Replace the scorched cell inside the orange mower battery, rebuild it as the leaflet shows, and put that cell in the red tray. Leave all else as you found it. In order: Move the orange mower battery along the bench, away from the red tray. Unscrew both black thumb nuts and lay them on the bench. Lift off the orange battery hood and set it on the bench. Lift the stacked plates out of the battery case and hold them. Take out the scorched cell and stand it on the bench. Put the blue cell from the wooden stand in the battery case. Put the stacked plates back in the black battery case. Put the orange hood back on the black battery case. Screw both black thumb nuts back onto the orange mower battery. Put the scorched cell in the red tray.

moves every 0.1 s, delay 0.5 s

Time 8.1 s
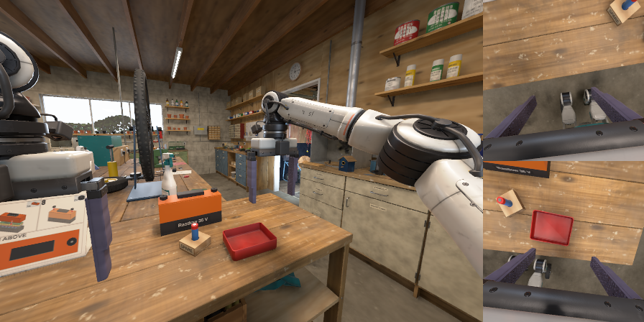C509 R520543368500600500590500543128e564503314 L432547297500600500590500543128e401492230 E474509

hold
R500498500 L500498500
R500494500e500494500 L500494500e500494500
R500489500e501488500 L500489500e500488500
R500484500e501483500 L500484500e500483500
R500480500e499481500 L500480500e500481500
R500475500e497479500 L500475500e501479500
R500476500e497479500 L500476500e501479500
R500479500e499479500 L500479500e500480500
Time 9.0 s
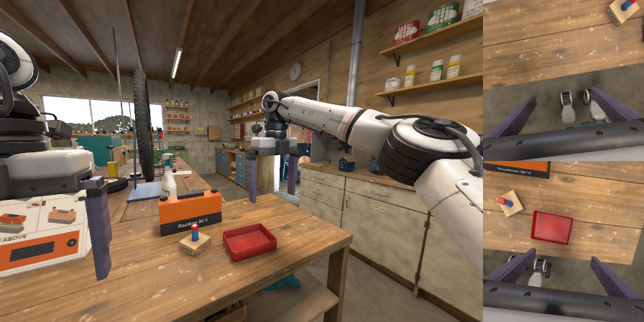C509 R520543368500600500590500543128e564503314 L432546297500600500590500543128e401492230 E474509

R500481500e500480500 L500481500e500480500
R500480500e500480500 L500480500e500480500
R500479500e500480500 L500479500e500480500
R500480500e500480500 L500480500e500480500
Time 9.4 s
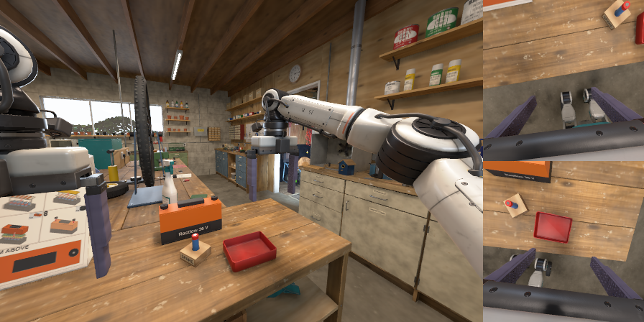C509 R520541368500600500590500543128e563503314 L432545297500600500590500543128e401492230 E474509

R500481500e500480500 L500481500e500480500
R500481500e501480500 L500481500e500480500
R500480500e500480500 L500480500e500480500
R500480500e500480500 L500480500e500480500
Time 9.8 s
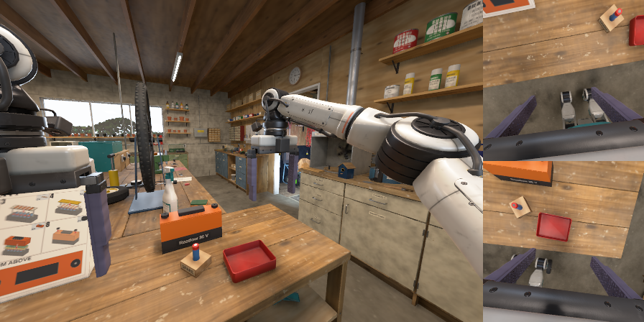C509 R520541368500600500590500543128e563503314 L432545297500600500590500543128e401492230 E474509

R500480500e500480500 L500480500e500480500
R500480500e500480500 L500480500e500480500
R500481500e501481500 L500481500e499481500
R500480500e500480500 L500480500e500480500
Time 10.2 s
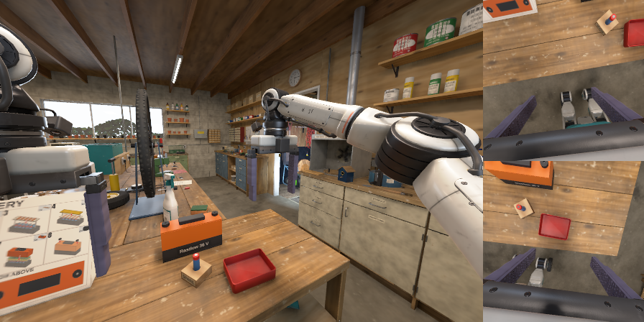C509 R520541368500600500590500543128e563503314 L432545297500600500590500543128e401492230 E474509

R500480500e500480500 L500480500e500480500
R500481500e500480500 L500481500e500480500
R500483500e501481500 L500483500e499481500
R500486500e504482501 L500486500e498482500
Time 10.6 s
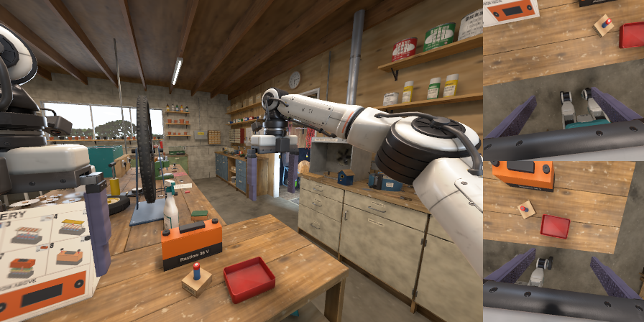C509 R520541368500600500590500543128e563504314 L432545297500600500590500543128e401493230 E474509

R500491500e504487501 L500491500e498487500
hold
hold
hold
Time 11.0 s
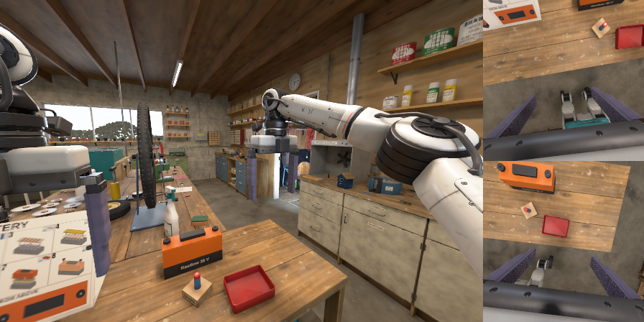C509 R520541368500600500590500543128e563504314 L432545297500600500590500543128e401493230 E474509

hold
hold
E503503
E519521
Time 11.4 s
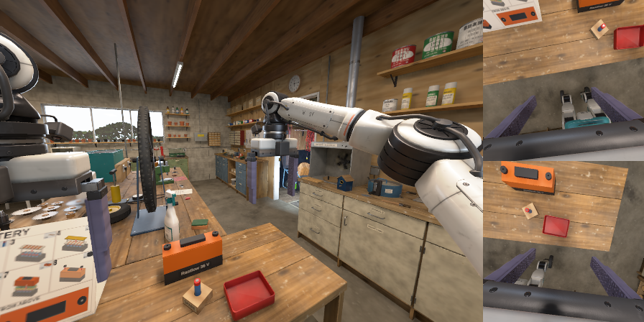C509 R520543368500600500590500543128e564503314 L432547297500600500590500543128e401493230 E474509

E544551
E568578
E578590
E569579
E544551
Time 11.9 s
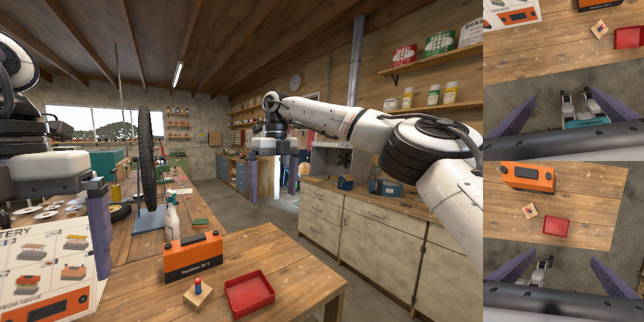C510 R523542368500600500591500541128e566503312 L433546298500600500591500542128e401492232 E476510

hold
hold
hold
hold
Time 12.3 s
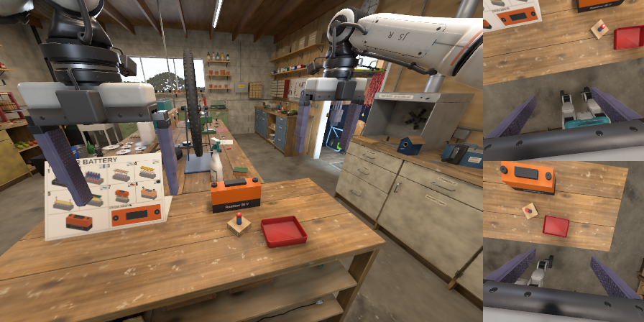C527 R558537357500600500599500516128e585497293 L453540313500600500599500517128e404486258 E491527

hold
hold
B501500500
B510500502
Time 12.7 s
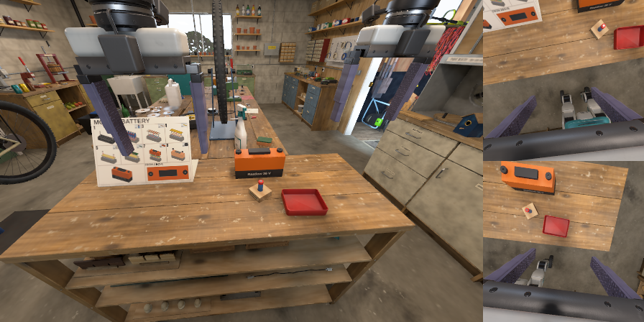C534 R571534351500600500600500505128e591495284 L462538319500600500600500506128e408484269 E497534

B524500506
B539500510
B550501513
B555501514
B554501514
B548500513
B538500510
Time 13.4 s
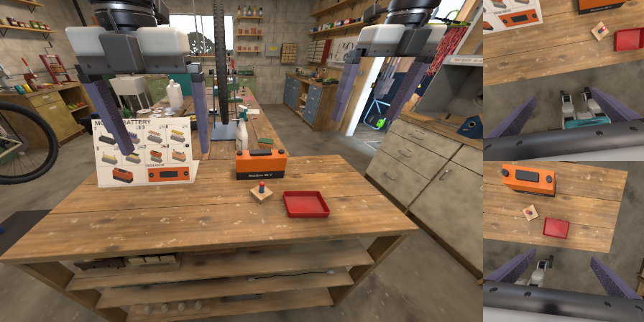C534 R571534351500600501600500505128e591495288 L462538319500600501600500506128e407484272 E497534

B523500506
hold
hold
hold
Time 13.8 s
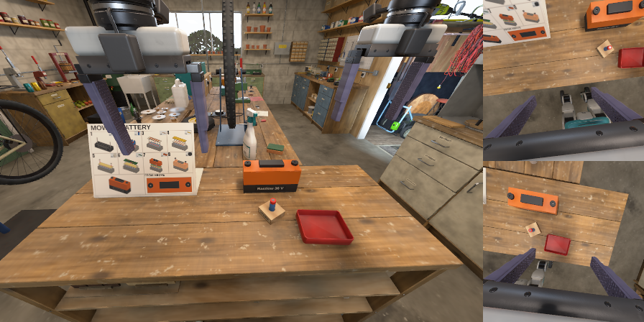C535 R571534351500600500600500505128e591495286 L462538319500600500600500506128e408484270 E497534

hold
hold
hold
hold
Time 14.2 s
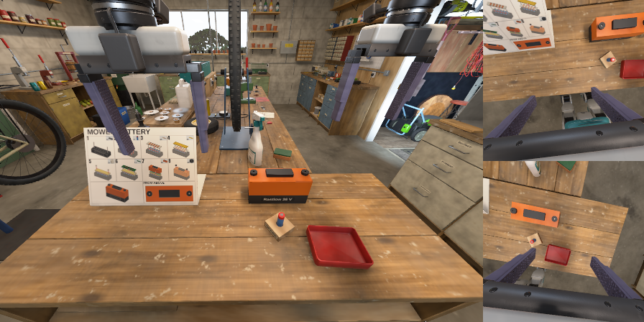C535 R571534351500600500600500505128e591495283 L462538319500600500600500506128e408484268 E497534

hold
hold
R493509505500509500460 L500511497500500500460
R484518509500518500460 L500522493500501500460
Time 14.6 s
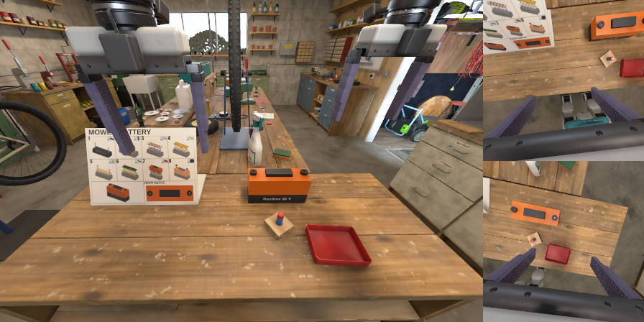C535 R571534351500600500600500505128e591495283 L462538319500600500600500506128e408484269 E497534

R477526513500526500460 L500531490500501500460
R473530516500531500460 L500535489500501500460e489506500
R472533517500534500460 L500531490500501500460e492505500
R471533517500535500500 L500523493499501500460e494505501
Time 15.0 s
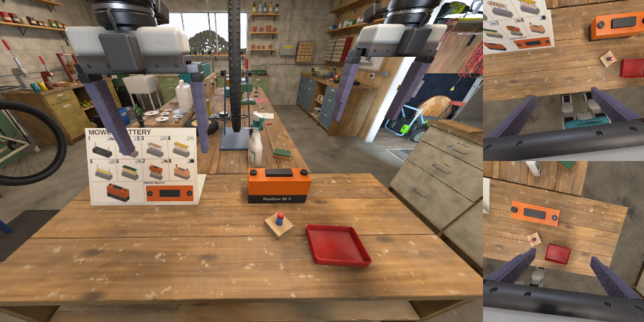C534 R571534351500600500600500505128e591495284 L462538319500600500600500506128e408484269 E497534

R471533518500535500500 L500512496
R471533518501535500500
R471534518501535500500 L500500500
R471534517501535501500
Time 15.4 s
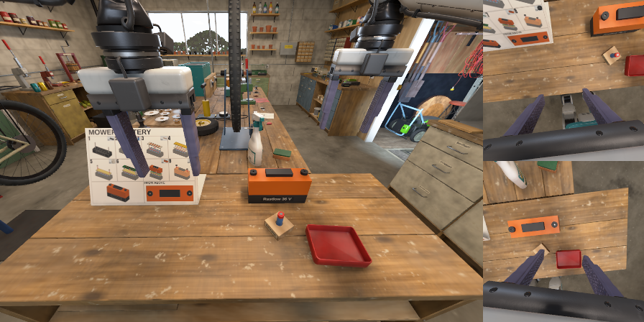C534 R561547357500600500593500463088e585498290 L463552314500600500600500504072e403487269 E497534

R470533518501535501500
R472533517500533500500
R477533514500528500500
R483533510501521500500
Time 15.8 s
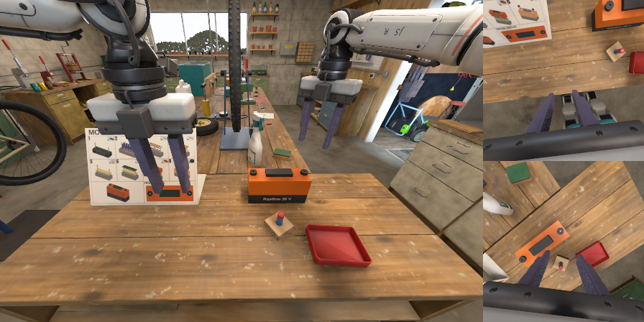C534 R549559364501600499566499425058e578502295 L463557313500600500600500503042e402488269 E497534

R491528506501511500500
R497521502
R500511501
hold
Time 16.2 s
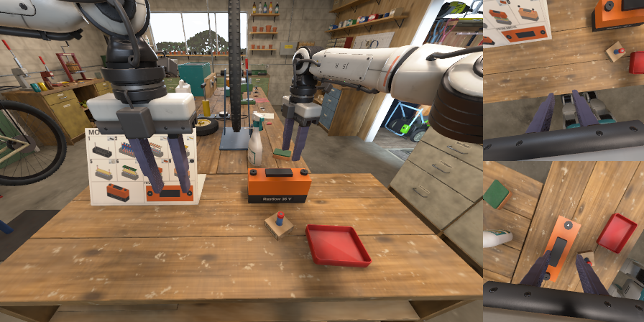C534 R537574371500600499520499402058e565511302 L463557313500600500600500503042e402488269 E497534

R500500500
hold
R500501500
R500510499
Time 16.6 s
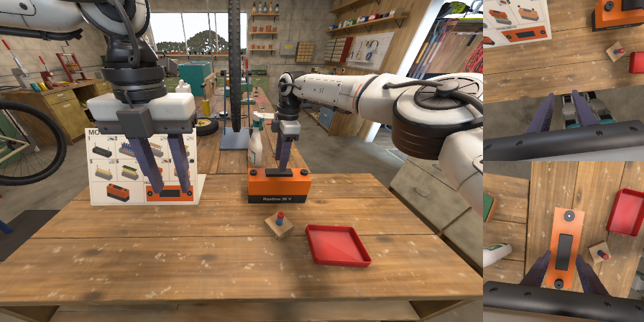C534 R532587374500600499500499400058e561518305 L463557313500600499600500503042e402488269 E497534

R500519499
R501520500
R500516500
R500508500
hold
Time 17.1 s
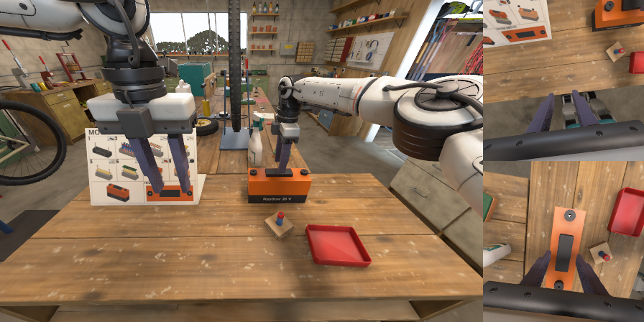C534 R532588374500600500501500400058e561518305 L463557313500600499600500503042e402488269 E497534

hold
hold
R500500500500500500460
R500500500500500500460
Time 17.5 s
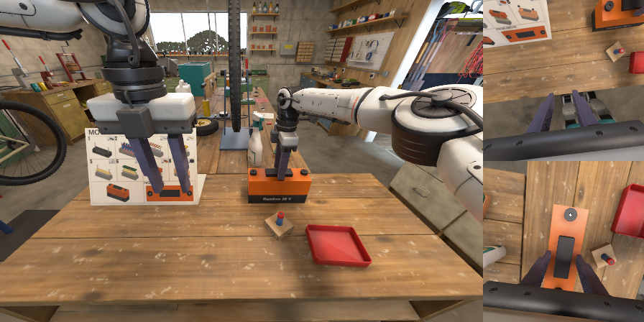C534 R532596374500600500501500400058e562521306 L463557313500600499600500503042e402488269 E497534

R500500500500500500460
hold
hold
R500500500500500500463
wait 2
R500496500
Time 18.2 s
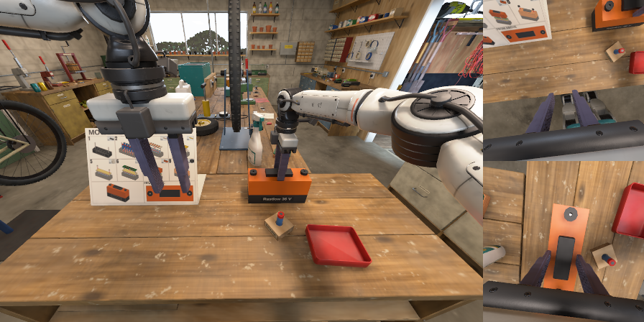C534 R532596374500600500501500400058e562521306 L463557313500600499600500503042e402488269 E497534

R500489500
R499482500
R498475499
R495473498
R494470496
R490474494
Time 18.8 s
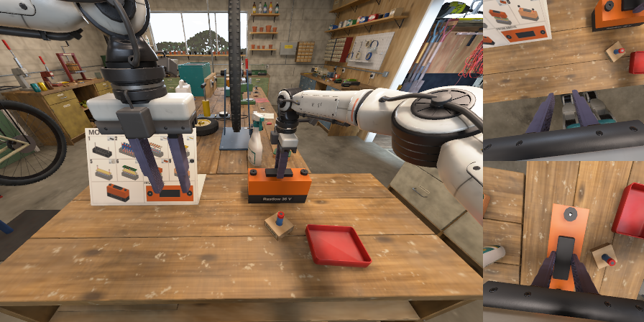C534 R532596373500600500501500400035e563521305 L463557313500600499600500503042e402488269 E497534

R484478490
R475484484
R466487479
R460491475
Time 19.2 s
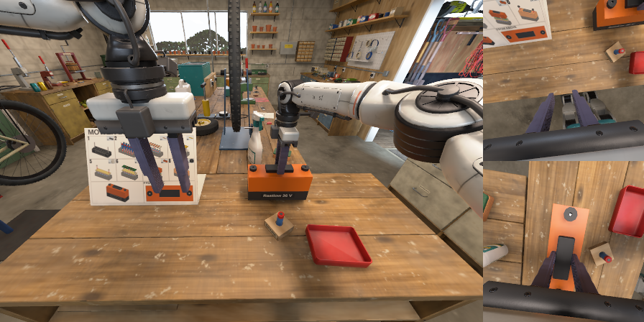C535 R531590373500600499501499400035e562518304 L463557313500600499600500503042e402488269 E497534

R457492473500500501500
R457493473
R457493473e481489495
R457494473e477491495
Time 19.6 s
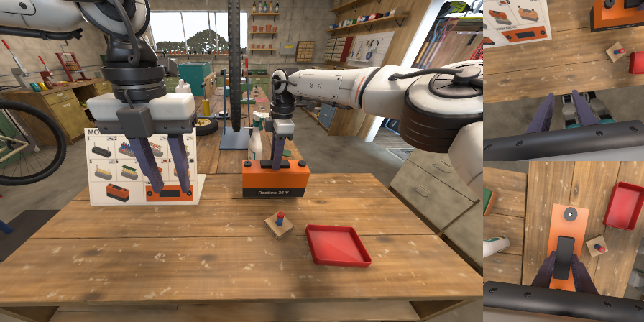C535 R523583368501600500500500400035e559512302 L463557313500600499600500503042e402488269 E497534

R457494473e476493494
R460498475e478497495
R468506479e481501498
R480515486e487505501
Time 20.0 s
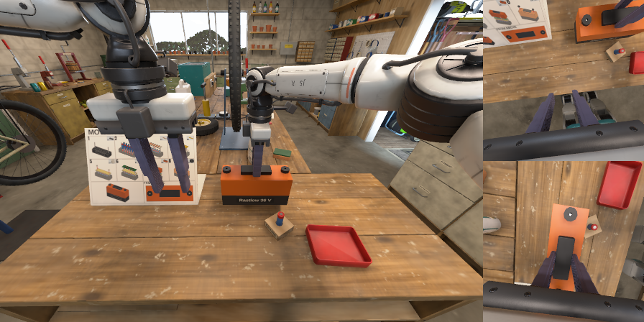C535 R504582357500600500500500400035e553508301 L463557313500600499600500503042e402488269 E497534

R492520494e494508503
R499517499e498507503
R501510500e499504502
R501504499e500503502
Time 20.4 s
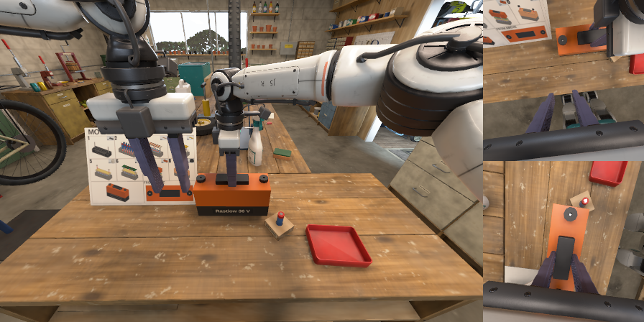C534 R486583346500600500500500400035e544507299 L463557313500600499600500503042e402488269 E497534

R500501499e500502501
R500499499e499500500
Re500499500
hold
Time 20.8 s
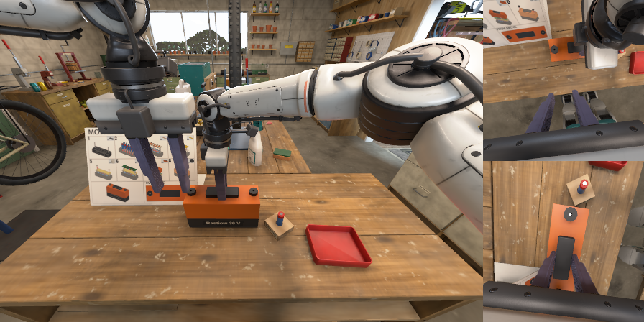C535 R482593343500600500500500400035e542511300 L463557313500600499600500503042e402488269 E497534

hold
hold
hold
R501500499500500500511
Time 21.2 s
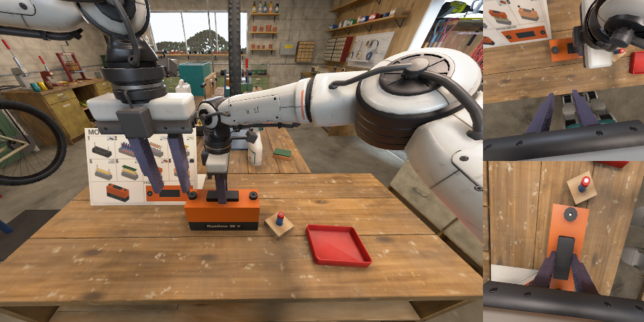C535 R482596343500600500501500400035e542512301 L463557313500600499600500503042e402488269 E497534

hold
hold
hold
hold
hold
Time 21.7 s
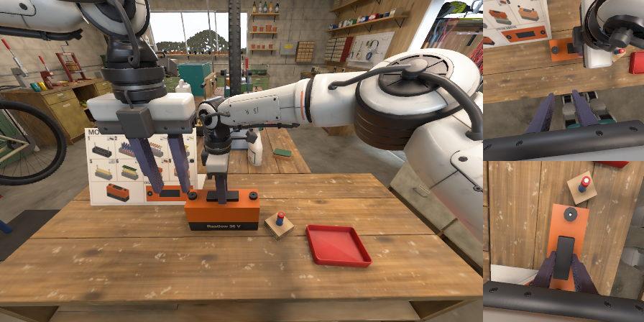C535 R482596343500600500501500400035e542512301 L463557313500600499600500503042e402488269 E497534

R500496500
R500485500
R502479500500504500500
R505483500500510500500
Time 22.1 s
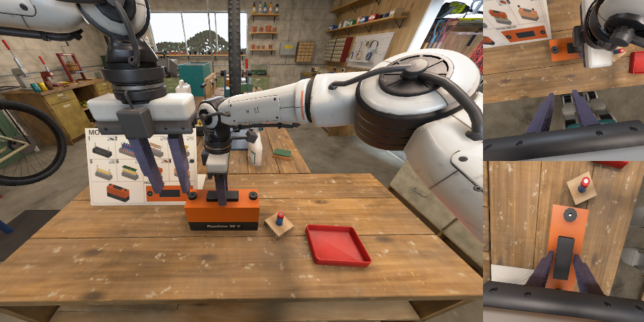C534 R482596344500600500500500400046e542512301 L463557313500600499600500503042e402488269 E497534

R506489499500518500500
R506494500500529500500e502488494
R507496500500536500500
R507497499500538500500
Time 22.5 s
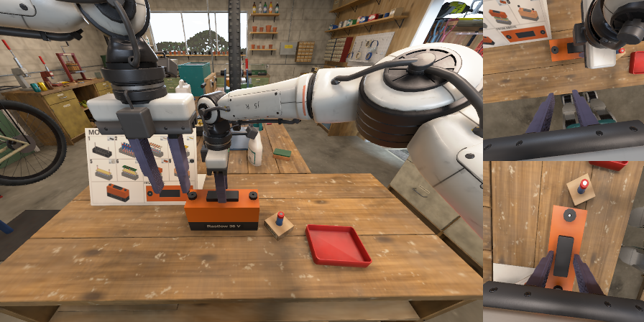C534 R483590344500600500498500400046e543510300 L463557313500600499600500503042e402488269 E497534

R508497500500538500500
R509497500500538500500e507494498
R510498500500538500500e508495499
R509497500500538500500e508496499
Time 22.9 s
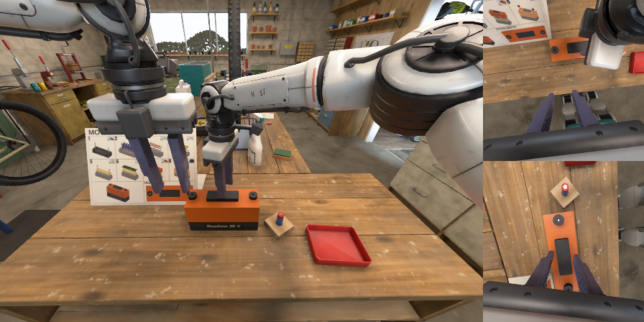C534 R486587344500600500459500409046e544505298 L463557313500600499600500503042e402488269 E497534

R509497500500538500500e509498500
R509497500500537500500
R509498500500537500500e508497499 L499504505500501500500
R509498500500538500500e507497499 L498511515501502500500
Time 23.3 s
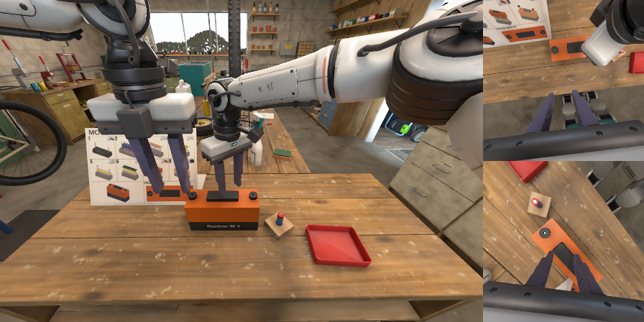C534 R489586343500600500420500440046e546503297 L463557313500600499600500503042e402488269 E497534

R509498500500538500500e508499500 L497520526500504500500
R509498501500538500500e508498500 L496527534500505500500
R509498501500538500500e508499500 L495531538500506500500
R509498500500538500500e508498499 L495532540501506500500
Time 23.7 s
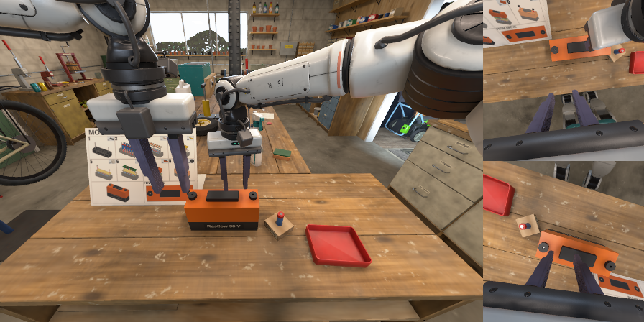C534 R493585344500600500400500500046e550500297 L462557314500600500600500503042e402488270 E497534

R509497499499538500500e507498499 L495532539501506499500
R509497500499538500500e507498499 L495531536501506500500
R509498500500538500500e506497498 L496530527501504500500
R509498500500538500500e508499499 L499526515
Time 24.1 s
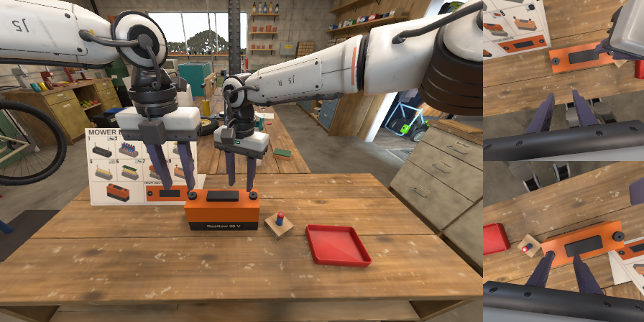C534 R497584344500600501416499555046e554500297 L461568327500600499600500496042e405495278 E497534

R508498499500538500500e507498499 L500517505
R508499499500538500500 L500507501
R507501500500536500500
R506502500500533500500 L500500500
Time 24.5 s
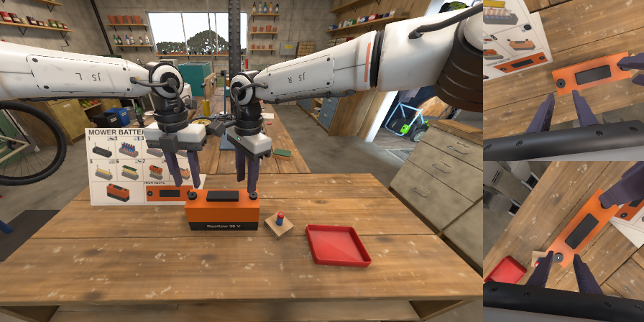C534 R501583344500600500460500591046e557498296 L459582342500600499599500488042e409504287 E497534

R505506500500525500500
R504512500499512500500
R503513500
hold
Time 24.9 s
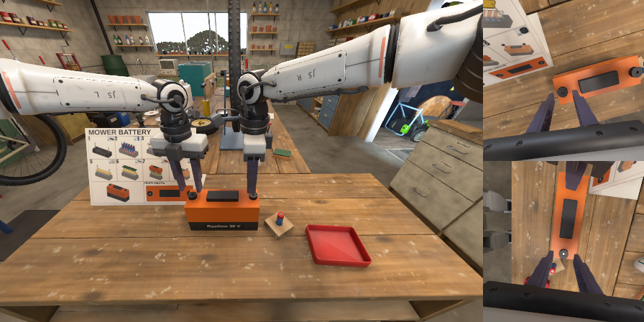C534 R505582344500600501515499599046e559496295 L459587344500600500599500487042e410506288 E497534

hold
hold
hold
R500507501 L499508501
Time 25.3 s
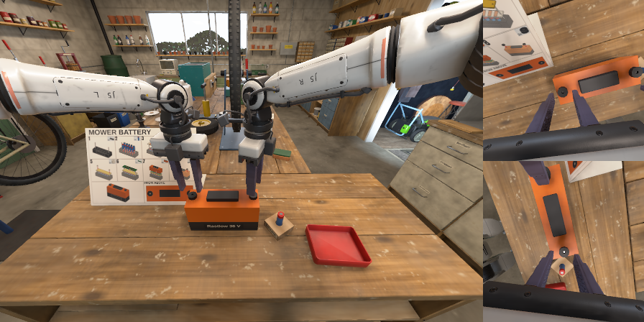C534 R506586344500600500537500593046e559496294 L459587344500600500599500488042e409506288 E497534

R499515502 L498515501
R499517501 L499517500
R499514501 L500514501
R500512500 L500512500
R500510500 L500509500
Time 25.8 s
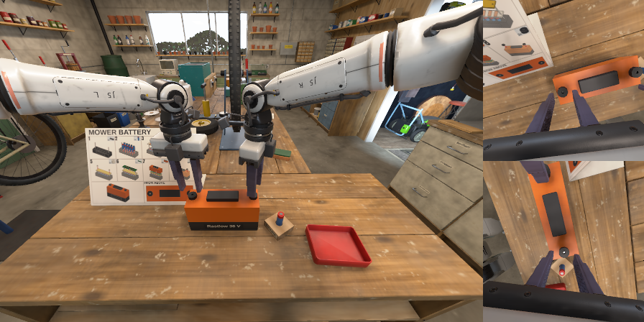C534 R507587343500600500537500593046e559497295 L459587344500600500599500488042e409506288 E497534

R500505500 L500505500
hold
R500500499
hold
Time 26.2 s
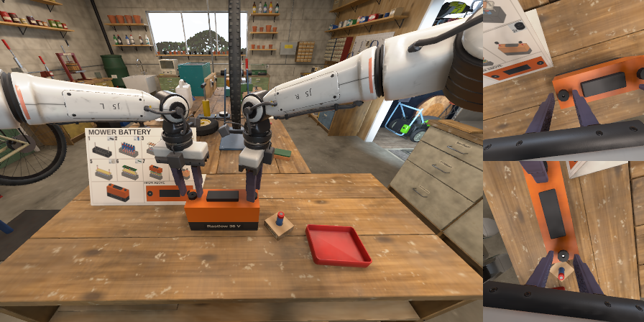C534 R506594344500600500537500593046e558500297 L458594344500600500599500488042e409510290 E497534

R500500500501500500460 L500500500500500500460
R500500501500500500460 L500500500500500500460
R500500500500500500460 L500500500500500500460
R500500500500500500460
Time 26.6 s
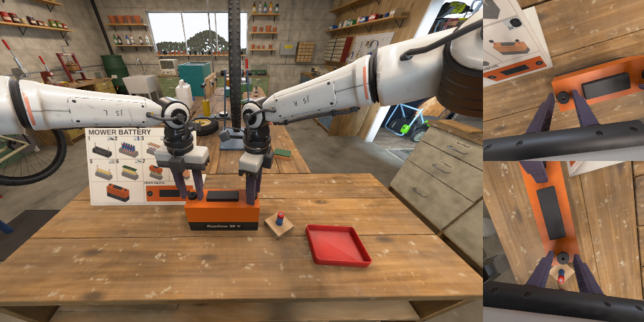C534 R506596344500600500537500593046e558500297 L458596344500600500599500488042e409510290 E497534

L500500500500501500461
hold
R500500500500496500500 L500500500500496500500
R500500500500477500500 L500500500500477500500e504494499
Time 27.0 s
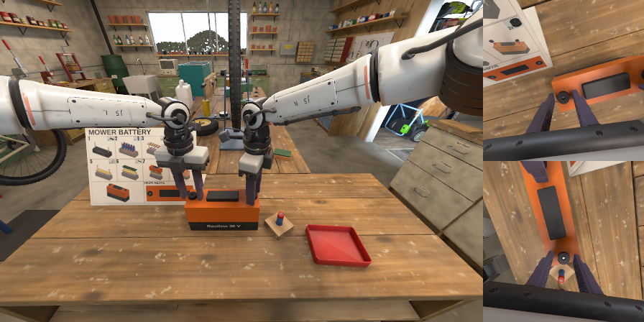C534 R506596344500600500537500593030e558500297 L458596344500600500599500488042e409510290 E497534

R500500500500456500500 L500500500500456500500
R500500500500447500500 L500500500500447500500
R500500500500445500500 L500500500500445500500e502497499
R500500500500445500500 L500500500500445500500
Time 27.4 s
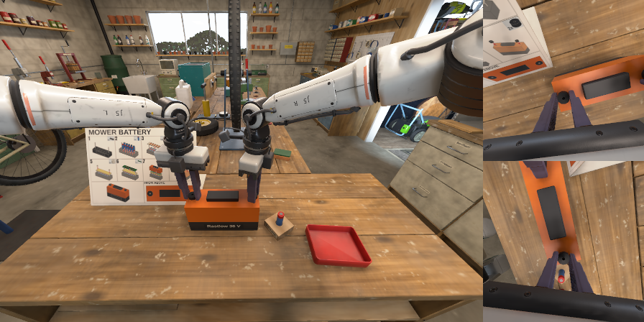C534 R506596344500600500536500593025e558500297 L458596344500600500599500488027e409510290 E497534

R500500500500445500500 L500500500500445500500e499501500
R500500500500445500500 L500500500500445500500
R500500499500445500500 L500500500500445500500e500500500
R500500499500445500500 L500500500500445500500
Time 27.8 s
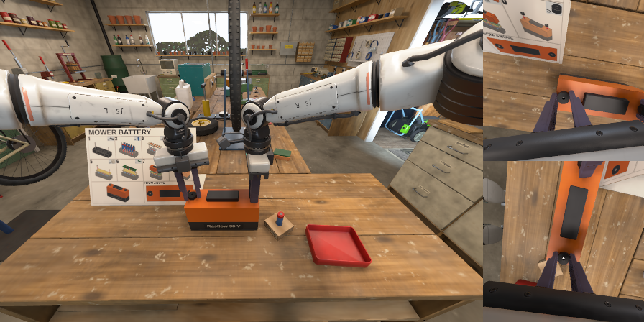C534 R506596344500600500483500599025e561504299 L458596344500600500591500540027e411507289 E497534

R500500499500445500500 L500500500500445500500e499502501
R500500499500445500500 L500500500500444500500
R501500499500445500500e504506502 L500500500500444500500e498503501
R501500499500445500500 L500500500500445500500
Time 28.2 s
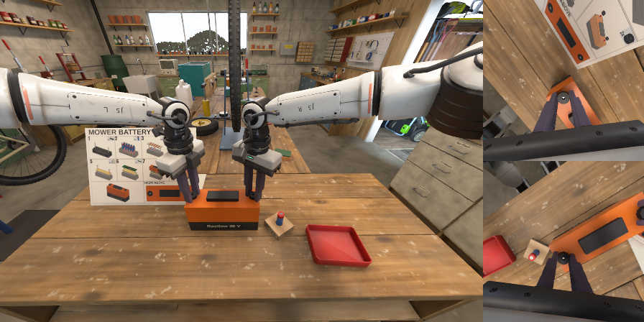C534 R506596344500600500411500545025e565510301 L458596344500600500522500598027e411507289 E497534

R501500499500445500500 L500500500500445500500e501500500
R501500499500444500500 L500500500500445500500
R501500500501445500500 L500500500500445500500e499501500
R501500500501445500500 L500500501500445500500e498502500
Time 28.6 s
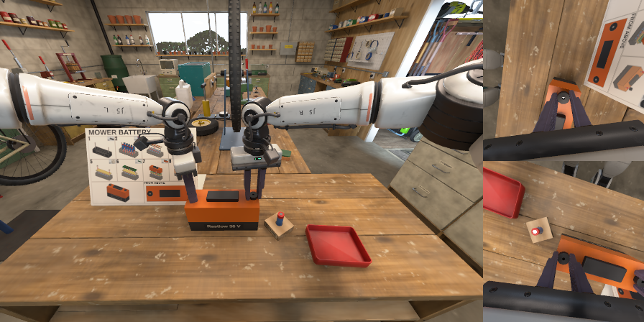C534 R506596344500600500403500474025e567513303 L458596344500600500451500587027e411507289 E497534

R501500500500445500500 L500500501500445500500
R501500500500445500500 L500500501500445500500e499500499
R501500500501445500500 L500500500500444500500e498501500
R501500500501445500500 L500500500500444500500e498502500
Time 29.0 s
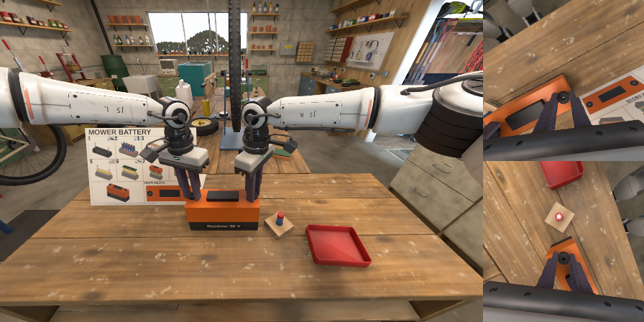C534 R506596344500600500464500407025e569517304 L458596344500600500401500512027e411507289 E497534

R501500500501445500500 L500500500500445500500
R501500501501445500500 L500500500500445500500e500500500
R501500501500445500500 L500500500500445500500
R501500501500445500500e501502500 L500500500500445500500
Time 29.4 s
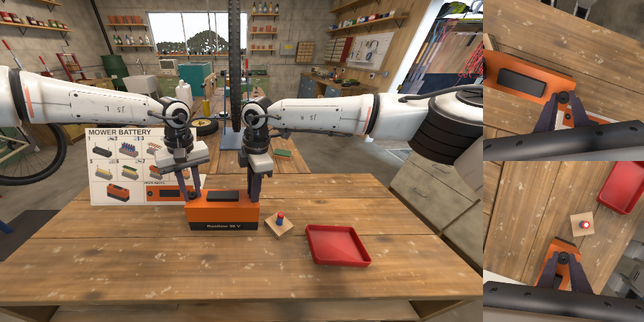C534 R506596344500600500544500410025e570521305 L458596344500600500424500435027e411507289 E497534

R501500501501448500500 L500500500500449500500
R501500501501468500500 L500500500500468500500
R500500501500489500500 L500500500500488500500
hold
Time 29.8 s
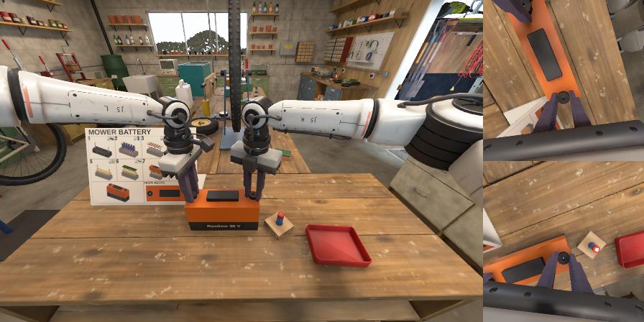C534 R506596344500600500596500473025e570524305 L458596344500600500497500400027e411507289 E497534

hold
R500500501500500500513 L500500500500501500511
hold
L500500500500500500500
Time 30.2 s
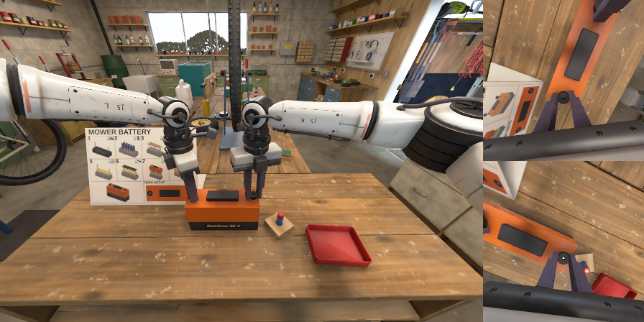C534 R506595344500600500595500531025e571524305 L458595344500600500554500416027e413504288 E497534

hold
hold
hold
R500500500500504500500 L500500500500504500500
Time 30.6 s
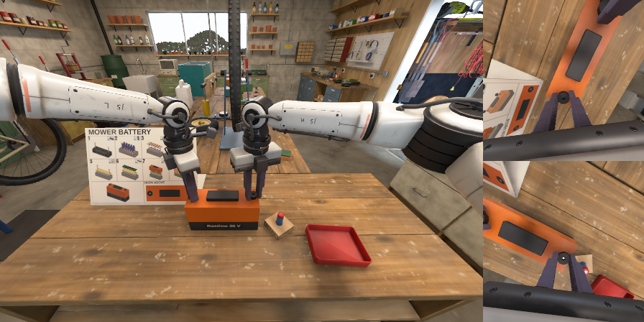C534 R506595344500600500595500532031e571524305 L458595344500600500554500416027e413504288 E497534

R500500500500524500500 L500500500500523500500
R500500500500544500500 L500500500500544500500
R500500499500553500500 L500500500500553500500
R500500499500555500500 L500500500500555500500
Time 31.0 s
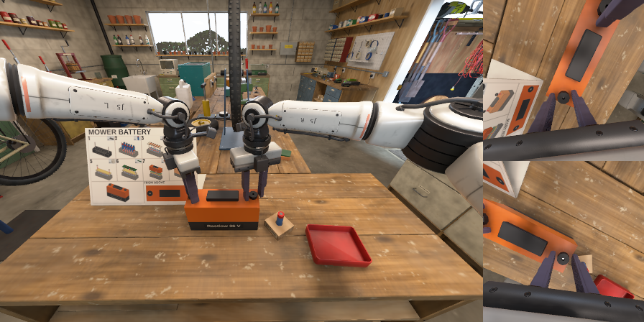C534 R506595344500600500595500532038e570524305 L458595344500600500554500416038e413504288 E497534

R500500500500555500500e499491498 L500500500500555500500
R500500500500555500500 L500500501501555500500
R500500500500555500500 L500500500501555500500
R500500500501555500500 L500500500500555500500
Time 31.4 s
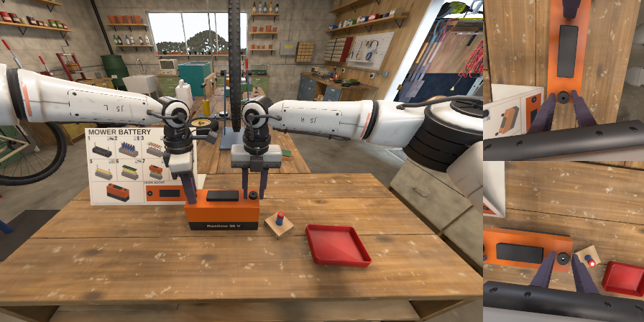C534 R506595344500600500599500488038e570523305 L458595344500600500513500401038e412506289 E497534

R500500500500555500500 L500500500500555500500
R500500500500555501500 L500500500500555500500
R499499501500555501500e498490497 L500500500500555500500
R500499500500555500500 L500500500500555500500
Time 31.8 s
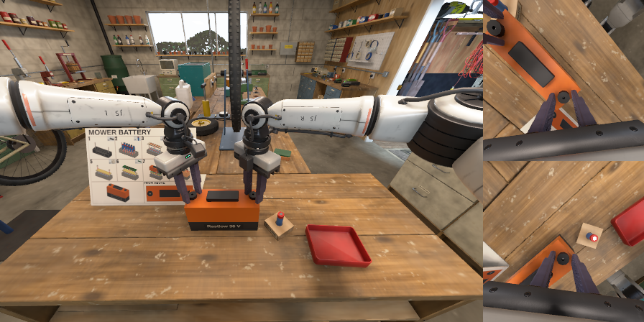C534 R506596344500600500549500413038e570520305 L458596344500600500428500431038e408512290 E497534

R500500500500555500500 L500500500500555500500e499504501
R500500500500555500500 L500501500500555500500
R500500500500555500500 L500500500500555500500
R500500500500555500500 L500500500500555500500
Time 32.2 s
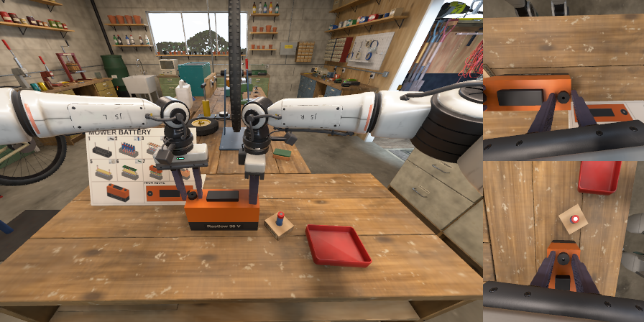C534 R506596344500600500469500405038e569517304 L458595344500600500400500507038e406516291 E497534

R500500499500555500500 L500500500500555500500
R500500500500555500500e494488496 L500500500500555500500
R500500500500555500500 L500500500500555500500
R500500500500555500500 L500501500500555500500e499503500
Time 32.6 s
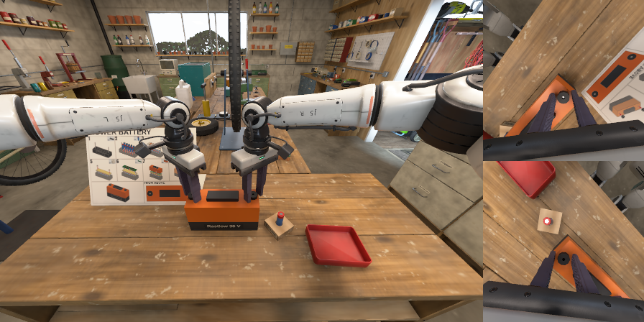C534 R506595344500600500409500459038e567513303 L458595344500600500438500579038e405519291 E497534

R500500500500555500500 L500500500500555500500
R500499500500555500500 L500499500500555500500
R500500500500555500500 L500500500500555500500
R500500500500555500500 L500501500500555500500
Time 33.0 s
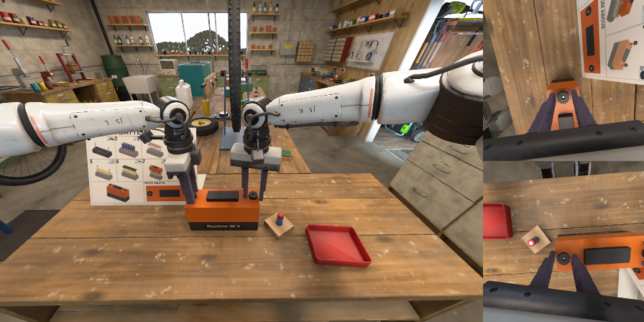C534 R506596344500600500408500540038e565509301 L458596344500600500517500599038e404522292 E497534

R500500500500555500500 L500500500500555500500
R500500500500551500500e489488494 L500500500500551500500e500501500
R500500500500532500500 L500500500500532500500
R500500500500511500500
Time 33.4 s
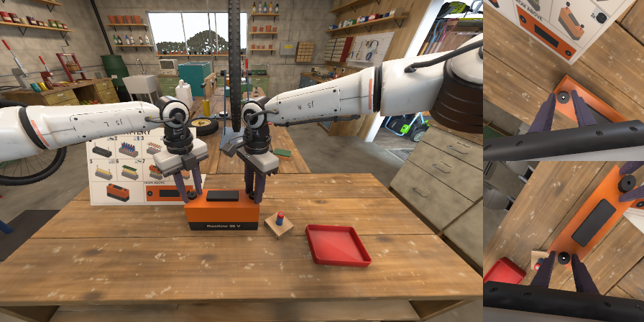C534 R506595344500600500468500595038e562505299 L458595344500600500584500554038e404524292 E497534

hold
R500500500
R500500500500500500462 L500500500500500500462
hold
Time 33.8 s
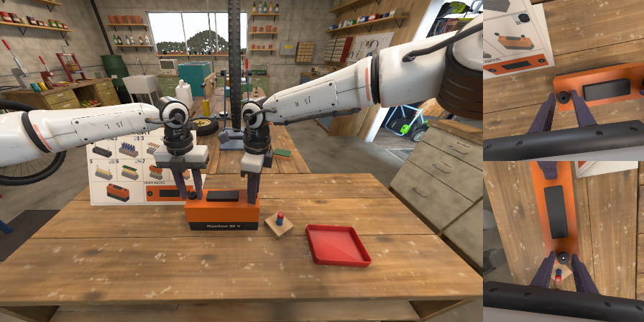C534 R506596344500600500533500594038e559501298 L458596344500600500600500491038e403525292 E497534

R500500500
hold
hold
hold
R500500500500496500500 L500500500500496500500
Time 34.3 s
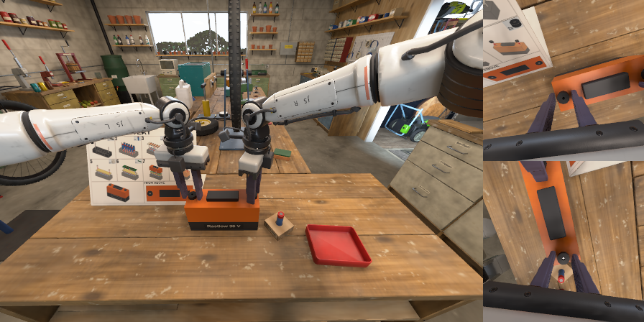C534 R506596344500600500537500593038e558501297 L458595344500600500599500487038e404525292 E497534

R500500500500477500500 L500500500500477500500
R500500500500456500500 L500500500500456500500
R500500500500446500500 L500500500500447500500
R500500500500445500500 L500500500500445500500
R500500500500445500500 L500500500500445500500e501494499
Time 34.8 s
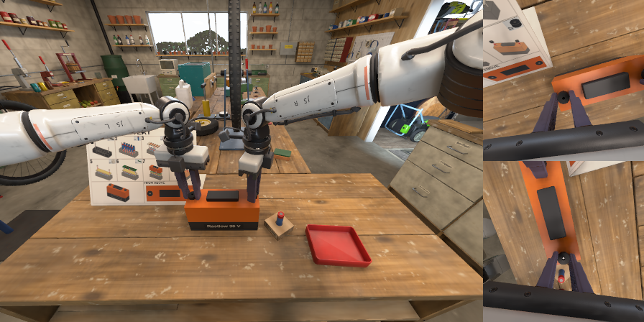C534 R506596344500600500537500593025e559501297 L458595344500600500599500488027e404525292 E497534

R500500500500445500500 L500500500500445500500
R500500500500445500500 L500500500500445500500
R500500500500445500500 L500500500500445500500
R500500499500445500500 L500500500500445500500e503491499
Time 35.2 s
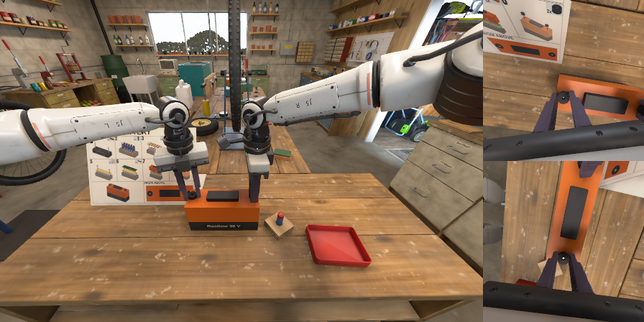C534 R506596344500600500483500599025e561504299 L458595344500600500591500541027e404524292 E497534

R500500499500445500500 L500500500500445500500
R500500499500445499500e502506502 L500500500500445500500
R500500500500445499500 L500500500500445500500
R500500500500445500500 L500500500500445500500
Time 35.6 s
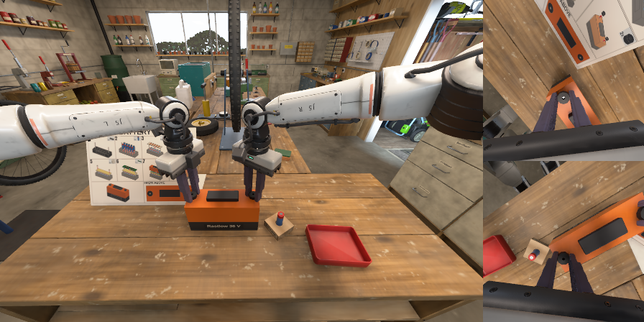C534 R506596344500600501416499554025e565509301 L458595344500600500532500595027e404522292 E497534

R501500500500445500500 L500500500500445500500
R501500500500445499500 L500500500500444500500
R501500500500445499500 L500500500500444500500e503491498
R501500500500445500500 L500500500500445500500
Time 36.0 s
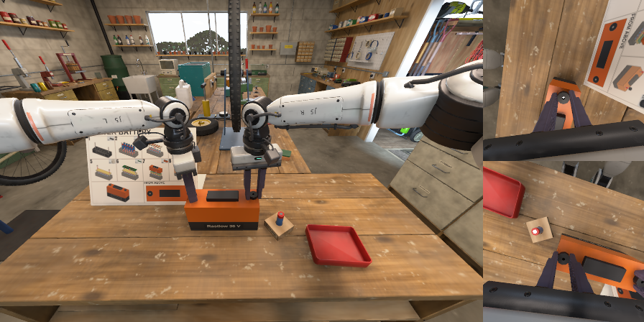C534 R506595344500600501407500464025e568514303 L458595344500600500442500582027e405518291 E497534

R501500500500445500500e501504501 L500500500500445500500
R501500500500445500500 L500500500500445500500
R501500500501445500500 L500500500500445500500e505490498
R501500500501445500500 L500500500500445500500
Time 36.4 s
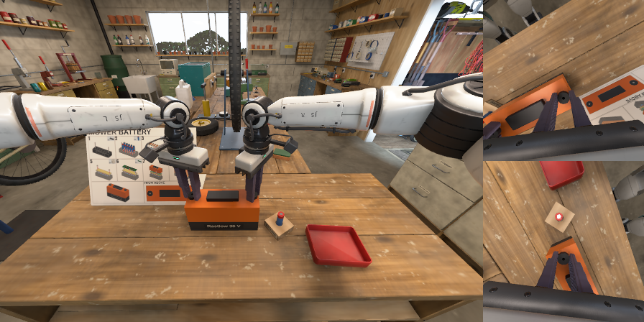C534 R506595344500600500454500411025e569517304 L458595344500600500403500522027e406517291 E497534

R501500500500445500500 L500500500500445500500
R501500500500445500500 L500500500500445500500
R501500500501445500500 L500500500500445500500
R500500500501444500500 L500500500500445500500e507488497
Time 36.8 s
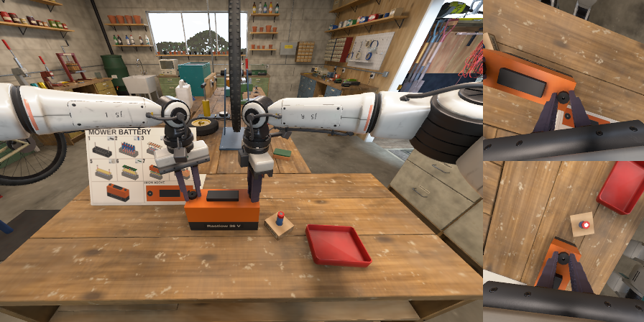C534 R506595344500600500535500406025e570519304 L458595344500600500418500443027e408513290 E497534

R500500500500448500500 L500500500500448500500
R500500500500468500500 L500500500500468500500
R500500500500489500500 L500500500500489500500
hold
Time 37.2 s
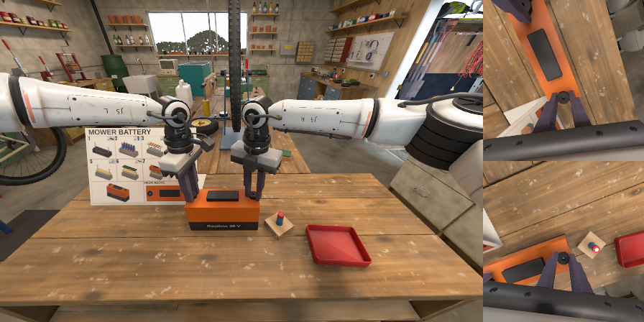C534 R506595344500600500596500472025e571524305 L458595344500600500497500400027e411508289 E497534

hold
R500500500500500500513 L500500500500500500511
hold
hold
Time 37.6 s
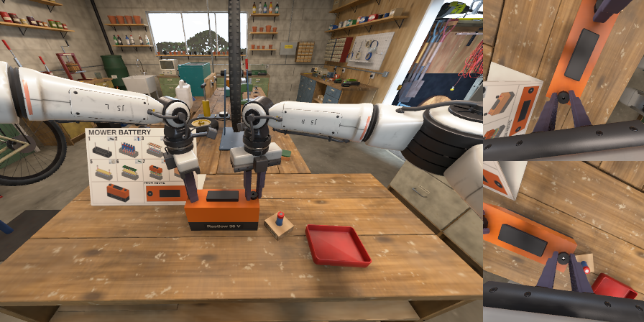C534 R506595344500600500595500531025e571525305 L458595344500600500554500416027e413505289 E497534

hold
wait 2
R500500500500504500500 L500500500500504500500
R500500500500523500500e499494499 L500500500500523500500
R500500500500543500500 L500500500500544500500
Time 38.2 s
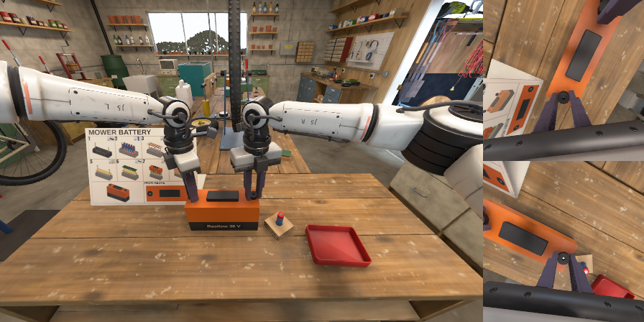C534 R506595344500600500595500532038e571525305 L458595344500600500554500416038e413505289 E497534

R500500500500553500500 L500500500500553500500
R500500500500555500500 L500500500500555500500
R500499500500555500500 L500500500500555500500
R500500500500555500500 L500500500500555500500
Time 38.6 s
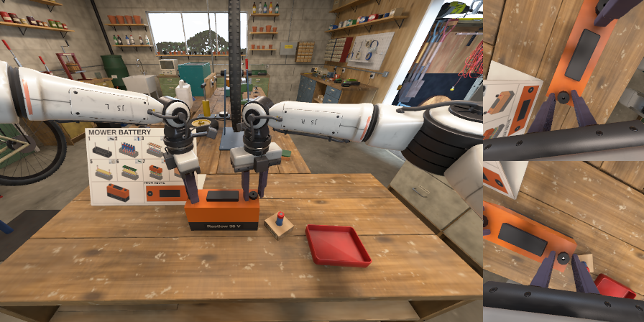C534 R506596344500600500598500517038e571524305 L458595344500600500541500409038e412506289 E497534

R500501500500555500500e498492498 L500500500500555500500
R500500500500555501500 L500500500500555500500
R500499500500555501500 L500501500500555499500e496507501
R500500500500555500500 L500501500500555500500
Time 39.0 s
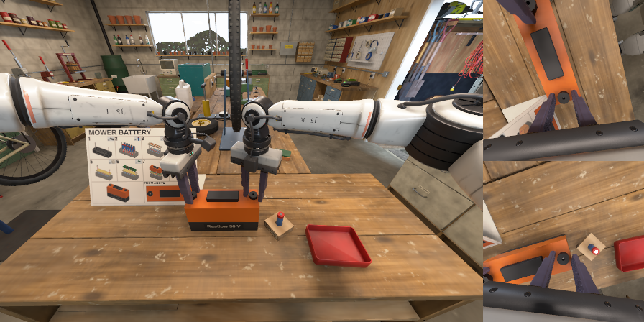C534 R506595344500600500580500440038e570522305 L458595344500600500462500408038e409511290 E497534

R500500501500555500500 L501500500500555500500
R500500500500555500500e497490497 L500500500500555500500
R500500500500555500500 L500500500500555500500
R499499500500555500500 L500500500500555500500
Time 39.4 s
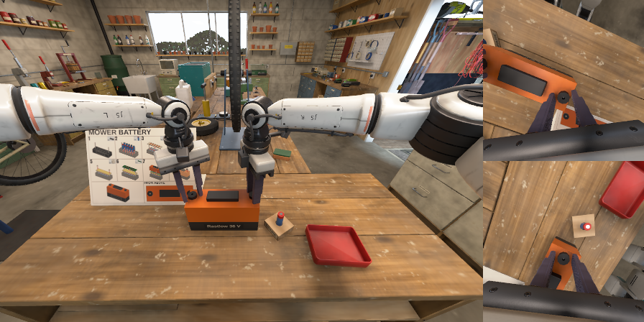C534 R506595344500600500510500401038e570519304 L458595344500600500406500466038e407514291 E497534

R500500500500555500500 L500500500500555500500e497505500
R500500500500555500500 L500500501500555500500
R500500499500555500500 L500500500500555500500
R500500500500555500500 L500500500500555500500
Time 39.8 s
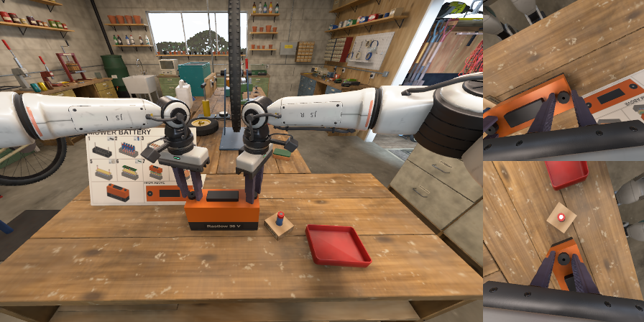C534 R506595344500600500441500419038e569516303 L458595344500600500407500537038e406517291 E497534

R500500500500555500500e495489496 L500500500500555500500
R500500500500555500500 L500501500500555500500
R500499500501555500500 L500500500500555500500e500503501
R500500500500555500500 L500500499500555500500
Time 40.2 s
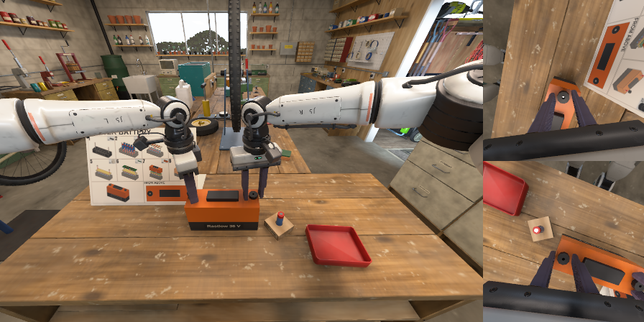C534 R506595344500600500400500499038e567512302 L458595344500600500475500597038e405520292 E497534

R500500500500555500500 L500500500500555500500
R500500500500555500500e491488494 L500500500500555501500
R500500500500555500500 L500500500500555501500
R500500500500551500500 L500500500500551500500
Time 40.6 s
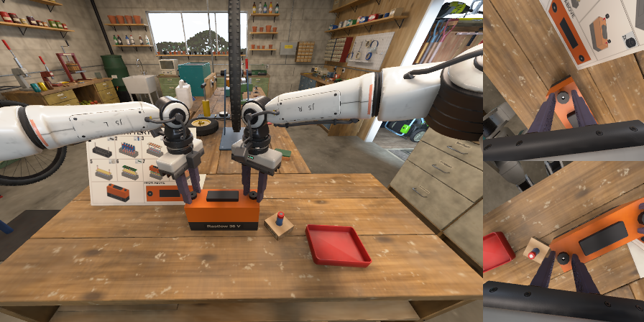C534 R506595344500600500432500574038e564507300 L458595344500600500555500584038e404523292 E497534

R500500500500532500500 L500500500500532500500
R500500500500511500500 L500500500
hold
L500500500500500500500
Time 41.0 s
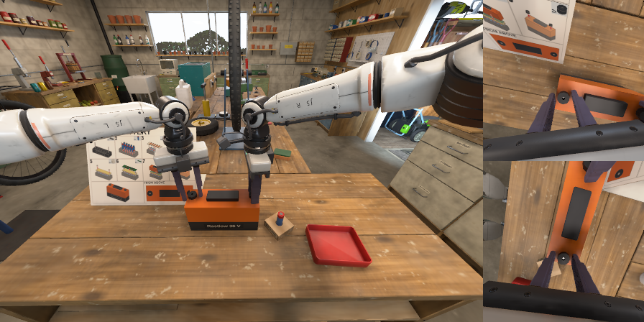C534 R506595344500600500509500600038e560502298 L458595344500600500599500516038e403525292 E497534

R500500500500500500500
hold
R500500500500500500462 L500500500500500500462
hold
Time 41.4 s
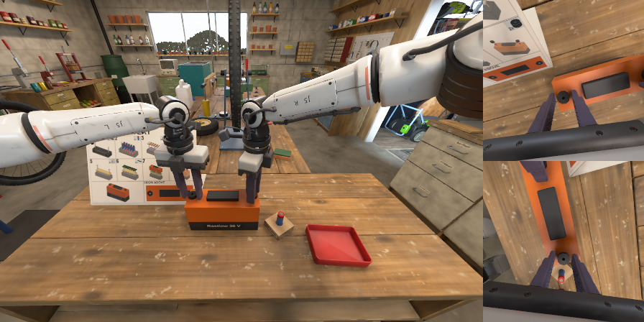C534 R506595344500600500537500593038e559501297 L458595344500600500599500487038e403526292 E497534

hold
hold
hold
hold
R500500500500496500500 L500500500500496500500
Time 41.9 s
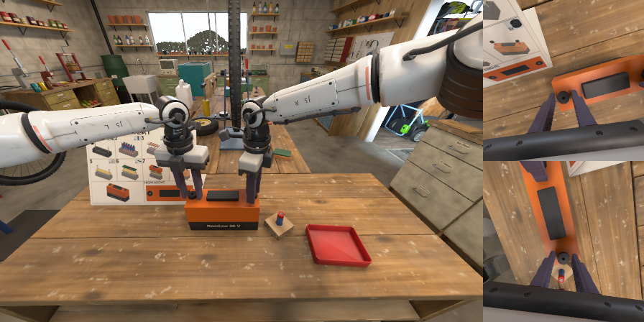C534 R506595344500600500537500593028e559501297 L458595344500600500599500487038e403526292 E497534

R500500500500477500500 L500500500500477500500e501493499
R500500500500456500500 L500500500500456500500
R500500500500447500500 L500500500500447500500
R500500500500445500500 L500500500500445500500
R500500500500445500500 L500500500500445500500
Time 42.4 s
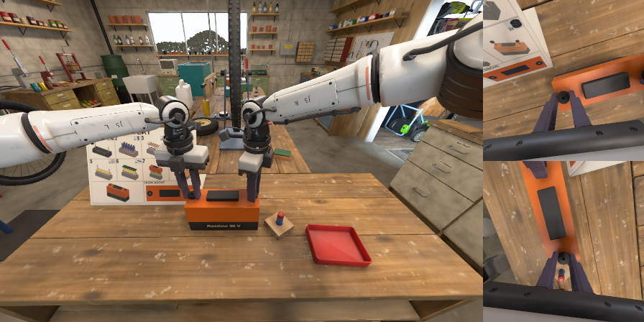C534 R506595344500600500537500593026e559501297 L458595344500600500599500487027e403526292 E497534

R500500500500445500500 L500500500500445500500
R500500500500445500500 L500500500500445499500e501493499
R500500500500445500500 L500500500500445499500
R500500500500445500500e504507503 L500500500500445500500
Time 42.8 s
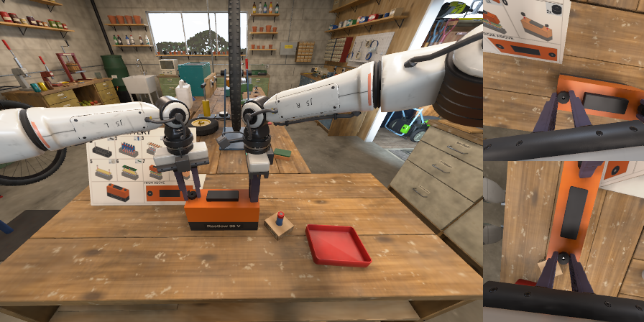C534 R506595344500600500483500599026e562504299 L458595344500600500591500540027e404524292 E497534

R500500500500445500500 L500500500500445500500
R500500500500445500500 L500500500500444500500
R500500500500445499500 L500500500500444500500
R500500500500445499500 L500500500500445500500
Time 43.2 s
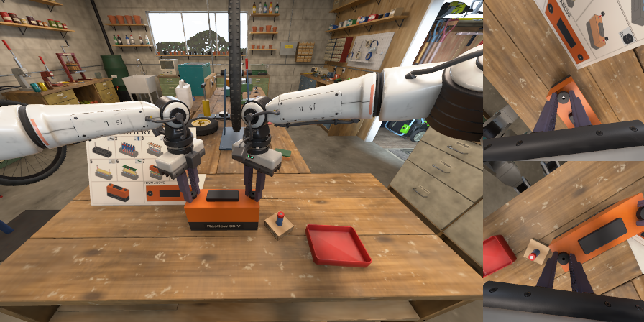C534 R506595344500600500416500554026e565509301 L458595344500600500532500595027e404522292 E497534

R500500500500445500500 L500500500500445500500e503491498
R501500500501445500500 L500500500500445500500
R501500500501445500500e503505501 L500500500500445500500
R501500500500445500500 L500500500500445500500
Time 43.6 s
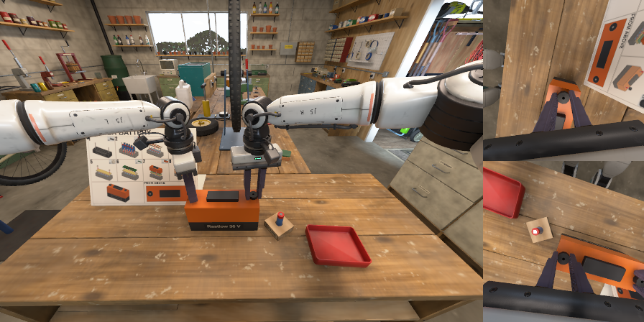C534 R506595344500600500407500464026e568515303 L458595344500600500442500581027e405519291 E497534

R501500500500445499500 L500500500500445500500
R501500500500445500500 L500500500500445500500
R501500500500445500500 L500500500500445500500e505489498
R501500500501445500500 L500500500500445500500
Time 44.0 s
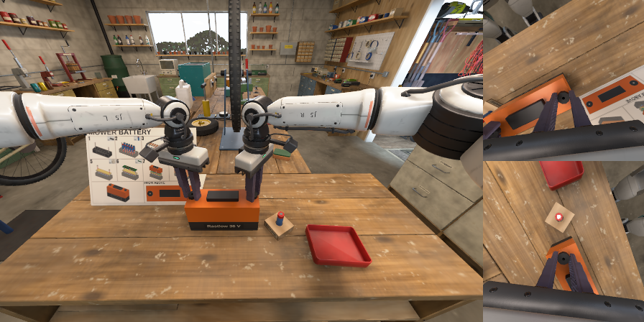C534 R506595344500600500454500411026e569517304 L458595344500600500403500522027e406516291 E497534

R501500500501444500500 L500500500500445500500
R500500500500445500500e500503501 L500500500500445500500
R500500500500445500500 L500500500500445500500
R500500500500445500500 L500500500500445500500
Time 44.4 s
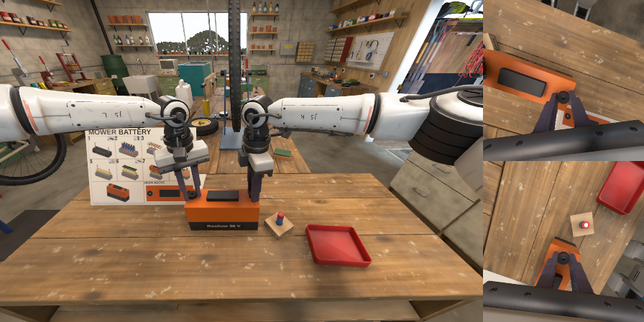C534 R506595344500600500544500410026e570521305 L458595344500600500424500435027e408512290 E497534

R500500500500448500500 L500500500500448500500
R500500500501468500500 L500500500500468500500
R500500500500489500500 L500500500500489500500
hold
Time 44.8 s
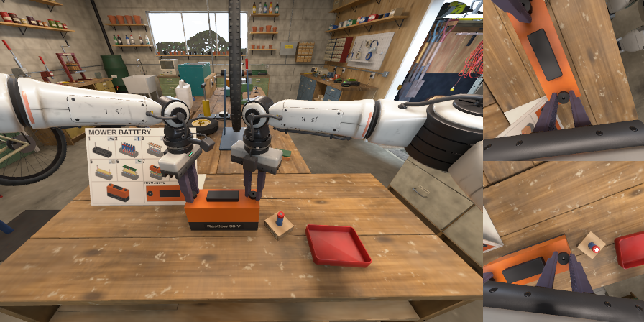C534 R506595344500600500593500463026e571523305 L458595344500600500487500401027e410509290 E497534

hold
R500500500500500500512 L500500500500500500511
hold
hold
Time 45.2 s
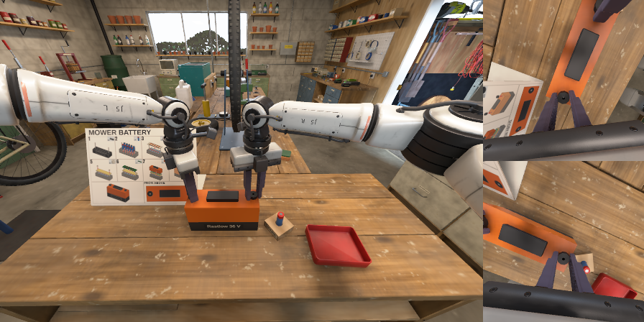C534 R506595344499600500595500531026e571525305 L458595344500600500554500416027e412506289 E497534

hold
hold
hold
R500500500500504500500 L500500500500504500500
R500500500500523500500 L500500500500523500500
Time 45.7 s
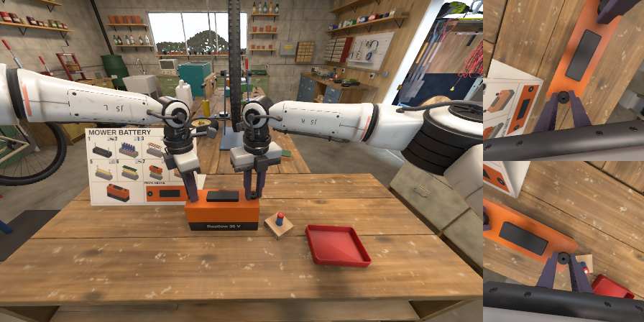C534 R506595344500600500595500532036e571525305 L458595344500600500554500416031e412506289 E497534

R500500500500543500500 L500500500500543500500
R500500500500553500500e498492498 L500500500500553500500e496507502
R500500500500555500500 L500500500500555500500
R500500500500555500500 L500500500500555500500
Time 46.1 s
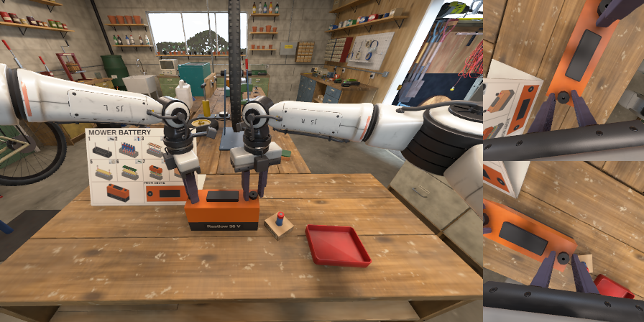C534 R506595344500600500595500531038e571525305 L458595344500600500553500415038e412506289 E497534

R500500500500555500500 L500500500500555500500
R500500500500555500500 L500500501501555500500
R500500500500555500500e498492498 L500500500500555500500
R500500500500555500500 L500500500500555500500
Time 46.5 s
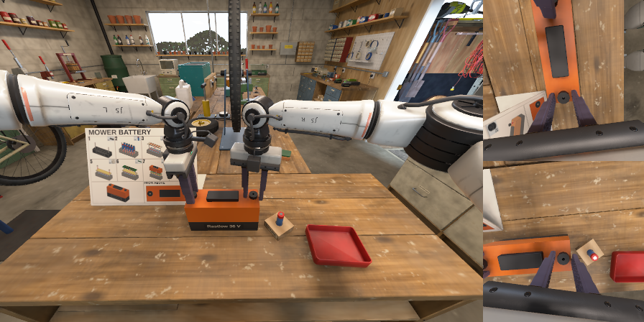C534 R506595344500600500591500458038e571522305 L458595344500600500482500402038e410509290 E497534

R500500500500555501500 L500500500500555500500
R500500500500555501500 L500500500500555500500
R500500500500555500500e497490497 L500500500500555500500e498505501
R500500500500555500500 L500500500500555500500
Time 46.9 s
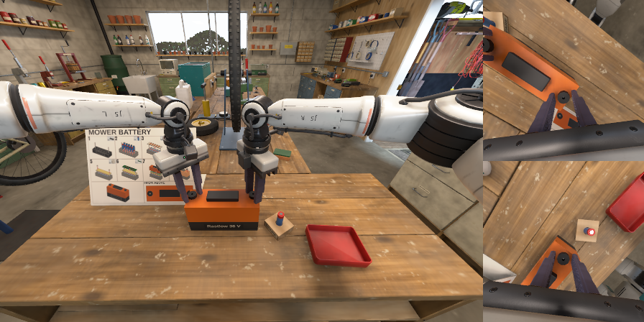C534 R506595344500600500530500405038e570520304 L458595344500600500415500447038e407514290 E497534

R500499500500555500500 L500500500500555500500
R500500500500555500500 L500500500500555500500
R500500500500555500500 L500500500500555500500
R500500500500555500500 L500501499500555500500e499504501
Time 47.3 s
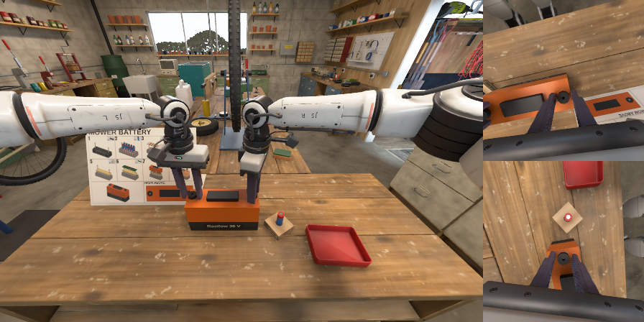C534 R506595344500600500450500413038e569517304 L458595344500600500404500527038e406517291 E497534

R500500500500555500500 L500500500500555500500
R500500500500555500500e494488496 L500500500500555500500
R500500500500555500500 L500500500500555500500
R499500500500555500500 L500500500500555500500
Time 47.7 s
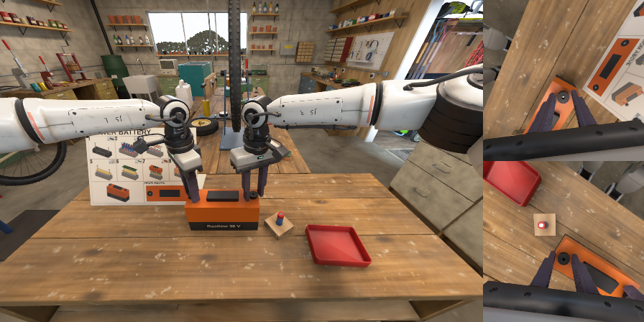C534 R506595344500600500405500469038e568514303 L458595344500600500446500584038e405519291 E497534

R500500500500555500500 L500500500500555500500
R500499500500555500500 L500501500500555500500
R500500500500555500500 L500500500500555500500e501502501
R500500500500555500500e490488494 L500500500500555501500
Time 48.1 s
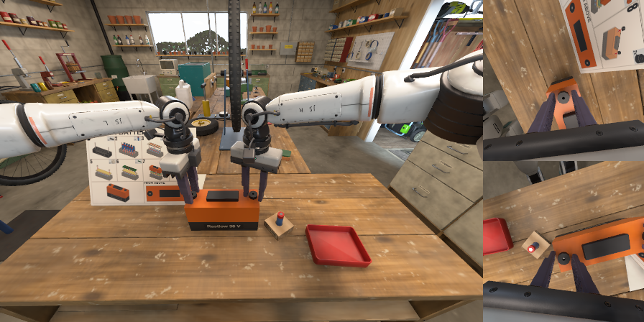C534 R506595344500600500413500549038e566510302 L458595344500600500526500596038e404522292 E497534

R500500500500551500500 L500500500500552501500
R500499500500532500500 L500500500500532500500
R500500500500511500500 L500500500500511500500
hold
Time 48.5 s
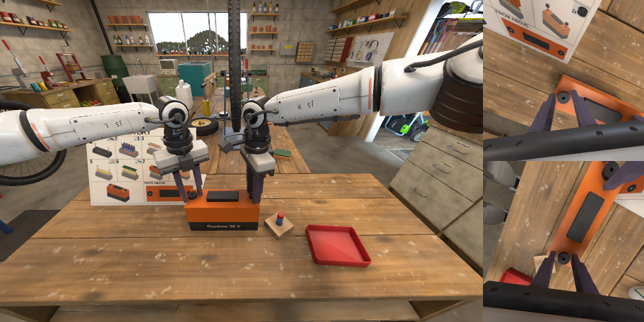C534 R506595344500600500488500599038e562505299 L458595344500600500593500536038e403525292 E497534

hold
R500500500500500500462 L500500500500500500462
hold
R500500500
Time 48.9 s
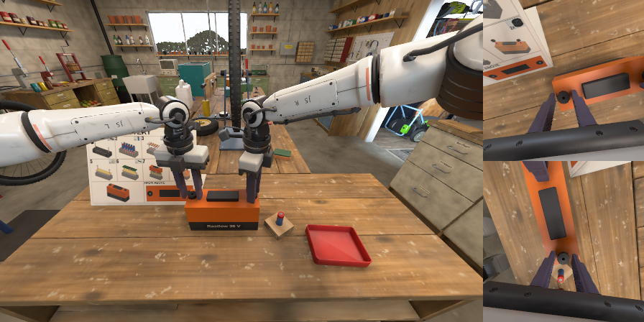C534 R506595344500600500537500593038e559501298 L458595344500600500599500487038e403525292 E497534

hold
hold
hold
R500500500500496500500 L500500500500496500500
R500500500500477500500 L500500500500476500500
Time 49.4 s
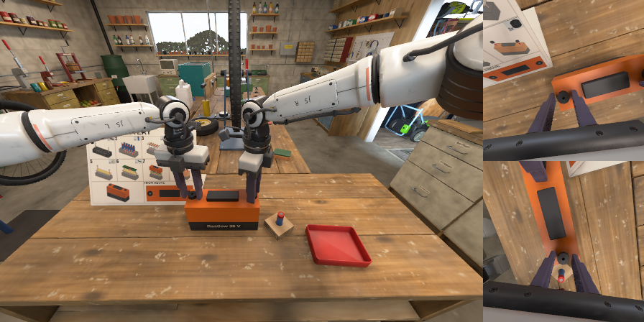C534 R506595344500600500537500593038e559501298 L458595344500600500599500487030e403525292 E497534

R500500500500456500500 L500500500500456500500
R500500500500447500500 L500500500500447500500
R500500500500445500500 L500500500500445500500
R500500500500445500500 L500500500500445500500e501494499
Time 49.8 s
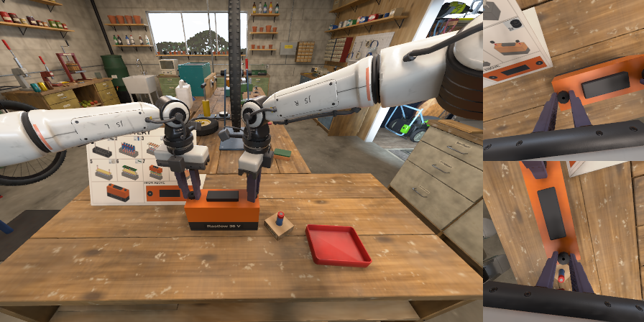C534 R506595344500600500536500593026e560501298 L458595344500600500599500488027e403525292 E497534

R500500500500445500500 L500500500500445500500
R500500500500445500500 L500500500500445500500
R500500500500445500500 L500500500500445500500e501493498
R500500500500445500500e504507502 L500500500500445500500
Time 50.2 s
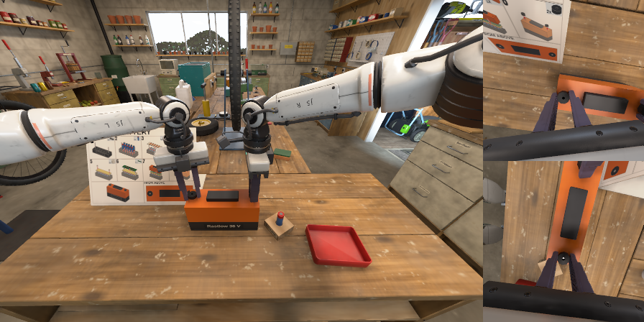C534 R506595344500600500473500596026e563506300 L458595344500600500587500550027e404524292 E497534

R500500500500445500500 L500500500500445500500
R500500500500445500500 L500500500500445500500
R500500500500445500500 L500500500500445500500
R500500500501445500500 L500500500500445500500
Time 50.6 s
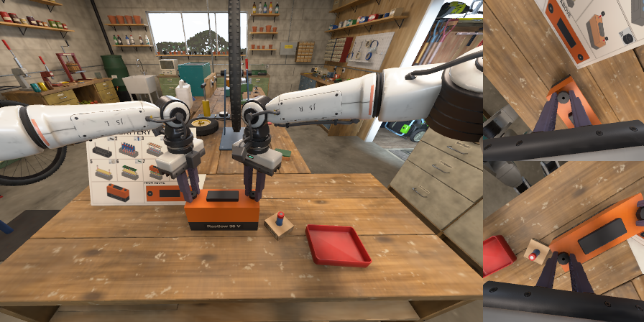C534 R506595344500600500411500545026e566511302 L458595344500600500522500598027e404522292 E497534

R500500500501445500500 L500500500500445500500e502491498
R500500500500445500500 L500500500500444500500
R500500500500444499500 L500500500500444500500
R500500500501444500500e502504501 L500500500500445500500
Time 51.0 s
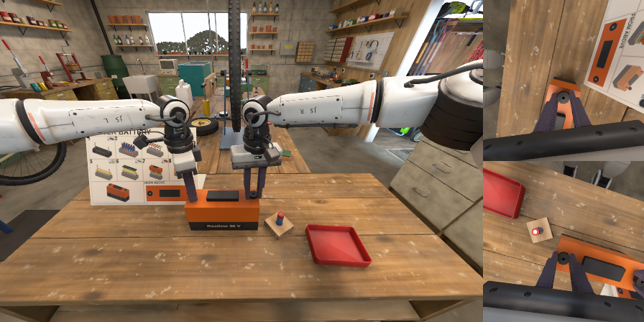C534 R506595344500600500407500464026e568514303 L458595344500600500442500582027e405519291 E497534

R500500500500445500500 L500500500500445500500
R500500500500445500500 L500500500500445500500
R500500500501445500500 L500500500500445500500e505489498
R500500500500445500500 L500500500500445500500
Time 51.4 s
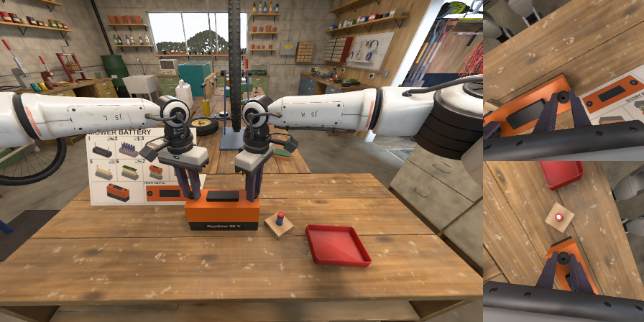C534 R506595344500600500464500407026e569518304 L458595344500600500401500512027e406516291 E497534

R500500500500445500500 L500500500500445500500
R500500500500445500500 L500500500500445500500
R500500500500445500500 L500500500500445500500
R500500500500445500500e501503500 L500500500500445500500
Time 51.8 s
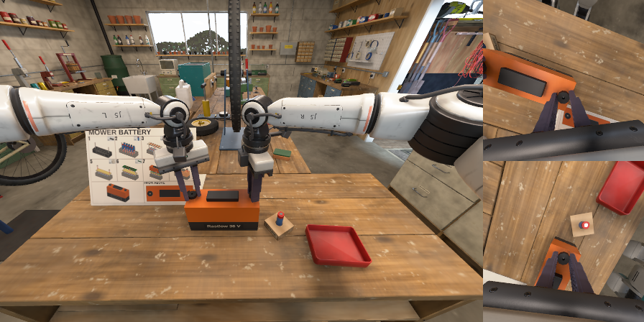C534 R506595344500600500545500411026e570521305 L458595344500600500424500435027e408512290 E497534

R500500500500448500500 L500500500500449500500
R500500500500468500500 L500500500500468500500
R500500500500489500500 L500500500500488500500
hold
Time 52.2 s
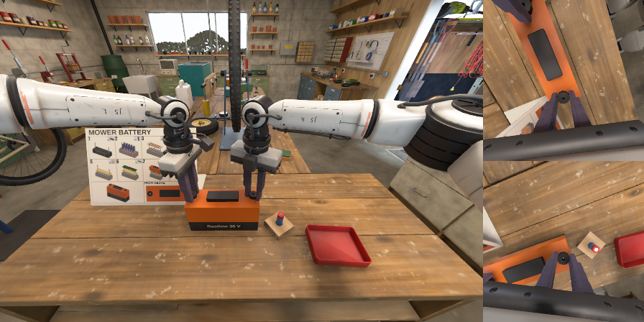C534 R506595344500600500596500473026e571524305 L458595344500600500497500400027e410509289 E497534

hold
R500500500500500500512 L500500500500501500511
hold
L500500500500500500500
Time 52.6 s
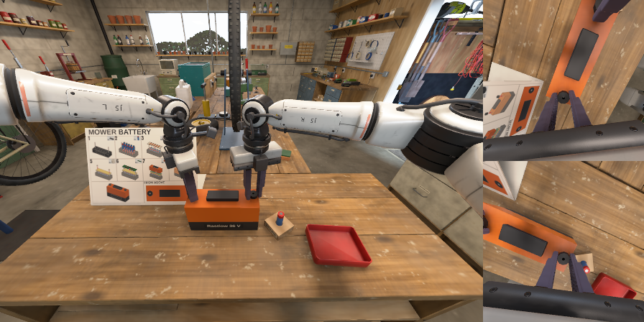C534 R506595344500600500595500531026e571525305 L458595344500600500554500416027e411506289 E497534

hold
hold
hold
R500500500500504500500 L500500500500504500500
R500500500500523500500 L500500500500523500500e499501501
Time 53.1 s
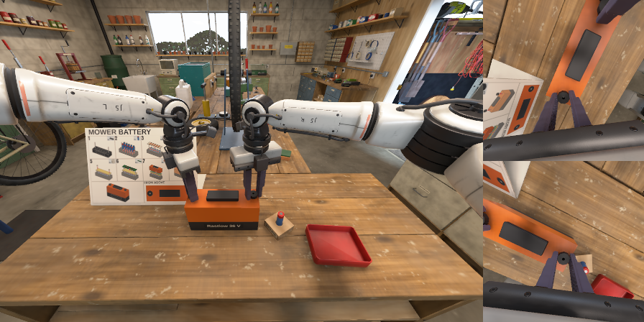C534 R506595344500600500595500532037e571525305 L458595344500600500554500416027e411506289 E497534

R500500500500543500500 L500500500500544500500
R500500500500553500500 L500500500500553500500
R500500500500555500500 L500501500500555500500
R500500500500555500500e499492498 L500500500500555500500
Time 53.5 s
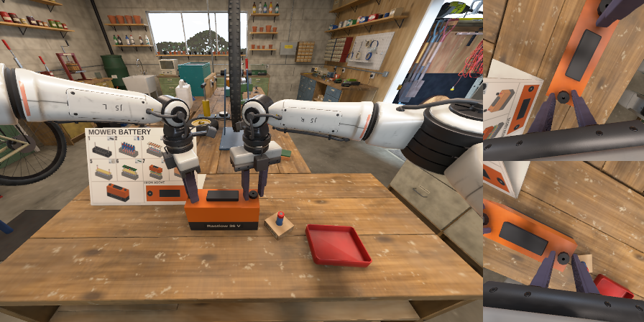C534 R506595344500600500595500531038e571525305 L458595344500600500554500416038e411506289 E497534

R500500500500555500500 L500500500500555500500
R500500500500555500500 L500500500500555500500
R500500500500555501500 L500500501500555500500
R500500501501555500500 L500500500500555500500
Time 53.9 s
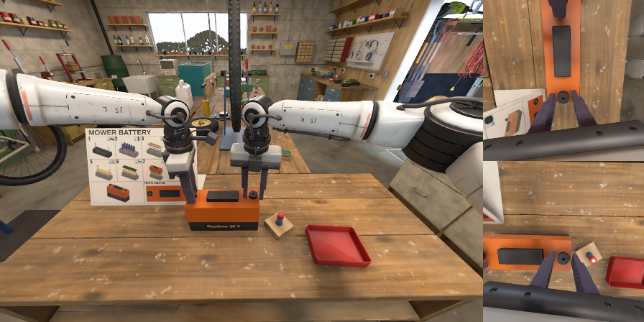C534 R506595344500600500595500468038e570523305 L458595344500600500492500400038e409510290 E497534

R500500500500555500500e498491498 L500500500501555500500e497505500
R500500499500555501500 L500500500501555500500
R500499500500555500500 L500500500500555500500
R500500500500555500500 L500500500500555500500
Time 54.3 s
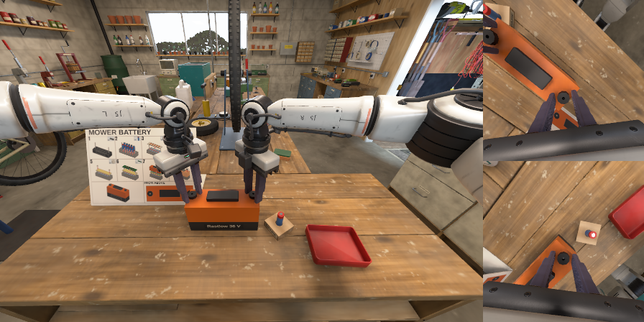C534 R506595344500600500549500413038e570521305 L458595344500600500428500431038e407513290 E497534

R500500501500555500500 L499501500500555500500
R500500500500555500500e497490497 L500500500500555500500e499504501
R500500500500555500500 L501500500500555500500
R500500500500555500500 L500500500500555500500
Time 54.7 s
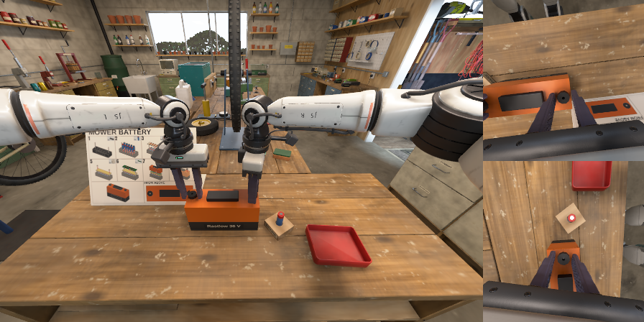C534 R506595344500600500469500405038e569517304 L458595344500600501400500507038e406516291 E497534

R500500500500555500500 L500500500500555500500
R500500500500555500500 L500500500500555500500
R500500500500555500500e494488495 L500500500500555501500
R500500499500555500500 L500500500500555501500
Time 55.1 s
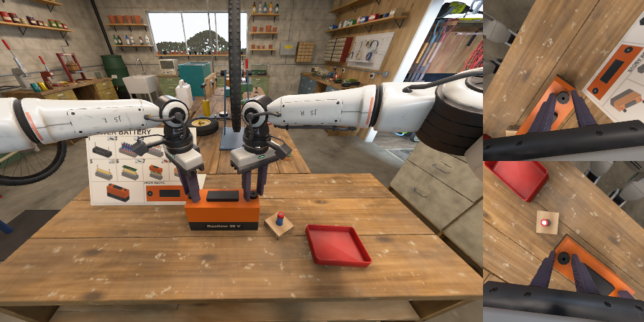C534 R506595344500600500405500469038e567513303 L458595344500600500447500585038e405520291 E497534

R500499500500555500500 L500500500500555500500e499502500
R500500500500555500500 L499500500500555500500
R500500500500555500500 L500500500500555500500
R500500500500555500500 L500501500500555500500
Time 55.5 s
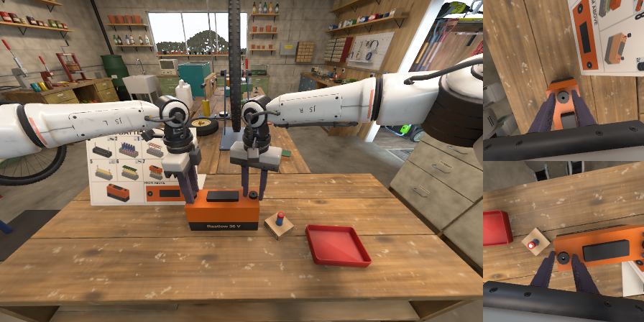C534 R506595344500600500413500549038e565509301 L458595344500600500527500596038e404523292 E497534

R500500500500551500500 L500500500500551500500
R500500500500532500500 L500500500500532500500
R500500500500512500500
hold
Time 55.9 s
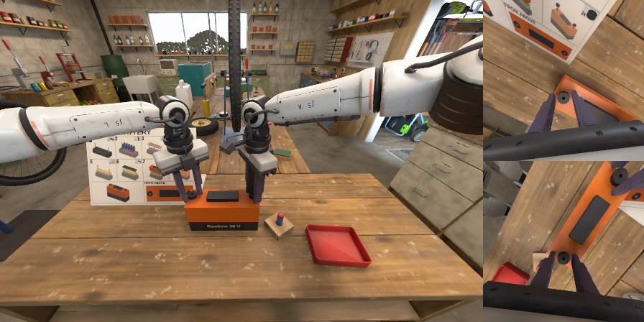C534 R506595344500600500468500595038e563506300 L458595344500600500584500554038e403524292 E497534

R500500500 L500500500500500500500
hold
hold
R500500500500499500462 L500500500500500500462
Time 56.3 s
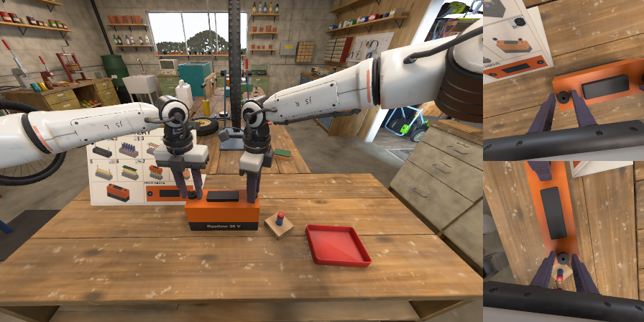C534 R506595344500600500537500593038e560502298 L458595344500600500599500487038e403527292 E497534

hold
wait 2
L500500500
hold
R500500500500497500500 L500500500500496500500
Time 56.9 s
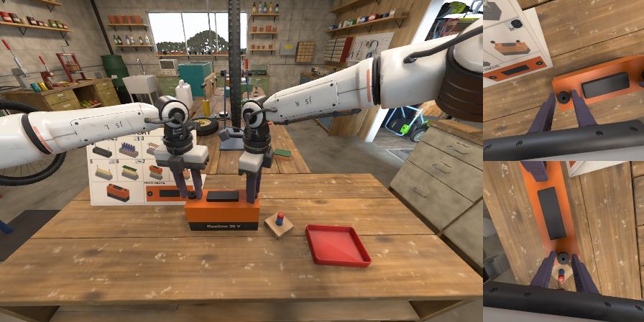C534 R506595344500600500537500593038e560502298 L458595344500600500599500487037e403527292 E497534

R500500500500477500500 L500500500500477500500
R500500500500456500500 L500500500500456500500e501494499
R500500500500447500500 L500500500500447500500
R500500500500445500500 L500500500500445500500
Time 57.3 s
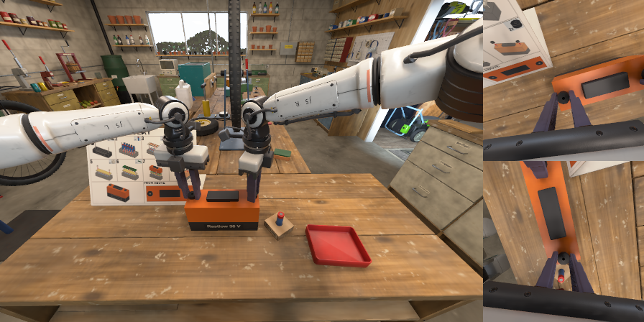C534 R506595344500600500537500593026e560502298 L458595344500600500599500487027e403527292 E497534

R500500500500445500500 L500500500500445500500
R500500500500445500500 L500500500500445500500e502493499
R500500500500445500500e504507503 L500500500500445500500
R500500500500445500500 L500500500500445500500
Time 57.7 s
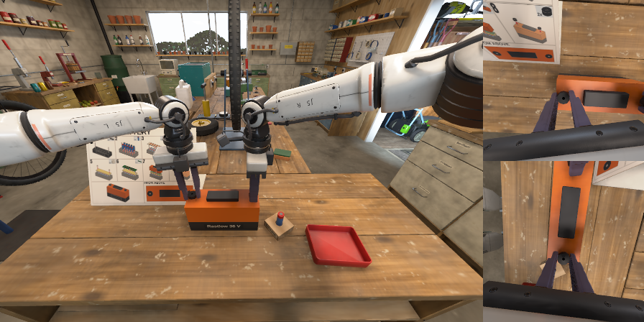C534 R506595344500600500493500600026e562504299 L458595344500600500595500531027e403525292 E497534

R500500500500445500500 L500500500500445500500
R500500500500445500500 L500500500500445500500
R500500500500445500500 L500500500500445499500
R500500500500445500500 L500500500500444499500e502492499
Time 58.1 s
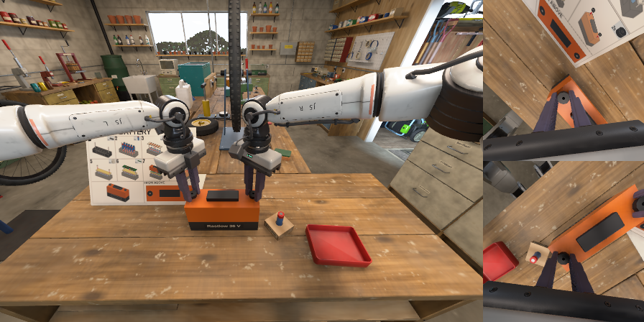C534 R506595344500600500416500554026e566510301 L458595344500600500532500595027e404522292 E497534

R500500500501445500500 L500500500500444500500
R500500500501445500500 L500500500500445500500
R500500500500445500500 L500500500500445500500
R500500500500445499500e500505501 L500500500500445500500
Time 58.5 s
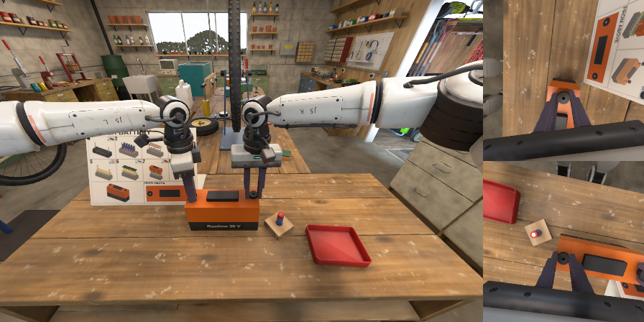C534 R506595344500600500403500474026e568514303 L458595344500600500451500587027e404520291 E497534

R500500500501445500500 L500500500500445500500e504491498
R500500500500445500500 L500500500500445500500
R501500500500445500500 L500500500500445500500
R500500500500445500500 L500500500500445500500
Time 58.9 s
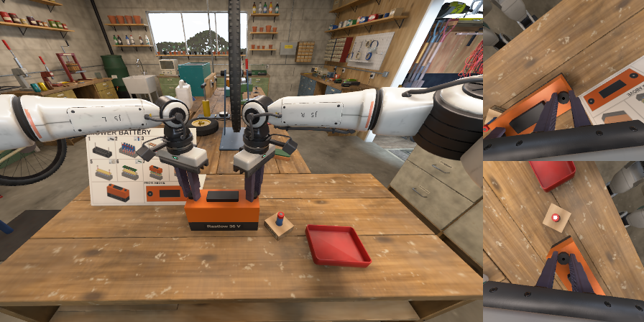C534 R506595344500600500454500411026e569518304 L458595344500600500403500522027e405517291 E497534

R500500500501445500500 L500500500500445500500
R500500500501445500500e500502501 L500500500500445500500e506489498
R500500500500445499500 L500500500500445500500
R500500500500445499500 L500500500500445500500
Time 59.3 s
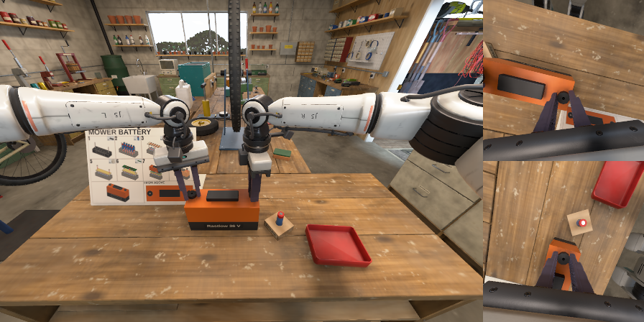C534 R506595344500600500535500406026e570521305 L458595344500600500418500443027e407513290 E497534

R500500500500445500500 L500499500500445500500
R500500500500448500500 L500499500500449500500
R500499500500468500500 L500498500500468500500
R500498500500489500500 L500498500
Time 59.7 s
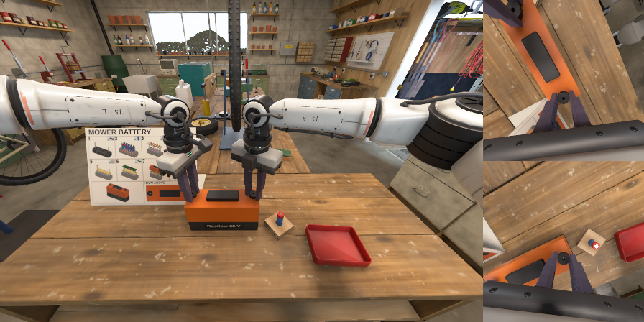C534 R506595344500600500593500463026e571523305 L458595344500600500487500401027e409509290 E497534

L500499500500498500500
R500499500
hold
hold
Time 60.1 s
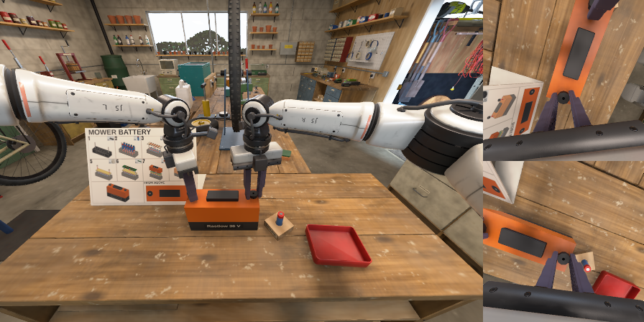C534 R506595344500600500596500528026e571525305 L458594344500600500550501414027e411506289 E497534

R500490504500501500500 L499490500
R501481511500504500500 L496484498500501499500
R504484526500510500500 L482495488500504499500
R506496539500516499500 L467514478499507500500
R506510542500519499500 L463525476499508500500
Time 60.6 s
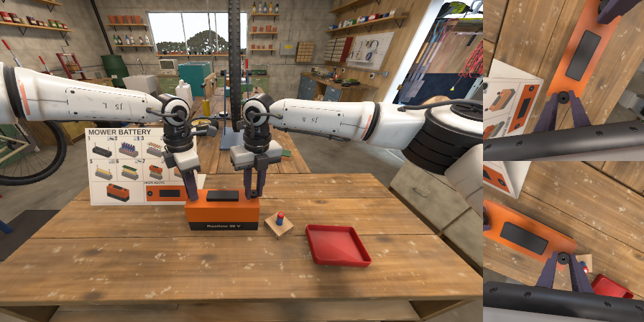C534 R506594344500600500595500531026e571525305 L458594344500600500554500416027e411506289 E497534

R505521537501518500500 L468529478500507500500e472506486
R504529525502511500500 L478532484500504501500
R503534514 L487535490
R501537507 L494538495e493523507
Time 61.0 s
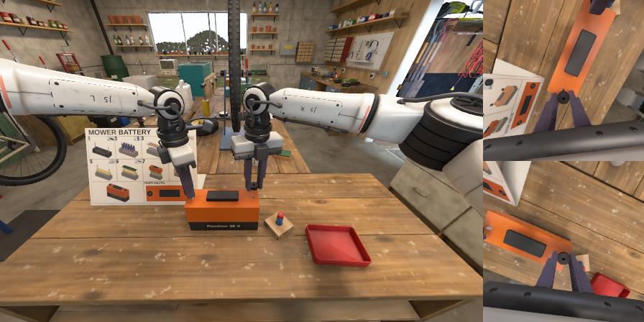C534 R507588350499600500597501524026e568523306 L455591342500600500552500415027e407504286 E497534

R500537504 L498537498e495526509
R499536501 L499535500e500520509
R500535500 L500530501e500518507
R501533500 L501521500e498518505
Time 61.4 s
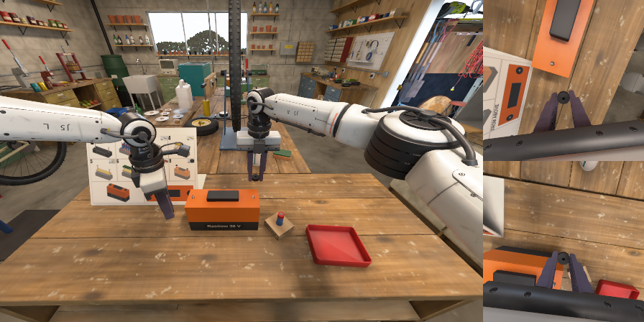C534 R509598365500600500600500501026e557531308 L441605332500600500543500410027e395509281 E497534

R500529500 L500513500e497513502
R499520500
R500512500 L500501500
hold
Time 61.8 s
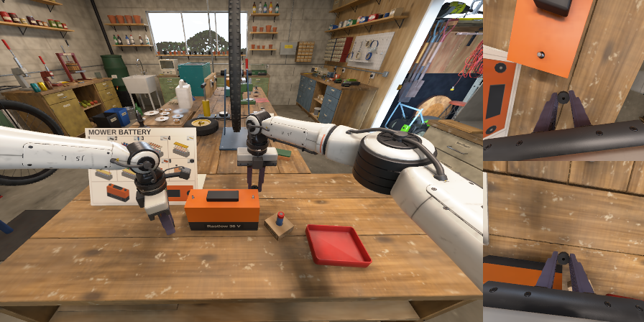C534 R509614366500600500600500501026e556539308 L440621331499600500544500410027e394519285 E497534

hold
R500501500
hold
R500501500499500500515 L500501500500501500532
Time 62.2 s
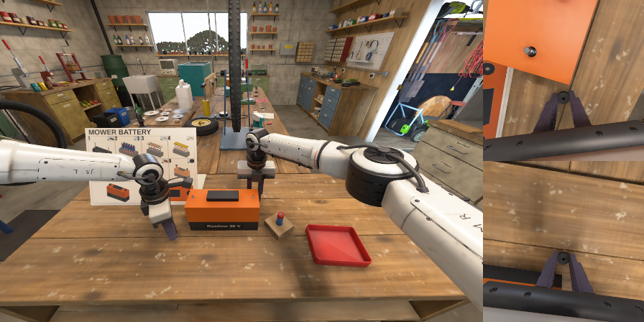C534 R509625367500600500600500501026e555544308 L440625331500600500544500410027e393522285 E497534

hold
R500501500500500500500
hold
hold
hold
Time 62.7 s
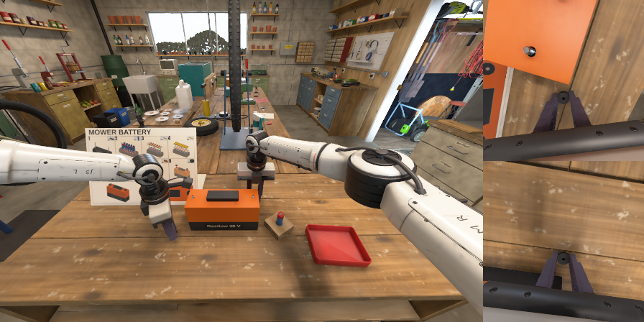C534 R509625367500600500600500501026e554545308 L440625331500600500544500410027e393522285 E497534

R500497500 L500497501
R501488500 L500487501
R501479500500501500500 L501476501
R503477500500508500500 L503466500
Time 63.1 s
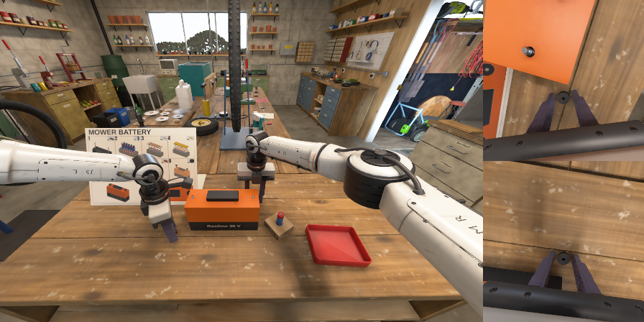C534 R509626366500600500600500501041e555545308 L440626331500600500543500410052e393522285 E497534

R506481500500517500500 L506461501
R509484500500527500500 L511460503
R511486500500534500500 L516462505499501500500
R512487499500537500500e512489499 L523464507499506500500
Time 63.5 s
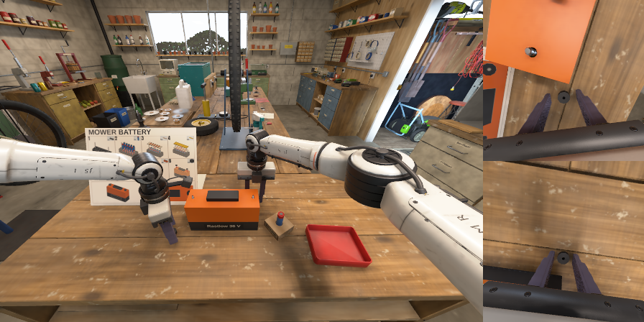C534 R510622366500600500600500501041e556542308 L440622331500600500543500410059e392519284 E497534

R513488499500538500500e512489499 L530466509500512500500
R513488500500538501500e512489499 L537471511500514500500
R513488500499538501500 L542476512500514500500
R513488500499537500500 L545480513500514500500
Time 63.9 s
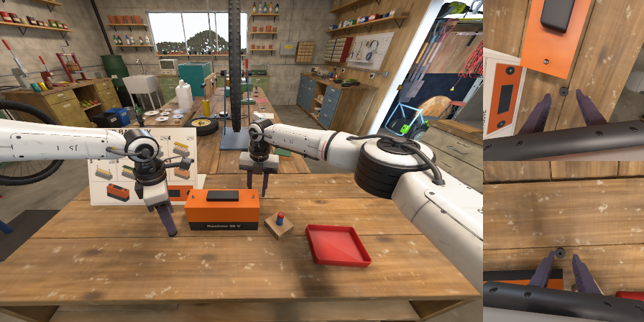C534 R512615367500600500597500476041e559539308 L442607332500600500543500410059e393514282 E497534

R512488500500537500500 L545483514500514500500
R512488500500537500500 L544486513500514500500
R512489500500534500500 L540490512501513499500
R507493499500521500500 L527502508501508499500
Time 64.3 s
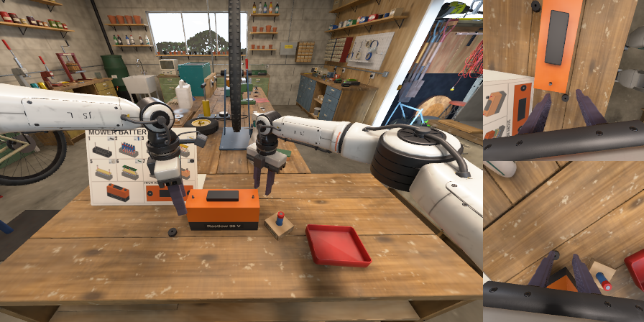C534 R518609366500600501569500428041e564534308 L455593336500600500529500404059e402509286 E497534

L512513504
L503511502500501500500
hold
R500500500500500500500 L501500500
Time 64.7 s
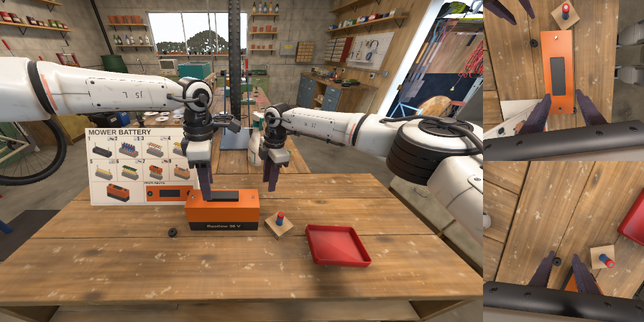C534 R524604366500600500513500401041e569530306 L477584342499600499506499400059e423509293 E497534

hold
L500502500
L499510500
L499519500
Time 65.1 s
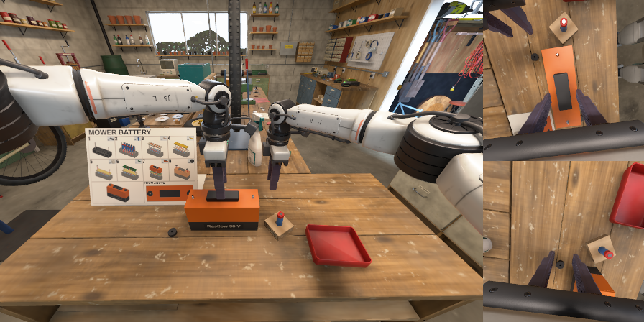C534 R525602366500600500501500400041e570529306 L482587344500600500500500400059e426511295 E497534

L500520501
L500516501
L500509500
hold
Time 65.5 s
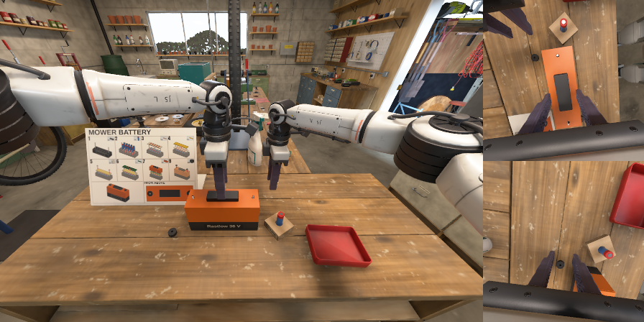C534 R525602366500600500501500400041e570529306 L482588344500600500500500400059e426512295 E497534

hold
L500499500501500500460
L500499500500500500460
L500500500500500500460
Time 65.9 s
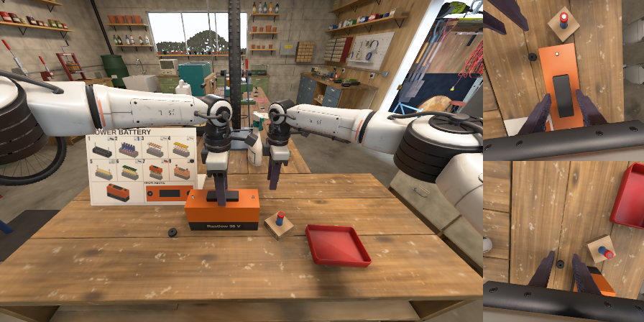C534 R525602366500600500501500400041e570529306 L482595344500600500500500400059e426514296 E497534

hold
hold
L500500500500500500461
L500499500
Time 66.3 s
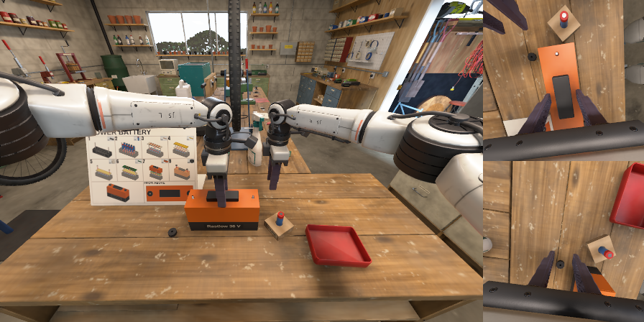C534 R525602366500600500501500400041e570529306 L482596344500600500500500400059e426515296 E497534

L500494500
L500488500
R500500500 L500478500
L500471500
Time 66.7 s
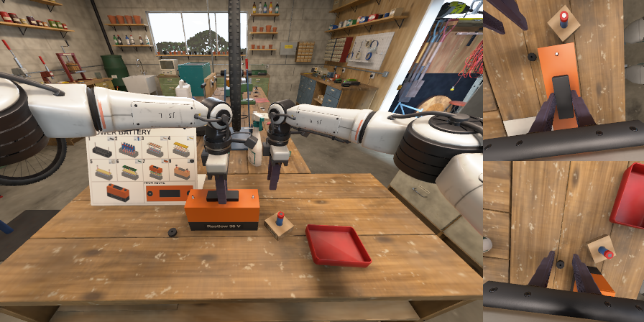C534 R525602366500600500501500400041e570529306 L482596344500600500500500400036e426515296 E497534

L500467500
L500467500
L500471499
L500476500
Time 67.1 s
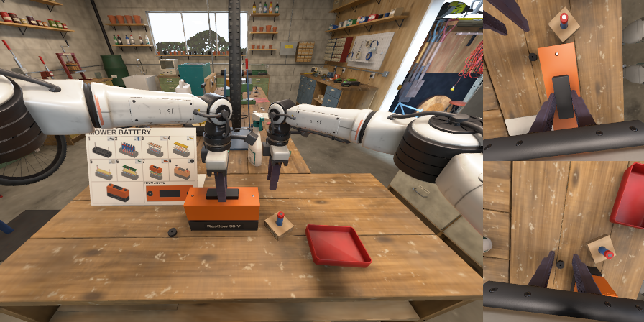C534 R525602366500600500501500400041e570529306 L482591344500600500500500400036e426512295 E497534

L500485500
hold
hold
hold
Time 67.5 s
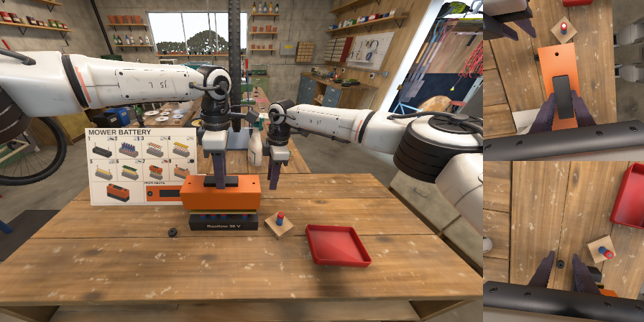C534 R525602366500600500501500400041e570529306 L482579344500600500500500400036e426508294 E497534

hold
L500492493
L500487483
L500493470e485484488
L500505458
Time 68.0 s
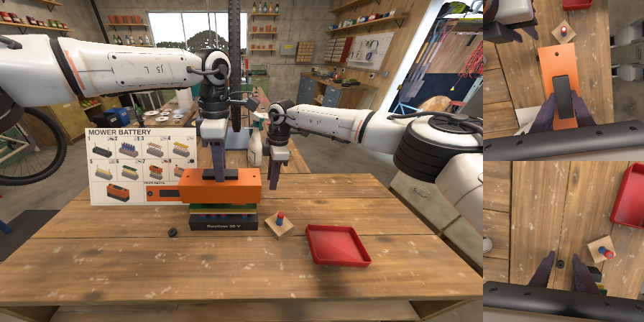C534 R525602366500600500501500400041e570529306 L482574344500600500500500400036e427506293 E497534

L500515454
L500521456
L500526465
L500529475
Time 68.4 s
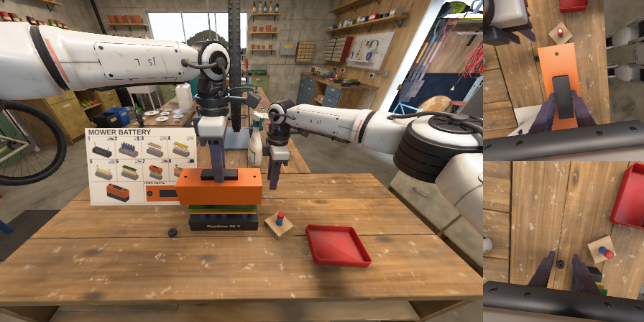C534 R525602366500600500501500400041e570529306 L482571339500600501500501400036e425503291 E497534

L500532485
L500534491
L500535496
L500535499
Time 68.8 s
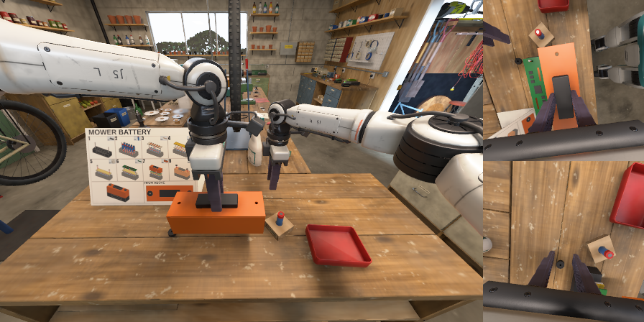C534 R525602366500600500501500400041e570529306 L482578320500600501500501400036e417499286 E497534

L500532500
L500527500
L500519500
L500511500
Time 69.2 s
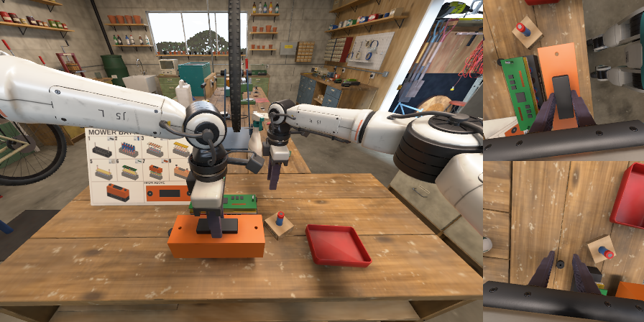C534 R525602366500600500501500400041e570529306 L482595314500600500500500400036e415504289 E497534

L500504500
hold
hold
L500501500500500500540
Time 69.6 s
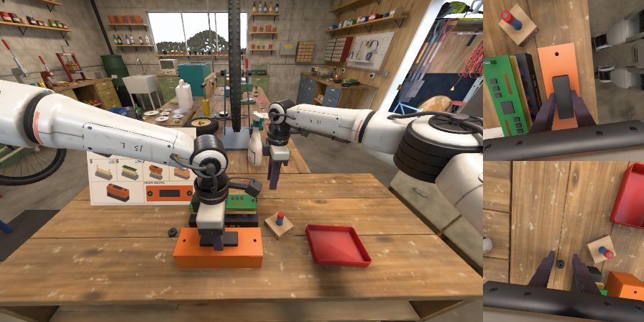C534 R525602366500600500501500400041e570529306 L482607314500600500500500400036e417509292 E497534

hold
hold
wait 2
L500501500
hold
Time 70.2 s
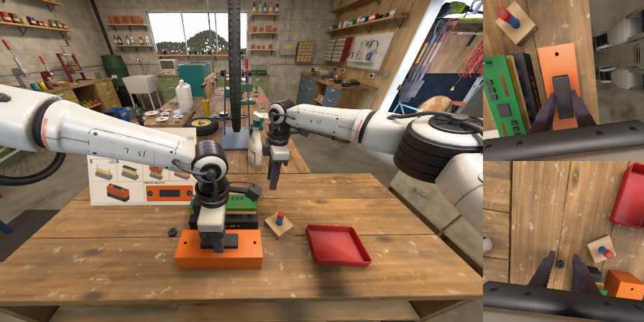C534 R525602366500600500501500400041e570529306 L482608314500600500500500400036e417510293 E497534

hold
L500494500
L500483500
L500473505
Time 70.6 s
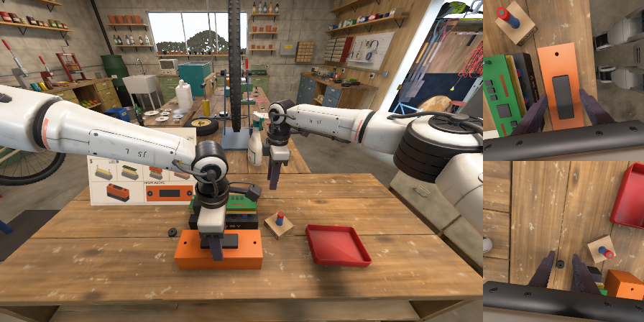C534 R525602366500600500501500400041e570529306 L482608314500600500500500400076e417510293 E497534

L500467513
L500472525
L500483538
L500493545
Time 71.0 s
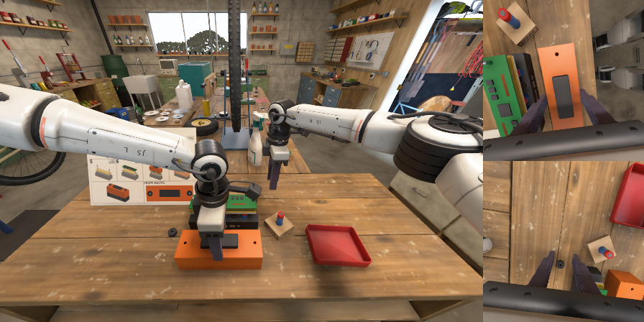C534 R525602366500600500501500400041e570529306 L482605314500600500500500400076e417508292 E497534

L500497547
L500499540
L500499531
L500500520
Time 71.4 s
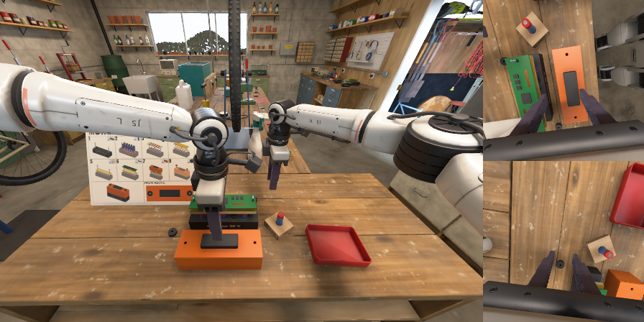C534 R525602366500600500501500400041e570529306 L482594322500600500500500400076e417506291 E497534

L500500509
hold
L500500500
hold
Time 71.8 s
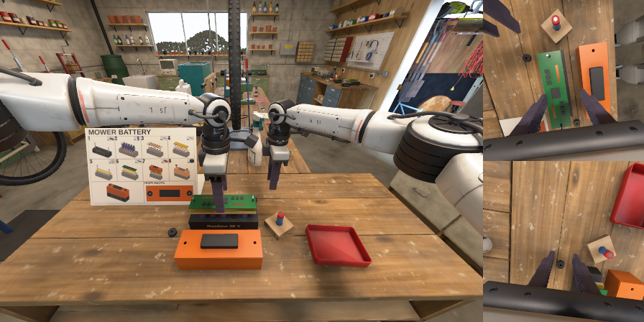C534 R525602366500600500501500400041e570529306 L482593340500600499500499400076e423511294 E497534

L500506500
L500515500
L500523500
L500525500
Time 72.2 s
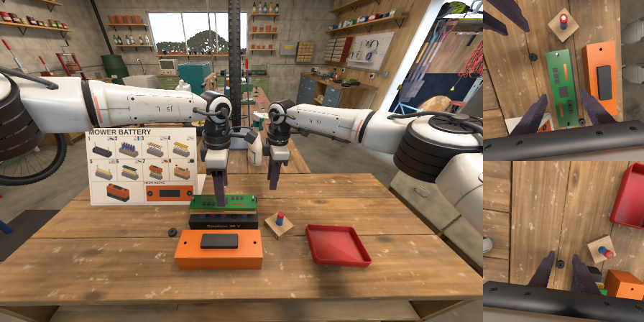C534 R525602366500600500501500400041e570529306 L482593344500600500500500400076e426513296 E497534

L500523500
L500519500
L500512500
L500505500
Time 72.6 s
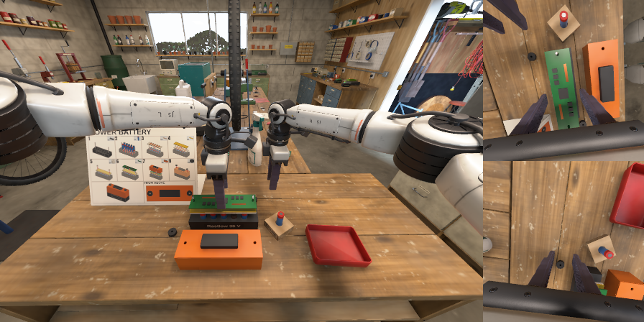C534 R525602366500600500501500400041e570529306 L482598344500600500500500400076e426515297 E497534

hold
hold
L500500500500500500460
L500500500500500500460
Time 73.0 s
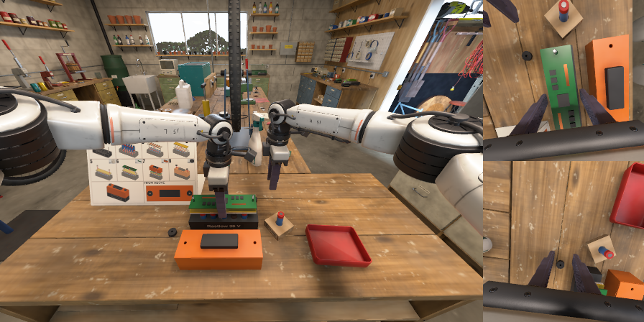C534 R525602366500600500501500400041e570529306 L482607344500600500500500400076e426519298 E497534

L500500500500500500460
L500499500500500500460
L500499500500500500490
L500499500500500500490
L500499500500500500490
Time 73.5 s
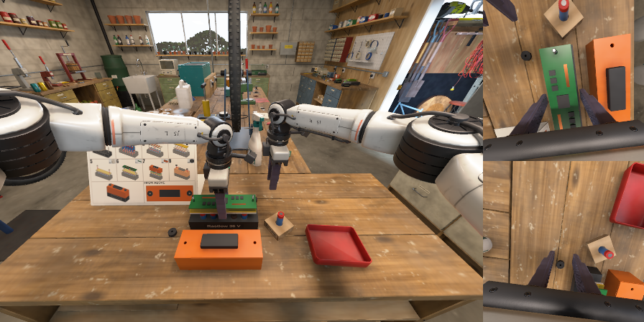C534 R525602366500600500501500400041e570529306 L482607344500600500500500400063e426519298 E497534

L500496500
L500491500
L500484500
L500481500
L500479500
L500478500
L500479500
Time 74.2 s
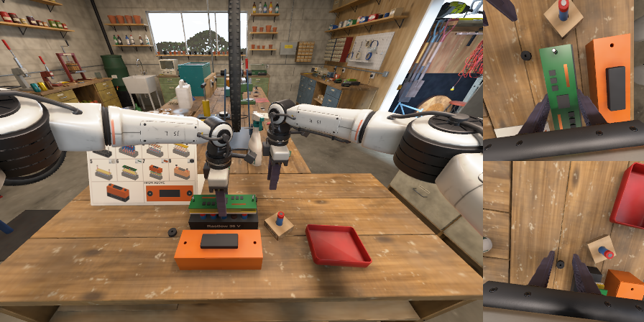C534 R525602366500600500501500400041e570529306 L482606344500600500500500400058e426519298 E497534

L500483500
L500489500
hold
hold
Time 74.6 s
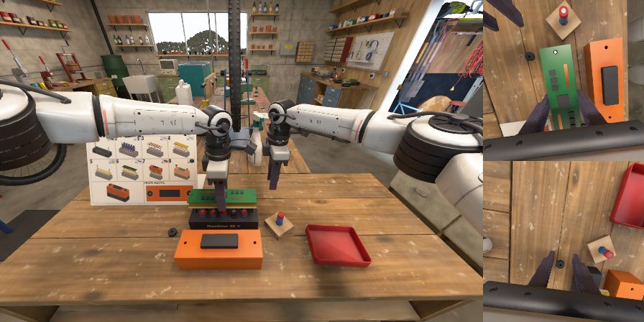C534 R525602366500600500501500400041e570529306 L482598344500600500500500400058e426515296 E497534

hold
hold
R500500500500500500484 L494495504
L485491509
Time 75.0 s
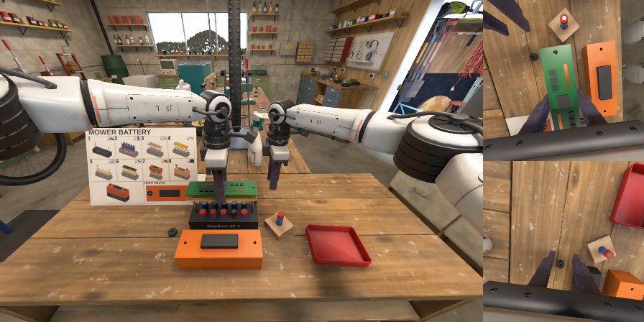C534 R525602366500600500501500400041e570529306 L482592344500600500500500400058e426513296 E497534

L474495516
R498500499 L464503521
R487498498 L457507523
R474494496 L455506521
R462491492 L455506514
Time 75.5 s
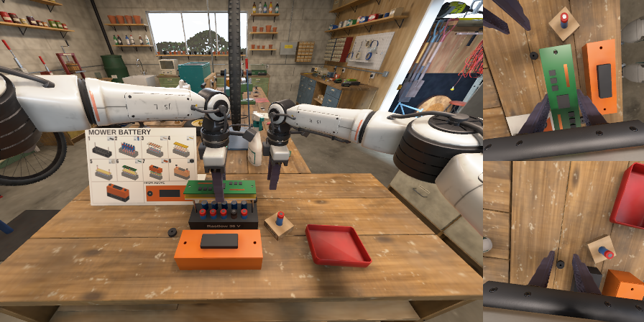C534 R525602366500600500501500400041e570529306 L480591345500600500500500400058e425513295 E497534

R455490488 L457506508e479502494
R454489480 L465504504
R458488472 L476502501
R466488463 L488501499
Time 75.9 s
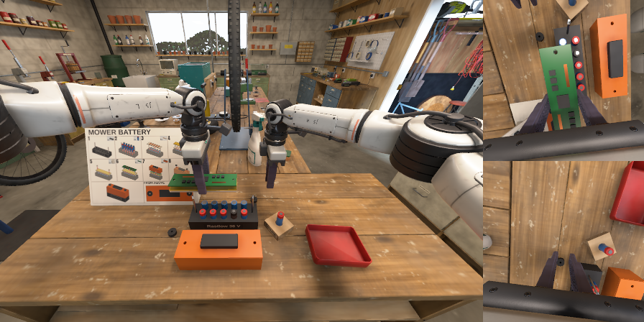C534 R519601365500600500501500400025e566529307 L461592355500600500500500400058e417516295 E497534

R475491457e503484497
R483500461
R488512470
R494520483 L500499500
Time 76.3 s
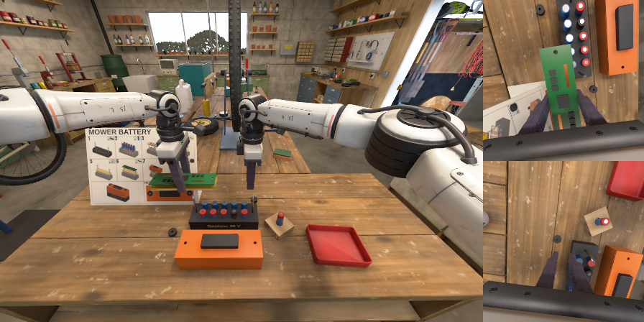C534 R500596357500600500501500400025e556526307 L446595357500600500500500400058e409517292 E497534

R498522494499500500500 L500499500
R500514500
R500505500
hold
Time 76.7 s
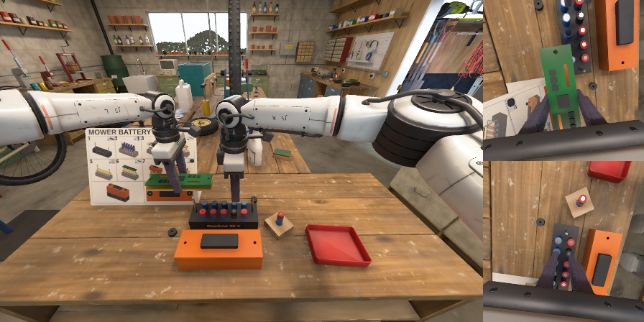C534 R491596341500600501501501400025e558522306 L445595357500600500500500400058e408517292 E497534

hold
R500508500
R500516500
R500516500
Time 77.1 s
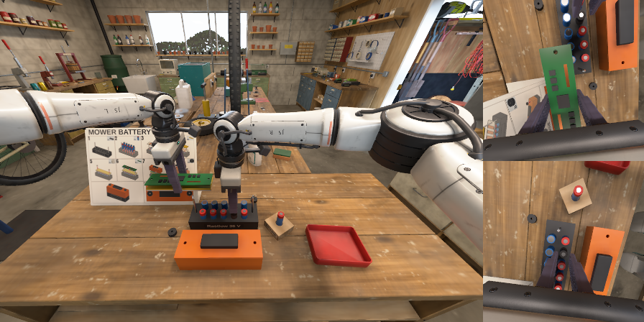C534 R491603339500600500501500400025e557525306 L445595357500600500500500400058e408517292 E497534

R500513500
R500511500
R500508500
R500504500
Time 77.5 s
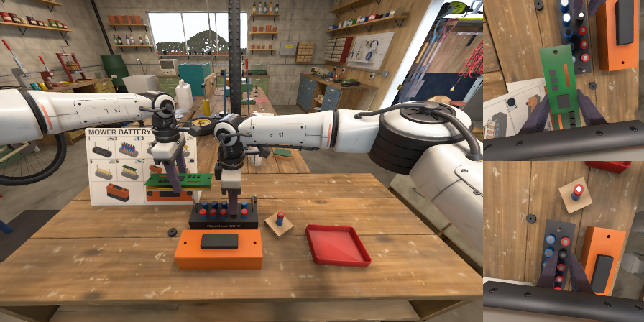C534 R491606339500600500501500400025e557526307 L445595357500600500500500400058e408517292 E497534

hold
R500500500
hold
R500500500500501500494
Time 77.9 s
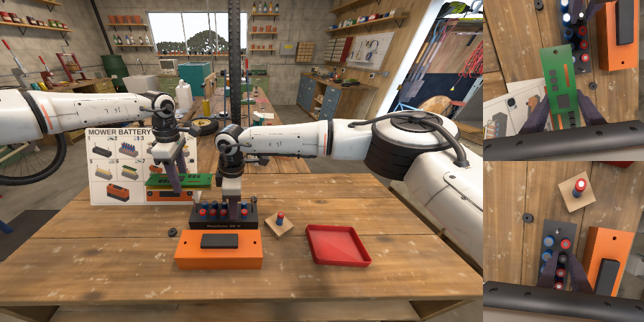C534 R491611339500600500501500400025e557529307 L445595357500600500500500400058e408517292 E497534

hold
R500500500500500500500
hold
R500500500500500500494
hold
R500499500500500500494
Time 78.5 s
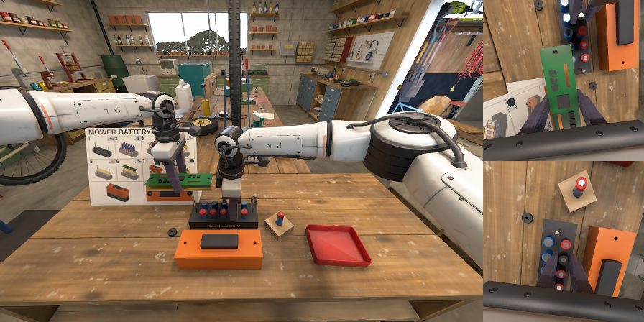C534 R491611339500600500500500400025e557529307 L445595357500600500500500400058e408517292 E497534

R500496500
R500491500
R500483500
R500477500
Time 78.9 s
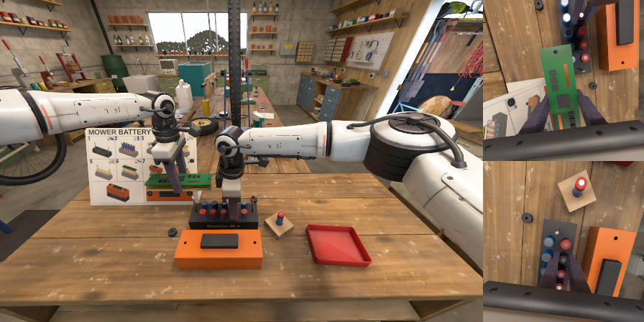C534 R491611339500600500500500400020e557529307 L445595357500600500500500400058e408517292 E497534

R500476500
R500480500
R500488500
hold
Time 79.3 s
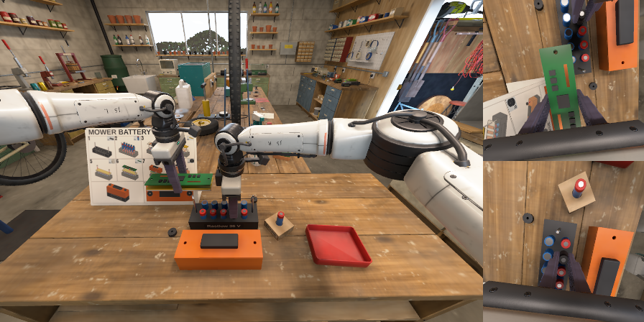C534 R491609339500600500500500400020e557528307 L445595357500600500500500400058e408517292 E497534

hold
hold
R500488499
R503477498
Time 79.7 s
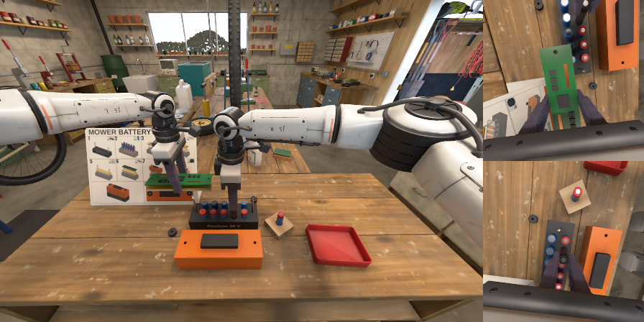C534 R491600340500600500500500400020e558524306 L445595357500600500500500400058e408517292 E497534

R513475490
R525480480
R533485474e540485491
R537490470e543487488
R539495468e544491486
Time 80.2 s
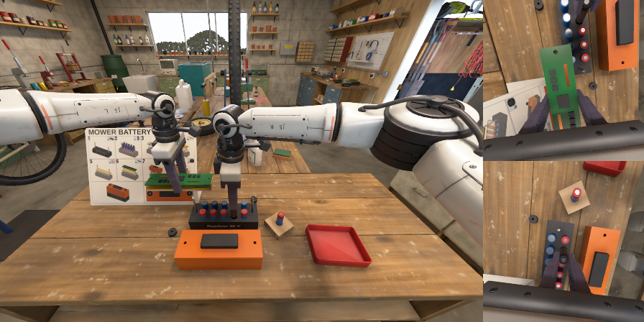C534 R491598339500600500500500400020e557523306 L445595357500600500500500400058e408517292 E497534

R539499469
R535506472
R529514476
R520523484
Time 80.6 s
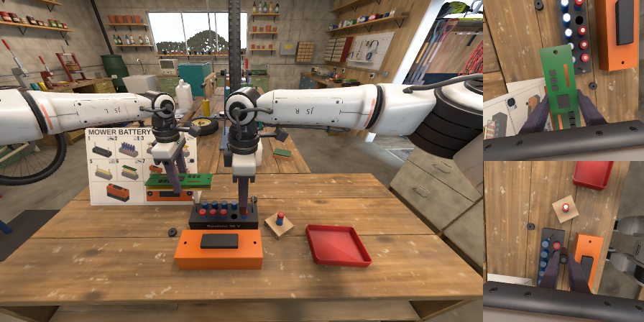C534 R500588332500600501500501400020e570516303 L445595357500600500500500400058e408517292 E497534

R512530490
R506534495
R502534499
R500531500e497512505
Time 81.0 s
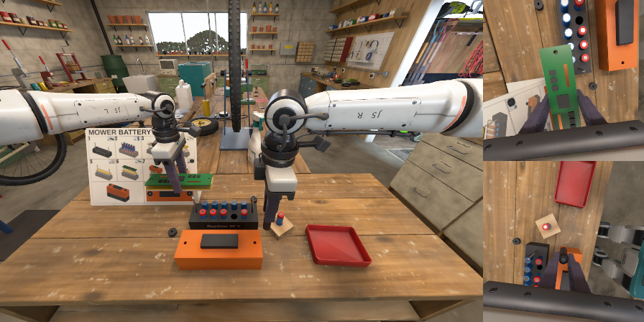C534 R516588319500600501500501400020e588514297 L445595357500600500500500400058e408518292 E497534

R499527500e497509504
R500519500
R500511500
hold
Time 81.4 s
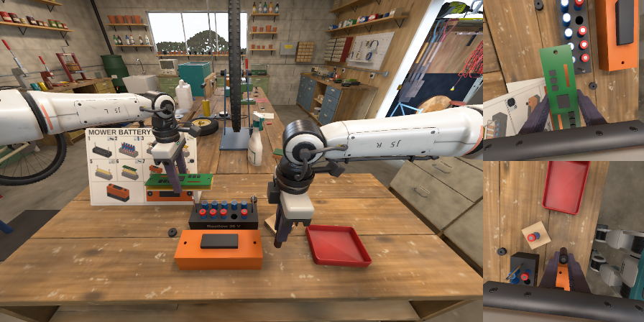C534 R522600314500600500500500400020e594520296 L445595357500600500500500400058e408517292 E497534

hold
R500501500
hold
R500502500500499500524
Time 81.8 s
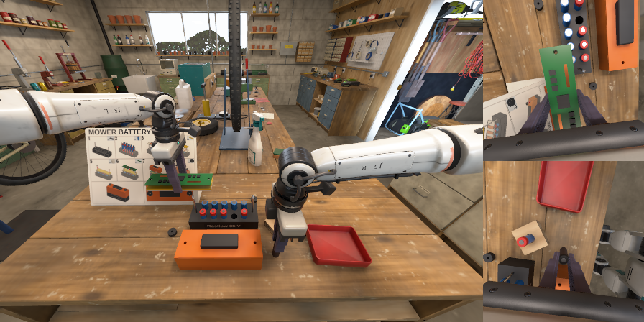C534 R522612314500600500500500400020e593524298 L445595357500600500500500400058e408517292 E497534

hold
hold
hold
R500500500
hold
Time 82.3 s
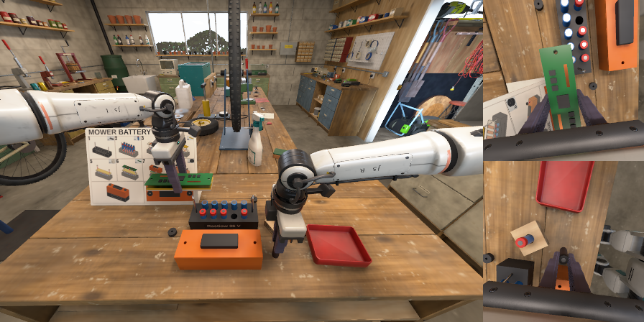C534 R522613314500600500501500400020e593525298 L445595357500600500500500400058e408517292 E497534

R500497500
R500489500
R501480501
R503474510
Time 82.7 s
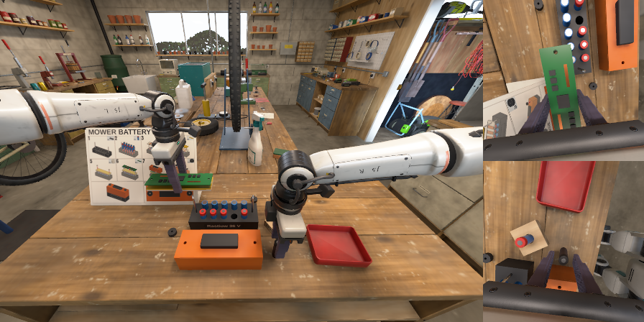C534 R522613314500600500501500400044e592525298 L445595357500600500500500400058e408517292 E497534

R506472521
R509475531
R511480537
R511487537
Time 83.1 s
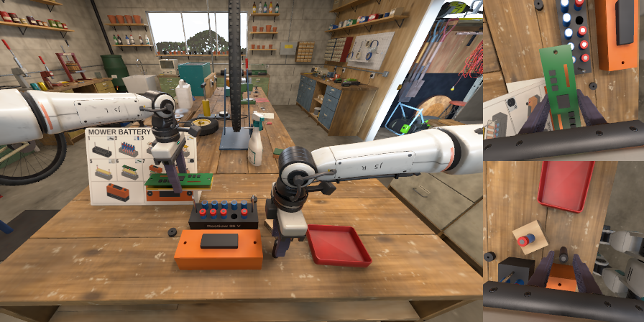C534 R522609314500600500501500400044e593523297 L445595357500600500500500400058e408517292 E497534

R510494534
R506505521e496502503
R502513508e498503502
R500511502
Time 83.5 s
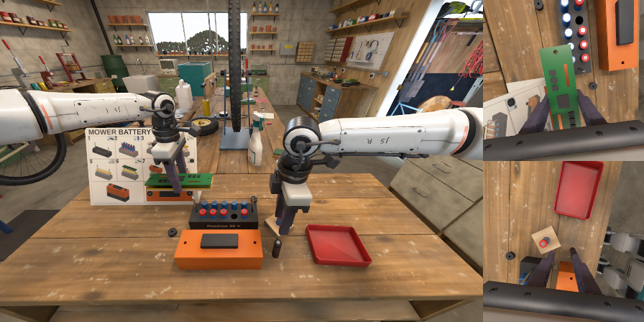C534 R525599325500600500501500400044e594521296 L445595357500600500500500400058e408517292 E497534

hold
hold
hold
R500508500
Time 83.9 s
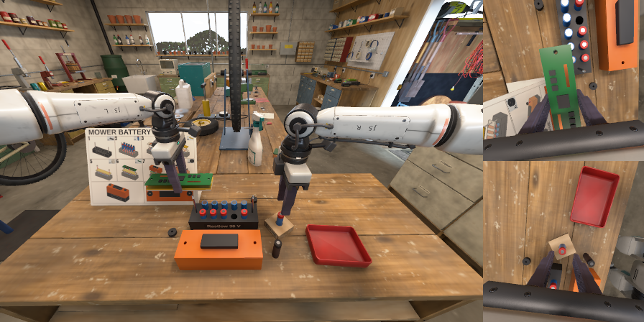C534 R529599336500600499501499400044e592522298 L445595357500600500500500400058e408517292 E497534

R500516500
R500520500
R500519501
R500517500
R500512499
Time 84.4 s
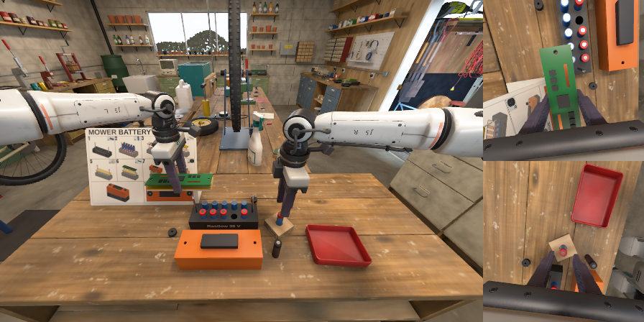C534 R529601337500600500501500400044e592523298 L445595357500600500500500400058e408517292 E497534

R500507500
R500502500
hold
hold
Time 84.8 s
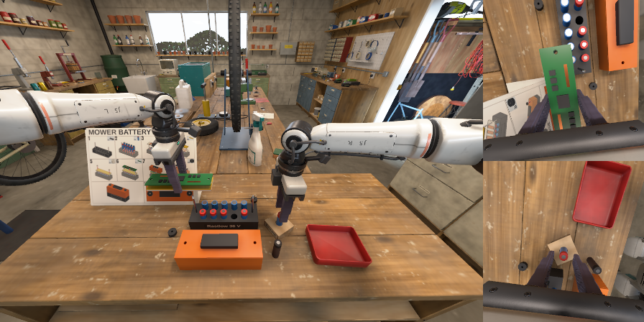C534 R529608337500600500501500400044e591526299 L445595357500600500500500400058e408517292 E497534

hold
hold
R500500500500501500494
hold
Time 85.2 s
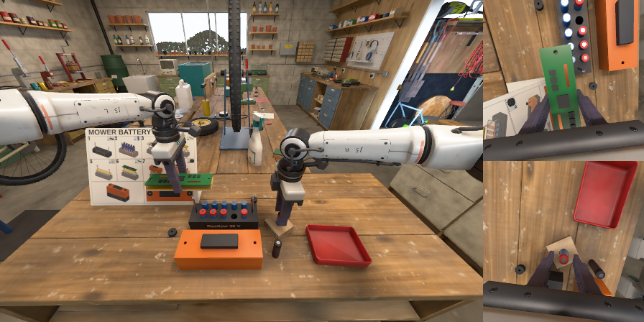C534 R529612337500600500501500400044e591528299 L445595357500600500500500400058e408517292 E497534

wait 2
R500499500500499500494
hold
R500500500500500500494
hold
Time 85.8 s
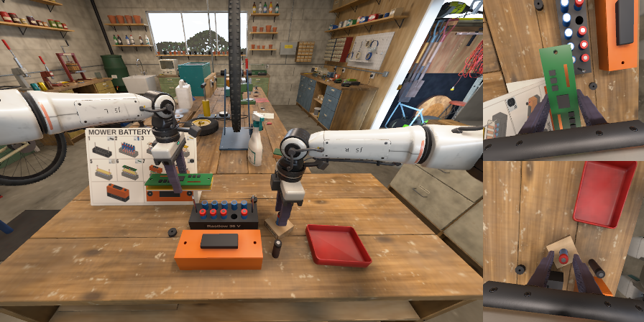C534 R529612337500600500500500400039e591528299 L445595357500600500500500400058e408517292 E497534

R500500500500500500494
hold
R500500500500500500494
hold
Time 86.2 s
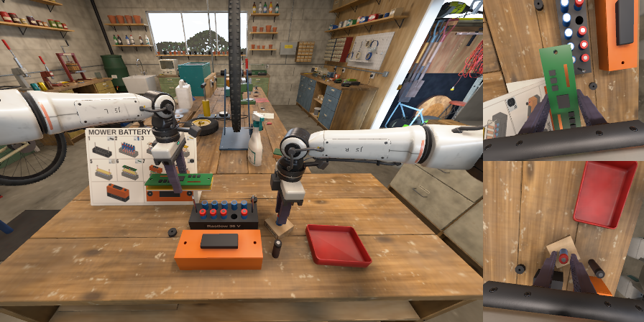C534 R529611337500600500501500400026e591528299 L445595357500600500500500400058e408517292 E497534

R500500499500500500494
hold
R500495500
R500485500
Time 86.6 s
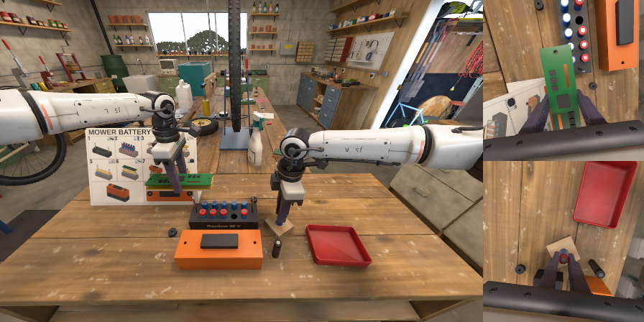C534 R529611337500600500501500400020e591528299 L445595357500600500500500400058e408517292 E497534

R500478500
R500476500
R498476500
R496476500
R492477500e494486499
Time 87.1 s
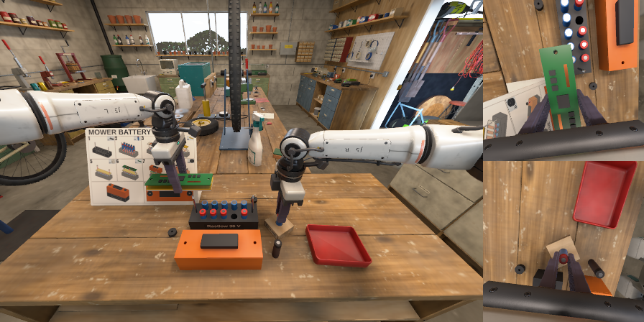C534 R528610337500600500501500400020e591526299 L445595357500600500500500400058e408517292 E497534

R488479501
R481482501
R471486502
R463491503
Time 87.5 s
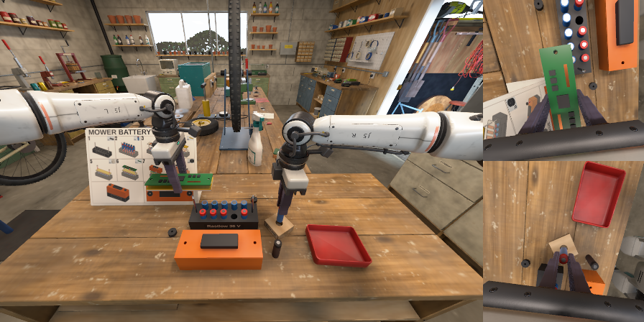C534 R528600337500600500501500400020e591522298 L445595357500600500500500400058e408517292 E497534

R456498503
R453502503
R455504502501501501500
R461504502
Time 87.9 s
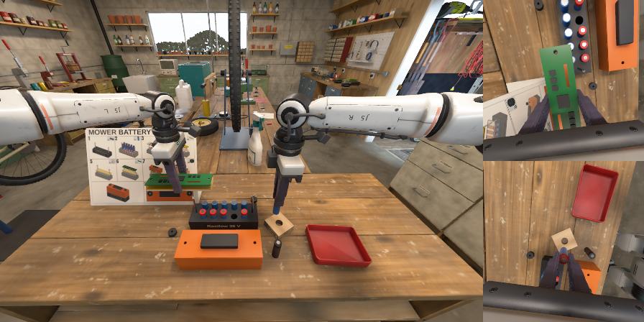C534 R523592337500600500501500400020e587518299 L445595357500600500500500400058e408517292 E497534

R470502502
R481501501
R492501500
hold
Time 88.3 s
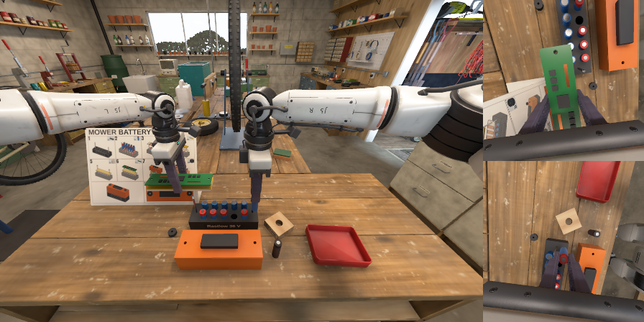C534 R502590339501600499501499400020e566518304 L445595357500600500500500400058e408517292 E497534

hold
hold
R500510500
R500520501
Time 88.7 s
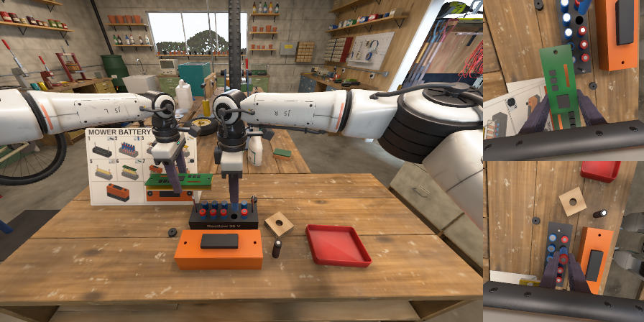C534 R491591339500600500500500400020e558520305 L445595357500600500500500400058e408517292 E497534

R500522501
R501517500
R500512499e498502501
R500509500
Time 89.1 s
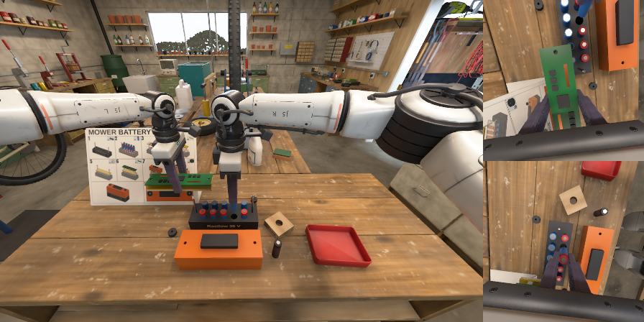C534 R491591339500600500500500400020e558520305 L445595357500600500500500400058e408517292 E497534

R500505500
hold
hold
hold
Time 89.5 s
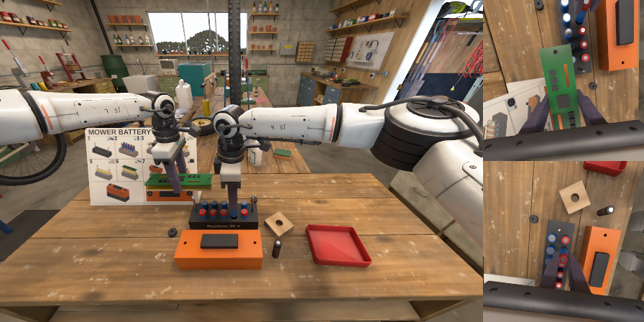C534 R491600339500600500500500400020e558524306 L445595357500600500500500400058e408517292 E497534

R500508500
R500517500
R500519500
R500515500
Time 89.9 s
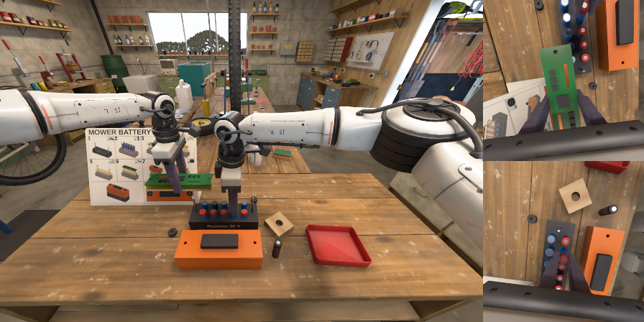C534 R491603339500600500500500400020e558524306 L445595357500600500500500400058e408517292 E497534

R500511499
R500507500
R500504500
hold
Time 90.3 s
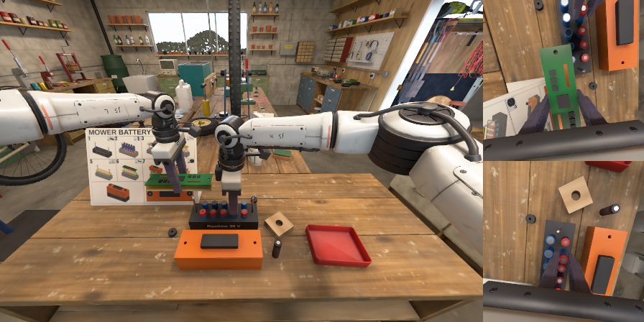C534 R491606339500600500500500400020e557526307 L445595357500600500500500400058e408517292 E497534

hold
R500501500500500500510
R500501500500500500506
hold
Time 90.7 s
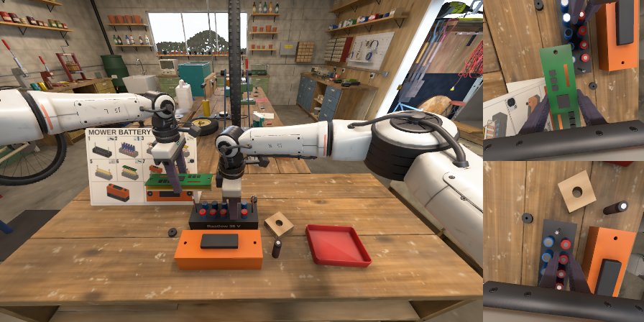C534 R491612339500600500500500400020e557529307 L445595357500600500500500400058e408517292 E497534

hold
R500494500
R501482500
R504476503500494500500
R509479509500483500500
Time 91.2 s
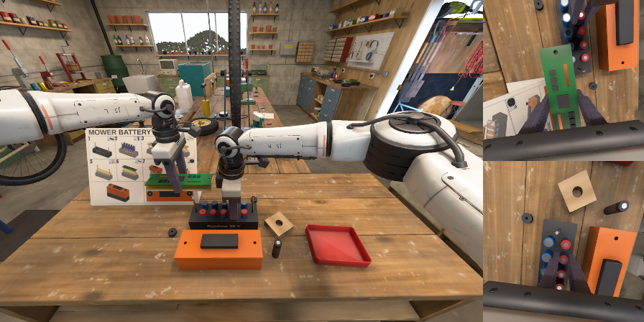C534 R491612339500600500500500400021e557529307 L445595357500600500500500400058e408517292 E497534

R513485515499474500500
R518490520500467500500
R520493522500463500500
R520493521500462500500
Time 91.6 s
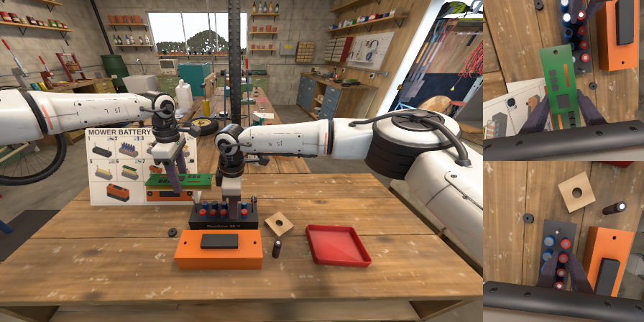C534 R491608339500600500500500400026e557527307 L445595357500600500500500400058e408517292 E497534

R520493521500462500500 L506498500
R520493522500462500500 L518496500
R521493522501462499500 L531494498
R520493522501462499500 L540492494
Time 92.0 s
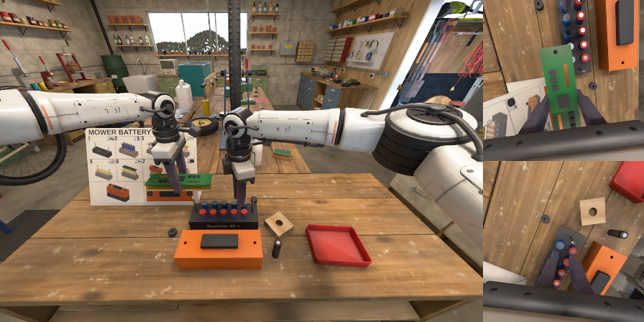C534 R498601347500600500542500409026e561526307 L445595357500600500500500400058e408517292 E497534

R519493521500464500500 L545490488
R517494519500467500500 L546490482
R513496513501475500500 L544491479
R506498506501488500500 L541492477
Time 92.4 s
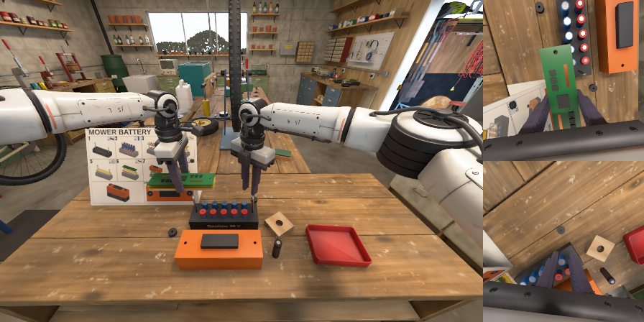C534 R506598356499600499584500446026e563528307 L451594357500600500500500400058e413517294 E497534

L533498480
L520507488
L509510495
L502506498
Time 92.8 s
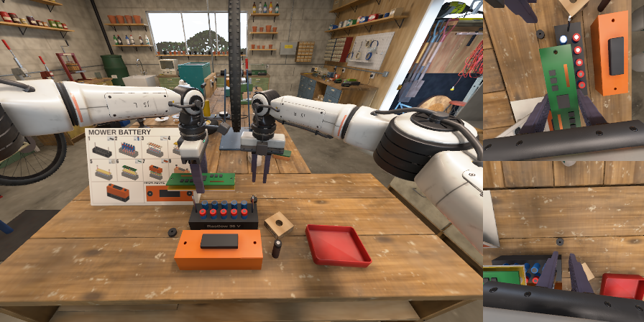C534 R513595364500600499600500490026e562529307 L467591352499600500500500400058e420514295 E497534

L500501499
hold
hold
L500504500
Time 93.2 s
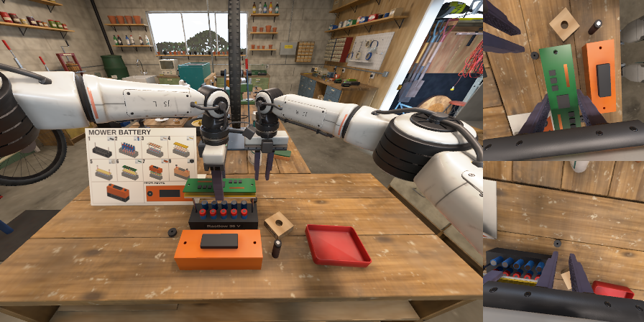C534 R515595366499600500600501501026e562529307 L481590344499600500500500400058e426512295 E497534

L500508500
L500509500
L500508500
L500508500
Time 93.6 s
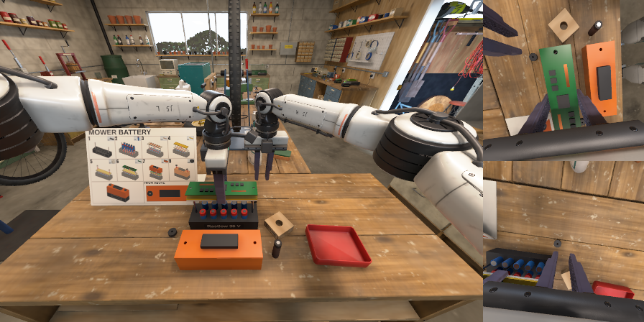C534 R515595366500600500600500501026e562529307 L482592344500600500500500400058e426513296 E497534

L500508500
L500505500
hold
hold
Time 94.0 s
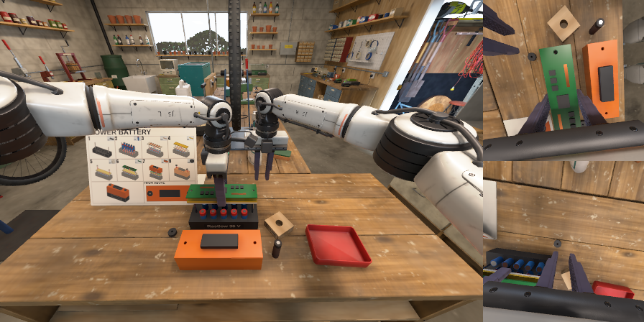C534 R515595366500600500600500501026e562529307 L482596344500600500500500400058e426514296 E497534

L500502500
L500506500
L500508500
L500508500
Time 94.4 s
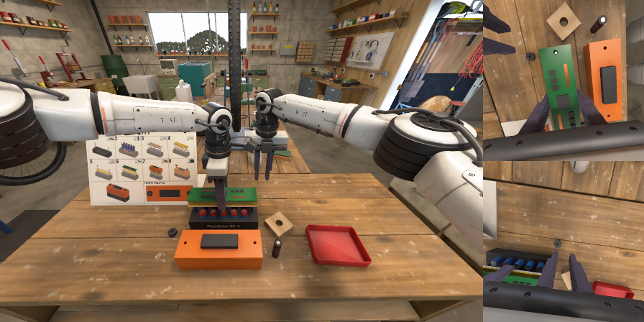C534 R515595366500600500600500501026e562529307 L482599344500600500500500400058e426516297 E497534

L500507500
L500507500
L500504500
hold
hold
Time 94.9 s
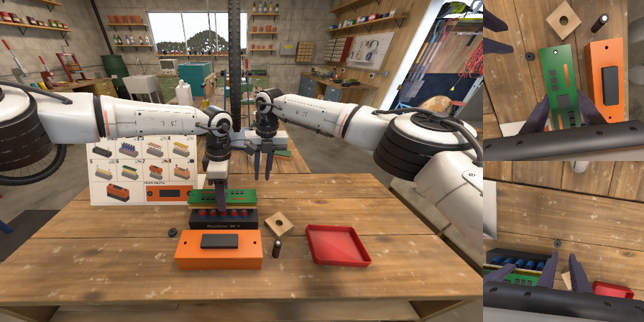C534 R515595366500600500600500501026e562529307 L482601344500600500500500400058e426517297 E497534

hold
hold
L500502500
L500505500
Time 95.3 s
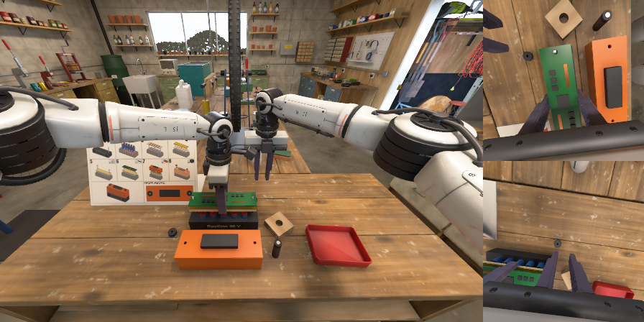C534 R515595366500600500600500501026e562529307 L482604344500600500500500400058e426518298 E497534

L500507500
L500506500
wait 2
L500501500500500500510
hold
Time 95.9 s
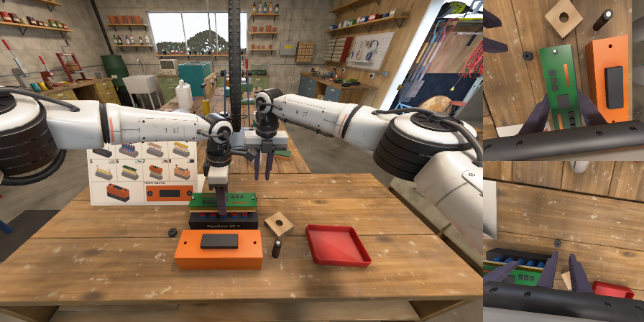C534 R515595366500600500600500501026e562529307 L482605344500600500500500400058e426519298 E497534

hold
R500500500
L500499499
L500490499
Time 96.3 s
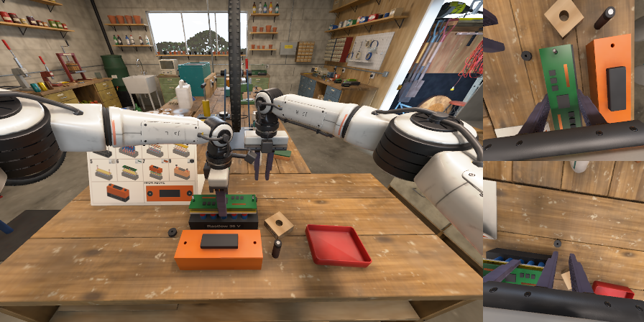C534 R515595366500600500600500501026e562529307 L482607344500600500500500400058e426520298 E497534

L500480500
L500473498
L501472494
L501481478e491481491
L500492462e484480489
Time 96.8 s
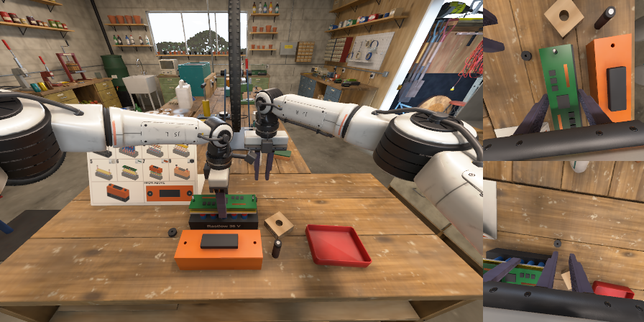C534 R515595366500600500600500501026e562529307 L482607344500600500500500400068e426519298 E497534

L499498455e482483489
L500499455e484485489
L500501458
L500504463
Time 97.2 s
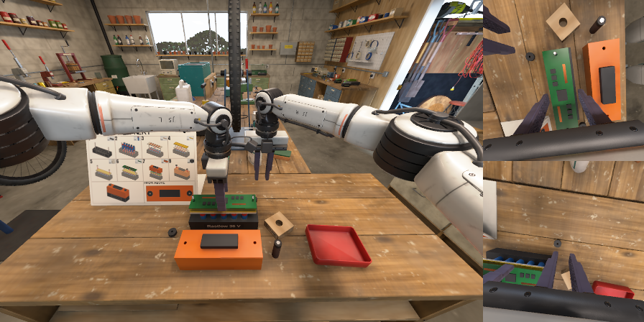C534 R515595366500600500600500501026e562529307 L482596342500600500500500400068e424512295 E497534

L500510476
L500515490
L500511498
hold
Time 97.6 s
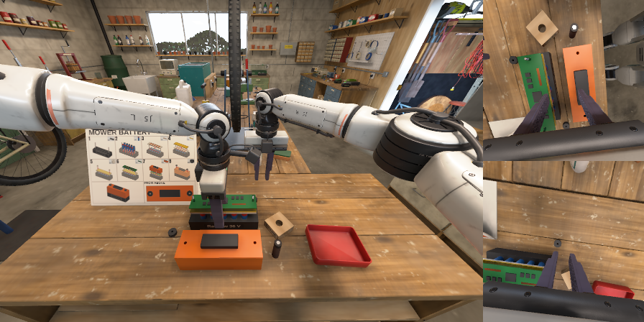C534 R515595366499600500600501501026e562529307 L482594323500600501500501400068e417505290 E497534

hold
hold
L500510500
L499520500
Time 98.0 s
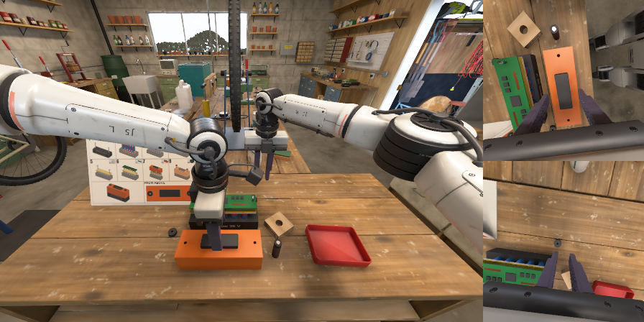C534 R515595366500600500600500501026e562529307 L482598314500600501500501400068e416505290 E497534

L500521500
L500516500
L500509500
hold
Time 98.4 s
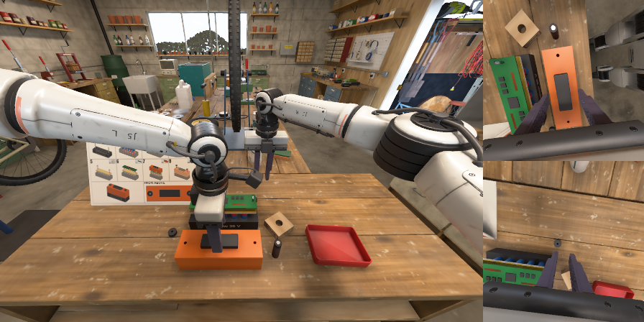C534 R515595366500600500600500501026e562529307 L482600314500600500500500400068e416506291 E497534

hold
hold
L500499500500500500460
L500499500500500500460
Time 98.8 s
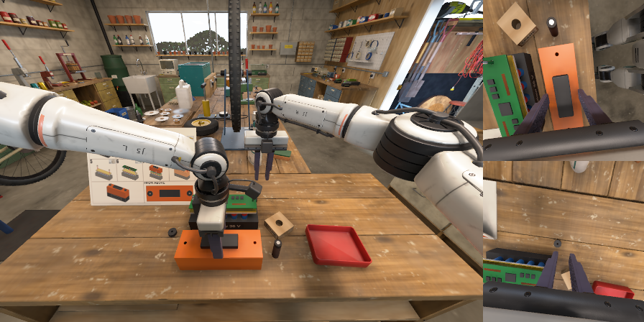C534 R515595366500600500600500501026e562529307 L482608314500600500500500400068e417509292 E497534

L500500500500500500460
hold
L500500500500500500460
L500500500500500500490
L500494500500500500490
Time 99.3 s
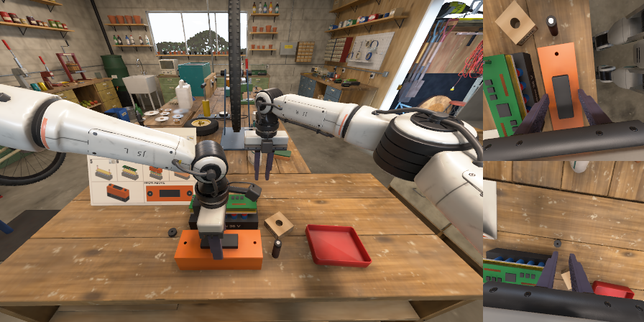C534 R515595366500600500600500501026e562529307 L482608314500600500500500400068e417509292 E497534

L500483500500500500490
L500471502
L501463503
L500460505
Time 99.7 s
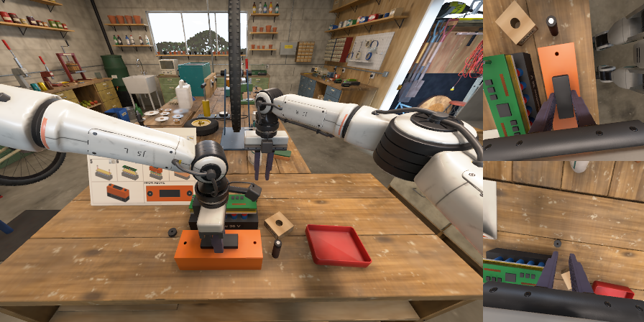C534 R515595366500600500600500501026e562529307 L482608314500600500500500400036e417509292 E497534

L500460509
L500461515
L500462521
L500466529
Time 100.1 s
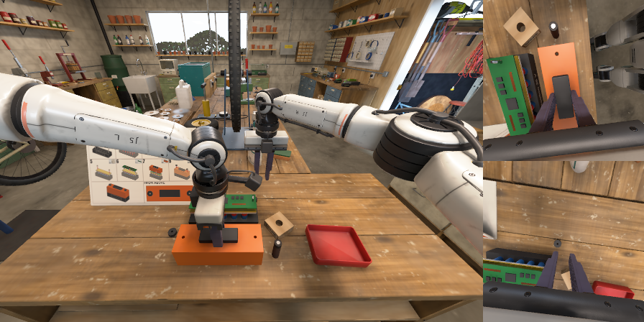C534 R515595366500600500600500501026e562529307 L482599314500600500500500400036e416507291 E497534

L501473537
L500481541
L500488542
L500496535
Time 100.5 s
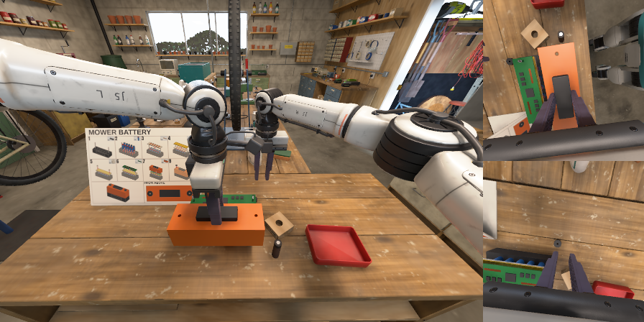C534 R515595366500600500600500501026e562529307 L482582319500600500500500400036e415501287 E497534

L500507522
L500510511
hold
hold
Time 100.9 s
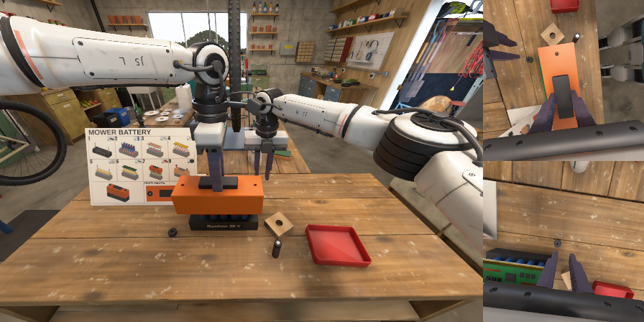C534 R515595366500600500600500501026e562529307 L482571338500600499500499400036e424502290 E497534

L500499500
hold
L500505500
L500515500
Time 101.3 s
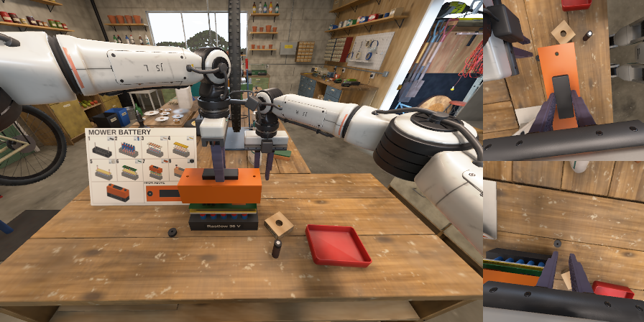C534 R515595366500600500600500501026e562529307 L482573344500600500500500400036e427505292 E497534

L500522500
L500524500
L500524500
L500524500
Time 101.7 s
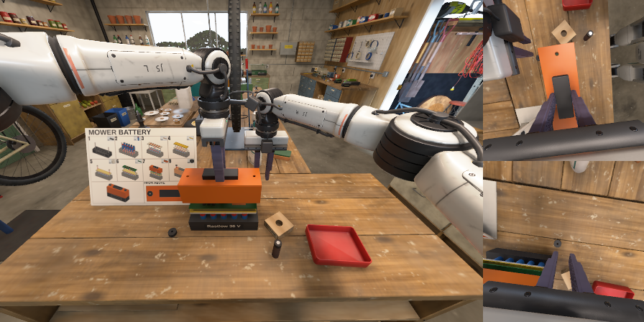C534 R515595366500600500600500501026e562529307 L482574344500600500500500400036e427506293 E497534

L500523499
L501522500
L500516500
L500507499
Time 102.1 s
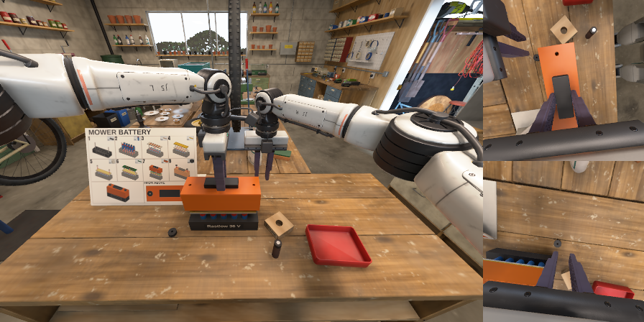C534 R515595366500600500600500501026e562529307 L482583344500600500500500400036e426508294 E497534

hold
hold
hold
L500501500
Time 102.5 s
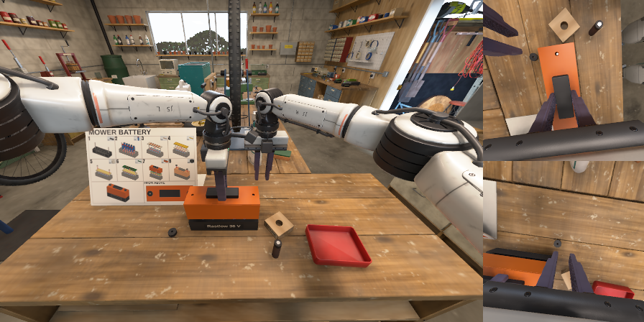C534 R515595366500600500600500501026e562529307 L482594344500600500500500400036e426514296 E497534

L500503500
L500504500
L500503500
hold
L500501500
hold
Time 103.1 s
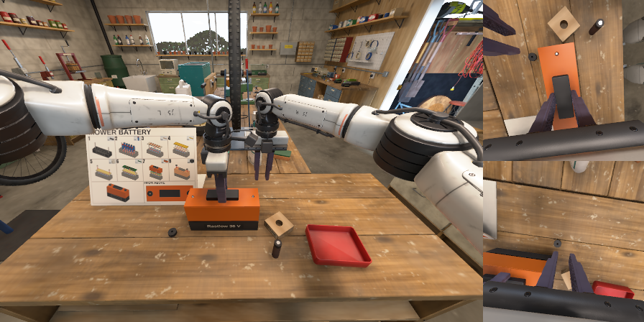C534 R515595366500600500600500501026e562529307 L482595344500600500500500400036e426514296 E497534

hold
R500500500500500500520 L500502500500500500511
hold
hold
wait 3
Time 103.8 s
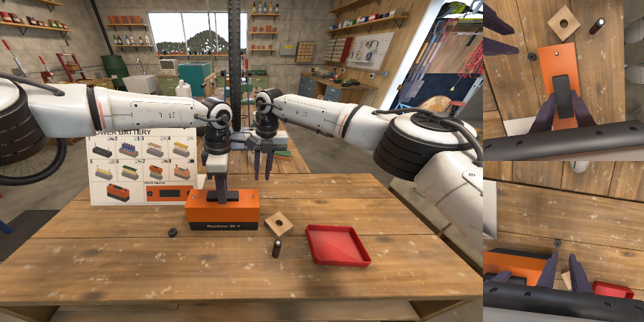C534 R515595366500600500600500501026e562529307 L482596344500600500500500400036e426515296 E497534

R498504500 L500493500
R495513501 L499482500
R492522501 L490478497500498499500
R490528501 L473484492500495500500e475486489
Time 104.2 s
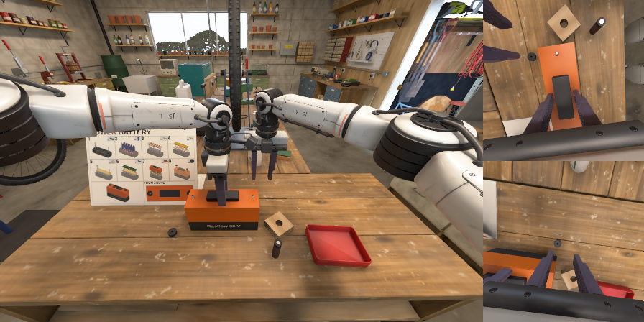C534 R515595366500600500600500501046e562529307 L482596344500600500500500400047e426515296 E497534

R490532501 L459493488500492500500e465486485
R492532501 L454499486499491500500e459492483
R495527501 L453504485499491500500e459497482
R497521500 L452507486499491500500
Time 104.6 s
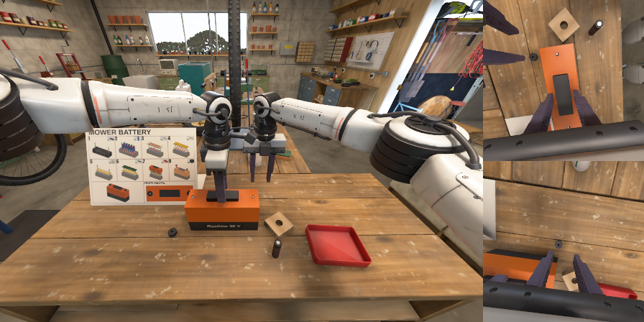C534 R513600366499600500600501501046e560532308 L480590343500600500501500400047e424512295 E497534

R500513500 L455513486499491500500
R500505501 L461520488500491500500
L470526490500493501500
L478530493
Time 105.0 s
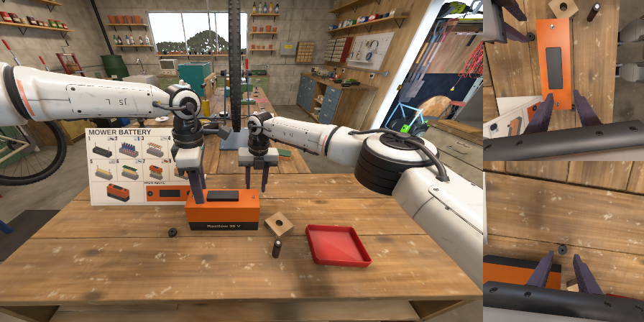C534 R510612366500600500600500501046e557537308 L464589339500600500512500401047e411508290 E497534

L486533496
L491534498
L495532498
L498527499
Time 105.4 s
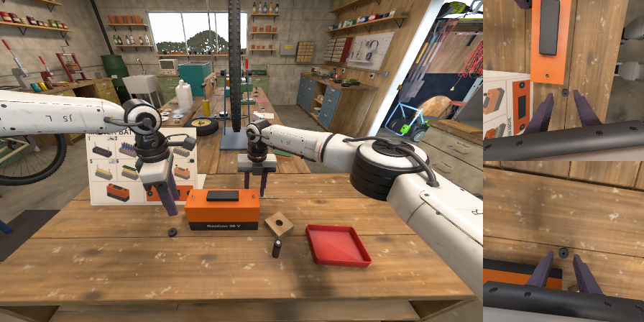C534 R509616367500600500600500500046e557540308 L446596333501600501526500403047e395509281 E497534

L499519500
hold
L500502501
hold
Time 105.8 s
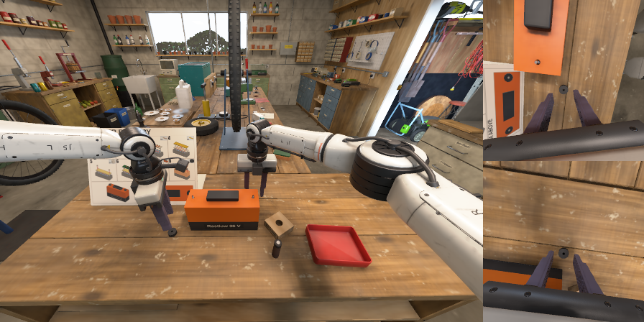C534 R509616366500600500600500501046e556540308 L440612331500600500527500404047e390517281 E497534

hold
R500511500 L500510500
R500521500 L500519500
R500522500 L500521500
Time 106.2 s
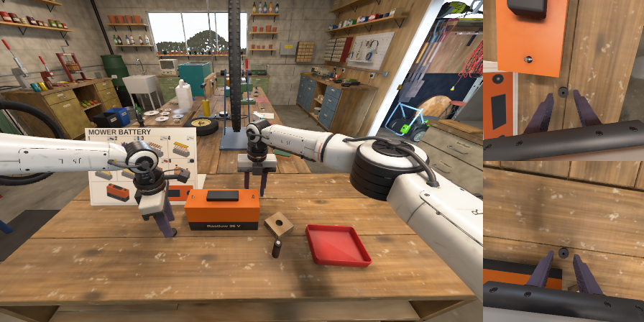C534 R509616367500600500600500501046e556540308 L440617331500600500527500404047e391519282 E497534

R500516500 L500516500e503505504
R500509499 L500509499e502501502
hold
L500500500
hold
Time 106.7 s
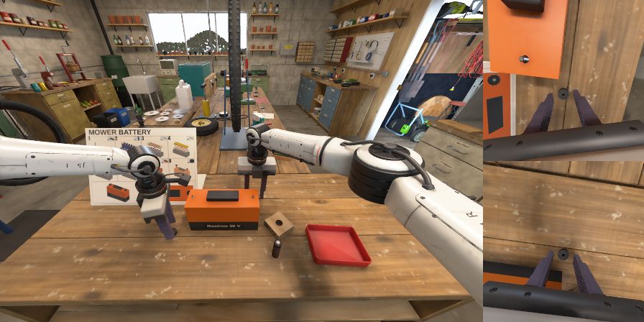C534 R509621367500600500600500500046e556543308 L440621331500600500527500404047e391521284 E497534

R500500501500500500492 L500499500500500500492
hold
L500500500
R500500499500500500492
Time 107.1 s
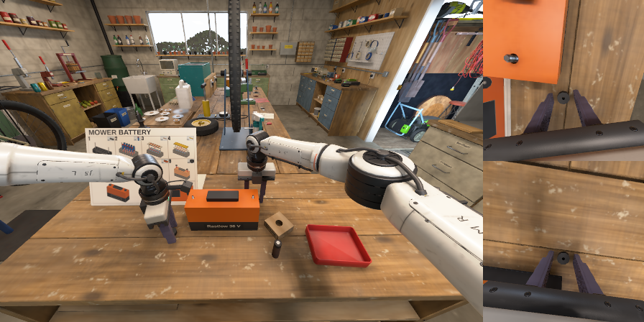C534 R509626366500600500600500501046e555545308 L440626331500600500527500404047e392523285 E497534

L500500500500500500492
R500499500500500499492 L500500500
L500500500500500500492
hold
R501498501 L500498500500500500492
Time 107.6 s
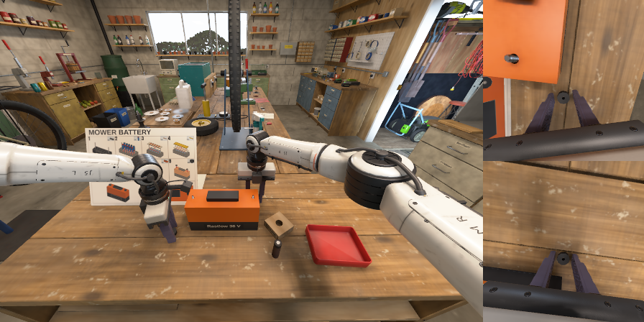C534 R509626367500600500600500501030e555545308 L440626331500600500527500404039e392523285 E497534

R500489500500500501492 L500488500
R500477500 L500475500
R500467499 L502465501
R500463497 L504460503
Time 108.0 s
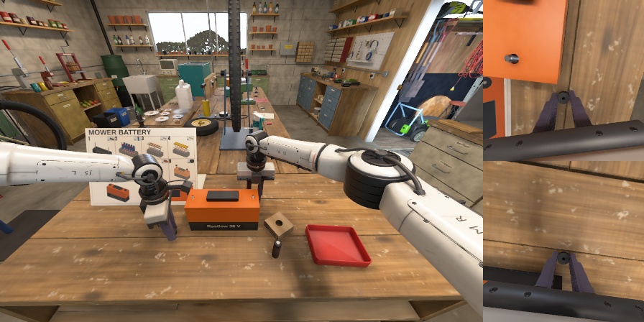C534 R509625366500600500600500501027e555545308 L440626331500600500527500404028e392523285 E497534

R500461496 L507458505499498500500
R499461495e502475499 L511458507499496500500
R498460492499497499500e502475497 L518459512500492500500
R498461487499493499500 L525461517500488500500
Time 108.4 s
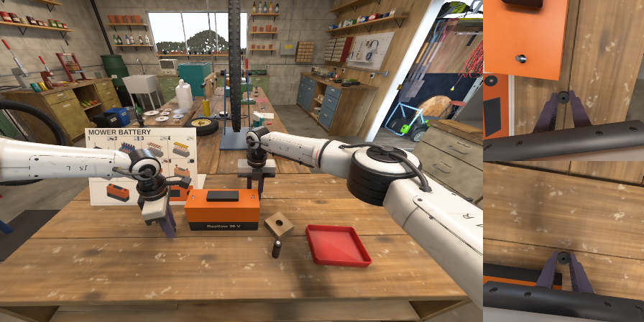C534 R510619366500600500600500501027e557540308 L440618331500600500527500404027e391519282 E497534

R498465479500486500500 L529467520500487500500
R497470470500479500500 L530475521500488500500
R495479463499476500500 L523490516500491500500
R494490462499477500500 L513504509501494500500
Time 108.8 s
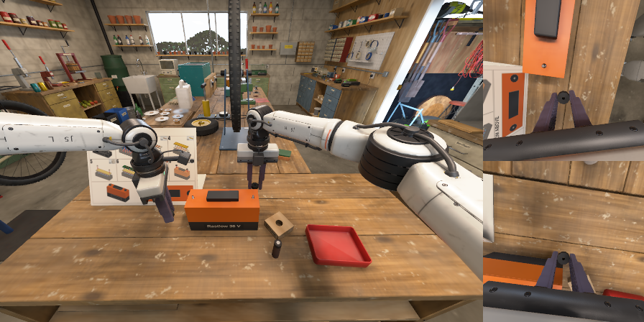C534 R509604365500600500600500501027e558533308 L443602333500600500530500404027e392513281 E497534

R495503473499485500500 L505507504
R497511486499493500500
R499510495499497500500 L500501501
hold
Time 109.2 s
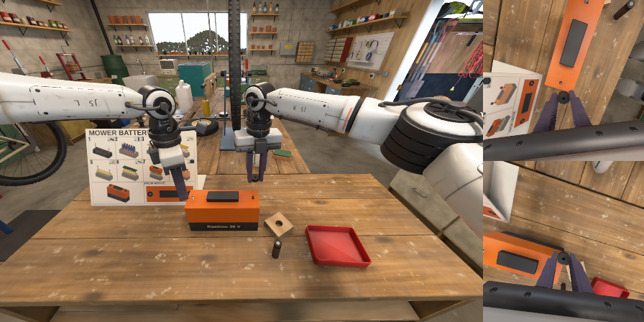C534 R508589356500600501598500521027e564524306 L454588341500600499546499411027e405508287 E497534

R500501500
hold
R500502500 L500501500
R500506500 L500506500
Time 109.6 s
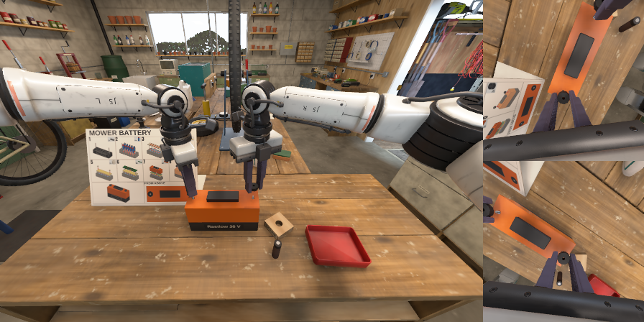C534 R506588344500600501590500543027e570523305 L458589344500600500551500414027e408509289 E497534

R500511500 L500511500
R500512500 L500512500
R500509500 L500509500
R500507500 L500507500
R500507500 L500507500
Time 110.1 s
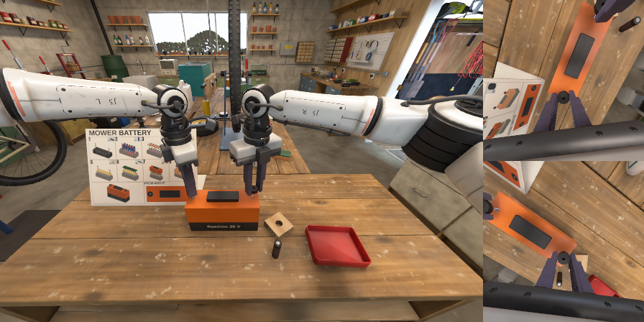C534 R506590344500600500590500544027e571524305 L458590344500600500551500414027e408509289 E497534

hold
R500501500
hold
hold
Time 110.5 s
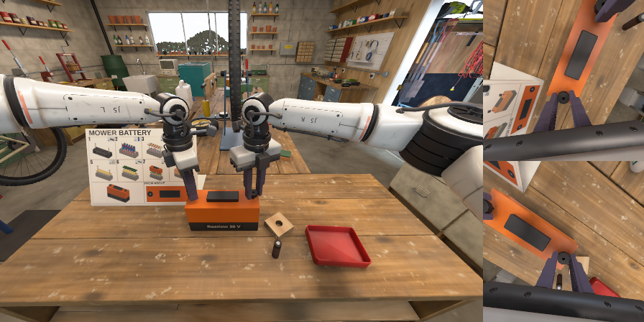C534 R506594344500600500590500544027e571526306 L458594344500600500551500414027e408511290 E497534

R500501500500523500500 L500501500500523500500
R500501500500546500500e498494499 L500502500500546500500
R500501500500555500500 L500502500500554500500e498507501
R500501500500555500500 L500501500500555500500
R500501500500555500500 L499502500500556500500
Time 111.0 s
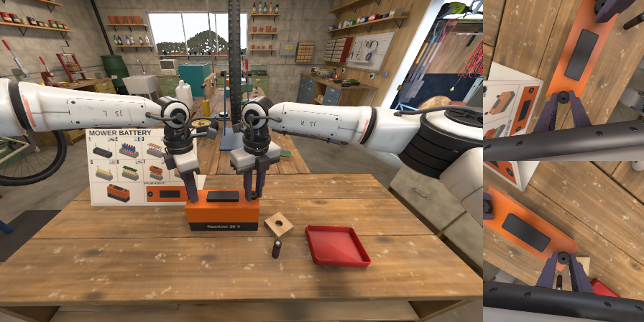C534 R506596344500600500590500544027e571527306 L458595344500600500551500414027e408511290 E497534

R501501500500555500500 L499502500500556500500
R501501500500555500500 L500502500500556500500
R501501500500555500500e500492498 L500502500500556500500
R501501500500555500500 L500502500500556500500
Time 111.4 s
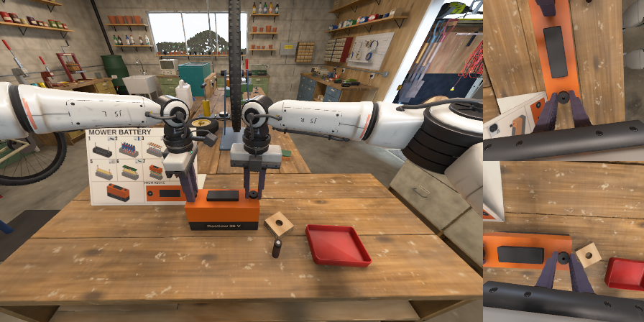C534 R506595344500600500596500471027e570524305 L458595344500600500479500402027e407514290 E497534

R501501500500556500500 L500501500500556500500
R501501500500556500500 L500502501500555500500
R501501499500555500500 L500502501500555500500e498505500
R501501499500555500500 L500502501501556500500
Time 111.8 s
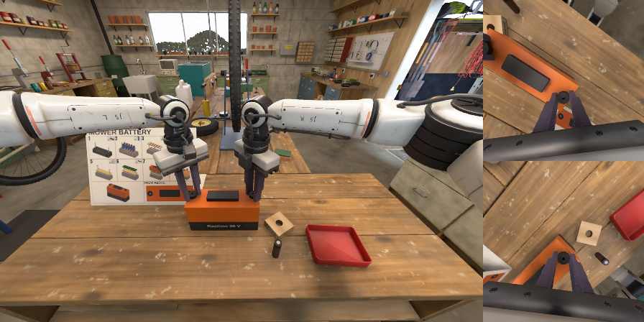C534 R506595344500600500552500415027e570523305 L458595344500600500419500441027e406517291 E497534

R501501499500555500500e498489497 L500502501500556500500
R501501499500555499500 L500502500500556500500
R501501498500555499500 L500501500500556499500
R501501498500555500500 L500501500500556500500
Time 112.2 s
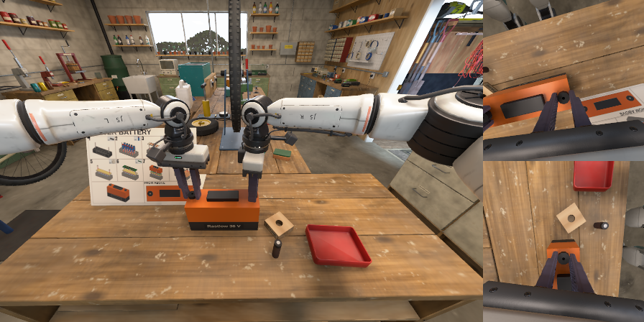C534 R506595344500600500471500404027e569520305 L458595344500600500402500520027e405520292 E497534

R501501498499555500500 L500502500500556500500
R501501498499555500500 L500502500500556500500e499503500
R500501498499555500500 L500502500500555500500
R500501498499555500500 L500502500500555500500
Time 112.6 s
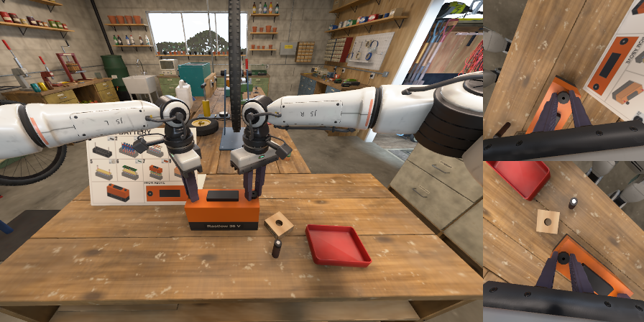C534 R506595344500600500406500466027e568515303 L458595344500600500458500591027e404523292 E497534

R500501498499555500500e493488496 L500501500500556500500
R500501498499555500500 L500501500500556500500
R500501499499555500500 L500502500500556500500
R500501499500555500500 L500502500500555500500
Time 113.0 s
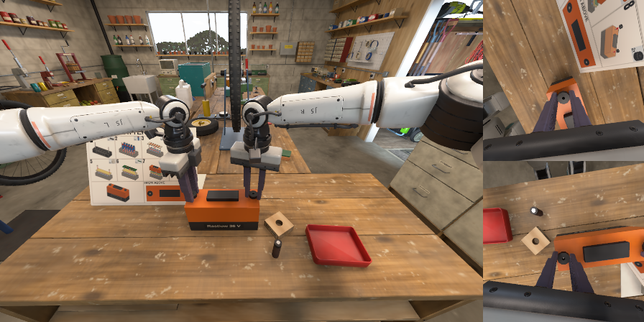C534 R506595344500600501412499547027e567512302 L458595344500600500539500592027e404524292 E497534

R500501499500551500500 L500502500500552500500
R499501499499532500500 L500502500500533500500
hold
R500501500500502500500
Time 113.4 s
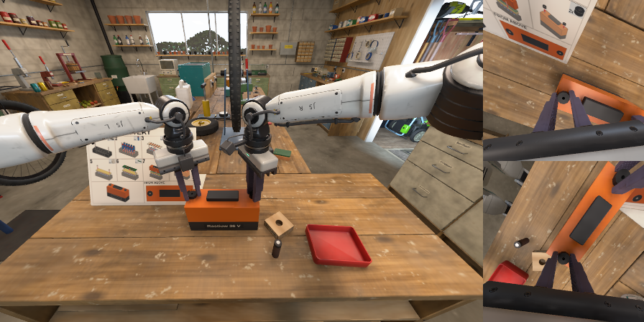C534 R506595344500600500475500597027e564507300 L458595344500600500594500533027e403527293 E497534

hold
hold
R499501500500499500511 L500502500500500500511
hold
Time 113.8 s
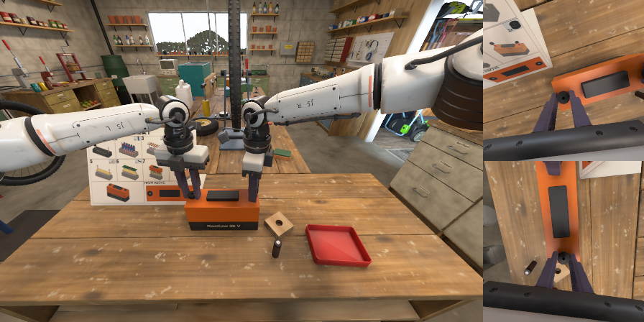C534 R506595344500600500524500597027e562505299 L458595344500600500599500484027e403528293 E497534

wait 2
R500500500
L500500500
R500499500500496500500 L500499500500496500500
R500500500500477500500 L500499500500477500500e500495499
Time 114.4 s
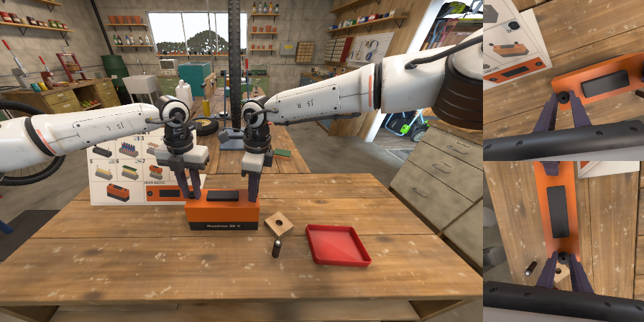C534 R506595344500600500525500597027e562505299 L458595344500600500599500484027e403528293 E497534

R500500500500456500500 L500500500500457500500
R501500500500447500500 L500500500500447500500
R500500501500445500500 L500500500500445500500
R500501501500445500500 L500500500500445500500e501494499
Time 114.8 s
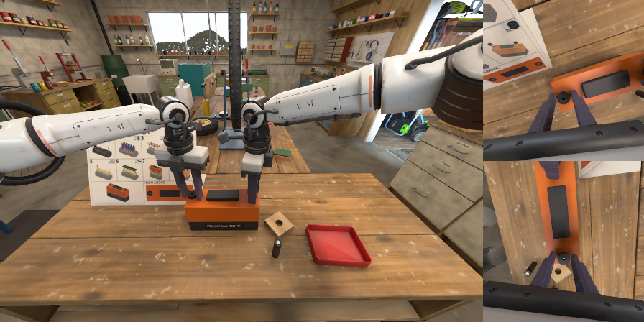C534 R506595344500600500523500597038e562505299 L458595344500600500599500485038e403528293 E497534

R500500501500445500500 L500500500500445500500
R500500500500445500500 L500499500500445500500
R500500500500445500500 L500499500500445499500
R500500500500445500500e503506502 L500500500500445499500
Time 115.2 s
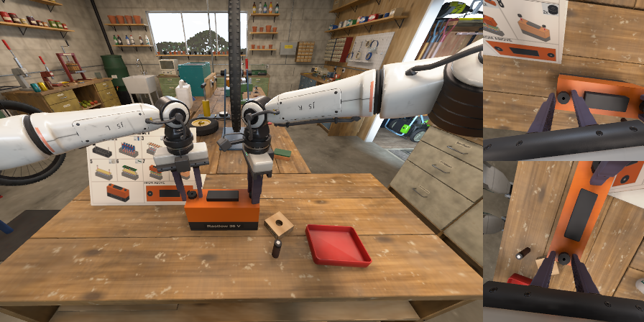C534 R506595344500600500460500592038e565509301 L458595344500600500588500547038e403527292 E497534

R500500500500445500500 L500500500500445500500
R500500500500445500500 L500500500500445500500
R500500500500445500500 L500500500500445500500e502492499
R500500500500445500500 L500500500500445500500
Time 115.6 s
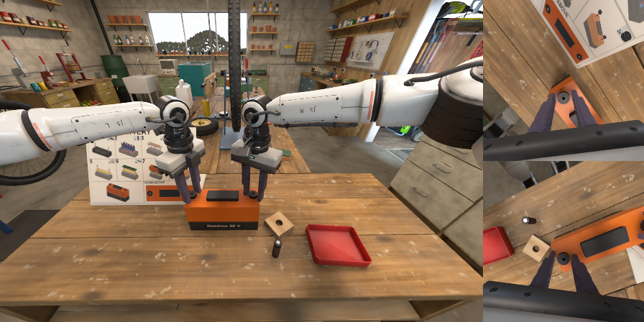C534 R506595344500600500405500532038e567514303 L458595344500600500525500597038e404524292 E497534

R500500500500445500500 L500500500500445500500
R500500500500445500500 L500500500500445500500
R500500500500445500500e502504501 L500500500500445500500
R500500500500445500500 L500500500500445500500
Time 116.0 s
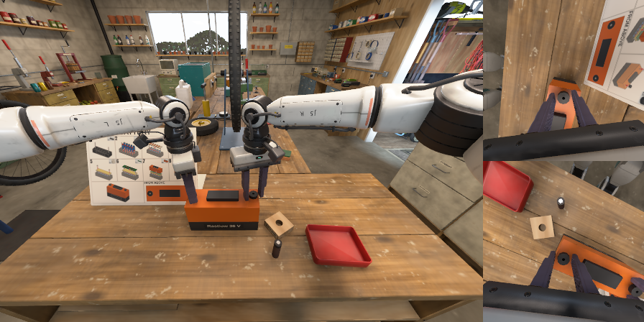C534 R506595344500600500412500452038e569517304 L458595344500600500445500584038e404522292 E497534

R499500500500445500500 L500500500500445500500
R500500500500445500500 L500500500500445500500e504491499
R500500500499445500500 L501499500500445500500
R500500500500445500500 L500499500500445500500
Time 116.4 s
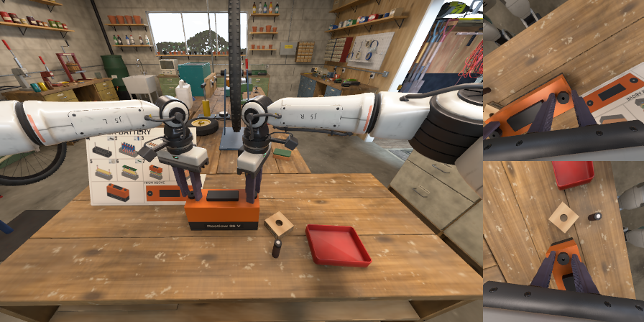C534 R506595344500600500477500403038e570520304 L458595344500600500401500516038e405520291 E497534

R499500500500445500500 L500500500500445500500
R500500500500445500500e499502501 L500500500500445500500
R500500500500445500500 L500500500500445500500
R500500500500445500500 L500500500499445500500
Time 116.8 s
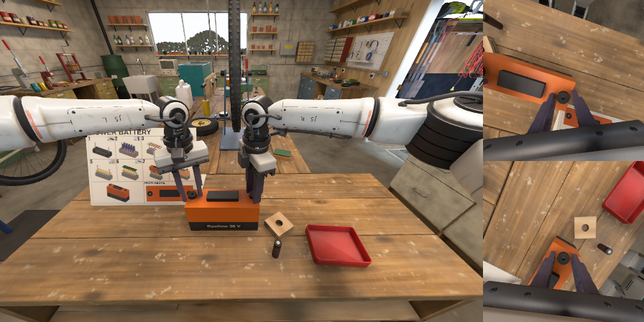C534 R506595344500600500547500412038e570522305 L458595344500600500416500446038e405517291 E497534

R500500500500449500500 L500500500499448500500e506490498
R500500501500468500500 L500500500500468500500
R501500500 L500499500500489500500
R500500500500498500500
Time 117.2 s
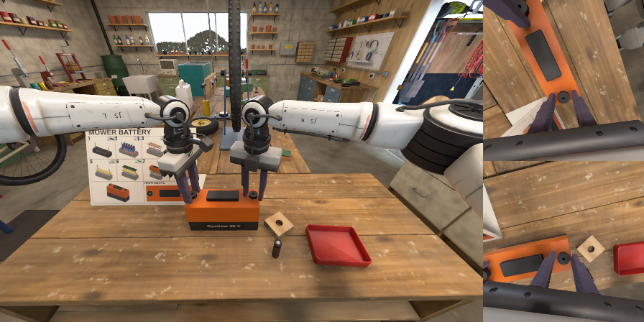C534 R506595344500600500597500476038e571525305 L458595344500600500483500401038e407514290 E497534

R500500500 L500501500500500500500
hold
hold
R500500500500500500462 L499500500500500500462
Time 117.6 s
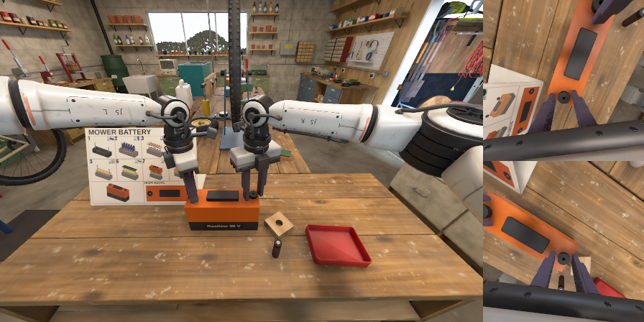C534 R506595344500600500590500543038e571526306 L458595344500600500550500413038e409510290 E497534

hold
hold
hold
hold
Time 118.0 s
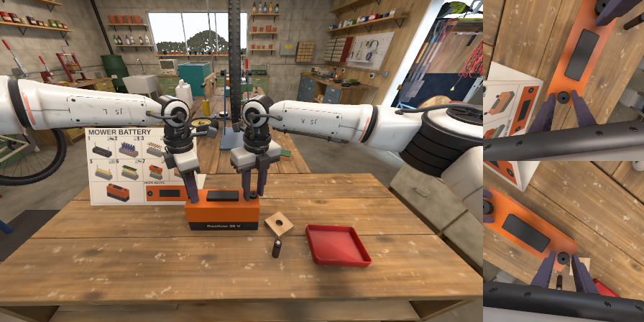C534 R506595344500600500590501544038e571526306 L458595344500600500551500414038e409510290 E497534

hold
R500500500500504499500 L500500500500504500500
R500500500500523499500 L500500500500523500500
R500500500500544500500 L500500500500544500500
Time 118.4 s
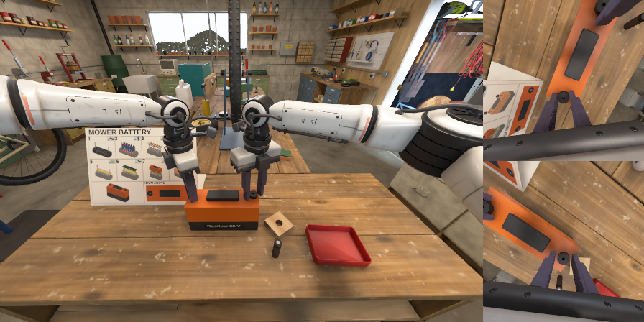C534 R506595344500600500590501544030e571526306 L458595344500600500551500414027e409511290 E497534

R500500500500554500500 L500500500500553500500
R500500500500555500500e499493499 L500500500500555500500
R500500500500555500500 L500500500500555500500
R500500500500555499500 L500500500500555500500
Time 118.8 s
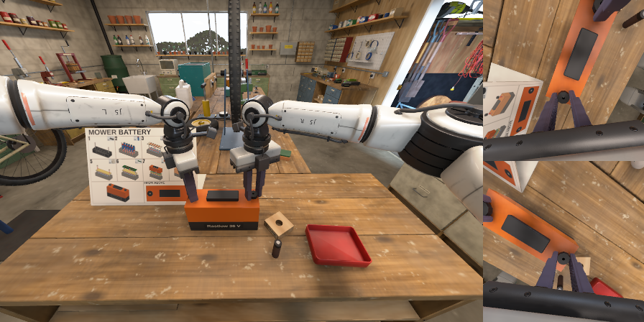C534 R506595344500600500595500531026e571526306 L458595344500600500538500408027e408511290 E497534

R500500500500555499500 L500500500500555500500
R500500500500555500500 L500500500500555500500
R500500500500555500500e498492498 L500500500500555500500e498504500
R500500500500555500500 L500500500500555499500
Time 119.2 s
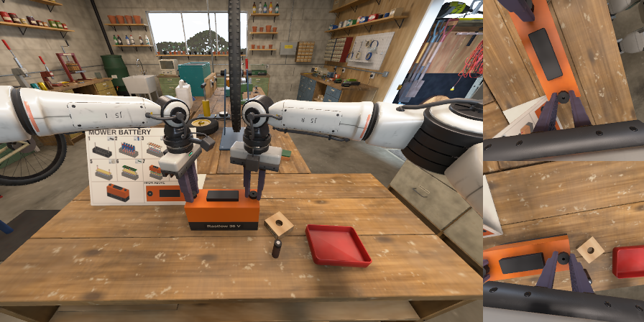C534 R506595344500600500588500452026e571524305 L458595344500600500459500409027e406515291 E497534

R500500500500555500500 L500500500500556500500
R500500500500555499500 L500500500500556500500
R500500500500555500500 L500500500500555499500
R500500500500555500500e497491498 L500500500500555500500
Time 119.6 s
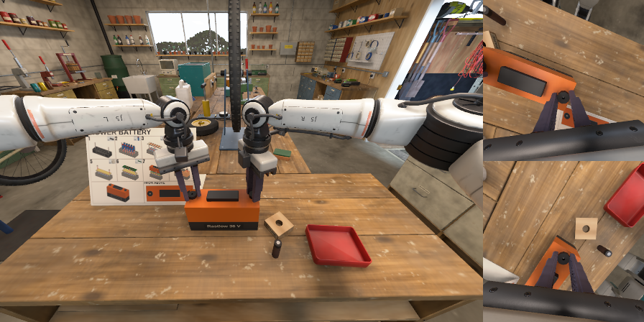C534 R506595344500600500523500403026e570521305 L458595344500600500405500469027e405518291 E497534

R500500500500556500500 L500500500500555500500
R500500500500556500500 L499500500500555499500
R500500500500555500500 L499500500500555500500e499502500
R500500500500555500500 L499500500500555500500
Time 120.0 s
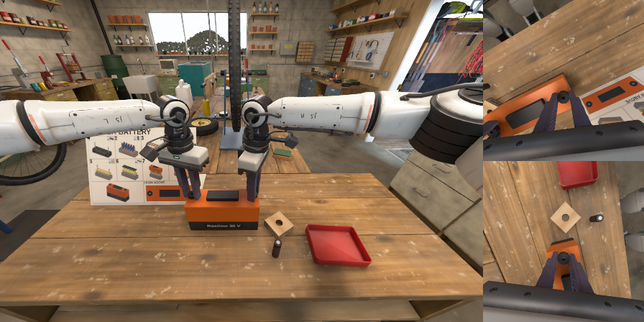C534 R506595344500600500444500417026e569519304 L458595344500600500413500550027e404521292 E497534

R500500500500555500500 L499500500500555500500
R500500500500555500500e495489497 L499500500500555500500
R500500500500555500500 L499500500500555500500
R500500500500555500500 L499500500500555500500
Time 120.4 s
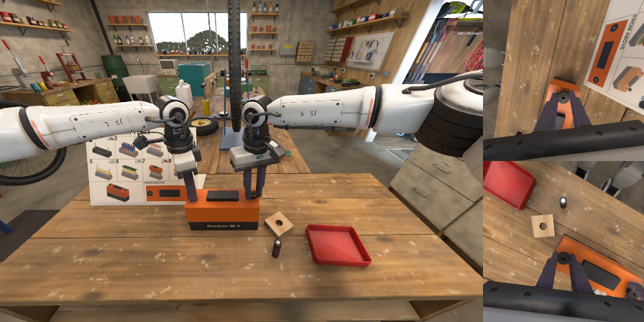C534 R506595344500600500401500486026e568515303 L458595344500600500478500598027e404523292 E497534

R500500500500555500500 L499500500500555500500
R500500500500555500500 L499500500500555500500
R500500500500555500500 L500500501500555500500
R500500500500551500500 L500500501500552500500e501499500
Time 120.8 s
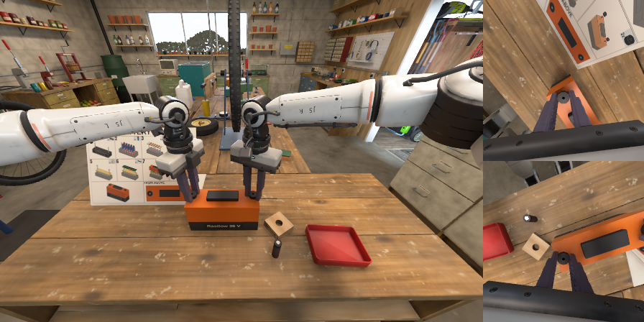C534 R506595344500600500423500564026e566511302 L458595344500600500558500582027e403526292 E497534

R500500500500532500500 L500500501500532500500
R500500500500512500500 L500500501500511500500
hold
hold
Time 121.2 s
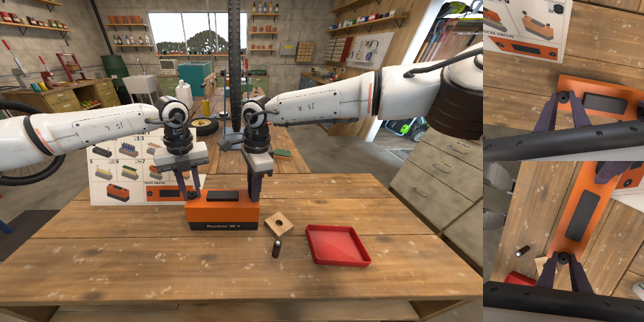C534 R506595344500600500495500600026e564507301 L458595344500600500599500513027e403528293 E497534

R500500500500499500512 L500500501500500500511
hold
R500500500500500500500
hold
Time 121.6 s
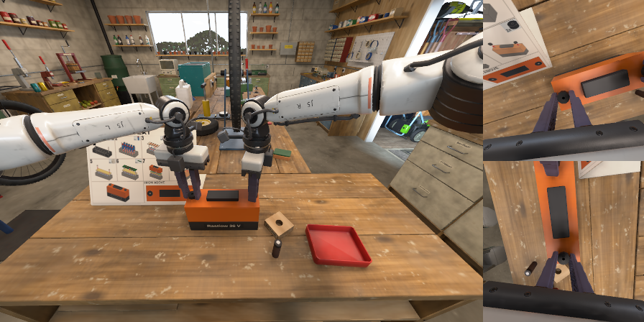C534 R506595344500600500524500597026e563506300 L458595344500600500599500484027e403527293 E497534

L500500500
hold
R500500500500496500500 L500500500500496500500
R500500500500477500500 L500500500500477500500
R500500500500456500500e504506503 L500500500500456500500
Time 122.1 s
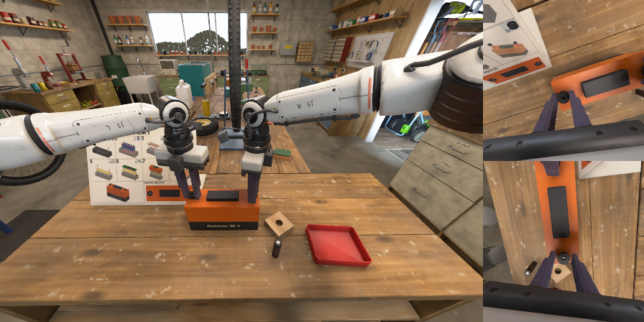C534 R506595344500600500524500597038e563506300 L458595344500600500599500483038e403527293 E497534

R500500500500447500500 L501500500500446500500
R500500500500445500500 L501500500500445500500
R500500500500445500500 L500500500500445500500
R500500500500445500500 L500500500500445500500
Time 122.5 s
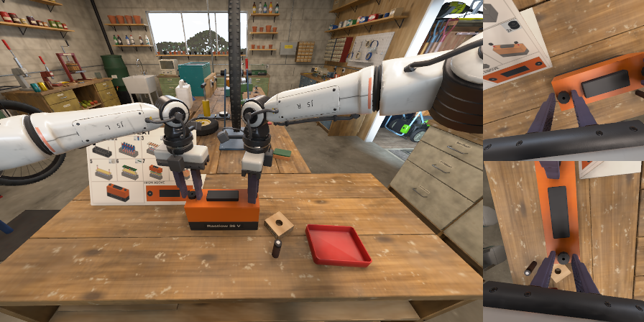C534 R506595344500600500517500599038e563507300 L458595344500600500600500490038e403527293 E497534

R500500500500445500500 L500500499500445500500
R500501500500445500500 L500500500500445500500
R500500501500445500500e503506502 L500500500500445500500e501493498
R500500500500445500500 L500500500500445500500
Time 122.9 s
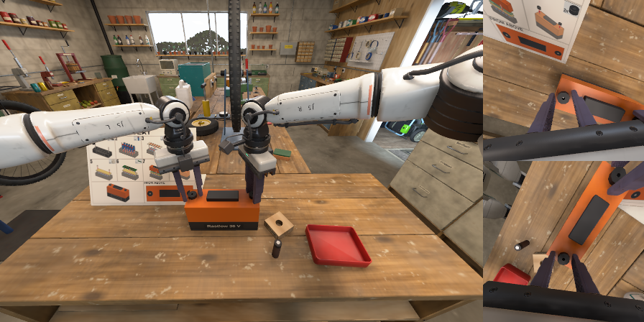C534 R506595344500600500451500587038e565510301 L458595344500600500583500556038e403526292 E497534

R500500500500445500500 L500499500500445500500
R500501500500445500500 L500499500500445500500
R500500500500445501500 L500500500500445500500
R500500500500445500500 L500501500500445500500e501492498
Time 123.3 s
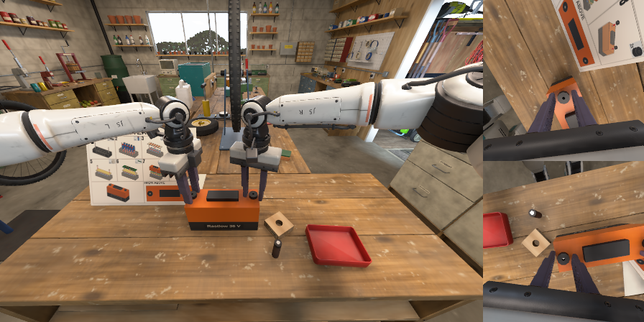C534 R506595344500600500401500512038e567515303 L458595344500600500504500600038e404524292 E497534

R500500500500445500500 L500500500500445500500
R500500500500445500500 L500499500500445500500
R500500500500445500500e501504501 L500500500500445500500
R500500500500445500500 L500500500500445500500
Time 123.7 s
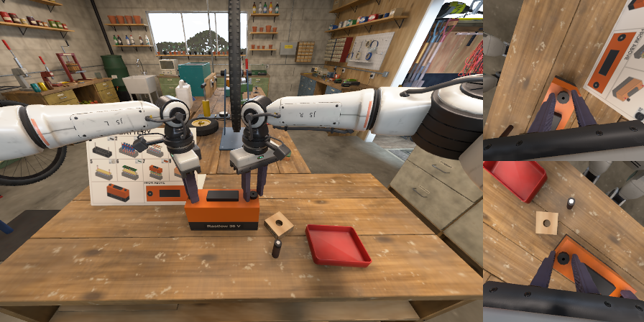C534 R506595344500600500424500435038e569518304 L458595344500600500429500570038e404522292 E497534

R500500500500445500500 L500500500500445500500
R500500500500445500500 L500500500500445500500
R500500500500445500500 L500500500500445500500e504491499
R500500500500445500500 L500500500500445500500
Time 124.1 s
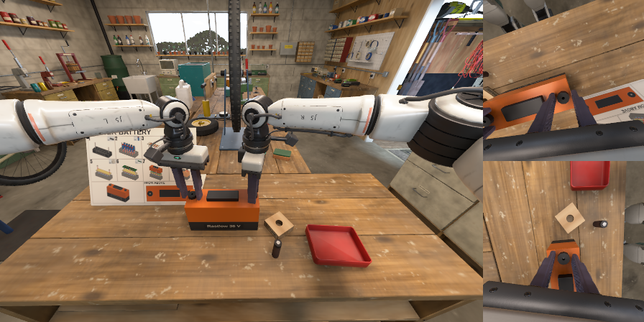C534 R506595344500600500497500400038e570521305 L458595344500600500400500495038e405519291 E497534

R500500500500445499500 L500500500500445500500
R500500500500445499500e498503501 L500500500499445500500
R499500500500445500500 L500500500499445500500
R500500500500449500500 L500499500500449500500
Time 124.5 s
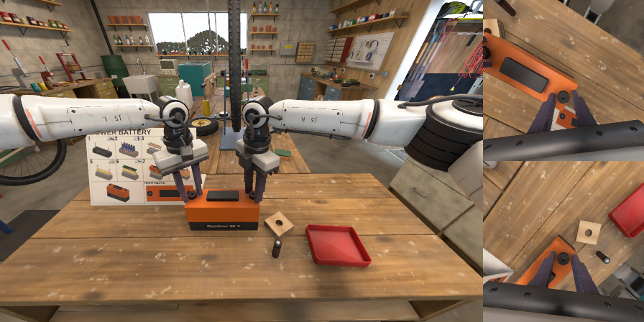C534 R506595344500600500565500424038e571523305 L458595344500600500429500430038e405517291 E497534

R501500500500468500500 L500500500500468500500
L500500500500489500500
R500500500500498500500 L500500500
L500500500500500500500
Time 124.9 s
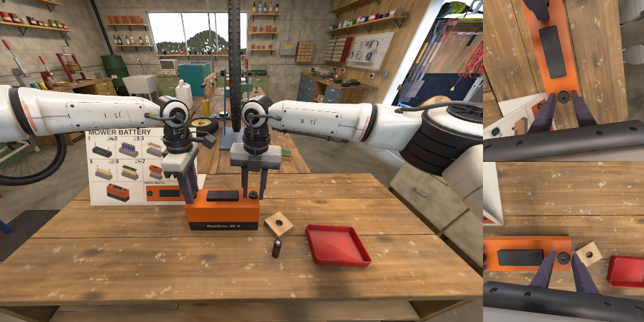C534 R506595344500600500600500496038e571525306 L458595344500600500504500400038e407514290 E497534

hold
R500500500500501500462 L500500500500500500462
hold
hold
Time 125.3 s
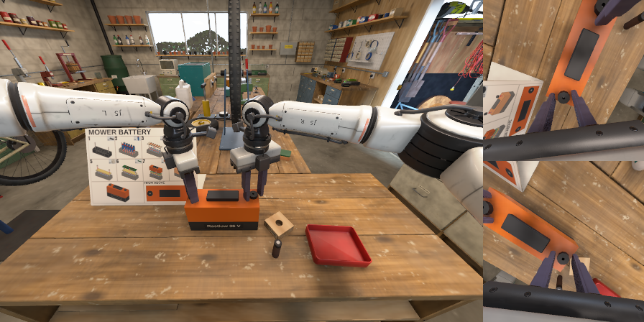C534 R506595344500600500590500544038e571527306 L458595344500600500551500414038e408512290 E497534

hold
hold
R500500500
hold
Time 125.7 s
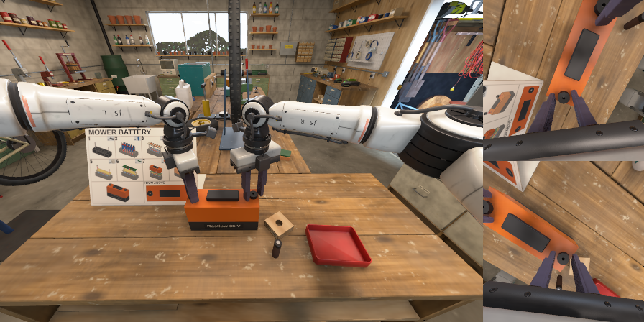C534 R506595344500600500590500544038e571527306 L458595344500600500551500414038e408512290 E497534

hold
R500500500500503500500 L500500500500504500500
R500500500500523500500 L500500500500523500500
R500500500500544500500e499493499 L500500500500544500500
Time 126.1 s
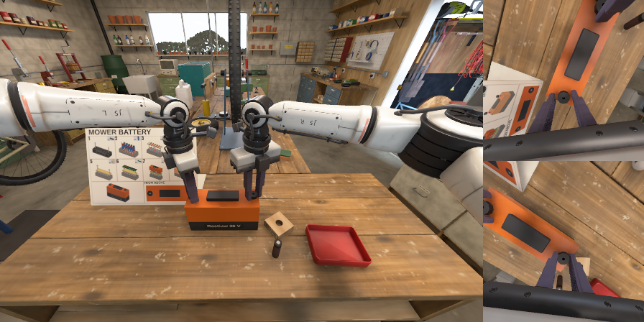C534 R506595344500600500590500544025e571527306 L458595344500600500551500414038e408512290 E497534

R500500500500553500500 L500500500500553500500
R500500500500555500500 L500500500500555500500e498505501
R500500500500555500500 L500500500500555500500
R500500500500555500500 L500500500500555500500
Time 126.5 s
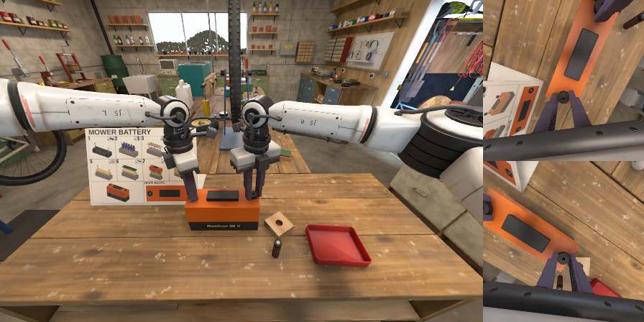C534 R506595344500600500592500538025e571527306 L458595344500600500545500411027e408512290 E497534

R500500500500555500500 L500500500500555500500
R500500500500555500500 L500500500500555500500
R500500500500555500500e499492498 L500500500500555500500
R500500500500555500500 L500500500500555500500
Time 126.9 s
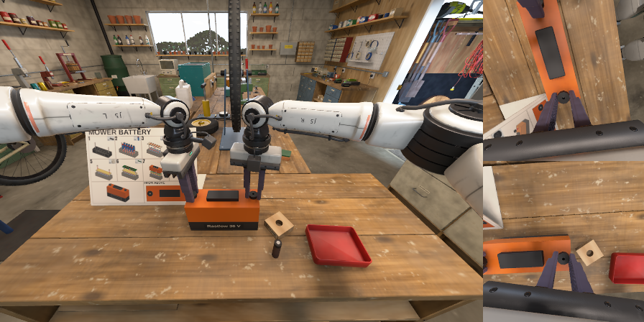C534 R506595344500600500596500471025e571524305 L458595344500600500478500402027e407515291 E497534

R500500500500555500500 L500500500500555500500
R500500500500555500500 L500500500500555500500e498504500
R500500500500555500500 L500500500500555499500
R500500500500555500500 L500500500500555499500
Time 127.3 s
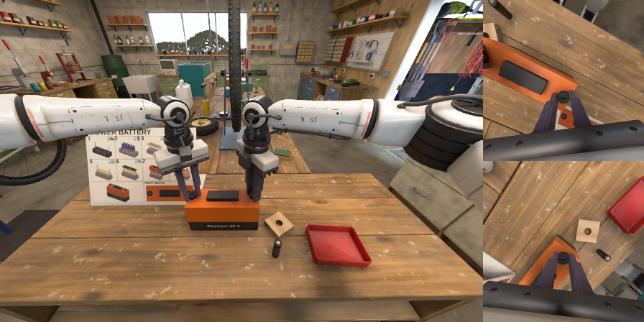C534 R506595344500600500533500406025e570522305 L458595344500600500409500459027e405519291 E497534

R500500500500556500500e497491498 L500500500500556500500
R500500500500556500500 L500500500500556499500
R500500500500555500500 L500500500500555499500
R500500500500555500500 L499500500500555500500
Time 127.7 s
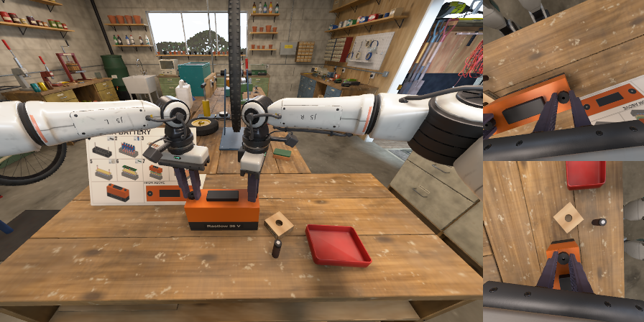C534 R506595344500600500462500407025e569520304 L458595344500600500405500530027e405521292 E497534

R500500500500555500500 L499500500500555500500e499502500
R500500500500555500500 L499500500500555500500
R500500500500555500500e494488496 L500500500500555500500
R500500500500555500500 L500500500500555500500
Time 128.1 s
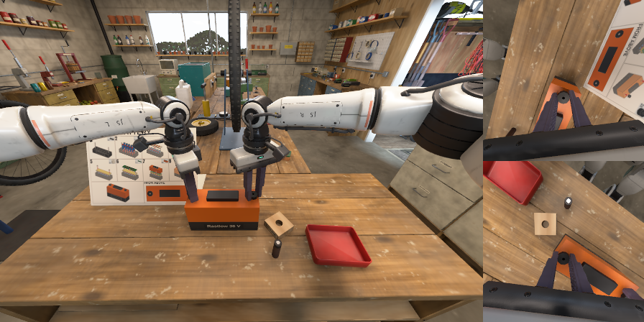C534 R506595344500600500406500466025e568516304 L458595344500600500459500591027e404524292 E497534

R500500500500555500500 L500500500500555500500
R500500500500555500500 L500500500500555500500
R500500500500555500500 L499500500500555500500
R500500500500551500500 L500500500500551500500e500500500
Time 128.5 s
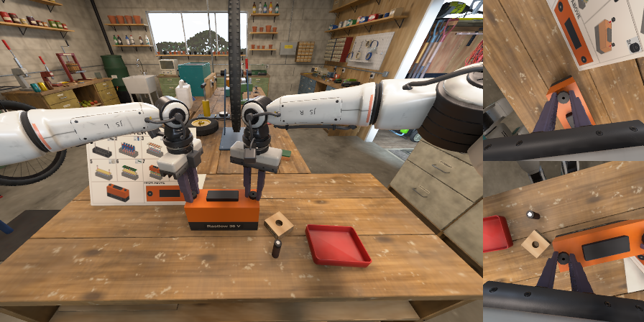C534 R506595344500600500412500547025e567513303 L458595344500600500540500592027e403525292 E497534

R500500500500532500500 L500500500500532500500
R500500500500512500500 L500500500500512500500
hold
hold
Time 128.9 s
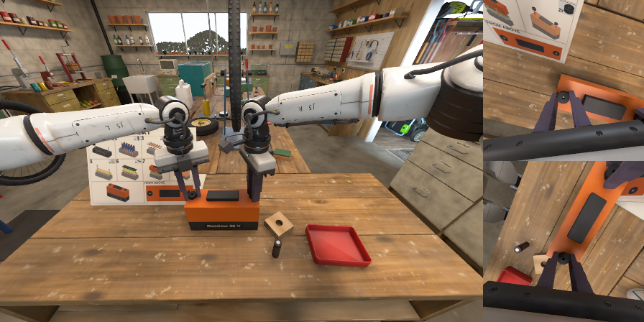C534 R506595344500600500485500599025e564507300 L458595344500600500597500523027e403528293 E497534

R500500500500499500513 L500500500500500500511
hold
hold
hold
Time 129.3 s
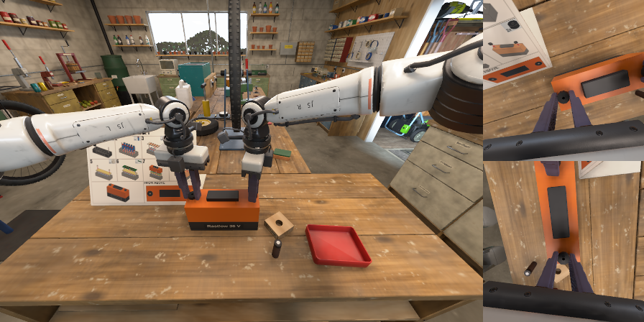C534 R506595344500600500524500597025e563506300 L458595344500600500599500484027e403528293 E497534

hold
hold
R500500500500497500500 L500500500500496500500
R500500500500477500500 L500500500500477500500
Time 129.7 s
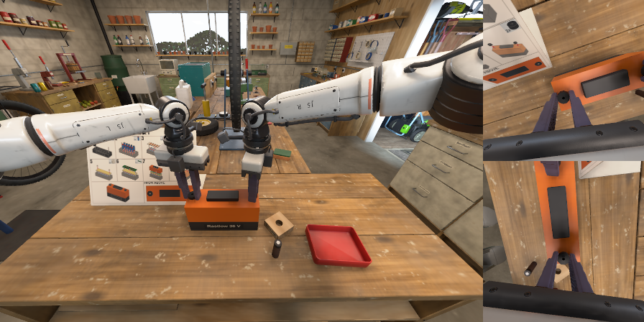C534 R506595344500600500524500597038e563506300 L458595344500600500599500483027e403528293 E497534

R500500500500456500500 L500500500500456500500
R500500500500447500500 L500500500500447500500
R500501500500445500500 L500500500500445500500
R500500500500445500500 L500500500500445500500
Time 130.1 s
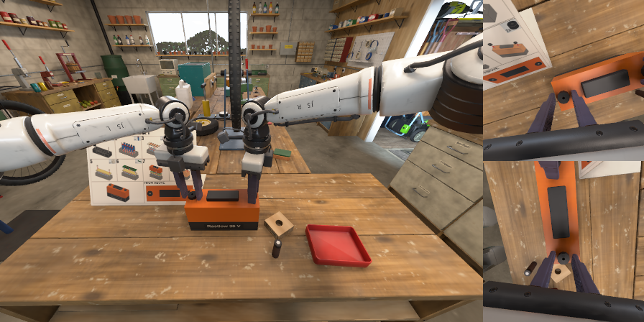C534 R506595344500600500522500598038e563506300 L458595344500600500599500486038e403528293 E497534

R500500500500445500500 L500500500500445500500e501493499
R500500500500445500500 L500500500500445500500
R500500500500445500500e503506502 L500500500500445500500
R500500501500445500500 L500500500500445500500
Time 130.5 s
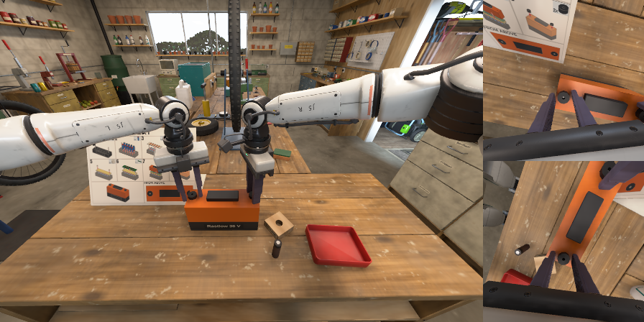C534 R506595344500600500451500587038e566510302 L458595344500600500583500556038e403527292 E497534

R500500500500445500500 L500500500500445500500
R500500500500445500500 L500500500500445500500
R500501500500445500500 L500500500500445500500
R500500500500445500500 L500500500500445500500e501492498
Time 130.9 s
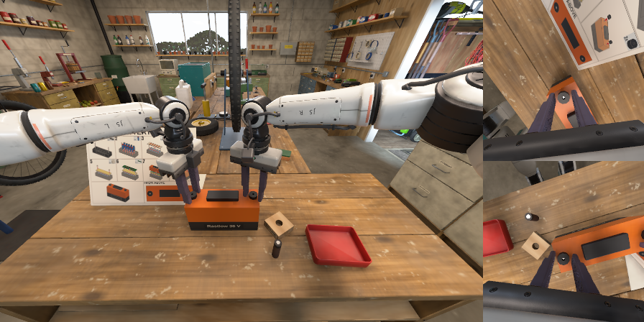C534 R506595344500600500403500522038e567514303 L458595344500600500515500599038e404525292 E497534

R500500500500445501500 L500500500500445500500
R500500500500445501500e502504501 L500500500500445500500
R500500500500445500500 L500500500500445500500
R499500500500445500500 L500500500500445500500
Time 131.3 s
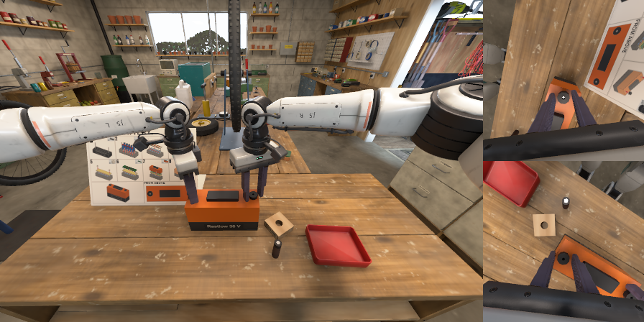C534 R506596344500600500418500443038e569518304 L458596344500600500437500578038e404523292 E497534

R500500500500445500500 L500500500500445500500
R501500500500445500500 L500500500500445500500
R500501499500445500500 L501500500500445500500e504489498
R499500500500445500500 L500500500500445500500
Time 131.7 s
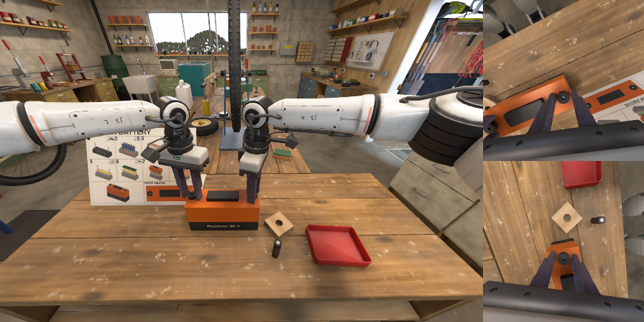C534 R506595344500600500487500401038e570520305 L458595344500600500400500505038e405520292 E497534

R500500500500445500500 L500499500500445500500
R500500500500445500500e499502501 L500500500500445500500
R500500500500445500500 L500500500500445500500
R500500500500445500500 L500500500499445500500
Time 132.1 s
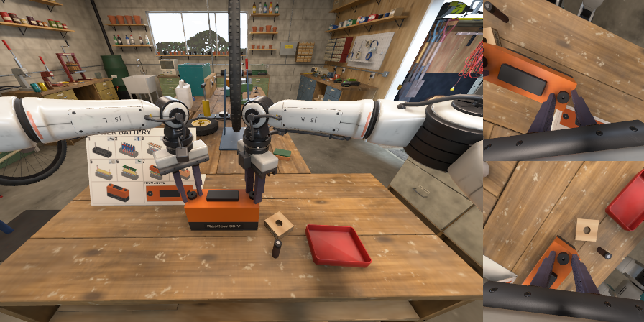C534 R506595344500600500565500424038e571524305 L458595344500600500429500430038e406517291 E497534

R500500500500449500500 L500500500499448500500
R500500500501468500500 L500500500500468500500
L500500500500489500500
R500500500500498500500
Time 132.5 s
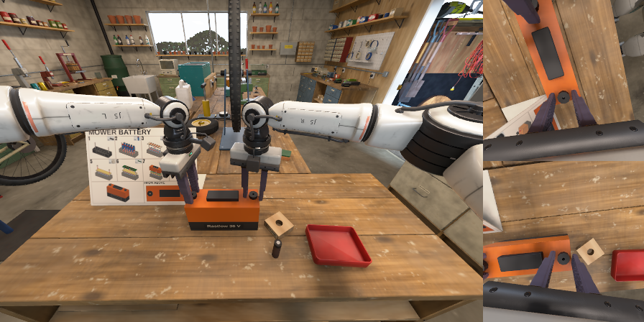C534 R506595344500600500600500496038e571525306 L458595344500600500504500400038e407514290 E497534

hold
hold
R500500500500501500462 L500500500500500500462
hold
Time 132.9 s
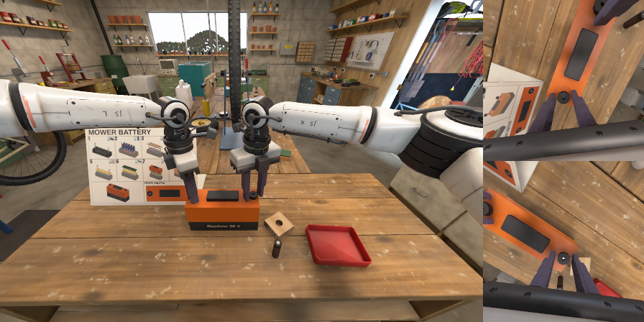C534 R506595344500600500590500544038e571527306 L458595344500600500551500414038e408512290 E497534

R500500500500500500500
hold
hold
hold
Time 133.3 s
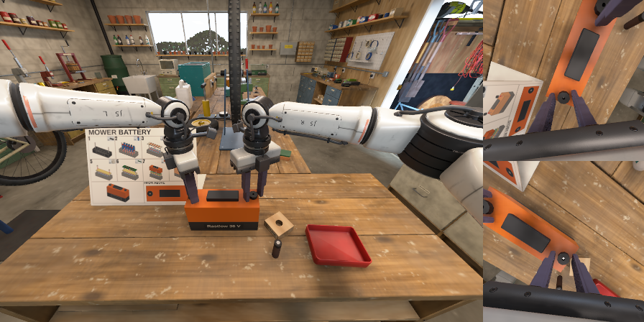C534 R506595344500600500590500544038e571527306 L458595344500600500551500414038e408512290 E497534

hold
hold
hold
hold
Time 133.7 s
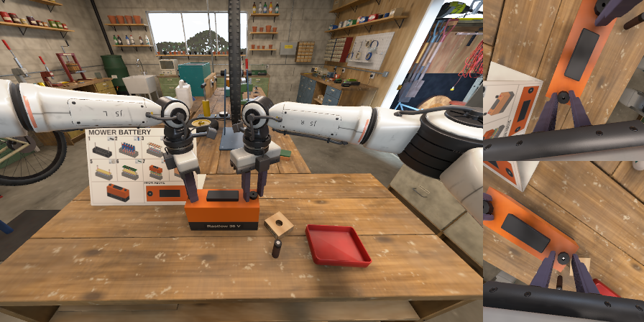C534 R506595344500600500590500544038e571527306 L458595344500600500551500414027e408512290 E497534

R500500500500504500500 L500500500500504500500
R500500500500523500500 L500500500500523500500
R500500500500544500500 L500500500500544500500
R500500500500553500500e498492499 L500500500500553500500
R500500500500554500500 L500500500501555500500
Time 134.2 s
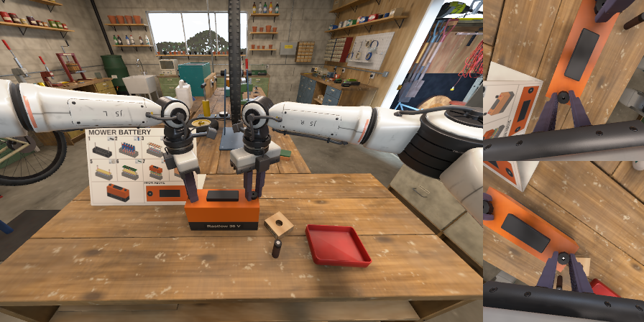C534 R506595344500600500590500544025e571527306 L458595344500600500551500414027e408512290 E497534

R500500500500555500500 L500500500501555500500
R500500500500555500500 L500500500500555500500
R500500500500555500500 L500500500500555500500e499504501
R500500500500555500500 L500500500500555500500
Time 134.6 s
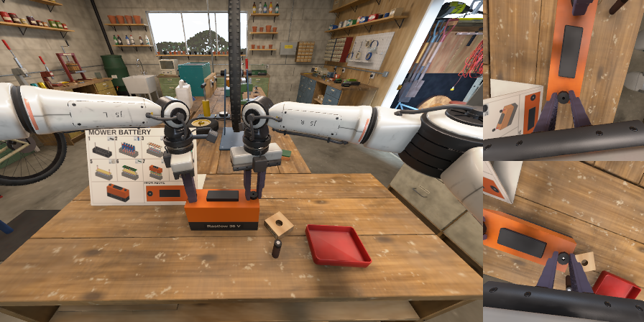C534 R506595344500600500600500501025e571525305 L458595344500600500509500400027e407515291 E497534

R500500500500555500500 L500500500500555500500
R500500500500556500500 L500500500500555500500
R500500500500556500500e498491498 L500500500500555499500
R500500500500555500500 L500500500500555499500
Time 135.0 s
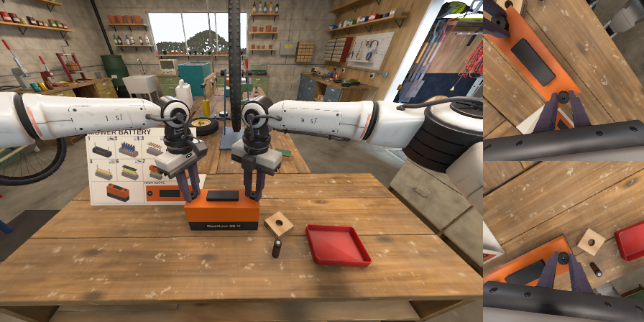C534 R506595344500600500576500435025e570524305 L458595344500600500441500419027e406517291 E497534

R500500500500555500500 L500500500500555500500
R500500500500555500500 L500500500500555499500
R500500500500555500500 L500500500500555499500
R500500500500555500500 L500500500500556500500e499502500
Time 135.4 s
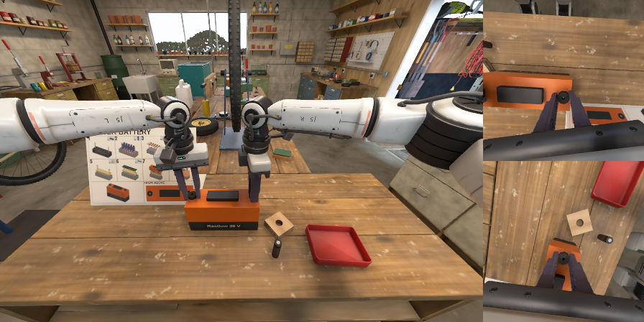C534 R506595344500600500492500400025e570520305 L458595344500600500400500500027e405520292 E497534

R500500500500555500500 L500500500500556500500
R500500500500555500500e496490497 L500500500500555500500
R500500500500555500500 L500500500500555500500
R500500500500555500500 L500500500500555500500
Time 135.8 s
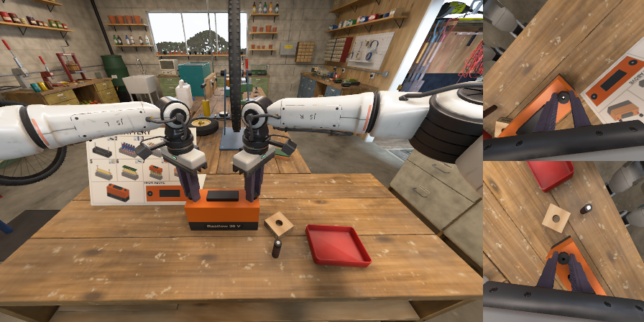C534 R506596344500600500421500439025e569518304 L458595344500600500432500574027e404524292 E497534

R500500500500555500500 L500500500500555500500
R500500500500555500500 L500500500500555500500
R500500500500555500500 L500500500500555500500e500500500
R500500500500555500500 L500500500500555500500
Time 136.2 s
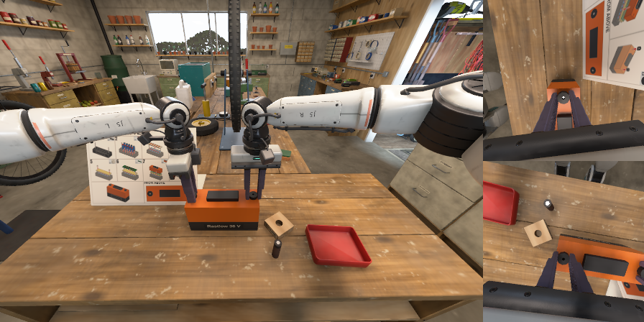C534 R506596344500600500400500507025e568515303 L458596344500600500499500600027e404525292 E497534

R500500500500555500500e492488496 L500500500500555500500
R500500500500552500500 L500500500500552500500
R500500500500532500500 L500500500500532500500
R500500500500511500500 L500500500500511500500
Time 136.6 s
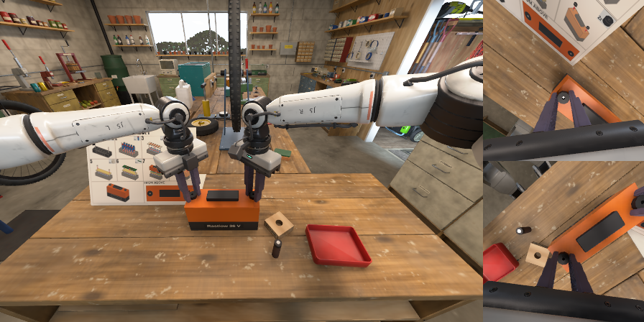C534 R506595344500600500446500584025e566510302 L458595344500600500580500560027e403527292 E497534

hold
hold
R500500500500500500513 L500500500500500500512
hold
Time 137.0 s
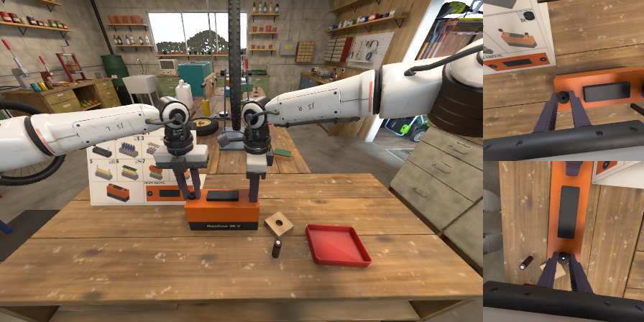C534 R506596344500600500520500598025e563506300 L458596344500600500599500488027e403528293 E497534

hold
hold
hold
hold
R500500500500497500500 L500500500500497500500
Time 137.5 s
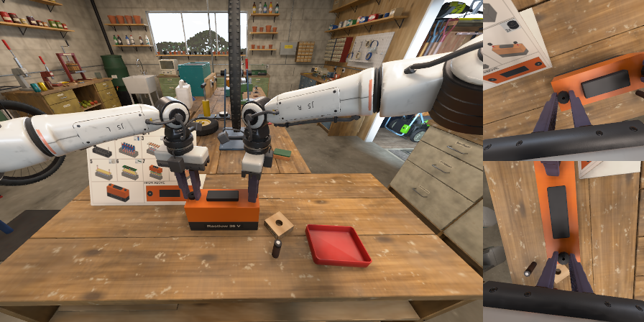C534 R506596344500600500524500597025e563506300 L458596344500600500599500484027e403528293 E497534

R500500500500478500500 L500500500500478500500
R500500500500458500500 L500500500500458500500
R500500500500450500500 L500500500500450500500
R500500500500448499500 L500500500500448500500
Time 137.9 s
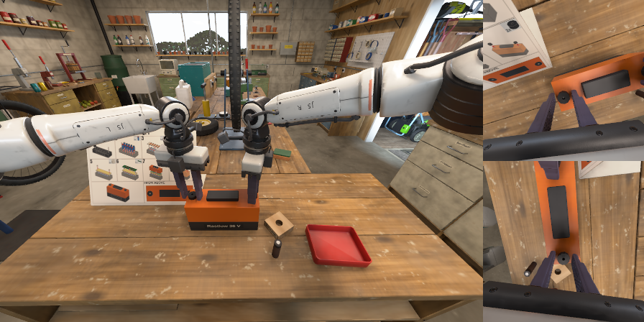C534 R506596344500600500524500597038e563506300 L458596344500600500599500484039e403528293 E497534

R500500500500448499500 L500500500500447500500e501493499
R500500500500448500500 L500500500500448500500
R500500500500447500500 L500500500500448500500
R500500500500447500500 L500500500500448500500
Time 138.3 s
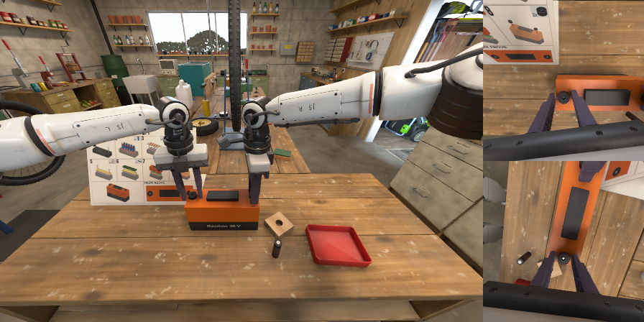C534 R506596344500600500473500596038e565509301 L458596344500600500594500535039e403528292 E497534

R500500500500448500500 L500500500500448500500
R500501500500448500500e502505502 L500500500500447499500
R500501500500448500500 L500500500500447499500
R500500500500448500500 L499500500500448500500
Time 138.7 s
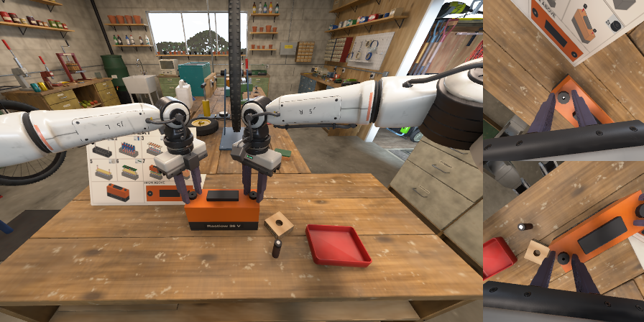C534 R506595344500600500418500557038e567512302 L458596344500600500550500587039e403526292 E497534

R500500500500448500500 L500500500500448500500
R500500500500448500500 L500499500500448500500e502492499
R500500500499448500500 L500500500500448500500
R500499500500447500500 L500500500500448500500
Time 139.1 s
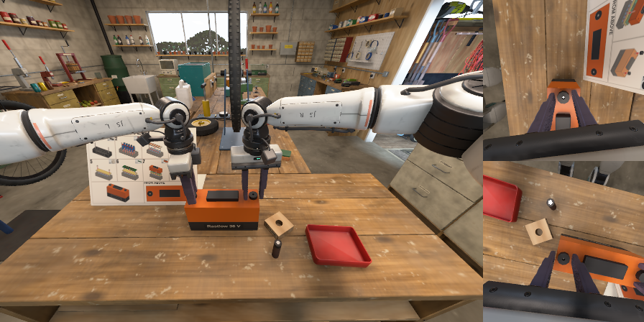C534 R506596344500600500404500471038e568517304 L458596344500600500464500593039e403524292 E497534

R500500500500447500500 L500500500500448500500
R500500500500448500500 L500500500500447500500
R500500500500448500500e500503501 L501500500500447500500
R500501500500448500500 L500500500500448500500e504491499
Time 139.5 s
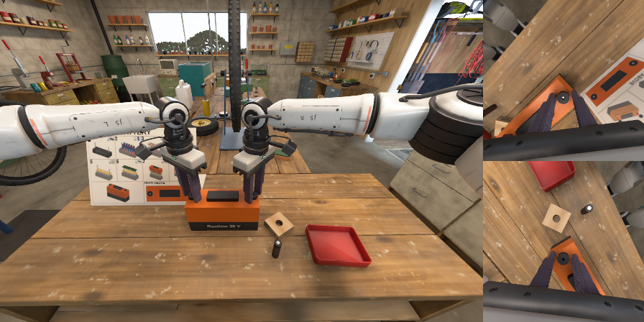C534 R506596344500600500453500412038e569520305 L458596344500600500408500540039e404522292 E497534

R500500500500448500500 L500500500500448500500
R500500500500448500500 L500500500500448500500
R500500500500447500500 L500500500499448500500
R500500500500451500500 L500500500499451500500
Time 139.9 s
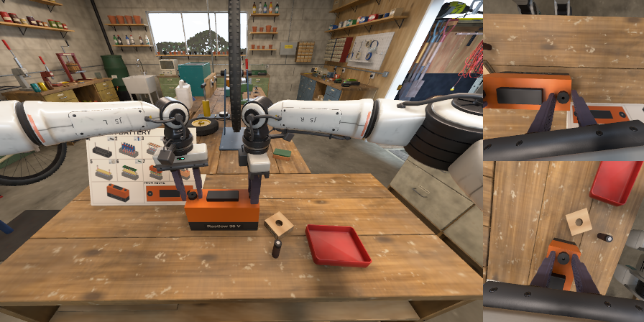C534 R506596344500600500530500405038e570523305 L458596344500600500407500463039e405520291 E497534

R500500500500470500500 L500499500500469500500
hold
R500500500500498499500
hold
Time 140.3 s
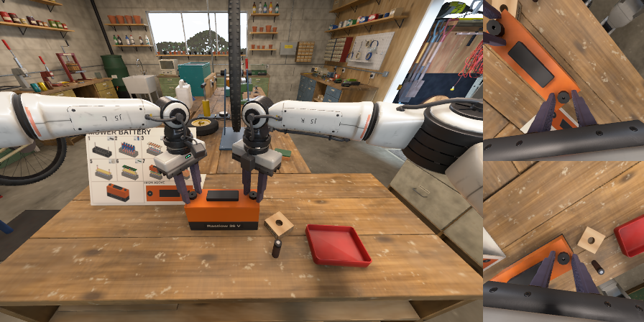C534 R506595344500600500584500445038e571524305 L458595344500600500452500412039e406517291 E497534

hold
R500500500500501500462 L500501500500500500462
hold
L500500500
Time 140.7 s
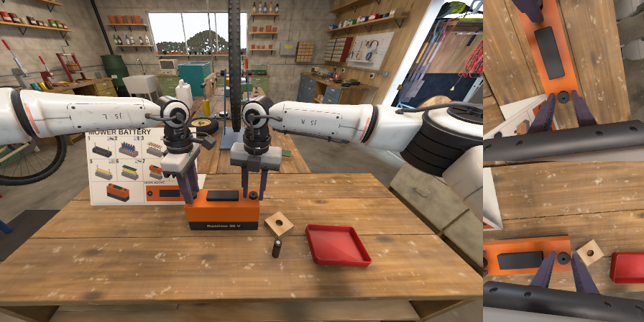C534 R506595344500600500598500480038e571526306 L458595344500600500487500401039e406515291 E497534

hold
hold
hold
R500500500500503500500 L500500500500504500500
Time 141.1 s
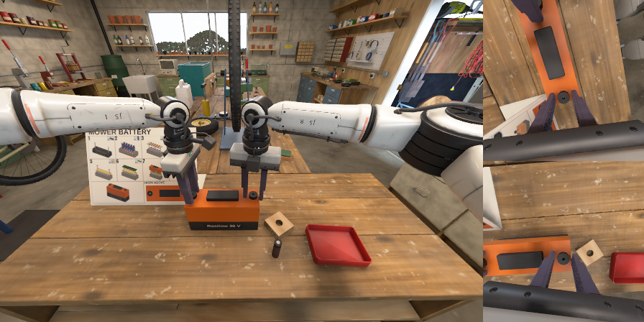C534 R506595344500600500598500479038e570526306 L458595344500600500487500401027e406515291 E497534

R500500500500522500500e500495499 L500500500500522500500
R500500500500542500500 L500500500500541500500
R500500500500550500500 L500500500500550500500
R500500500500552500500 L500500500500552500500
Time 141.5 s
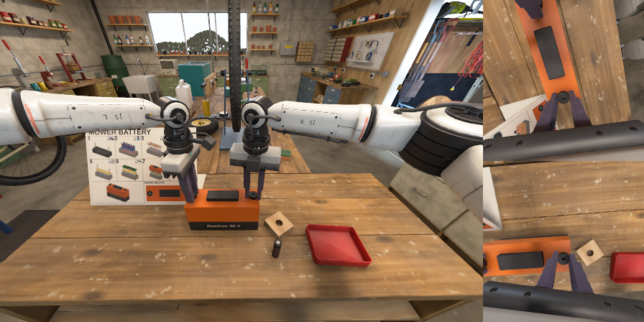C534 R506595344500600500598500479025e570526306 L458595344500600500487500401027e406515291 E497534

R500500500500552500500 L500500500500553500500
R500500500500552500500e499493498 L500500500500553500500e499503500
R500500500500553500500 L500500500500552500500
R500500500500553500500 L500500500500552500500
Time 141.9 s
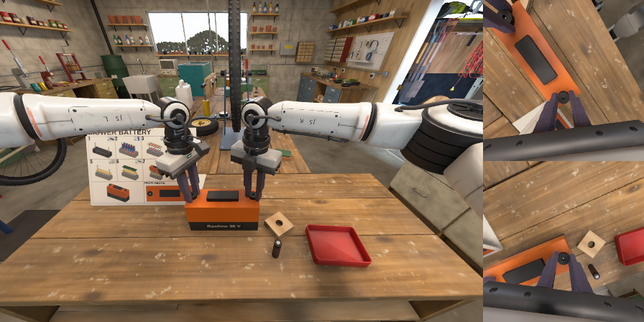C534 R506596344500600500575500434025e570524305 L458596344500600500440500420027e406518291 E497534

R500500500500552500500 L500500500500552500500
R500500500500552500500 L500500500500552500500
R500500500500552500500 L500500500500553500500
R500500500500553500500e497490498 L500500500500553500500
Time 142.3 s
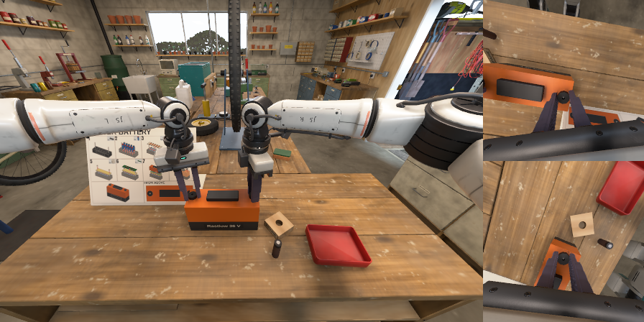C534 R506595344500600500515500401025e570522305 L458595344500600500403500477027e405519291 E497534

R500500500500553500500 L500500500500552500500
R500500500500552500500 L500500500500552500500
R500500500500552500500 L500500500500552500500e499502500
R500500500500552499500 L500500500500553500500
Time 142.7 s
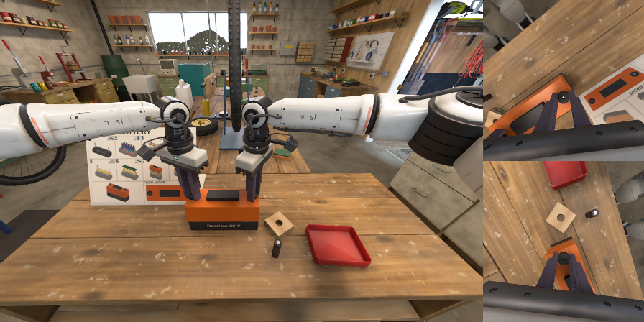C534 R506595344500600500440500420025e570520304 L458595344500600500415500553027e404522292 E497534

R500500500500552499500 L500500500500553500500
R500500500500553500500 L500500500500552500500
R500500500500553500500 L500500500500552500500
R500500500500552500500 L500500500500553500500
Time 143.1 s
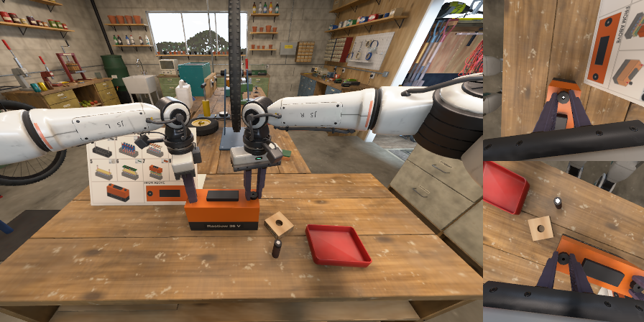C534 R506596344500600500401500486025e569517304 L458596344500600500478500598027e404525292 E497534

R500500500500553500500e493489496 L500500500500553500500e499501501
R500500500500554500500 L500500500500553500500
R500500500500554500500 L500500500500553500500
R500500500499551500500 L500500500500550500500
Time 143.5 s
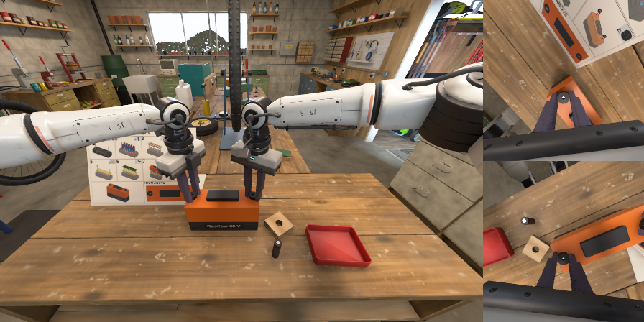C534 R506596344500600500427500568025e567513302 L458596344500600500562500579027e403527292 E497534

R500500501500533500500 L500500499500533500500
R500500501500514500500 L500500499500514500500
R500500501500504500500
L500500500
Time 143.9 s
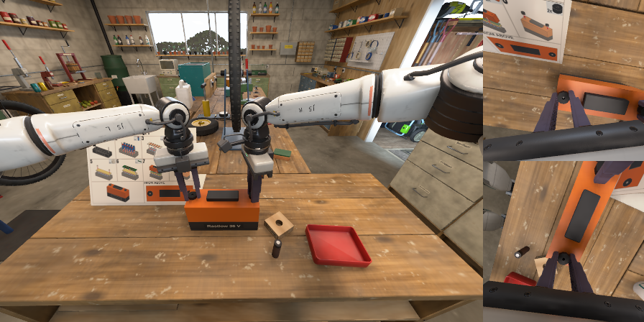C534 R506596344500600500494500600025e565508301 L458596344500600500599500513026e403528293 E497534

R500500501500501500517 L500500500500502500518
hold
hold
hold
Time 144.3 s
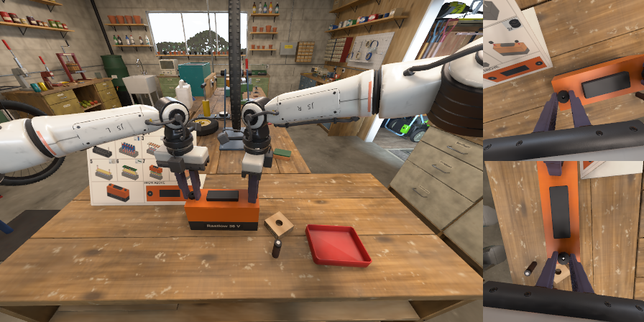C534 R506596344500600500523501597027e564507300 L458596344500600500599500486026e403529293 E497534

hold
hold
R500498500 L500498500
R500489500 L500490500
R501481499501499500500 L498480498
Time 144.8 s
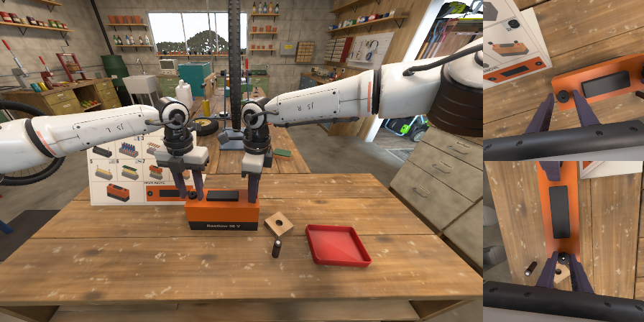C534 R506596344500600500523501597027e564507301 L458596344500600500599500485044e403529293 E497534

R502482496501492500500 L491477488
R504488492500484500500 L483479478
R505495489499474499500 L476485470
R506499488500466500500 L473490466499500500500e467493475
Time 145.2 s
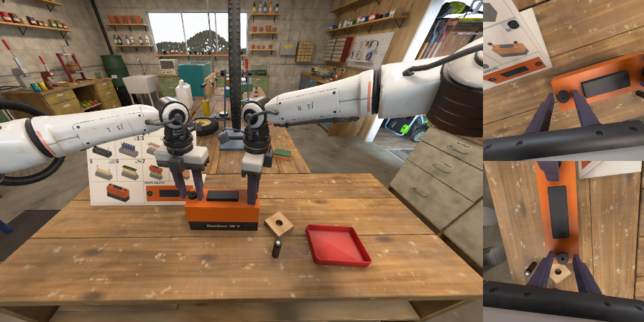C534 R506595344500600499524501597044e564507300 L458595344500600500599500484044e403529293 E497534

R507503486500463500500 L472492464
R509504485500463500500 L472492464
R509504485500463500500 L473492465
R508504485500463500500 L475493468
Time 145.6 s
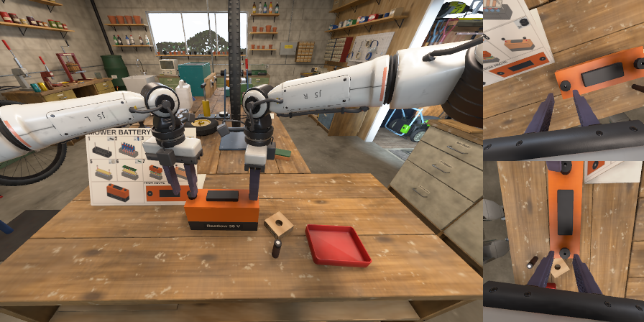C534 R507589342500600500512500599044e566504299 L454587339500600501599500484044e398525289 E497534

R508505485499463500500 L480494474
R508504486499463500500e512503498 L485495481
R508504486500463500500 L492498490
R508504486500463500500
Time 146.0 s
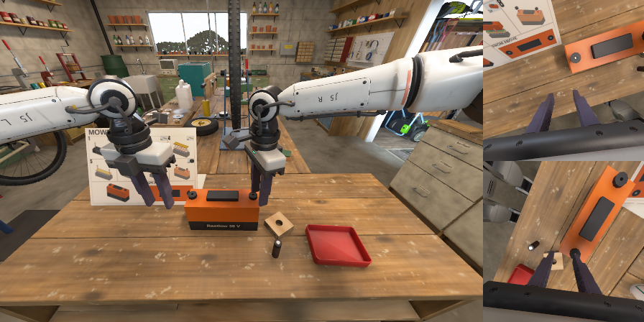C534 R510589336500600500459500591044e573505298 L442582324500600501599500484044e383523277 E497534

R508504485500463499500 L500500500
R508504485500463500500
R507504485500463500500
R508504485500463500500
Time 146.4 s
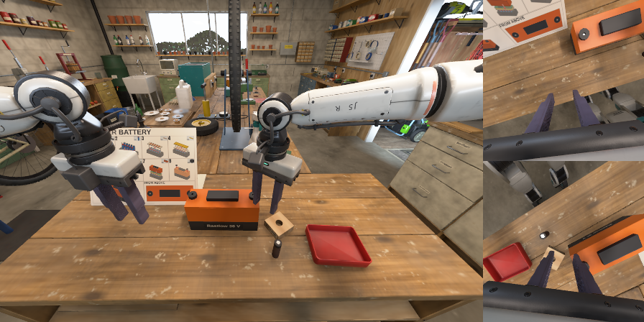C534 R514591329500600500413500549044e581507297 L433580311501600501599500484044e374524266 E497534

R508504486500463500500
R507505486499464500500e510505497
R506508488499468499500e507504498
R505510491500474500500
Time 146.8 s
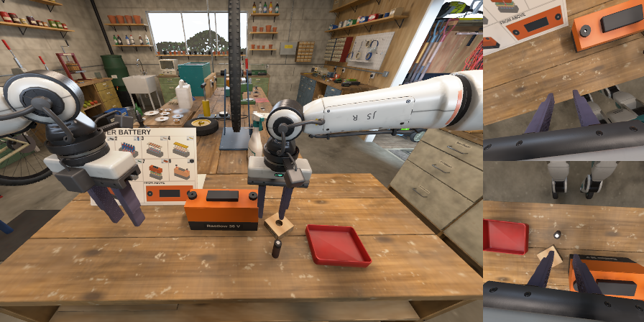C534 R517593323500600500400500502044e586510296 L433580311500600500599500484044e374524266 E497534

R504515494500485500500
R502517497500495500500
R500512498
hold
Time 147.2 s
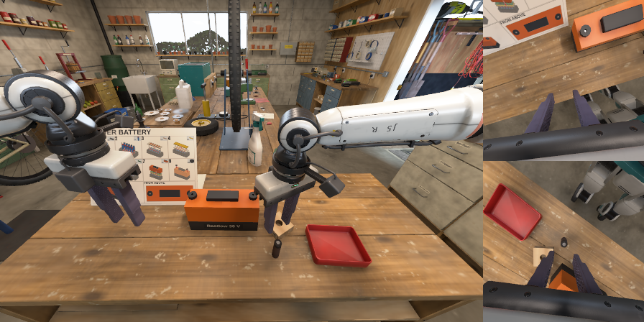C534 R521595316500600500418500443044e592513295 L433580311500600500599500484044e374524266 E497534

R500500500
hold
R500501501
R500508501
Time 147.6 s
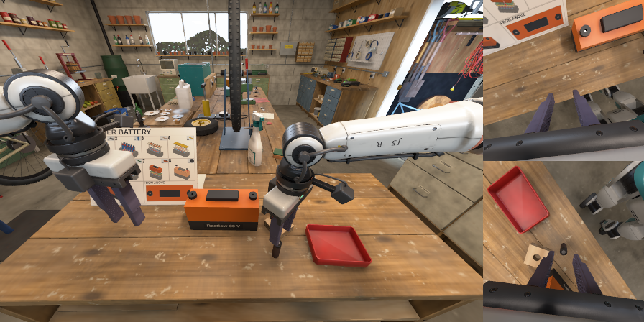C534 R522601314500600500430500429044e593516295 L433579311500600500599500484044e374524266 E497534

R500516501
R500520500
R500519500
R500516499
R500512500
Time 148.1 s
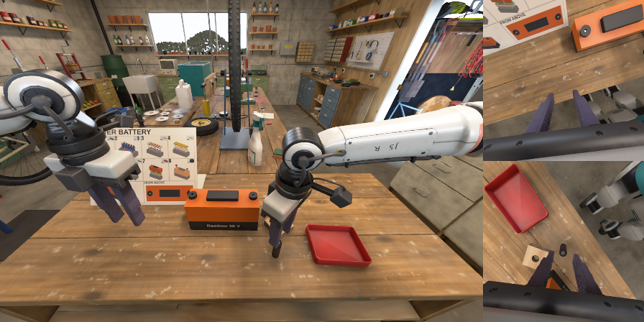C534 R522602314500600500430500429044e593517296 L433579311500600500599500484044e374524266 E497534

R500507500
hold
R500500500
hold
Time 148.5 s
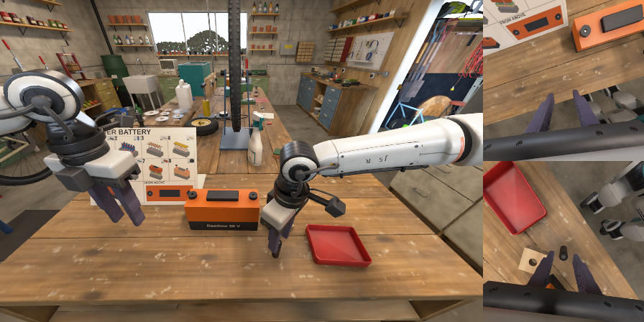C534 R522610314500600500430500429044e592521297 L433579311500600500599500484044e374524266 E497534

R500500500500500500497
hold
hold
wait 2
R500500500500500500497
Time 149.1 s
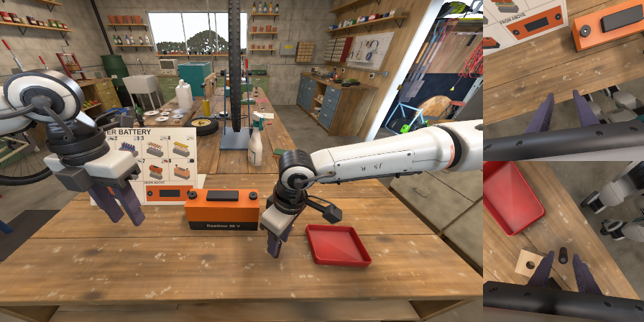C534 R522613314500600500430500429044e592522298 L433579311500600500599500484044e374524266 E497534

hold
R500500500500500500497
hold
R500500500500500500497
hold
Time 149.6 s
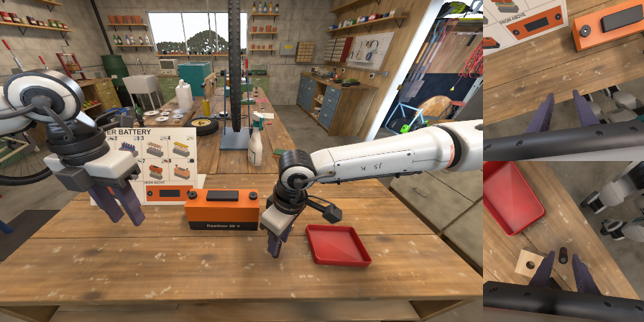C534 R522613314500600500430500429038e592522298 L433579311500600500599500484044e374524266 E497534

R500500500500500500497
hold
R500500500500500500497
hold
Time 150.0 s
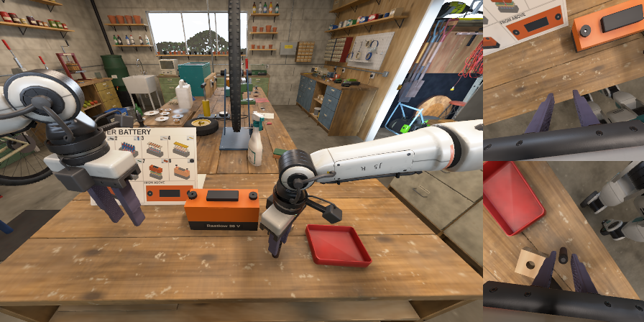C534 R522613314500600500430500429032e592522298 L433579311500600500599500484044e374524266 E497534

R500500500500500500497
hold
R500500500500500500497
hold
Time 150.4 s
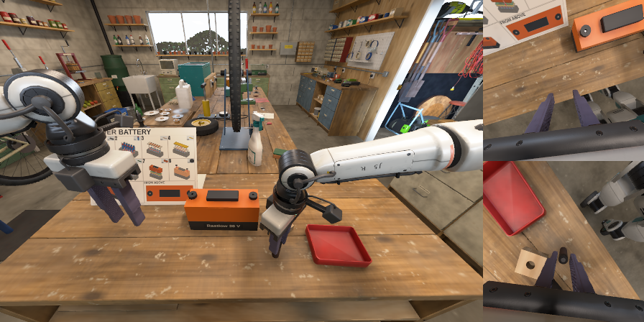C534 R522613314500600500430500429026e592522298 L433579311500600500599500484044e374524266 E497534

R500500500500500500497
hold
hold
R501498500500500500497
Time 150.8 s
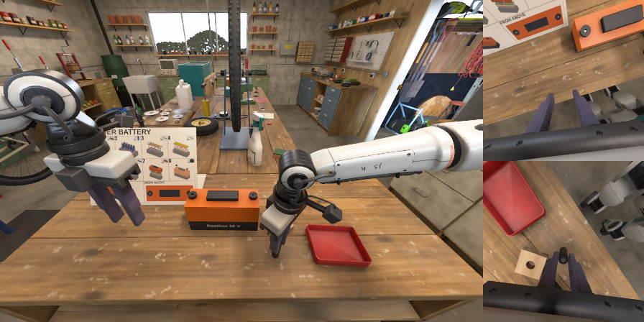C534 R522613314500600500430500429021e592522298 L433579311500600500599500484044e374524266 E497534

R502487501
R506476501499498499500
R523473501495491494500e507486492
R541475503491482489500e507487492
R551478504490478486500
R555480504490477484500
R557480505492476483500
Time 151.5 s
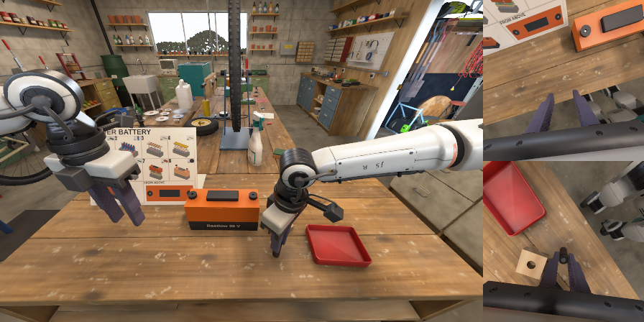C534 R523609314500600500430500429020e593520296 L433579311500600500599500484044e374524266 E497534

R558481507493476482500
R557482508495477481500e505490492
R551486508497478482500e505491492
R534500506498485488500e505499496
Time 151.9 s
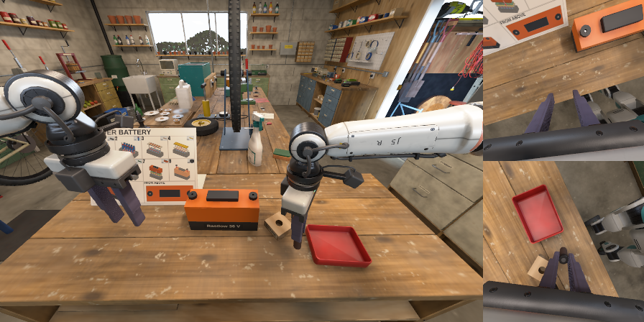C534 R538600316514599491447500415020e596516294 L433580311500600500599500484044e374524266 E497534

R517513503499494494500e503505501
R506513501500498498500
hold
hold
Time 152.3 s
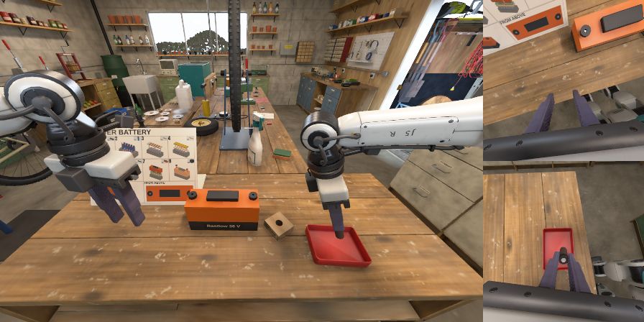C534 R565591319545589493484500401020e599512289 L433580311500600500599500484044e374524266 E497534

hold
R500512500
R500525499500501500500
R500530499
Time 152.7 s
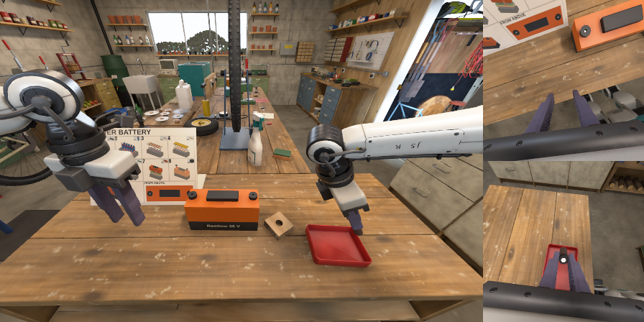C534 R572594320553585497494500400020e600514289 L433580311500600500599500484044e374524266 E497534

R500529500
R500525500
R500521500
R498514500
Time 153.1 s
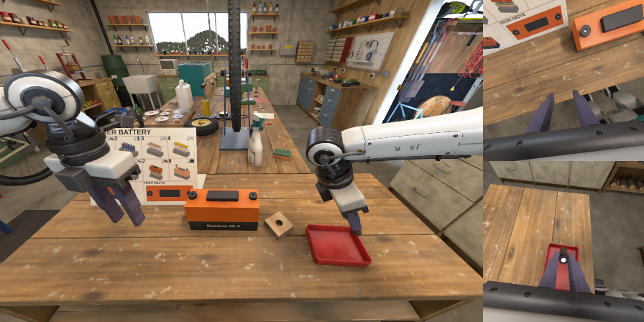C534 R572596320553585497494500400020e600515290 L433580311500600500599500484044e374524266 E497534

R496509500
R493506500
R492506500
R491507500
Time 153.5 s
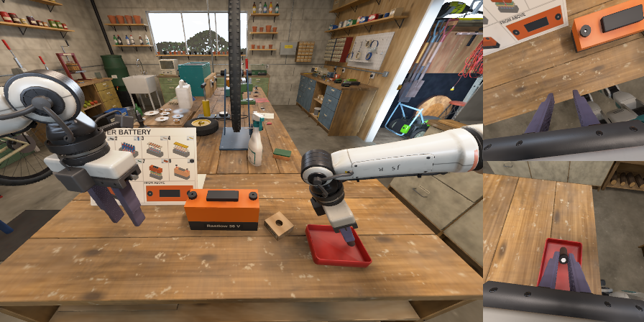C534 R572609320553585496493500400020e599521293 L433580311500600500599500484044e374524266 E497534

R492507500
R493508500
R493508500
R494508501
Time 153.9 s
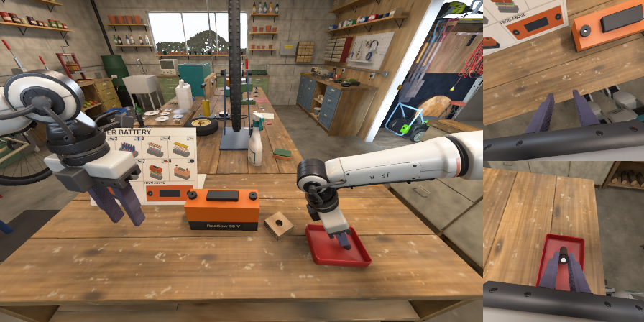C534 R571613320553585497493500400020e597523295 L433580311500600500599500484044e374524266 E497534

R494509501e493502504
R495509500
R495509500
R496510500
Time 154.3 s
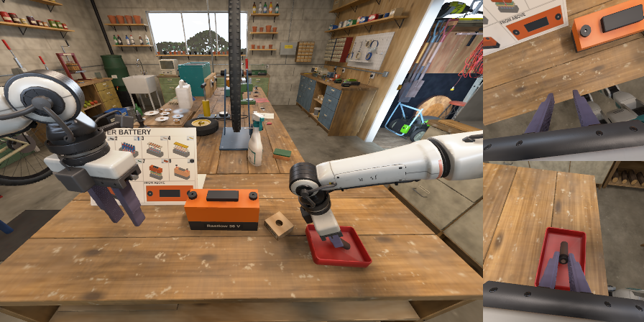C534 R567616320553585497494500400020e593525298 L433580311500600500599500484044e374524266 E497534

R497509500
R498506500
hold
hold
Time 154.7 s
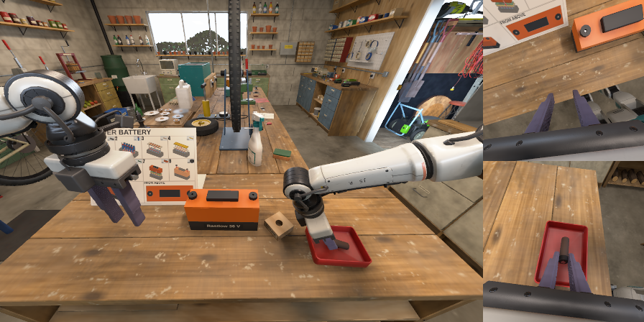C534 R564620320553585496493500400020e590527300 L433580311500600500599500484044e374524266 E497534

hold
R500500501500500500522
hold
hold
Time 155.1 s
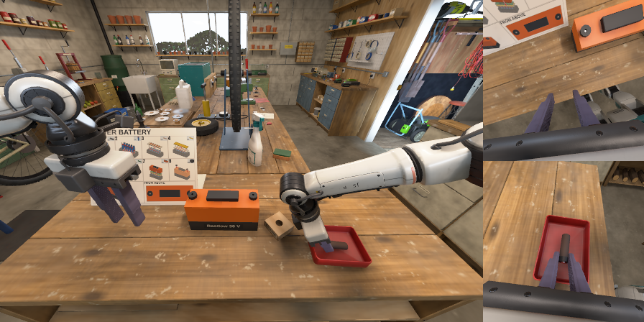C534 R563623320553585496494500400020e588528301 L433580311500600500599500484044e374524266 E497534

hold
hold
hold
R500494500
R500484500
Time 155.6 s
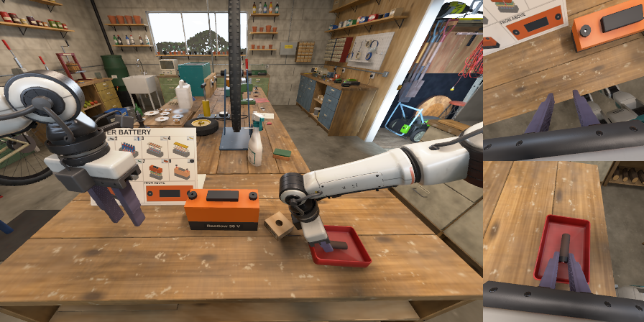C534 R563623320553585496494500400028e588528301 L433580311500600500599500484044e374524266 E497534

R500474499
R499466497
R493464491500500504500
R485466482501501510500
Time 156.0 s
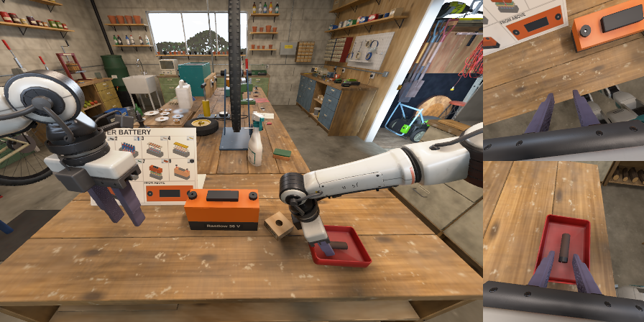C534 R563623320553585496494500400042e588528301 L433580311500600500599500484044e374524266 E497534

R479469475501501515500
R476471472501500517500e523486479
R475471471500500517500e522487478
R475471471500500516500
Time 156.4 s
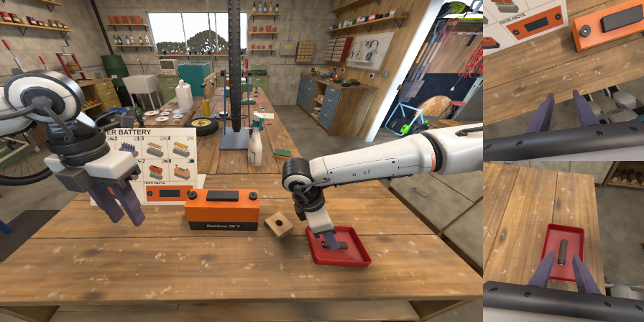C534 R562609318551586497494500400042e592521297 L433580311500600500599500484044e374524266 E497534

R475471471500500516500 L500500500
R476472472500500516500
R480476476500501514500
R484481482500501511500
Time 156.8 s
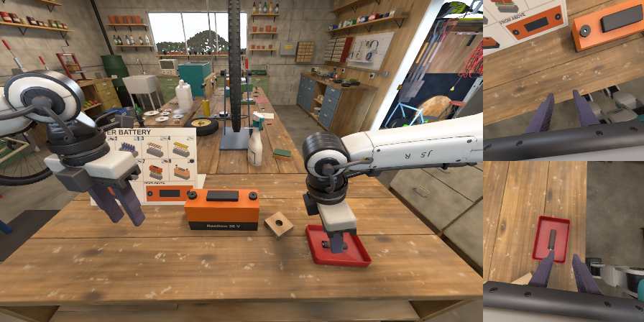C534 R552595307529596499494501400042e603514288 L433580311500600500599500484044e374524266 E497534

R489487489500500507500
R495495495
hold
hold
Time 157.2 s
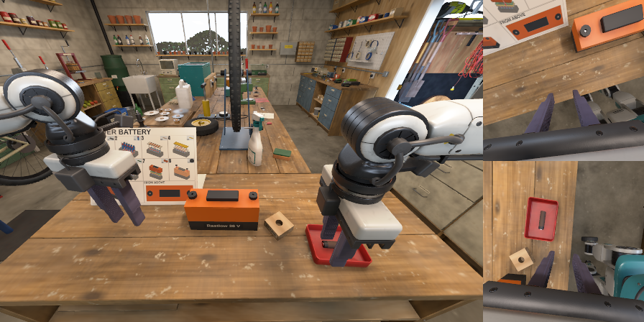C534 R542583295506600500493501400042e611512279 L433579311500600500599500484044e374524266 E497534

hold
R500500500
hold
hold
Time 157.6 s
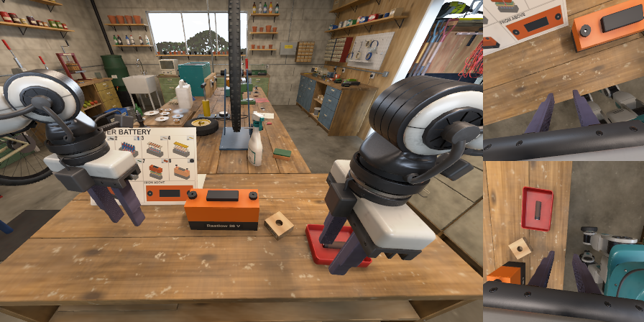C534 R539579292500600501493501400042e613512277 L433579311500600500599500484044e374524266 E497534

hold
hold
hold
hold
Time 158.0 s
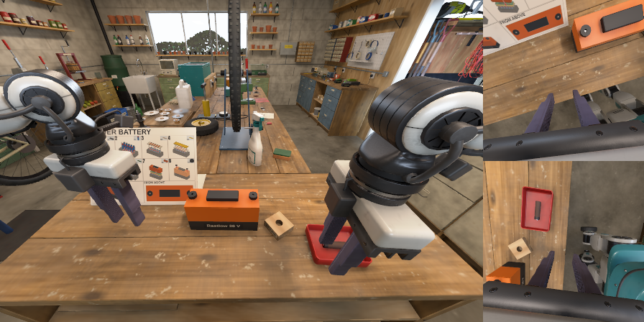C534 R539580292500600500493500400042e613512277 L433579311500600500599500484044e374524266 E497534

hold
hold
hold
hold
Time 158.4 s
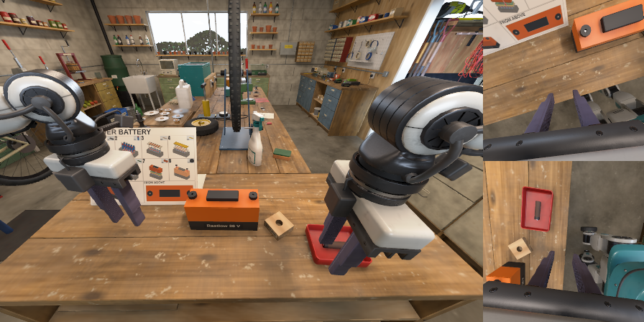C534 R539580292500600500493500400042e613512277 L433579311500600500599500484044e374524266 E497534

done
